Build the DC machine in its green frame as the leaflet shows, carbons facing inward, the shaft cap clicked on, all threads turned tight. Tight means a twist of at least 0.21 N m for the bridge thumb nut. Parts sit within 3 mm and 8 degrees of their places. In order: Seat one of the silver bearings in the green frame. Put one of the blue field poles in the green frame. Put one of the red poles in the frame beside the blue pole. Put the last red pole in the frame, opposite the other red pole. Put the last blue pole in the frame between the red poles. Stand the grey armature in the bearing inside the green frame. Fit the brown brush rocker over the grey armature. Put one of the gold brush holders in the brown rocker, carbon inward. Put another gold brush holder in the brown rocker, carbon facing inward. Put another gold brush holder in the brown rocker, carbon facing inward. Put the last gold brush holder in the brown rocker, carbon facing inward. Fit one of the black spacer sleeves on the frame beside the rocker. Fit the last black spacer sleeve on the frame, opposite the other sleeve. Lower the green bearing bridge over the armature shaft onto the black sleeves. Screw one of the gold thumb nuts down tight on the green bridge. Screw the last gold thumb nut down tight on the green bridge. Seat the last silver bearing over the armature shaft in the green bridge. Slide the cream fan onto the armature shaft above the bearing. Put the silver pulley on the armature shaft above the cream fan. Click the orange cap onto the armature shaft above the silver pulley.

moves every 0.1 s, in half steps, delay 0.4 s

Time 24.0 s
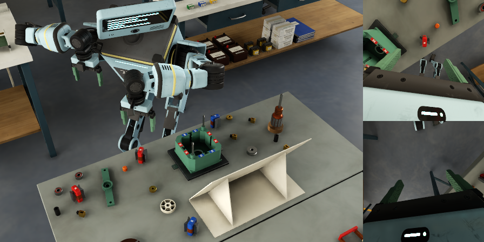C541 R393763622501600500593499464110e323721653 L455766548500600500407500536110e526723574

hold
R500494500e500512490 L500494500e500510494
R502482500e499528474 L500480502e498518488
R502468500e503530466 L500464500e496514486
R500454500498500500500e507520466 L500452500498500500500e492504488
R500444500e513506472 L498444500e488494492
R500452502e513496480 L500452500e490486496
R500456500e512490484 L500456500500500500500e492480498
R500456500e514488486 L498456500e492478500
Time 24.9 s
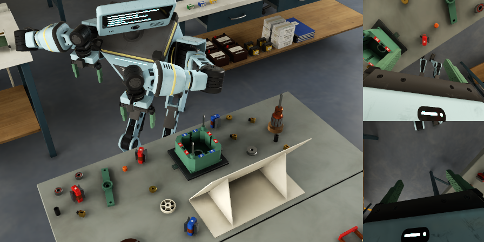C541 R393757622501600499593499464110e323726649 L455760549500600500407500536110e525726572

R500460500e514488490 L498460500e492478502
R500466500e510482496 L500466500e492480504
R500474500e504478504 L500476500502500500500e494488504
R500492498502500500500e502488506 L500494500e494502500
L498502498e498508500
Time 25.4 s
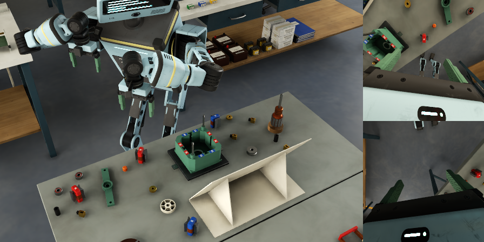C541 R393744622501600499593499464110e327725643 L455746549500600499407500536110e522721571

hold
hold
hold
hold
B500500504
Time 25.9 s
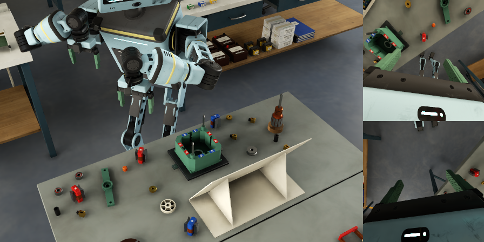C541 R393740622501600500593499464110e328721644 L455743548500600500407500536110e521719571

L500500500 B501501512
B502501523
B503501534
B503502543
B504502551
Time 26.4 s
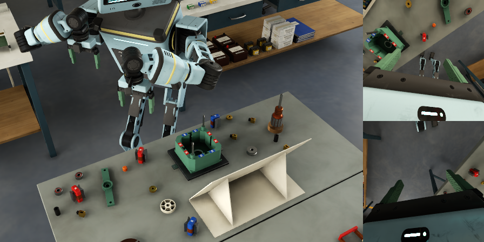C541 R393740621501600500594499465110e328721643 L456743548500600500406500535110e521719572

B504503558
B505503565
B505503571
B506503575
B506504577
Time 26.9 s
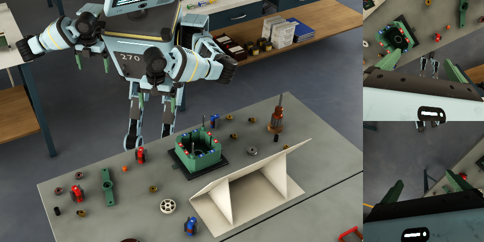C541 R405740611501600500598499480110e336721624 L478743549500600500402500520110e537719580

B506504578
B506504577
B505504576
B505503573
B505503569
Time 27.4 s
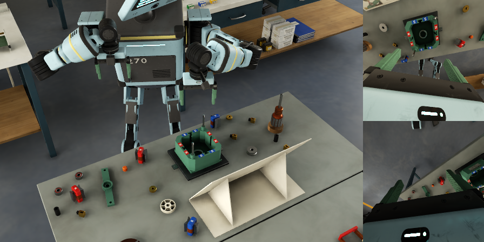C541 R430740597501600500600499508110e359721591 L518743557500600500400500492110e565719604

B505503563
B504502556
B504502548
B503502539
B502501530
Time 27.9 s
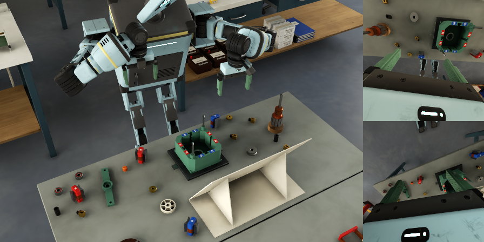C541 R457740591501600500594499535110e391721565 L553743577500600500407500464110e585719635

B501501520
R498500500 B501501509
hold
hold
hold
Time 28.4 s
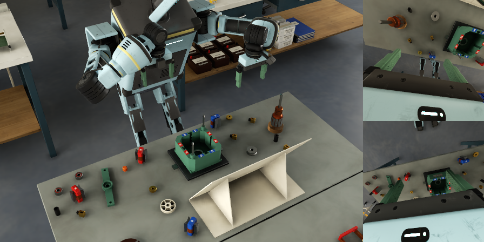C541 R473740591501600500587499550110e414721554 L569743592500600500413499450110e593719657

hold
hold
R496520496500502500460e482500499 L512510512500494500500e509496520
R486542490500504500460e458500499 L527522527500486500500e521492543
R465560475500510500460e420500502 L547526551500472500500e532486575
R445572460500516500464e388496511 L566524572500462500500e535480597
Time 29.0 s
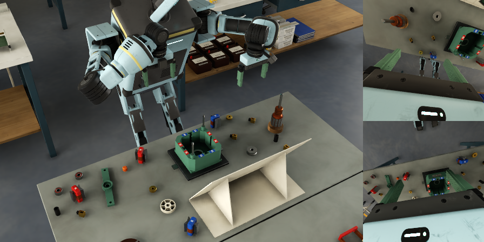C541 R474740591501600500586499550110e416721553 L570743593500600500414500449110e594719658

R428576446500520500500e371498522 L578524584500454500500e531494609
R418572440500522500500e371520530 L583524588500452500500e525514605
R414566436500524500500e379538537 L585524590500452500500e519524602
R412560434500526502500e389536547 L585520590500452500500e515520600
R412558432500528502500e396526555 L583522588500452500500e507518594
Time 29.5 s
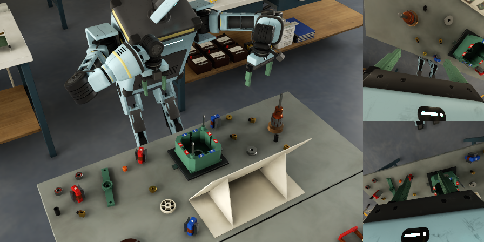C541 R467752585501600500590499543063e400721554 L580748603500600500425500434110e600716674

R412558432498526500500 L580522584500452500500
R410558433498526502500 L570526574502460500500
R410554433500528502500 L556522560502468500500
R410554431500528500500 L539522539500478500500
R408554431498526500500 L523518523500488500500
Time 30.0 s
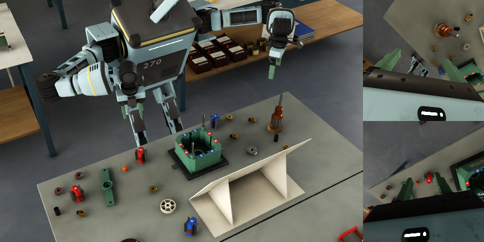C541 R444770567501600501598499521055e368728566 L603754628500600499463499407110e604721702

R408554433498526502500 L510510510502494500500
R410554433500526502500
R414554432500526502500
R418554436498526500500
R428552446498522500500
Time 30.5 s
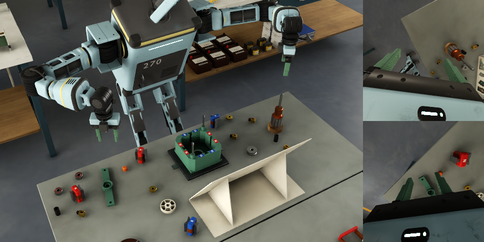C541 R419786548501600500600499495055e349732581 L616760643500600500489499401110e603725716

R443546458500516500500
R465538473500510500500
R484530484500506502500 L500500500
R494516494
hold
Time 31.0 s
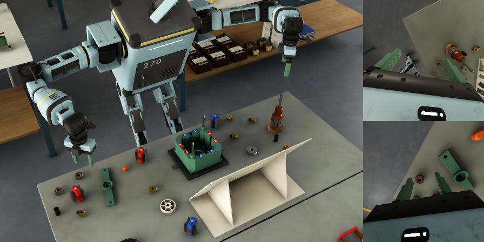C541 R396801530500600500596500471055e345733586 L616761643500600500490500400110e603725716

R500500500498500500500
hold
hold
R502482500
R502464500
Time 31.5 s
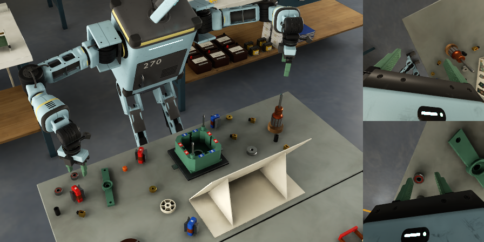C541 R391807526500600501594500466055e346734585 L616761643500600500490500400110e603725716

R500452500
R500448500
R500454500
R500468500
R500486498
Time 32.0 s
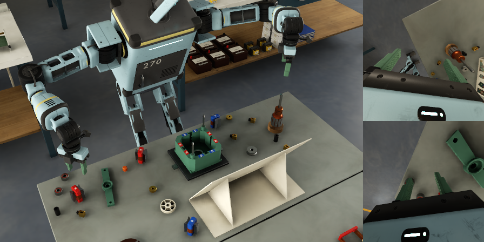C541 R391804526500600500594500466055e345733586 L616761643500600500490500400110e603725716

R500496498
hold
hold
R494512500500504500500
R484524498500506500500
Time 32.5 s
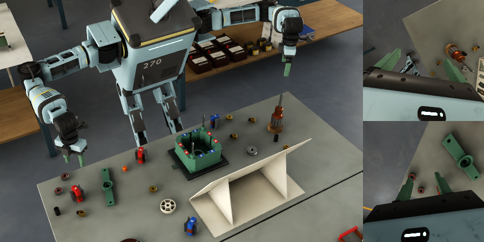C541 R391794526500600500594500466055e345732587 L616761643500600500490500400110e603725716

R464534499500512500500
R450540497500518500500
R448538497500518500500
R458534497500514500500
R472528499500510500500
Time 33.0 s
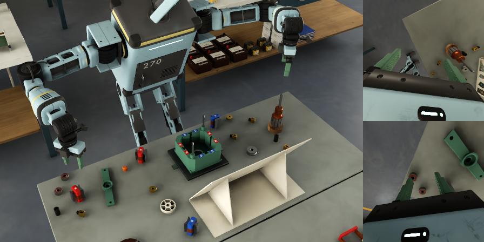C541 R389797525500600500593500463055e344732587 L616761643500600500490500400110e603725716

R486522500500506500500
R496510500
hold
R500500500
hold
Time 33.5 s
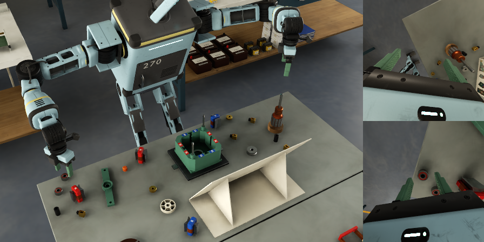C541 R378806525500600500587500451055e342732590 L616761643500600500490500400110e603725716

R500502500
R500512498
R498522498
R498526498
R498522498
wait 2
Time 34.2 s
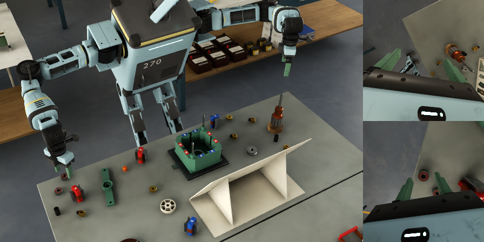C541 R377808525500600500587500450055e343732590 L616761643500600500490500400110e603725716

R500500500
hold
R500500500500500500460
R500500500500500500460
R500500500500500500460
R500500500500500500463
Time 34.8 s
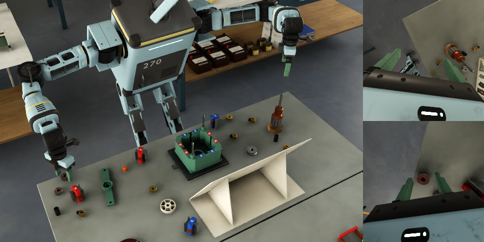C541 R377813524500600500587500450055e343733589 L616761643500600500490500400110e603725716

hold
hold
hold
hold
R502484500
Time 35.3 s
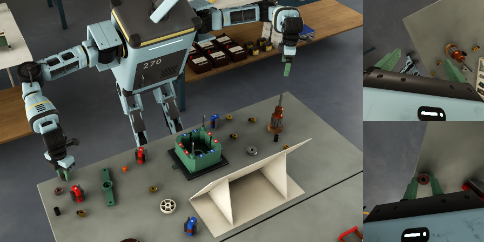C541 R377813524500600500587500450031e343733589 L616761643500600500490500400110e603725716

R506466502
R526452505
R552448509500502500500
R580448514500504500500
R601450519500504500500
R611454521500504500500
R613460523500504498500e535506455
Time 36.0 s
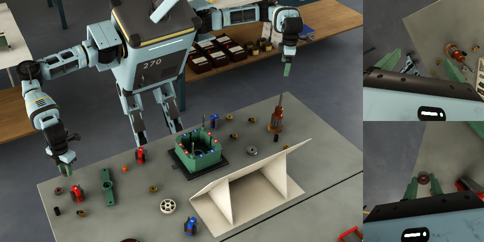C541 R381805525500600500587500450031e343732590 L616761643500600500490500400110e603725716

R615466523500504498500e543502451
R617466521500504500500
R617470523500504500500
R617474523500504500500
R617476523500504500500
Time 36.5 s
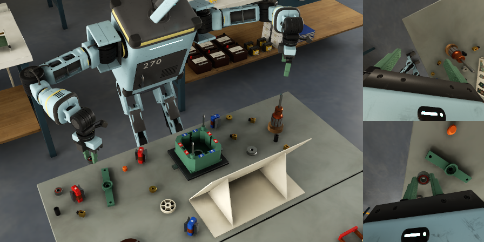C541 R409792531500600500585500447031e349733582 L616761643500600500490500400110e603725716

R619478523500504498500e584498446
R619480523498506498500
R619484525
R619488525500504500500
R619492523500504500500
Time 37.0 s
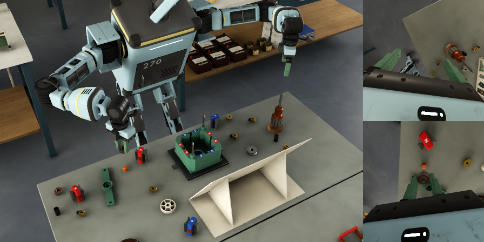C541 R441785538500600500583500444031e367735566 L616761643500600500490500400110e603725716

R619498523500504498500e611498477
R619504525500504498500e610496487
R617512525498504498500
R617522523498504498500
R609540523500504500500
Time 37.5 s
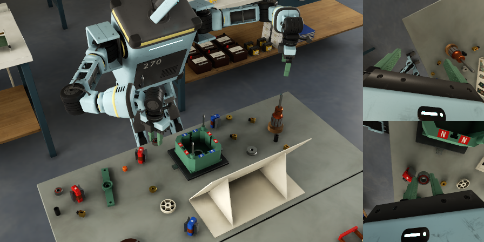C541 R474781545500600500580500440031e395735554 L616761643500600500490500400110e603726716

R597552519
R570562514500502498500
R542566509
R520554503
R506538500
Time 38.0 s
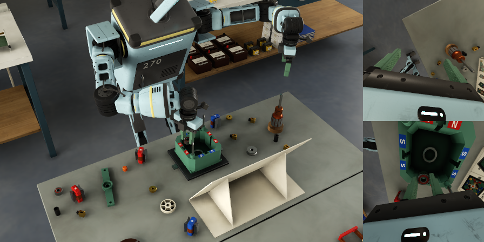C541 R506788551499600500578501437031e426737554 L616761643500600500490500400110e603725716

R500518500
hold
R500500500
hold
R500502500
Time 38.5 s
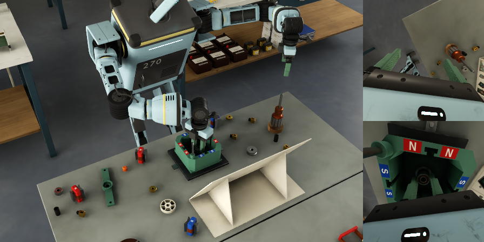C541 R514801553500600500577500436031e437744558 L616761643500600500490500400110e603725716

R498508498
R498516498
R498518498
R498518498
R500518500
R500516500
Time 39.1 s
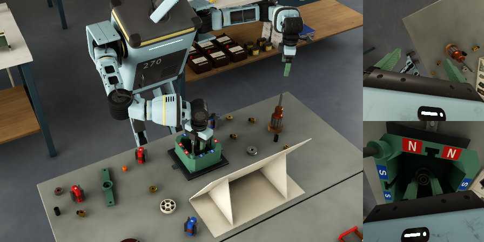C541 R514803553501600500577500436031e437745558 L616761643500600500490500400110e603725716

R500522500
R500526500502500500500
R498522500
hold
hold
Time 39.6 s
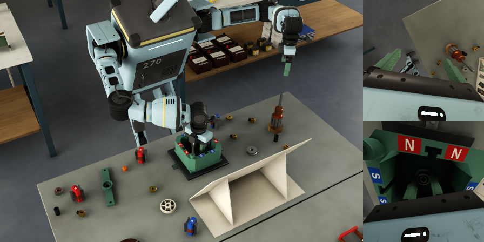C541 R514806553501600500577499436031e437747558 L616761643500600500490500400110e603725716

R498514500
R498508500
R498502500
R498498500
hold
R498496500
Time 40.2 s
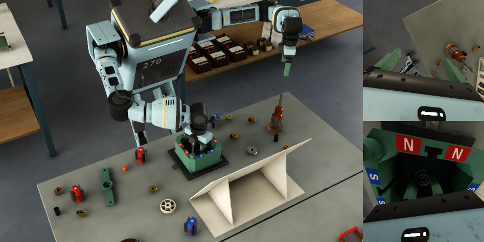C541 R514807553501600501577499436031e437747558 L616761643500600500490500400110e603725716

hold
hold
R498496500500500502515
hold
R500498500
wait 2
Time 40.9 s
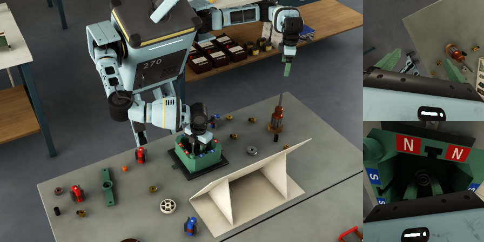C541 R514807553501600501577499436031e437747558 L616761643500600500490500400110e603725716

hold
R500480502500500500520
R504456502
R518430505500492500500
R536416515500482500500
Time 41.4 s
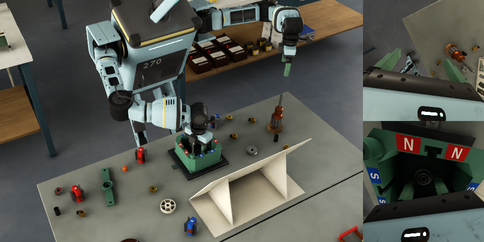C541 R514806552500600501577500436046e437747558 L616761643500600500490500400110e603725716

R561420530500466500500
R581438548500452502500
R588462568500440502500
R580482584500430500500
R559500598500426500500
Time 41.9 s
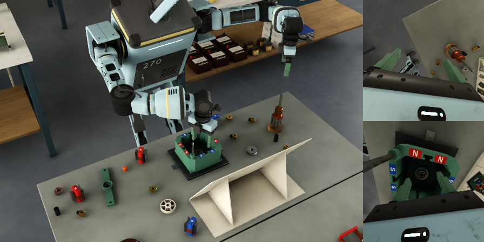C541 R520790555501600500583500444066e441740558 L616761643500600500490500400110e603725716

R537514609500424500500
R511526610500430500500
R493532606500438500500
R482532589500452500500
R478532569500464500500
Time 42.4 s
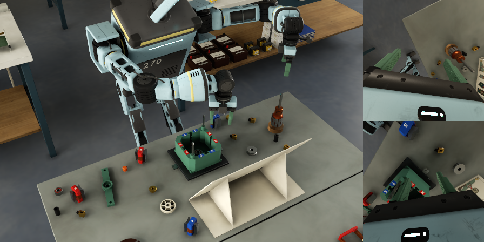C541 R539784577500600500600500504066e462734569 L616761643500600500490500400110e603725716

R483528544502478500500
R489522524502488500500
R494512510
hold
hold
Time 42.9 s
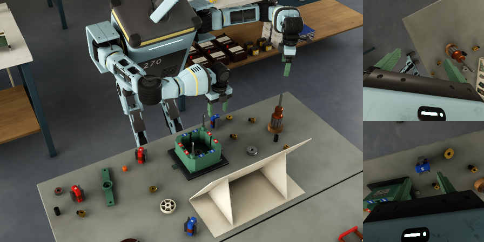C541 R536792602500600499587501550066e465738572 L616761643500600500490500400110e603725716

R500516500
R500530500
R500532498
R500526498
R500516500
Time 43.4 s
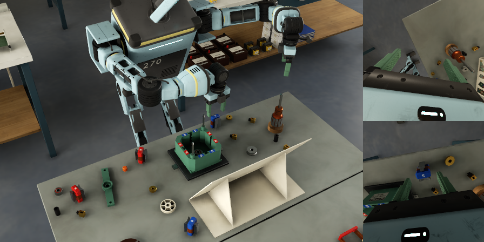C541 R535795604500600500585500553066e465740572 L616761643500600500490500400110e603725716

hold
hold
hold
R500500500500500500460
R500500500500500500460
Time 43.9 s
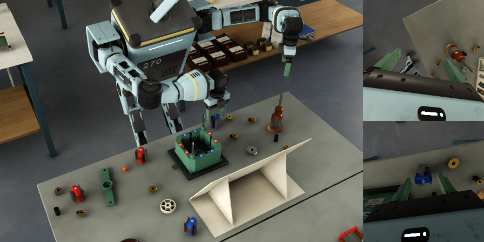C541 R535801604500600500585500553066e465744573 L616761643500600500490500400110e603725716

R500500500500500500460
R500500500500500500460
R500500500500500500490
R500500500500500500490
R500500500500500500490
hold
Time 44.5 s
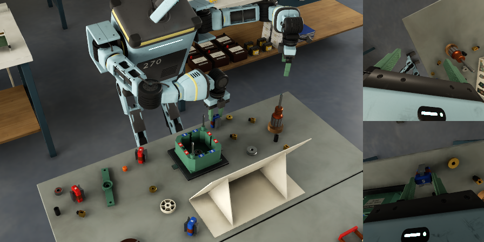C541 R535801604500600500585500553042e465744573 L616761643500600500490500400110e603725716

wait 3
R500480500
R494458498
R468438495500502500500
R438428488
R413430474500502500500
R403438461502504500500
R408446439502504500500
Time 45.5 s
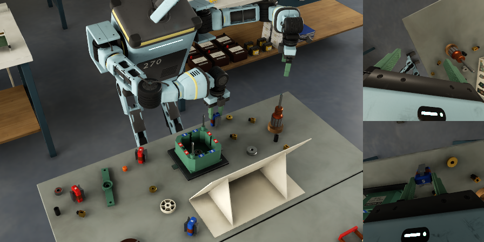C541 R535797603500600500585500553041e464742572 L616761643500600500490500400110e603725716

R424452416500504502500
R451462397500504502500
R477472389500504502500
R497484396500504502500
R510494414
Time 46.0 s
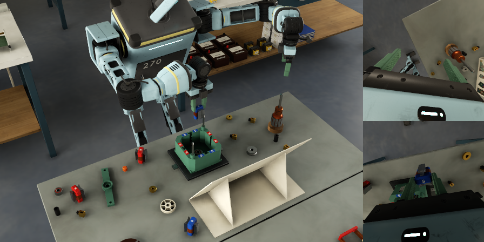C541 R513780594501600500586499550041e444734559 L616761643500600500490500400110e603725716

R510508444
R507514470
R506510488
hold
hold
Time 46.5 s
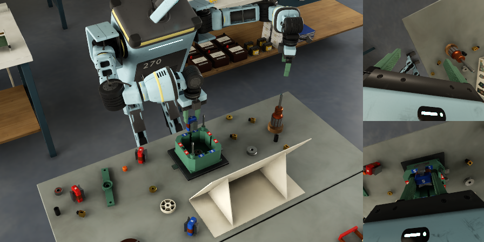C541 R507774567499600501588500548041e432731555 L616761643500600500490500400110e603725716

hold
R498508502500502498500
R496518504
R496520504500500498500
R500518502
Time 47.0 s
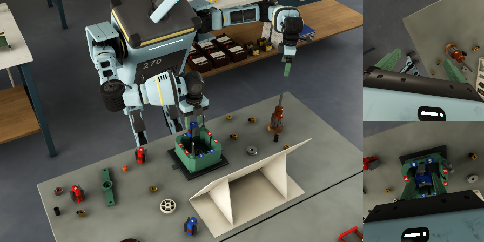C541 R509777563500600500588500548041e433732555 L616761643500600500490500400110e603725716

R500526500
R500540502
R500540502
R500536502
R500528502
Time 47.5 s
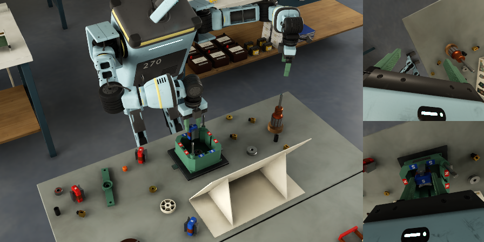C541 R508782563501600500588499547041e431734555 L616761643500600500490500400110e603725716

R500518502
R500506502
hold
hold
R500506502500500500514
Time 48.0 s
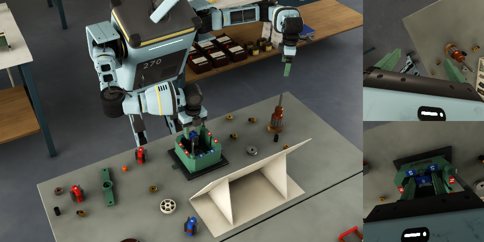C541 R508792563501600500588499547042e431740555 L616761643500600500490500400110e603725716

hold
hold
hold
hold
hold
R500480500
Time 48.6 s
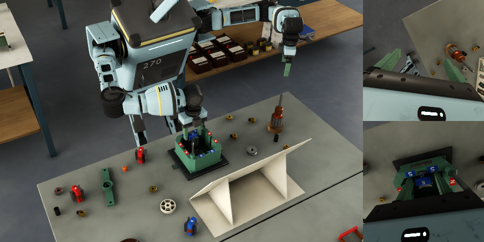C541 R508793564501600500588499547055e431740556 L616761643500600500490500400110e603725716

R498460498500502500500
R490456496500512500500
R478466495500526500500
R456478487500552500500
R433488482500576500500
R421498480500588500500
R421502480500592500500e420498494
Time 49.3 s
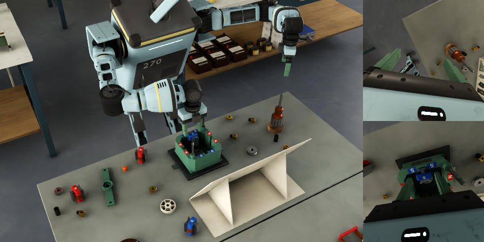C541 R507786563501600500590499544055e430737555 L616761643500600500490500400110e603725716

R421506480500592500500
R421510480500592500500
R421512480500592500500
R421516480500592500500
R421520480500592500500
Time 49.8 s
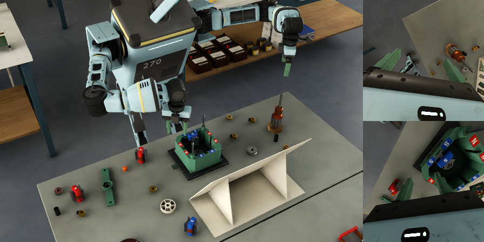C541 R490783559501600499597499476055e413736553 L616761643500600500490500400110e603725716

R423522480500590500500e423504522
R430524484500584500500e435498522
R438526486500572500500
R458526491500550500500
R476522493500528500500
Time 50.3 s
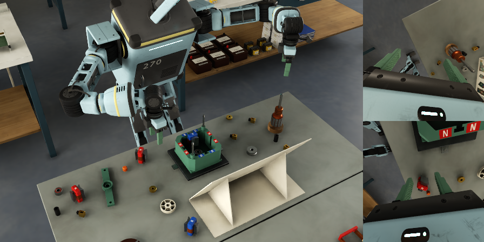C541 R468787553501600499543499410055e391738556 L616761643500600500490500400110e603726716

R490514496500512502500
hold
R502500500500500500500
hold
R500502500500500500510
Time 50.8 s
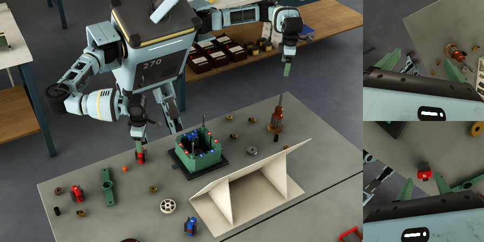C541 R454794550501600500487500401055e377739561 L616761643500600500490500400110e603726716

R500514500
R500528500
R502532500
R502526500
R500514500
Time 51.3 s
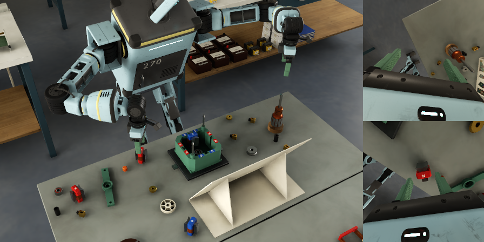C541 R454795549500600500486500401064e377740561 L616761643500600500490500400110e603725716

hold
hold
hold
R500500500500500500460
R500500500500500500460
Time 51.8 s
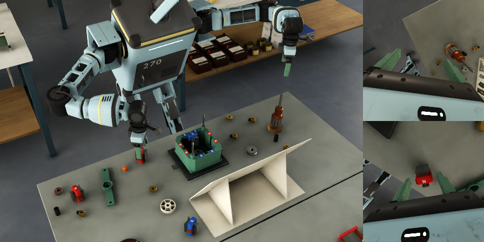C541 R454801549500600500486500401065e378742561 L616761643500600500490500400110e603726716

R500500500500500500460
R500500500500500500460
R500500500500500500490
R500500500500500500490
R500500502500500500490
hold
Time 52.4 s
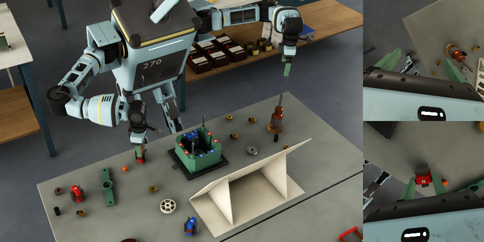C541 R454801549500600500486500401042e378742561 L616761643500600500490500400110e603725716

hold
R500500500
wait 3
R500482500
R504460500
R524434497500494500500
R546420497500484500500
R572422496500474500500
R592434495500466500500e593472469
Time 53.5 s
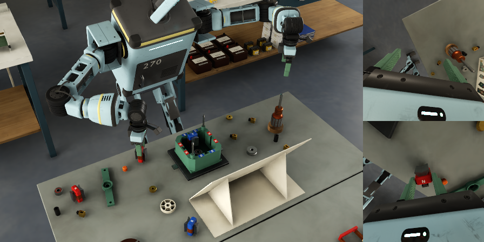C541 R454799549500600500486500401041e378742561 L616761643500600500490500400110e603726716

R604446495500462500500e605474473
R608458495500462500500e608478483
R608468497500460498500
R604476495498462498500
R590492495498468500500
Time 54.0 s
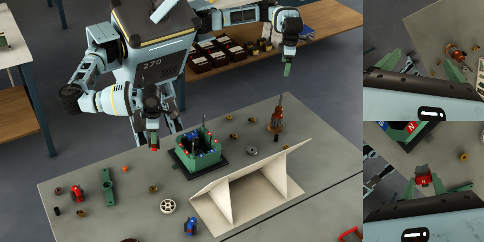C541 R472780549500600500508500400041e393736555 L616761643500600500490500400110e603726716

R572500496500474500500
R546510499500482500500
R524514499500490500500
R508510500
hold
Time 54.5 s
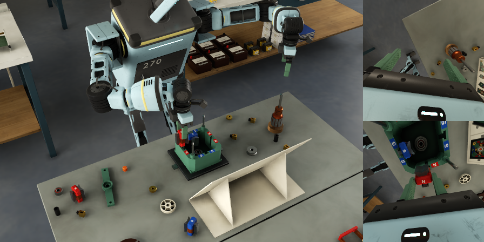C541 R497774548500600500539500408041e421732553 L616761643500600500490500400110e603725716

hold
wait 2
R500508500498500498500
R500516498
R498520498
R498518500
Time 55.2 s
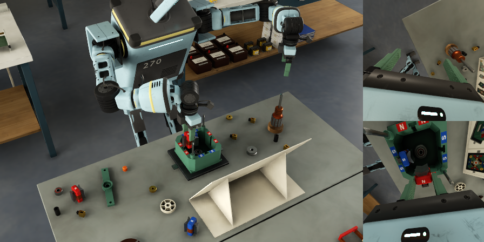C541 R504777548500600500547500412041e428732554 L616761643500600500490500400110e603725716

R500526502
R500536500
R500540500
R500536500
R500526502
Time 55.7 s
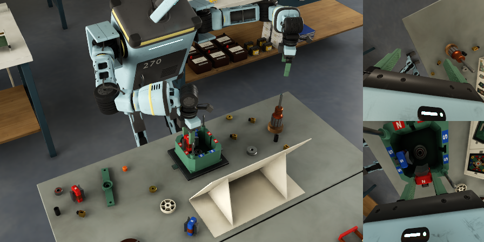C541 R504781547501600499547499412041e427735554 L616761643500600500490500400110e603725716

R500516502500498500500
R500506500
R500504500
hold
hold
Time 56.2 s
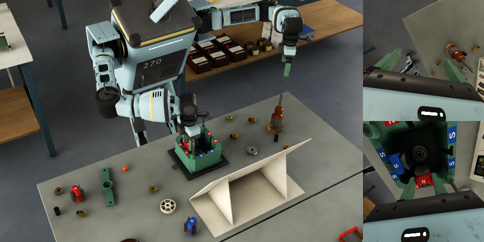C541 R504791547501600499547499412041e427740555 L616761643500600500490500400110e603725716

R500506500500500500514
hold
hold
hold
R500500500
hold
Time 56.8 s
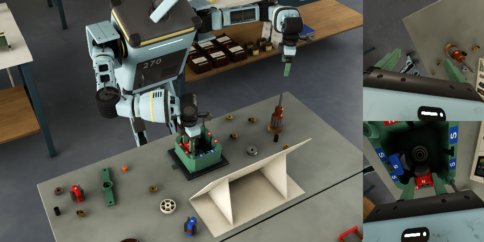C541 R504792547500600499548499412050e427740555 L616761643500600500490500400110e603725716

hold
R500478500500500498510
R500454500
R500434500
R500426500502502502500
R494434496500506502500
R480452491500516500500
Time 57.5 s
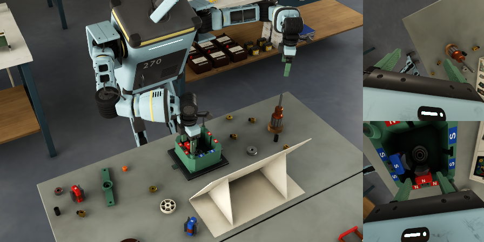C541 R504789547501600499548499412065e427740555 L616761643500600500490500400110e603725716

R449470477500538500500
R421484464500560500500
R401494455500576500500
R389502451500586500500
R385508449500590500500e396500507
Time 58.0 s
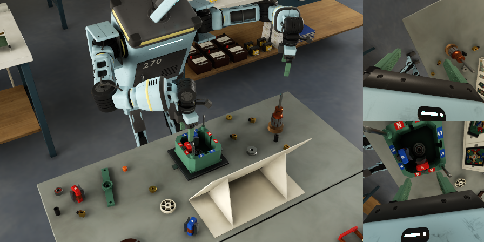C541 R501773546501600500539499408065e425732554 L616761643500600500490500400110e603725716

R384512447500590500500
R384514447500588500500
R385516449498588500500
R385520449498590502500
R387520449500590502500
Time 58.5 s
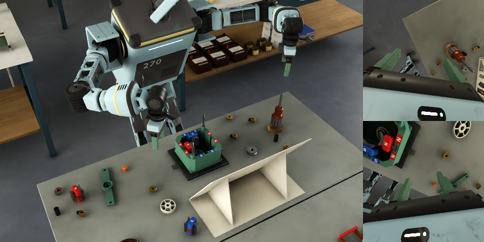C541 R475772534501600499472500404065e401731553 L616761643500600500490500400110e603725716

R387522449500588500500
R387524449498588500500
R387528449498588500500e451498527
R389530451500586500500
R393532451500582500500
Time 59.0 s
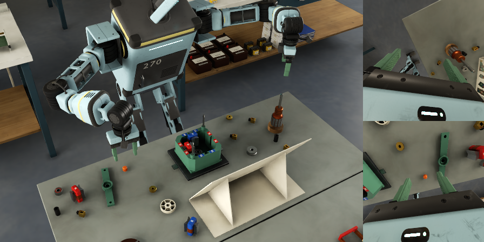C541 R440778518500600500406500467065e378734560 L616761643500600500490500400110e603726716

R399536455498578502500
R415536462498566502500
R433534470498552502500
R457530481500534502500
R478524491500518500500
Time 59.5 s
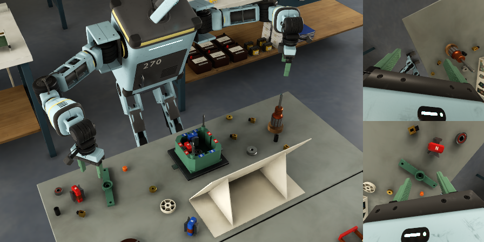C541 R412785505501600500408501539065e366734567 L616761643500600500490500400110e603725716

R490514496
hold
hold
R502500500
R502504500
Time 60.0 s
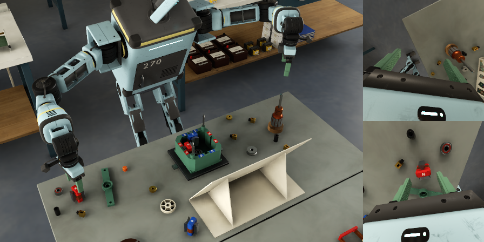C541 R396794498500600500434500575065e364737568 L616761643500600500490500400110e603725716

R502516500
R502528498500502500500
R500532498
R500526500
R500514500
hold
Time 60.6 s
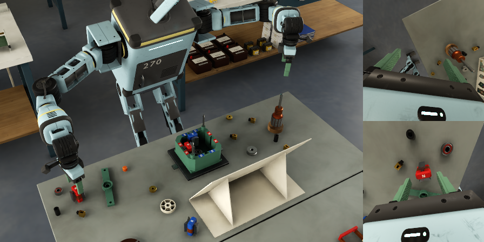C541 R396797498500600500434500575065e364737568 L616761643500600500490500400110e603725716

hold
R500500500498500502460
R500500500498500502460
R500500500500500500460
R500500500502500500460
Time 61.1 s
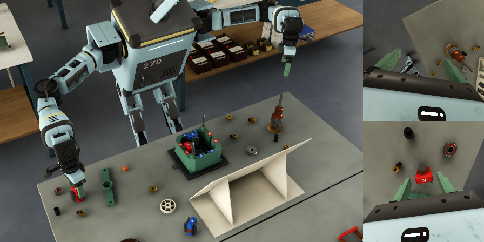C541 R396801497500600500434500576065e365739568 L616761643500600500490500400110e603725716

R500500500500500500490
R500500500500500500490
R500500500500500500490
hold
hold
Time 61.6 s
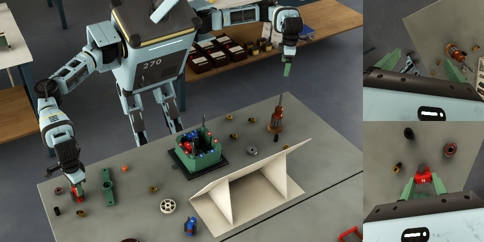C541 R396801497500600500434500576041e365739568 L616761643500600500490500400110e603725716

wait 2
R500482500
R506464502500496500500
R528452511500482498500
R555448526502466500500
R583448538502448500500e508482494
R603454545500436500500e516482488
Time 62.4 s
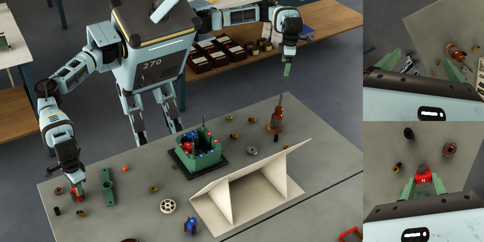C541 R396800498499600500434500575041e365739568 L616761643500600500490500400110e603726716

R611460551500430500500
R614466553502426500500
R613468551502426500500
R613470551502426500500
R614474553502426500500
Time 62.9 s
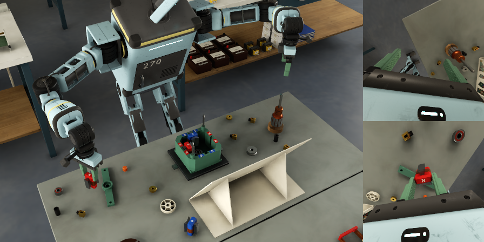C541 R413787505500600499411500546041e366735567 L616761643500600500490500400110e603726716

R616476555502426498500
R616476553502428498500e575490472
R616478553502428500500e585488474
R616480553502426500500e591490477
R616482553502426500500e594492483
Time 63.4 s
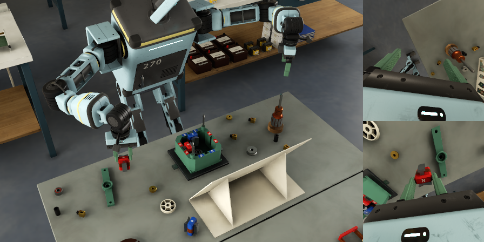C541 R444780520499600499403499476041e379734560 L616761643500600500490500400110e603726716

R614482553500426500500e598492489
R616484555500424500500e602490497
R616488555500424500500e606490503
R616490553502426500500e608492511
R612496553502428500500e607494519
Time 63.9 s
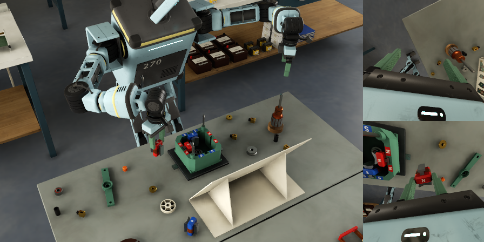C541 R476774535499600500442500419041e403732553 L616761643500600500490500400110e603726716

R607496551500430498500
R591506543500438500500
R573514534500452500500
R545520521500470500500
R520524509500486500500
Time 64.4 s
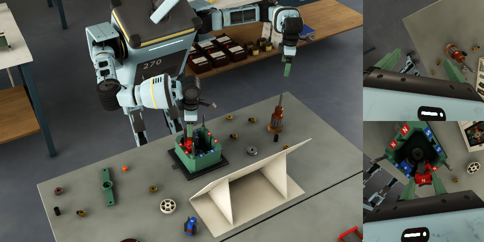C541 R508772550499600500510500400041e432730555 L616761643500600500490500400110e603725716

R506516502
hold
R500496500500500500500
hold
R498498500500500498500
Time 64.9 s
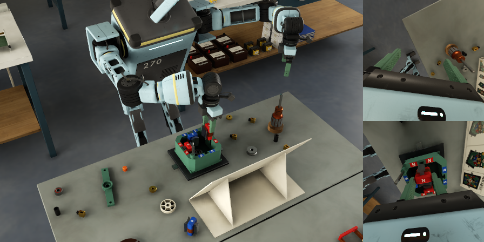C541 R525776559499600499547500412041e449731561 L616761643500600500490500400110e603725716

R496506500502500496500
R494512500506500494500
R494514500504498494500
R498518500
R500528500500500500500
R500538502
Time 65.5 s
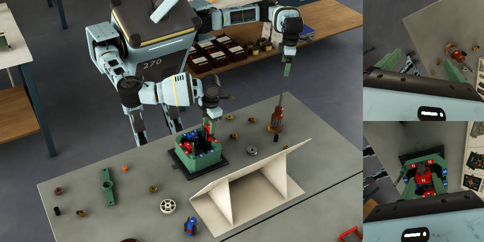C541 R525778559501600500547500412041e448732561 L616761643500600500490500400110e603725716

R500540502
R500536500
R500526500
R500516502
R500506502
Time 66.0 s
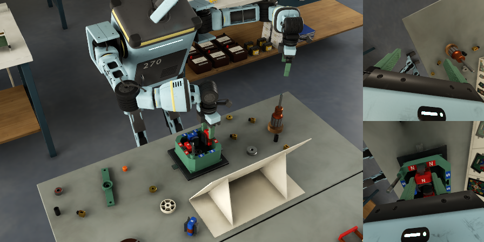C541 R524785558503600502548500412041e445737560 L616761643500600500490500400110e603725716

hold
hold
R500504502500500500514
hold
hold
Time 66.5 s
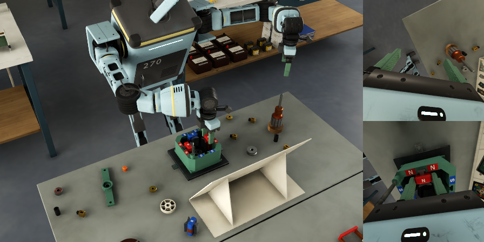C541 R524792558503600501547500412041e445740560 L616761643500600500490500400110e603725716

hold
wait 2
R500484498
R500462498
R500436498
R500420500
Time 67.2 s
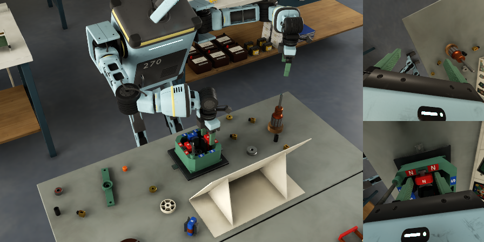C541 R524792559503600502547500412055e445740560 L616761643500600500490500400110e603725716

R500418500
R500430500
R500450500
R500468500
R500484500
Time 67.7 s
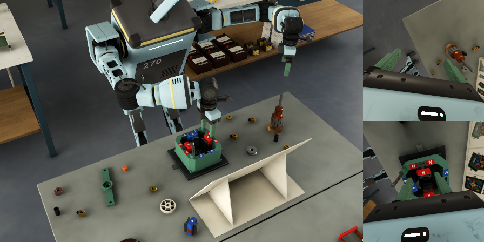C541 R524777559503600501548500412055e446734560 L616761643500600500490500400110e603725716

hold
hold
hold
R500500500 B504496502
B511490506
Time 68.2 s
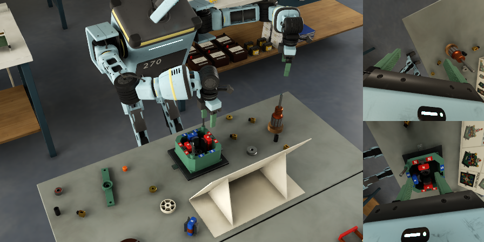C541 R524767559503600501548500412055e446727560 L616761643500600500490500400110e603725716

B518484511
B525478515
B530473518
B534469520
B536468521
B537467522
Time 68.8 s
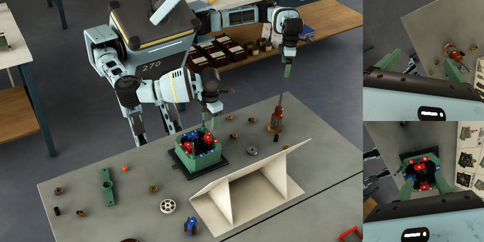C541 R525767553503600501550500413055e447727554 L616761640500600500493500400110e601725713

B536468521
R502500500 B533471520
B528475517
B523480514
B516486510
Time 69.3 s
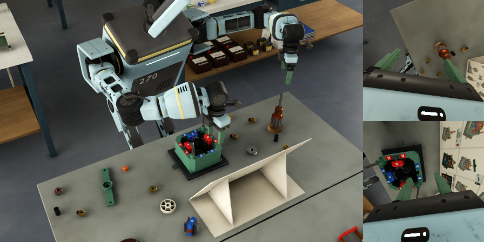C541 R530767533503600502556500417055e452727529 L613761626500600500501500400110e594725699

B509492506
hold
hold
hold
hold
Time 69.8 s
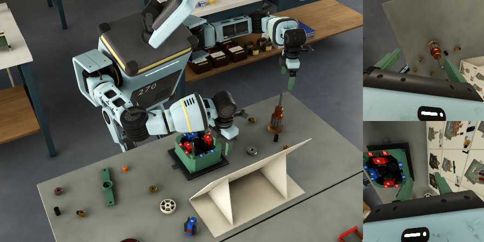C541 R535767519503600502561500421055e458727510 L613761617500600500506500400110e589725688

hold
hold
hold
hold
R486506494500506500510
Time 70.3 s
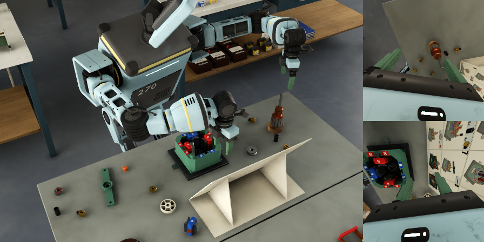C541 R535767520503600502561500421055e458727509 L613761618500600500506500400110e588725688

R468510487502514498500
R443508472502526496500
R423502458502536494500
R412500442504544494500
R414498430504552494500
R428500416502556492500
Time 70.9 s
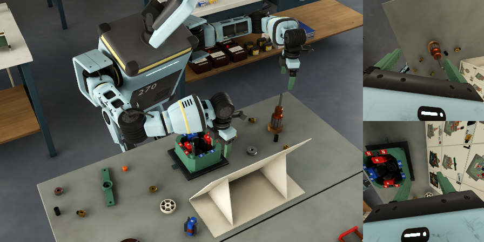C541 R532768519504600502557500418065e455728507 L613761618500600500506500400110e588725687

R441502404502556492500
R459506395500556492500
R475514389498556492500
R491526388498550492500
R505536392498546494500
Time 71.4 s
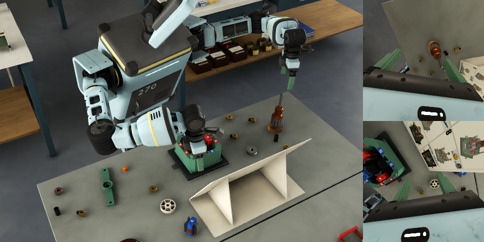C541 R510768501511599501516499401065e429731497 L613761618500600500506500400110e588725687

R513554410496536496500
R514570432496526496500
R509576462498514498500
R504572488498504498500
R504554500
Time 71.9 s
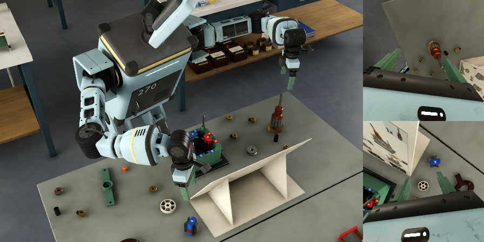C541 R505773471518598494466501406065e423734496 L613761618500600500506500400110e588725687

R502536502
R502518502
hold
hold
hold
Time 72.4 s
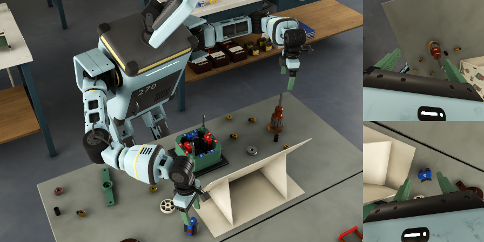C541 R507792461519598490454500411065e426742497 L613761618500600500506500400110e588725687

R500514500
R498530498
R498534498500502502500
R498526498
hold
R498504500
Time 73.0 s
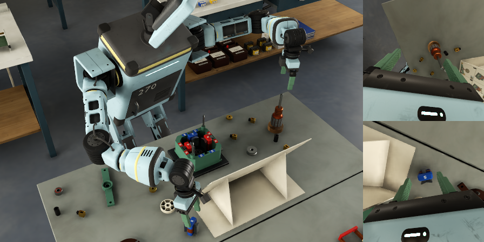C541 R507795461519598490455500411065e426743497 L613761618500600500506500400110e588725687

hold
hold
R500500500502500500460
R500500500502500500460
R500500500500500500460
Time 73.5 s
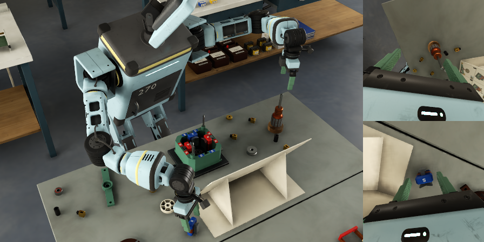C541 R507801461518598490454499411065e426746498 L613761618500600500506500400110e588725687

R500500500498500500460
R500500500500500500490
R500500500500500500490
R500500500500500500490
hold
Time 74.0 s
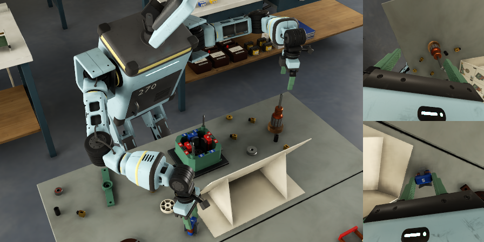C541 R507801461518598491454500411041e426746498 L613761618500600500506500400110e588725687

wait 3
R500480500
R502456500
R502432498
R500420500
R498426508500502500500
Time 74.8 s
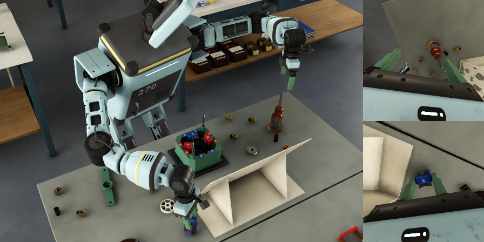C541 R507801461518598491454500411041e426746498 L613761618500600500506500400110e588725687

R499438520500504498500
R495438544500510498500e478470495
R492428570500516500500e474466495
R493426592500518500500e478470497
R495430602500520500500e488472498
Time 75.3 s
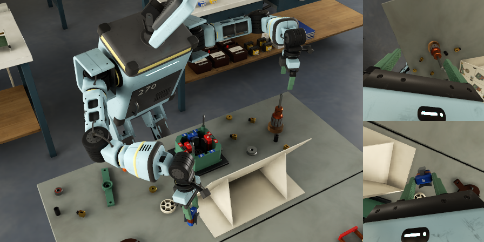C541 R506784462518598491453500412041e426739497 L613761618500600500506500400110e588725687

R501434606500522500500e502470500
R507440608500524500500
R513446612500524500500
R519450616500524498500e540458509
R527462615500524498500e552448515
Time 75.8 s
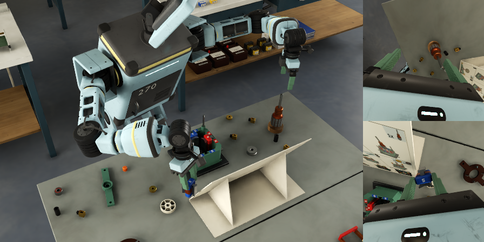C541 R504766482517598488441500419041e421731496 L613761618500600500506500400110e588725687

R533472617500524500500e565442522
R539494617500524500500e573450528
R543514611500524498500e579472532
R541548593502520498500e575508528
R534572573500516500500e563528522
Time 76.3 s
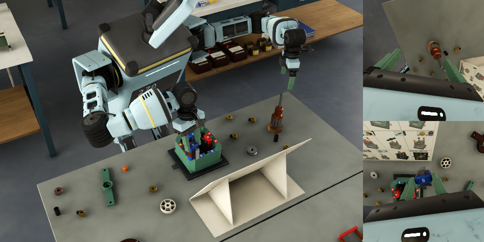C541 R508753512514598484425500434041e430720498 L613761618500600500506500400110e588725687

R521584545500510500500e544538515
R513576524500506498500e522538505
R504558510e510532502
R500536504e500520498
R500516500e500508500
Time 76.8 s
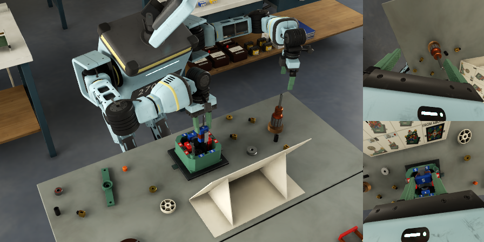C541 R518762539510598482413500451041e450717505 L613761618500600500506500400110e588725687

hold
hold
hold
R496508500502500502500
R494520500504498504500
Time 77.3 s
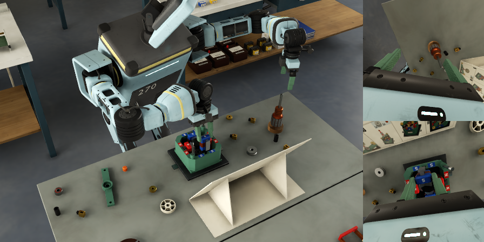C541 R520776543510598482412501453041e453724506 L613761618500600500506500400110e588725687

R494522498504498502500
R498520498
R500526502
R498536502
R500540502
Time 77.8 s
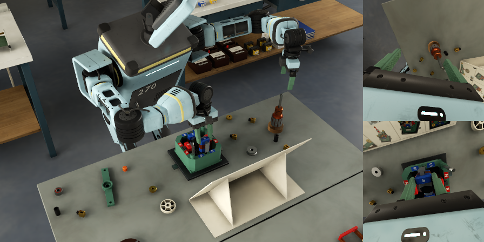C541 R519779542509598484412500452041e453726506 L613761618500600500506500400110e588725687

R500538502
R500526502
R498516500
R498508502
hold
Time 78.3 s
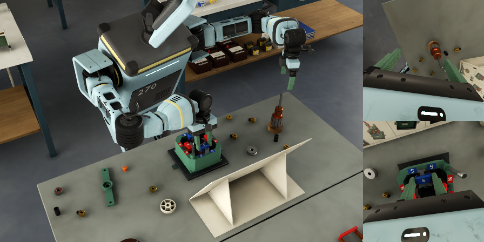C541 R519789542509598484412500452041e452731506 L613761618500600500506500400110e588725687

hold
R498504502500500502514
hold
R500502500
hold
hold
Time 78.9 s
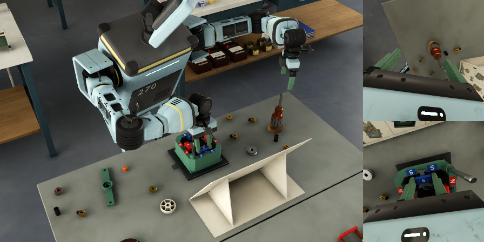C541 R519792542509598484412501453041e452733506 L613761618500600500506500400110e588725687

hold
R500478500 L491500480500500500460
R500454500 L481500457500500500460
R500426498 L470500437500500500460
R502410498e498446500 L468500429500500500460
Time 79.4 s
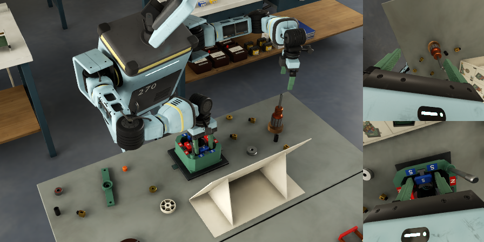C541 R519792542508598484412500453055e453734506 L613761618500600500506500400110e588725687

R502412498e498446502 L472500441500500500462
R498426498 L481500461
R484446486502500500500 L491500482498500500500
R463460469
R437472450504500502500
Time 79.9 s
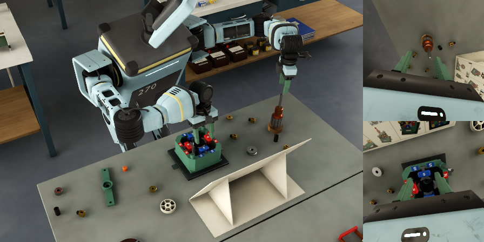C541 R519775542509598484412500453055e452725506 L607761604500600501506501400051e591724678

R414480432504500504500
R404488423506500504500
R402492423506500504500
R402494423504500504500
R402496423504500504500e382506495
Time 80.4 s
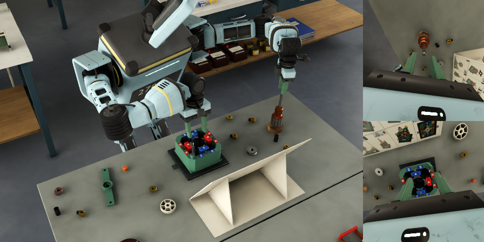C541 R509762534508599486412500452055e442718502 L605761600500600500506500400035e592724673

R402500423506500504500e384504505
R402500423506500504500
R402500421504502504500
R404500421504502506500
R402500423504500506500
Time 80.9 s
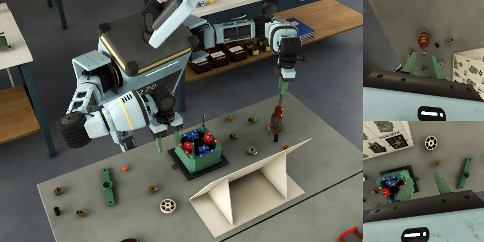C541 R482761512506599491412501452055e409721496 L605761600500600500506500400035e592724673

R402502423506500504500
R404502423506500504500
R406502425504500504500
R418500434502500504500
R432500448502500502500
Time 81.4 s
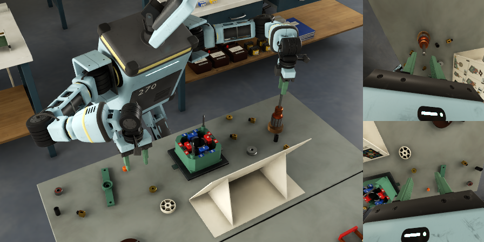C541 R455761490502600496412500453055e382725501 L605761600500600500506500400035e592724674

R453498461502500502500
R469496475
R486498488
hold
R500500500
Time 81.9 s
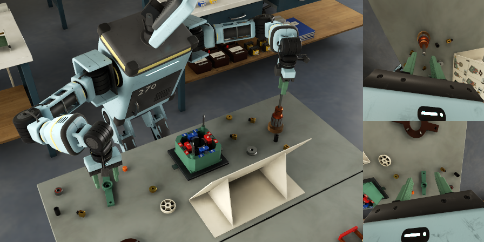C541 R433761472500600500412500453055e368727508 L605761600500600500506500400035e592724674

hold
L500502498
L500514498
L500530500
L500542502
L500548500
L502550500
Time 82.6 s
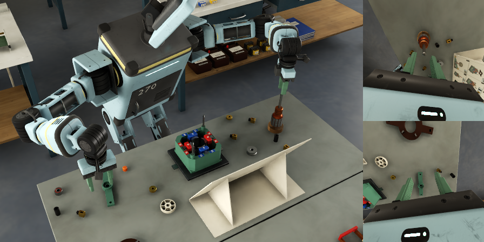C541 R430760470500600500412500453055e367727509 L605761600500600500506500400035e592724673

L500548500
L500538500
L500526500
L500514500
hold
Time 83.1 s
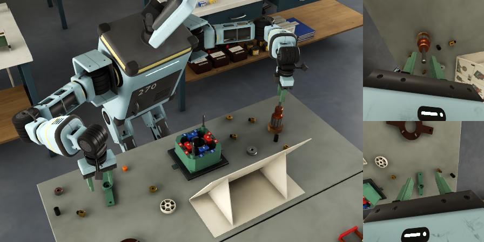C541 R430760470500600500412500453055e367727509 L605772600500600500506500400035e592728675

hold
L500500500500500500465
hold
hold
hold
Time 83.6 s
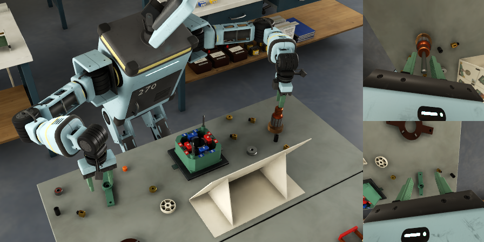C541 R430760470500600500412500453055e367727509 L605778600500600500506500400035e592730675

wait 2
L500482500
L498464500e500480498
L490444492e502478490
Re500492500 L472440485e502478486
L441434472e503480474
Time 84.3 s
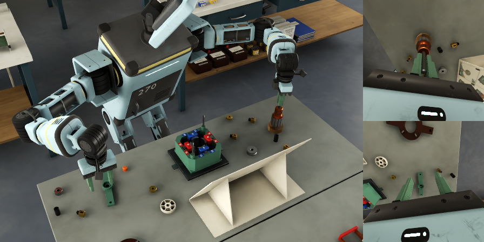C541 R430760470500600500412500453055e367727509 L605778600500600500506500400011e592730675

L417434456e505478458
L401448449e504476444
L394452447
L392456447
L392462447
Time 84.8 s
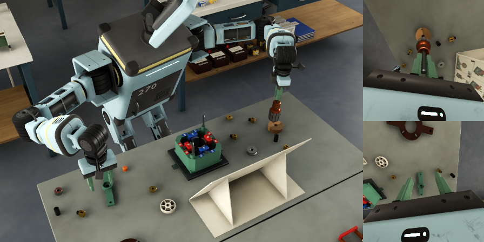C541 R430760470500600500412500453055e367726509 L599767597500600500506500400011e592725672

L392464445e490472412
L390468445e481464408
L388472445e473464405
L388472443e465466401
L390480445500500500500e457474399
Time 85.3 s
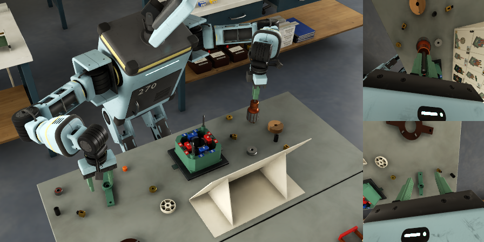C541 R430760470500600500412500453055e367726509 L571756582500600500506500400011e593719653

L390488445e453478403
L390494445e443478406
L395506449e439486412
L415522458e448500429
L439536468e463512449
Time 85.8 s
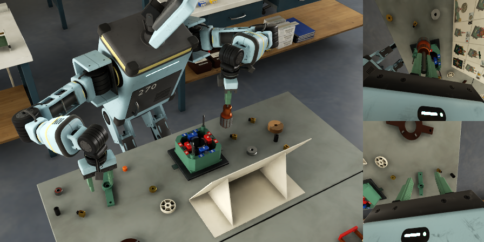C541 R430761470500600500412500453055e367727509 L540750566500600500506500400011e585711626

L470536485e481516473
L492528496e496514490
L502512500e502506500
Le502500502
hold
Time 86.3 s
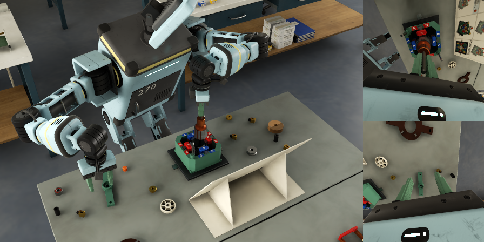C541 R430761470500600500412500453055e367727509 L515755553500600500506500400011e571710604

hold
L502502502
L502510504
L500514504
L500512502
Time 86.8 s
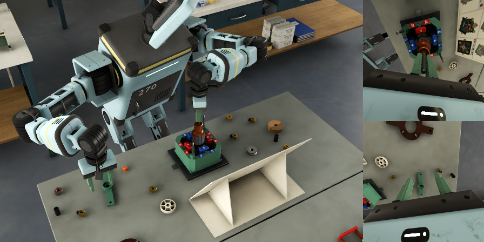C541 R430760470500600500412500453055e367727509 L514760552500600500506500400011e570712603

L500520502
L500528500
L498526500
L498516502
L498512502
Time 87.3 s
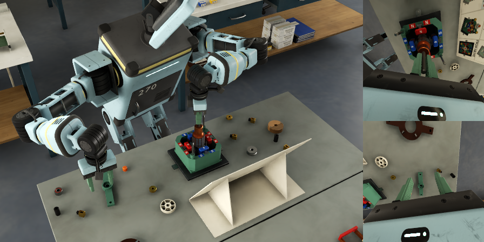C541 R430760470500600500412500453055e367727509 L514764553500600500506500400011e571714603

L500514500
L500514502
L500508502
L500502500
hold
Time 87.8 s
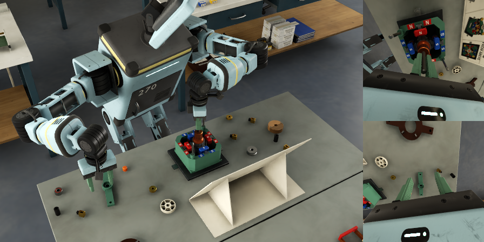C541 R430760470500600500412500453055e367727509 L514771553500600500506500400011e572718603

hold
hold
L500504502500500500514
L500502502
L500500500
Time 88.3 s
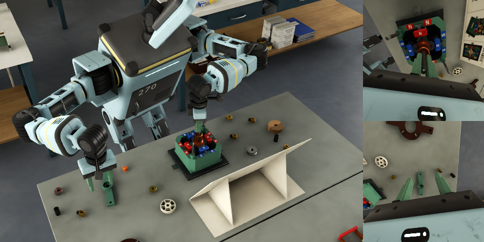C541 R430760470500600500412500453055e367727509 L514774553500600500506500400011e572720603

hold
hold
hold
hold
R504518496500496500492 L500478500
R512538492500490500500 L500456500
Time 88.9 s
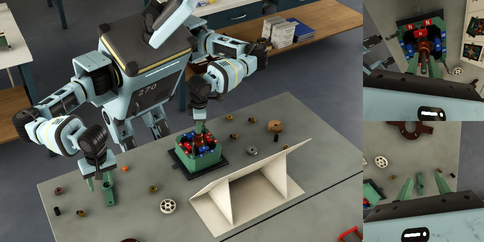C541 R430761470500600500412500453055e367727509 L514774553500600500506500400025e572720603

R529558479502474500500 L500438500e494460504
R547572465502458500500 L500430500
R561578454500446500500 L506438502
R570578446500438500500 L518454511
R576572442500432500500 L545466529
R578568442500430500500e593518469 L571478546
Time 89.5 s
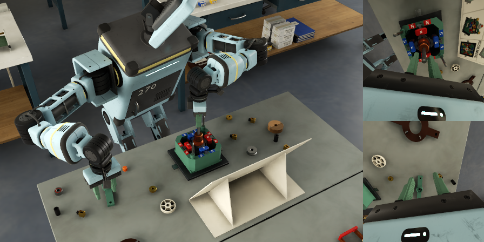C541 R435770467500600501420500440047e369728507 L514764553500600500506500400025e571715603

R578566444500432500500e597518475 L592488557
R574562446500436498500 L600494563
R561556454500446498500 L602500567
R547546465500458500500 L602502565
R529538477498472500500 L602504565e535514609
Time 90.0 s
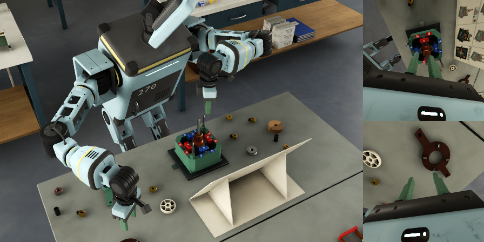C541 R454790452499600501468500405047e391734498 L526753560500600500506500400025e577710612

R518528487498484500500 L600504565e525514607
R506514494 L600506567e517516606
L602508565
L602510565
L602510563
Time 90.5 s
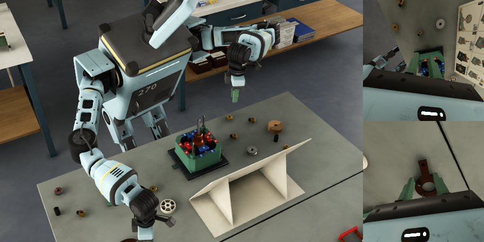C541 R468804442499600500508500400047e413740496 L554754579500600500506500400025e590715641

L602510563
L600510563500498498500
L600512565
L596512563e486508556
L584512554e487504542
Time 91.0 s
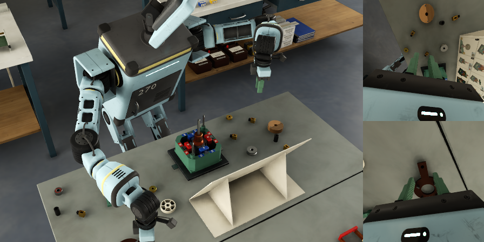C541 R468805442499600500509500400047e415741496 L582756598500600500506500400025e593721668

L569512542
L549510531
L531506519
L514502510
hold
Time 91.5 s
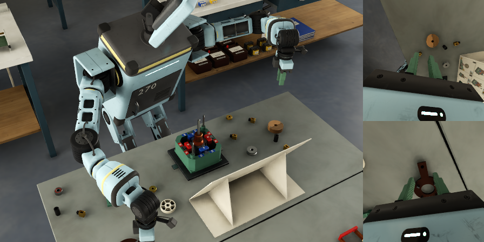C541 R468804442499600500509500400047e415740496 L605759613500600500507500400025e589725685

hold
L500500498
hold
hold
R500512500
R500526500
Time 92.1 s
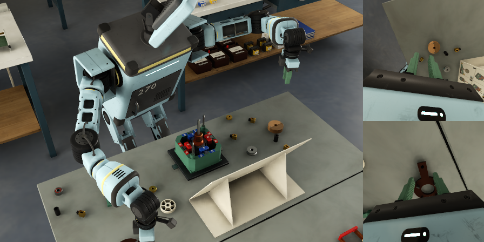C541 R468805442499600500509500400047e415740496 L613761618500600500507500400025e588726688

R498536500
R498538500500502498500
R500532498
R500522500
R500510500
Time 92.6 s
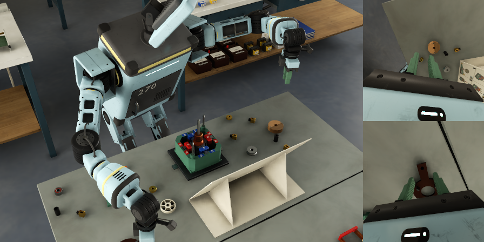C541 R468808441499600500509500400047e415742496 L613761618500600500507500400025e588726688

hold
hold
R498502500500500500460
R498502500500500500460
R500502500500500500460
R500502500500500502471
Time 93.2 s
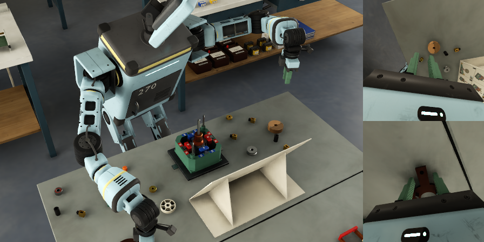C541 R468814441500600500508500400047e416745497 L613761618500600500507500400025e588726688

hold
hold
hold
hold
R500486500
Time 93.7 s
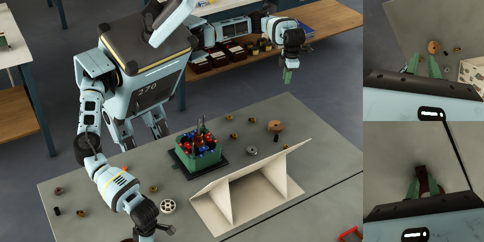C541 R468814441500600500508500400023e416745497 L613761618500600500507500400025e588726688

R500466502
R502450512500496500500
R501448530500492500500
R500446556500488500500
R502442580502482500500
R505442596502478500500
R509442604502474500500
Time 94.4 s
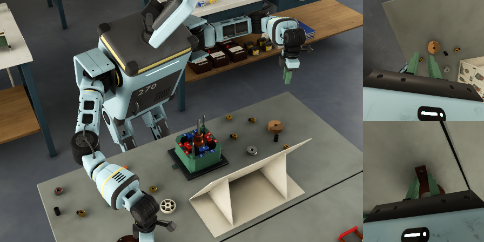C541 R468810442500600500508500400023e414742496 L613761618500600500507500400025e588726688

R513444608502474500500
R515446610502474500500
R519450610502472500500
R525450607502472500500e506476498
R529452607502472500500
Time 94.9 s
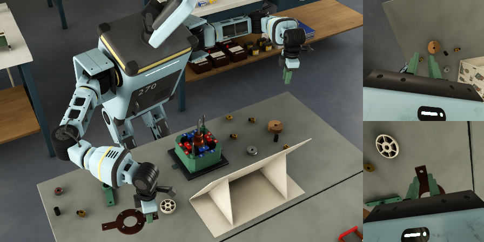C541 R469793465500600500527500404023e398736497 L613761618500600500507500400025e588726688

R533452609502472500500
R539452607502472500500
R543454605502472502500
R547456605500472500500
R551456603500472500500e584470500
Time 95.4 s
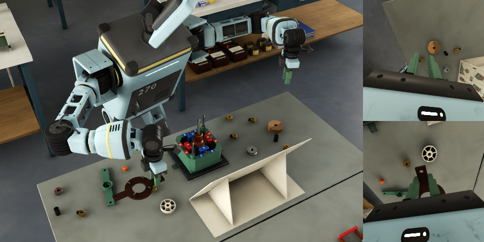C541 R473780491501600500548500412023e397730497 L613761618500600500507500400025e588726688

R555458600500472500500e594468505
R559460600502472500500e602470513
R561464598502470500500e605470521
R565464594500472500500e607466531
R569468592500472500500
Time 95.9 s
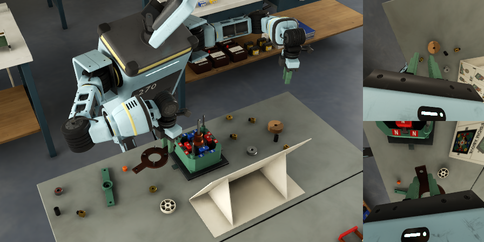C541 R485767523500600500572500430023e414724496 L613761618500600500507500400025e588726688

R573470590500472500500
R570478584500474500500
R566486574500476498500
R554500557500482498500
R537514539500488498500
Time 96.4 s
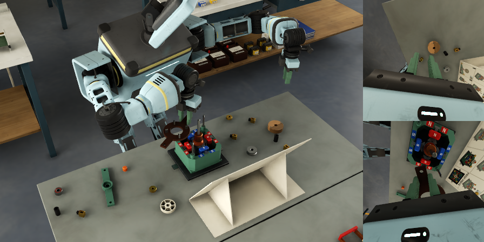C541 R502757550499600500588501452023e443716503 L613761618500600500507500400025e588726688

R519534519
R506550506500498500500
R500548498
R498536498
R498518500
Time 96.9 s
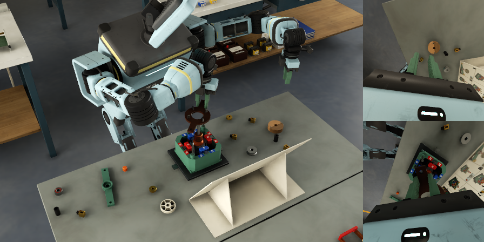C541 R518755569500600500596500470023e464714515 L613761618500600500507500400025e588726688

hold
R500500500
hold
hold
R500508500
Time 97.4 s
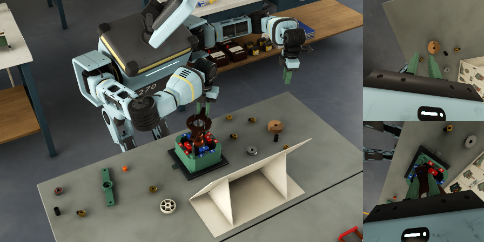C541 R518765569500600500596500471023e465720515 L613761618500600500507500400025e588726688

R500516498
R498518498502500500500
R498516498
R498514500
R500514502
R500516500
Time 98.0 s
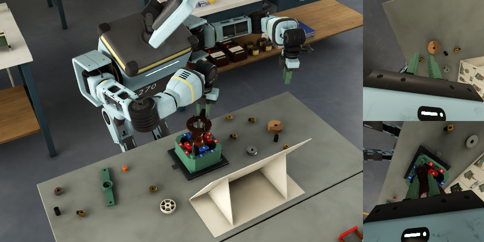C541 R518768569500600500596500471023e465721514 L613761618500600500507500400025e588726688

R500518500
R500512498
R500506496
R502502500
R502500506
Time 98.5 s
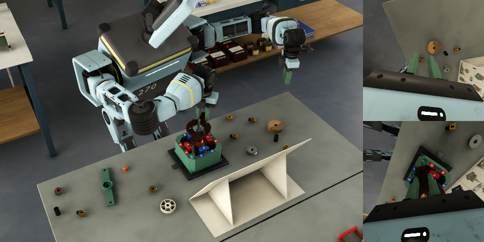C541 R518772569500600501596500471023e464724514 L613761618500600500507500400025e588726688

R500500504
R496500500
R498500500
R504500498
R504500500
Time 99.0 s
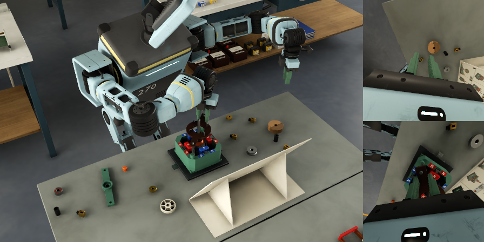C541 R518774569500600501596501471023e464725514 L613761618500600500507500400025e588726688

R498500504
hold
R500502502
R500512500
R500526500
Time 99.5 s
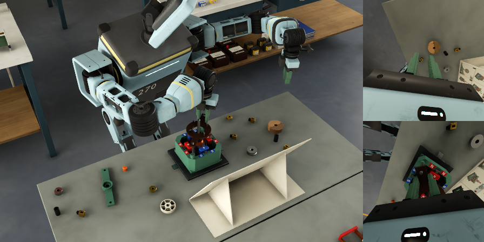C541 R518774569500600501596500471023e464725514 L613761618500600500507500400025e588726688

R500536500e498514498
R500540502e498514498
R500536502
R500532502
R500522502
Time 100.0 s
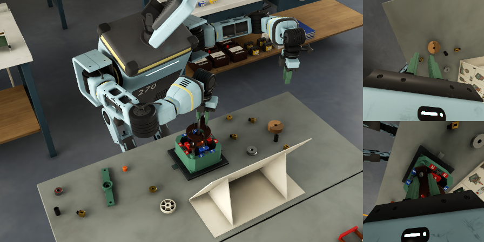C541 R518778569500600501596501471023e464727514 L613761618500600500507500400025e588726688

R500516502
hold
hold
R500504502502500498515
hold
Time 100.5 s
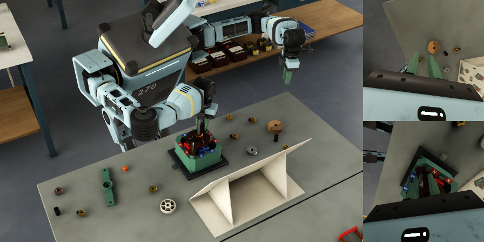C541 R518786569500600501596500471023e464731514 L613761618500600500507500400025e588726688

R500502500502500500500
hold
hold
hold
R500480500
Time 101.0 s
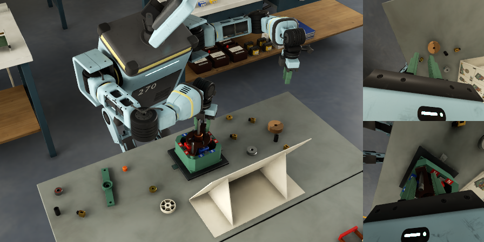C541 R518788569501600501596500471038e464731514 L613761618500600500507500400025e588726688

R500456500
R502434498
R498418496500504500500
R486404486502520500500
R469402475502538500500
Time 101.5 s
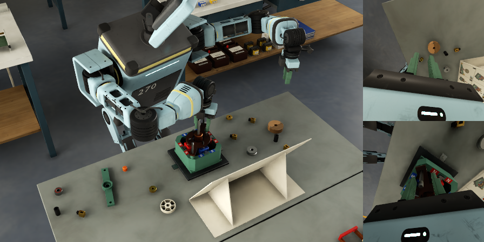C541 R518784569500600501596500471038e464731513 L613761618500600500507500400025e588726688

R449420459502562498500
R434444448502580498500e421460460
R428466442504586498500e405470457
R428482440504586496500
R428494440502588496500
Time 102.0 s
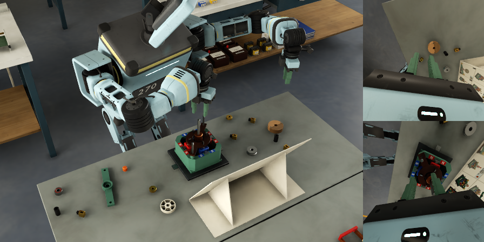C541 R513761565501600502588500452038e460719511 L613761618500600500507500400025e588726688

R428502442500588496500
R428508442500588496500
R428514440500588496500e396500487
R426518440500588496500e396502495
R426520440498586496500e400510501
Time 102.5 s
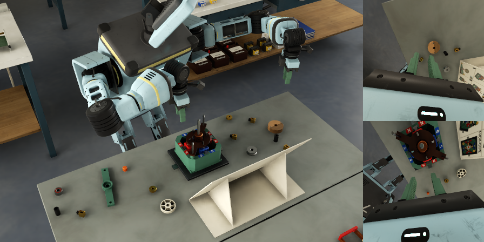C541 R494754549507600502524500403038e434712500 L613761618500600500507500400025e588726688

R426522440496586498500e404512507
R426526440496588498500
R426528440496588498500
R424530440496586498500
R422534440494586498500
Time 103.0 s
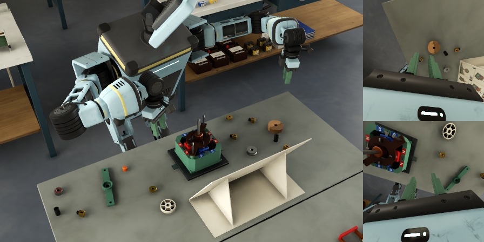C541 R474759532510599494444500417038e405713497 L613761618500600500507500400025e588726688

R422536440494588500500
R424536442494588502500
R424538442494588502500e437520532
R422542444494586502500
R420544444494586502500
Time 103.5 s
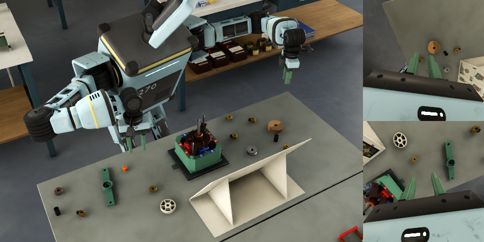C541 R455766517504599486402500478038e380721502 L613761618500600500507500400025e588726688

R422548444496586504500
R422548444496588504500
R422550446496588506500
R425554448496586506500
R429558450496582506500
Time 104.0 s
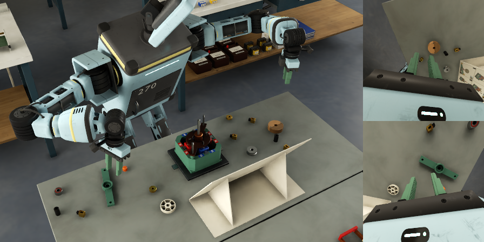C541 R432779499487598485424500565038e363727511 L613761618500600500507500400025e588725688

R431560454496578506500
R443558462498564504500
R459552471498548502500
R476542483498530502500
R488530492500516500500
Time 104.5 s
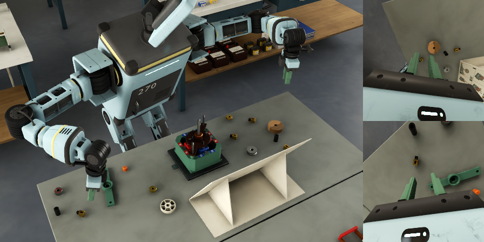C541 R411794485476597500496499600038e356731517 L613761618500600500507500400025e588725688

R496514498500506500500
R500504500
hold
hold
R500518500
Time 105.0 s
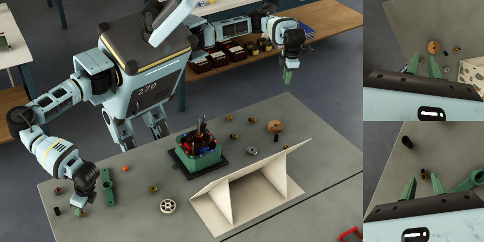C541 R403806479475597508530500595038e356732517 L613761618500600500507500400025e588725688

R498534500500502500500
R498538500
R500530500
R500516500
hold
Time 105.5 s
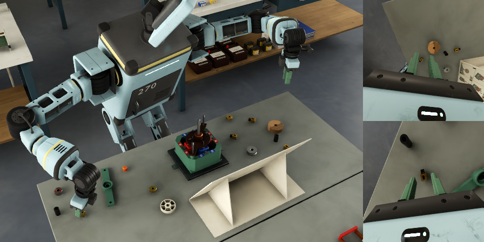C541 R403808479475596508530500595038e356733517 L613761618500600500507500400025e588725688

hold
R500500500500500500462
hold
hold
hold
hold
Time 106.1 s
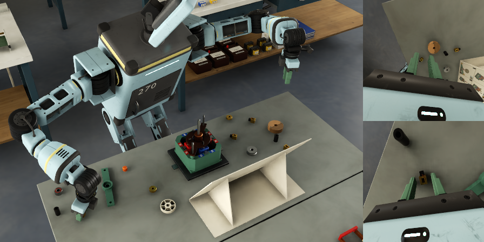C541 R403814479475597508531500595038e357734516 L613761618500600500507500400025e588725688

hold
R500484500
R504466502500498500500
R520452515500488500500
R539444529500476500500
R559440544500462500500
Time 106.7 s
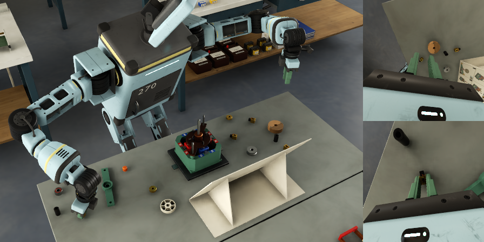C541 R403814479475596508531500595015e358734516 L613761618500600500507500400025e588725688

R576440556500452500500
R582440562500446500500
R586444564502444500500
R588448566502444500500e557488458
R588450566502444500500
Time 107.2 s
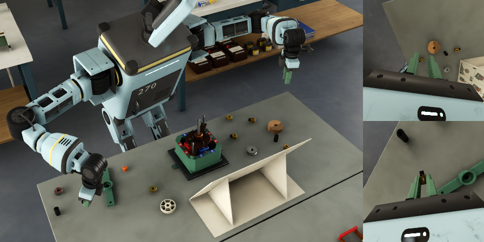C541 R411801485474597503513500599015e357732516 L613761618500600500507500400025e588725688

R590450565502444500500
R590452567502444500500
R590454567500444500500
R592454569502442498500e613460469
R594456569502442498500e616428481
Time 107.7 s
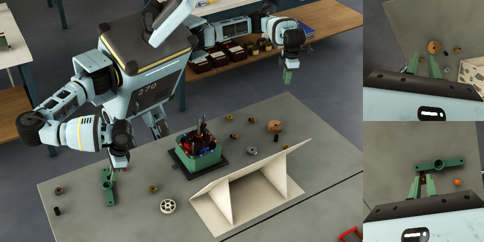C541 R434785503476596489461501592015e370730507 L613761618500600500507500400025e588726688

R594458569500442500500e620426491
R594460569500442500500e620436503
R594460571502442500500e612436515 Le500504500
R594462571502442500500e609448523
R596464571502440500500e605462529
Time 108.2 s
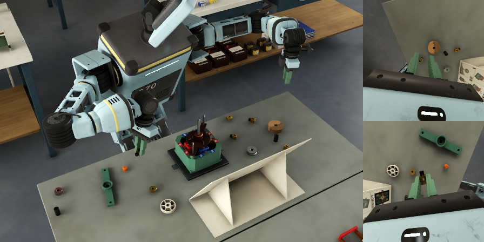C541 R459772522486596478418501557015e400720497 L613761618500600500507500400025e588725688

R596466573502440498500
R594468573500442498500
R586478568500446500500
R576486560500452500500
R557500544500464498500
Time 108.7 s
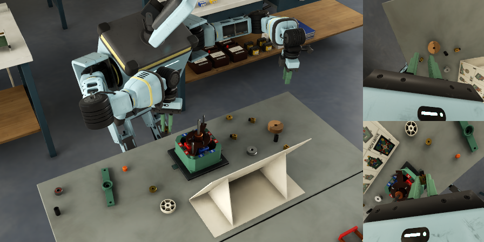C541 R482763540497596474401500510015e432705502 L613761618500600500507500400025e588726688

R539516529500476498500
R520540513502488500500
R506558504
R500566500
R498566500500500498500
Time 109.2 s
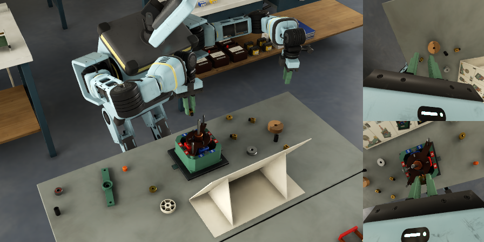C541 R506757560511596476409500458015e453702512 L613761618500600500507500400025e588726688

R498554500
R498538500e506514502
R500518500
R500504500
hold
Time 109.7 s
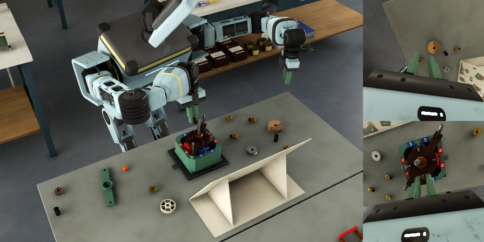C541 R509772562512597477412500453015e458711512 L613761618500600500507500400025e588726688

hold
R500506498
R500512498500498500500
R500514498
R500516500
R500518500
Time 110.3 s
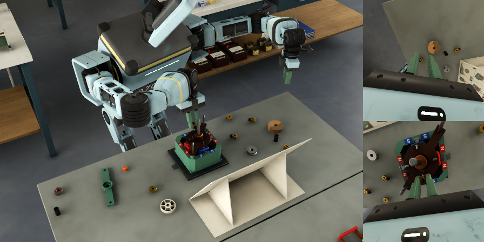C541 R509777562513597477412501453015e458713511 L613761618500600500507500400025e588725688

R500520500
R500520500
R500518500
hold
hold
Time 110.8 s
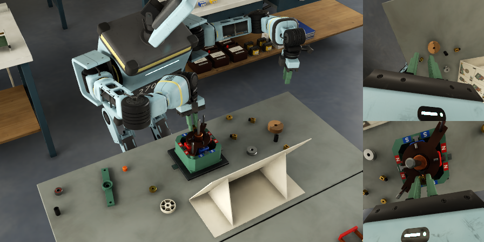C541 R509781561513597477412501453015e459716511 L613761618500600500507500400025e588725688

hold
hold
R500502500500500500515
hold
hold
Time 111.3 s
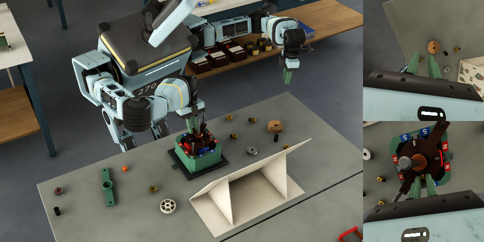C541 R509784561513596477412501453015e459718511 L613761618500600500507500400025e588725688

hold
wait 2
R500480500 L496520500500502502515
R500460500 L490542498500504502500
R496452494 L472568495500510506500
R488454484 L450586489500518512500
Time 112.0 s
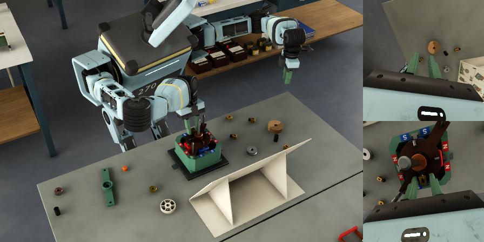C541 R509784561513596477412501453030e459718511 L613761618500600500507500400025e588725688

R465460459504500502500 L432594486500526516500
R442466434506500504500 L422594486501528518500
R428476416506500504500e383492451 L418590484503530518500e506516484
R421482410506500504500 L420586484503530518500e507518478
R419486406506502506500 L430574488502526516500e507520476
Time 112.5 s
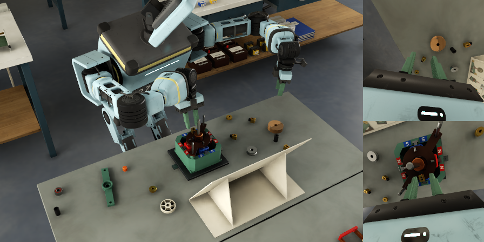C541 R507774559513597478412501452030e456713510 L605777616494600501496501400040e588729689

R417488408506502506500 L444562492502520514500e507518474
R417490408506500506500 L464546495502512510500
R417490406506500506500 L480530497502506504500
R419492406506500506500 L492516500
R417492408506500506500
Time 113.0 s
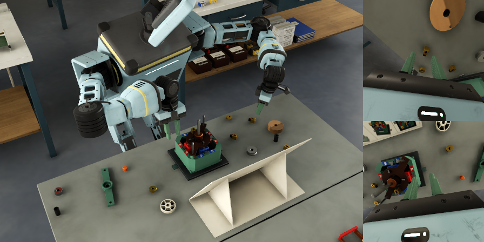C541 R486768535509598484412501453030e423712498 L584800613479598507470500405040e589734685

R417492406506500504500 L502500500
R419492406506500504500
R419494408506500506500e429510530
R419494408506500506500
R419492408506500506500
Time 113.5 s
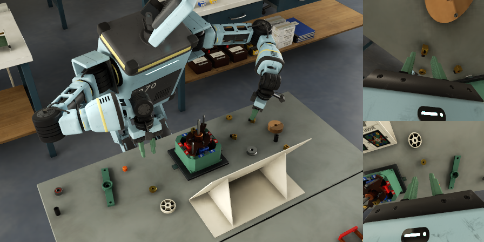C541 R464765509506599490412500453030e388719500 L580806612476597509466500406040e590737682

R421492412506500506500
R432490422504500504500
R446488435504500504500
R463488455
R479488473500500502500
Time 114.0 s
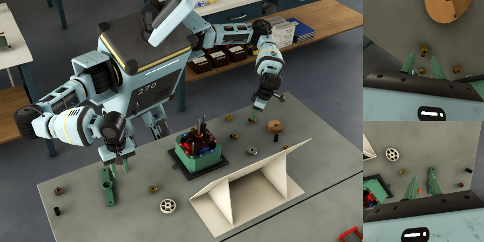C541 R442763484502600497412500453030e369723508 L580806612476597509466500406040e590736681

R490492486
hold
hold
hold
hold
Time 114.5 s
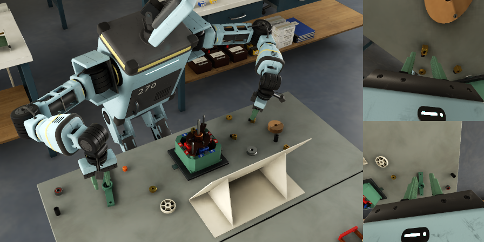C541 R430760470500600500412500453030e366723509 L580806612476597509466500406040e590736681

L500518500500502502500
L502534500
L502538498
L500532498
L500518500
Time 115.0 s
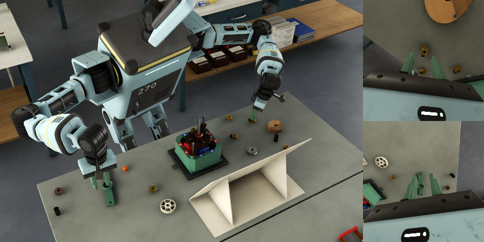C541 R430760470500600499412499453030e366723509 L580807612476597509466500406040e590736681

hold
hold
L500500500500500500460
hold
hold
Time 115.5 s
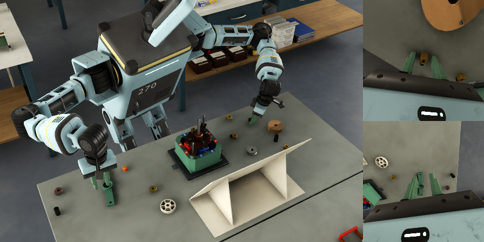C541 R430760470500600499412499453030e366723509 L581814612476597509465500406040e590739680

hold
hold
hold
hold
hold
L500484500
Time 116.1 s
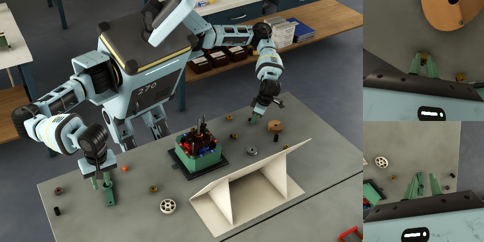C541 R430760470500600499412499453030e366723509 L581814612476597509465500406015e590739680

L496466496
L481452483500494500500
L463446469500484500500
L445442450500476500500
L428440434500470502500e513486450
L420440426500468502500e512486434
L416444426500466502500e510486430
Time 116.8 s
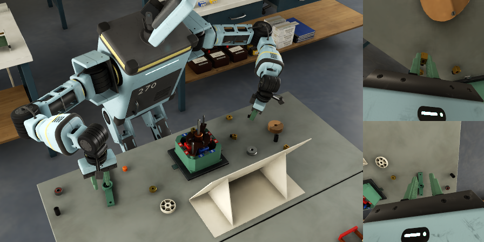C541 R430760470500600499412499453030e366723509 L579808610475597509467500406015e590738680

L416448426500464500500
L416452424500464500500
L416452422500464502500
L416454422500464502500e489478402
L416460424500464500500e483474402
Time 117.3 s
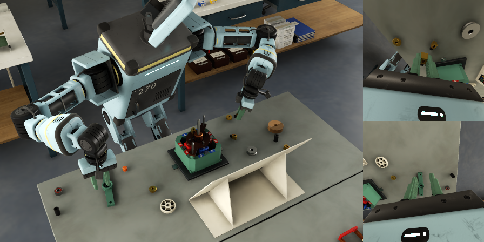C541 R430760470500600499412499453030e366724509 L558790590474597501498500400015e593734665

L418466426498464500500e475476403
L428476434498468500500
L442484446500474500500
L459498463500482502500
L477508479498490502500
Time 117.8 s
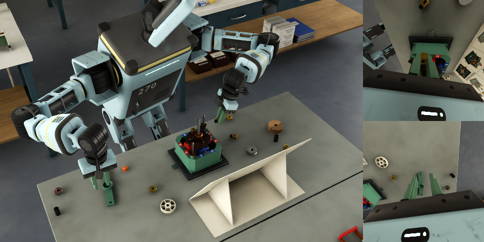C541 R430760470500600499412499453030e366723509 L534778569475597492531500405015e591729639

L492508490498496500500
L498504498
hold
hold
L502506500502498500500
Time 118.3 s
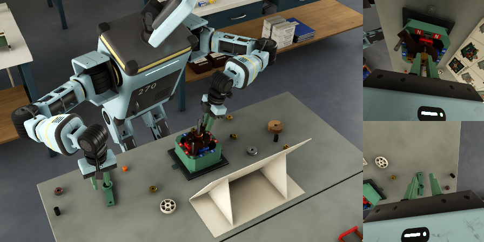C541 R430760470500600499412499453030e367724509 L523777557477596487548500412015e586727622

L502514500
L502518500
L500516500
L500518500
L500520500
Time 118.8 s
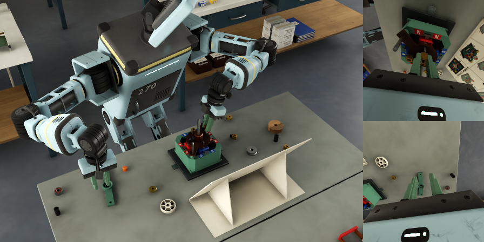C541 R430760470500600499412499453030e366724509 L523778557477597487548500412015e585727622

L500520500
L500516500
L500510500
hold
hold
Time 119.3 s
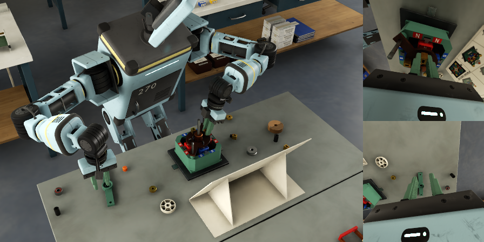C541 R430760470500600499412499453030e366724509 L523783557477597488548500412015e585730622

hold
L500500500500500500515
hold
hold
hold
hold
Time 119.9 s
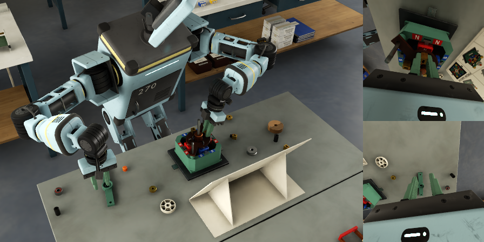C541 R430760470500600499412499453030e366724509 L523785557477597487548500413015e585732622

hold
L500482500500500500510
L500464500
L504458502500494500500e502470506
L508466506500484500500
L520484513500460500500
L535502523502434500500
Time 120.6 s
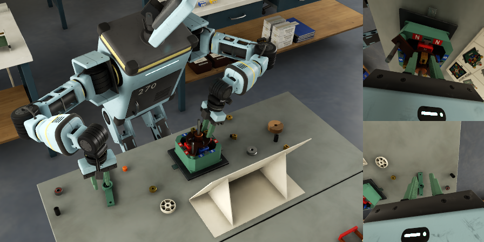C541 R430760470500600499412499453030e366724509 L523783557477597487548500413037e585731622

L543512527502420500500
L545520531500416500500
L545526533500414500500e515502546
L547528533500412500500e511504538
L547530533500412500500e509510532
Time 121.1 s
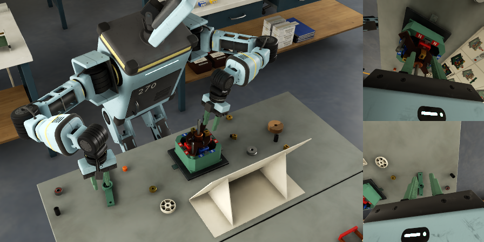C541 R430760470500600499412499453030e366723509 L527777560482597482572500431040e588726628

L545534535502414500500e509516528
L547538535502414500500e503518518
L545542535502412500500e505522518
L545546537500412500500e503526518
L543550537500416500500e503530518
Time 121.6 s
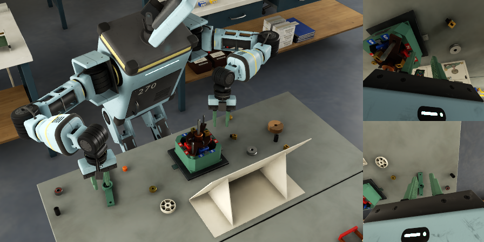C541 R430760470500600499412499453030e366724509 L540784569501597474600500506040e591727639

L537552533500426500500e500532512
Re498494502 L531552525500440500500e498530508
L518542515500462500500
L508532508502482500500
L502518504
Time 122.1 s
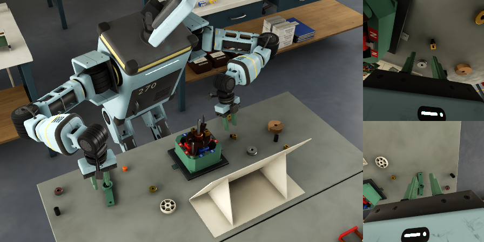C541 R430760470500600499412499453030e366724509 L552796579519597483564500577040e592734645

hold
hold
L500518498498498500500
L502536496498494500500
L502540496500494500500
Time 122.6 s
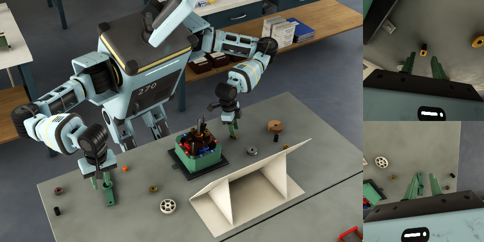C541 R430760470500600499412499453030e366723509 L557806584524597491537499593040e592740646

L502532498500496498500
L500518500
L500506500
hold
hold
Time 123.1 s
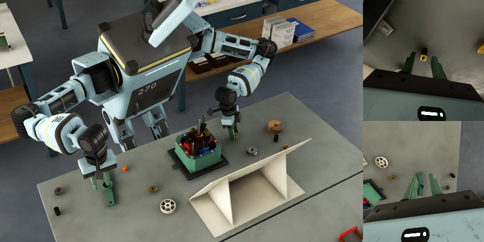C541 R430760470500600499412499453030e366723509 L557812583524597491534500594040e591743645

L500500500500500500460
hold
hold
hold
hold
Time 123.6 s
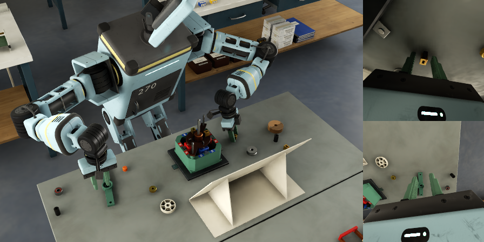C541 R430760470500600499412499453030e366723509 L557815583525596491533500594038e591745645

hold
L500480500
L500460496500508500500
L495450478500536500500e506464500
L489448462500564500500e504458492
L485450452500580500500e504462494
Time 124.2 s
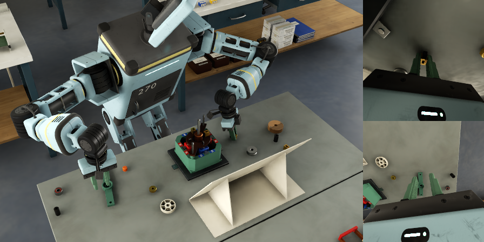C541 R430760470500600499412499453030e366723509 L557814583525596492533500594015e591745645

L481458453500588500500e502470496
L479462453498590500500e502472496
L477466455498590500500e500476492
L477468459500590500500e500480490
L475468459498592500500e498480486
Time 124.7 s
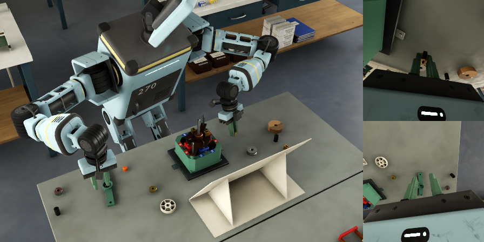C541 R430760470500600499412499453030e366723509 L555801574517597481575500567015e592736644

L471472463500592500500
L469472465500590500500
L467474467498590500500
L467474469498592500500
L467474473498592498500e485492452
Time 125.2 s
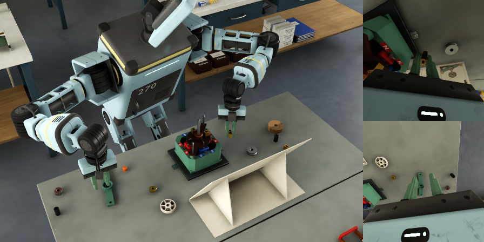C541 R430760470500600499412499453030e366723509 L548792563496596474599500486015e592730641

L467476475498592498500e480492447
L465478475500590498500e474496439
L463478477500590500500e470496437
L463480479500592500500
L463480481498592498500
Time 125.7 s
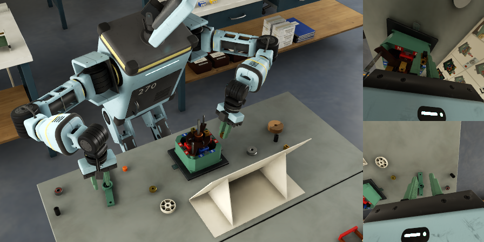C541 R430760470500600499412499453030e366723509 L539785554478596485554500416015e589728630

L464482483498590498500
L464484483500590500500
L462488485500588500500
L464492487498582498500
L474500489498562498500e463492463
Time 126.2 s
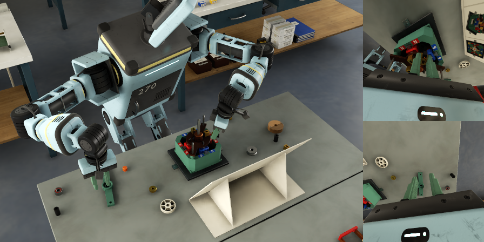C541 R430760470500600499412499453030e366723509 L529779548475597507471499404015e580727613

L482506493500540500500
L492506498500520500500
L498504500
hold
hold
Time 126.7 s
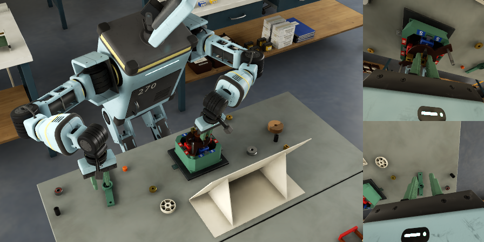C541 R430760470500600499412499453030e366723509 L521777544485597521417500444015e568726598

L498502502512500508500
L498506504522500513500
L498508506526500513500
L496504504522500511500
L498502502514500506500
hold
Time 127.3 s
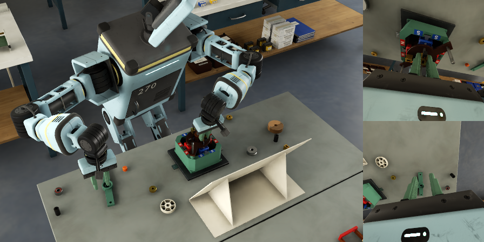C541 R430760470500600499412499453030e366723509 L519778544485596526413499451015e566727596

L500500502
hold
L500500500
L500506500
L500512500498500500500
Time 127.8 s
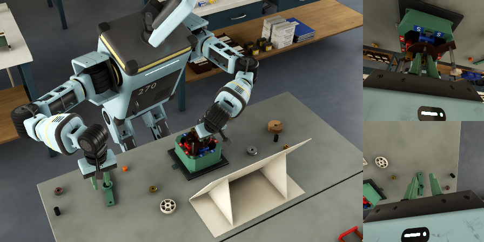C541 R430760470500600499412499453030e366723509 L519779545478589541413500451015e562731593

L500516502
L500516500
L500520500
L500522500
L500530500
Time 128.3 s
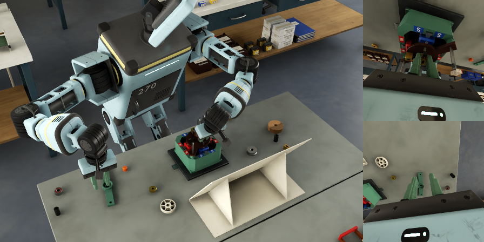C541 R430760470500600499412499453030e366723509 L519780545478589540413500451015e562731593

L500536500
L500536500
L500530500
hold
hold
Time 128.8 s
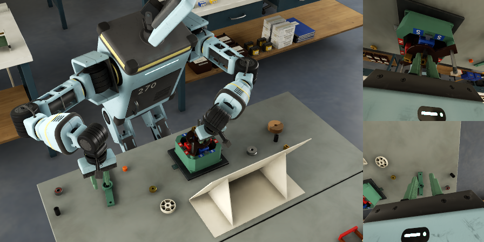C541 R430760470500600499412499453030e366723509 L519782545477589540413500451015e562732593

L500508500
L500492500500500500500
L500476500
L500466500
L500478502
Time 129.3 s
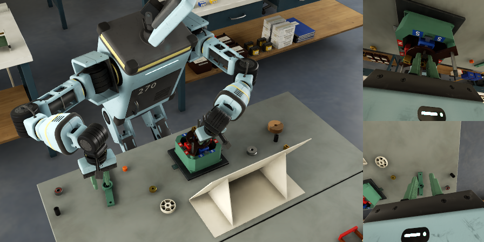C541 R430760470500600499412499453030e366723509 L519783545477589540413500452015e562733593

hold
R500502500
L500500498
hold
L498506498498502500500
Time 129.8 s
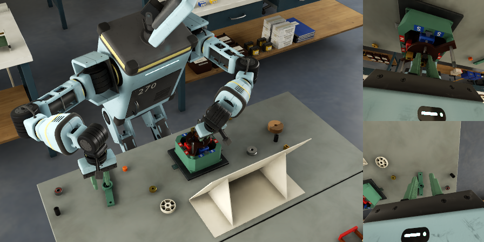C541 R430760470500600499412499453030e366723509 L519778546477589540413499452015e563731593

L500512496496506500500
L500514496496504500500
L500514498
L500512498
L502508498
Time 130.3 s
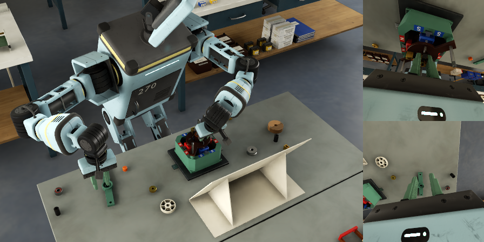C541 R430760470500600499412499453030e366723510 L519779545477589540412499452015e562731593

L500504500
L500500504
L498500502
L498500498
L500500498
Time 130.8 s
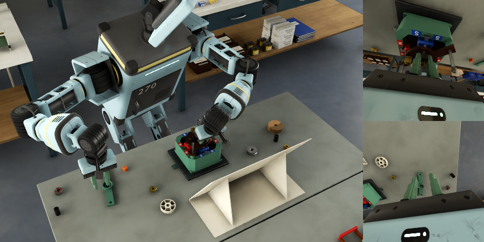C541 R430760470500600499412499453030e366723510 L519782544478590539411498454015e562733593

L504500500
L500502502
L496502502
hold
L500502498
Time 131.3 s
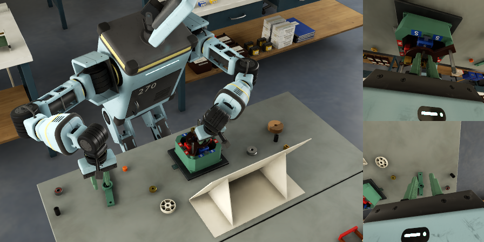C541 R430760470500600499412499453030e366723510 L519782545478590539411498454015e562733593

L502508498
L502516500
L500518500
L500518500
L500520500
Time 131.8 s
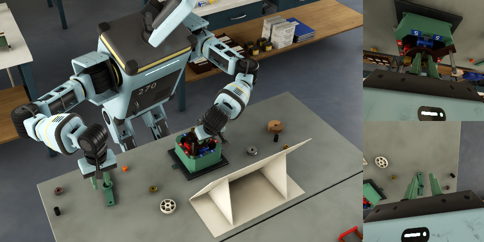C541 R430760470500600499412499453030e366723509 L518783545478590539411498454015e562733593

hold
hold
L500504500e504492502
L500490500
L500474500
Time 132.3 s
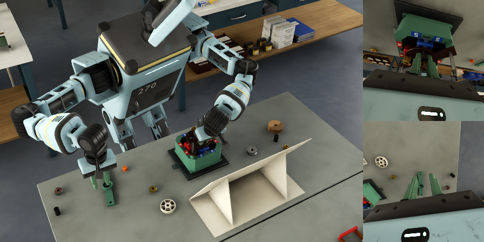C541 R430760470500600499412499453030e366723510 L519783545478589539411498454015e562734593

L500468500
L500480500
L500494500502500502500
hold
L500500500500500500500
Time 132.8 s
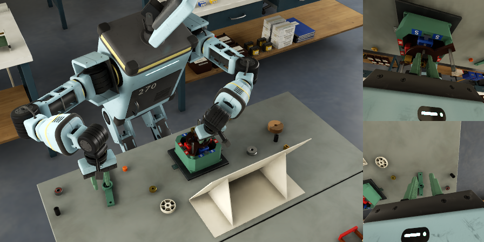C541 R430760470500600499412499453030e366723509 L519781544478590539411498454015e562731593

hold
L500502500
L500506500500500498500
L500512502
L500514502500500498500
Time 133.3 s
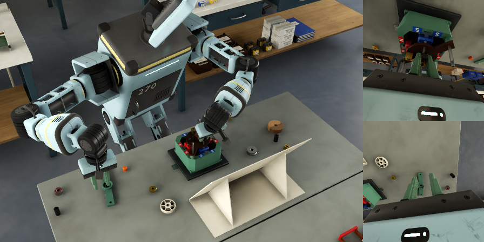C541 R430760470500600499412499453030e366723509 L519778545478589539411498454015e562730593

L500516500
L502510498
L502506498
L500502502
L498502506
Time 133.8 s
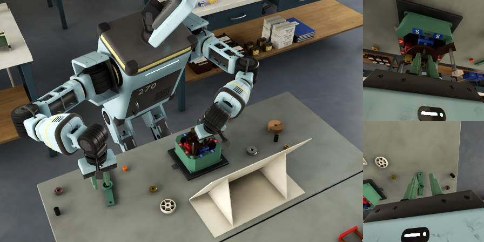C541 R430760470500600499412499453030e366723509 L519781545479590539411499454015e562731593

L498500502
L498500496
L500500496
L504502500
L502502504
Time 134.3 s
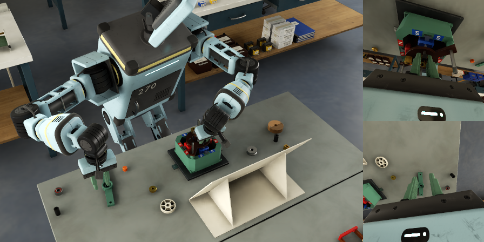C541 R430760470500600499412499453030e366723509 L519782545479590539411499454015e562732593

L496500502
L498500500
L500502498
L502508500
L502516500
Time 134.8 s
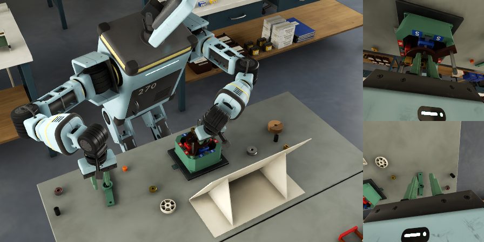C541 R430760470500600499412499453030e366723509 L519783545479590539411499454015e562732593

L500518500
L500520500
hold
hold
L500506500
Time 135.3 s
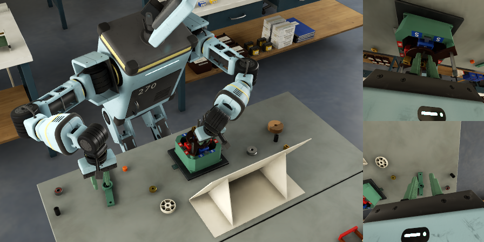C541 R430760470500600499412499453030e366723509 L519784545479590539411499454015e562733593

L500490500
L500476500
L500468502
L500480502
L500492500
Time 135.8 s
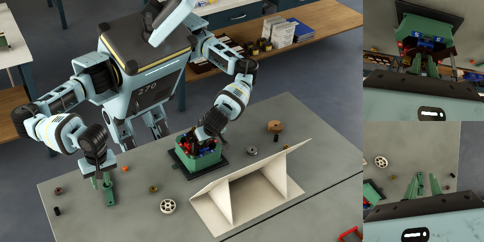C541 R430760470500600499412499453030e366723509 L519783545479589539411500453015e562733593

hold
hold
L498506498
L498512498500498498500
L498516500
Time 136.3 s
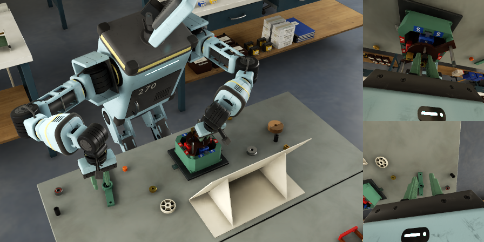C541 R430760470500600499412499453030e366723509 L519779545479590539411499454015e562730593

L500514500
L502510498
L502506498
L500504502
L498502504
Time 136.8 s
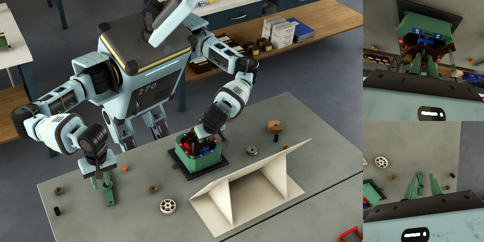C541 R430760470500600499412499453030e366723509 L519781545479590539412500453015e562731593

L498500500
L498500496
L502500498
L504502502
L500502504
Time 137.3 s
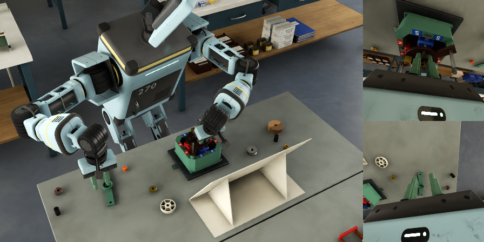C541 R430760470500600499412499453030e366723509 L519782545479590539412500453015e562732593

L496500502
L498500500
L500502498
L502510498
L502516500
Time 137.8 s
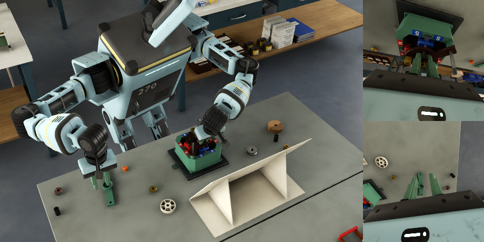C541 R430760470500600499412499453030e366723509 L519783545479590539412500453015e562732593

L500518500
L500520500
L500522500500500500500
hold
hold
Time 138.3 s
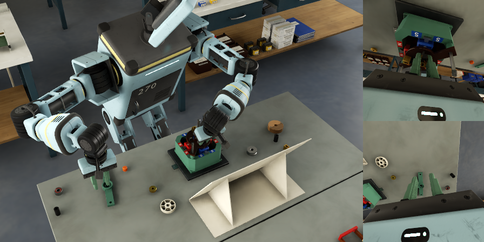C541 R430760470500600499412499453030e366723509 L519784545479590539412500453015e562733593

L500506500
L500490500
L500476500500500500500
L500468502
L498480500
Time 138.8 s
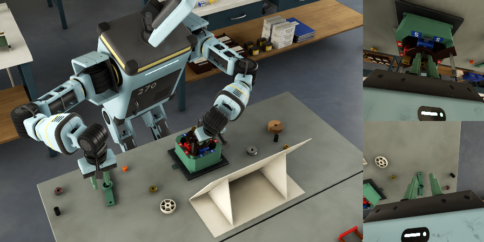C541 R430760470500600499412499453030e366723509 L519784545479589540412500453015e561733592

L500492500
hold
hold
L500486500e498474498
L502474500e500456502
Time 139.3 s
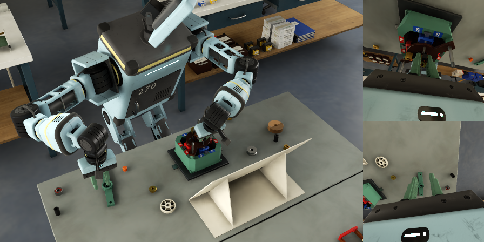C541 R430760470500600499412499453030e366723509 L519779545479590539412500453015e562731593

L514478506498500500500
L532494513498500498500
L557514524494500496500
L575534536492500496500
L581550548490500496500
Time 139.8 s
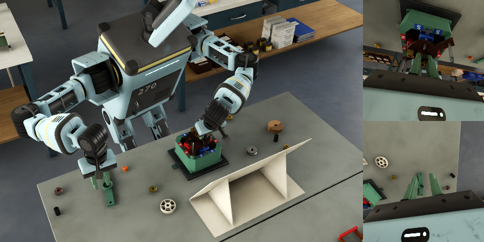C541 R430760470500600499412499453030e366723509 L519775545479590539412500453015e562726593

L580558558490500494500e564518576
L570564564490500494500e558518580
L562566570490498494500e552522585
L552568575490498494500
L544568577490500494500e539536589
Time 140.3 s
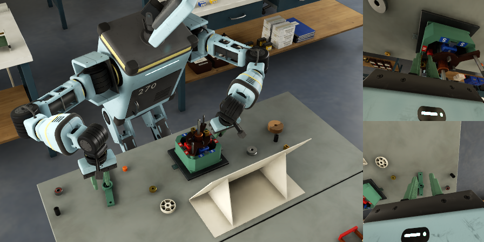C541 R430760470500600499412499453030e366723509 L537783555482593532412500453015e574727605

L534564571492500496500
L524556561494500496500
L513548546496500498500
L507538530496500498500
L504528514
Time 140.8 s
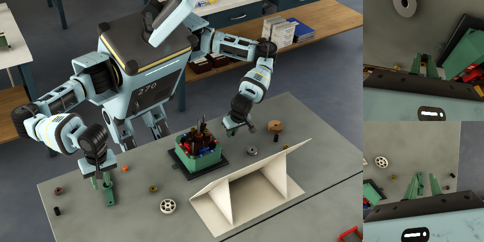C541 R430760470500600499412499453030e366723510 L552802575488597523412500452015e588734629

L502522504
L500518498
L500516498
L500510500
hold
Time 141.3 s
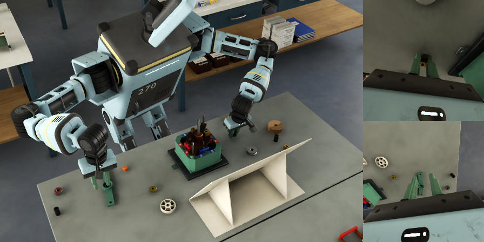C541 R430760470500600499412499453030e366723510 L555813584489597520412500452015e591740641

hold
hold
L498502500500500502525
L498500500
L500500502
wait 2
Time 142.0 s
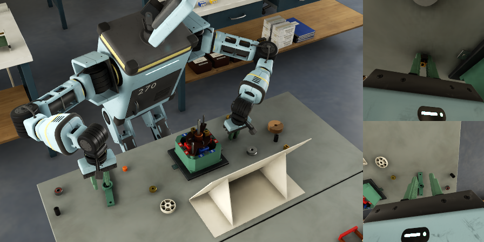C541 R430760470500600499412499453030e366723509 L555815584490598520412500452015e591741640

hold
hold
hold
L500482500
L500466500500498500500
L500462500500490500500
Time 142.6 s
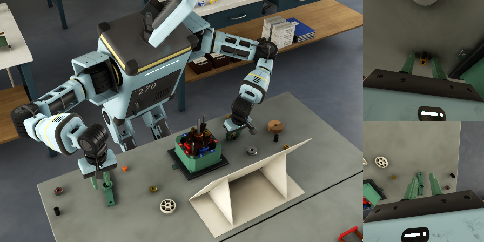C541 R430760470500600499412499453030e366723510 L555815584489597519412500452040e591742640

L498468500502476500500
L496476500502452500500
L496486498500428500500e507490528
L496492498500416500500
L496494498500414502500
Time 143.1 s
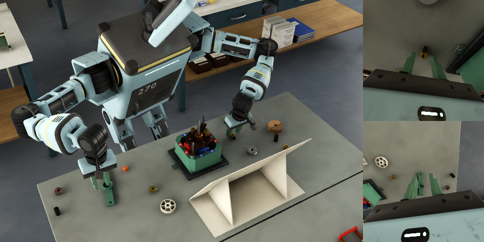C541 R430760470500600499412499453030e366723510 L554808584488597519415500447040e591739642

L496494498500416502500
L498496498502416502500
L496498498502414502500
L498498498500414502500e501496534
L500496498498416502500
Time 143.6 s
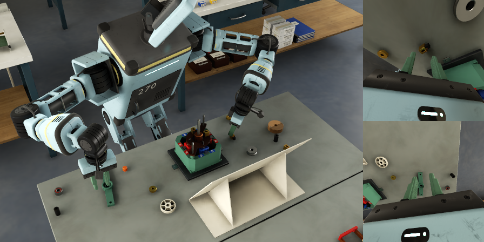C541 R430760470500600499412499453030e366723509 L553805583478597507470500405040e593738649

L500498498500416500500
L500500498500414502500
L502500498500414502500
L502500500500414502500e500500512
L502500500500414500500
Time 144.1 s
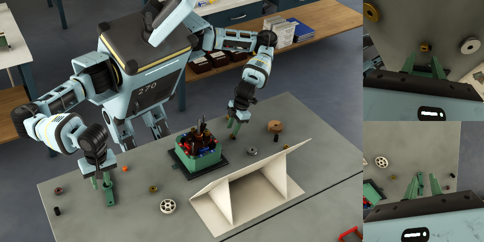C541 R430760470500600499412499453030e366723510 L553804583479597488548500412040e593738658

L504502500500416500500
L504502502500416500500
L504504504500414500500
L504506502498418500500e499512480
L502510502498436500500
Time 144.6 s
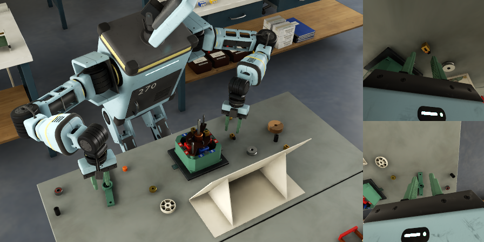C541 R430760470500600499412499453030e366723509 L553804583492597477594500467040e593739663

L502510502500458500500
L500506502500478502500
hold
hold
hold
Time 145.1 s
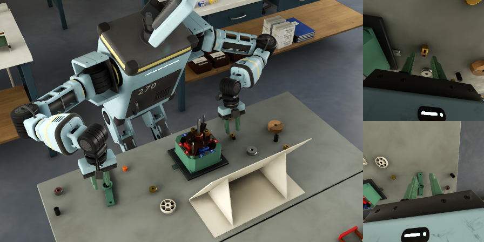C541 R430760470500600499412499453030e366723509 L554806583511596476591500543040e593743659

L502520500502500500500
L502536500502498498500
L500538500
L500530500
L500518502
L500506502
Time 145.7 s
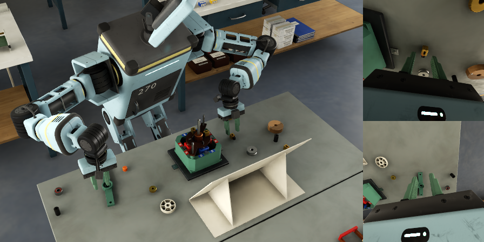C541 R430760470500600499412499453030e366723509 L555808584512597477588500548040e592745658

hold
hold
L500500500500500500460
hold
hold
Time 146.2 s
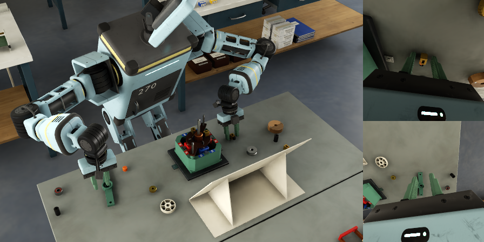C541 R430760470500600499412499453030e366723509 L555815584513597478587499549040e592748657

hold
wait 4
L500480498
L500460494500506500500e506474496
L493448478500532500500
L487442458500562500500
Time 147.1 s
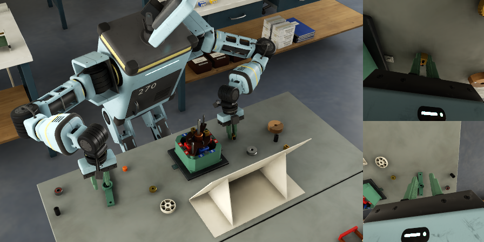C541 R430760470500600499412499453030e366723509 L555815584513597478587499549015e592748657

L482444446500580500500
L478452445500586500500
L474458447500590500500e499472458
L473460451498592500500e495472452
L471462453498592500500
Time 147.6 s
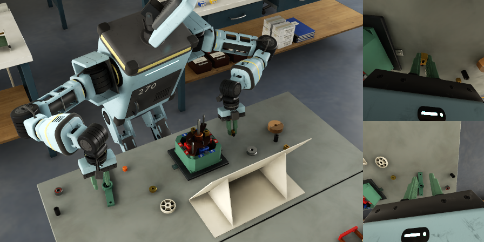C541 R430760470500600499412499453030e366723509 L553804579507597475597499526015e593742655

L469466455500592500500
L467466459500592500500
L463468461498590500500
L461470465498590500500
L461470467500592500500
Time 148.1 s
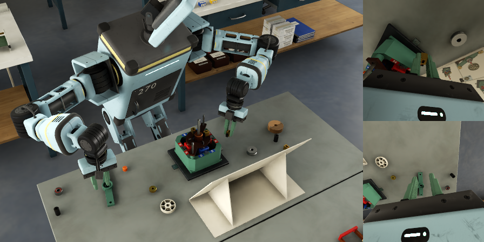C541 R430760470500600499412499453030e366723509 L546792565486597478583500445015e592735643

L461472469500592500500e464484423
L459474469498592500500e458482423
L455478473498592498500
L455480475500590498500
L455484477500586500500
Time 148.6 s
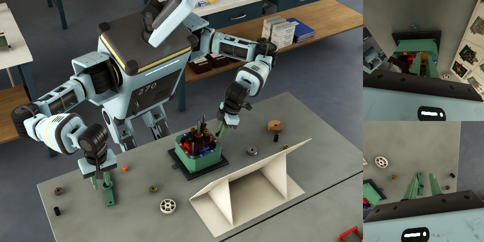C541 R430760470500600499412499453030e366723509 L537784555474597495520500402015e586733623

L457488479500580500500
L468498485500560500500
L480506493498536500500
L492508498498518500500
hold
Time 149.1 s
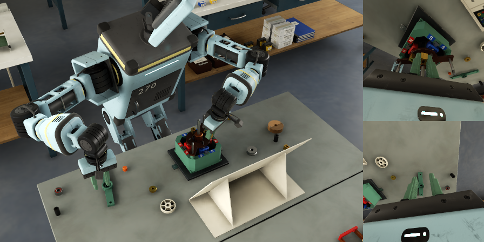C541 R430760470500600499412499453030e366723510 L524777546481596518432500426015e573729603

hold
hold
L498504500
L498510502
L498514502
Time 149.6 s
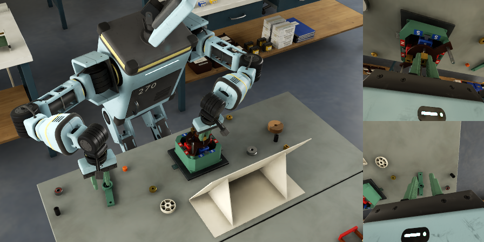C541 R430760470500600499412499453030e366723510 L519778544487597522412500452015e566729597

L500516500
L500520500
L500522500
L500520500
L500516500
L500508500
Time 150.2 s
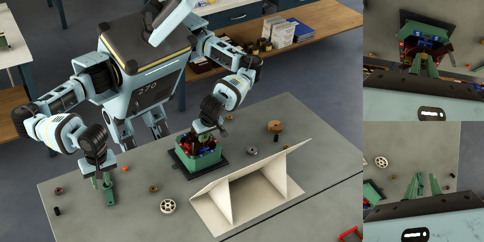C541 R430760470500600499412499453030e366723510 L519780544487597523413500452015e567731597

hold
hold
hold
L500502500502500500515
hold
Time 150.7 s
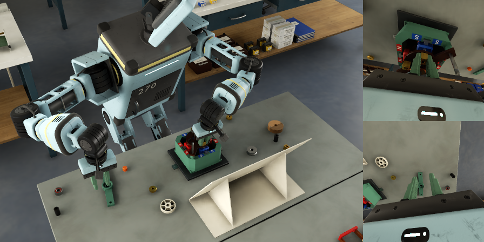C541 R430760470500600499412499453030e366723510 L519785545487597522413500452015e567734597

L500500500
hold
hold
hold
L500482500500500500510
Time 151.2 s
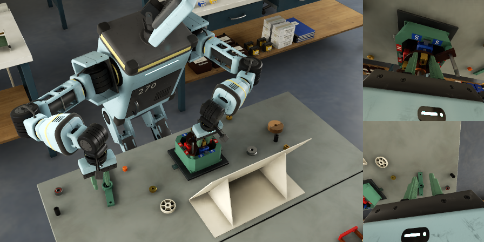C541 R430760470500600499412499453030e366723510 L519785544487596523413500452030e566734597

L500462500
L504456500498500500500
L514464504498498498500
L542478511494498496500e529478527
L572492516490496494500
L597508521488494492500
L611518523484494492500
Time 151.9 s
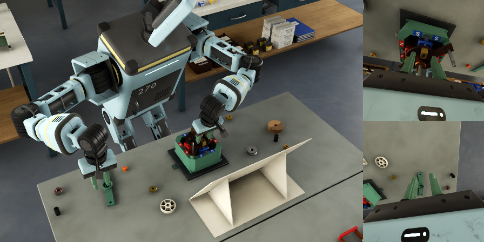C541 R430760470500600499412499453030e366723510 L519779544487597523413500452040e567730597

L615526525484494490500
L615528525486494490500
L613532525486494490500
L611534525484494490500
L613536523484494488500
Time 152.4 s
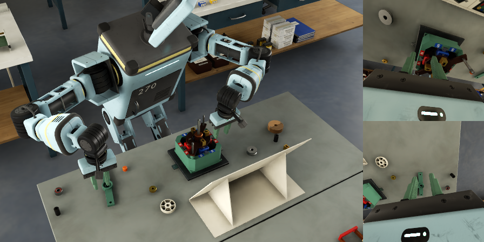C541 R430760470500600499412499453030e366723509 L540778549492599512415500448040e579728611

L613536523486494488500e522508569
L611540525486494488500
L609540523486494488500
L607546523486494490500
L601544521486496490500
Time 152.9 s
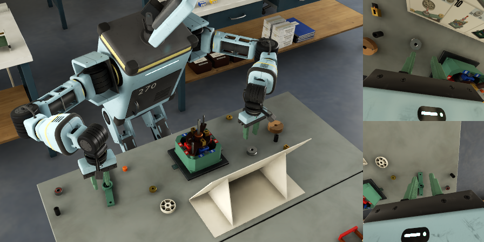C541 R430760470500600499412499453030e366723509 L571787557502600497418500443040e589732632

L585544520488496490500
L566540514492496492500
L542534509494498496500
L522526505496498498500
L508514502
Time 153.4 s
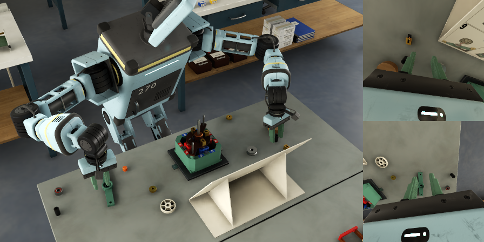C541 R430760470500600499412499453030e366723510 L601798564512598485421500439040e593737648

L502504500
hold
hold
L500518498
L502534498
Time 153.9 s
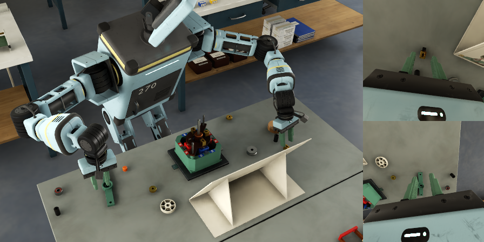C541 R430760470500600499412499453030e366723510 L612807566516597480422500437040e593740652

L502536498
L502528496500500498500
L502518500
hold
hold
hold
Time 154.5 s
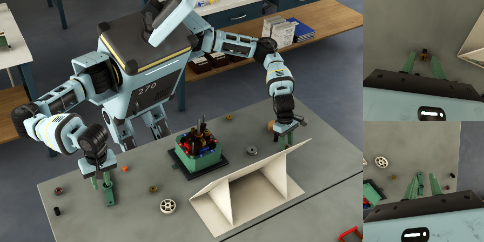C541 R430760470500600499412499453030e366723510 L612812566516597480422500437040e592743651

L500500500500500500460
hold
hold
hold
hold
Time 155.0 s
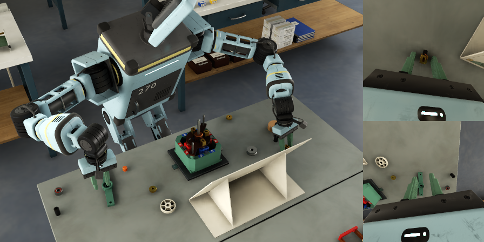C541 R430760470500600499412499453030e366723510 L612814566517597480423501437039e592744650

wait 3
L500482498
L496464498500498500500
L478448491500490500500
L455442481500482500500e504470484
L431434470500474500500
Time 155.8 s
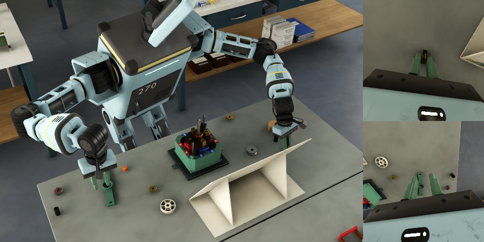C541 R430760470500600499412499453030e366723510 L612814566517597481423501437015e592744650

L413430466500466502500
L403430465500462502500
L401436467502462500500
L397438471500462500500
L395440473500460502500
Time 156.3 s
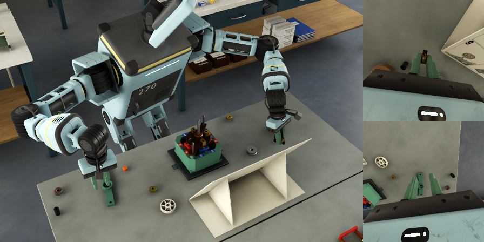C541 R430760470500600499412499453030e366723509 L601798560520596483434500425015e593738647

L395442477500458502500
L393442479500458500500
L391444483500458500500e460458425
L390446485500458500500e452426429
L388450489500458500500e442414432
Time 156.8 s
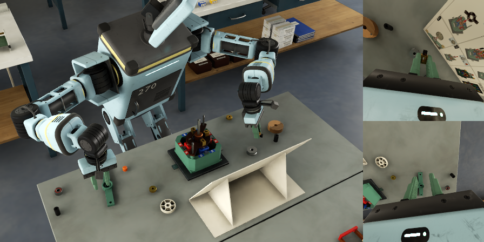C541 R430760470500600499412499453030e366723509 L573781552524597491466500406015e589731630

L386452493500458502500e436422438
L386454497500458502500e428420444
Re500496498 L386458501500456500500e425434448
L388464505500458500500e429456454
L396476507500462502500
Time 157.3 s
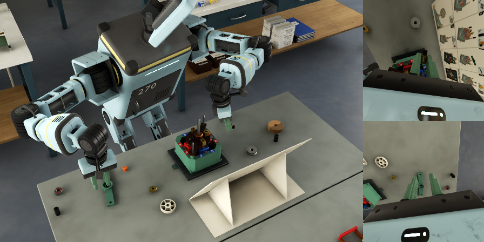C541 R430760470500600499412499453030e366723509 L542766547526596501505500400015e576716609

L418492504500470502500
L442514506500478500500
L470538503
L490560500
L500570500500500502500
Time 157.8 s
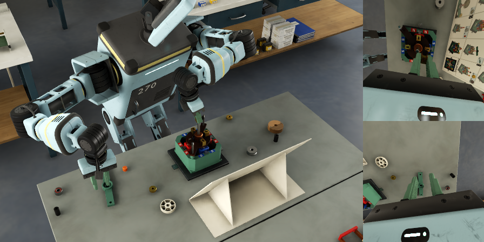C541 R430760470500600499412499453030e366722510 L512756548524597510541500409015e556701595

L500568500
L500556500
L500538500
L500518500
L500506500
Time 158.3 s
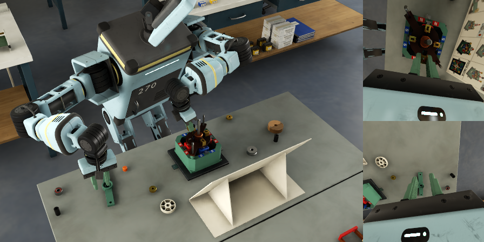C541 R430760470500600499412499453030e366722510 L506770548522597512548500412015e552707590

hold
hold
L500504500500498498500
L498510500
L498514500
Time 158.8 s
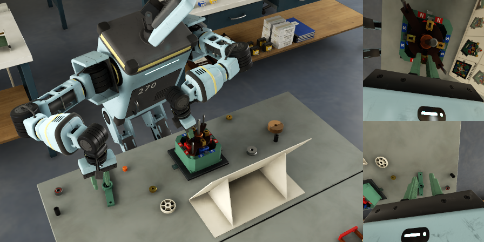C541 R430760470500600499412499453030e366722510 L506777548522597512548500412015e553711589

L500516500
L500518500
L500520500
L500520500
L500516500
L500508500
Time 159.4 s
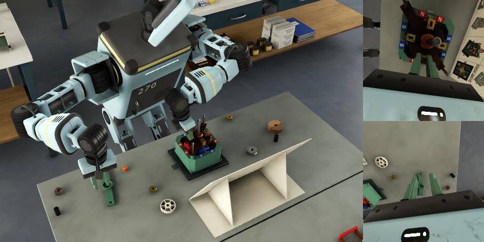C541 R430760470500600499412499453030e366722510 L506780548523596512549500413015e552713588

L500502500
hold
hold
L500500500500500500515
hold
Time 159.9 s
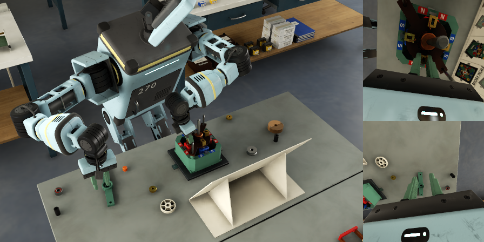C541 R430760470500600499412499453030e366722510 L506785548523596512549500413015e552715587

hold
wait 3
L500482500500500500513
L500458500
L502430500
L508410502
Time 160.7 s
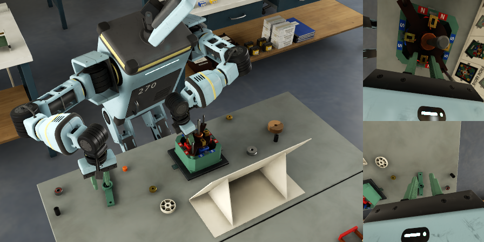C541 R430760470500600499412499453030e366722510 L506785548523597512549499413030e552715587

Re500500498 L524398507e515442528
L542400513500500502500e527444539
L567420522498500504500
L589444529496500506500
L603474531496500508500
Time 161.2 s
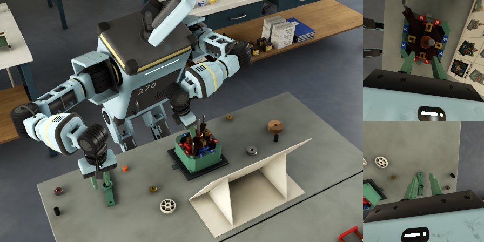C541 R430760470500600499412499453030e366722510 L507770548523597512549499413043e553708590

L609504533498500508500
L609524533498500506500
L605534533496500506500e564532578
L603544531496500506500e558534582
L601550531496500506500e550536579
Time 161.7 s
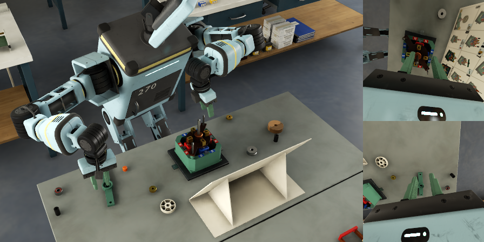C541 R430760470500600499412499453030e366723509 L526752555518598509548499412043e568700606

L597558531496500508500e540542575
L595558529496500506500
L593564527496500506500
L591570527498500506500
L591568527496500506500
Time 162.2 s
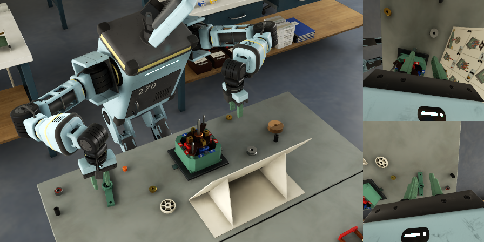C541 R430760470500600500412499453030e366723509 L555762564512599506548500413043e585710628

L587572528496500506500
L583574526496500504500
L577574522496500504500
L565568518498500504500
L550558515498500502500e500518514
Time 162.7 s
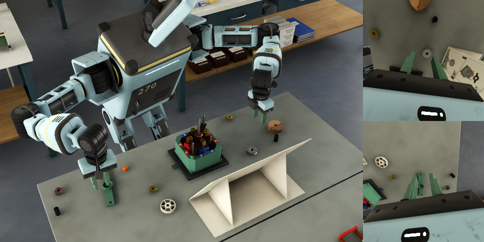C541 R430760470500600499412499453030e366723510 L579778572506600503548500412043e592722646

L530544509498500502500
L516530506
L506518502
hold
hold
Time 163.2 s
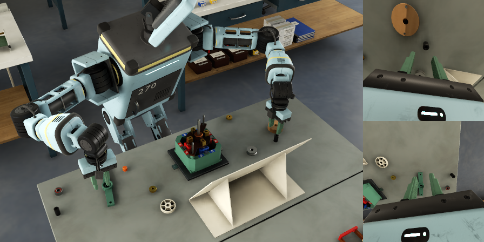C541 R430760470500600499412499453030e366723510 L600799579501600500548500412043e593730654

hold
L500514500
L500530500
L500534498
L500526498
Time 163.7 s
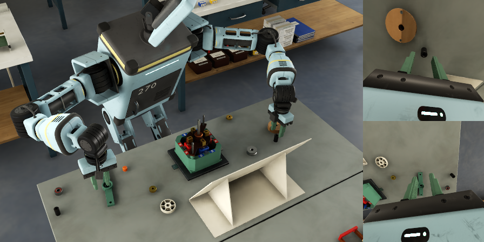C541 R430760470500600499412499453030e366722510 L602803580500600500548500412043e593732654

L500514500
L500506500
L500500498
hold
hold
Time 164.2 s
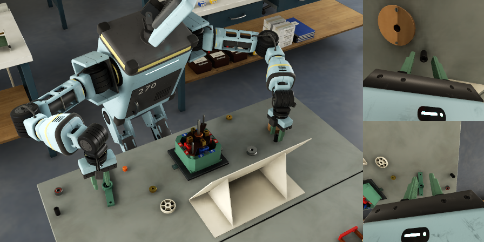C541 R430760470500600499412499453030e366722510 L602810579500600500548500412043e593735652

hold
L500500500500500500460
L500500500500500500460
L500500500500500500466
hold
hold
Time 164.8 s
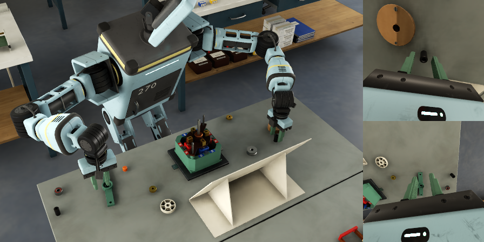C541 R430760470500600499412499453030e366722510 L602810579500600500548500412041e593735652

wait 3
L500484500
L496468500
L480454499
L460448499
L436440496
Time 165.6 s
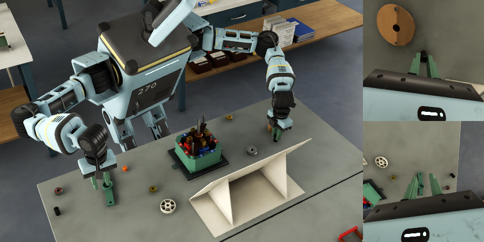C541 R430760470500600499412499453030e366722510 L602810579500600500548500412017e593735652

L414438494e500468498
L404438495
L402440495
L400442495
L398444493
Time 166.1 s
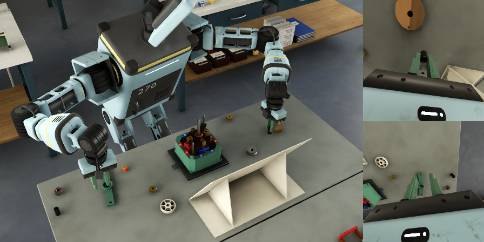C541 R430760470500600499412499453030e366722510 L591796578500600500548499412017e593730654

L396446493e493470458
L396448493e489464450
L396450493e484464444
L396452493e478466437
L398458495e474466435
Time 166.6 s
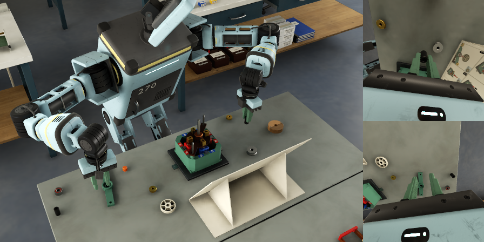C541 R430760470500600499412499453030e366722510 L564779576501600500548499412017e593723648

L400462495e468464433
L412470494
L428480494
L450498497
L470508499
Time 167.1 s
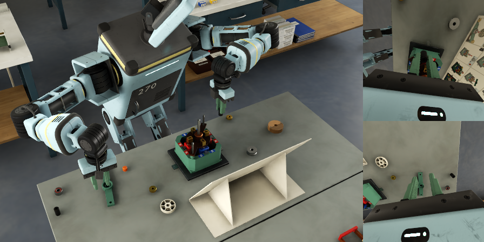C541 R430760470499600500412499453030e366723509 L535767574501600500548499412017e588713632

L488508500
hold
L500500500500498500500
hold
L500500498500500500500
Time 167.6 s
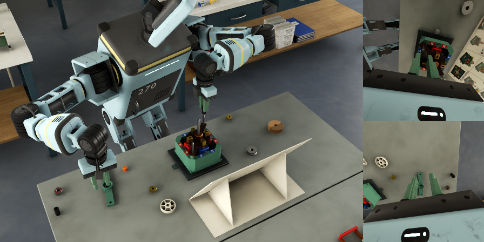C541 R430760470500600499412499453030e366723509 L520764573500600500548500412017e581708620

hold
L502506500
L504512500
L502516500
L500518500
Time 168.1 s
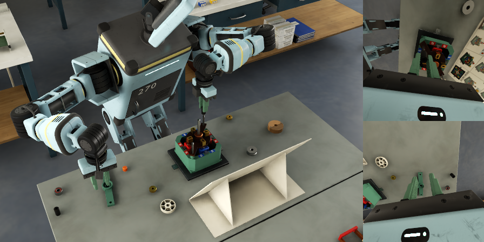C541 R430760470500600499412499453030e366723509 L520764573500600500549500413017e581708619

L500524500
L500532500
L500540500
L500542500
L500538500e500512496
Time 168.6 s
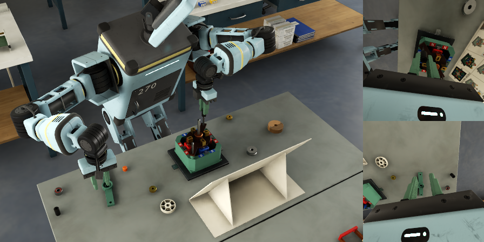C541 R430760470500600499412499453030e366723510 L520767573500600500549500413017e581710619

L500530500e500512496
L500522500e502514498
L500518500e500508498
Le500502500
hold
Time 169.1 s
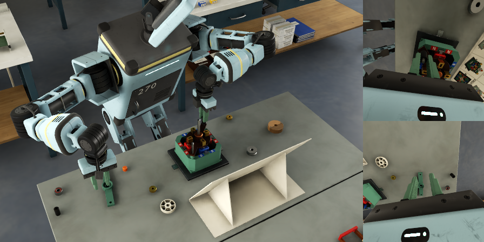C541 R430760470500600499412499453030e366723510 L520778573500600500549500413017e582715618

hold
hold
L500506500500500500516
hold
L500506500
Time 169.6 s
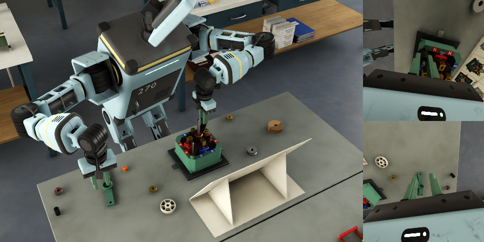C541 R430760470500600499412499453030e366722510 L520781573500600499549499413017e582717618

hold
hold
hold
R494518500500500500513 L500478500
R484538502 L500456500
R458556509 L500444500
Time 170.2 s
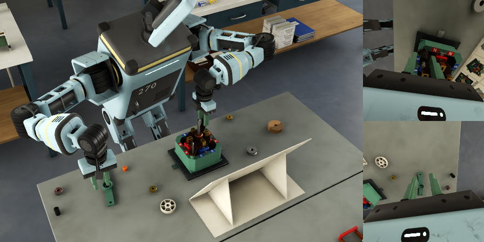C541 R430760470500600499412499453030e366722510 L520782573500600500549499413033e582718617

R434568514 L504442502
R416572516 L522448509
R406568519 L547460521
R403564521 L579472536e534496583
R403562523502500500500 L601482547e541502609
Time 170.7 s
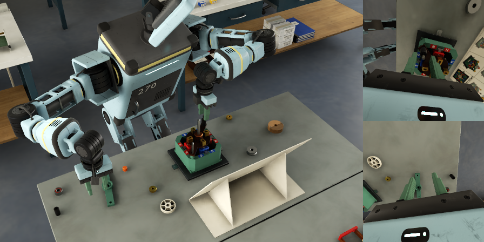C541 R424769471500600499412499453043e362725512 L521772573500600499549499413033e582714618

R403560523 L612488555
R407556521 L614490553
R420552516e467510553 L616494553
R436546512 L616496553
R460538507 L616498553e499520596
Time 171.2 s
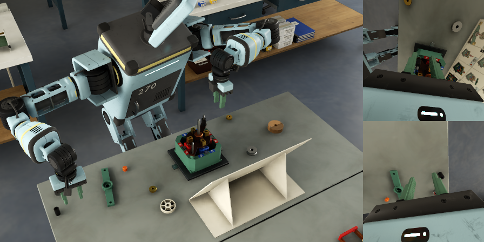C541 R398788476500600500412500453043e345731529 L540763582500600499549499413033e589711637

R478528505 L615500551e492514586
R490514500 L615500551
L613500551
L614500553
L611500551
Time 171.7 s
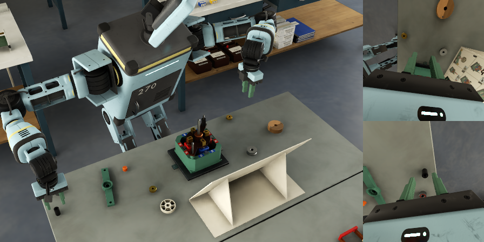C541 R381801479500600500412500453043e337733542 L571762597500600499549500413033e592717668

L597498543
L579496536
L557496524
L536496515
L518496507
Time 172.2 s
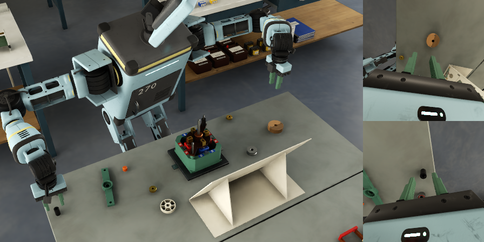C541 R380802479500600500412500453043e337733542 L602762612499600500549500413033e589722685

L506498502
hold
hold
hold
R500518502
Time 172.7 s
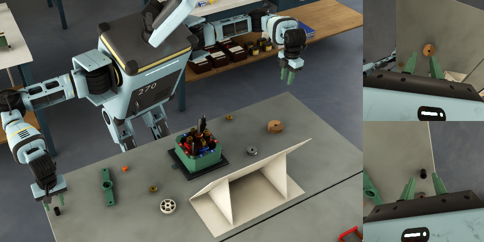C541 R380802479500600500412500453043e337733542 L613761618499600500549500413033e588723688

R500534504500498500500
R500536504
R500530502
R500516500
R498506502
hold
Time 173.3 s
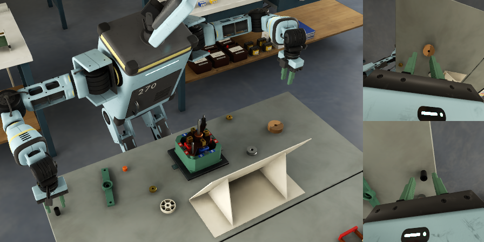C541 R380807480500600500412500453043e337733542 L613761618500600500549500413033e588723688

R500500500
R500498498500500500460
R500500500500500500460
R500500500500500500460
hold
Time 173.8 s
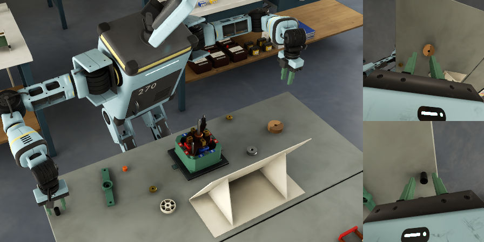C541 R380810480500600500412500453043e338732541 L613761618500600500549500413033e588723688

hold
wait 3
R502482500
R506464502e494506510
R526452511
R553446521
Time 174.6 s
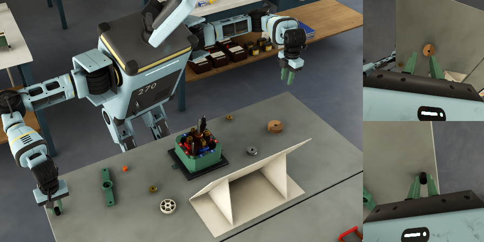C541 R380810480500600500412500453018e338732541 L613761618500600500549500413033e588723688

R579444530
R597444537
R607448541
R609452541500502498500
R607456541
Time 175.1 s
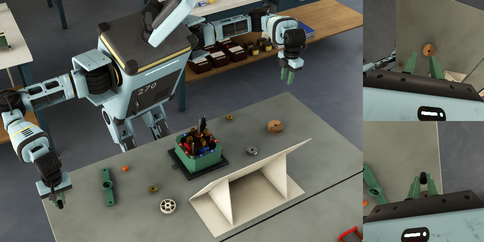C541 R386800483500600499412499453018e337733542 L613761618500600500549500413033e588723688

R609458543
R611458545
R611460543
R611462543e586476424
R611462543e596466429
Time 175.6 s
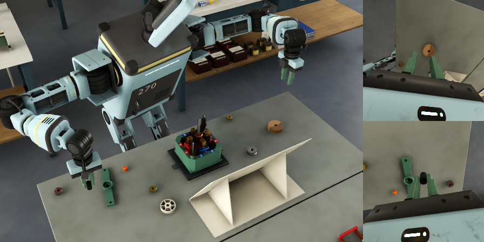C541 R414786494500600499412499453018e345730529 L613761618500600500549500413033e588723688

R611464543500500498500e608466437
R613468545e614468445
R613468545e619468455
R613468545e623464467
R613470545
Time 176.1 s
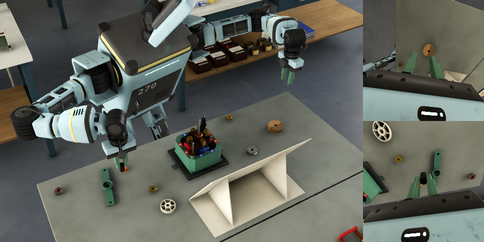C541 R444774506500600500412499453018e368725508 L613761617500600500549500413033e588723688

R613472545
R613478545
R609484545500500498500
R597492539e605484517
R581498532e581488518
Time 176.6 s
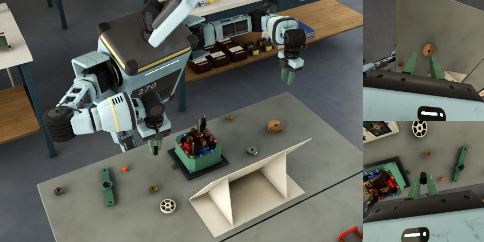C541 R475765519500600500412500453018e402715497 L613761617500600500549500413033e588723688

R553508521
R528516511
R512512504
hold
hold
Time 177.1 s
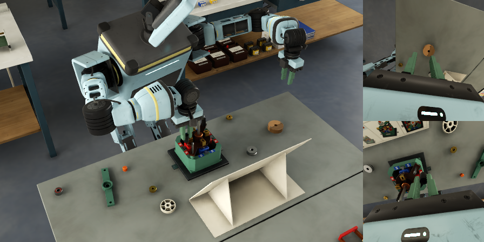C541 R503762531500600500412500453018e432711500 L613761618500600500549500413033e588723688

hold
R500504502
R502508502502500502500
R502512502
R500516500500500500500
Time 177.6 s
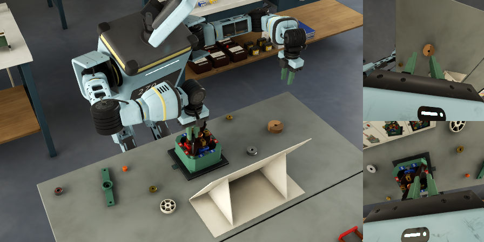C541 R507764532500600500412500453018e436712501 L613761618500600500549500413033e588723688

R500526500
R500534500
R500540500
R500542500
R500538502
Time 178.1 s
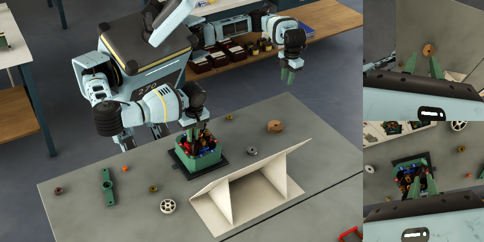C541 R507767533500600501412500453018e437713501 L613761618500600500549500413033e588723688

R500530502
R498524502
R498518502 L500500500
hold
R500506502
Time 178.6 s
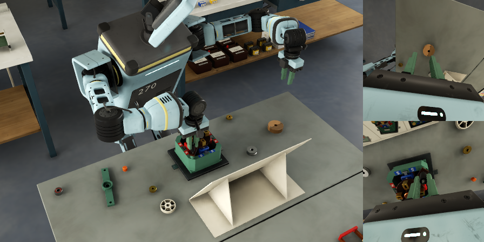C541 R508778532500600501412500453018e438719500 L613761617500600500549500413033e588723688

hold
hold
R498506502500500500515
hold
hold
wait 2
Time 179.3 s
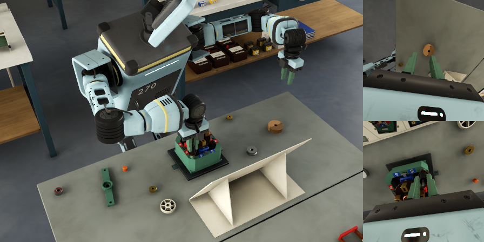C541 R507780532500600501412500453018e438720500 L613761617500600500549500413033e588723688

hold
R502482500
R502462498
R500436498
R500420500e496456506
R500420500e498456508
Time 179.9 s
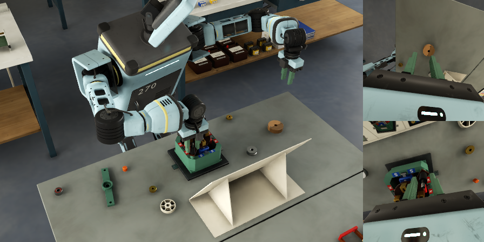C541 R507781533500600501412500453033e438721500 L613761617500600500549500413033e588723688

R500432500e498462508
R500450500
R502466500
R502484500
R500496500
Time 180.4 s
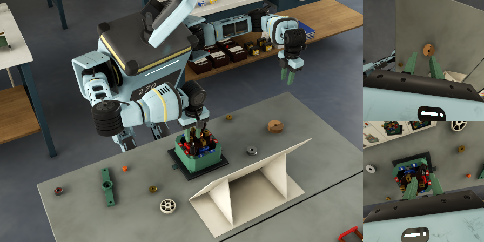C541 R507764533500600501412500453033e437712501 L613761617500600500549500413033e588723688

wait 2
B500501500
B499505500
B498510500
B497515500
B497519500
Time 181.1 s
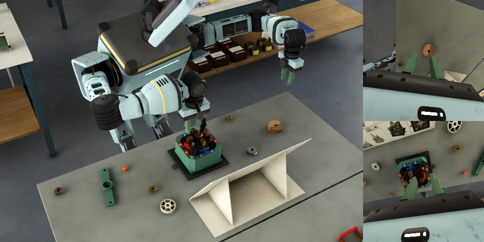C541 R507756533500600501412500453033e437708502 L613761617500600500549500413033e588723688

B496523500
B495527500
B494530500
B494533500
B494535500
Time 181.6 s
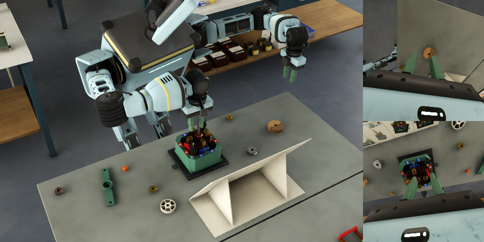C541 R511756537500600501412500453033e441708507 L617761622500600500549500413033e592723692

B494536500
B494536500
B493536500
B493535500
B494534500
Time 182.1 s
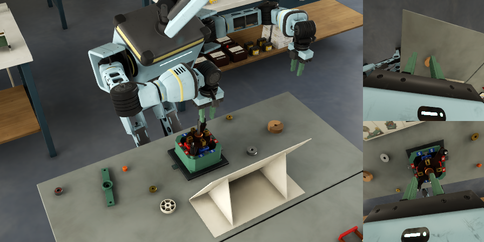C541 R523756551500600501412500453033e452708520 L628761635500600500549500413033e603723706

B495532500
B495529500
B495525500
B496521500
B497517500
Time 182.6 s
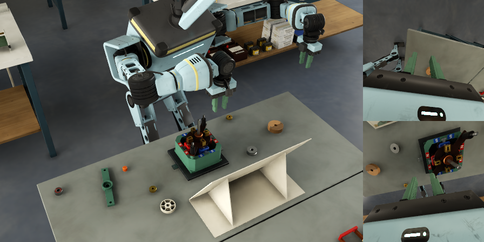C541 R536756566500600501412500453033e465708535 L641761651500600500549500413033e616723721

B498513500
B499508500
hold
hold
hold
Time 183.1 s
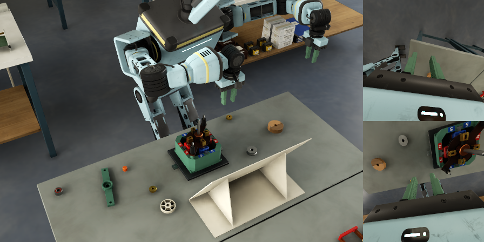C541 R545756576500600501412500453033e474708545 L650761661500600500549500413033e625723731

hold
hold
R484510496500500500535
R462520489500502500500
R433528480500504500500
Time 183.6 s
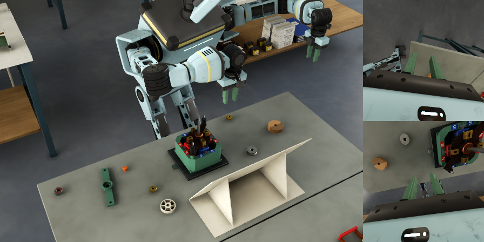C541 R546756577500600501412500453033e475708547 L651761662500600500549500413033e627723732

R409530473500504500500
R395532467500504500500
R391532463500504500500
R389532461500504500500
R389530459500506502500e370524512
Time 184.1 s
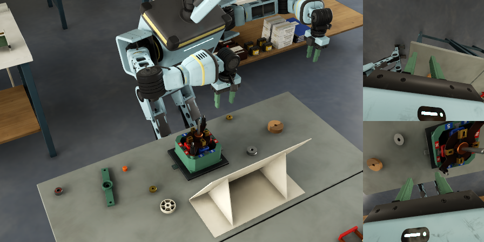C541 R538760575500600500411500454064e467710544 L652761662500600500549500413033e627723732

R391530455500506502500e375526524
R391532453500504502500e377528535
R391532451500504502500
R395530449500506500500
R395534449500506502500
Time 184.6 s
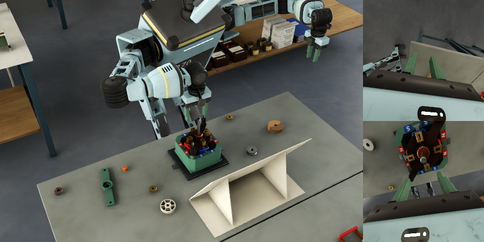C541 R508769564500600500409501458068e434718543 L651761662500600500549500413033e627723732

R396532447500504502500
R396534443500504502500
R398536441500506500500
R400536441500506500500
R400536439
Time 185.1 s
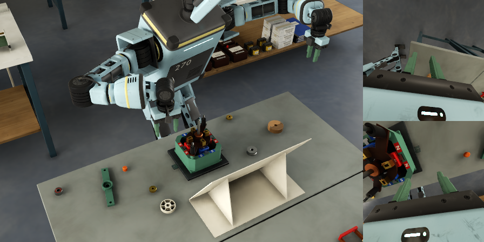C541 R479777550500600500407500463068e402726556 L651761662500600500549500413033e627723732

R404540437498504502500e469510539
R406542437498506502500e479512531 Le500506498
R408544437
R414544436500504500500
R428548446500504500500
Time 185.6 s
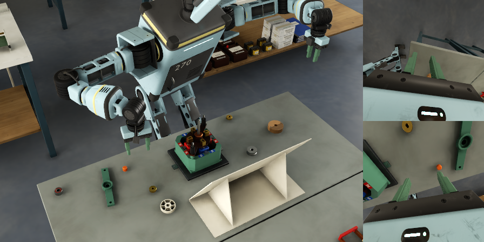C541 R451787534501600501406501467068e384730573 L651761662500600500549500413033e627723732

R449546457
R469540473498502502500
R486530486
R494516496
hold
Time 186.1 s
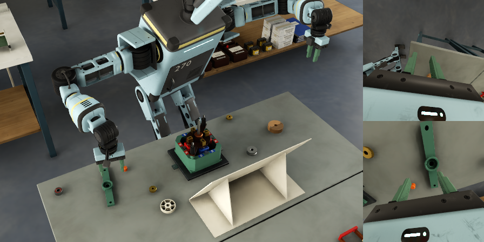C541 R427800517500600501404501471068e381731577 L651761662500600500549500413033e627724732

hold
R502500500
hold
hold
R500518500
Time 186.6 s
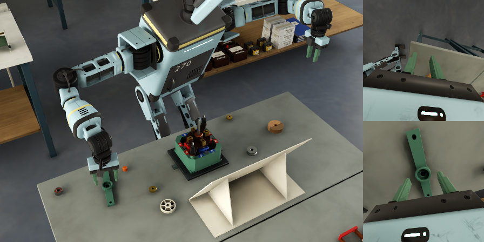C541 R422806513500600500404500472068e382732576 L651761662500600500549500413033e627724732

R502534498502502498500
R502536498
R500530498
R500516500
hold
R500500500
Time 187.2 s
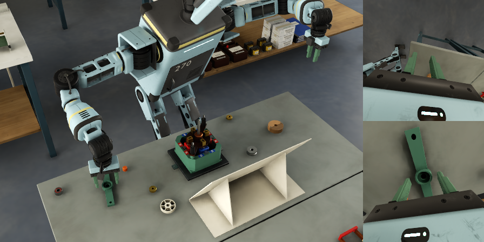C541 R423811512500600501404500473068e383732574 L651761662500600500549500413033e627724732

hold
R500500500500500500460
R500500500500500500460
R500500500500500500460
R500500500500500500460
R500500500500500500490
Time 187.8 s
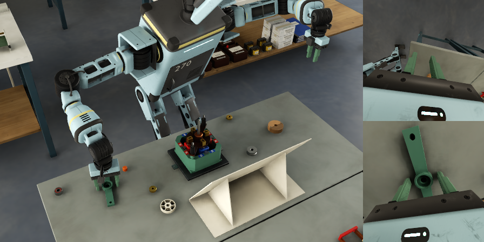C541 R423814512500600500404501473068e384732573 L651761662500600500549500413033e627724732

R500500500500500500490
R500500500500500500490
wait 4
R502484500
R504466502500502500500
R522450509500504500500
R545440519500508500500
R569432528498512500500
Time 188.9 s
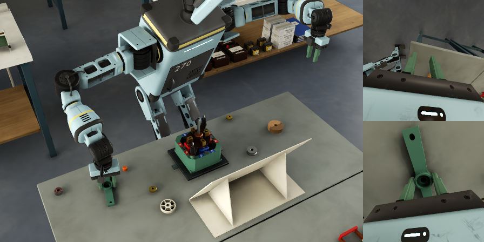C541 R423814512500600500404501473043e384732573 L651761662500600500549500413033e627724732

R585428534498516500500
R591430537500516500500
R595434541502516500500
R597436541500518500500
R599436541500518500500
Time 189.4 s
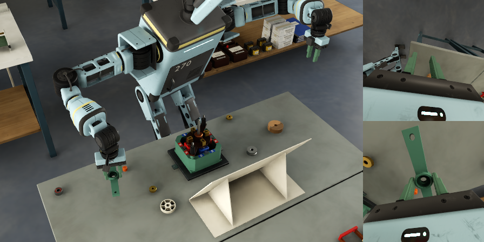C541 R432800516501600500402501479043e383731575 L651761662500600500549500413033e627724732

R599438541500518500500
R599440541500518500500
R601442543500518500500e566482442
R601444543500518500500e576474444
R601444543500518498500
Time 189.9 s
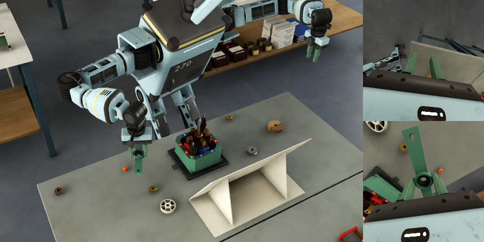C541 R458782528500600500400500495043e391730566 L651761662500600500549500413033e627724732

R601448543500518498500
R601450543500518500500
R599456543500518500500
R589466537500516500500e589470475
R573476532500512498500e574474486
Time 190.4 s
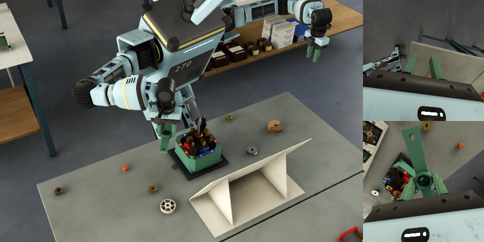C541 R482767539500600500400500510043e410725551 L651761662500600500549500413033e627724732

R551494523500508498500e550484493
R530506513500506500500e530496495
R512506504
hold
R500500500
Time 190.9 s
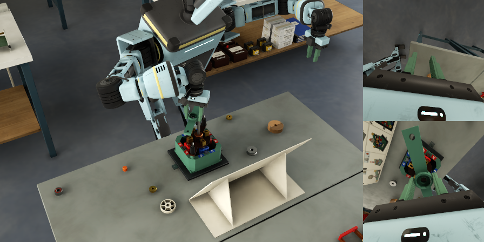C541 R510755551500600500404500526043e436718542 L652761662500600500549500413033e627724732

hold
hold
hold
R498510500500500496500
R496522500502498494500
R496538500
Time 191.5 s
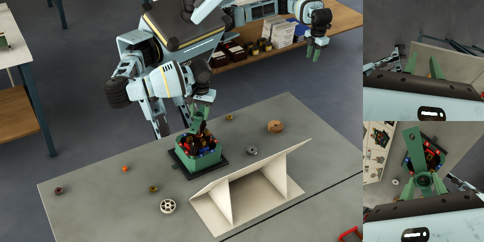C541 R514756553500600500404500529043e440717542 L651761662500600500549500413033e627724732

R500548500
R502544500
R500532500
R500518500
hold
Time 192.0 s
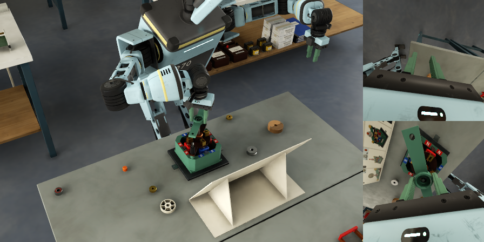C541 R514763553502600501404502528043e437720542 L651761662500600500549500413033e627724732

hold
hold
R498500500502500500500
R498502500
R500508500
R500514502
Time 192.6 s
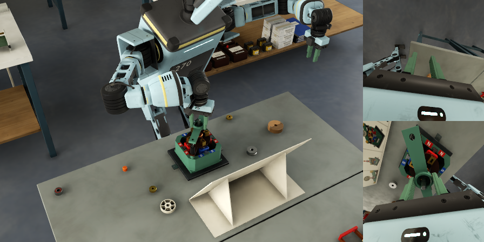C541 R514769553502600501404502528043e437724541 L651761662500600500549500413033e627724732

R500516502
R500516500
R500510502
R500504504
R500502500
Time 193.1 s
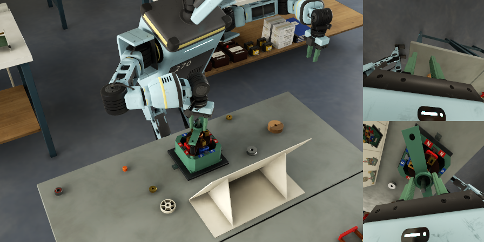C541 R514772553502600502404501528043e437725541 L651761662500600500549500413033e627724732

R498502498
R500502498
R504502500
R502500502
R496498502
R498498500
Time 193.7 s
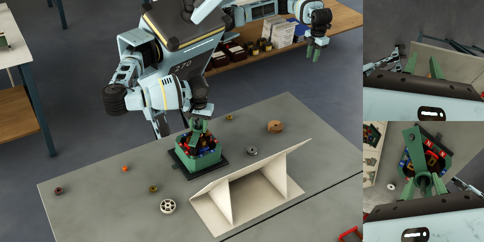C541 R514773553502600502404502528043e436726541 L651761662500600500549500413033e627724732

R502500496
R502500498
R500500502
R500504504
R500510502
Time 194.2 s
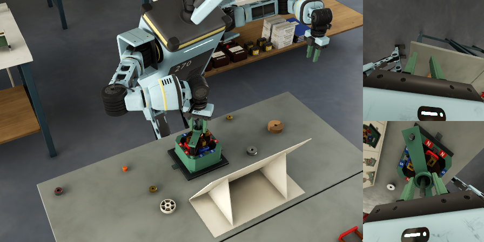C541 R514774553502600502404502528043e436726541 L651761662500600500549500413033e627724732

R500512500
R500510500
hold
hold
hold
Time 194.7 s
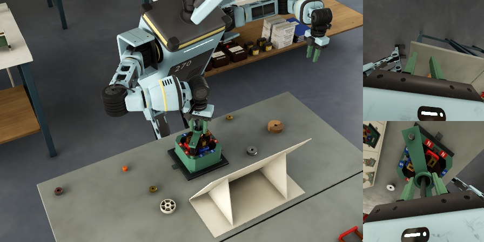C541 R514775553502600502404502528043e437727541 L651761662500600500549500413033e627724732

R500506500500500500514
hold
hold
hold
hold
hold
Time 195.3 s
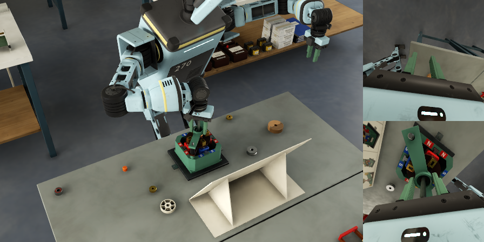C541 R514776553502600502404501528052e437727541 L651761662500600500549500413033e627724732

R500480500
R500460498500498500500
R498454494500492500500e500476502
R494460486502482500500e494480502
R485470464502458502500e486492502
R474482445500432502500e480498505
R468488437500418500500
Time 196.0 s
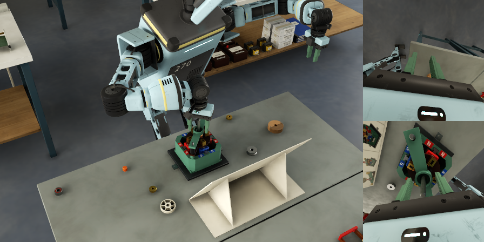C541 R514772553502600502404502528057e437726541 L651761662500600500549500413033e627724732

R464498439500414500500
R460506441500412500500
R458508441500410500500
R454512443500408500500
R450516447500408500500
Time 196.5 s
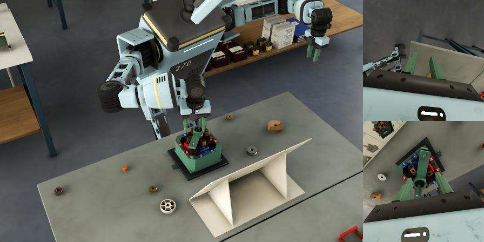C541 R509765542501600503402501481057e432723542 L651761662500600500549500413033e627723732

R449520449500408500500
R447526453500408500500e464504513
R443534456500410500500
R441540460500410498500
R439550462502408498500
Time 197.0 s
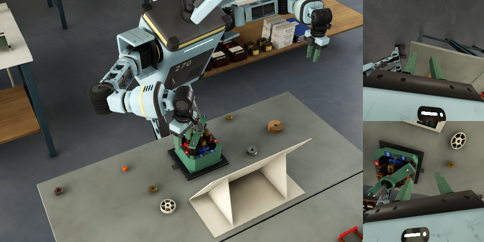C541 R497768526500600502450502413057e424727545 L651761662500600500549500413033e627724732

R435564466502408500500
R439580472500418500500
R445594478500428500500
R460592485500448500500
R476582493500470500500
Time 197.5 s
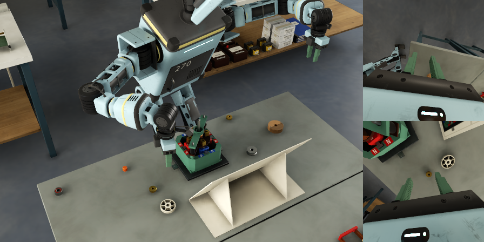C541 R481778514500600501533501406057e413730549 L651761662500600500549500413033e627724732

R490562498500484500500
R496542500
R500520500
hold
R500500500
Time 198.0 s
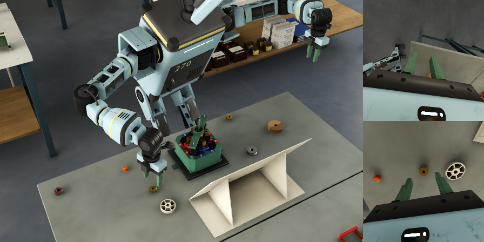C541 R469801508500600500579500439057e407736553 L651761662500600500549500413033e627724732

R500500500e500494500
Re502492498
hold
hold
R500514500500500498495
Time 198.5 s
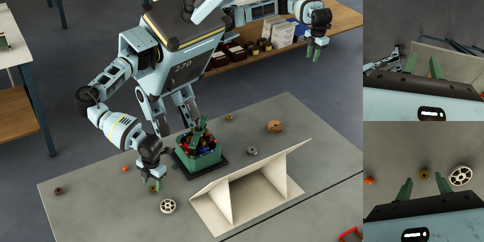C541 R468807508500600500581500441057e407737553 L651761662500600500549500413033e627724732

R500528498
R500530498
R502524498
R500514500
hold
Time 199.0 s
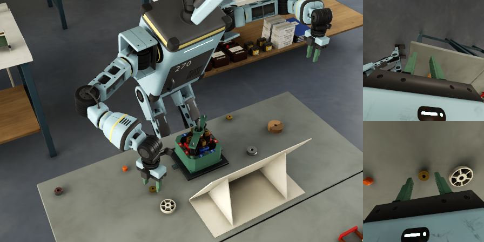C541 R468809508500600500580500441052e407736552 L651761662500600500549500413033e627724732

R500500500
hold
R500500500500500500460
R500500500500500500460
R500500500500500500460
R500500500500500500466
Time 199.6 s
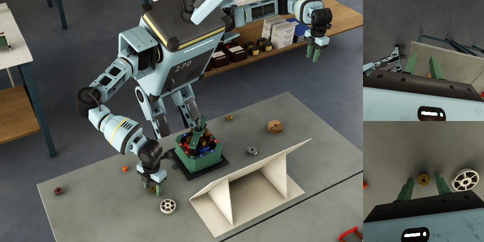C541 R468814508500600500580500441052e408738552 L651761662500600500549500413033e627724732

hold
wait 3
R502480500
R504460502500496500500
R516440510502478500500
R533424519502460500500
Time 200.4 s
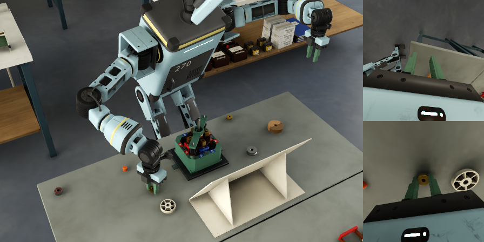C541 R468814508500600500580500441026e408738552 L651761662500600500549500413033e627724732

R551412529500440500500
R561410536502426500500
R565414538502418502500
R567418540502416500500e541476479
R567424540502416500500e545474479
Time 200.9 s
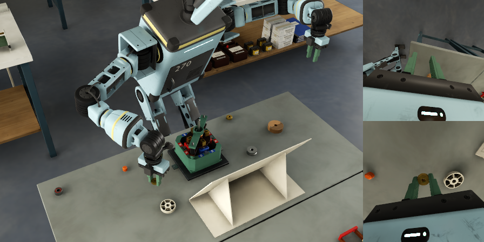C541 R472801510501600500589500454026e408735552 L651761662500600500549500413033e627724732

R567428540502414500500e549476479
R567438540502416500500e555482478
R565444540500420500500e552478483
R557464536500428500500
R549480529502438500500
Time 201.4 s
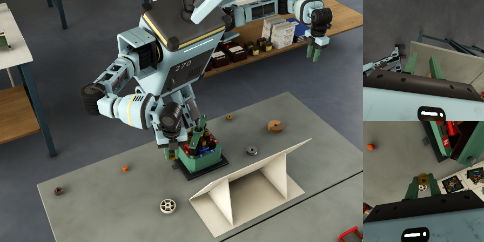C541 R489778521500600500596500529026e417729547 L651761662500600500549500413033e627724732

R530504517502460500500
R516516510500480498500
R506514504500492500500
hold
hold
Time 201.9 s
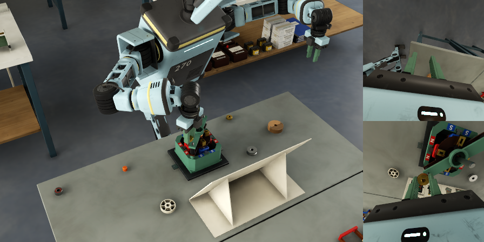C541 R506765531500600500552500585026e431725543 L651761662500600500549500413033e627724732

hold
R498500500
R498500500500500498500
R500504500
R500508500500500496500
R500512500
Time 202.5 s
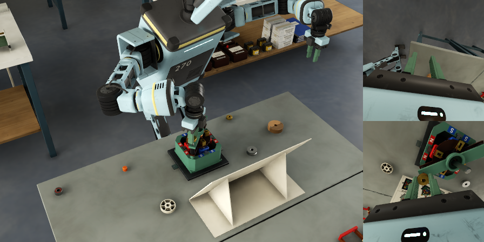C541 R508768532500600500544500590026e433726542 L651761662500600500549500413033e627724732

R500514500
R500516500
R500514500
hold
R498502502
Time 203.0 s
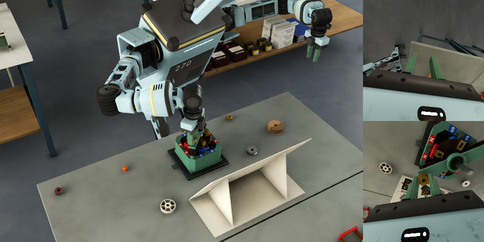C541 R508769532502600500544499590026e431727542 L651761662500600500549500413033e627724732

R498500502
hold
R498500502502506500500
R498500502500532500500
R498500502500562500500
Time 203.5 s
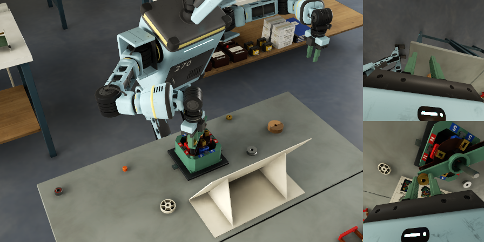C541 R508772532502600500544499590026e431728542 L652761662500600500549500413033e627724732

R500500502500588500500
R500500502500604500500e500494500
R500500502500608500500
R500500502498610500500
R500500502498610500500
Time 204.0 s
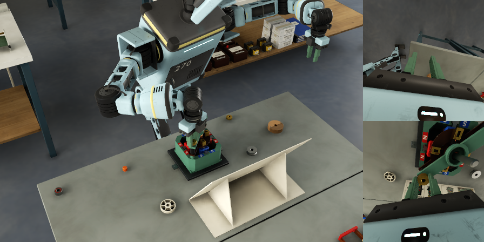C541 R508772532502600500564499577026e431728542 L652761662500600500549500413033e627724732

R500500502498610500500e500492500
R502500502498610500500
R502500502498610500500
R502500500498608498500
R502500500498608498500e502496500
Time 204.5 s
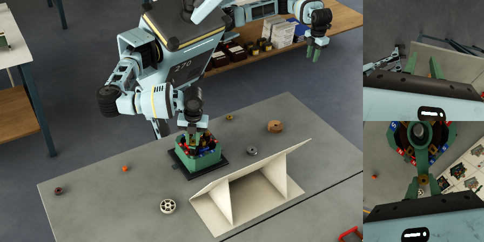C541 R508772532501600499597499477026e431728542 L651761662500600500549500413033e627724732

R502500500498610498500
R502500500498610498500
R502500500496608500500
R502500498496608500500e500494500
R502500498496608500500
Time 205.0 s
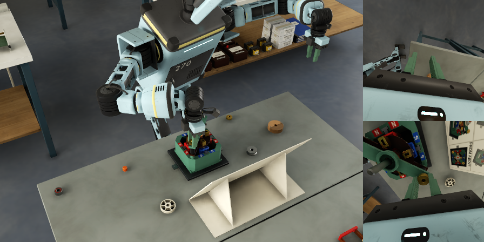C541 R508772532499600499529500404026e432727542 L651761662500600500549500413033e627724732

R502500498496610500500
R500500498496610500500
R500500498496610500500e500496500
R500500498496608500500
R500500498496608500500
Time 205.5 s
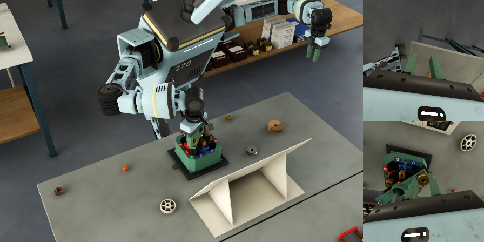C541 R508772532498600501433500426026e433726542 L651761662500600500549500413033e627724732

R500500498498610500500e496490502
R498500498498610500500
R498500498498608500500
R498500498498606502500
R498500500498596500500
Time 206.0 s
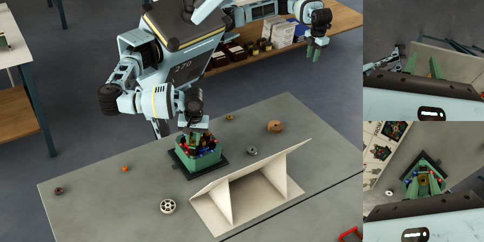C541 R508772532500600502402500520026e432726542 L651761662500600500549500413033e627724732

R498500500498578500500
R498500500500546502500
hold
hold
hold
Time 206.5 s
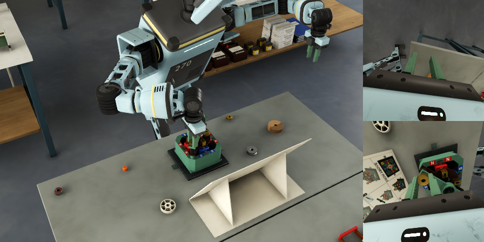C541 R508772532502600502460499592026e431725542 L652761662500600500549500413033e627724732

R498500500500466500513e502494500
R498500500500428500500
R498500500500404502500
R500502500500390502500
R500500500502384500500
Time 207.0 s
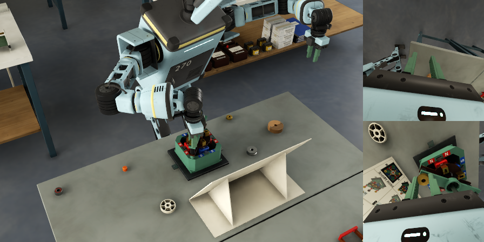C541 R508772532502600502469499595026e431725542 L652761662500600500549500413033e627724732

R500500500502384500500e502494500
R500500500500384500500
R500500500500384500500
R500500500500382500500
R502500500500382500500
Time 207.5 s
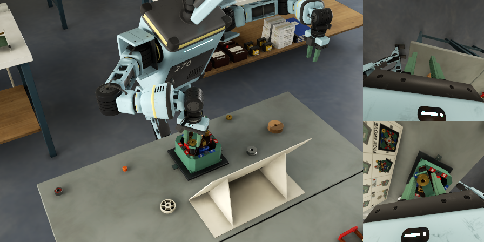C541 R507772532500600502408499538039e431726542 L652761662500600500549500413033e627724732

R500500500502384500500
R500500500502384500500e500498500
R500500498502384500500
R500500500502384500500
R500500500502384500500
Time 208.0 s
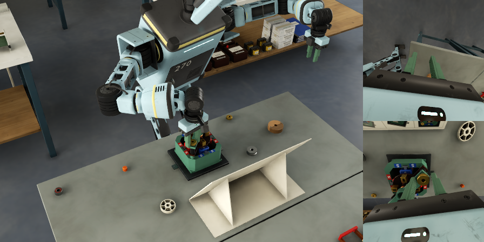C541 R508772532499600500432499426039e432726542 L651761662500600500549500413033e627724732

R500500500500384500500e500500500
R500500500500382500500
R500500500502382500500
R500500500502384502500
R502500500502384502500e502496500
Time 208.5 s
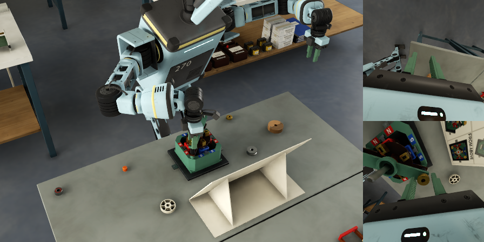C541 R508772532500600500524500403039e432727542 L651761662500600500549500413033e627724732

R502500500502384500500
R500500500502384500500
R498502500502384502500
R500500500500386502500
R502500500500398500500e500496500
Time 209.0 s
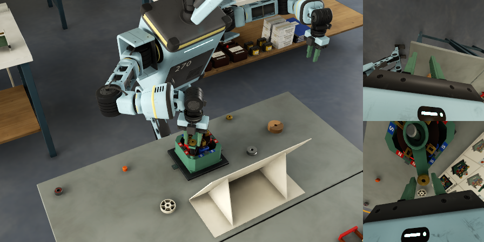C541 R508772532501600500599499490039e432727542 L651761662500600500549500413033e627724732

R500500500502416500500
R500498500500450500500
hold
hold
hold
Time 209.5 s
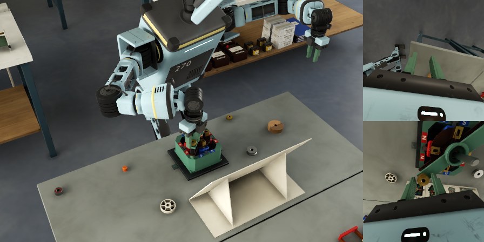C541 R508772532501600500560500580039e432728542 L651761662500600500549500413033e627724732

R500500500500500500461
hold
hold
hold
R500500500500520500500
R500500500500552500500
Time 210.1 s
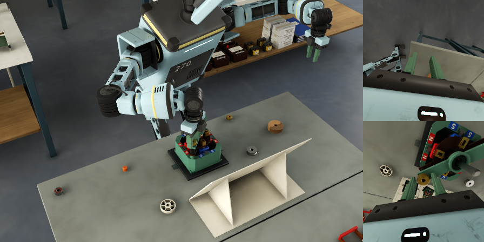C541 R508772532501600500548500588035e432728542 L651761662500600500549500413033e627724732

R500500500500582500500
R500502500500602500500
R500502500500612500500e500494500
R500502500498616500500
R500502502498618500500
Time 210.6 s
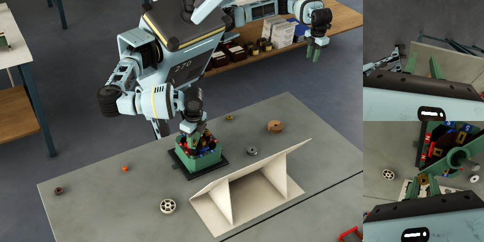C541 R508772532501600500564500577026e432728542 L651761662500600500549500413033e627724732

R500502502498616500500
R500502502498616500500e502496500
R500502500498618500500
R500502500498618500500
R502502500498616500500e500494500
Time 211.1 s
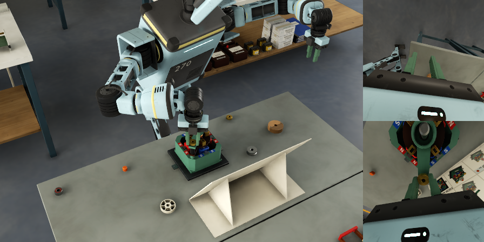C541 R508772532500600500599500484026e432728542 L651761662500600500549500413033e627724732

R502502500498616500500
R502502500498616500500
R502502500496616500500
R502502500496618500500e500496500
R502502500496618500500
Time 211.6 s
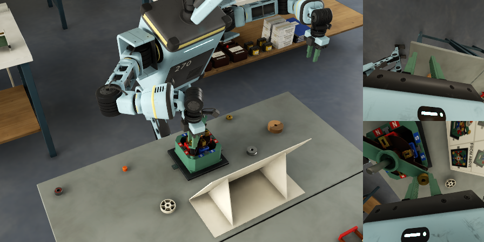C541 R508772532500600501530501404026e432727542 L651761662500600500549500413033e627724732

R502500500496616500500
R502500498496616500500e500496500
R500500498498618500500
R500500498498618500500
R500500498496616500500e502496500
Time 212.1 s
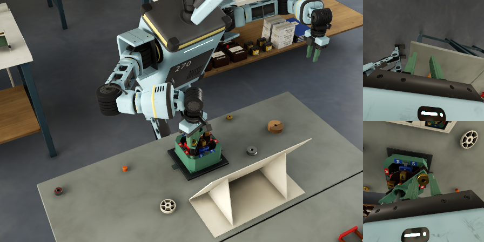C541 R508772532500600501428501431026e432726542 L651761662500600500549500413033e627724732

R500500498496616500500
R500500498498618500500e502494500
R500500498498610500500
R500500500498594500500
R500500500498566500500
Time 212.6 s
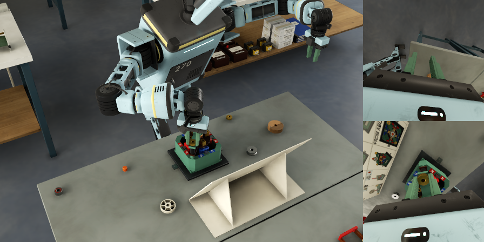C541 R508773532501600501406500534026e431726542 L651761662500600500549500413033e627724732

R500500500498530500500
hold
hold
R500500500500466500513
R500500500500428500500e502496500
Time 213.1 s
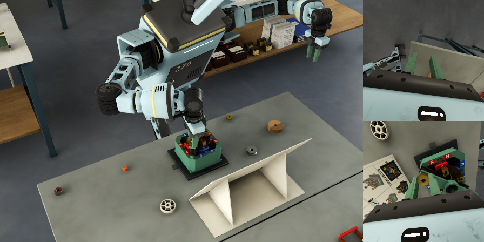C541 R508773532501600501469500595026e431725542 L651761662500600500549500413033e627724732

R500500500500404500500
R500500500500392500500
R500502500500386500500
R498500500500382500500e502500500
R498500500502382500500
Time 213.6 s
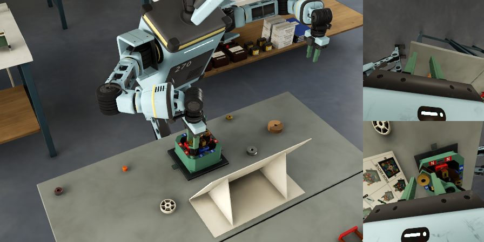C541 R508773532500600501456500590039e432725542 L651761662500600500549500413033e627724732

R500500500502384500500
R500502500500384500500e504502500
R502500498500384500500
R502500500502384500500
R500502502502382502500e500500500
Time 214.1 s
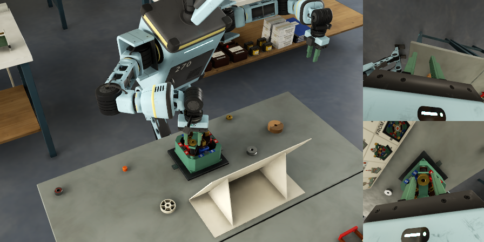C541 R508773532501600500400501495039e431726542 L651761662500600500549500413033e627724732

R500498500500382500500
R500498500500384500500
R498502500502384500500
R500500500502384500500e500498500
R500500500502384500500
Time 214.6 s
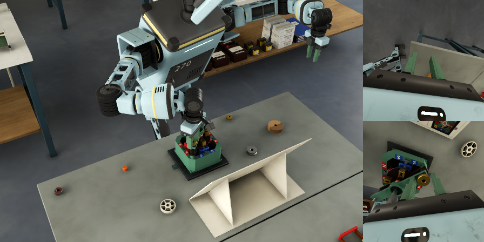C541 R508773532500600500460500408039e432727542 L651761662500600500549500413033e627724732

R500500500500384500500
R500500500500384502500
R500500500502384502500
R500500500502382500500e500498500
R500500500502382500500
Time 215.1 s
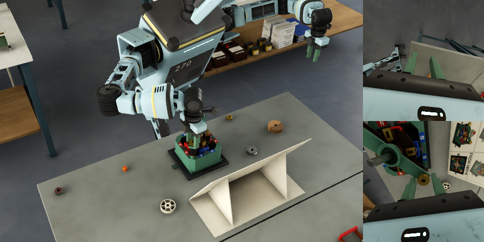C541 R508773532501600500564500423039e431727542 L651761662500600500549500413033e627724732

R500498500500384500500
R500500500500386500500
R500502500502398502500e500498500
R500500500502418502500
R500498500500452500500
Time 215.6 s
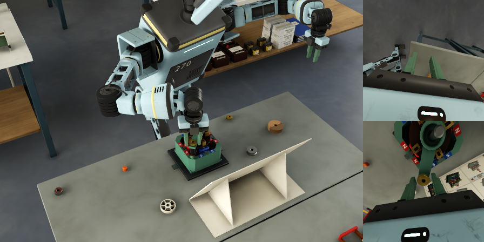C541 R508773532501600500597499523039e432728542 L651761662500600500549500413033e627724732

hold
R500500498500498500500
hold
hold
R500500500500500500461
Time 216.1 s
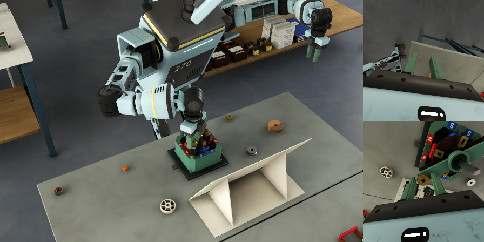C541 R508773532500600500551500586039e432728542 L651761662500600500549500413033e627724732

hold
hold
hold
R500500500500506500500
R500500500500534500500
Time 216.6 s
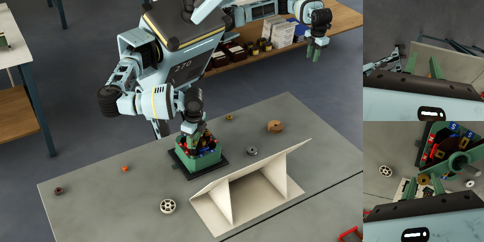C541 R508773532500600500548500588030e432728542 L651761662500600500549500413033e627724732

R500500500498568500500
R500500500498594500500
R500500500498608500500e500494500
R500500500498616500500
R500500500498618500500
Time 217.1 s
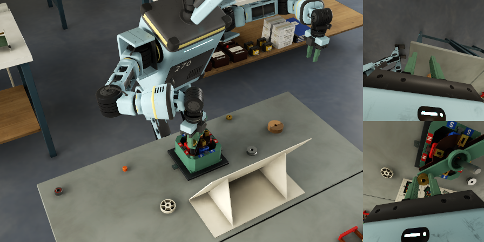C541 R508773532500600500558499582026e432728542 L651761662500600500549500413033e627724732

R500500500498616500500
R500500500498616500500e502496500
R500500500498616500500
R500500500498618500500
R500500500498618500500e502494500
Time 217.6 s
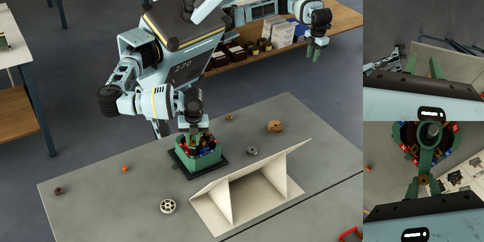C541 R508773532501600501600499494026e432728542 L651761662500600500549500413033e627724732

R502500500498616500500
R502500500496616500500
R502500500496618500500e502496500
R502500500498616500500
R502500500498616500500
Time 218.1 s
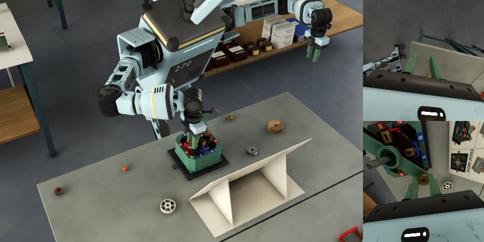C541 R508773532501600501540501408026e431727542 L651761662500600500549500413033e627724732

R502500500498618500500e500494500
R500500500496618500500
R500500498496616500500
R500500498498616502500
R500500498498618500500e502494500
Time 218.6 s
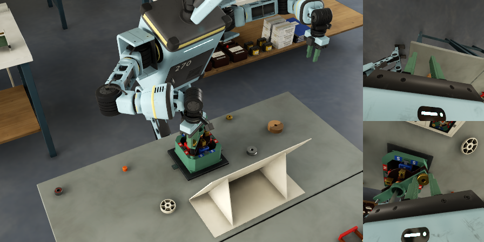C541 R508773532501600501436501423026e431727542 L651761662500600500549500413033e627724732

R500502498498618500500
R500502498498616500500
R500502498498614500500
R500502500498602500500e504494500
R500502500498584500500
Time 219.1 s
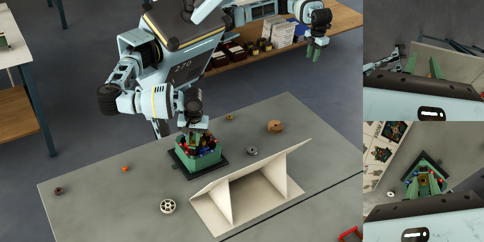C541 R508773532501600500403501523026e431726542 L651761662500600500549500413033e627724732

R500500500498548500500
R500500500500516500500
hold
hold
R500500500500466500513
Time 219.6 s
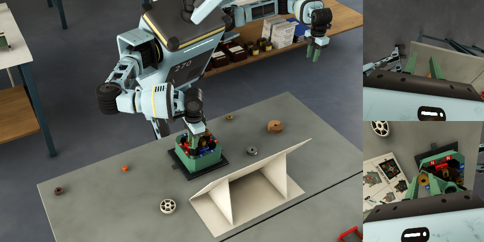C541 R508773532501600500466500594026e431725542 L651761662500600500549500413033e627724732

R500500500500428500500
R500500500500404500500
R500500500500392502500e500498500
R498502500500386502500
R500500500502384500500
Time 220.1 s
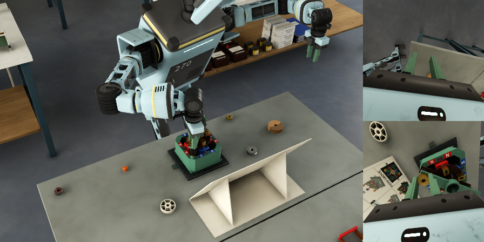C541 R508773532501600500463500593030e431725542 L651761662500600500549500413033e627724732

R500500500502382500500
R500500500502382500500e500498500
R500500500502384500500
R500500500500384500500
R500500500500382500500
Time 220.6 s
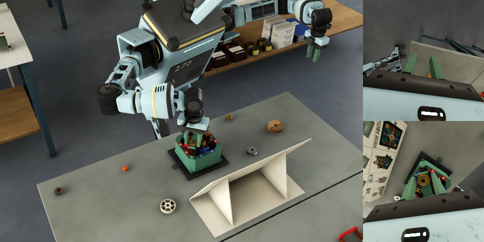C541 R508773532500600500404500529039e431726542 L651761662500600500549500413033e627724732

R500500500502384502500
R500500500502384502500e502496500
R500500500502382500500
R500500500502382500500
R500502500502384500500
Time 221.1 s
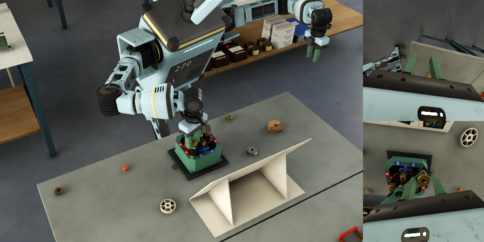C541 R508773532501600500440500420039e431727542 L651761662500600500549500413033e627724732

R500500500502384500500
R500498500500384500500e498496500
R500500500500384500500
R500500500502384500500
R500500500502384500500
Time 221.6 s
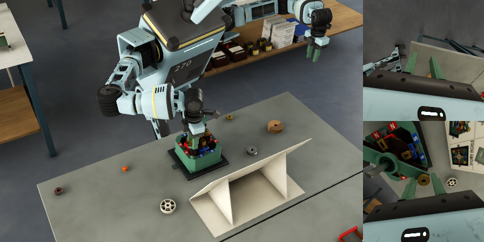C541 R508773532500600500535500406039e432727542 L651761662500600500549500413033e627724732

R500500500502384500500e502500500
R500500500502382502500
R500500500500384500500
R500502500500398500500
R500500500500418500500e500496500
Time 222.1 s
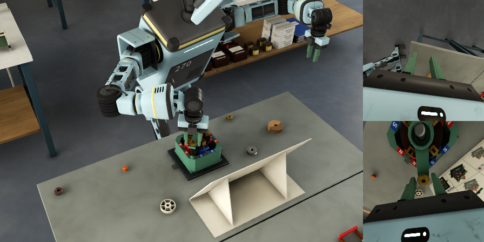C541 R508773532501600500600499500039e432728542 L651761662500600500549500413033e627724732

R500500500500452500500
R500498500500484500500
hold
hold
R500500500500500500461
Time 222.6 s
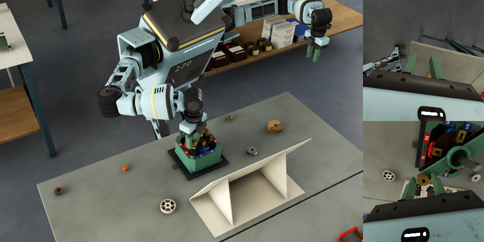C541 R508773532501600500560500580039e432728542 L651761662500600500549500413033e627724732

hold
hold
hold
R500500500500506500500
R500500500500534500500
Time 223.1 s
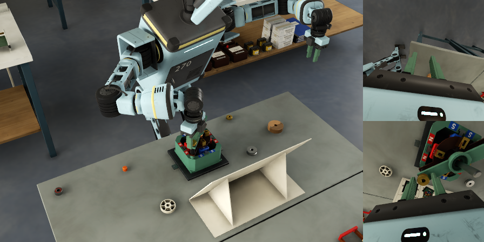C541 R508773532501600500549500587032e431728542 L651761662500600500549500413033e627724732

R500502500500568500500
R500502500500594500500
R500502500500610500500e500496500
R500502500498616500500
R500502500498616500500
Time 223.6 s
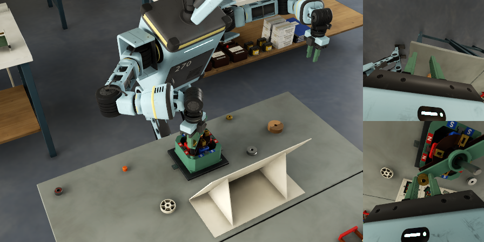C541 R508773532501600500558500582026e431728542 L651761662500600500549500413033e627724732

R500502500498616500500
R500502500498616500500e502496500
R500502500498616500500
R500502500498616500500
R500502500498618500500e500496500
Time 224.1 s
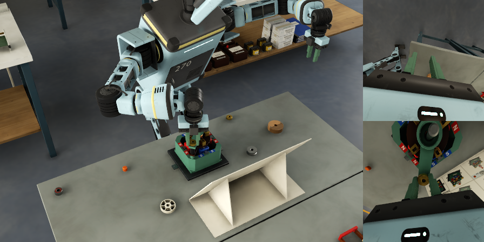C541 R508773532501600500600499495026e432728542 L651761662500600500549500413033e627724732

R500502500498618500500
R500502500498616500500
R500502500498616500500
R500502500496616500500e500496500
R500502500496616500500
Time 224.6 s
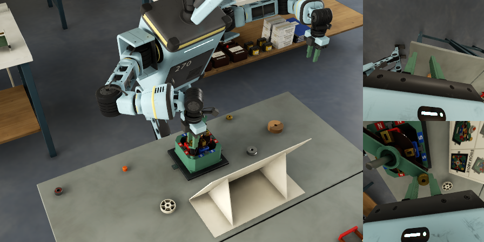C541 R508773532500600500540500408026e432727542 L651761662500600500549500413033e627724732

R500502500498618500500
R500502500498618500500e502496500
R500502500498616500500
R500502500498616500500
R500502500498616500500e502496500
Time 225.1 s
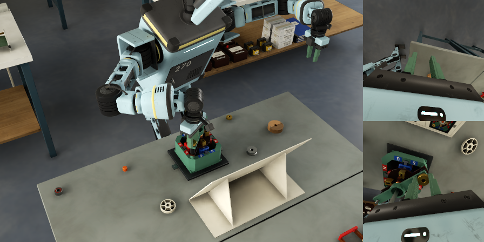C541 R508773532500600501436501423026e432727542 L651761662500600500549500413033e627724732

R500502500498616502500
R500502500498618502500
R500502500498614500500e502496500
R500502500498602500500
R500502500498584500500
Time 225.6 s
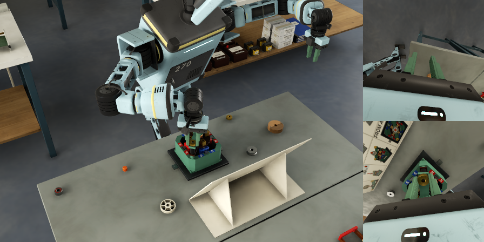C541 R508773532501600501403501523026e431726542 L651761662500600500549500413033e627724732

R500502500498548500500
R500500500498516500500
hold
hold
R500500500500468500513
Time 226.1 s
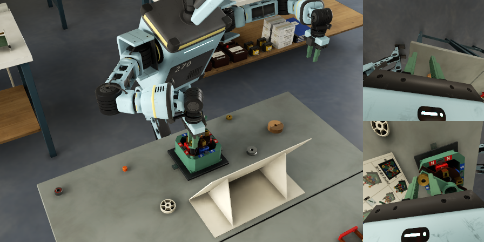C541 R508773532501600501465500594026e431726542 L651761662500600500549500413033e627724732

R500500500500434500500e502498500
R500500500500410500500
R500500500500398500500
R500502500500392500500e502502500
R500500500500392500500
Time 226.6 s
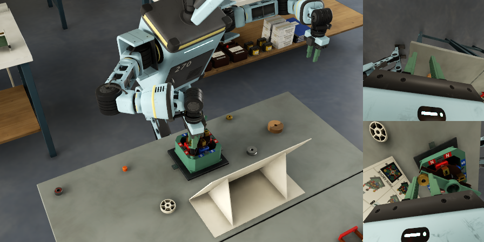C541 R508773532501600501463500593030e431726542 L651761662500600500549500413033e627724732

R500500500502392500500
R500500500502392502500e500498500
R500500500500390500500
R500500500500390500500
R500502500502392502500
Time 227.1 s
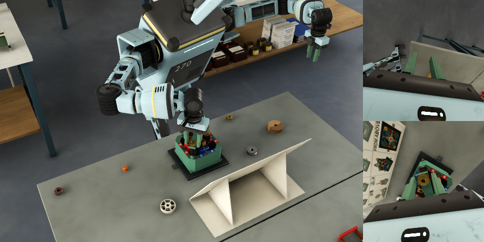C541 R508773532501600500403501525039e431726542 L651761662500600500549500413033e627724732

R500500500502392500500
R500500500502392500500e500500500
R500500500500392500500
R502498500500390500500
R500500500502390500500e500498500
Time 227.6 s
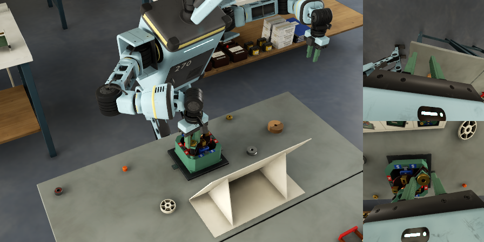C541 R508773532500600500429500429039e432727542 L651761662500600500549500413033e627724732

R500502500502392500500
R500500498502392500500
R500498500500392500500
R500500500500392500500
R500500500502392502500e500498500
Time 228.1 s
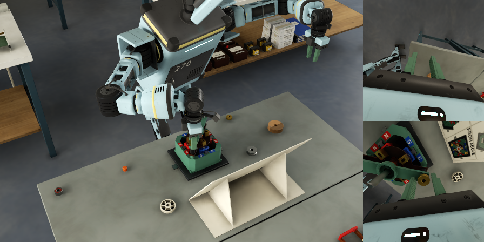C541 R508773532500600500525500403039e432727542 L651761662500600500549500413033e627724732

R500500500502394502500
R500500500500404500500
R500502500500422500500
R500500500500454500500
hold
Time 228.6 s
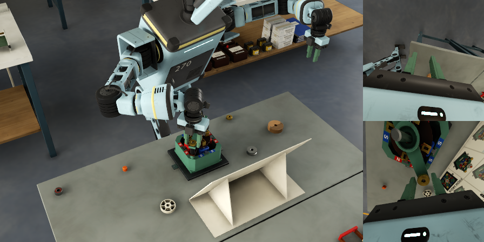C541 R508773532500600500596500471039e432728542 L651761662500600500549500413033e627724732

hold
hold
R500500500500500500461
hold
hold
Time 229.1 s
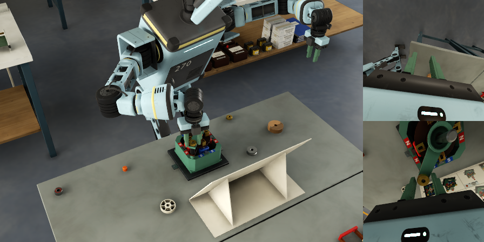C541 R508773532501600500596499528039e432728542 L651761662500600500549500413033e627724732

hold
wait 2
R500500500500520500500
R500500500500552500500e500494500
R500500500500580500500
R500500500500600500500
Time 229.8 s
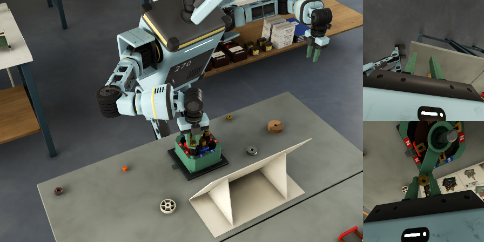C541 R508773532501600500596500528026e432728542 L651761662500600500549500413033e627724732

R500500500498612500500
R500500500498616500500e502496500
R500500500498614500500
R500500500498614500500
R500500500498616500500e500496500
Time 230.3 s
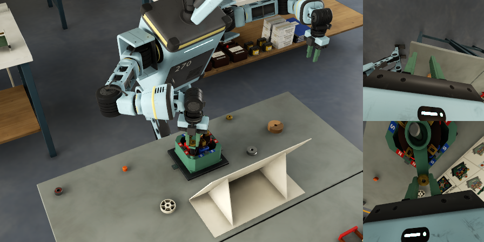C541 R508773532500600500599500483026e432728542 L651761662500600500549500413033e627724732

R500500500498616500500
R500500500496616500500
R500500500496616500500e500496500
R500500500496614500500
R500500500496614500500
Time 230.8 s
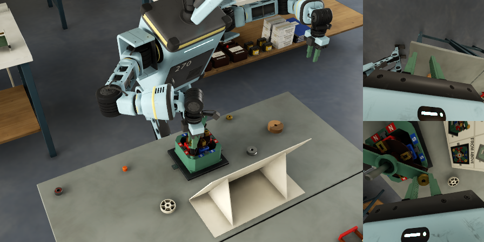C541 R508773532500600501520501402026e432727542 L651761662500600500549500413033e627724732

R500500500498616500500e498492502
R500500500498616500500
R500500500498608500500
R500500500498594500500
R500500500498566500500
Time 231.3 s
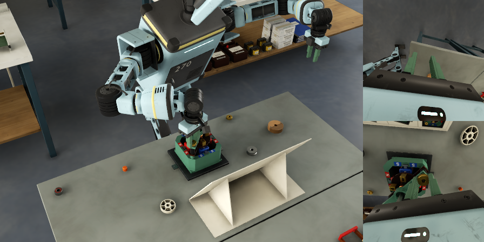C541 R508774532501600500423501437026e431727542 L651761662500600500549500413033e627724732

R500500500500532500500
R500500500500512500500
hold
hold
R500500500500504500516
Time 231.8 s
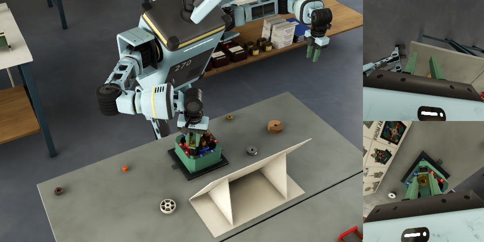C541 R508774532501600500402501519026e431726542 L651761662500600500549500413033e627723732

hold
hold
hold
hold
hold
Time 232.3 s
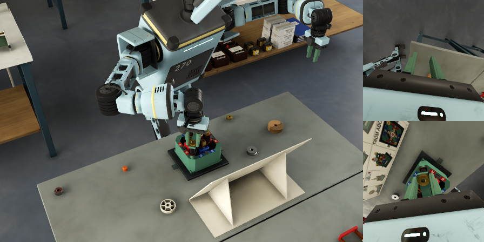C541 R508774532501600500403501524036e431726542 L651761662500600500549500413033e627723732

Re502488500
Re498472502
Re500470502
Re500466504
Re500466504
R500498498500500500500e502464504
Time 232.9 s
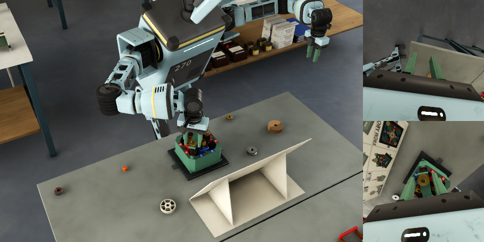C541 R508774532501600500403501525043e431725542 L651761662500600500549500413033e627723732

Re504472504 Le502504500
hold
R500500500e502490502
Re502490502
hold
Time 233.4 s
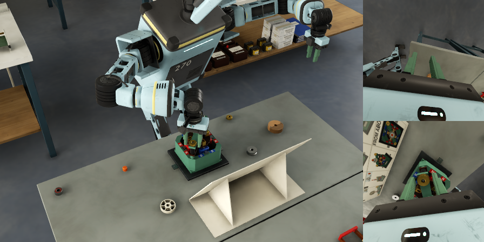C541 R508774532500600500403500525043e431717543 L651761662500600500549500413033e627724732

hold
hold
R500482500500500500510
R502464500500498500500
R514462508500492500500
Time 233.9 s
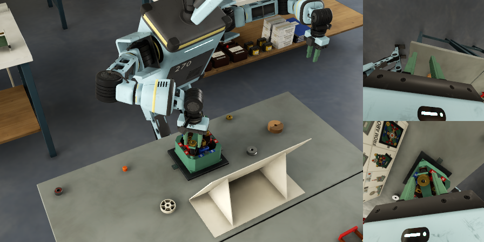C541 R508774532500600500403500525043e432713544 L651761662500600500549500413033e627724732

R531472519500484500500
R559488536500468500500
R584504556500454500500
R594516571500446500500
R592522581500440500500e596492499
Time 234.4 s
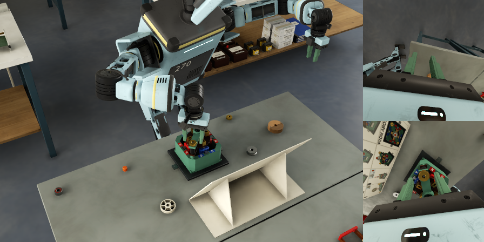C541 R509768533501600500402500522053e433711544 L651761662500600500549500413033e627724732

R585528590500438500500
R577534596500438500500
R569538600502436500500
R561540604502436498500
R551544609502438498500
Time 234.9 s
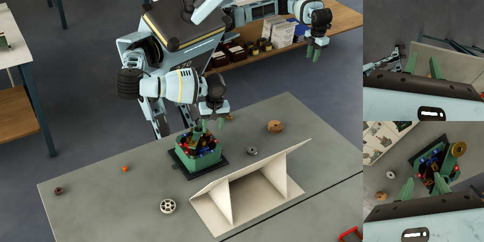C541 R530769549500600500402500479053e454708543 L652761662500600500549500413033e627724732

R541548611500440500500e583518526
R531550611500442500500e583520532
R523554611500444498500e577524534
R515562610502448498500
R509562602502452500500
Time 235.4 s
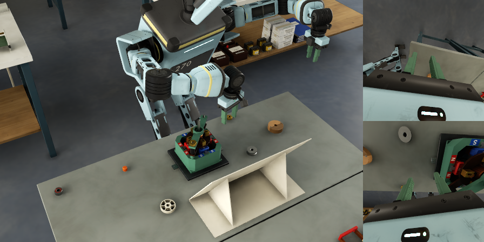C541 R548780578500600500432500427053e478713547 L651761662500600500549500413033e627724732

R502562582500460500500
R500560562500472498500
R497550538500484500500
R499536518500492500500
R500518504
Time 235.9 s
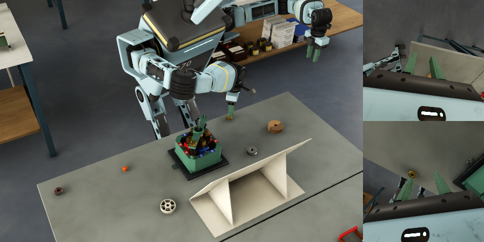C541 R554796608500600500478500403053e500720556 L651761662500600500549500413033e627724732

hold
hold
R500500500
R500502500
R498514500
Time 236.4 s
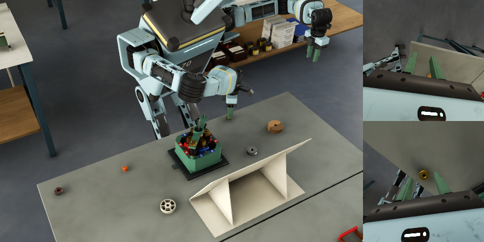C541 R553807617500600500493500400053e507728561 L651761662500600500549500413033e627724732

R498526498
R498530498502500500500
R498526498
R498514500
hold
R500500500
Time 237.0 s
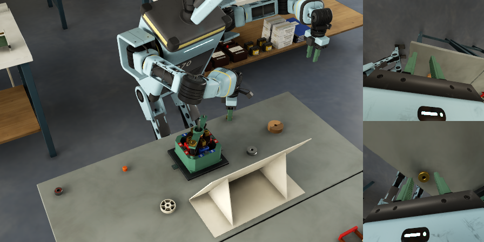C541 R553811617500600500492500400053e507730561 L651761662500600500549500413033e627724732

hold
R500500500500500500460
R500500500500500500460
R500500500500500500460
R500500500500500500464
hold
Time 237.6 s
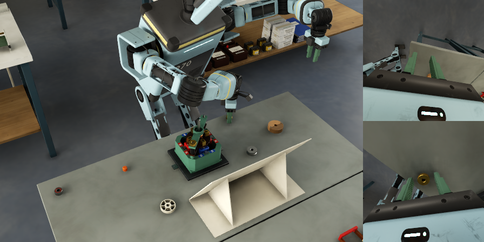C541 R553814617500600501492501400053e507732561 L651761662500600500549500413033e627724732

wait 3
R500480500500498500500
R498458496500494500500e496468498
R490440486500470502500
R481430473500442502500
R475432465500424500500
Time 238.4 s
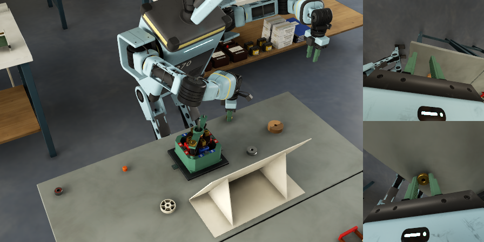C541 R553814617500600501492501400027e507732561 L651761662500600500549500413033e627724732

R471440461500418500500
R471446463500414502500
R471450463500412502500
R471454461500414502500
R471458461500414502500
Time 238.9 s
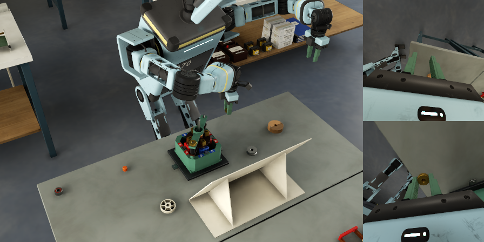C541 R549798612500600500531500405027e500721556 L652761662500600500549500413033e627724732

R471460461500412502500
R471460461500412502500e452486483
R471462461500414502500e448482483
R473464461500414502500
R471466461500412502500
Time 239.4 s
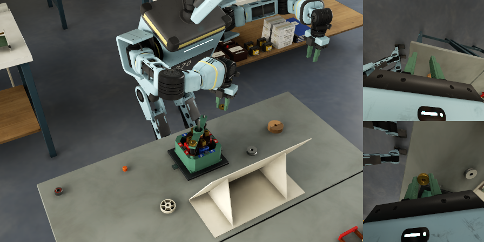C541 R541784601500600500591500458027e486715549 L651761662500600500549500413033e627724732

R471466461500412502500
R471470461502412502500
R471472461502412502500e452502491
R471474461500414500500e452502493
R471476463500414500500e456504495
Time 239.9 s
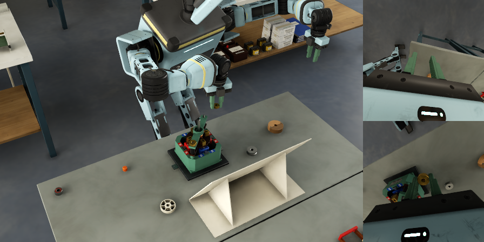C541 R534775591500600500595500530027e472712545 L651761662500600500549500413033e627724732

R473484465500416502500e460508495
R475492467500424502500e460510495
R481502475500444500500
R488512484500466500500
R496510494500484502500
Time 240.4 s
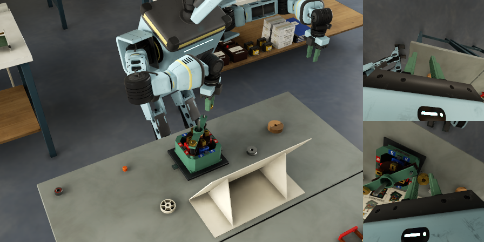C541 R525766579500600500534500594027e458714542 L651761662500600500549500413033e627724732

hold
hold
hold
R496510500500500498500
R494518502502500496500
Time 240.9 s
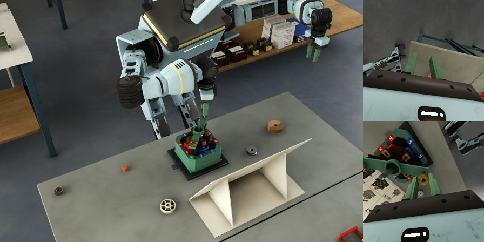C541 R521767573500600500490500599027e451717541 L651761662500600500549500413033e627724732

R494520502
R498516500
R500514500
R500514500
R500508500
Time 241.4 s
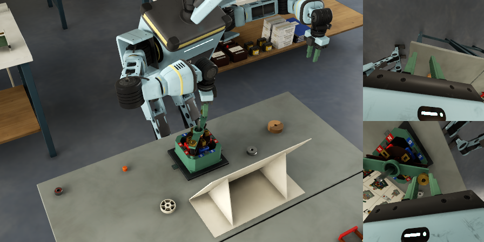C541 R520769574501600500489500599027e450718541 L651761662500600500549500413033e627724732

hold
hold
R500504500500534500500
R500504500500572500500e498492500
R498504500500594500500
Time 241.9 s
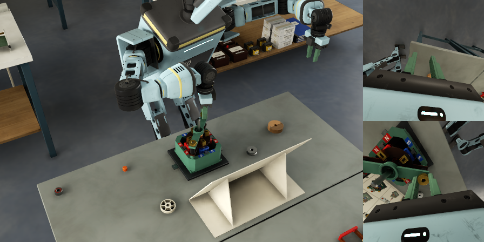C541 R520772574501600500490500599026e450720541 L651761662500600500549500413033e627724732

R498504500498606500500
R498504500498614500500e502490502
R498504500500618500500
R498504500500618500500e500488502
R498504500498618500500
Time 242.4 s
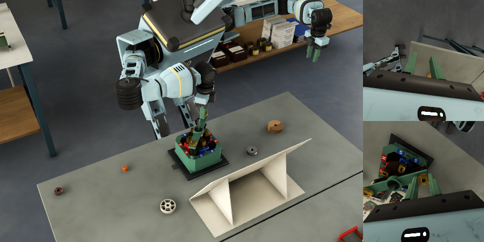C541 R520772574501600500543499590026e450719541 L651761662500600500549500413033e627724732

R498504500498618500500
R498504500500618500500e500490502
R498504500500618500500
R498504500498618500500e500486502
R498504500498618500500
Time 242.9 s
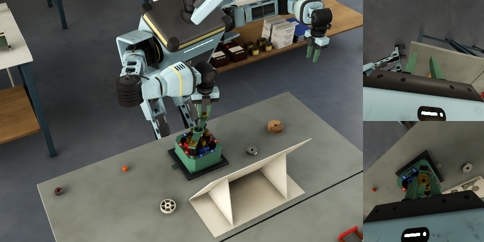C541 R520772574500600499600500502026e450716541 L651761662500600500549500413033e627724732

R498504500498620500500e500490500
R500504500498620500500
R500504500498618500500e500484504
R500504500498618500500
R500504500498618500500
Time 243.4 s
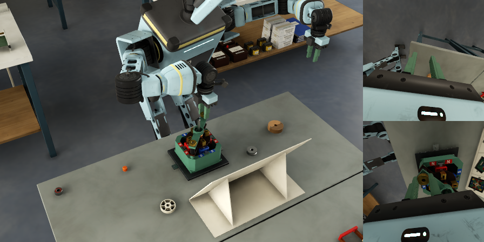C541 R520772574500600500546500411026e450713542 L651761662500600500549500413033e627724732

R500504500498618500500e502486504
R500504500498618500500
R500504500498618500500e498482504
R500502500498618500500
R500502500498618500500
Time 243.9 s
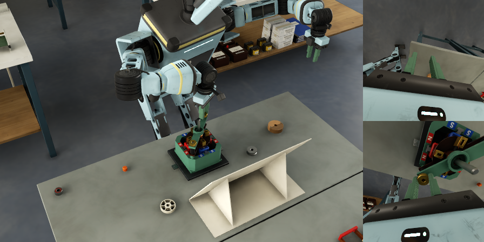C541 R520772574500600501440501420026e450710542 L651761662500600500549500413033e627724732

R500502500498616500500e502480506
R500502500498604500500
R498502500500588500500
R498502500500552500500
R498502500500518500500
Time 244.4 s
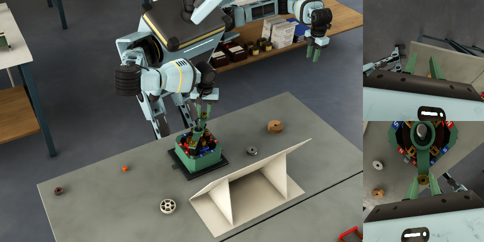C541 R520772574501600501402501519026e449706544 L651761662500600500549500413033e627724732

hold
hold
R498502500500466500513
R498502500500428500500e502504500
R498502500500402502500
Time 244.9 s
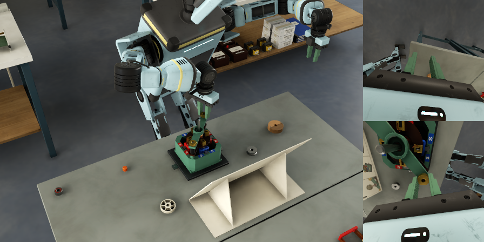C541 R520772574501600501425500566026e449703544 L652761662500600500549500413033e627724732

R500500500500390500500
R502500500500386500500
R500500498500384500500e500514496
R500500500500382500500
R500500500500382500500
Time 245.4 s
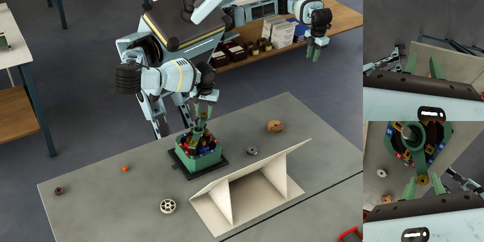C541 R520773574500600501401500515039e450704544 L651761662500600500549500413033e627724732

R500500500500384500500e504514498
R500500500500384502500
R500500500500384502500e502506498
R502500500502384500500
R500500500502384500500
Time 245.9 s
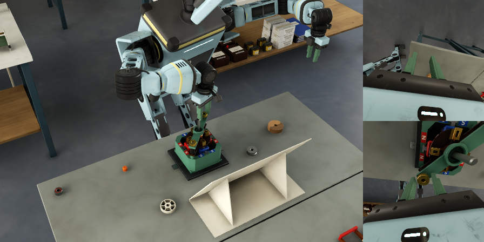C541 R520773574500600500442500418039e450709543 L651761662500600500549500413033e627724732

R500502500500384500500
R500500500500382500500e500510498
R500500500500382502500
R500500500502384502500e500508498
R500500500502384500500
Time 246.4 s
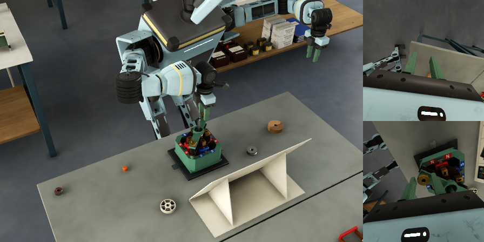C541 R520773574500600500547500412039e450712542 L651761662500600500549500413033e627724732

R500500500502384500500
R500500500500384500500e498508498
R500502500500384500500
R500500500500382502500
R500500500500382502500e502510498
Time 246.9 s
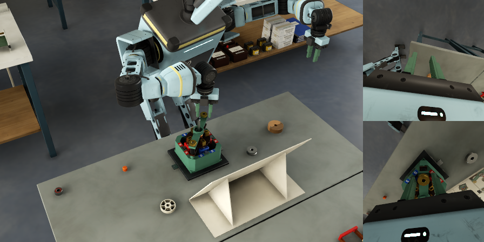C541 R520773574501600500600499503039e450716541 L651761662500600500549500413033e627724732

R500500500500386500500
R500500500500398500500e500504500
R500500500500418502500
R500500500500452502500
R500502500
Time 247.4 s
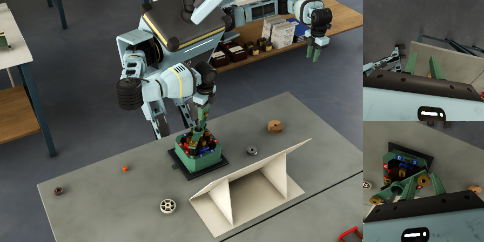C541 R520773574501600500542500591039e450719541 L651761662500600500549500413033e627724732

hold
hold
R500500500500500500461
hold
hold
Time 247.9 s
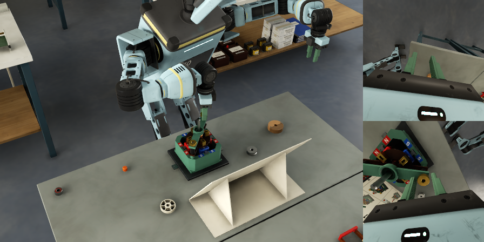C541 R520773574500600500493500600039e450720541 L652761662500600500549500413033e627724732

hold
R500500500500518500500
R500500500500552498500
R500500500500582498500e498490502
R500500500500602500500
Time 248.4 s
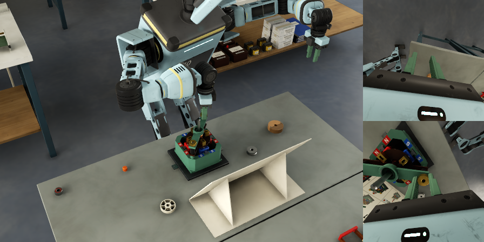C541 R520773574500600500493500600026e450720541 L651761662500600500549500413033e627724732

R500500500500614500500
R500500500498618498500e500490502
R500500500498616500500
R500500500500616500500e500488502
R500500500498616500500
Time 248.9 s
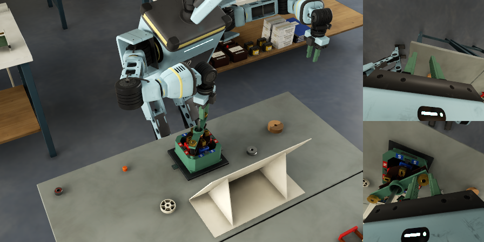C541 R520773574500600500557500582026e450718541 L651761662500600500549500413033e627724732

R500500500498616500500e500486502
R500500500500616498500
R500500500498618498500e498486502
R500500500498618500500
R500500500498616500500
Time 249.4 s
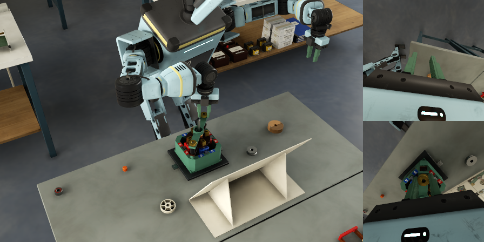C541 R520773574500600500600500497026e450716541 L651761662500600500549500413033e627724732

R500500500498616498500e498488502
R498500500498616498500
R498500500498616500500e498484504
R498500500498618500500
R498500500498618500500e500484504
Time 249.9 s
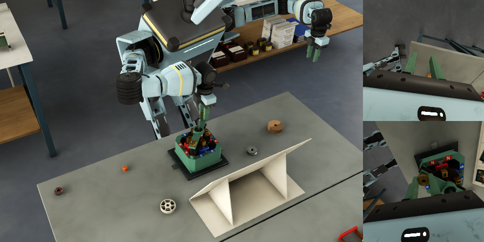C541 R520773574500600500531500405026e450713542 L651761662500600500549500413033e627724732

R498500500498616500500
R498500500498616500500e500484504
R498500500498616500500
R498500500498616500500e502480506
R498500500500616500500
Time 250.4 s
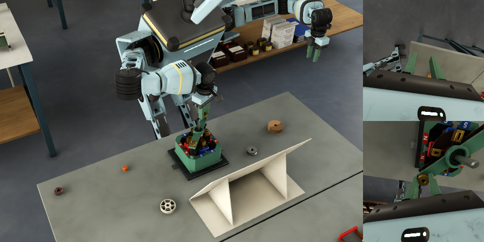C541 R520773574501600501429501430026e450709543 L652761662500600500549500413033e627724732

R500500500500610500500
R500500500498596500500e502486504
R500500500498566500500
R500500500500530500500
hold
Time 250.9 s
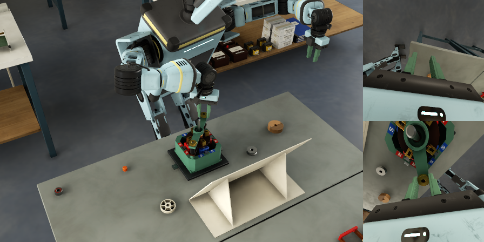C541 R520773574501600500405500531026e450705544 L652761662500600500549500413033e627724732

hold
R500500500500466500513
R500500500500428500500
R500500500500404500500e502510498
R500500500500390500500
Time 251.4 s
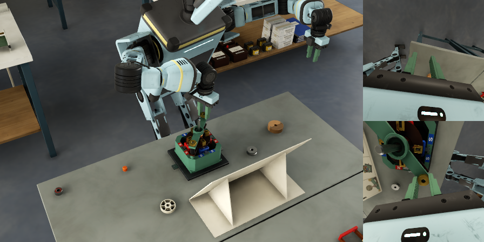C541 R520773574500600500425500566026e450704544 L651761662500600500549500413033e627724732

R500500500500384502500
R500500500500384502500e500510496
R500500500502384500500
R500500500502384500500
R500500500500384500500e502512498
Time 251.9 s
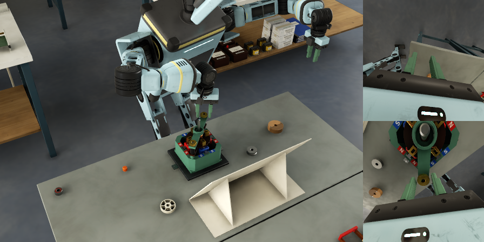C541 R520773574500600500400500493039e450706543 L651761662500600500549500413033e627724732

R500500500500384500500
R500500500500382500500
R500500500500382500500e502512498
R500500500500384502500
R500500500500384502500e502510498
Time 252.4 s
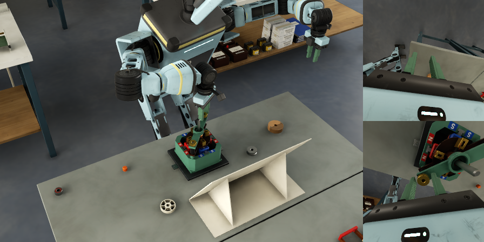C541 R520773574500600500461500408039e450710542 L651761662500600500549500413033e627724732

R500502500502384500500
R500500500502384500500e496508498
R500500500500384500500
R500500500500382500500
R500502500500382502500e502510498
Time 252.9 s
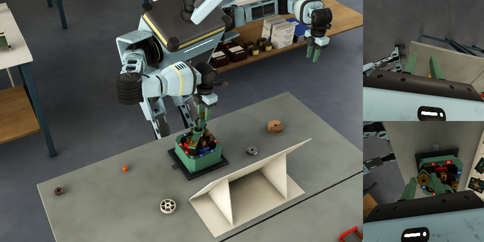C541 R520773574500600500565500424039e450713542 L652761662500600500549500413033e627724732

R500500500500384502500
R500498500500384502500
R500500500502384500500e500506500
R500502500502384500500
R500500500500386500500
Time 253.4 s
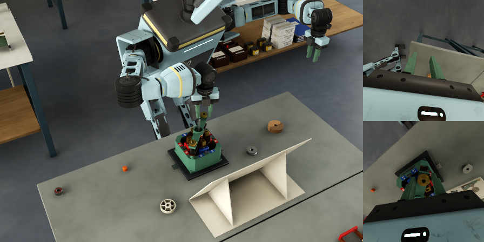C541 R520773574500600500597500525039e450716541 L651761662500600500549500413033e627724732

R500500500500398502500
R500500500500416502500e504502500
R500500500500452500500
R500500500500484500500
R500500500
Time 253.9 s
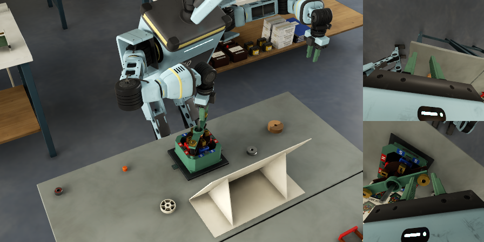C541 R520773574501600500523500597039e450719541 L651761662500600500549500413033e627724732

hold
R500500500500500500461
hold
hold
hold
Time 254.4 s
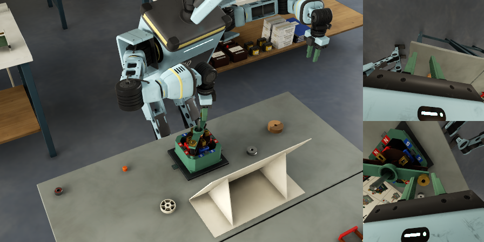C541 R520773574500600500493500600039e450720541 L651761662500600500549500413033e627724732

R500500500500506500500
R500500500500536500500
R500500500500568498500
R500500500498594498500e500490502
R500500500498610500500
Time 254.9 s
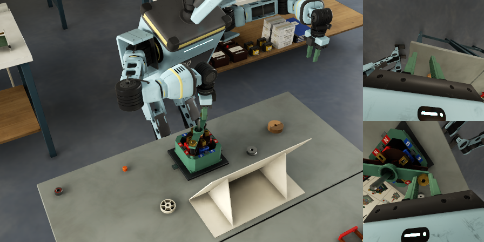C541 R520773574500600500493500600026e450720541 L651761662500600500549500413033e627724732

R500500500500616500500e500488502
R500500500498616500500
R500500500498616500500
R500500500498616500500e498490500
R500500500498616500500
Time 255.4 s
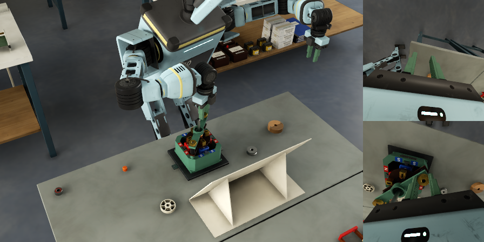C541 R520773574500600500566500575026e450718541 L651761662500600500549500413033e627724732

R500500500498618500500e500486502
R500500500498618498500
R500500500498616498500e498488502
R500500500498616498500
R500500500498616498500e498486502
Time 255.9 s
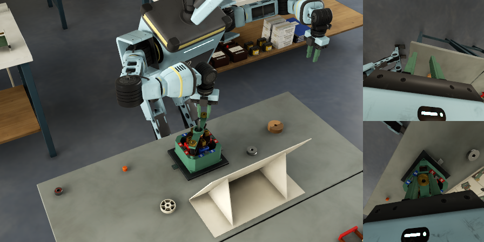C541 R520773574500600500597500475026e450716541 L651761662500600500549500413033e627724732

R500500500498616500500
R500500500498618500500e500484504
R500500500498618500500
R500500500498616500500
R498500500498616500500e498482504
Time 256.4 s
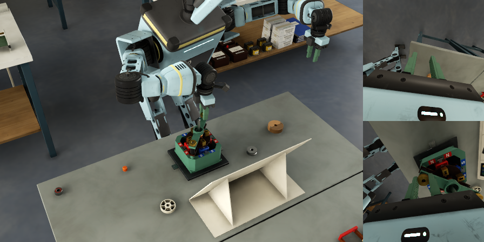C541 R520773574500600501521500402026e450713542 L651761662500600500549500413033e627724732

R498500500498618500500
R500500500498618500500
R500500500498616500500e502484504
R500500500498616500500
R498500500498616500500
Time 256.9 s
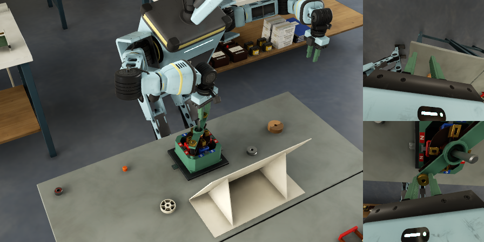C541 R520773574501600501421501438026e450709543 L652761662500600500549500413033e627724732

R498500500498602500500e502482506
R498500500498582500500
R500500500500548500500
R500500500500518500500
hold
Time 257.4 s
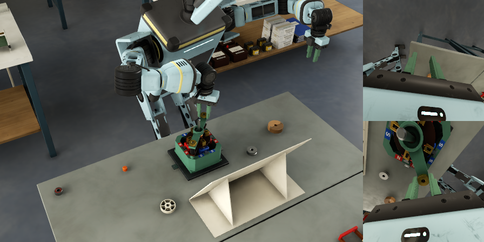C541 R520773574501600500409500541026e450706544 L652761662500600500549500413033e627724732

hold
R498500500500464500513
R500500500500428500500
R500500500500404500500e502510498
R500500500500390500500
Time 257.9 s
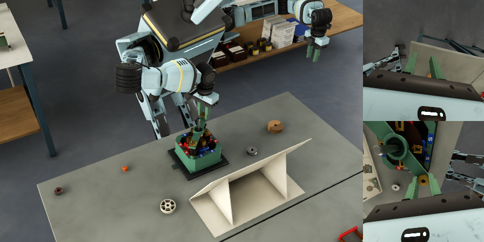C541 R520773574501600500426500567026e450704544 L651761662500600500549500413033e627724732

R500500500500384502500
R500500500500384502500e500510496
R500500500502384500500
R500500500502384500500
R500500500500384500500e498512496
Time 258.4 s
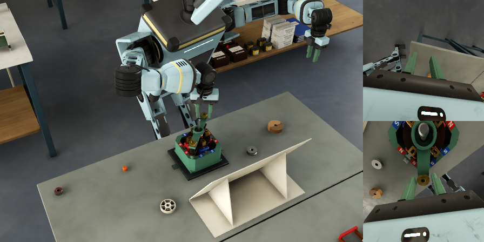C541 R520773574500600500400500494039e450706543 L651761662500600500549500413033e627724732

R500500500500384500500
R500500500500384500500
R500502500500384500500e500514496
R500500500500382500500
R500500500500382502500e502508498
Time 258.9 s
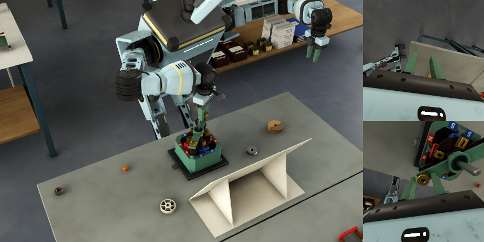C541 R520773574501600500461500408039e450710542 L651761662500600500549500413033e627724732

R500500500500384502500
R502500500502384500500
R500500500502384500500e502508500
R500500498500384500500
R500500500500382500500
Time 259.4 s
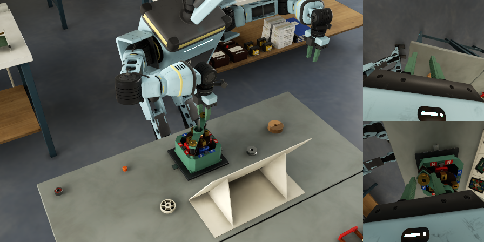C541 R520773574500600500565500424039e450714542 L651761662500600500549500413033e627724732

R500500500500382502500e502510498
R500500500500384502500
R500500500500384500500e502508500
R500502500502384500500
R500500500500386502500e500506498
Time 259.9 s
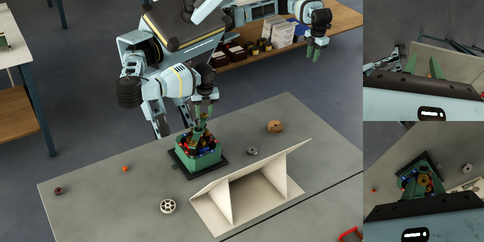C541 R520773574501600500599499513039e450717541 L651761662500600500549500413033e627724732

R500500500500398502500
R500500502500416500500
R500500500500452500500
R500500500500484500500
hold
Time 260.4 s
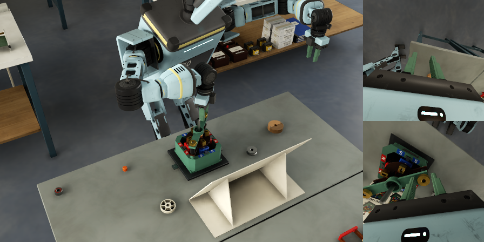C541 R520773574500600500533500594039e450719541 L651761662500600500549500413033e627724732

R500500500
R500500500500500500461
hold
hold
hold
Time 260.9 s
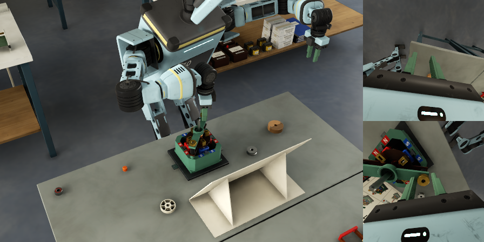C541 R520773574500600500494500600039e450721540 L651761662500600500549500413033e627724732

R500500500500506500500
R500500500500536500500e502492502
R500500500500568500500
R500500500500594500500
R500500500500610500500e500488502
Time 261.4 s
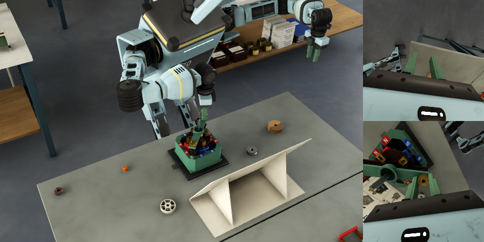C541 R520773574500600500494500600026e450721540 L651761662500600500549500413033e627724732

R500500500498614500500
R500500500498616500500
R500500500498616498500e498486502
R500500500498616500500
R500500500498618500500
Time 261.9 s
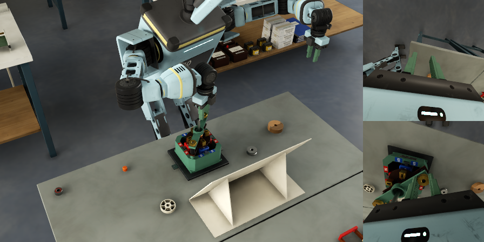C541 R520773574500600500566500575026e450718541 L651761662500600500549500413033e627724732

R500500500498618500500e498490500
R500500500498616500500
R500500500498616500500e500484502
R500500500498616500500
R500500500498616498500
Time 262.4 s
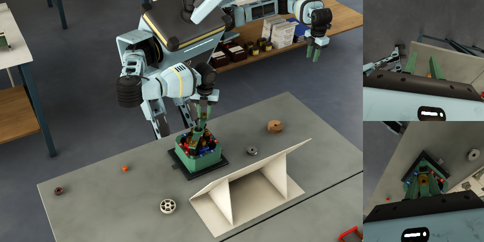C541 R520773574500600500597500474026e450716541 L651761662500600500549500413033e627724732

R500500500498618498500e498490500
R498500500498618500500
R498500500498616500500e500486504
R498500500498616500500
R498500500498616500500e500484504
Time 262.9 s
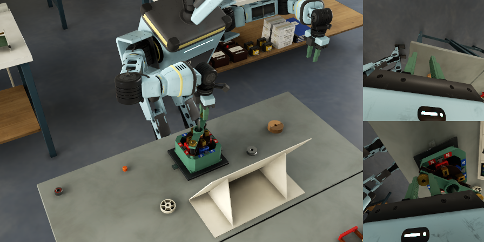C541 R520774574500600501520500402026e450713542 L651761662500600500549500413033e627724732

R498500500498616500500
R498500500498616500500e504482506
R498500500498616500500
R498500500498618500500
R498500500498614500500e504482506
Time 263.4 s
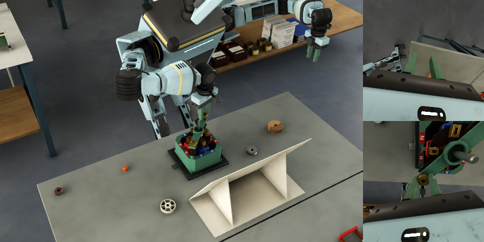C541 R520774574501600501421501438026e450710542 L652761662500600500549500413033e627724732

R500500500498602500500
R500500500500584500500
R500500500500548500500
R500500500500516500500
hold
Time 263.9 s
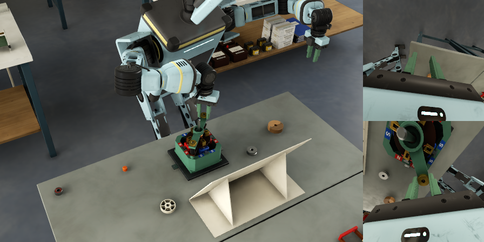C541 R520774574501600500409501540026e450706544 L652761662500600500549500413033e627724732

hold
R500500500500468500513
R500500500500434500500e502504500
R500500500500410500500
R500500500500398502500
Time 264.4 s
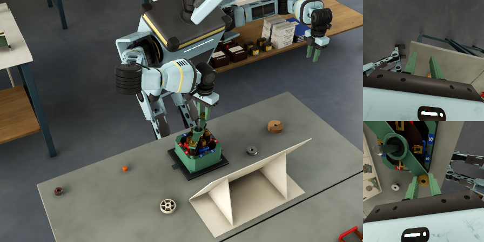C541 R520774574501600500425500566026e450705544 L651761662500600500549500413033e627724732

R498500500500394502500e500512496
R500500500502392500500
R500500500502390500500
R500502500500392500500e502512498
R500500500500392500500
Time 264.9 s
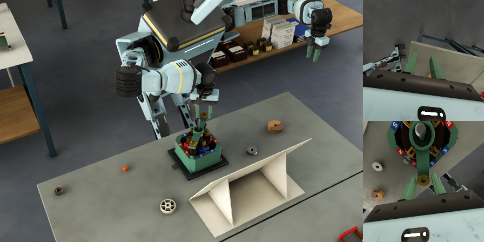C541 R520774574500600500400500499039e450707543 L651761662500600500549500413033e627724732

R500498500500390500500
R500498500500392500500e498506498
R500502500500392500500
R502500500500392500500
R500500500500392502500e502508498
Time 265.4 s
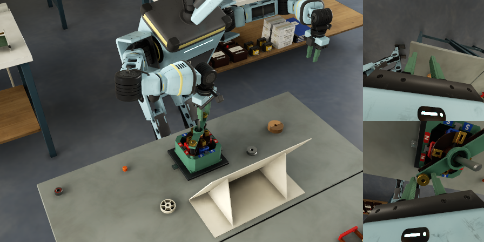C541 R520774574500600500450500414039e450711542 L651761662500600500549500413033e627724732

R500500500500390502500
R500500500502390500500
R500500500502392500500e498510498
R500500500500392500500
R500500500500392500500
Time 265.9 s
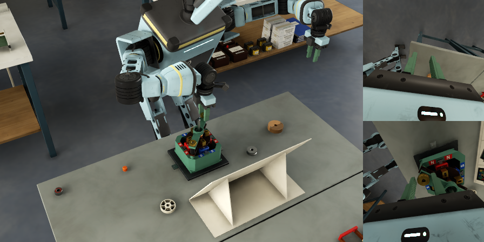C541 R520774574500600500548500412039e450713542 L651761662500600500549500413033e627724732

R500500500500392502500e500506498
R500500500500392502500
R500500500500394500500
R500502500502404500500e502508500
R500500500500422502500
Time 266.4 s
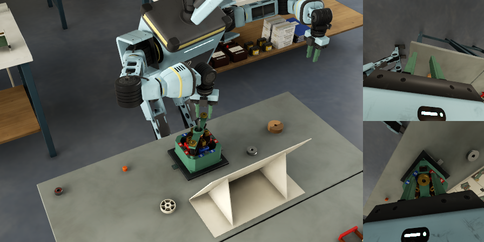C541 R520774574501600500600499497039e450716541 L651761662500600500549500413033e627724732

R500500500500456500500
R500500500500484500500
hold
hold
R500500500500502500461
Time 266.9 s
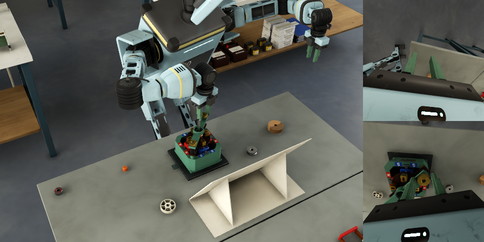C541 R520774574500600500571500570039e450718541 L651761662500600500549500413033e627724732

hold
hold
hold
R500500500500506500500
R500500500500534500500
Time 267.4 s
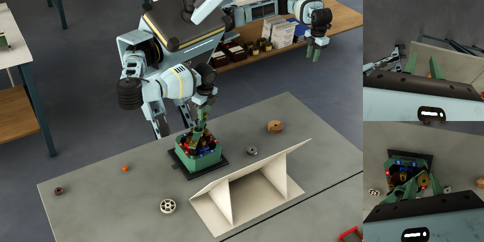C541 R520774574500600500566500575032e450718541 L651761662500600500549500413033e627724732

R500500500500566500500
R500500500500592500500e500490502
R500500500500608500500
R500500500498614498500e498486502
R500500500498616498500
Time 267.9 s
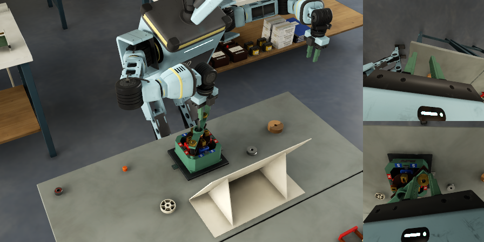C541 R520774574500600500579500562026e450718541 L651761662500600500549500413033e627724732

R500500500498616500500
R500500500500616500500e498484502
R500500500500614498500
R500500500498614500500
R500500500498616500500e500490500
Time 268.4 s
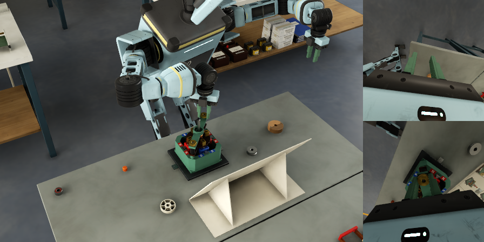C541 R520774574500600500593500464026e450716541 L652761662500600500549500413033e627724732

R500500500498616498500
R500500500498616498500e498486504
R500500500498616500500
R500500500498614500500
R500500500498612500500e502484504
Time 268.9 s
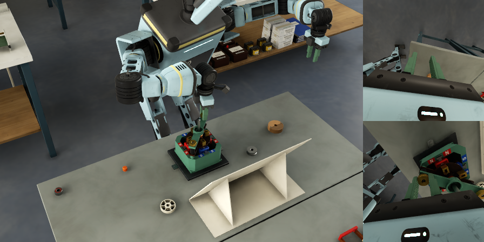C541 R520774574500600501511501401026e450713542 L651761662500600500549500413033e627724732

R500500500498602500500
R500500500498584500500
R500500500500550500500
R500500500500520500500
hold
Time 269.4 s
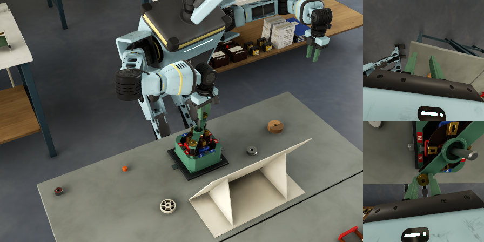C541 R520774574501600500418501442026e450710542 L651761662500600500549500413033e627724732

hold
R500500500500504500516
hold
hold
hold
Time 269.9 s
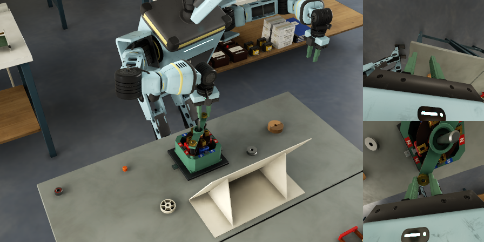C541 R520774574501600500405501468027e450709543 L651761662500600500549500413033e627724732

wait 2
R500482500500500500513
R496464498
R484460492e476476509
R466466483e454486507
R433480470e416510506
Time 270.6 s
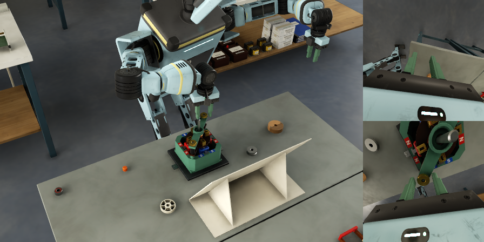C541 R520774574501600500405501470043e450709543 L651761662500600500549500413033e627723732

R405494457e388528513
R391506451e373538524
R387512449500500502500
R387518449
R387520449
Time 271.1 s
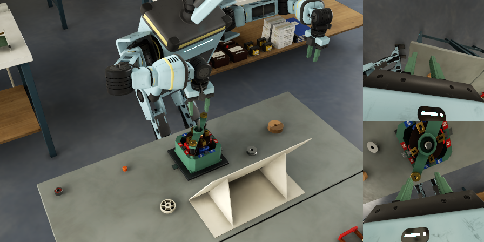C541 R512765570501600500405501469056e439706544 L652761662500600500549500413033e627724732

R387524449
R387524449500500502500
R387526449
R389528449
R389528449e448550573
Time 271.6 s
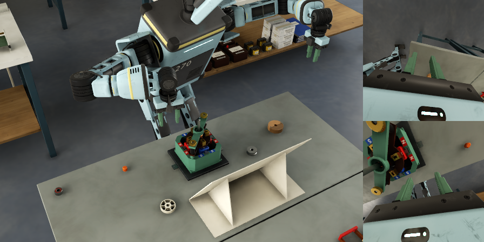C541 R481769556501600500405501469056e404721555 L652761662500600500549500413033e627724732

R389530449500500502500e458546567
R389532449e468538561
R386534447e473524553
R388534447e481518543
R389534449500500502500e487516532
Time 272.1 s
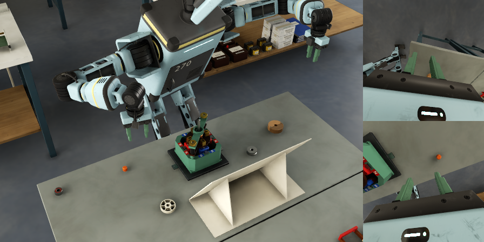C541 R451776542501600500405501469056e382736576 L651761662500600500549500413033e627724732

R391532449e491508524
R389538449e494502514
R390540447e498498504
R391542449e504500490
R395544449e507496480
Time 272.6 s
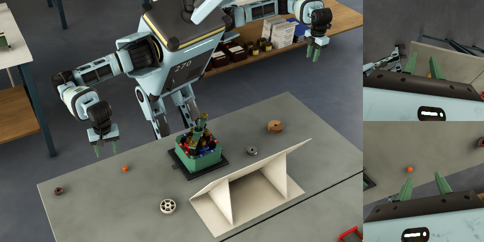C541 R420785528501600501405501469056e376743590 L651761662500600499549500413033e627724732

R399546451e511494472
R413546458
R431542466500500502500
R455536477
R478526487
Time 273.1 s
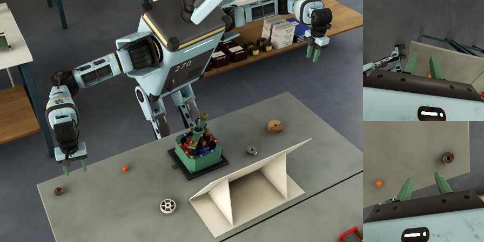C541 R391797514501600501405501469056e376743590 L651761662500600500549500413033e627724732

R490514494
R496504496
hold
hold
R504508494498498502500
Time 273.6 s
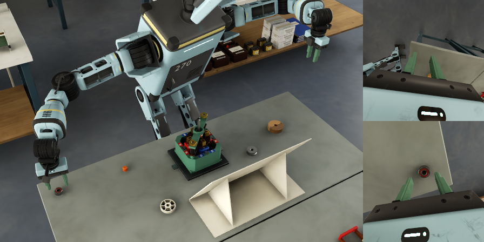C541 R375807507501600501405501470056e379741583 L651761662500600500549500413033e627723732

R506518490
R504522494
R500522498e504508494
R500514500e502510498
Re500502500
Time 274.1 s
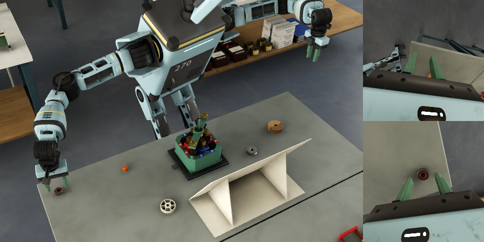C541 R375809506500600500405500469056e379741582 L651761662500600500549500413033e627723732

hold
hold
R500500498500500500460
R500500500500500500460
R500500500500500500460
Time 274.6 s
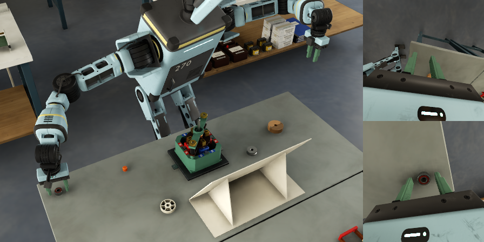C541 R375813505500600500405500469056e380741580 L651761662500600500549500413033e627724732

R498500500500500500465
R500500500
hold
hold
hold
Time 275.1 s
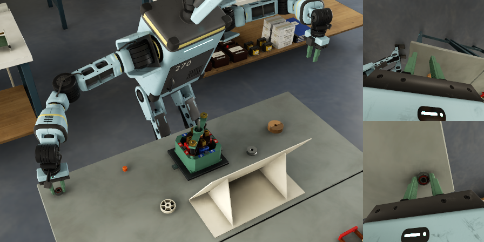C541 R375813505500600500405500469030e380741580 L651761662500600500549500413033e627724732

R500482500
R504464502
R526452507
R552446517
R579440526e487508528
R595440531e491512522
R605444533500500498500e494504512
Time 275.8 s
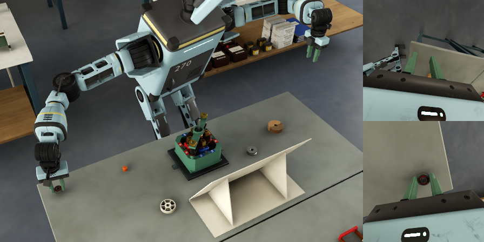C541 R375809505500600500405500469030e379741581 L651761662500600500549500413033e627724732

R607448535e498500504
R609452537e504498492
R611454535e507492482
R611454535e511486474
R611454537e517486466
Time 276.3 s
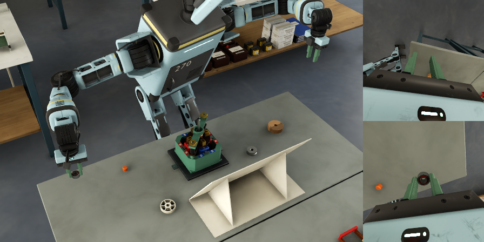C541 R397793513500600499405499469030e377742587 L651761662500600500549500413033e627724732

R613454537500500498500
R613458537
R613460537
R615460537
R615460537
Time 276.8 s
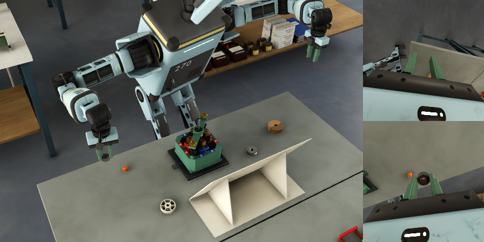C541 R423782522500600499405499469030e379740582 L651761662500600500549500413033e627723732

R613462537
R613462537
R613464537500502498500
R615466537e588442445
R615468537e595440451
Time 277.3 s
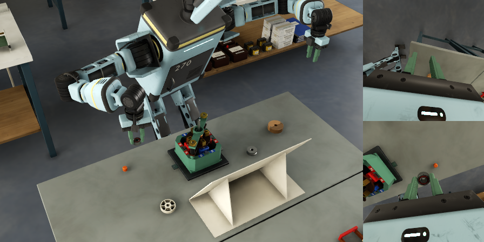C541 R457769534500600500405500468030e389729567 L651761662500600500549500413033e627723732

R613468537e601444459
R609472537e601446469
R595480531
R579488526
R555500518
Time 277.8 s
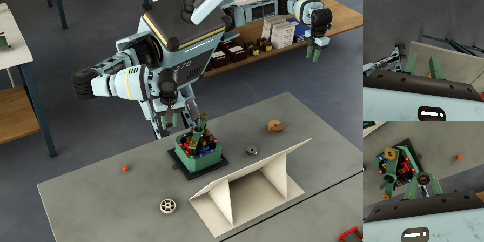C541 R488759544500600500405500469030e412715551 L651761662500600500549500413033e627724732

R534506511
R514506504
R502502500
hold
R500500500498498500500
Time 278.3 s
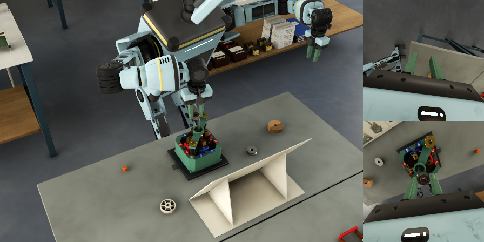C541 R512755553500600500405500469030e435705545 L652761662500600500549500413033e627724732

hold
R500500500500500500500
hold
R500502498502500500500
R502506498504500500500
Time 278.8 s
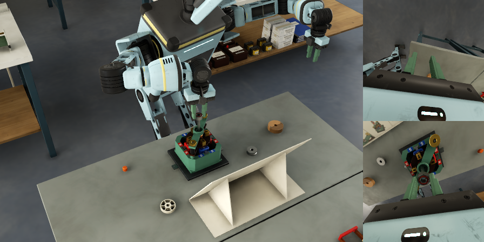C541 R514755553500600500405500469030e437705545 L651761662500600500549500413033e627724732

R502512498
R500516500
R500524502
R500532500
R498544500
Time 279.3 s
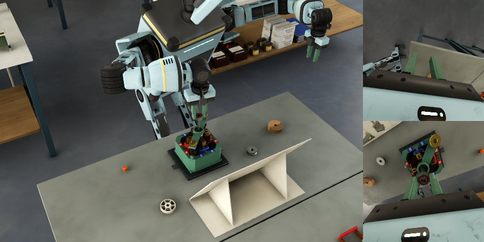C541 R514756553500600501405501469030e437705545 L651761662500600500549500413033e627724732

R498554500
R498554500
R498550500
R498542500
R498538500e502508498
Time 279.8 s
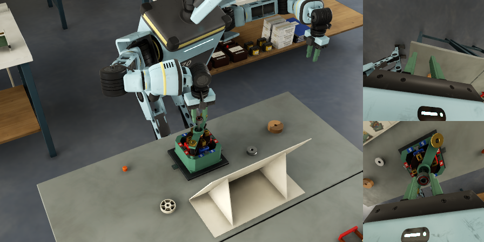C541 R514761553501600501405501469031e437708544 L651761662500600500549500413033e627724732

R498536500
R498534500
hold
hold
hold
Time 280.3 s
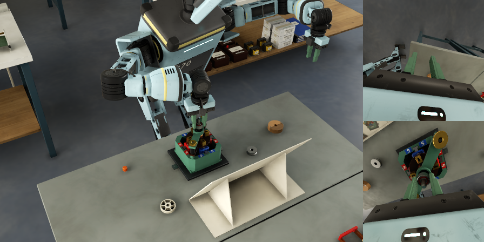C541 R514768553501600501405501469030e437710543 L651761662500600500549500413033e627724732

R498528500
R498536500
hold
R498524500
hold
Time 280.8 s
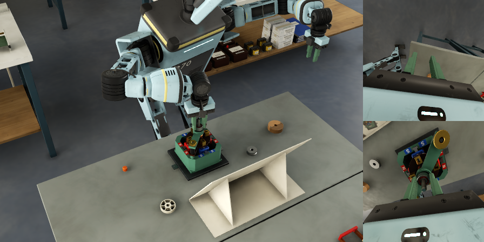C541 R514770553501600501405501469030e437711543 L651761662500600500549500413033e627724732

hold
R498530500
R498536500
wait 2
R500520500502500502514
R500504500500500500500
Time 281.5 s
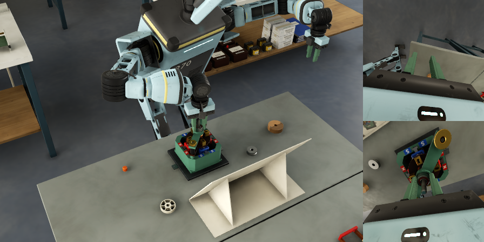C541 R514772553501600501405501469030e438712543 L651761662500600500549500413033e627724732

R504500502
hold
hold
hold
R498500498
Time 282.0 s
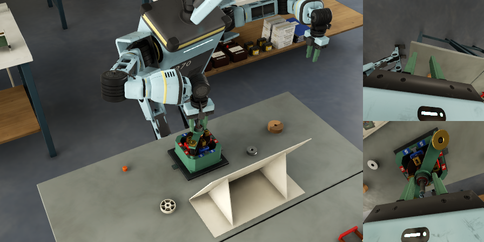C541 R514772553501600501405501469044e437712543 L651761662500600500549500413033e627724732

hold
hold
hold
R500490500
R500478500500500502500
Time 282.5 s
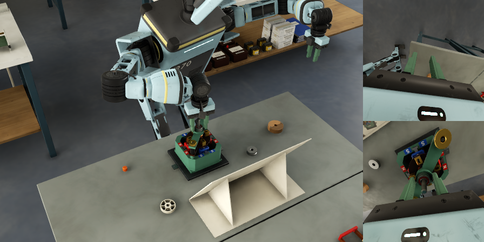C541 R514772553501600501405501469044e437712543 L651761662500600500549500413033e627724732

R498476500
R500480502
hold
R500498500
hold
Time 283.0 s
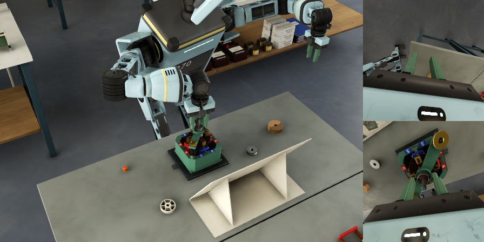C541 R514769553501600500405501469044e437711543 L651761662500600500549500413033e627724732

hold
R500500500500500500471
hold
hold
hold
hold
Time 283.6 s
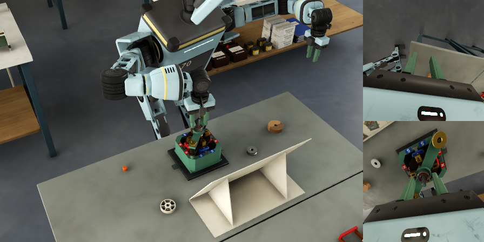C541 R514767553500600501405500469044e437710544 L651761662500600500549500413033e627724732

hold
R500502500
R500508500
R500514500
R500516500
R500516500
R498522500e502500500
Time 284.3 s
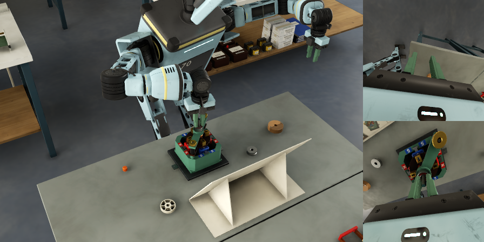C541 R514767553500600500405501469015e437710544 L651761662500600500549500413033e627724732

R498528500500500502500
R498534500
R498536500
R498532500
hold
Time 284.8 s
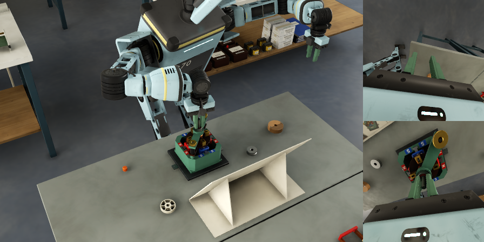C541 R514769553501600500405501469015e437710544 L651761662500600500549500413033e627724732

hold
R498518500
R500506500
R500494500
R500486500
R500486500
hold
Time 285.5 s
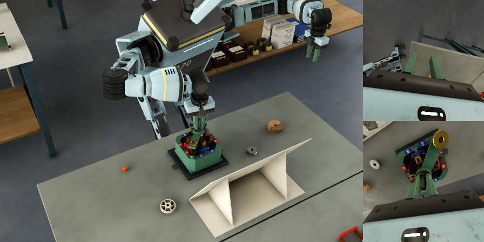C541 R514770553501600500405501469015e438710543 L651761662500600500549500413033e627724732

hold
hold
hold
R500482500500500500540
R500462500500500500540
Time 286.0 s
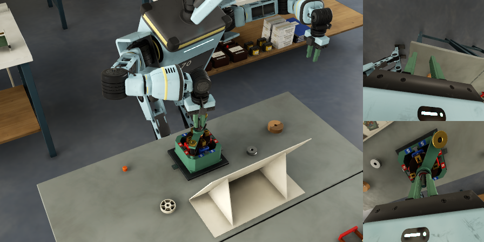C541 R514768553500600500405500469015e438710544 L651761662500600500549500413033e627724732

R500452500500500500540
R500452496500500500540
R499468480500500500529
R497488460
R490514432
R485532410e490520496
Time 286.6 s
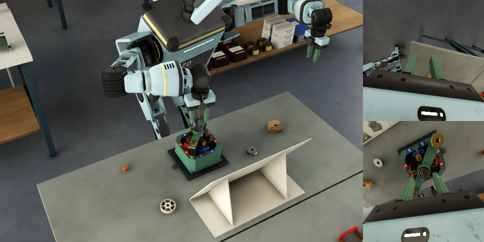C541 R514762553500600500405500469046e437707544 L651761662500600500549500413033e627724732

R479546401e490522496
R473552401500500502500
R465558403
R461560405
R455564411
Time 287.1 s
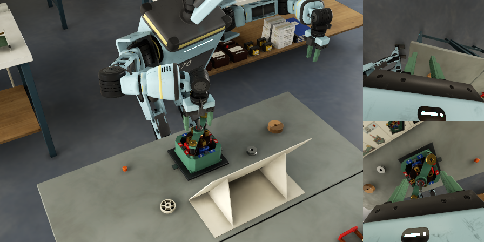C541 R512760539500600500405500469083e436709544 L651761662500600500549500413033e627724732

R450566417
R446570422e490528498
R446574426e496524498
R446576433
R446578443500498500500
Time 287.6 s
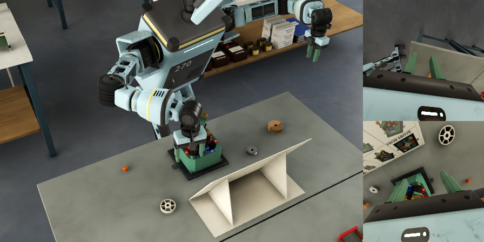C541 R505773515500600501405500469083e433717543 L651761662500600500549500413033e627724732

R455572455
R469564471
R484548484
R492532494
R498516498
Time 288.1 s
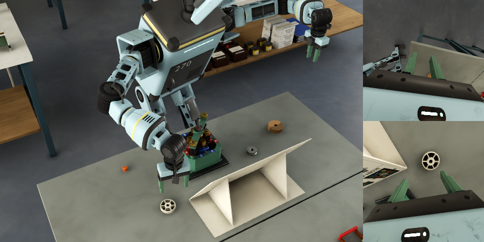C541 R488796493500600501405500469083e432726542 L651761662500600500549500413033e627724732

R500506500
hold
hold
R502514498
R502528498
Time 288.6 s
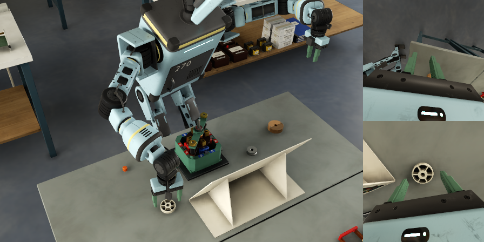C541 R484807488500600500405500469083e433731542 L651761662500600500549500413033e627724732

R502532498
R502526498
R502514500
hold
hold
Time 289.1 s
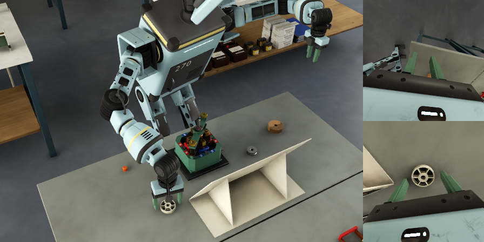C541 R484811488500600500405500469083e434733542 L651761662500600500549500413033e627724732

hold
R500500500500500500460
R500500500500500500460
R500500500500500500460
R500500500500500500460
R500500500500500500490
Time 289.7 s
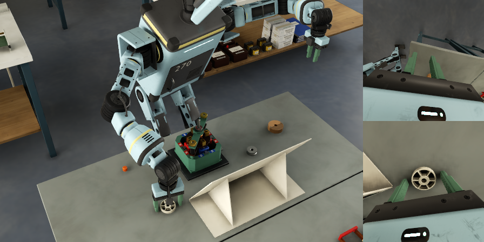C541 R484814488500600500405500469083e435734541 L651761662500600500549500413033e627724732

R500500500500500500490
R500500500500500500490
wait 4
R500478500
R500454502
R506424512
R515404530
R525396547e474450509
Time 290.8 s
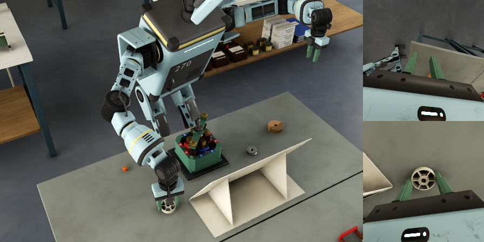C541 R484814488500600500405500469057e435734541 L651761662500600500549500413033e627724732

R532402565500502500500
R536408577
R540416583
R545422589
R547430595
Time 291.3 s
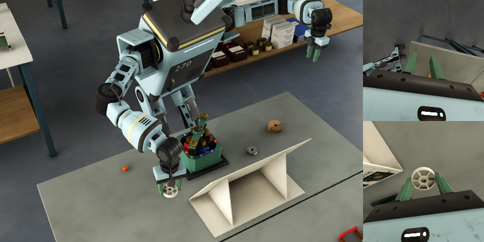C541 R487793494500600500405500468057e429725543 L651761662500600500549500413033e627724732

R547434599e510466504
R549438601e522462501
R551446601e530466499
R549452601e532468499
R545466591e538470499
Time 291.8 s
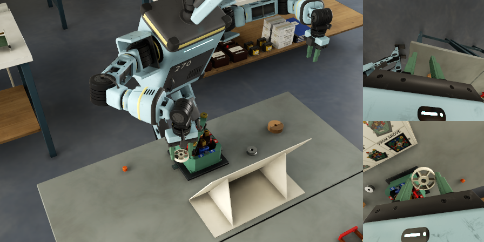C541 R498770517500600499405500469057e426716545 L651761662500600500549500413033e627724732

R538478577e534476499
R526494553e526486499
R515508534500500498500
R508508514
hold
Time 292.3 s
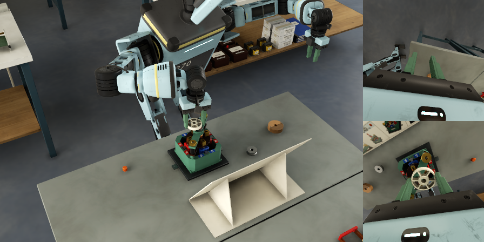C541 R509757542500600499405499469057e434707545 L651761662500600500549500413033e627724732

R500500500
hold
hold
R498506502502500500500
R498510502502500498500
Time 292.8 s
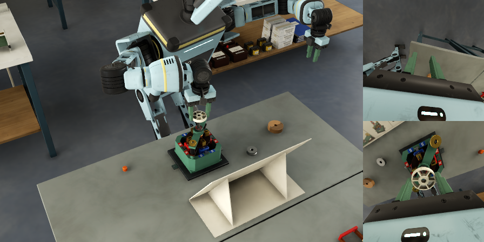C541 R514757553500600500405500469057e438705545 L651761662500600500549500413033e627724732

R498514502502500498500
R498516500
R500526500
R500534500
R500544500
R498552500
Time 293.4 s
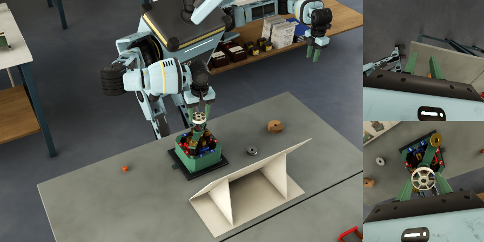C541 R514759553501600501405501469057e437706545 L651761662500600500549500413033e627724732

R498546500
R498538502
R498534502
R498532500
R498526500
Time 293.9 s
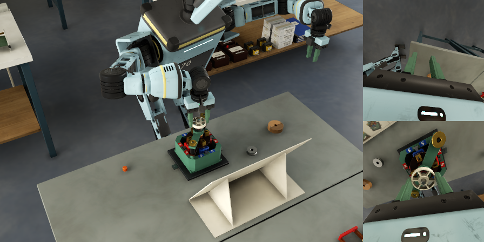C541 R514766553502600501405502469057e437709544 L651761662500600500549500413033e627724732

hold
hold
hold
R498506502
R498498502
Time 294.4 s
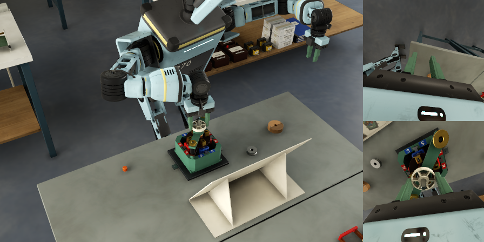C541 R514769553502600500405502469057e437711543 L651761662500600500549500413033e627724732

hold
R500496500
hold
hold
R500496500500500500515
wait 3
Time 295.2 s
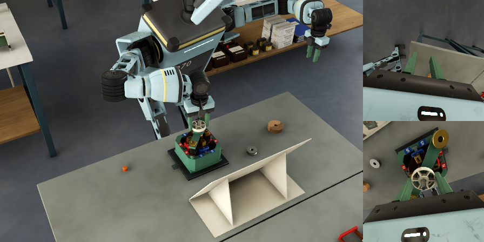C541 R514769553501600501405501469057e437711543 L651761662500600500549500413033e627724732

R500502500
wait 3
R500480500e500484504
R502462498
R514462490
R531474479
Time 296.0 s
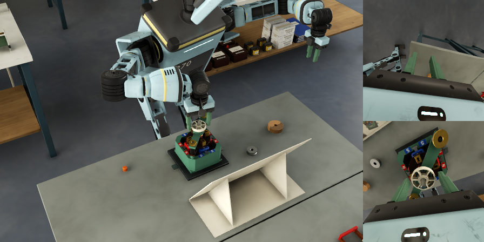C541 R514769553501600501405501469072e437711543 L651761662500600500549500413033e627724732

R561494462
R589518453500500502500
R605538459
R611550473498500500500e612516503
R610560495e612518511
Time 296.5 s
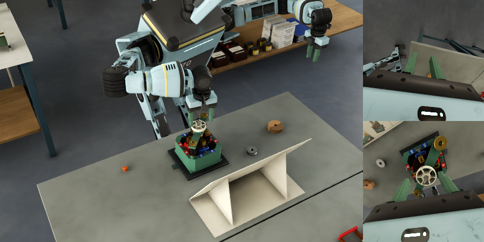C541 R517761551501600501405502469072e440707544 L651761662500600500549500413033e627724732

R604568515e609528517
R597574533498500500500e601540521
R589576545e595540527
R580584556
R568586560498498498500
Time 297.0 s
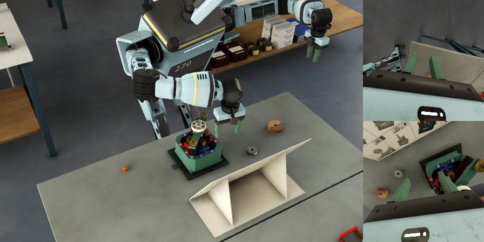C541 R542770543500600501405500469072e468711544 L652761662500600500549500413033e627724732

R550580553
R533572539
R519556523
R508540512500500500500
R502520504
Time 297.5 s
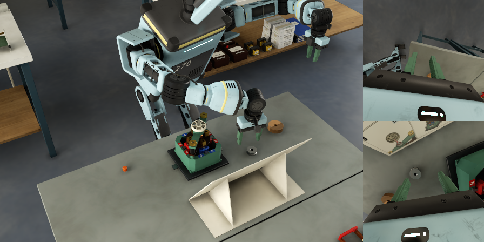C541 R568793556500600501405500469072e493722552 L652761662500600500549500413033e627724732

hold
hold
hold
hold
R500516498500500500496
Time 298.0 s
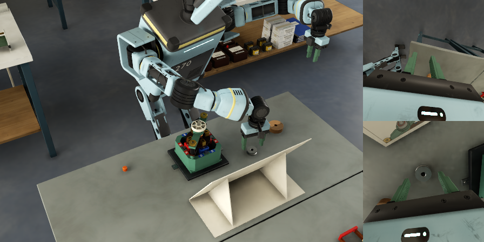C541 R573807562500600500405500469072e500730556 L651761662500600500549500413033e627724732

R500532496
R502536496
R502530498
R500516500
hold
R500500500
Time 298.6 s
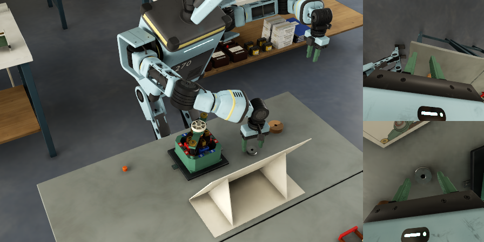C541 R573810561500600500405500469068e500732556 L651761662500600500549500413033e627724732

hold
hold
hold
R500498500498500500460
R500498500498500500460
R500500500500500500460
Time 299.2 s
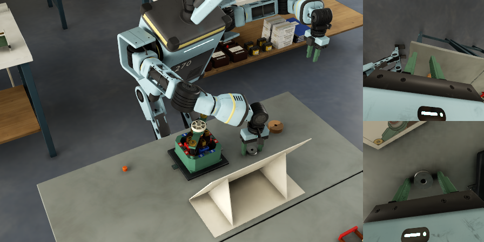C541 R573814561500600500405500469068e500735556 L651761662500600500549500413033e627724732

R500502500502500500460
R500502500500500500490
R500502500500500500490
R500502500500500500490
hold
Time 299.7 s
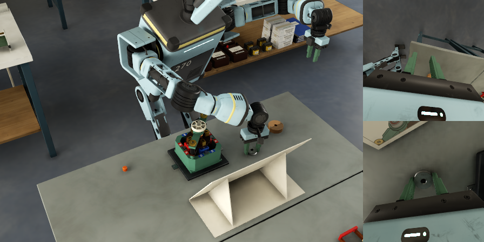C541 R573814561500600500405500469043e500735556 L651761662500600500549500413033e627724732

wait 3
R500482500
R496460500
R482430497
R462412495
R444404494
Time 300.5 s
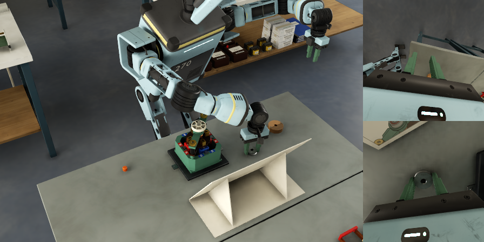C541 R573814561500600499405500469043e500735556 L651761662500600500549500413033e627724732

R432404492
R424408490502502500500e421440472
R420410490e417440478
R418412490
R414416490500500502500
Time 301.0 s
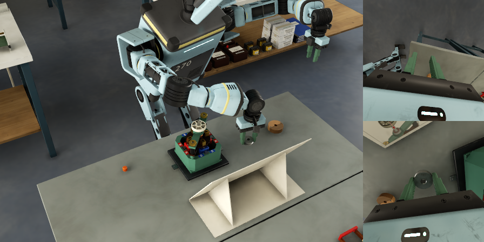C541 R565795560500600499405500469043e491723551 L652761662500600500549500413033e627724732

R412418488
R410422489
R408432489
R410442491
R420464490
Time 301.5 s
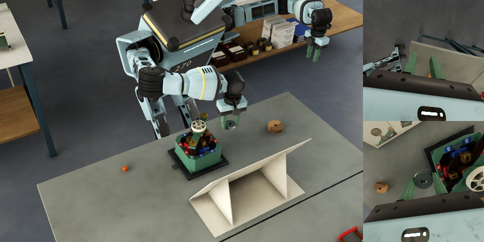C541 R543770557501600499405500469043e467708545 L651761662500600500549500413033e627724732

R436488492
R460508495
R482520497e482502503
R494516498e492502500
Re496500500
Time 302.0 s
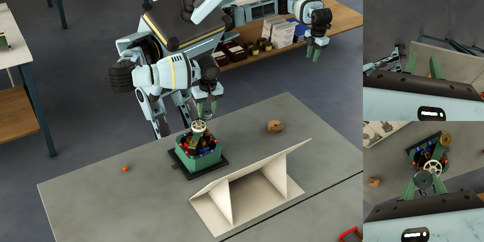C541 R519754554501600499405500469043e443703545 L651761662500600500549500413033e627724732

hold
hold
R502506500500500498500
R502512498
R500516498
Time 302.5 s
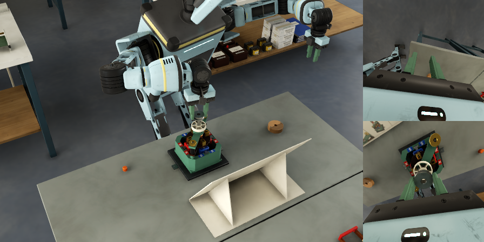C541 R514757554500600499405500469043e437705545 L652761662500600500549500413033e627724732

R500518500
R500528500
R500536500
R500530502
R500520502
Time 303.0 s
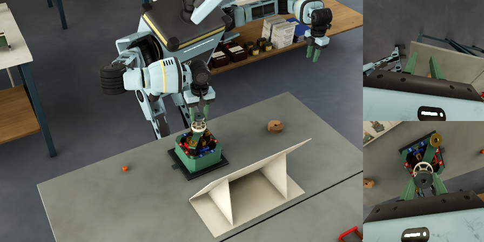C541 R514759553501600499405501469043e437706545 L651761662500600500549500413033e627724732

hold
R498508500502500500500
hold
hold
R500508502500500500515
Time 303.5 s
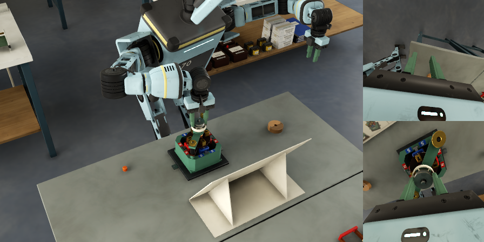C541 R514766553501600499405501469043e437709544 L651761662500600500549500413033e627724732

hold
R500502500
hold
hold
hold
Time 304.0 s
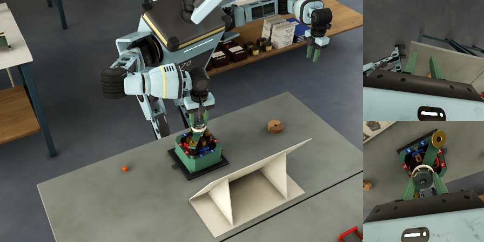C541 R514766554501600500405501469053e437709544 L651761662500600500549500413033e627724732

R500478498
R498456498
R492444498
R478448495
R448474489
R417506482502500502500e418522516
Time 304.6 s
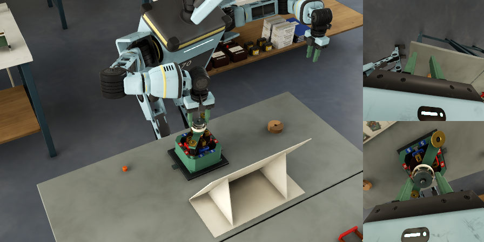C541 R514763553502600499405501469058e437709544 L651761662500600500549500413033e627724732

R397532477e403538525
R391550477e395552533
R391562479
R393566477
R395570479500500502500
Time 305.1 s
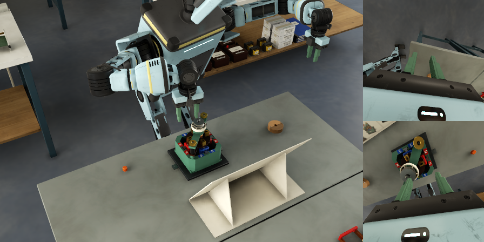C541 R500757550501600500405501469058e425709547 L652761662500600500549500413033e627724732

R397572479
R401574479500500502500
R403576481
R405578481
R409580481e456534567
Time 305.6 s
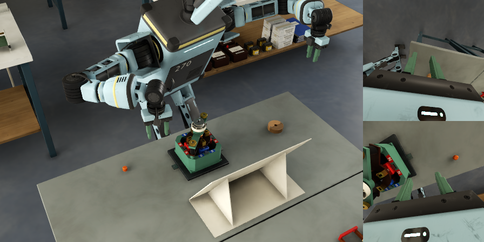C541 R471775544501600500405501469058e398725559 L651761662500600500549500413033e627724732

R424574484500500502500e467528553
R440562488
R462548493
R480534497500500500500
R492516498
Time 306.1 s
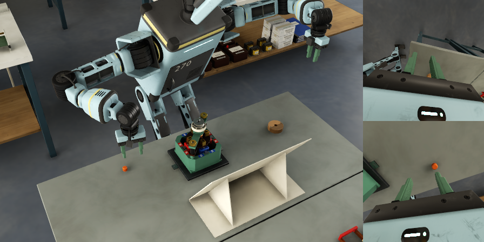C541 R445797538501600500405501470058e381737578 L651761662500600500549500413033e627724732

hold
R500500500
hold
R500502500500500500486
R500516498
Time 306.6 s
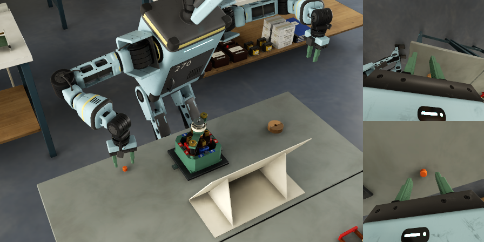C541 R437806536500600500405500469058e378739584 L651761662500600500549500413033e627724732

R502532496
R502536498
R500530500
R500516500
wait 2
R500500500500498500460
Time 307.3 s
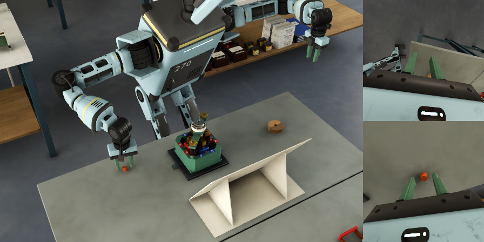C541 R438812536500600500405500469044e379738582 L651761662500600500549500413033e627724732

R500500500500498500460
R500500500500500500461
hold
hold
hold
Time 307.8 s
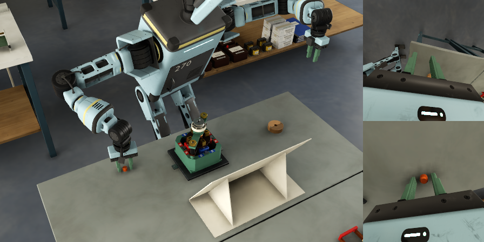C541 R438814536500600500405500469031e379738581 L651761662500600500549500413033e627724732

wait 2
R500484500
R504466500
R520452503
R540442507
R562430512
R578424516
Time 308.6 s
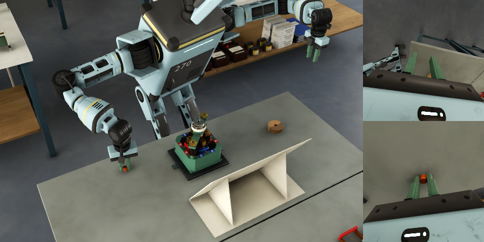C541 R438813536500600500405500469019e379738582 L651761662500600500549500413033e627724732

R587424520500500500500
R591426519
R593428519
R593428521500500500500
R595430521e574450438 Le502500500
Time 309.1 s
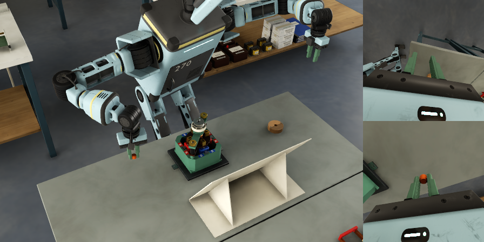C541 R450796539500600500405500469019e383735575 L651761662500600500549500413033e627724732

R597434521e582442444
R597434519
R597438521
R599440521
R597448521e595444475
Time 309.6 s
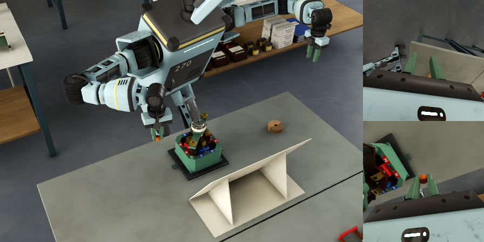C541 R476775545500600500405500469019e400725558 L651761662500600500549500413033e627724732

R585460520e586456484
R570474516e570470490
R548496511
R526510505
R510510502
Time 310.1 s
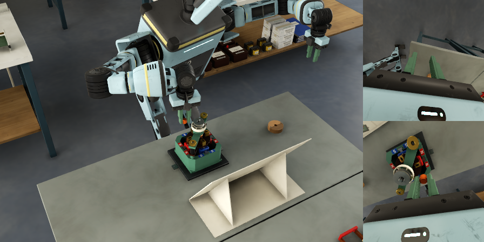C541 R502759551499600500405499469019e426709547 L651761662500600500549500413033e627724732

hold
R500502500498500500500
hold
hold
R498502498502500498500
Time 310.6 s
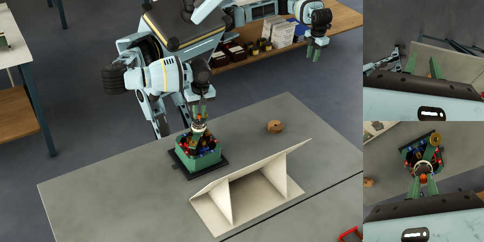C541 R514757554500600500405500469019e438705545 L651761662500600500549500413033e627724732

R498506496504500496500
R498510496
R500512498
R500514500
R500516502
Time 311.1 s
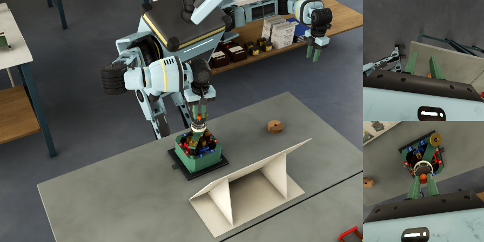C541 R514757554500600500405500469019e437706545 L652761662500600500549500413033e627724732

R498518500
R500514498
R500520500
R498526500
hold
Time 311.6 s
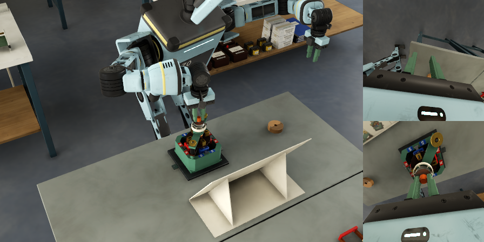C541 R514761553501600501405502469019e436708544 L652761662500600500549500413033e627724732

R498524500
hold
hold
R498514500
R498508500
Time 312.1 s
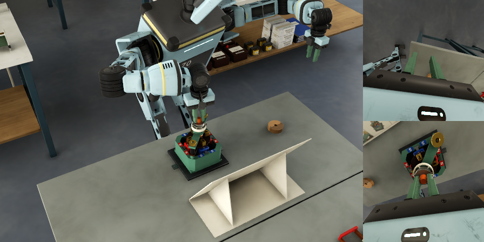C541 R514761553502600500405502469019e436708544 L651761662500600500549500413033e627724732

R498500500
R498494500
hold
hold
hold
hold
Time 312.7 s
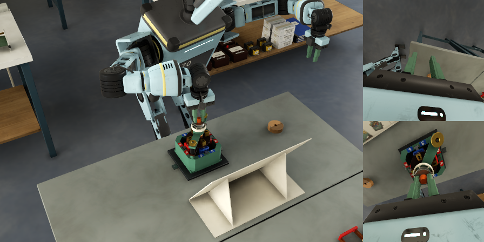C541 R514761553502600501405502469019e436708544 L652761662500600500549500413033e627724732

R500494500500500500515
hold
hold
hold
hold
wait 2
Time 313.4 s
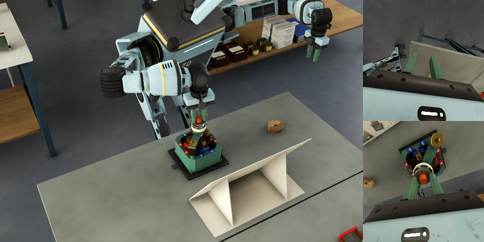C541 R514760553502600501405502469034e436708544 L651761662500600500549500413033e627724732

R500482500500500500540
R498464500500500500540
R482460499500500500540
R462466495500500502529
R428474488
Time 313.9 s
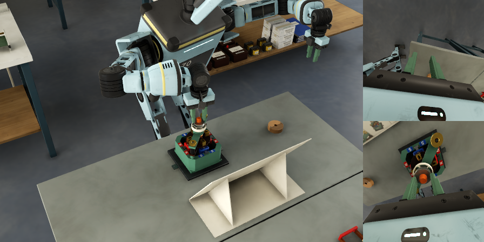C541 R514760553502600501405502469034e436708544 L651761662500600500549500413033e627724732

R399482483e405520525
R381488481e393530535
R377492481e395544541
R377496481500500502500e401552547
R381496481e409552553
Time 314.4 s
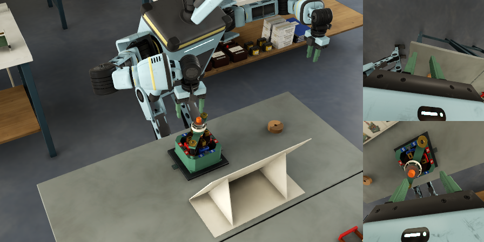C541 R502751551501600501405501468080e428707547 L652761662500600500549500413033e627724732

R398496485
R414498488500500504500
R440496490
R464494493
R482496497
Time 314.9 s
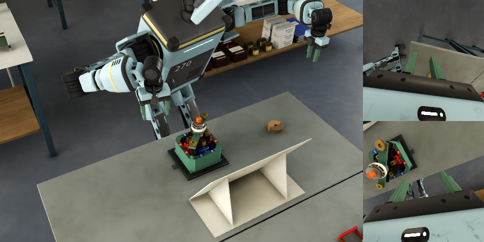C541 R469749546502600501405502468080e400719559 L651761662500600500549500413033e627724732

R494498498
hold
hold
hold
hold
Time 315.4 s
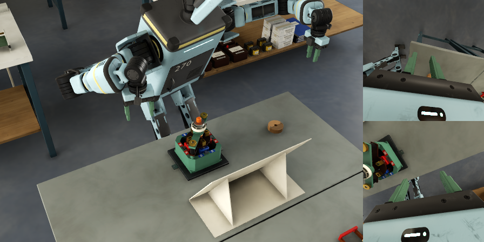C541 R457748544500600500405500468080e391726565 L651761662500600500549500413033e627724732

hold
hold
hold
hold
hold
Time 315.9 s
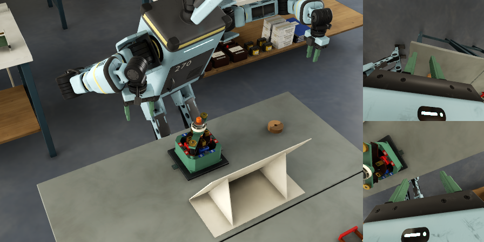C541 R457748544500600500405500468080e391726565 L651761662500600500549500413033e627724732

hold
hold
hold
hold
hold
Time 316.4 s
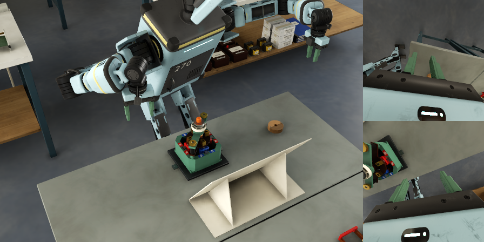C541 R457748544500600500405500468080e391726565 L651761662500600500549500413033e627724732

done
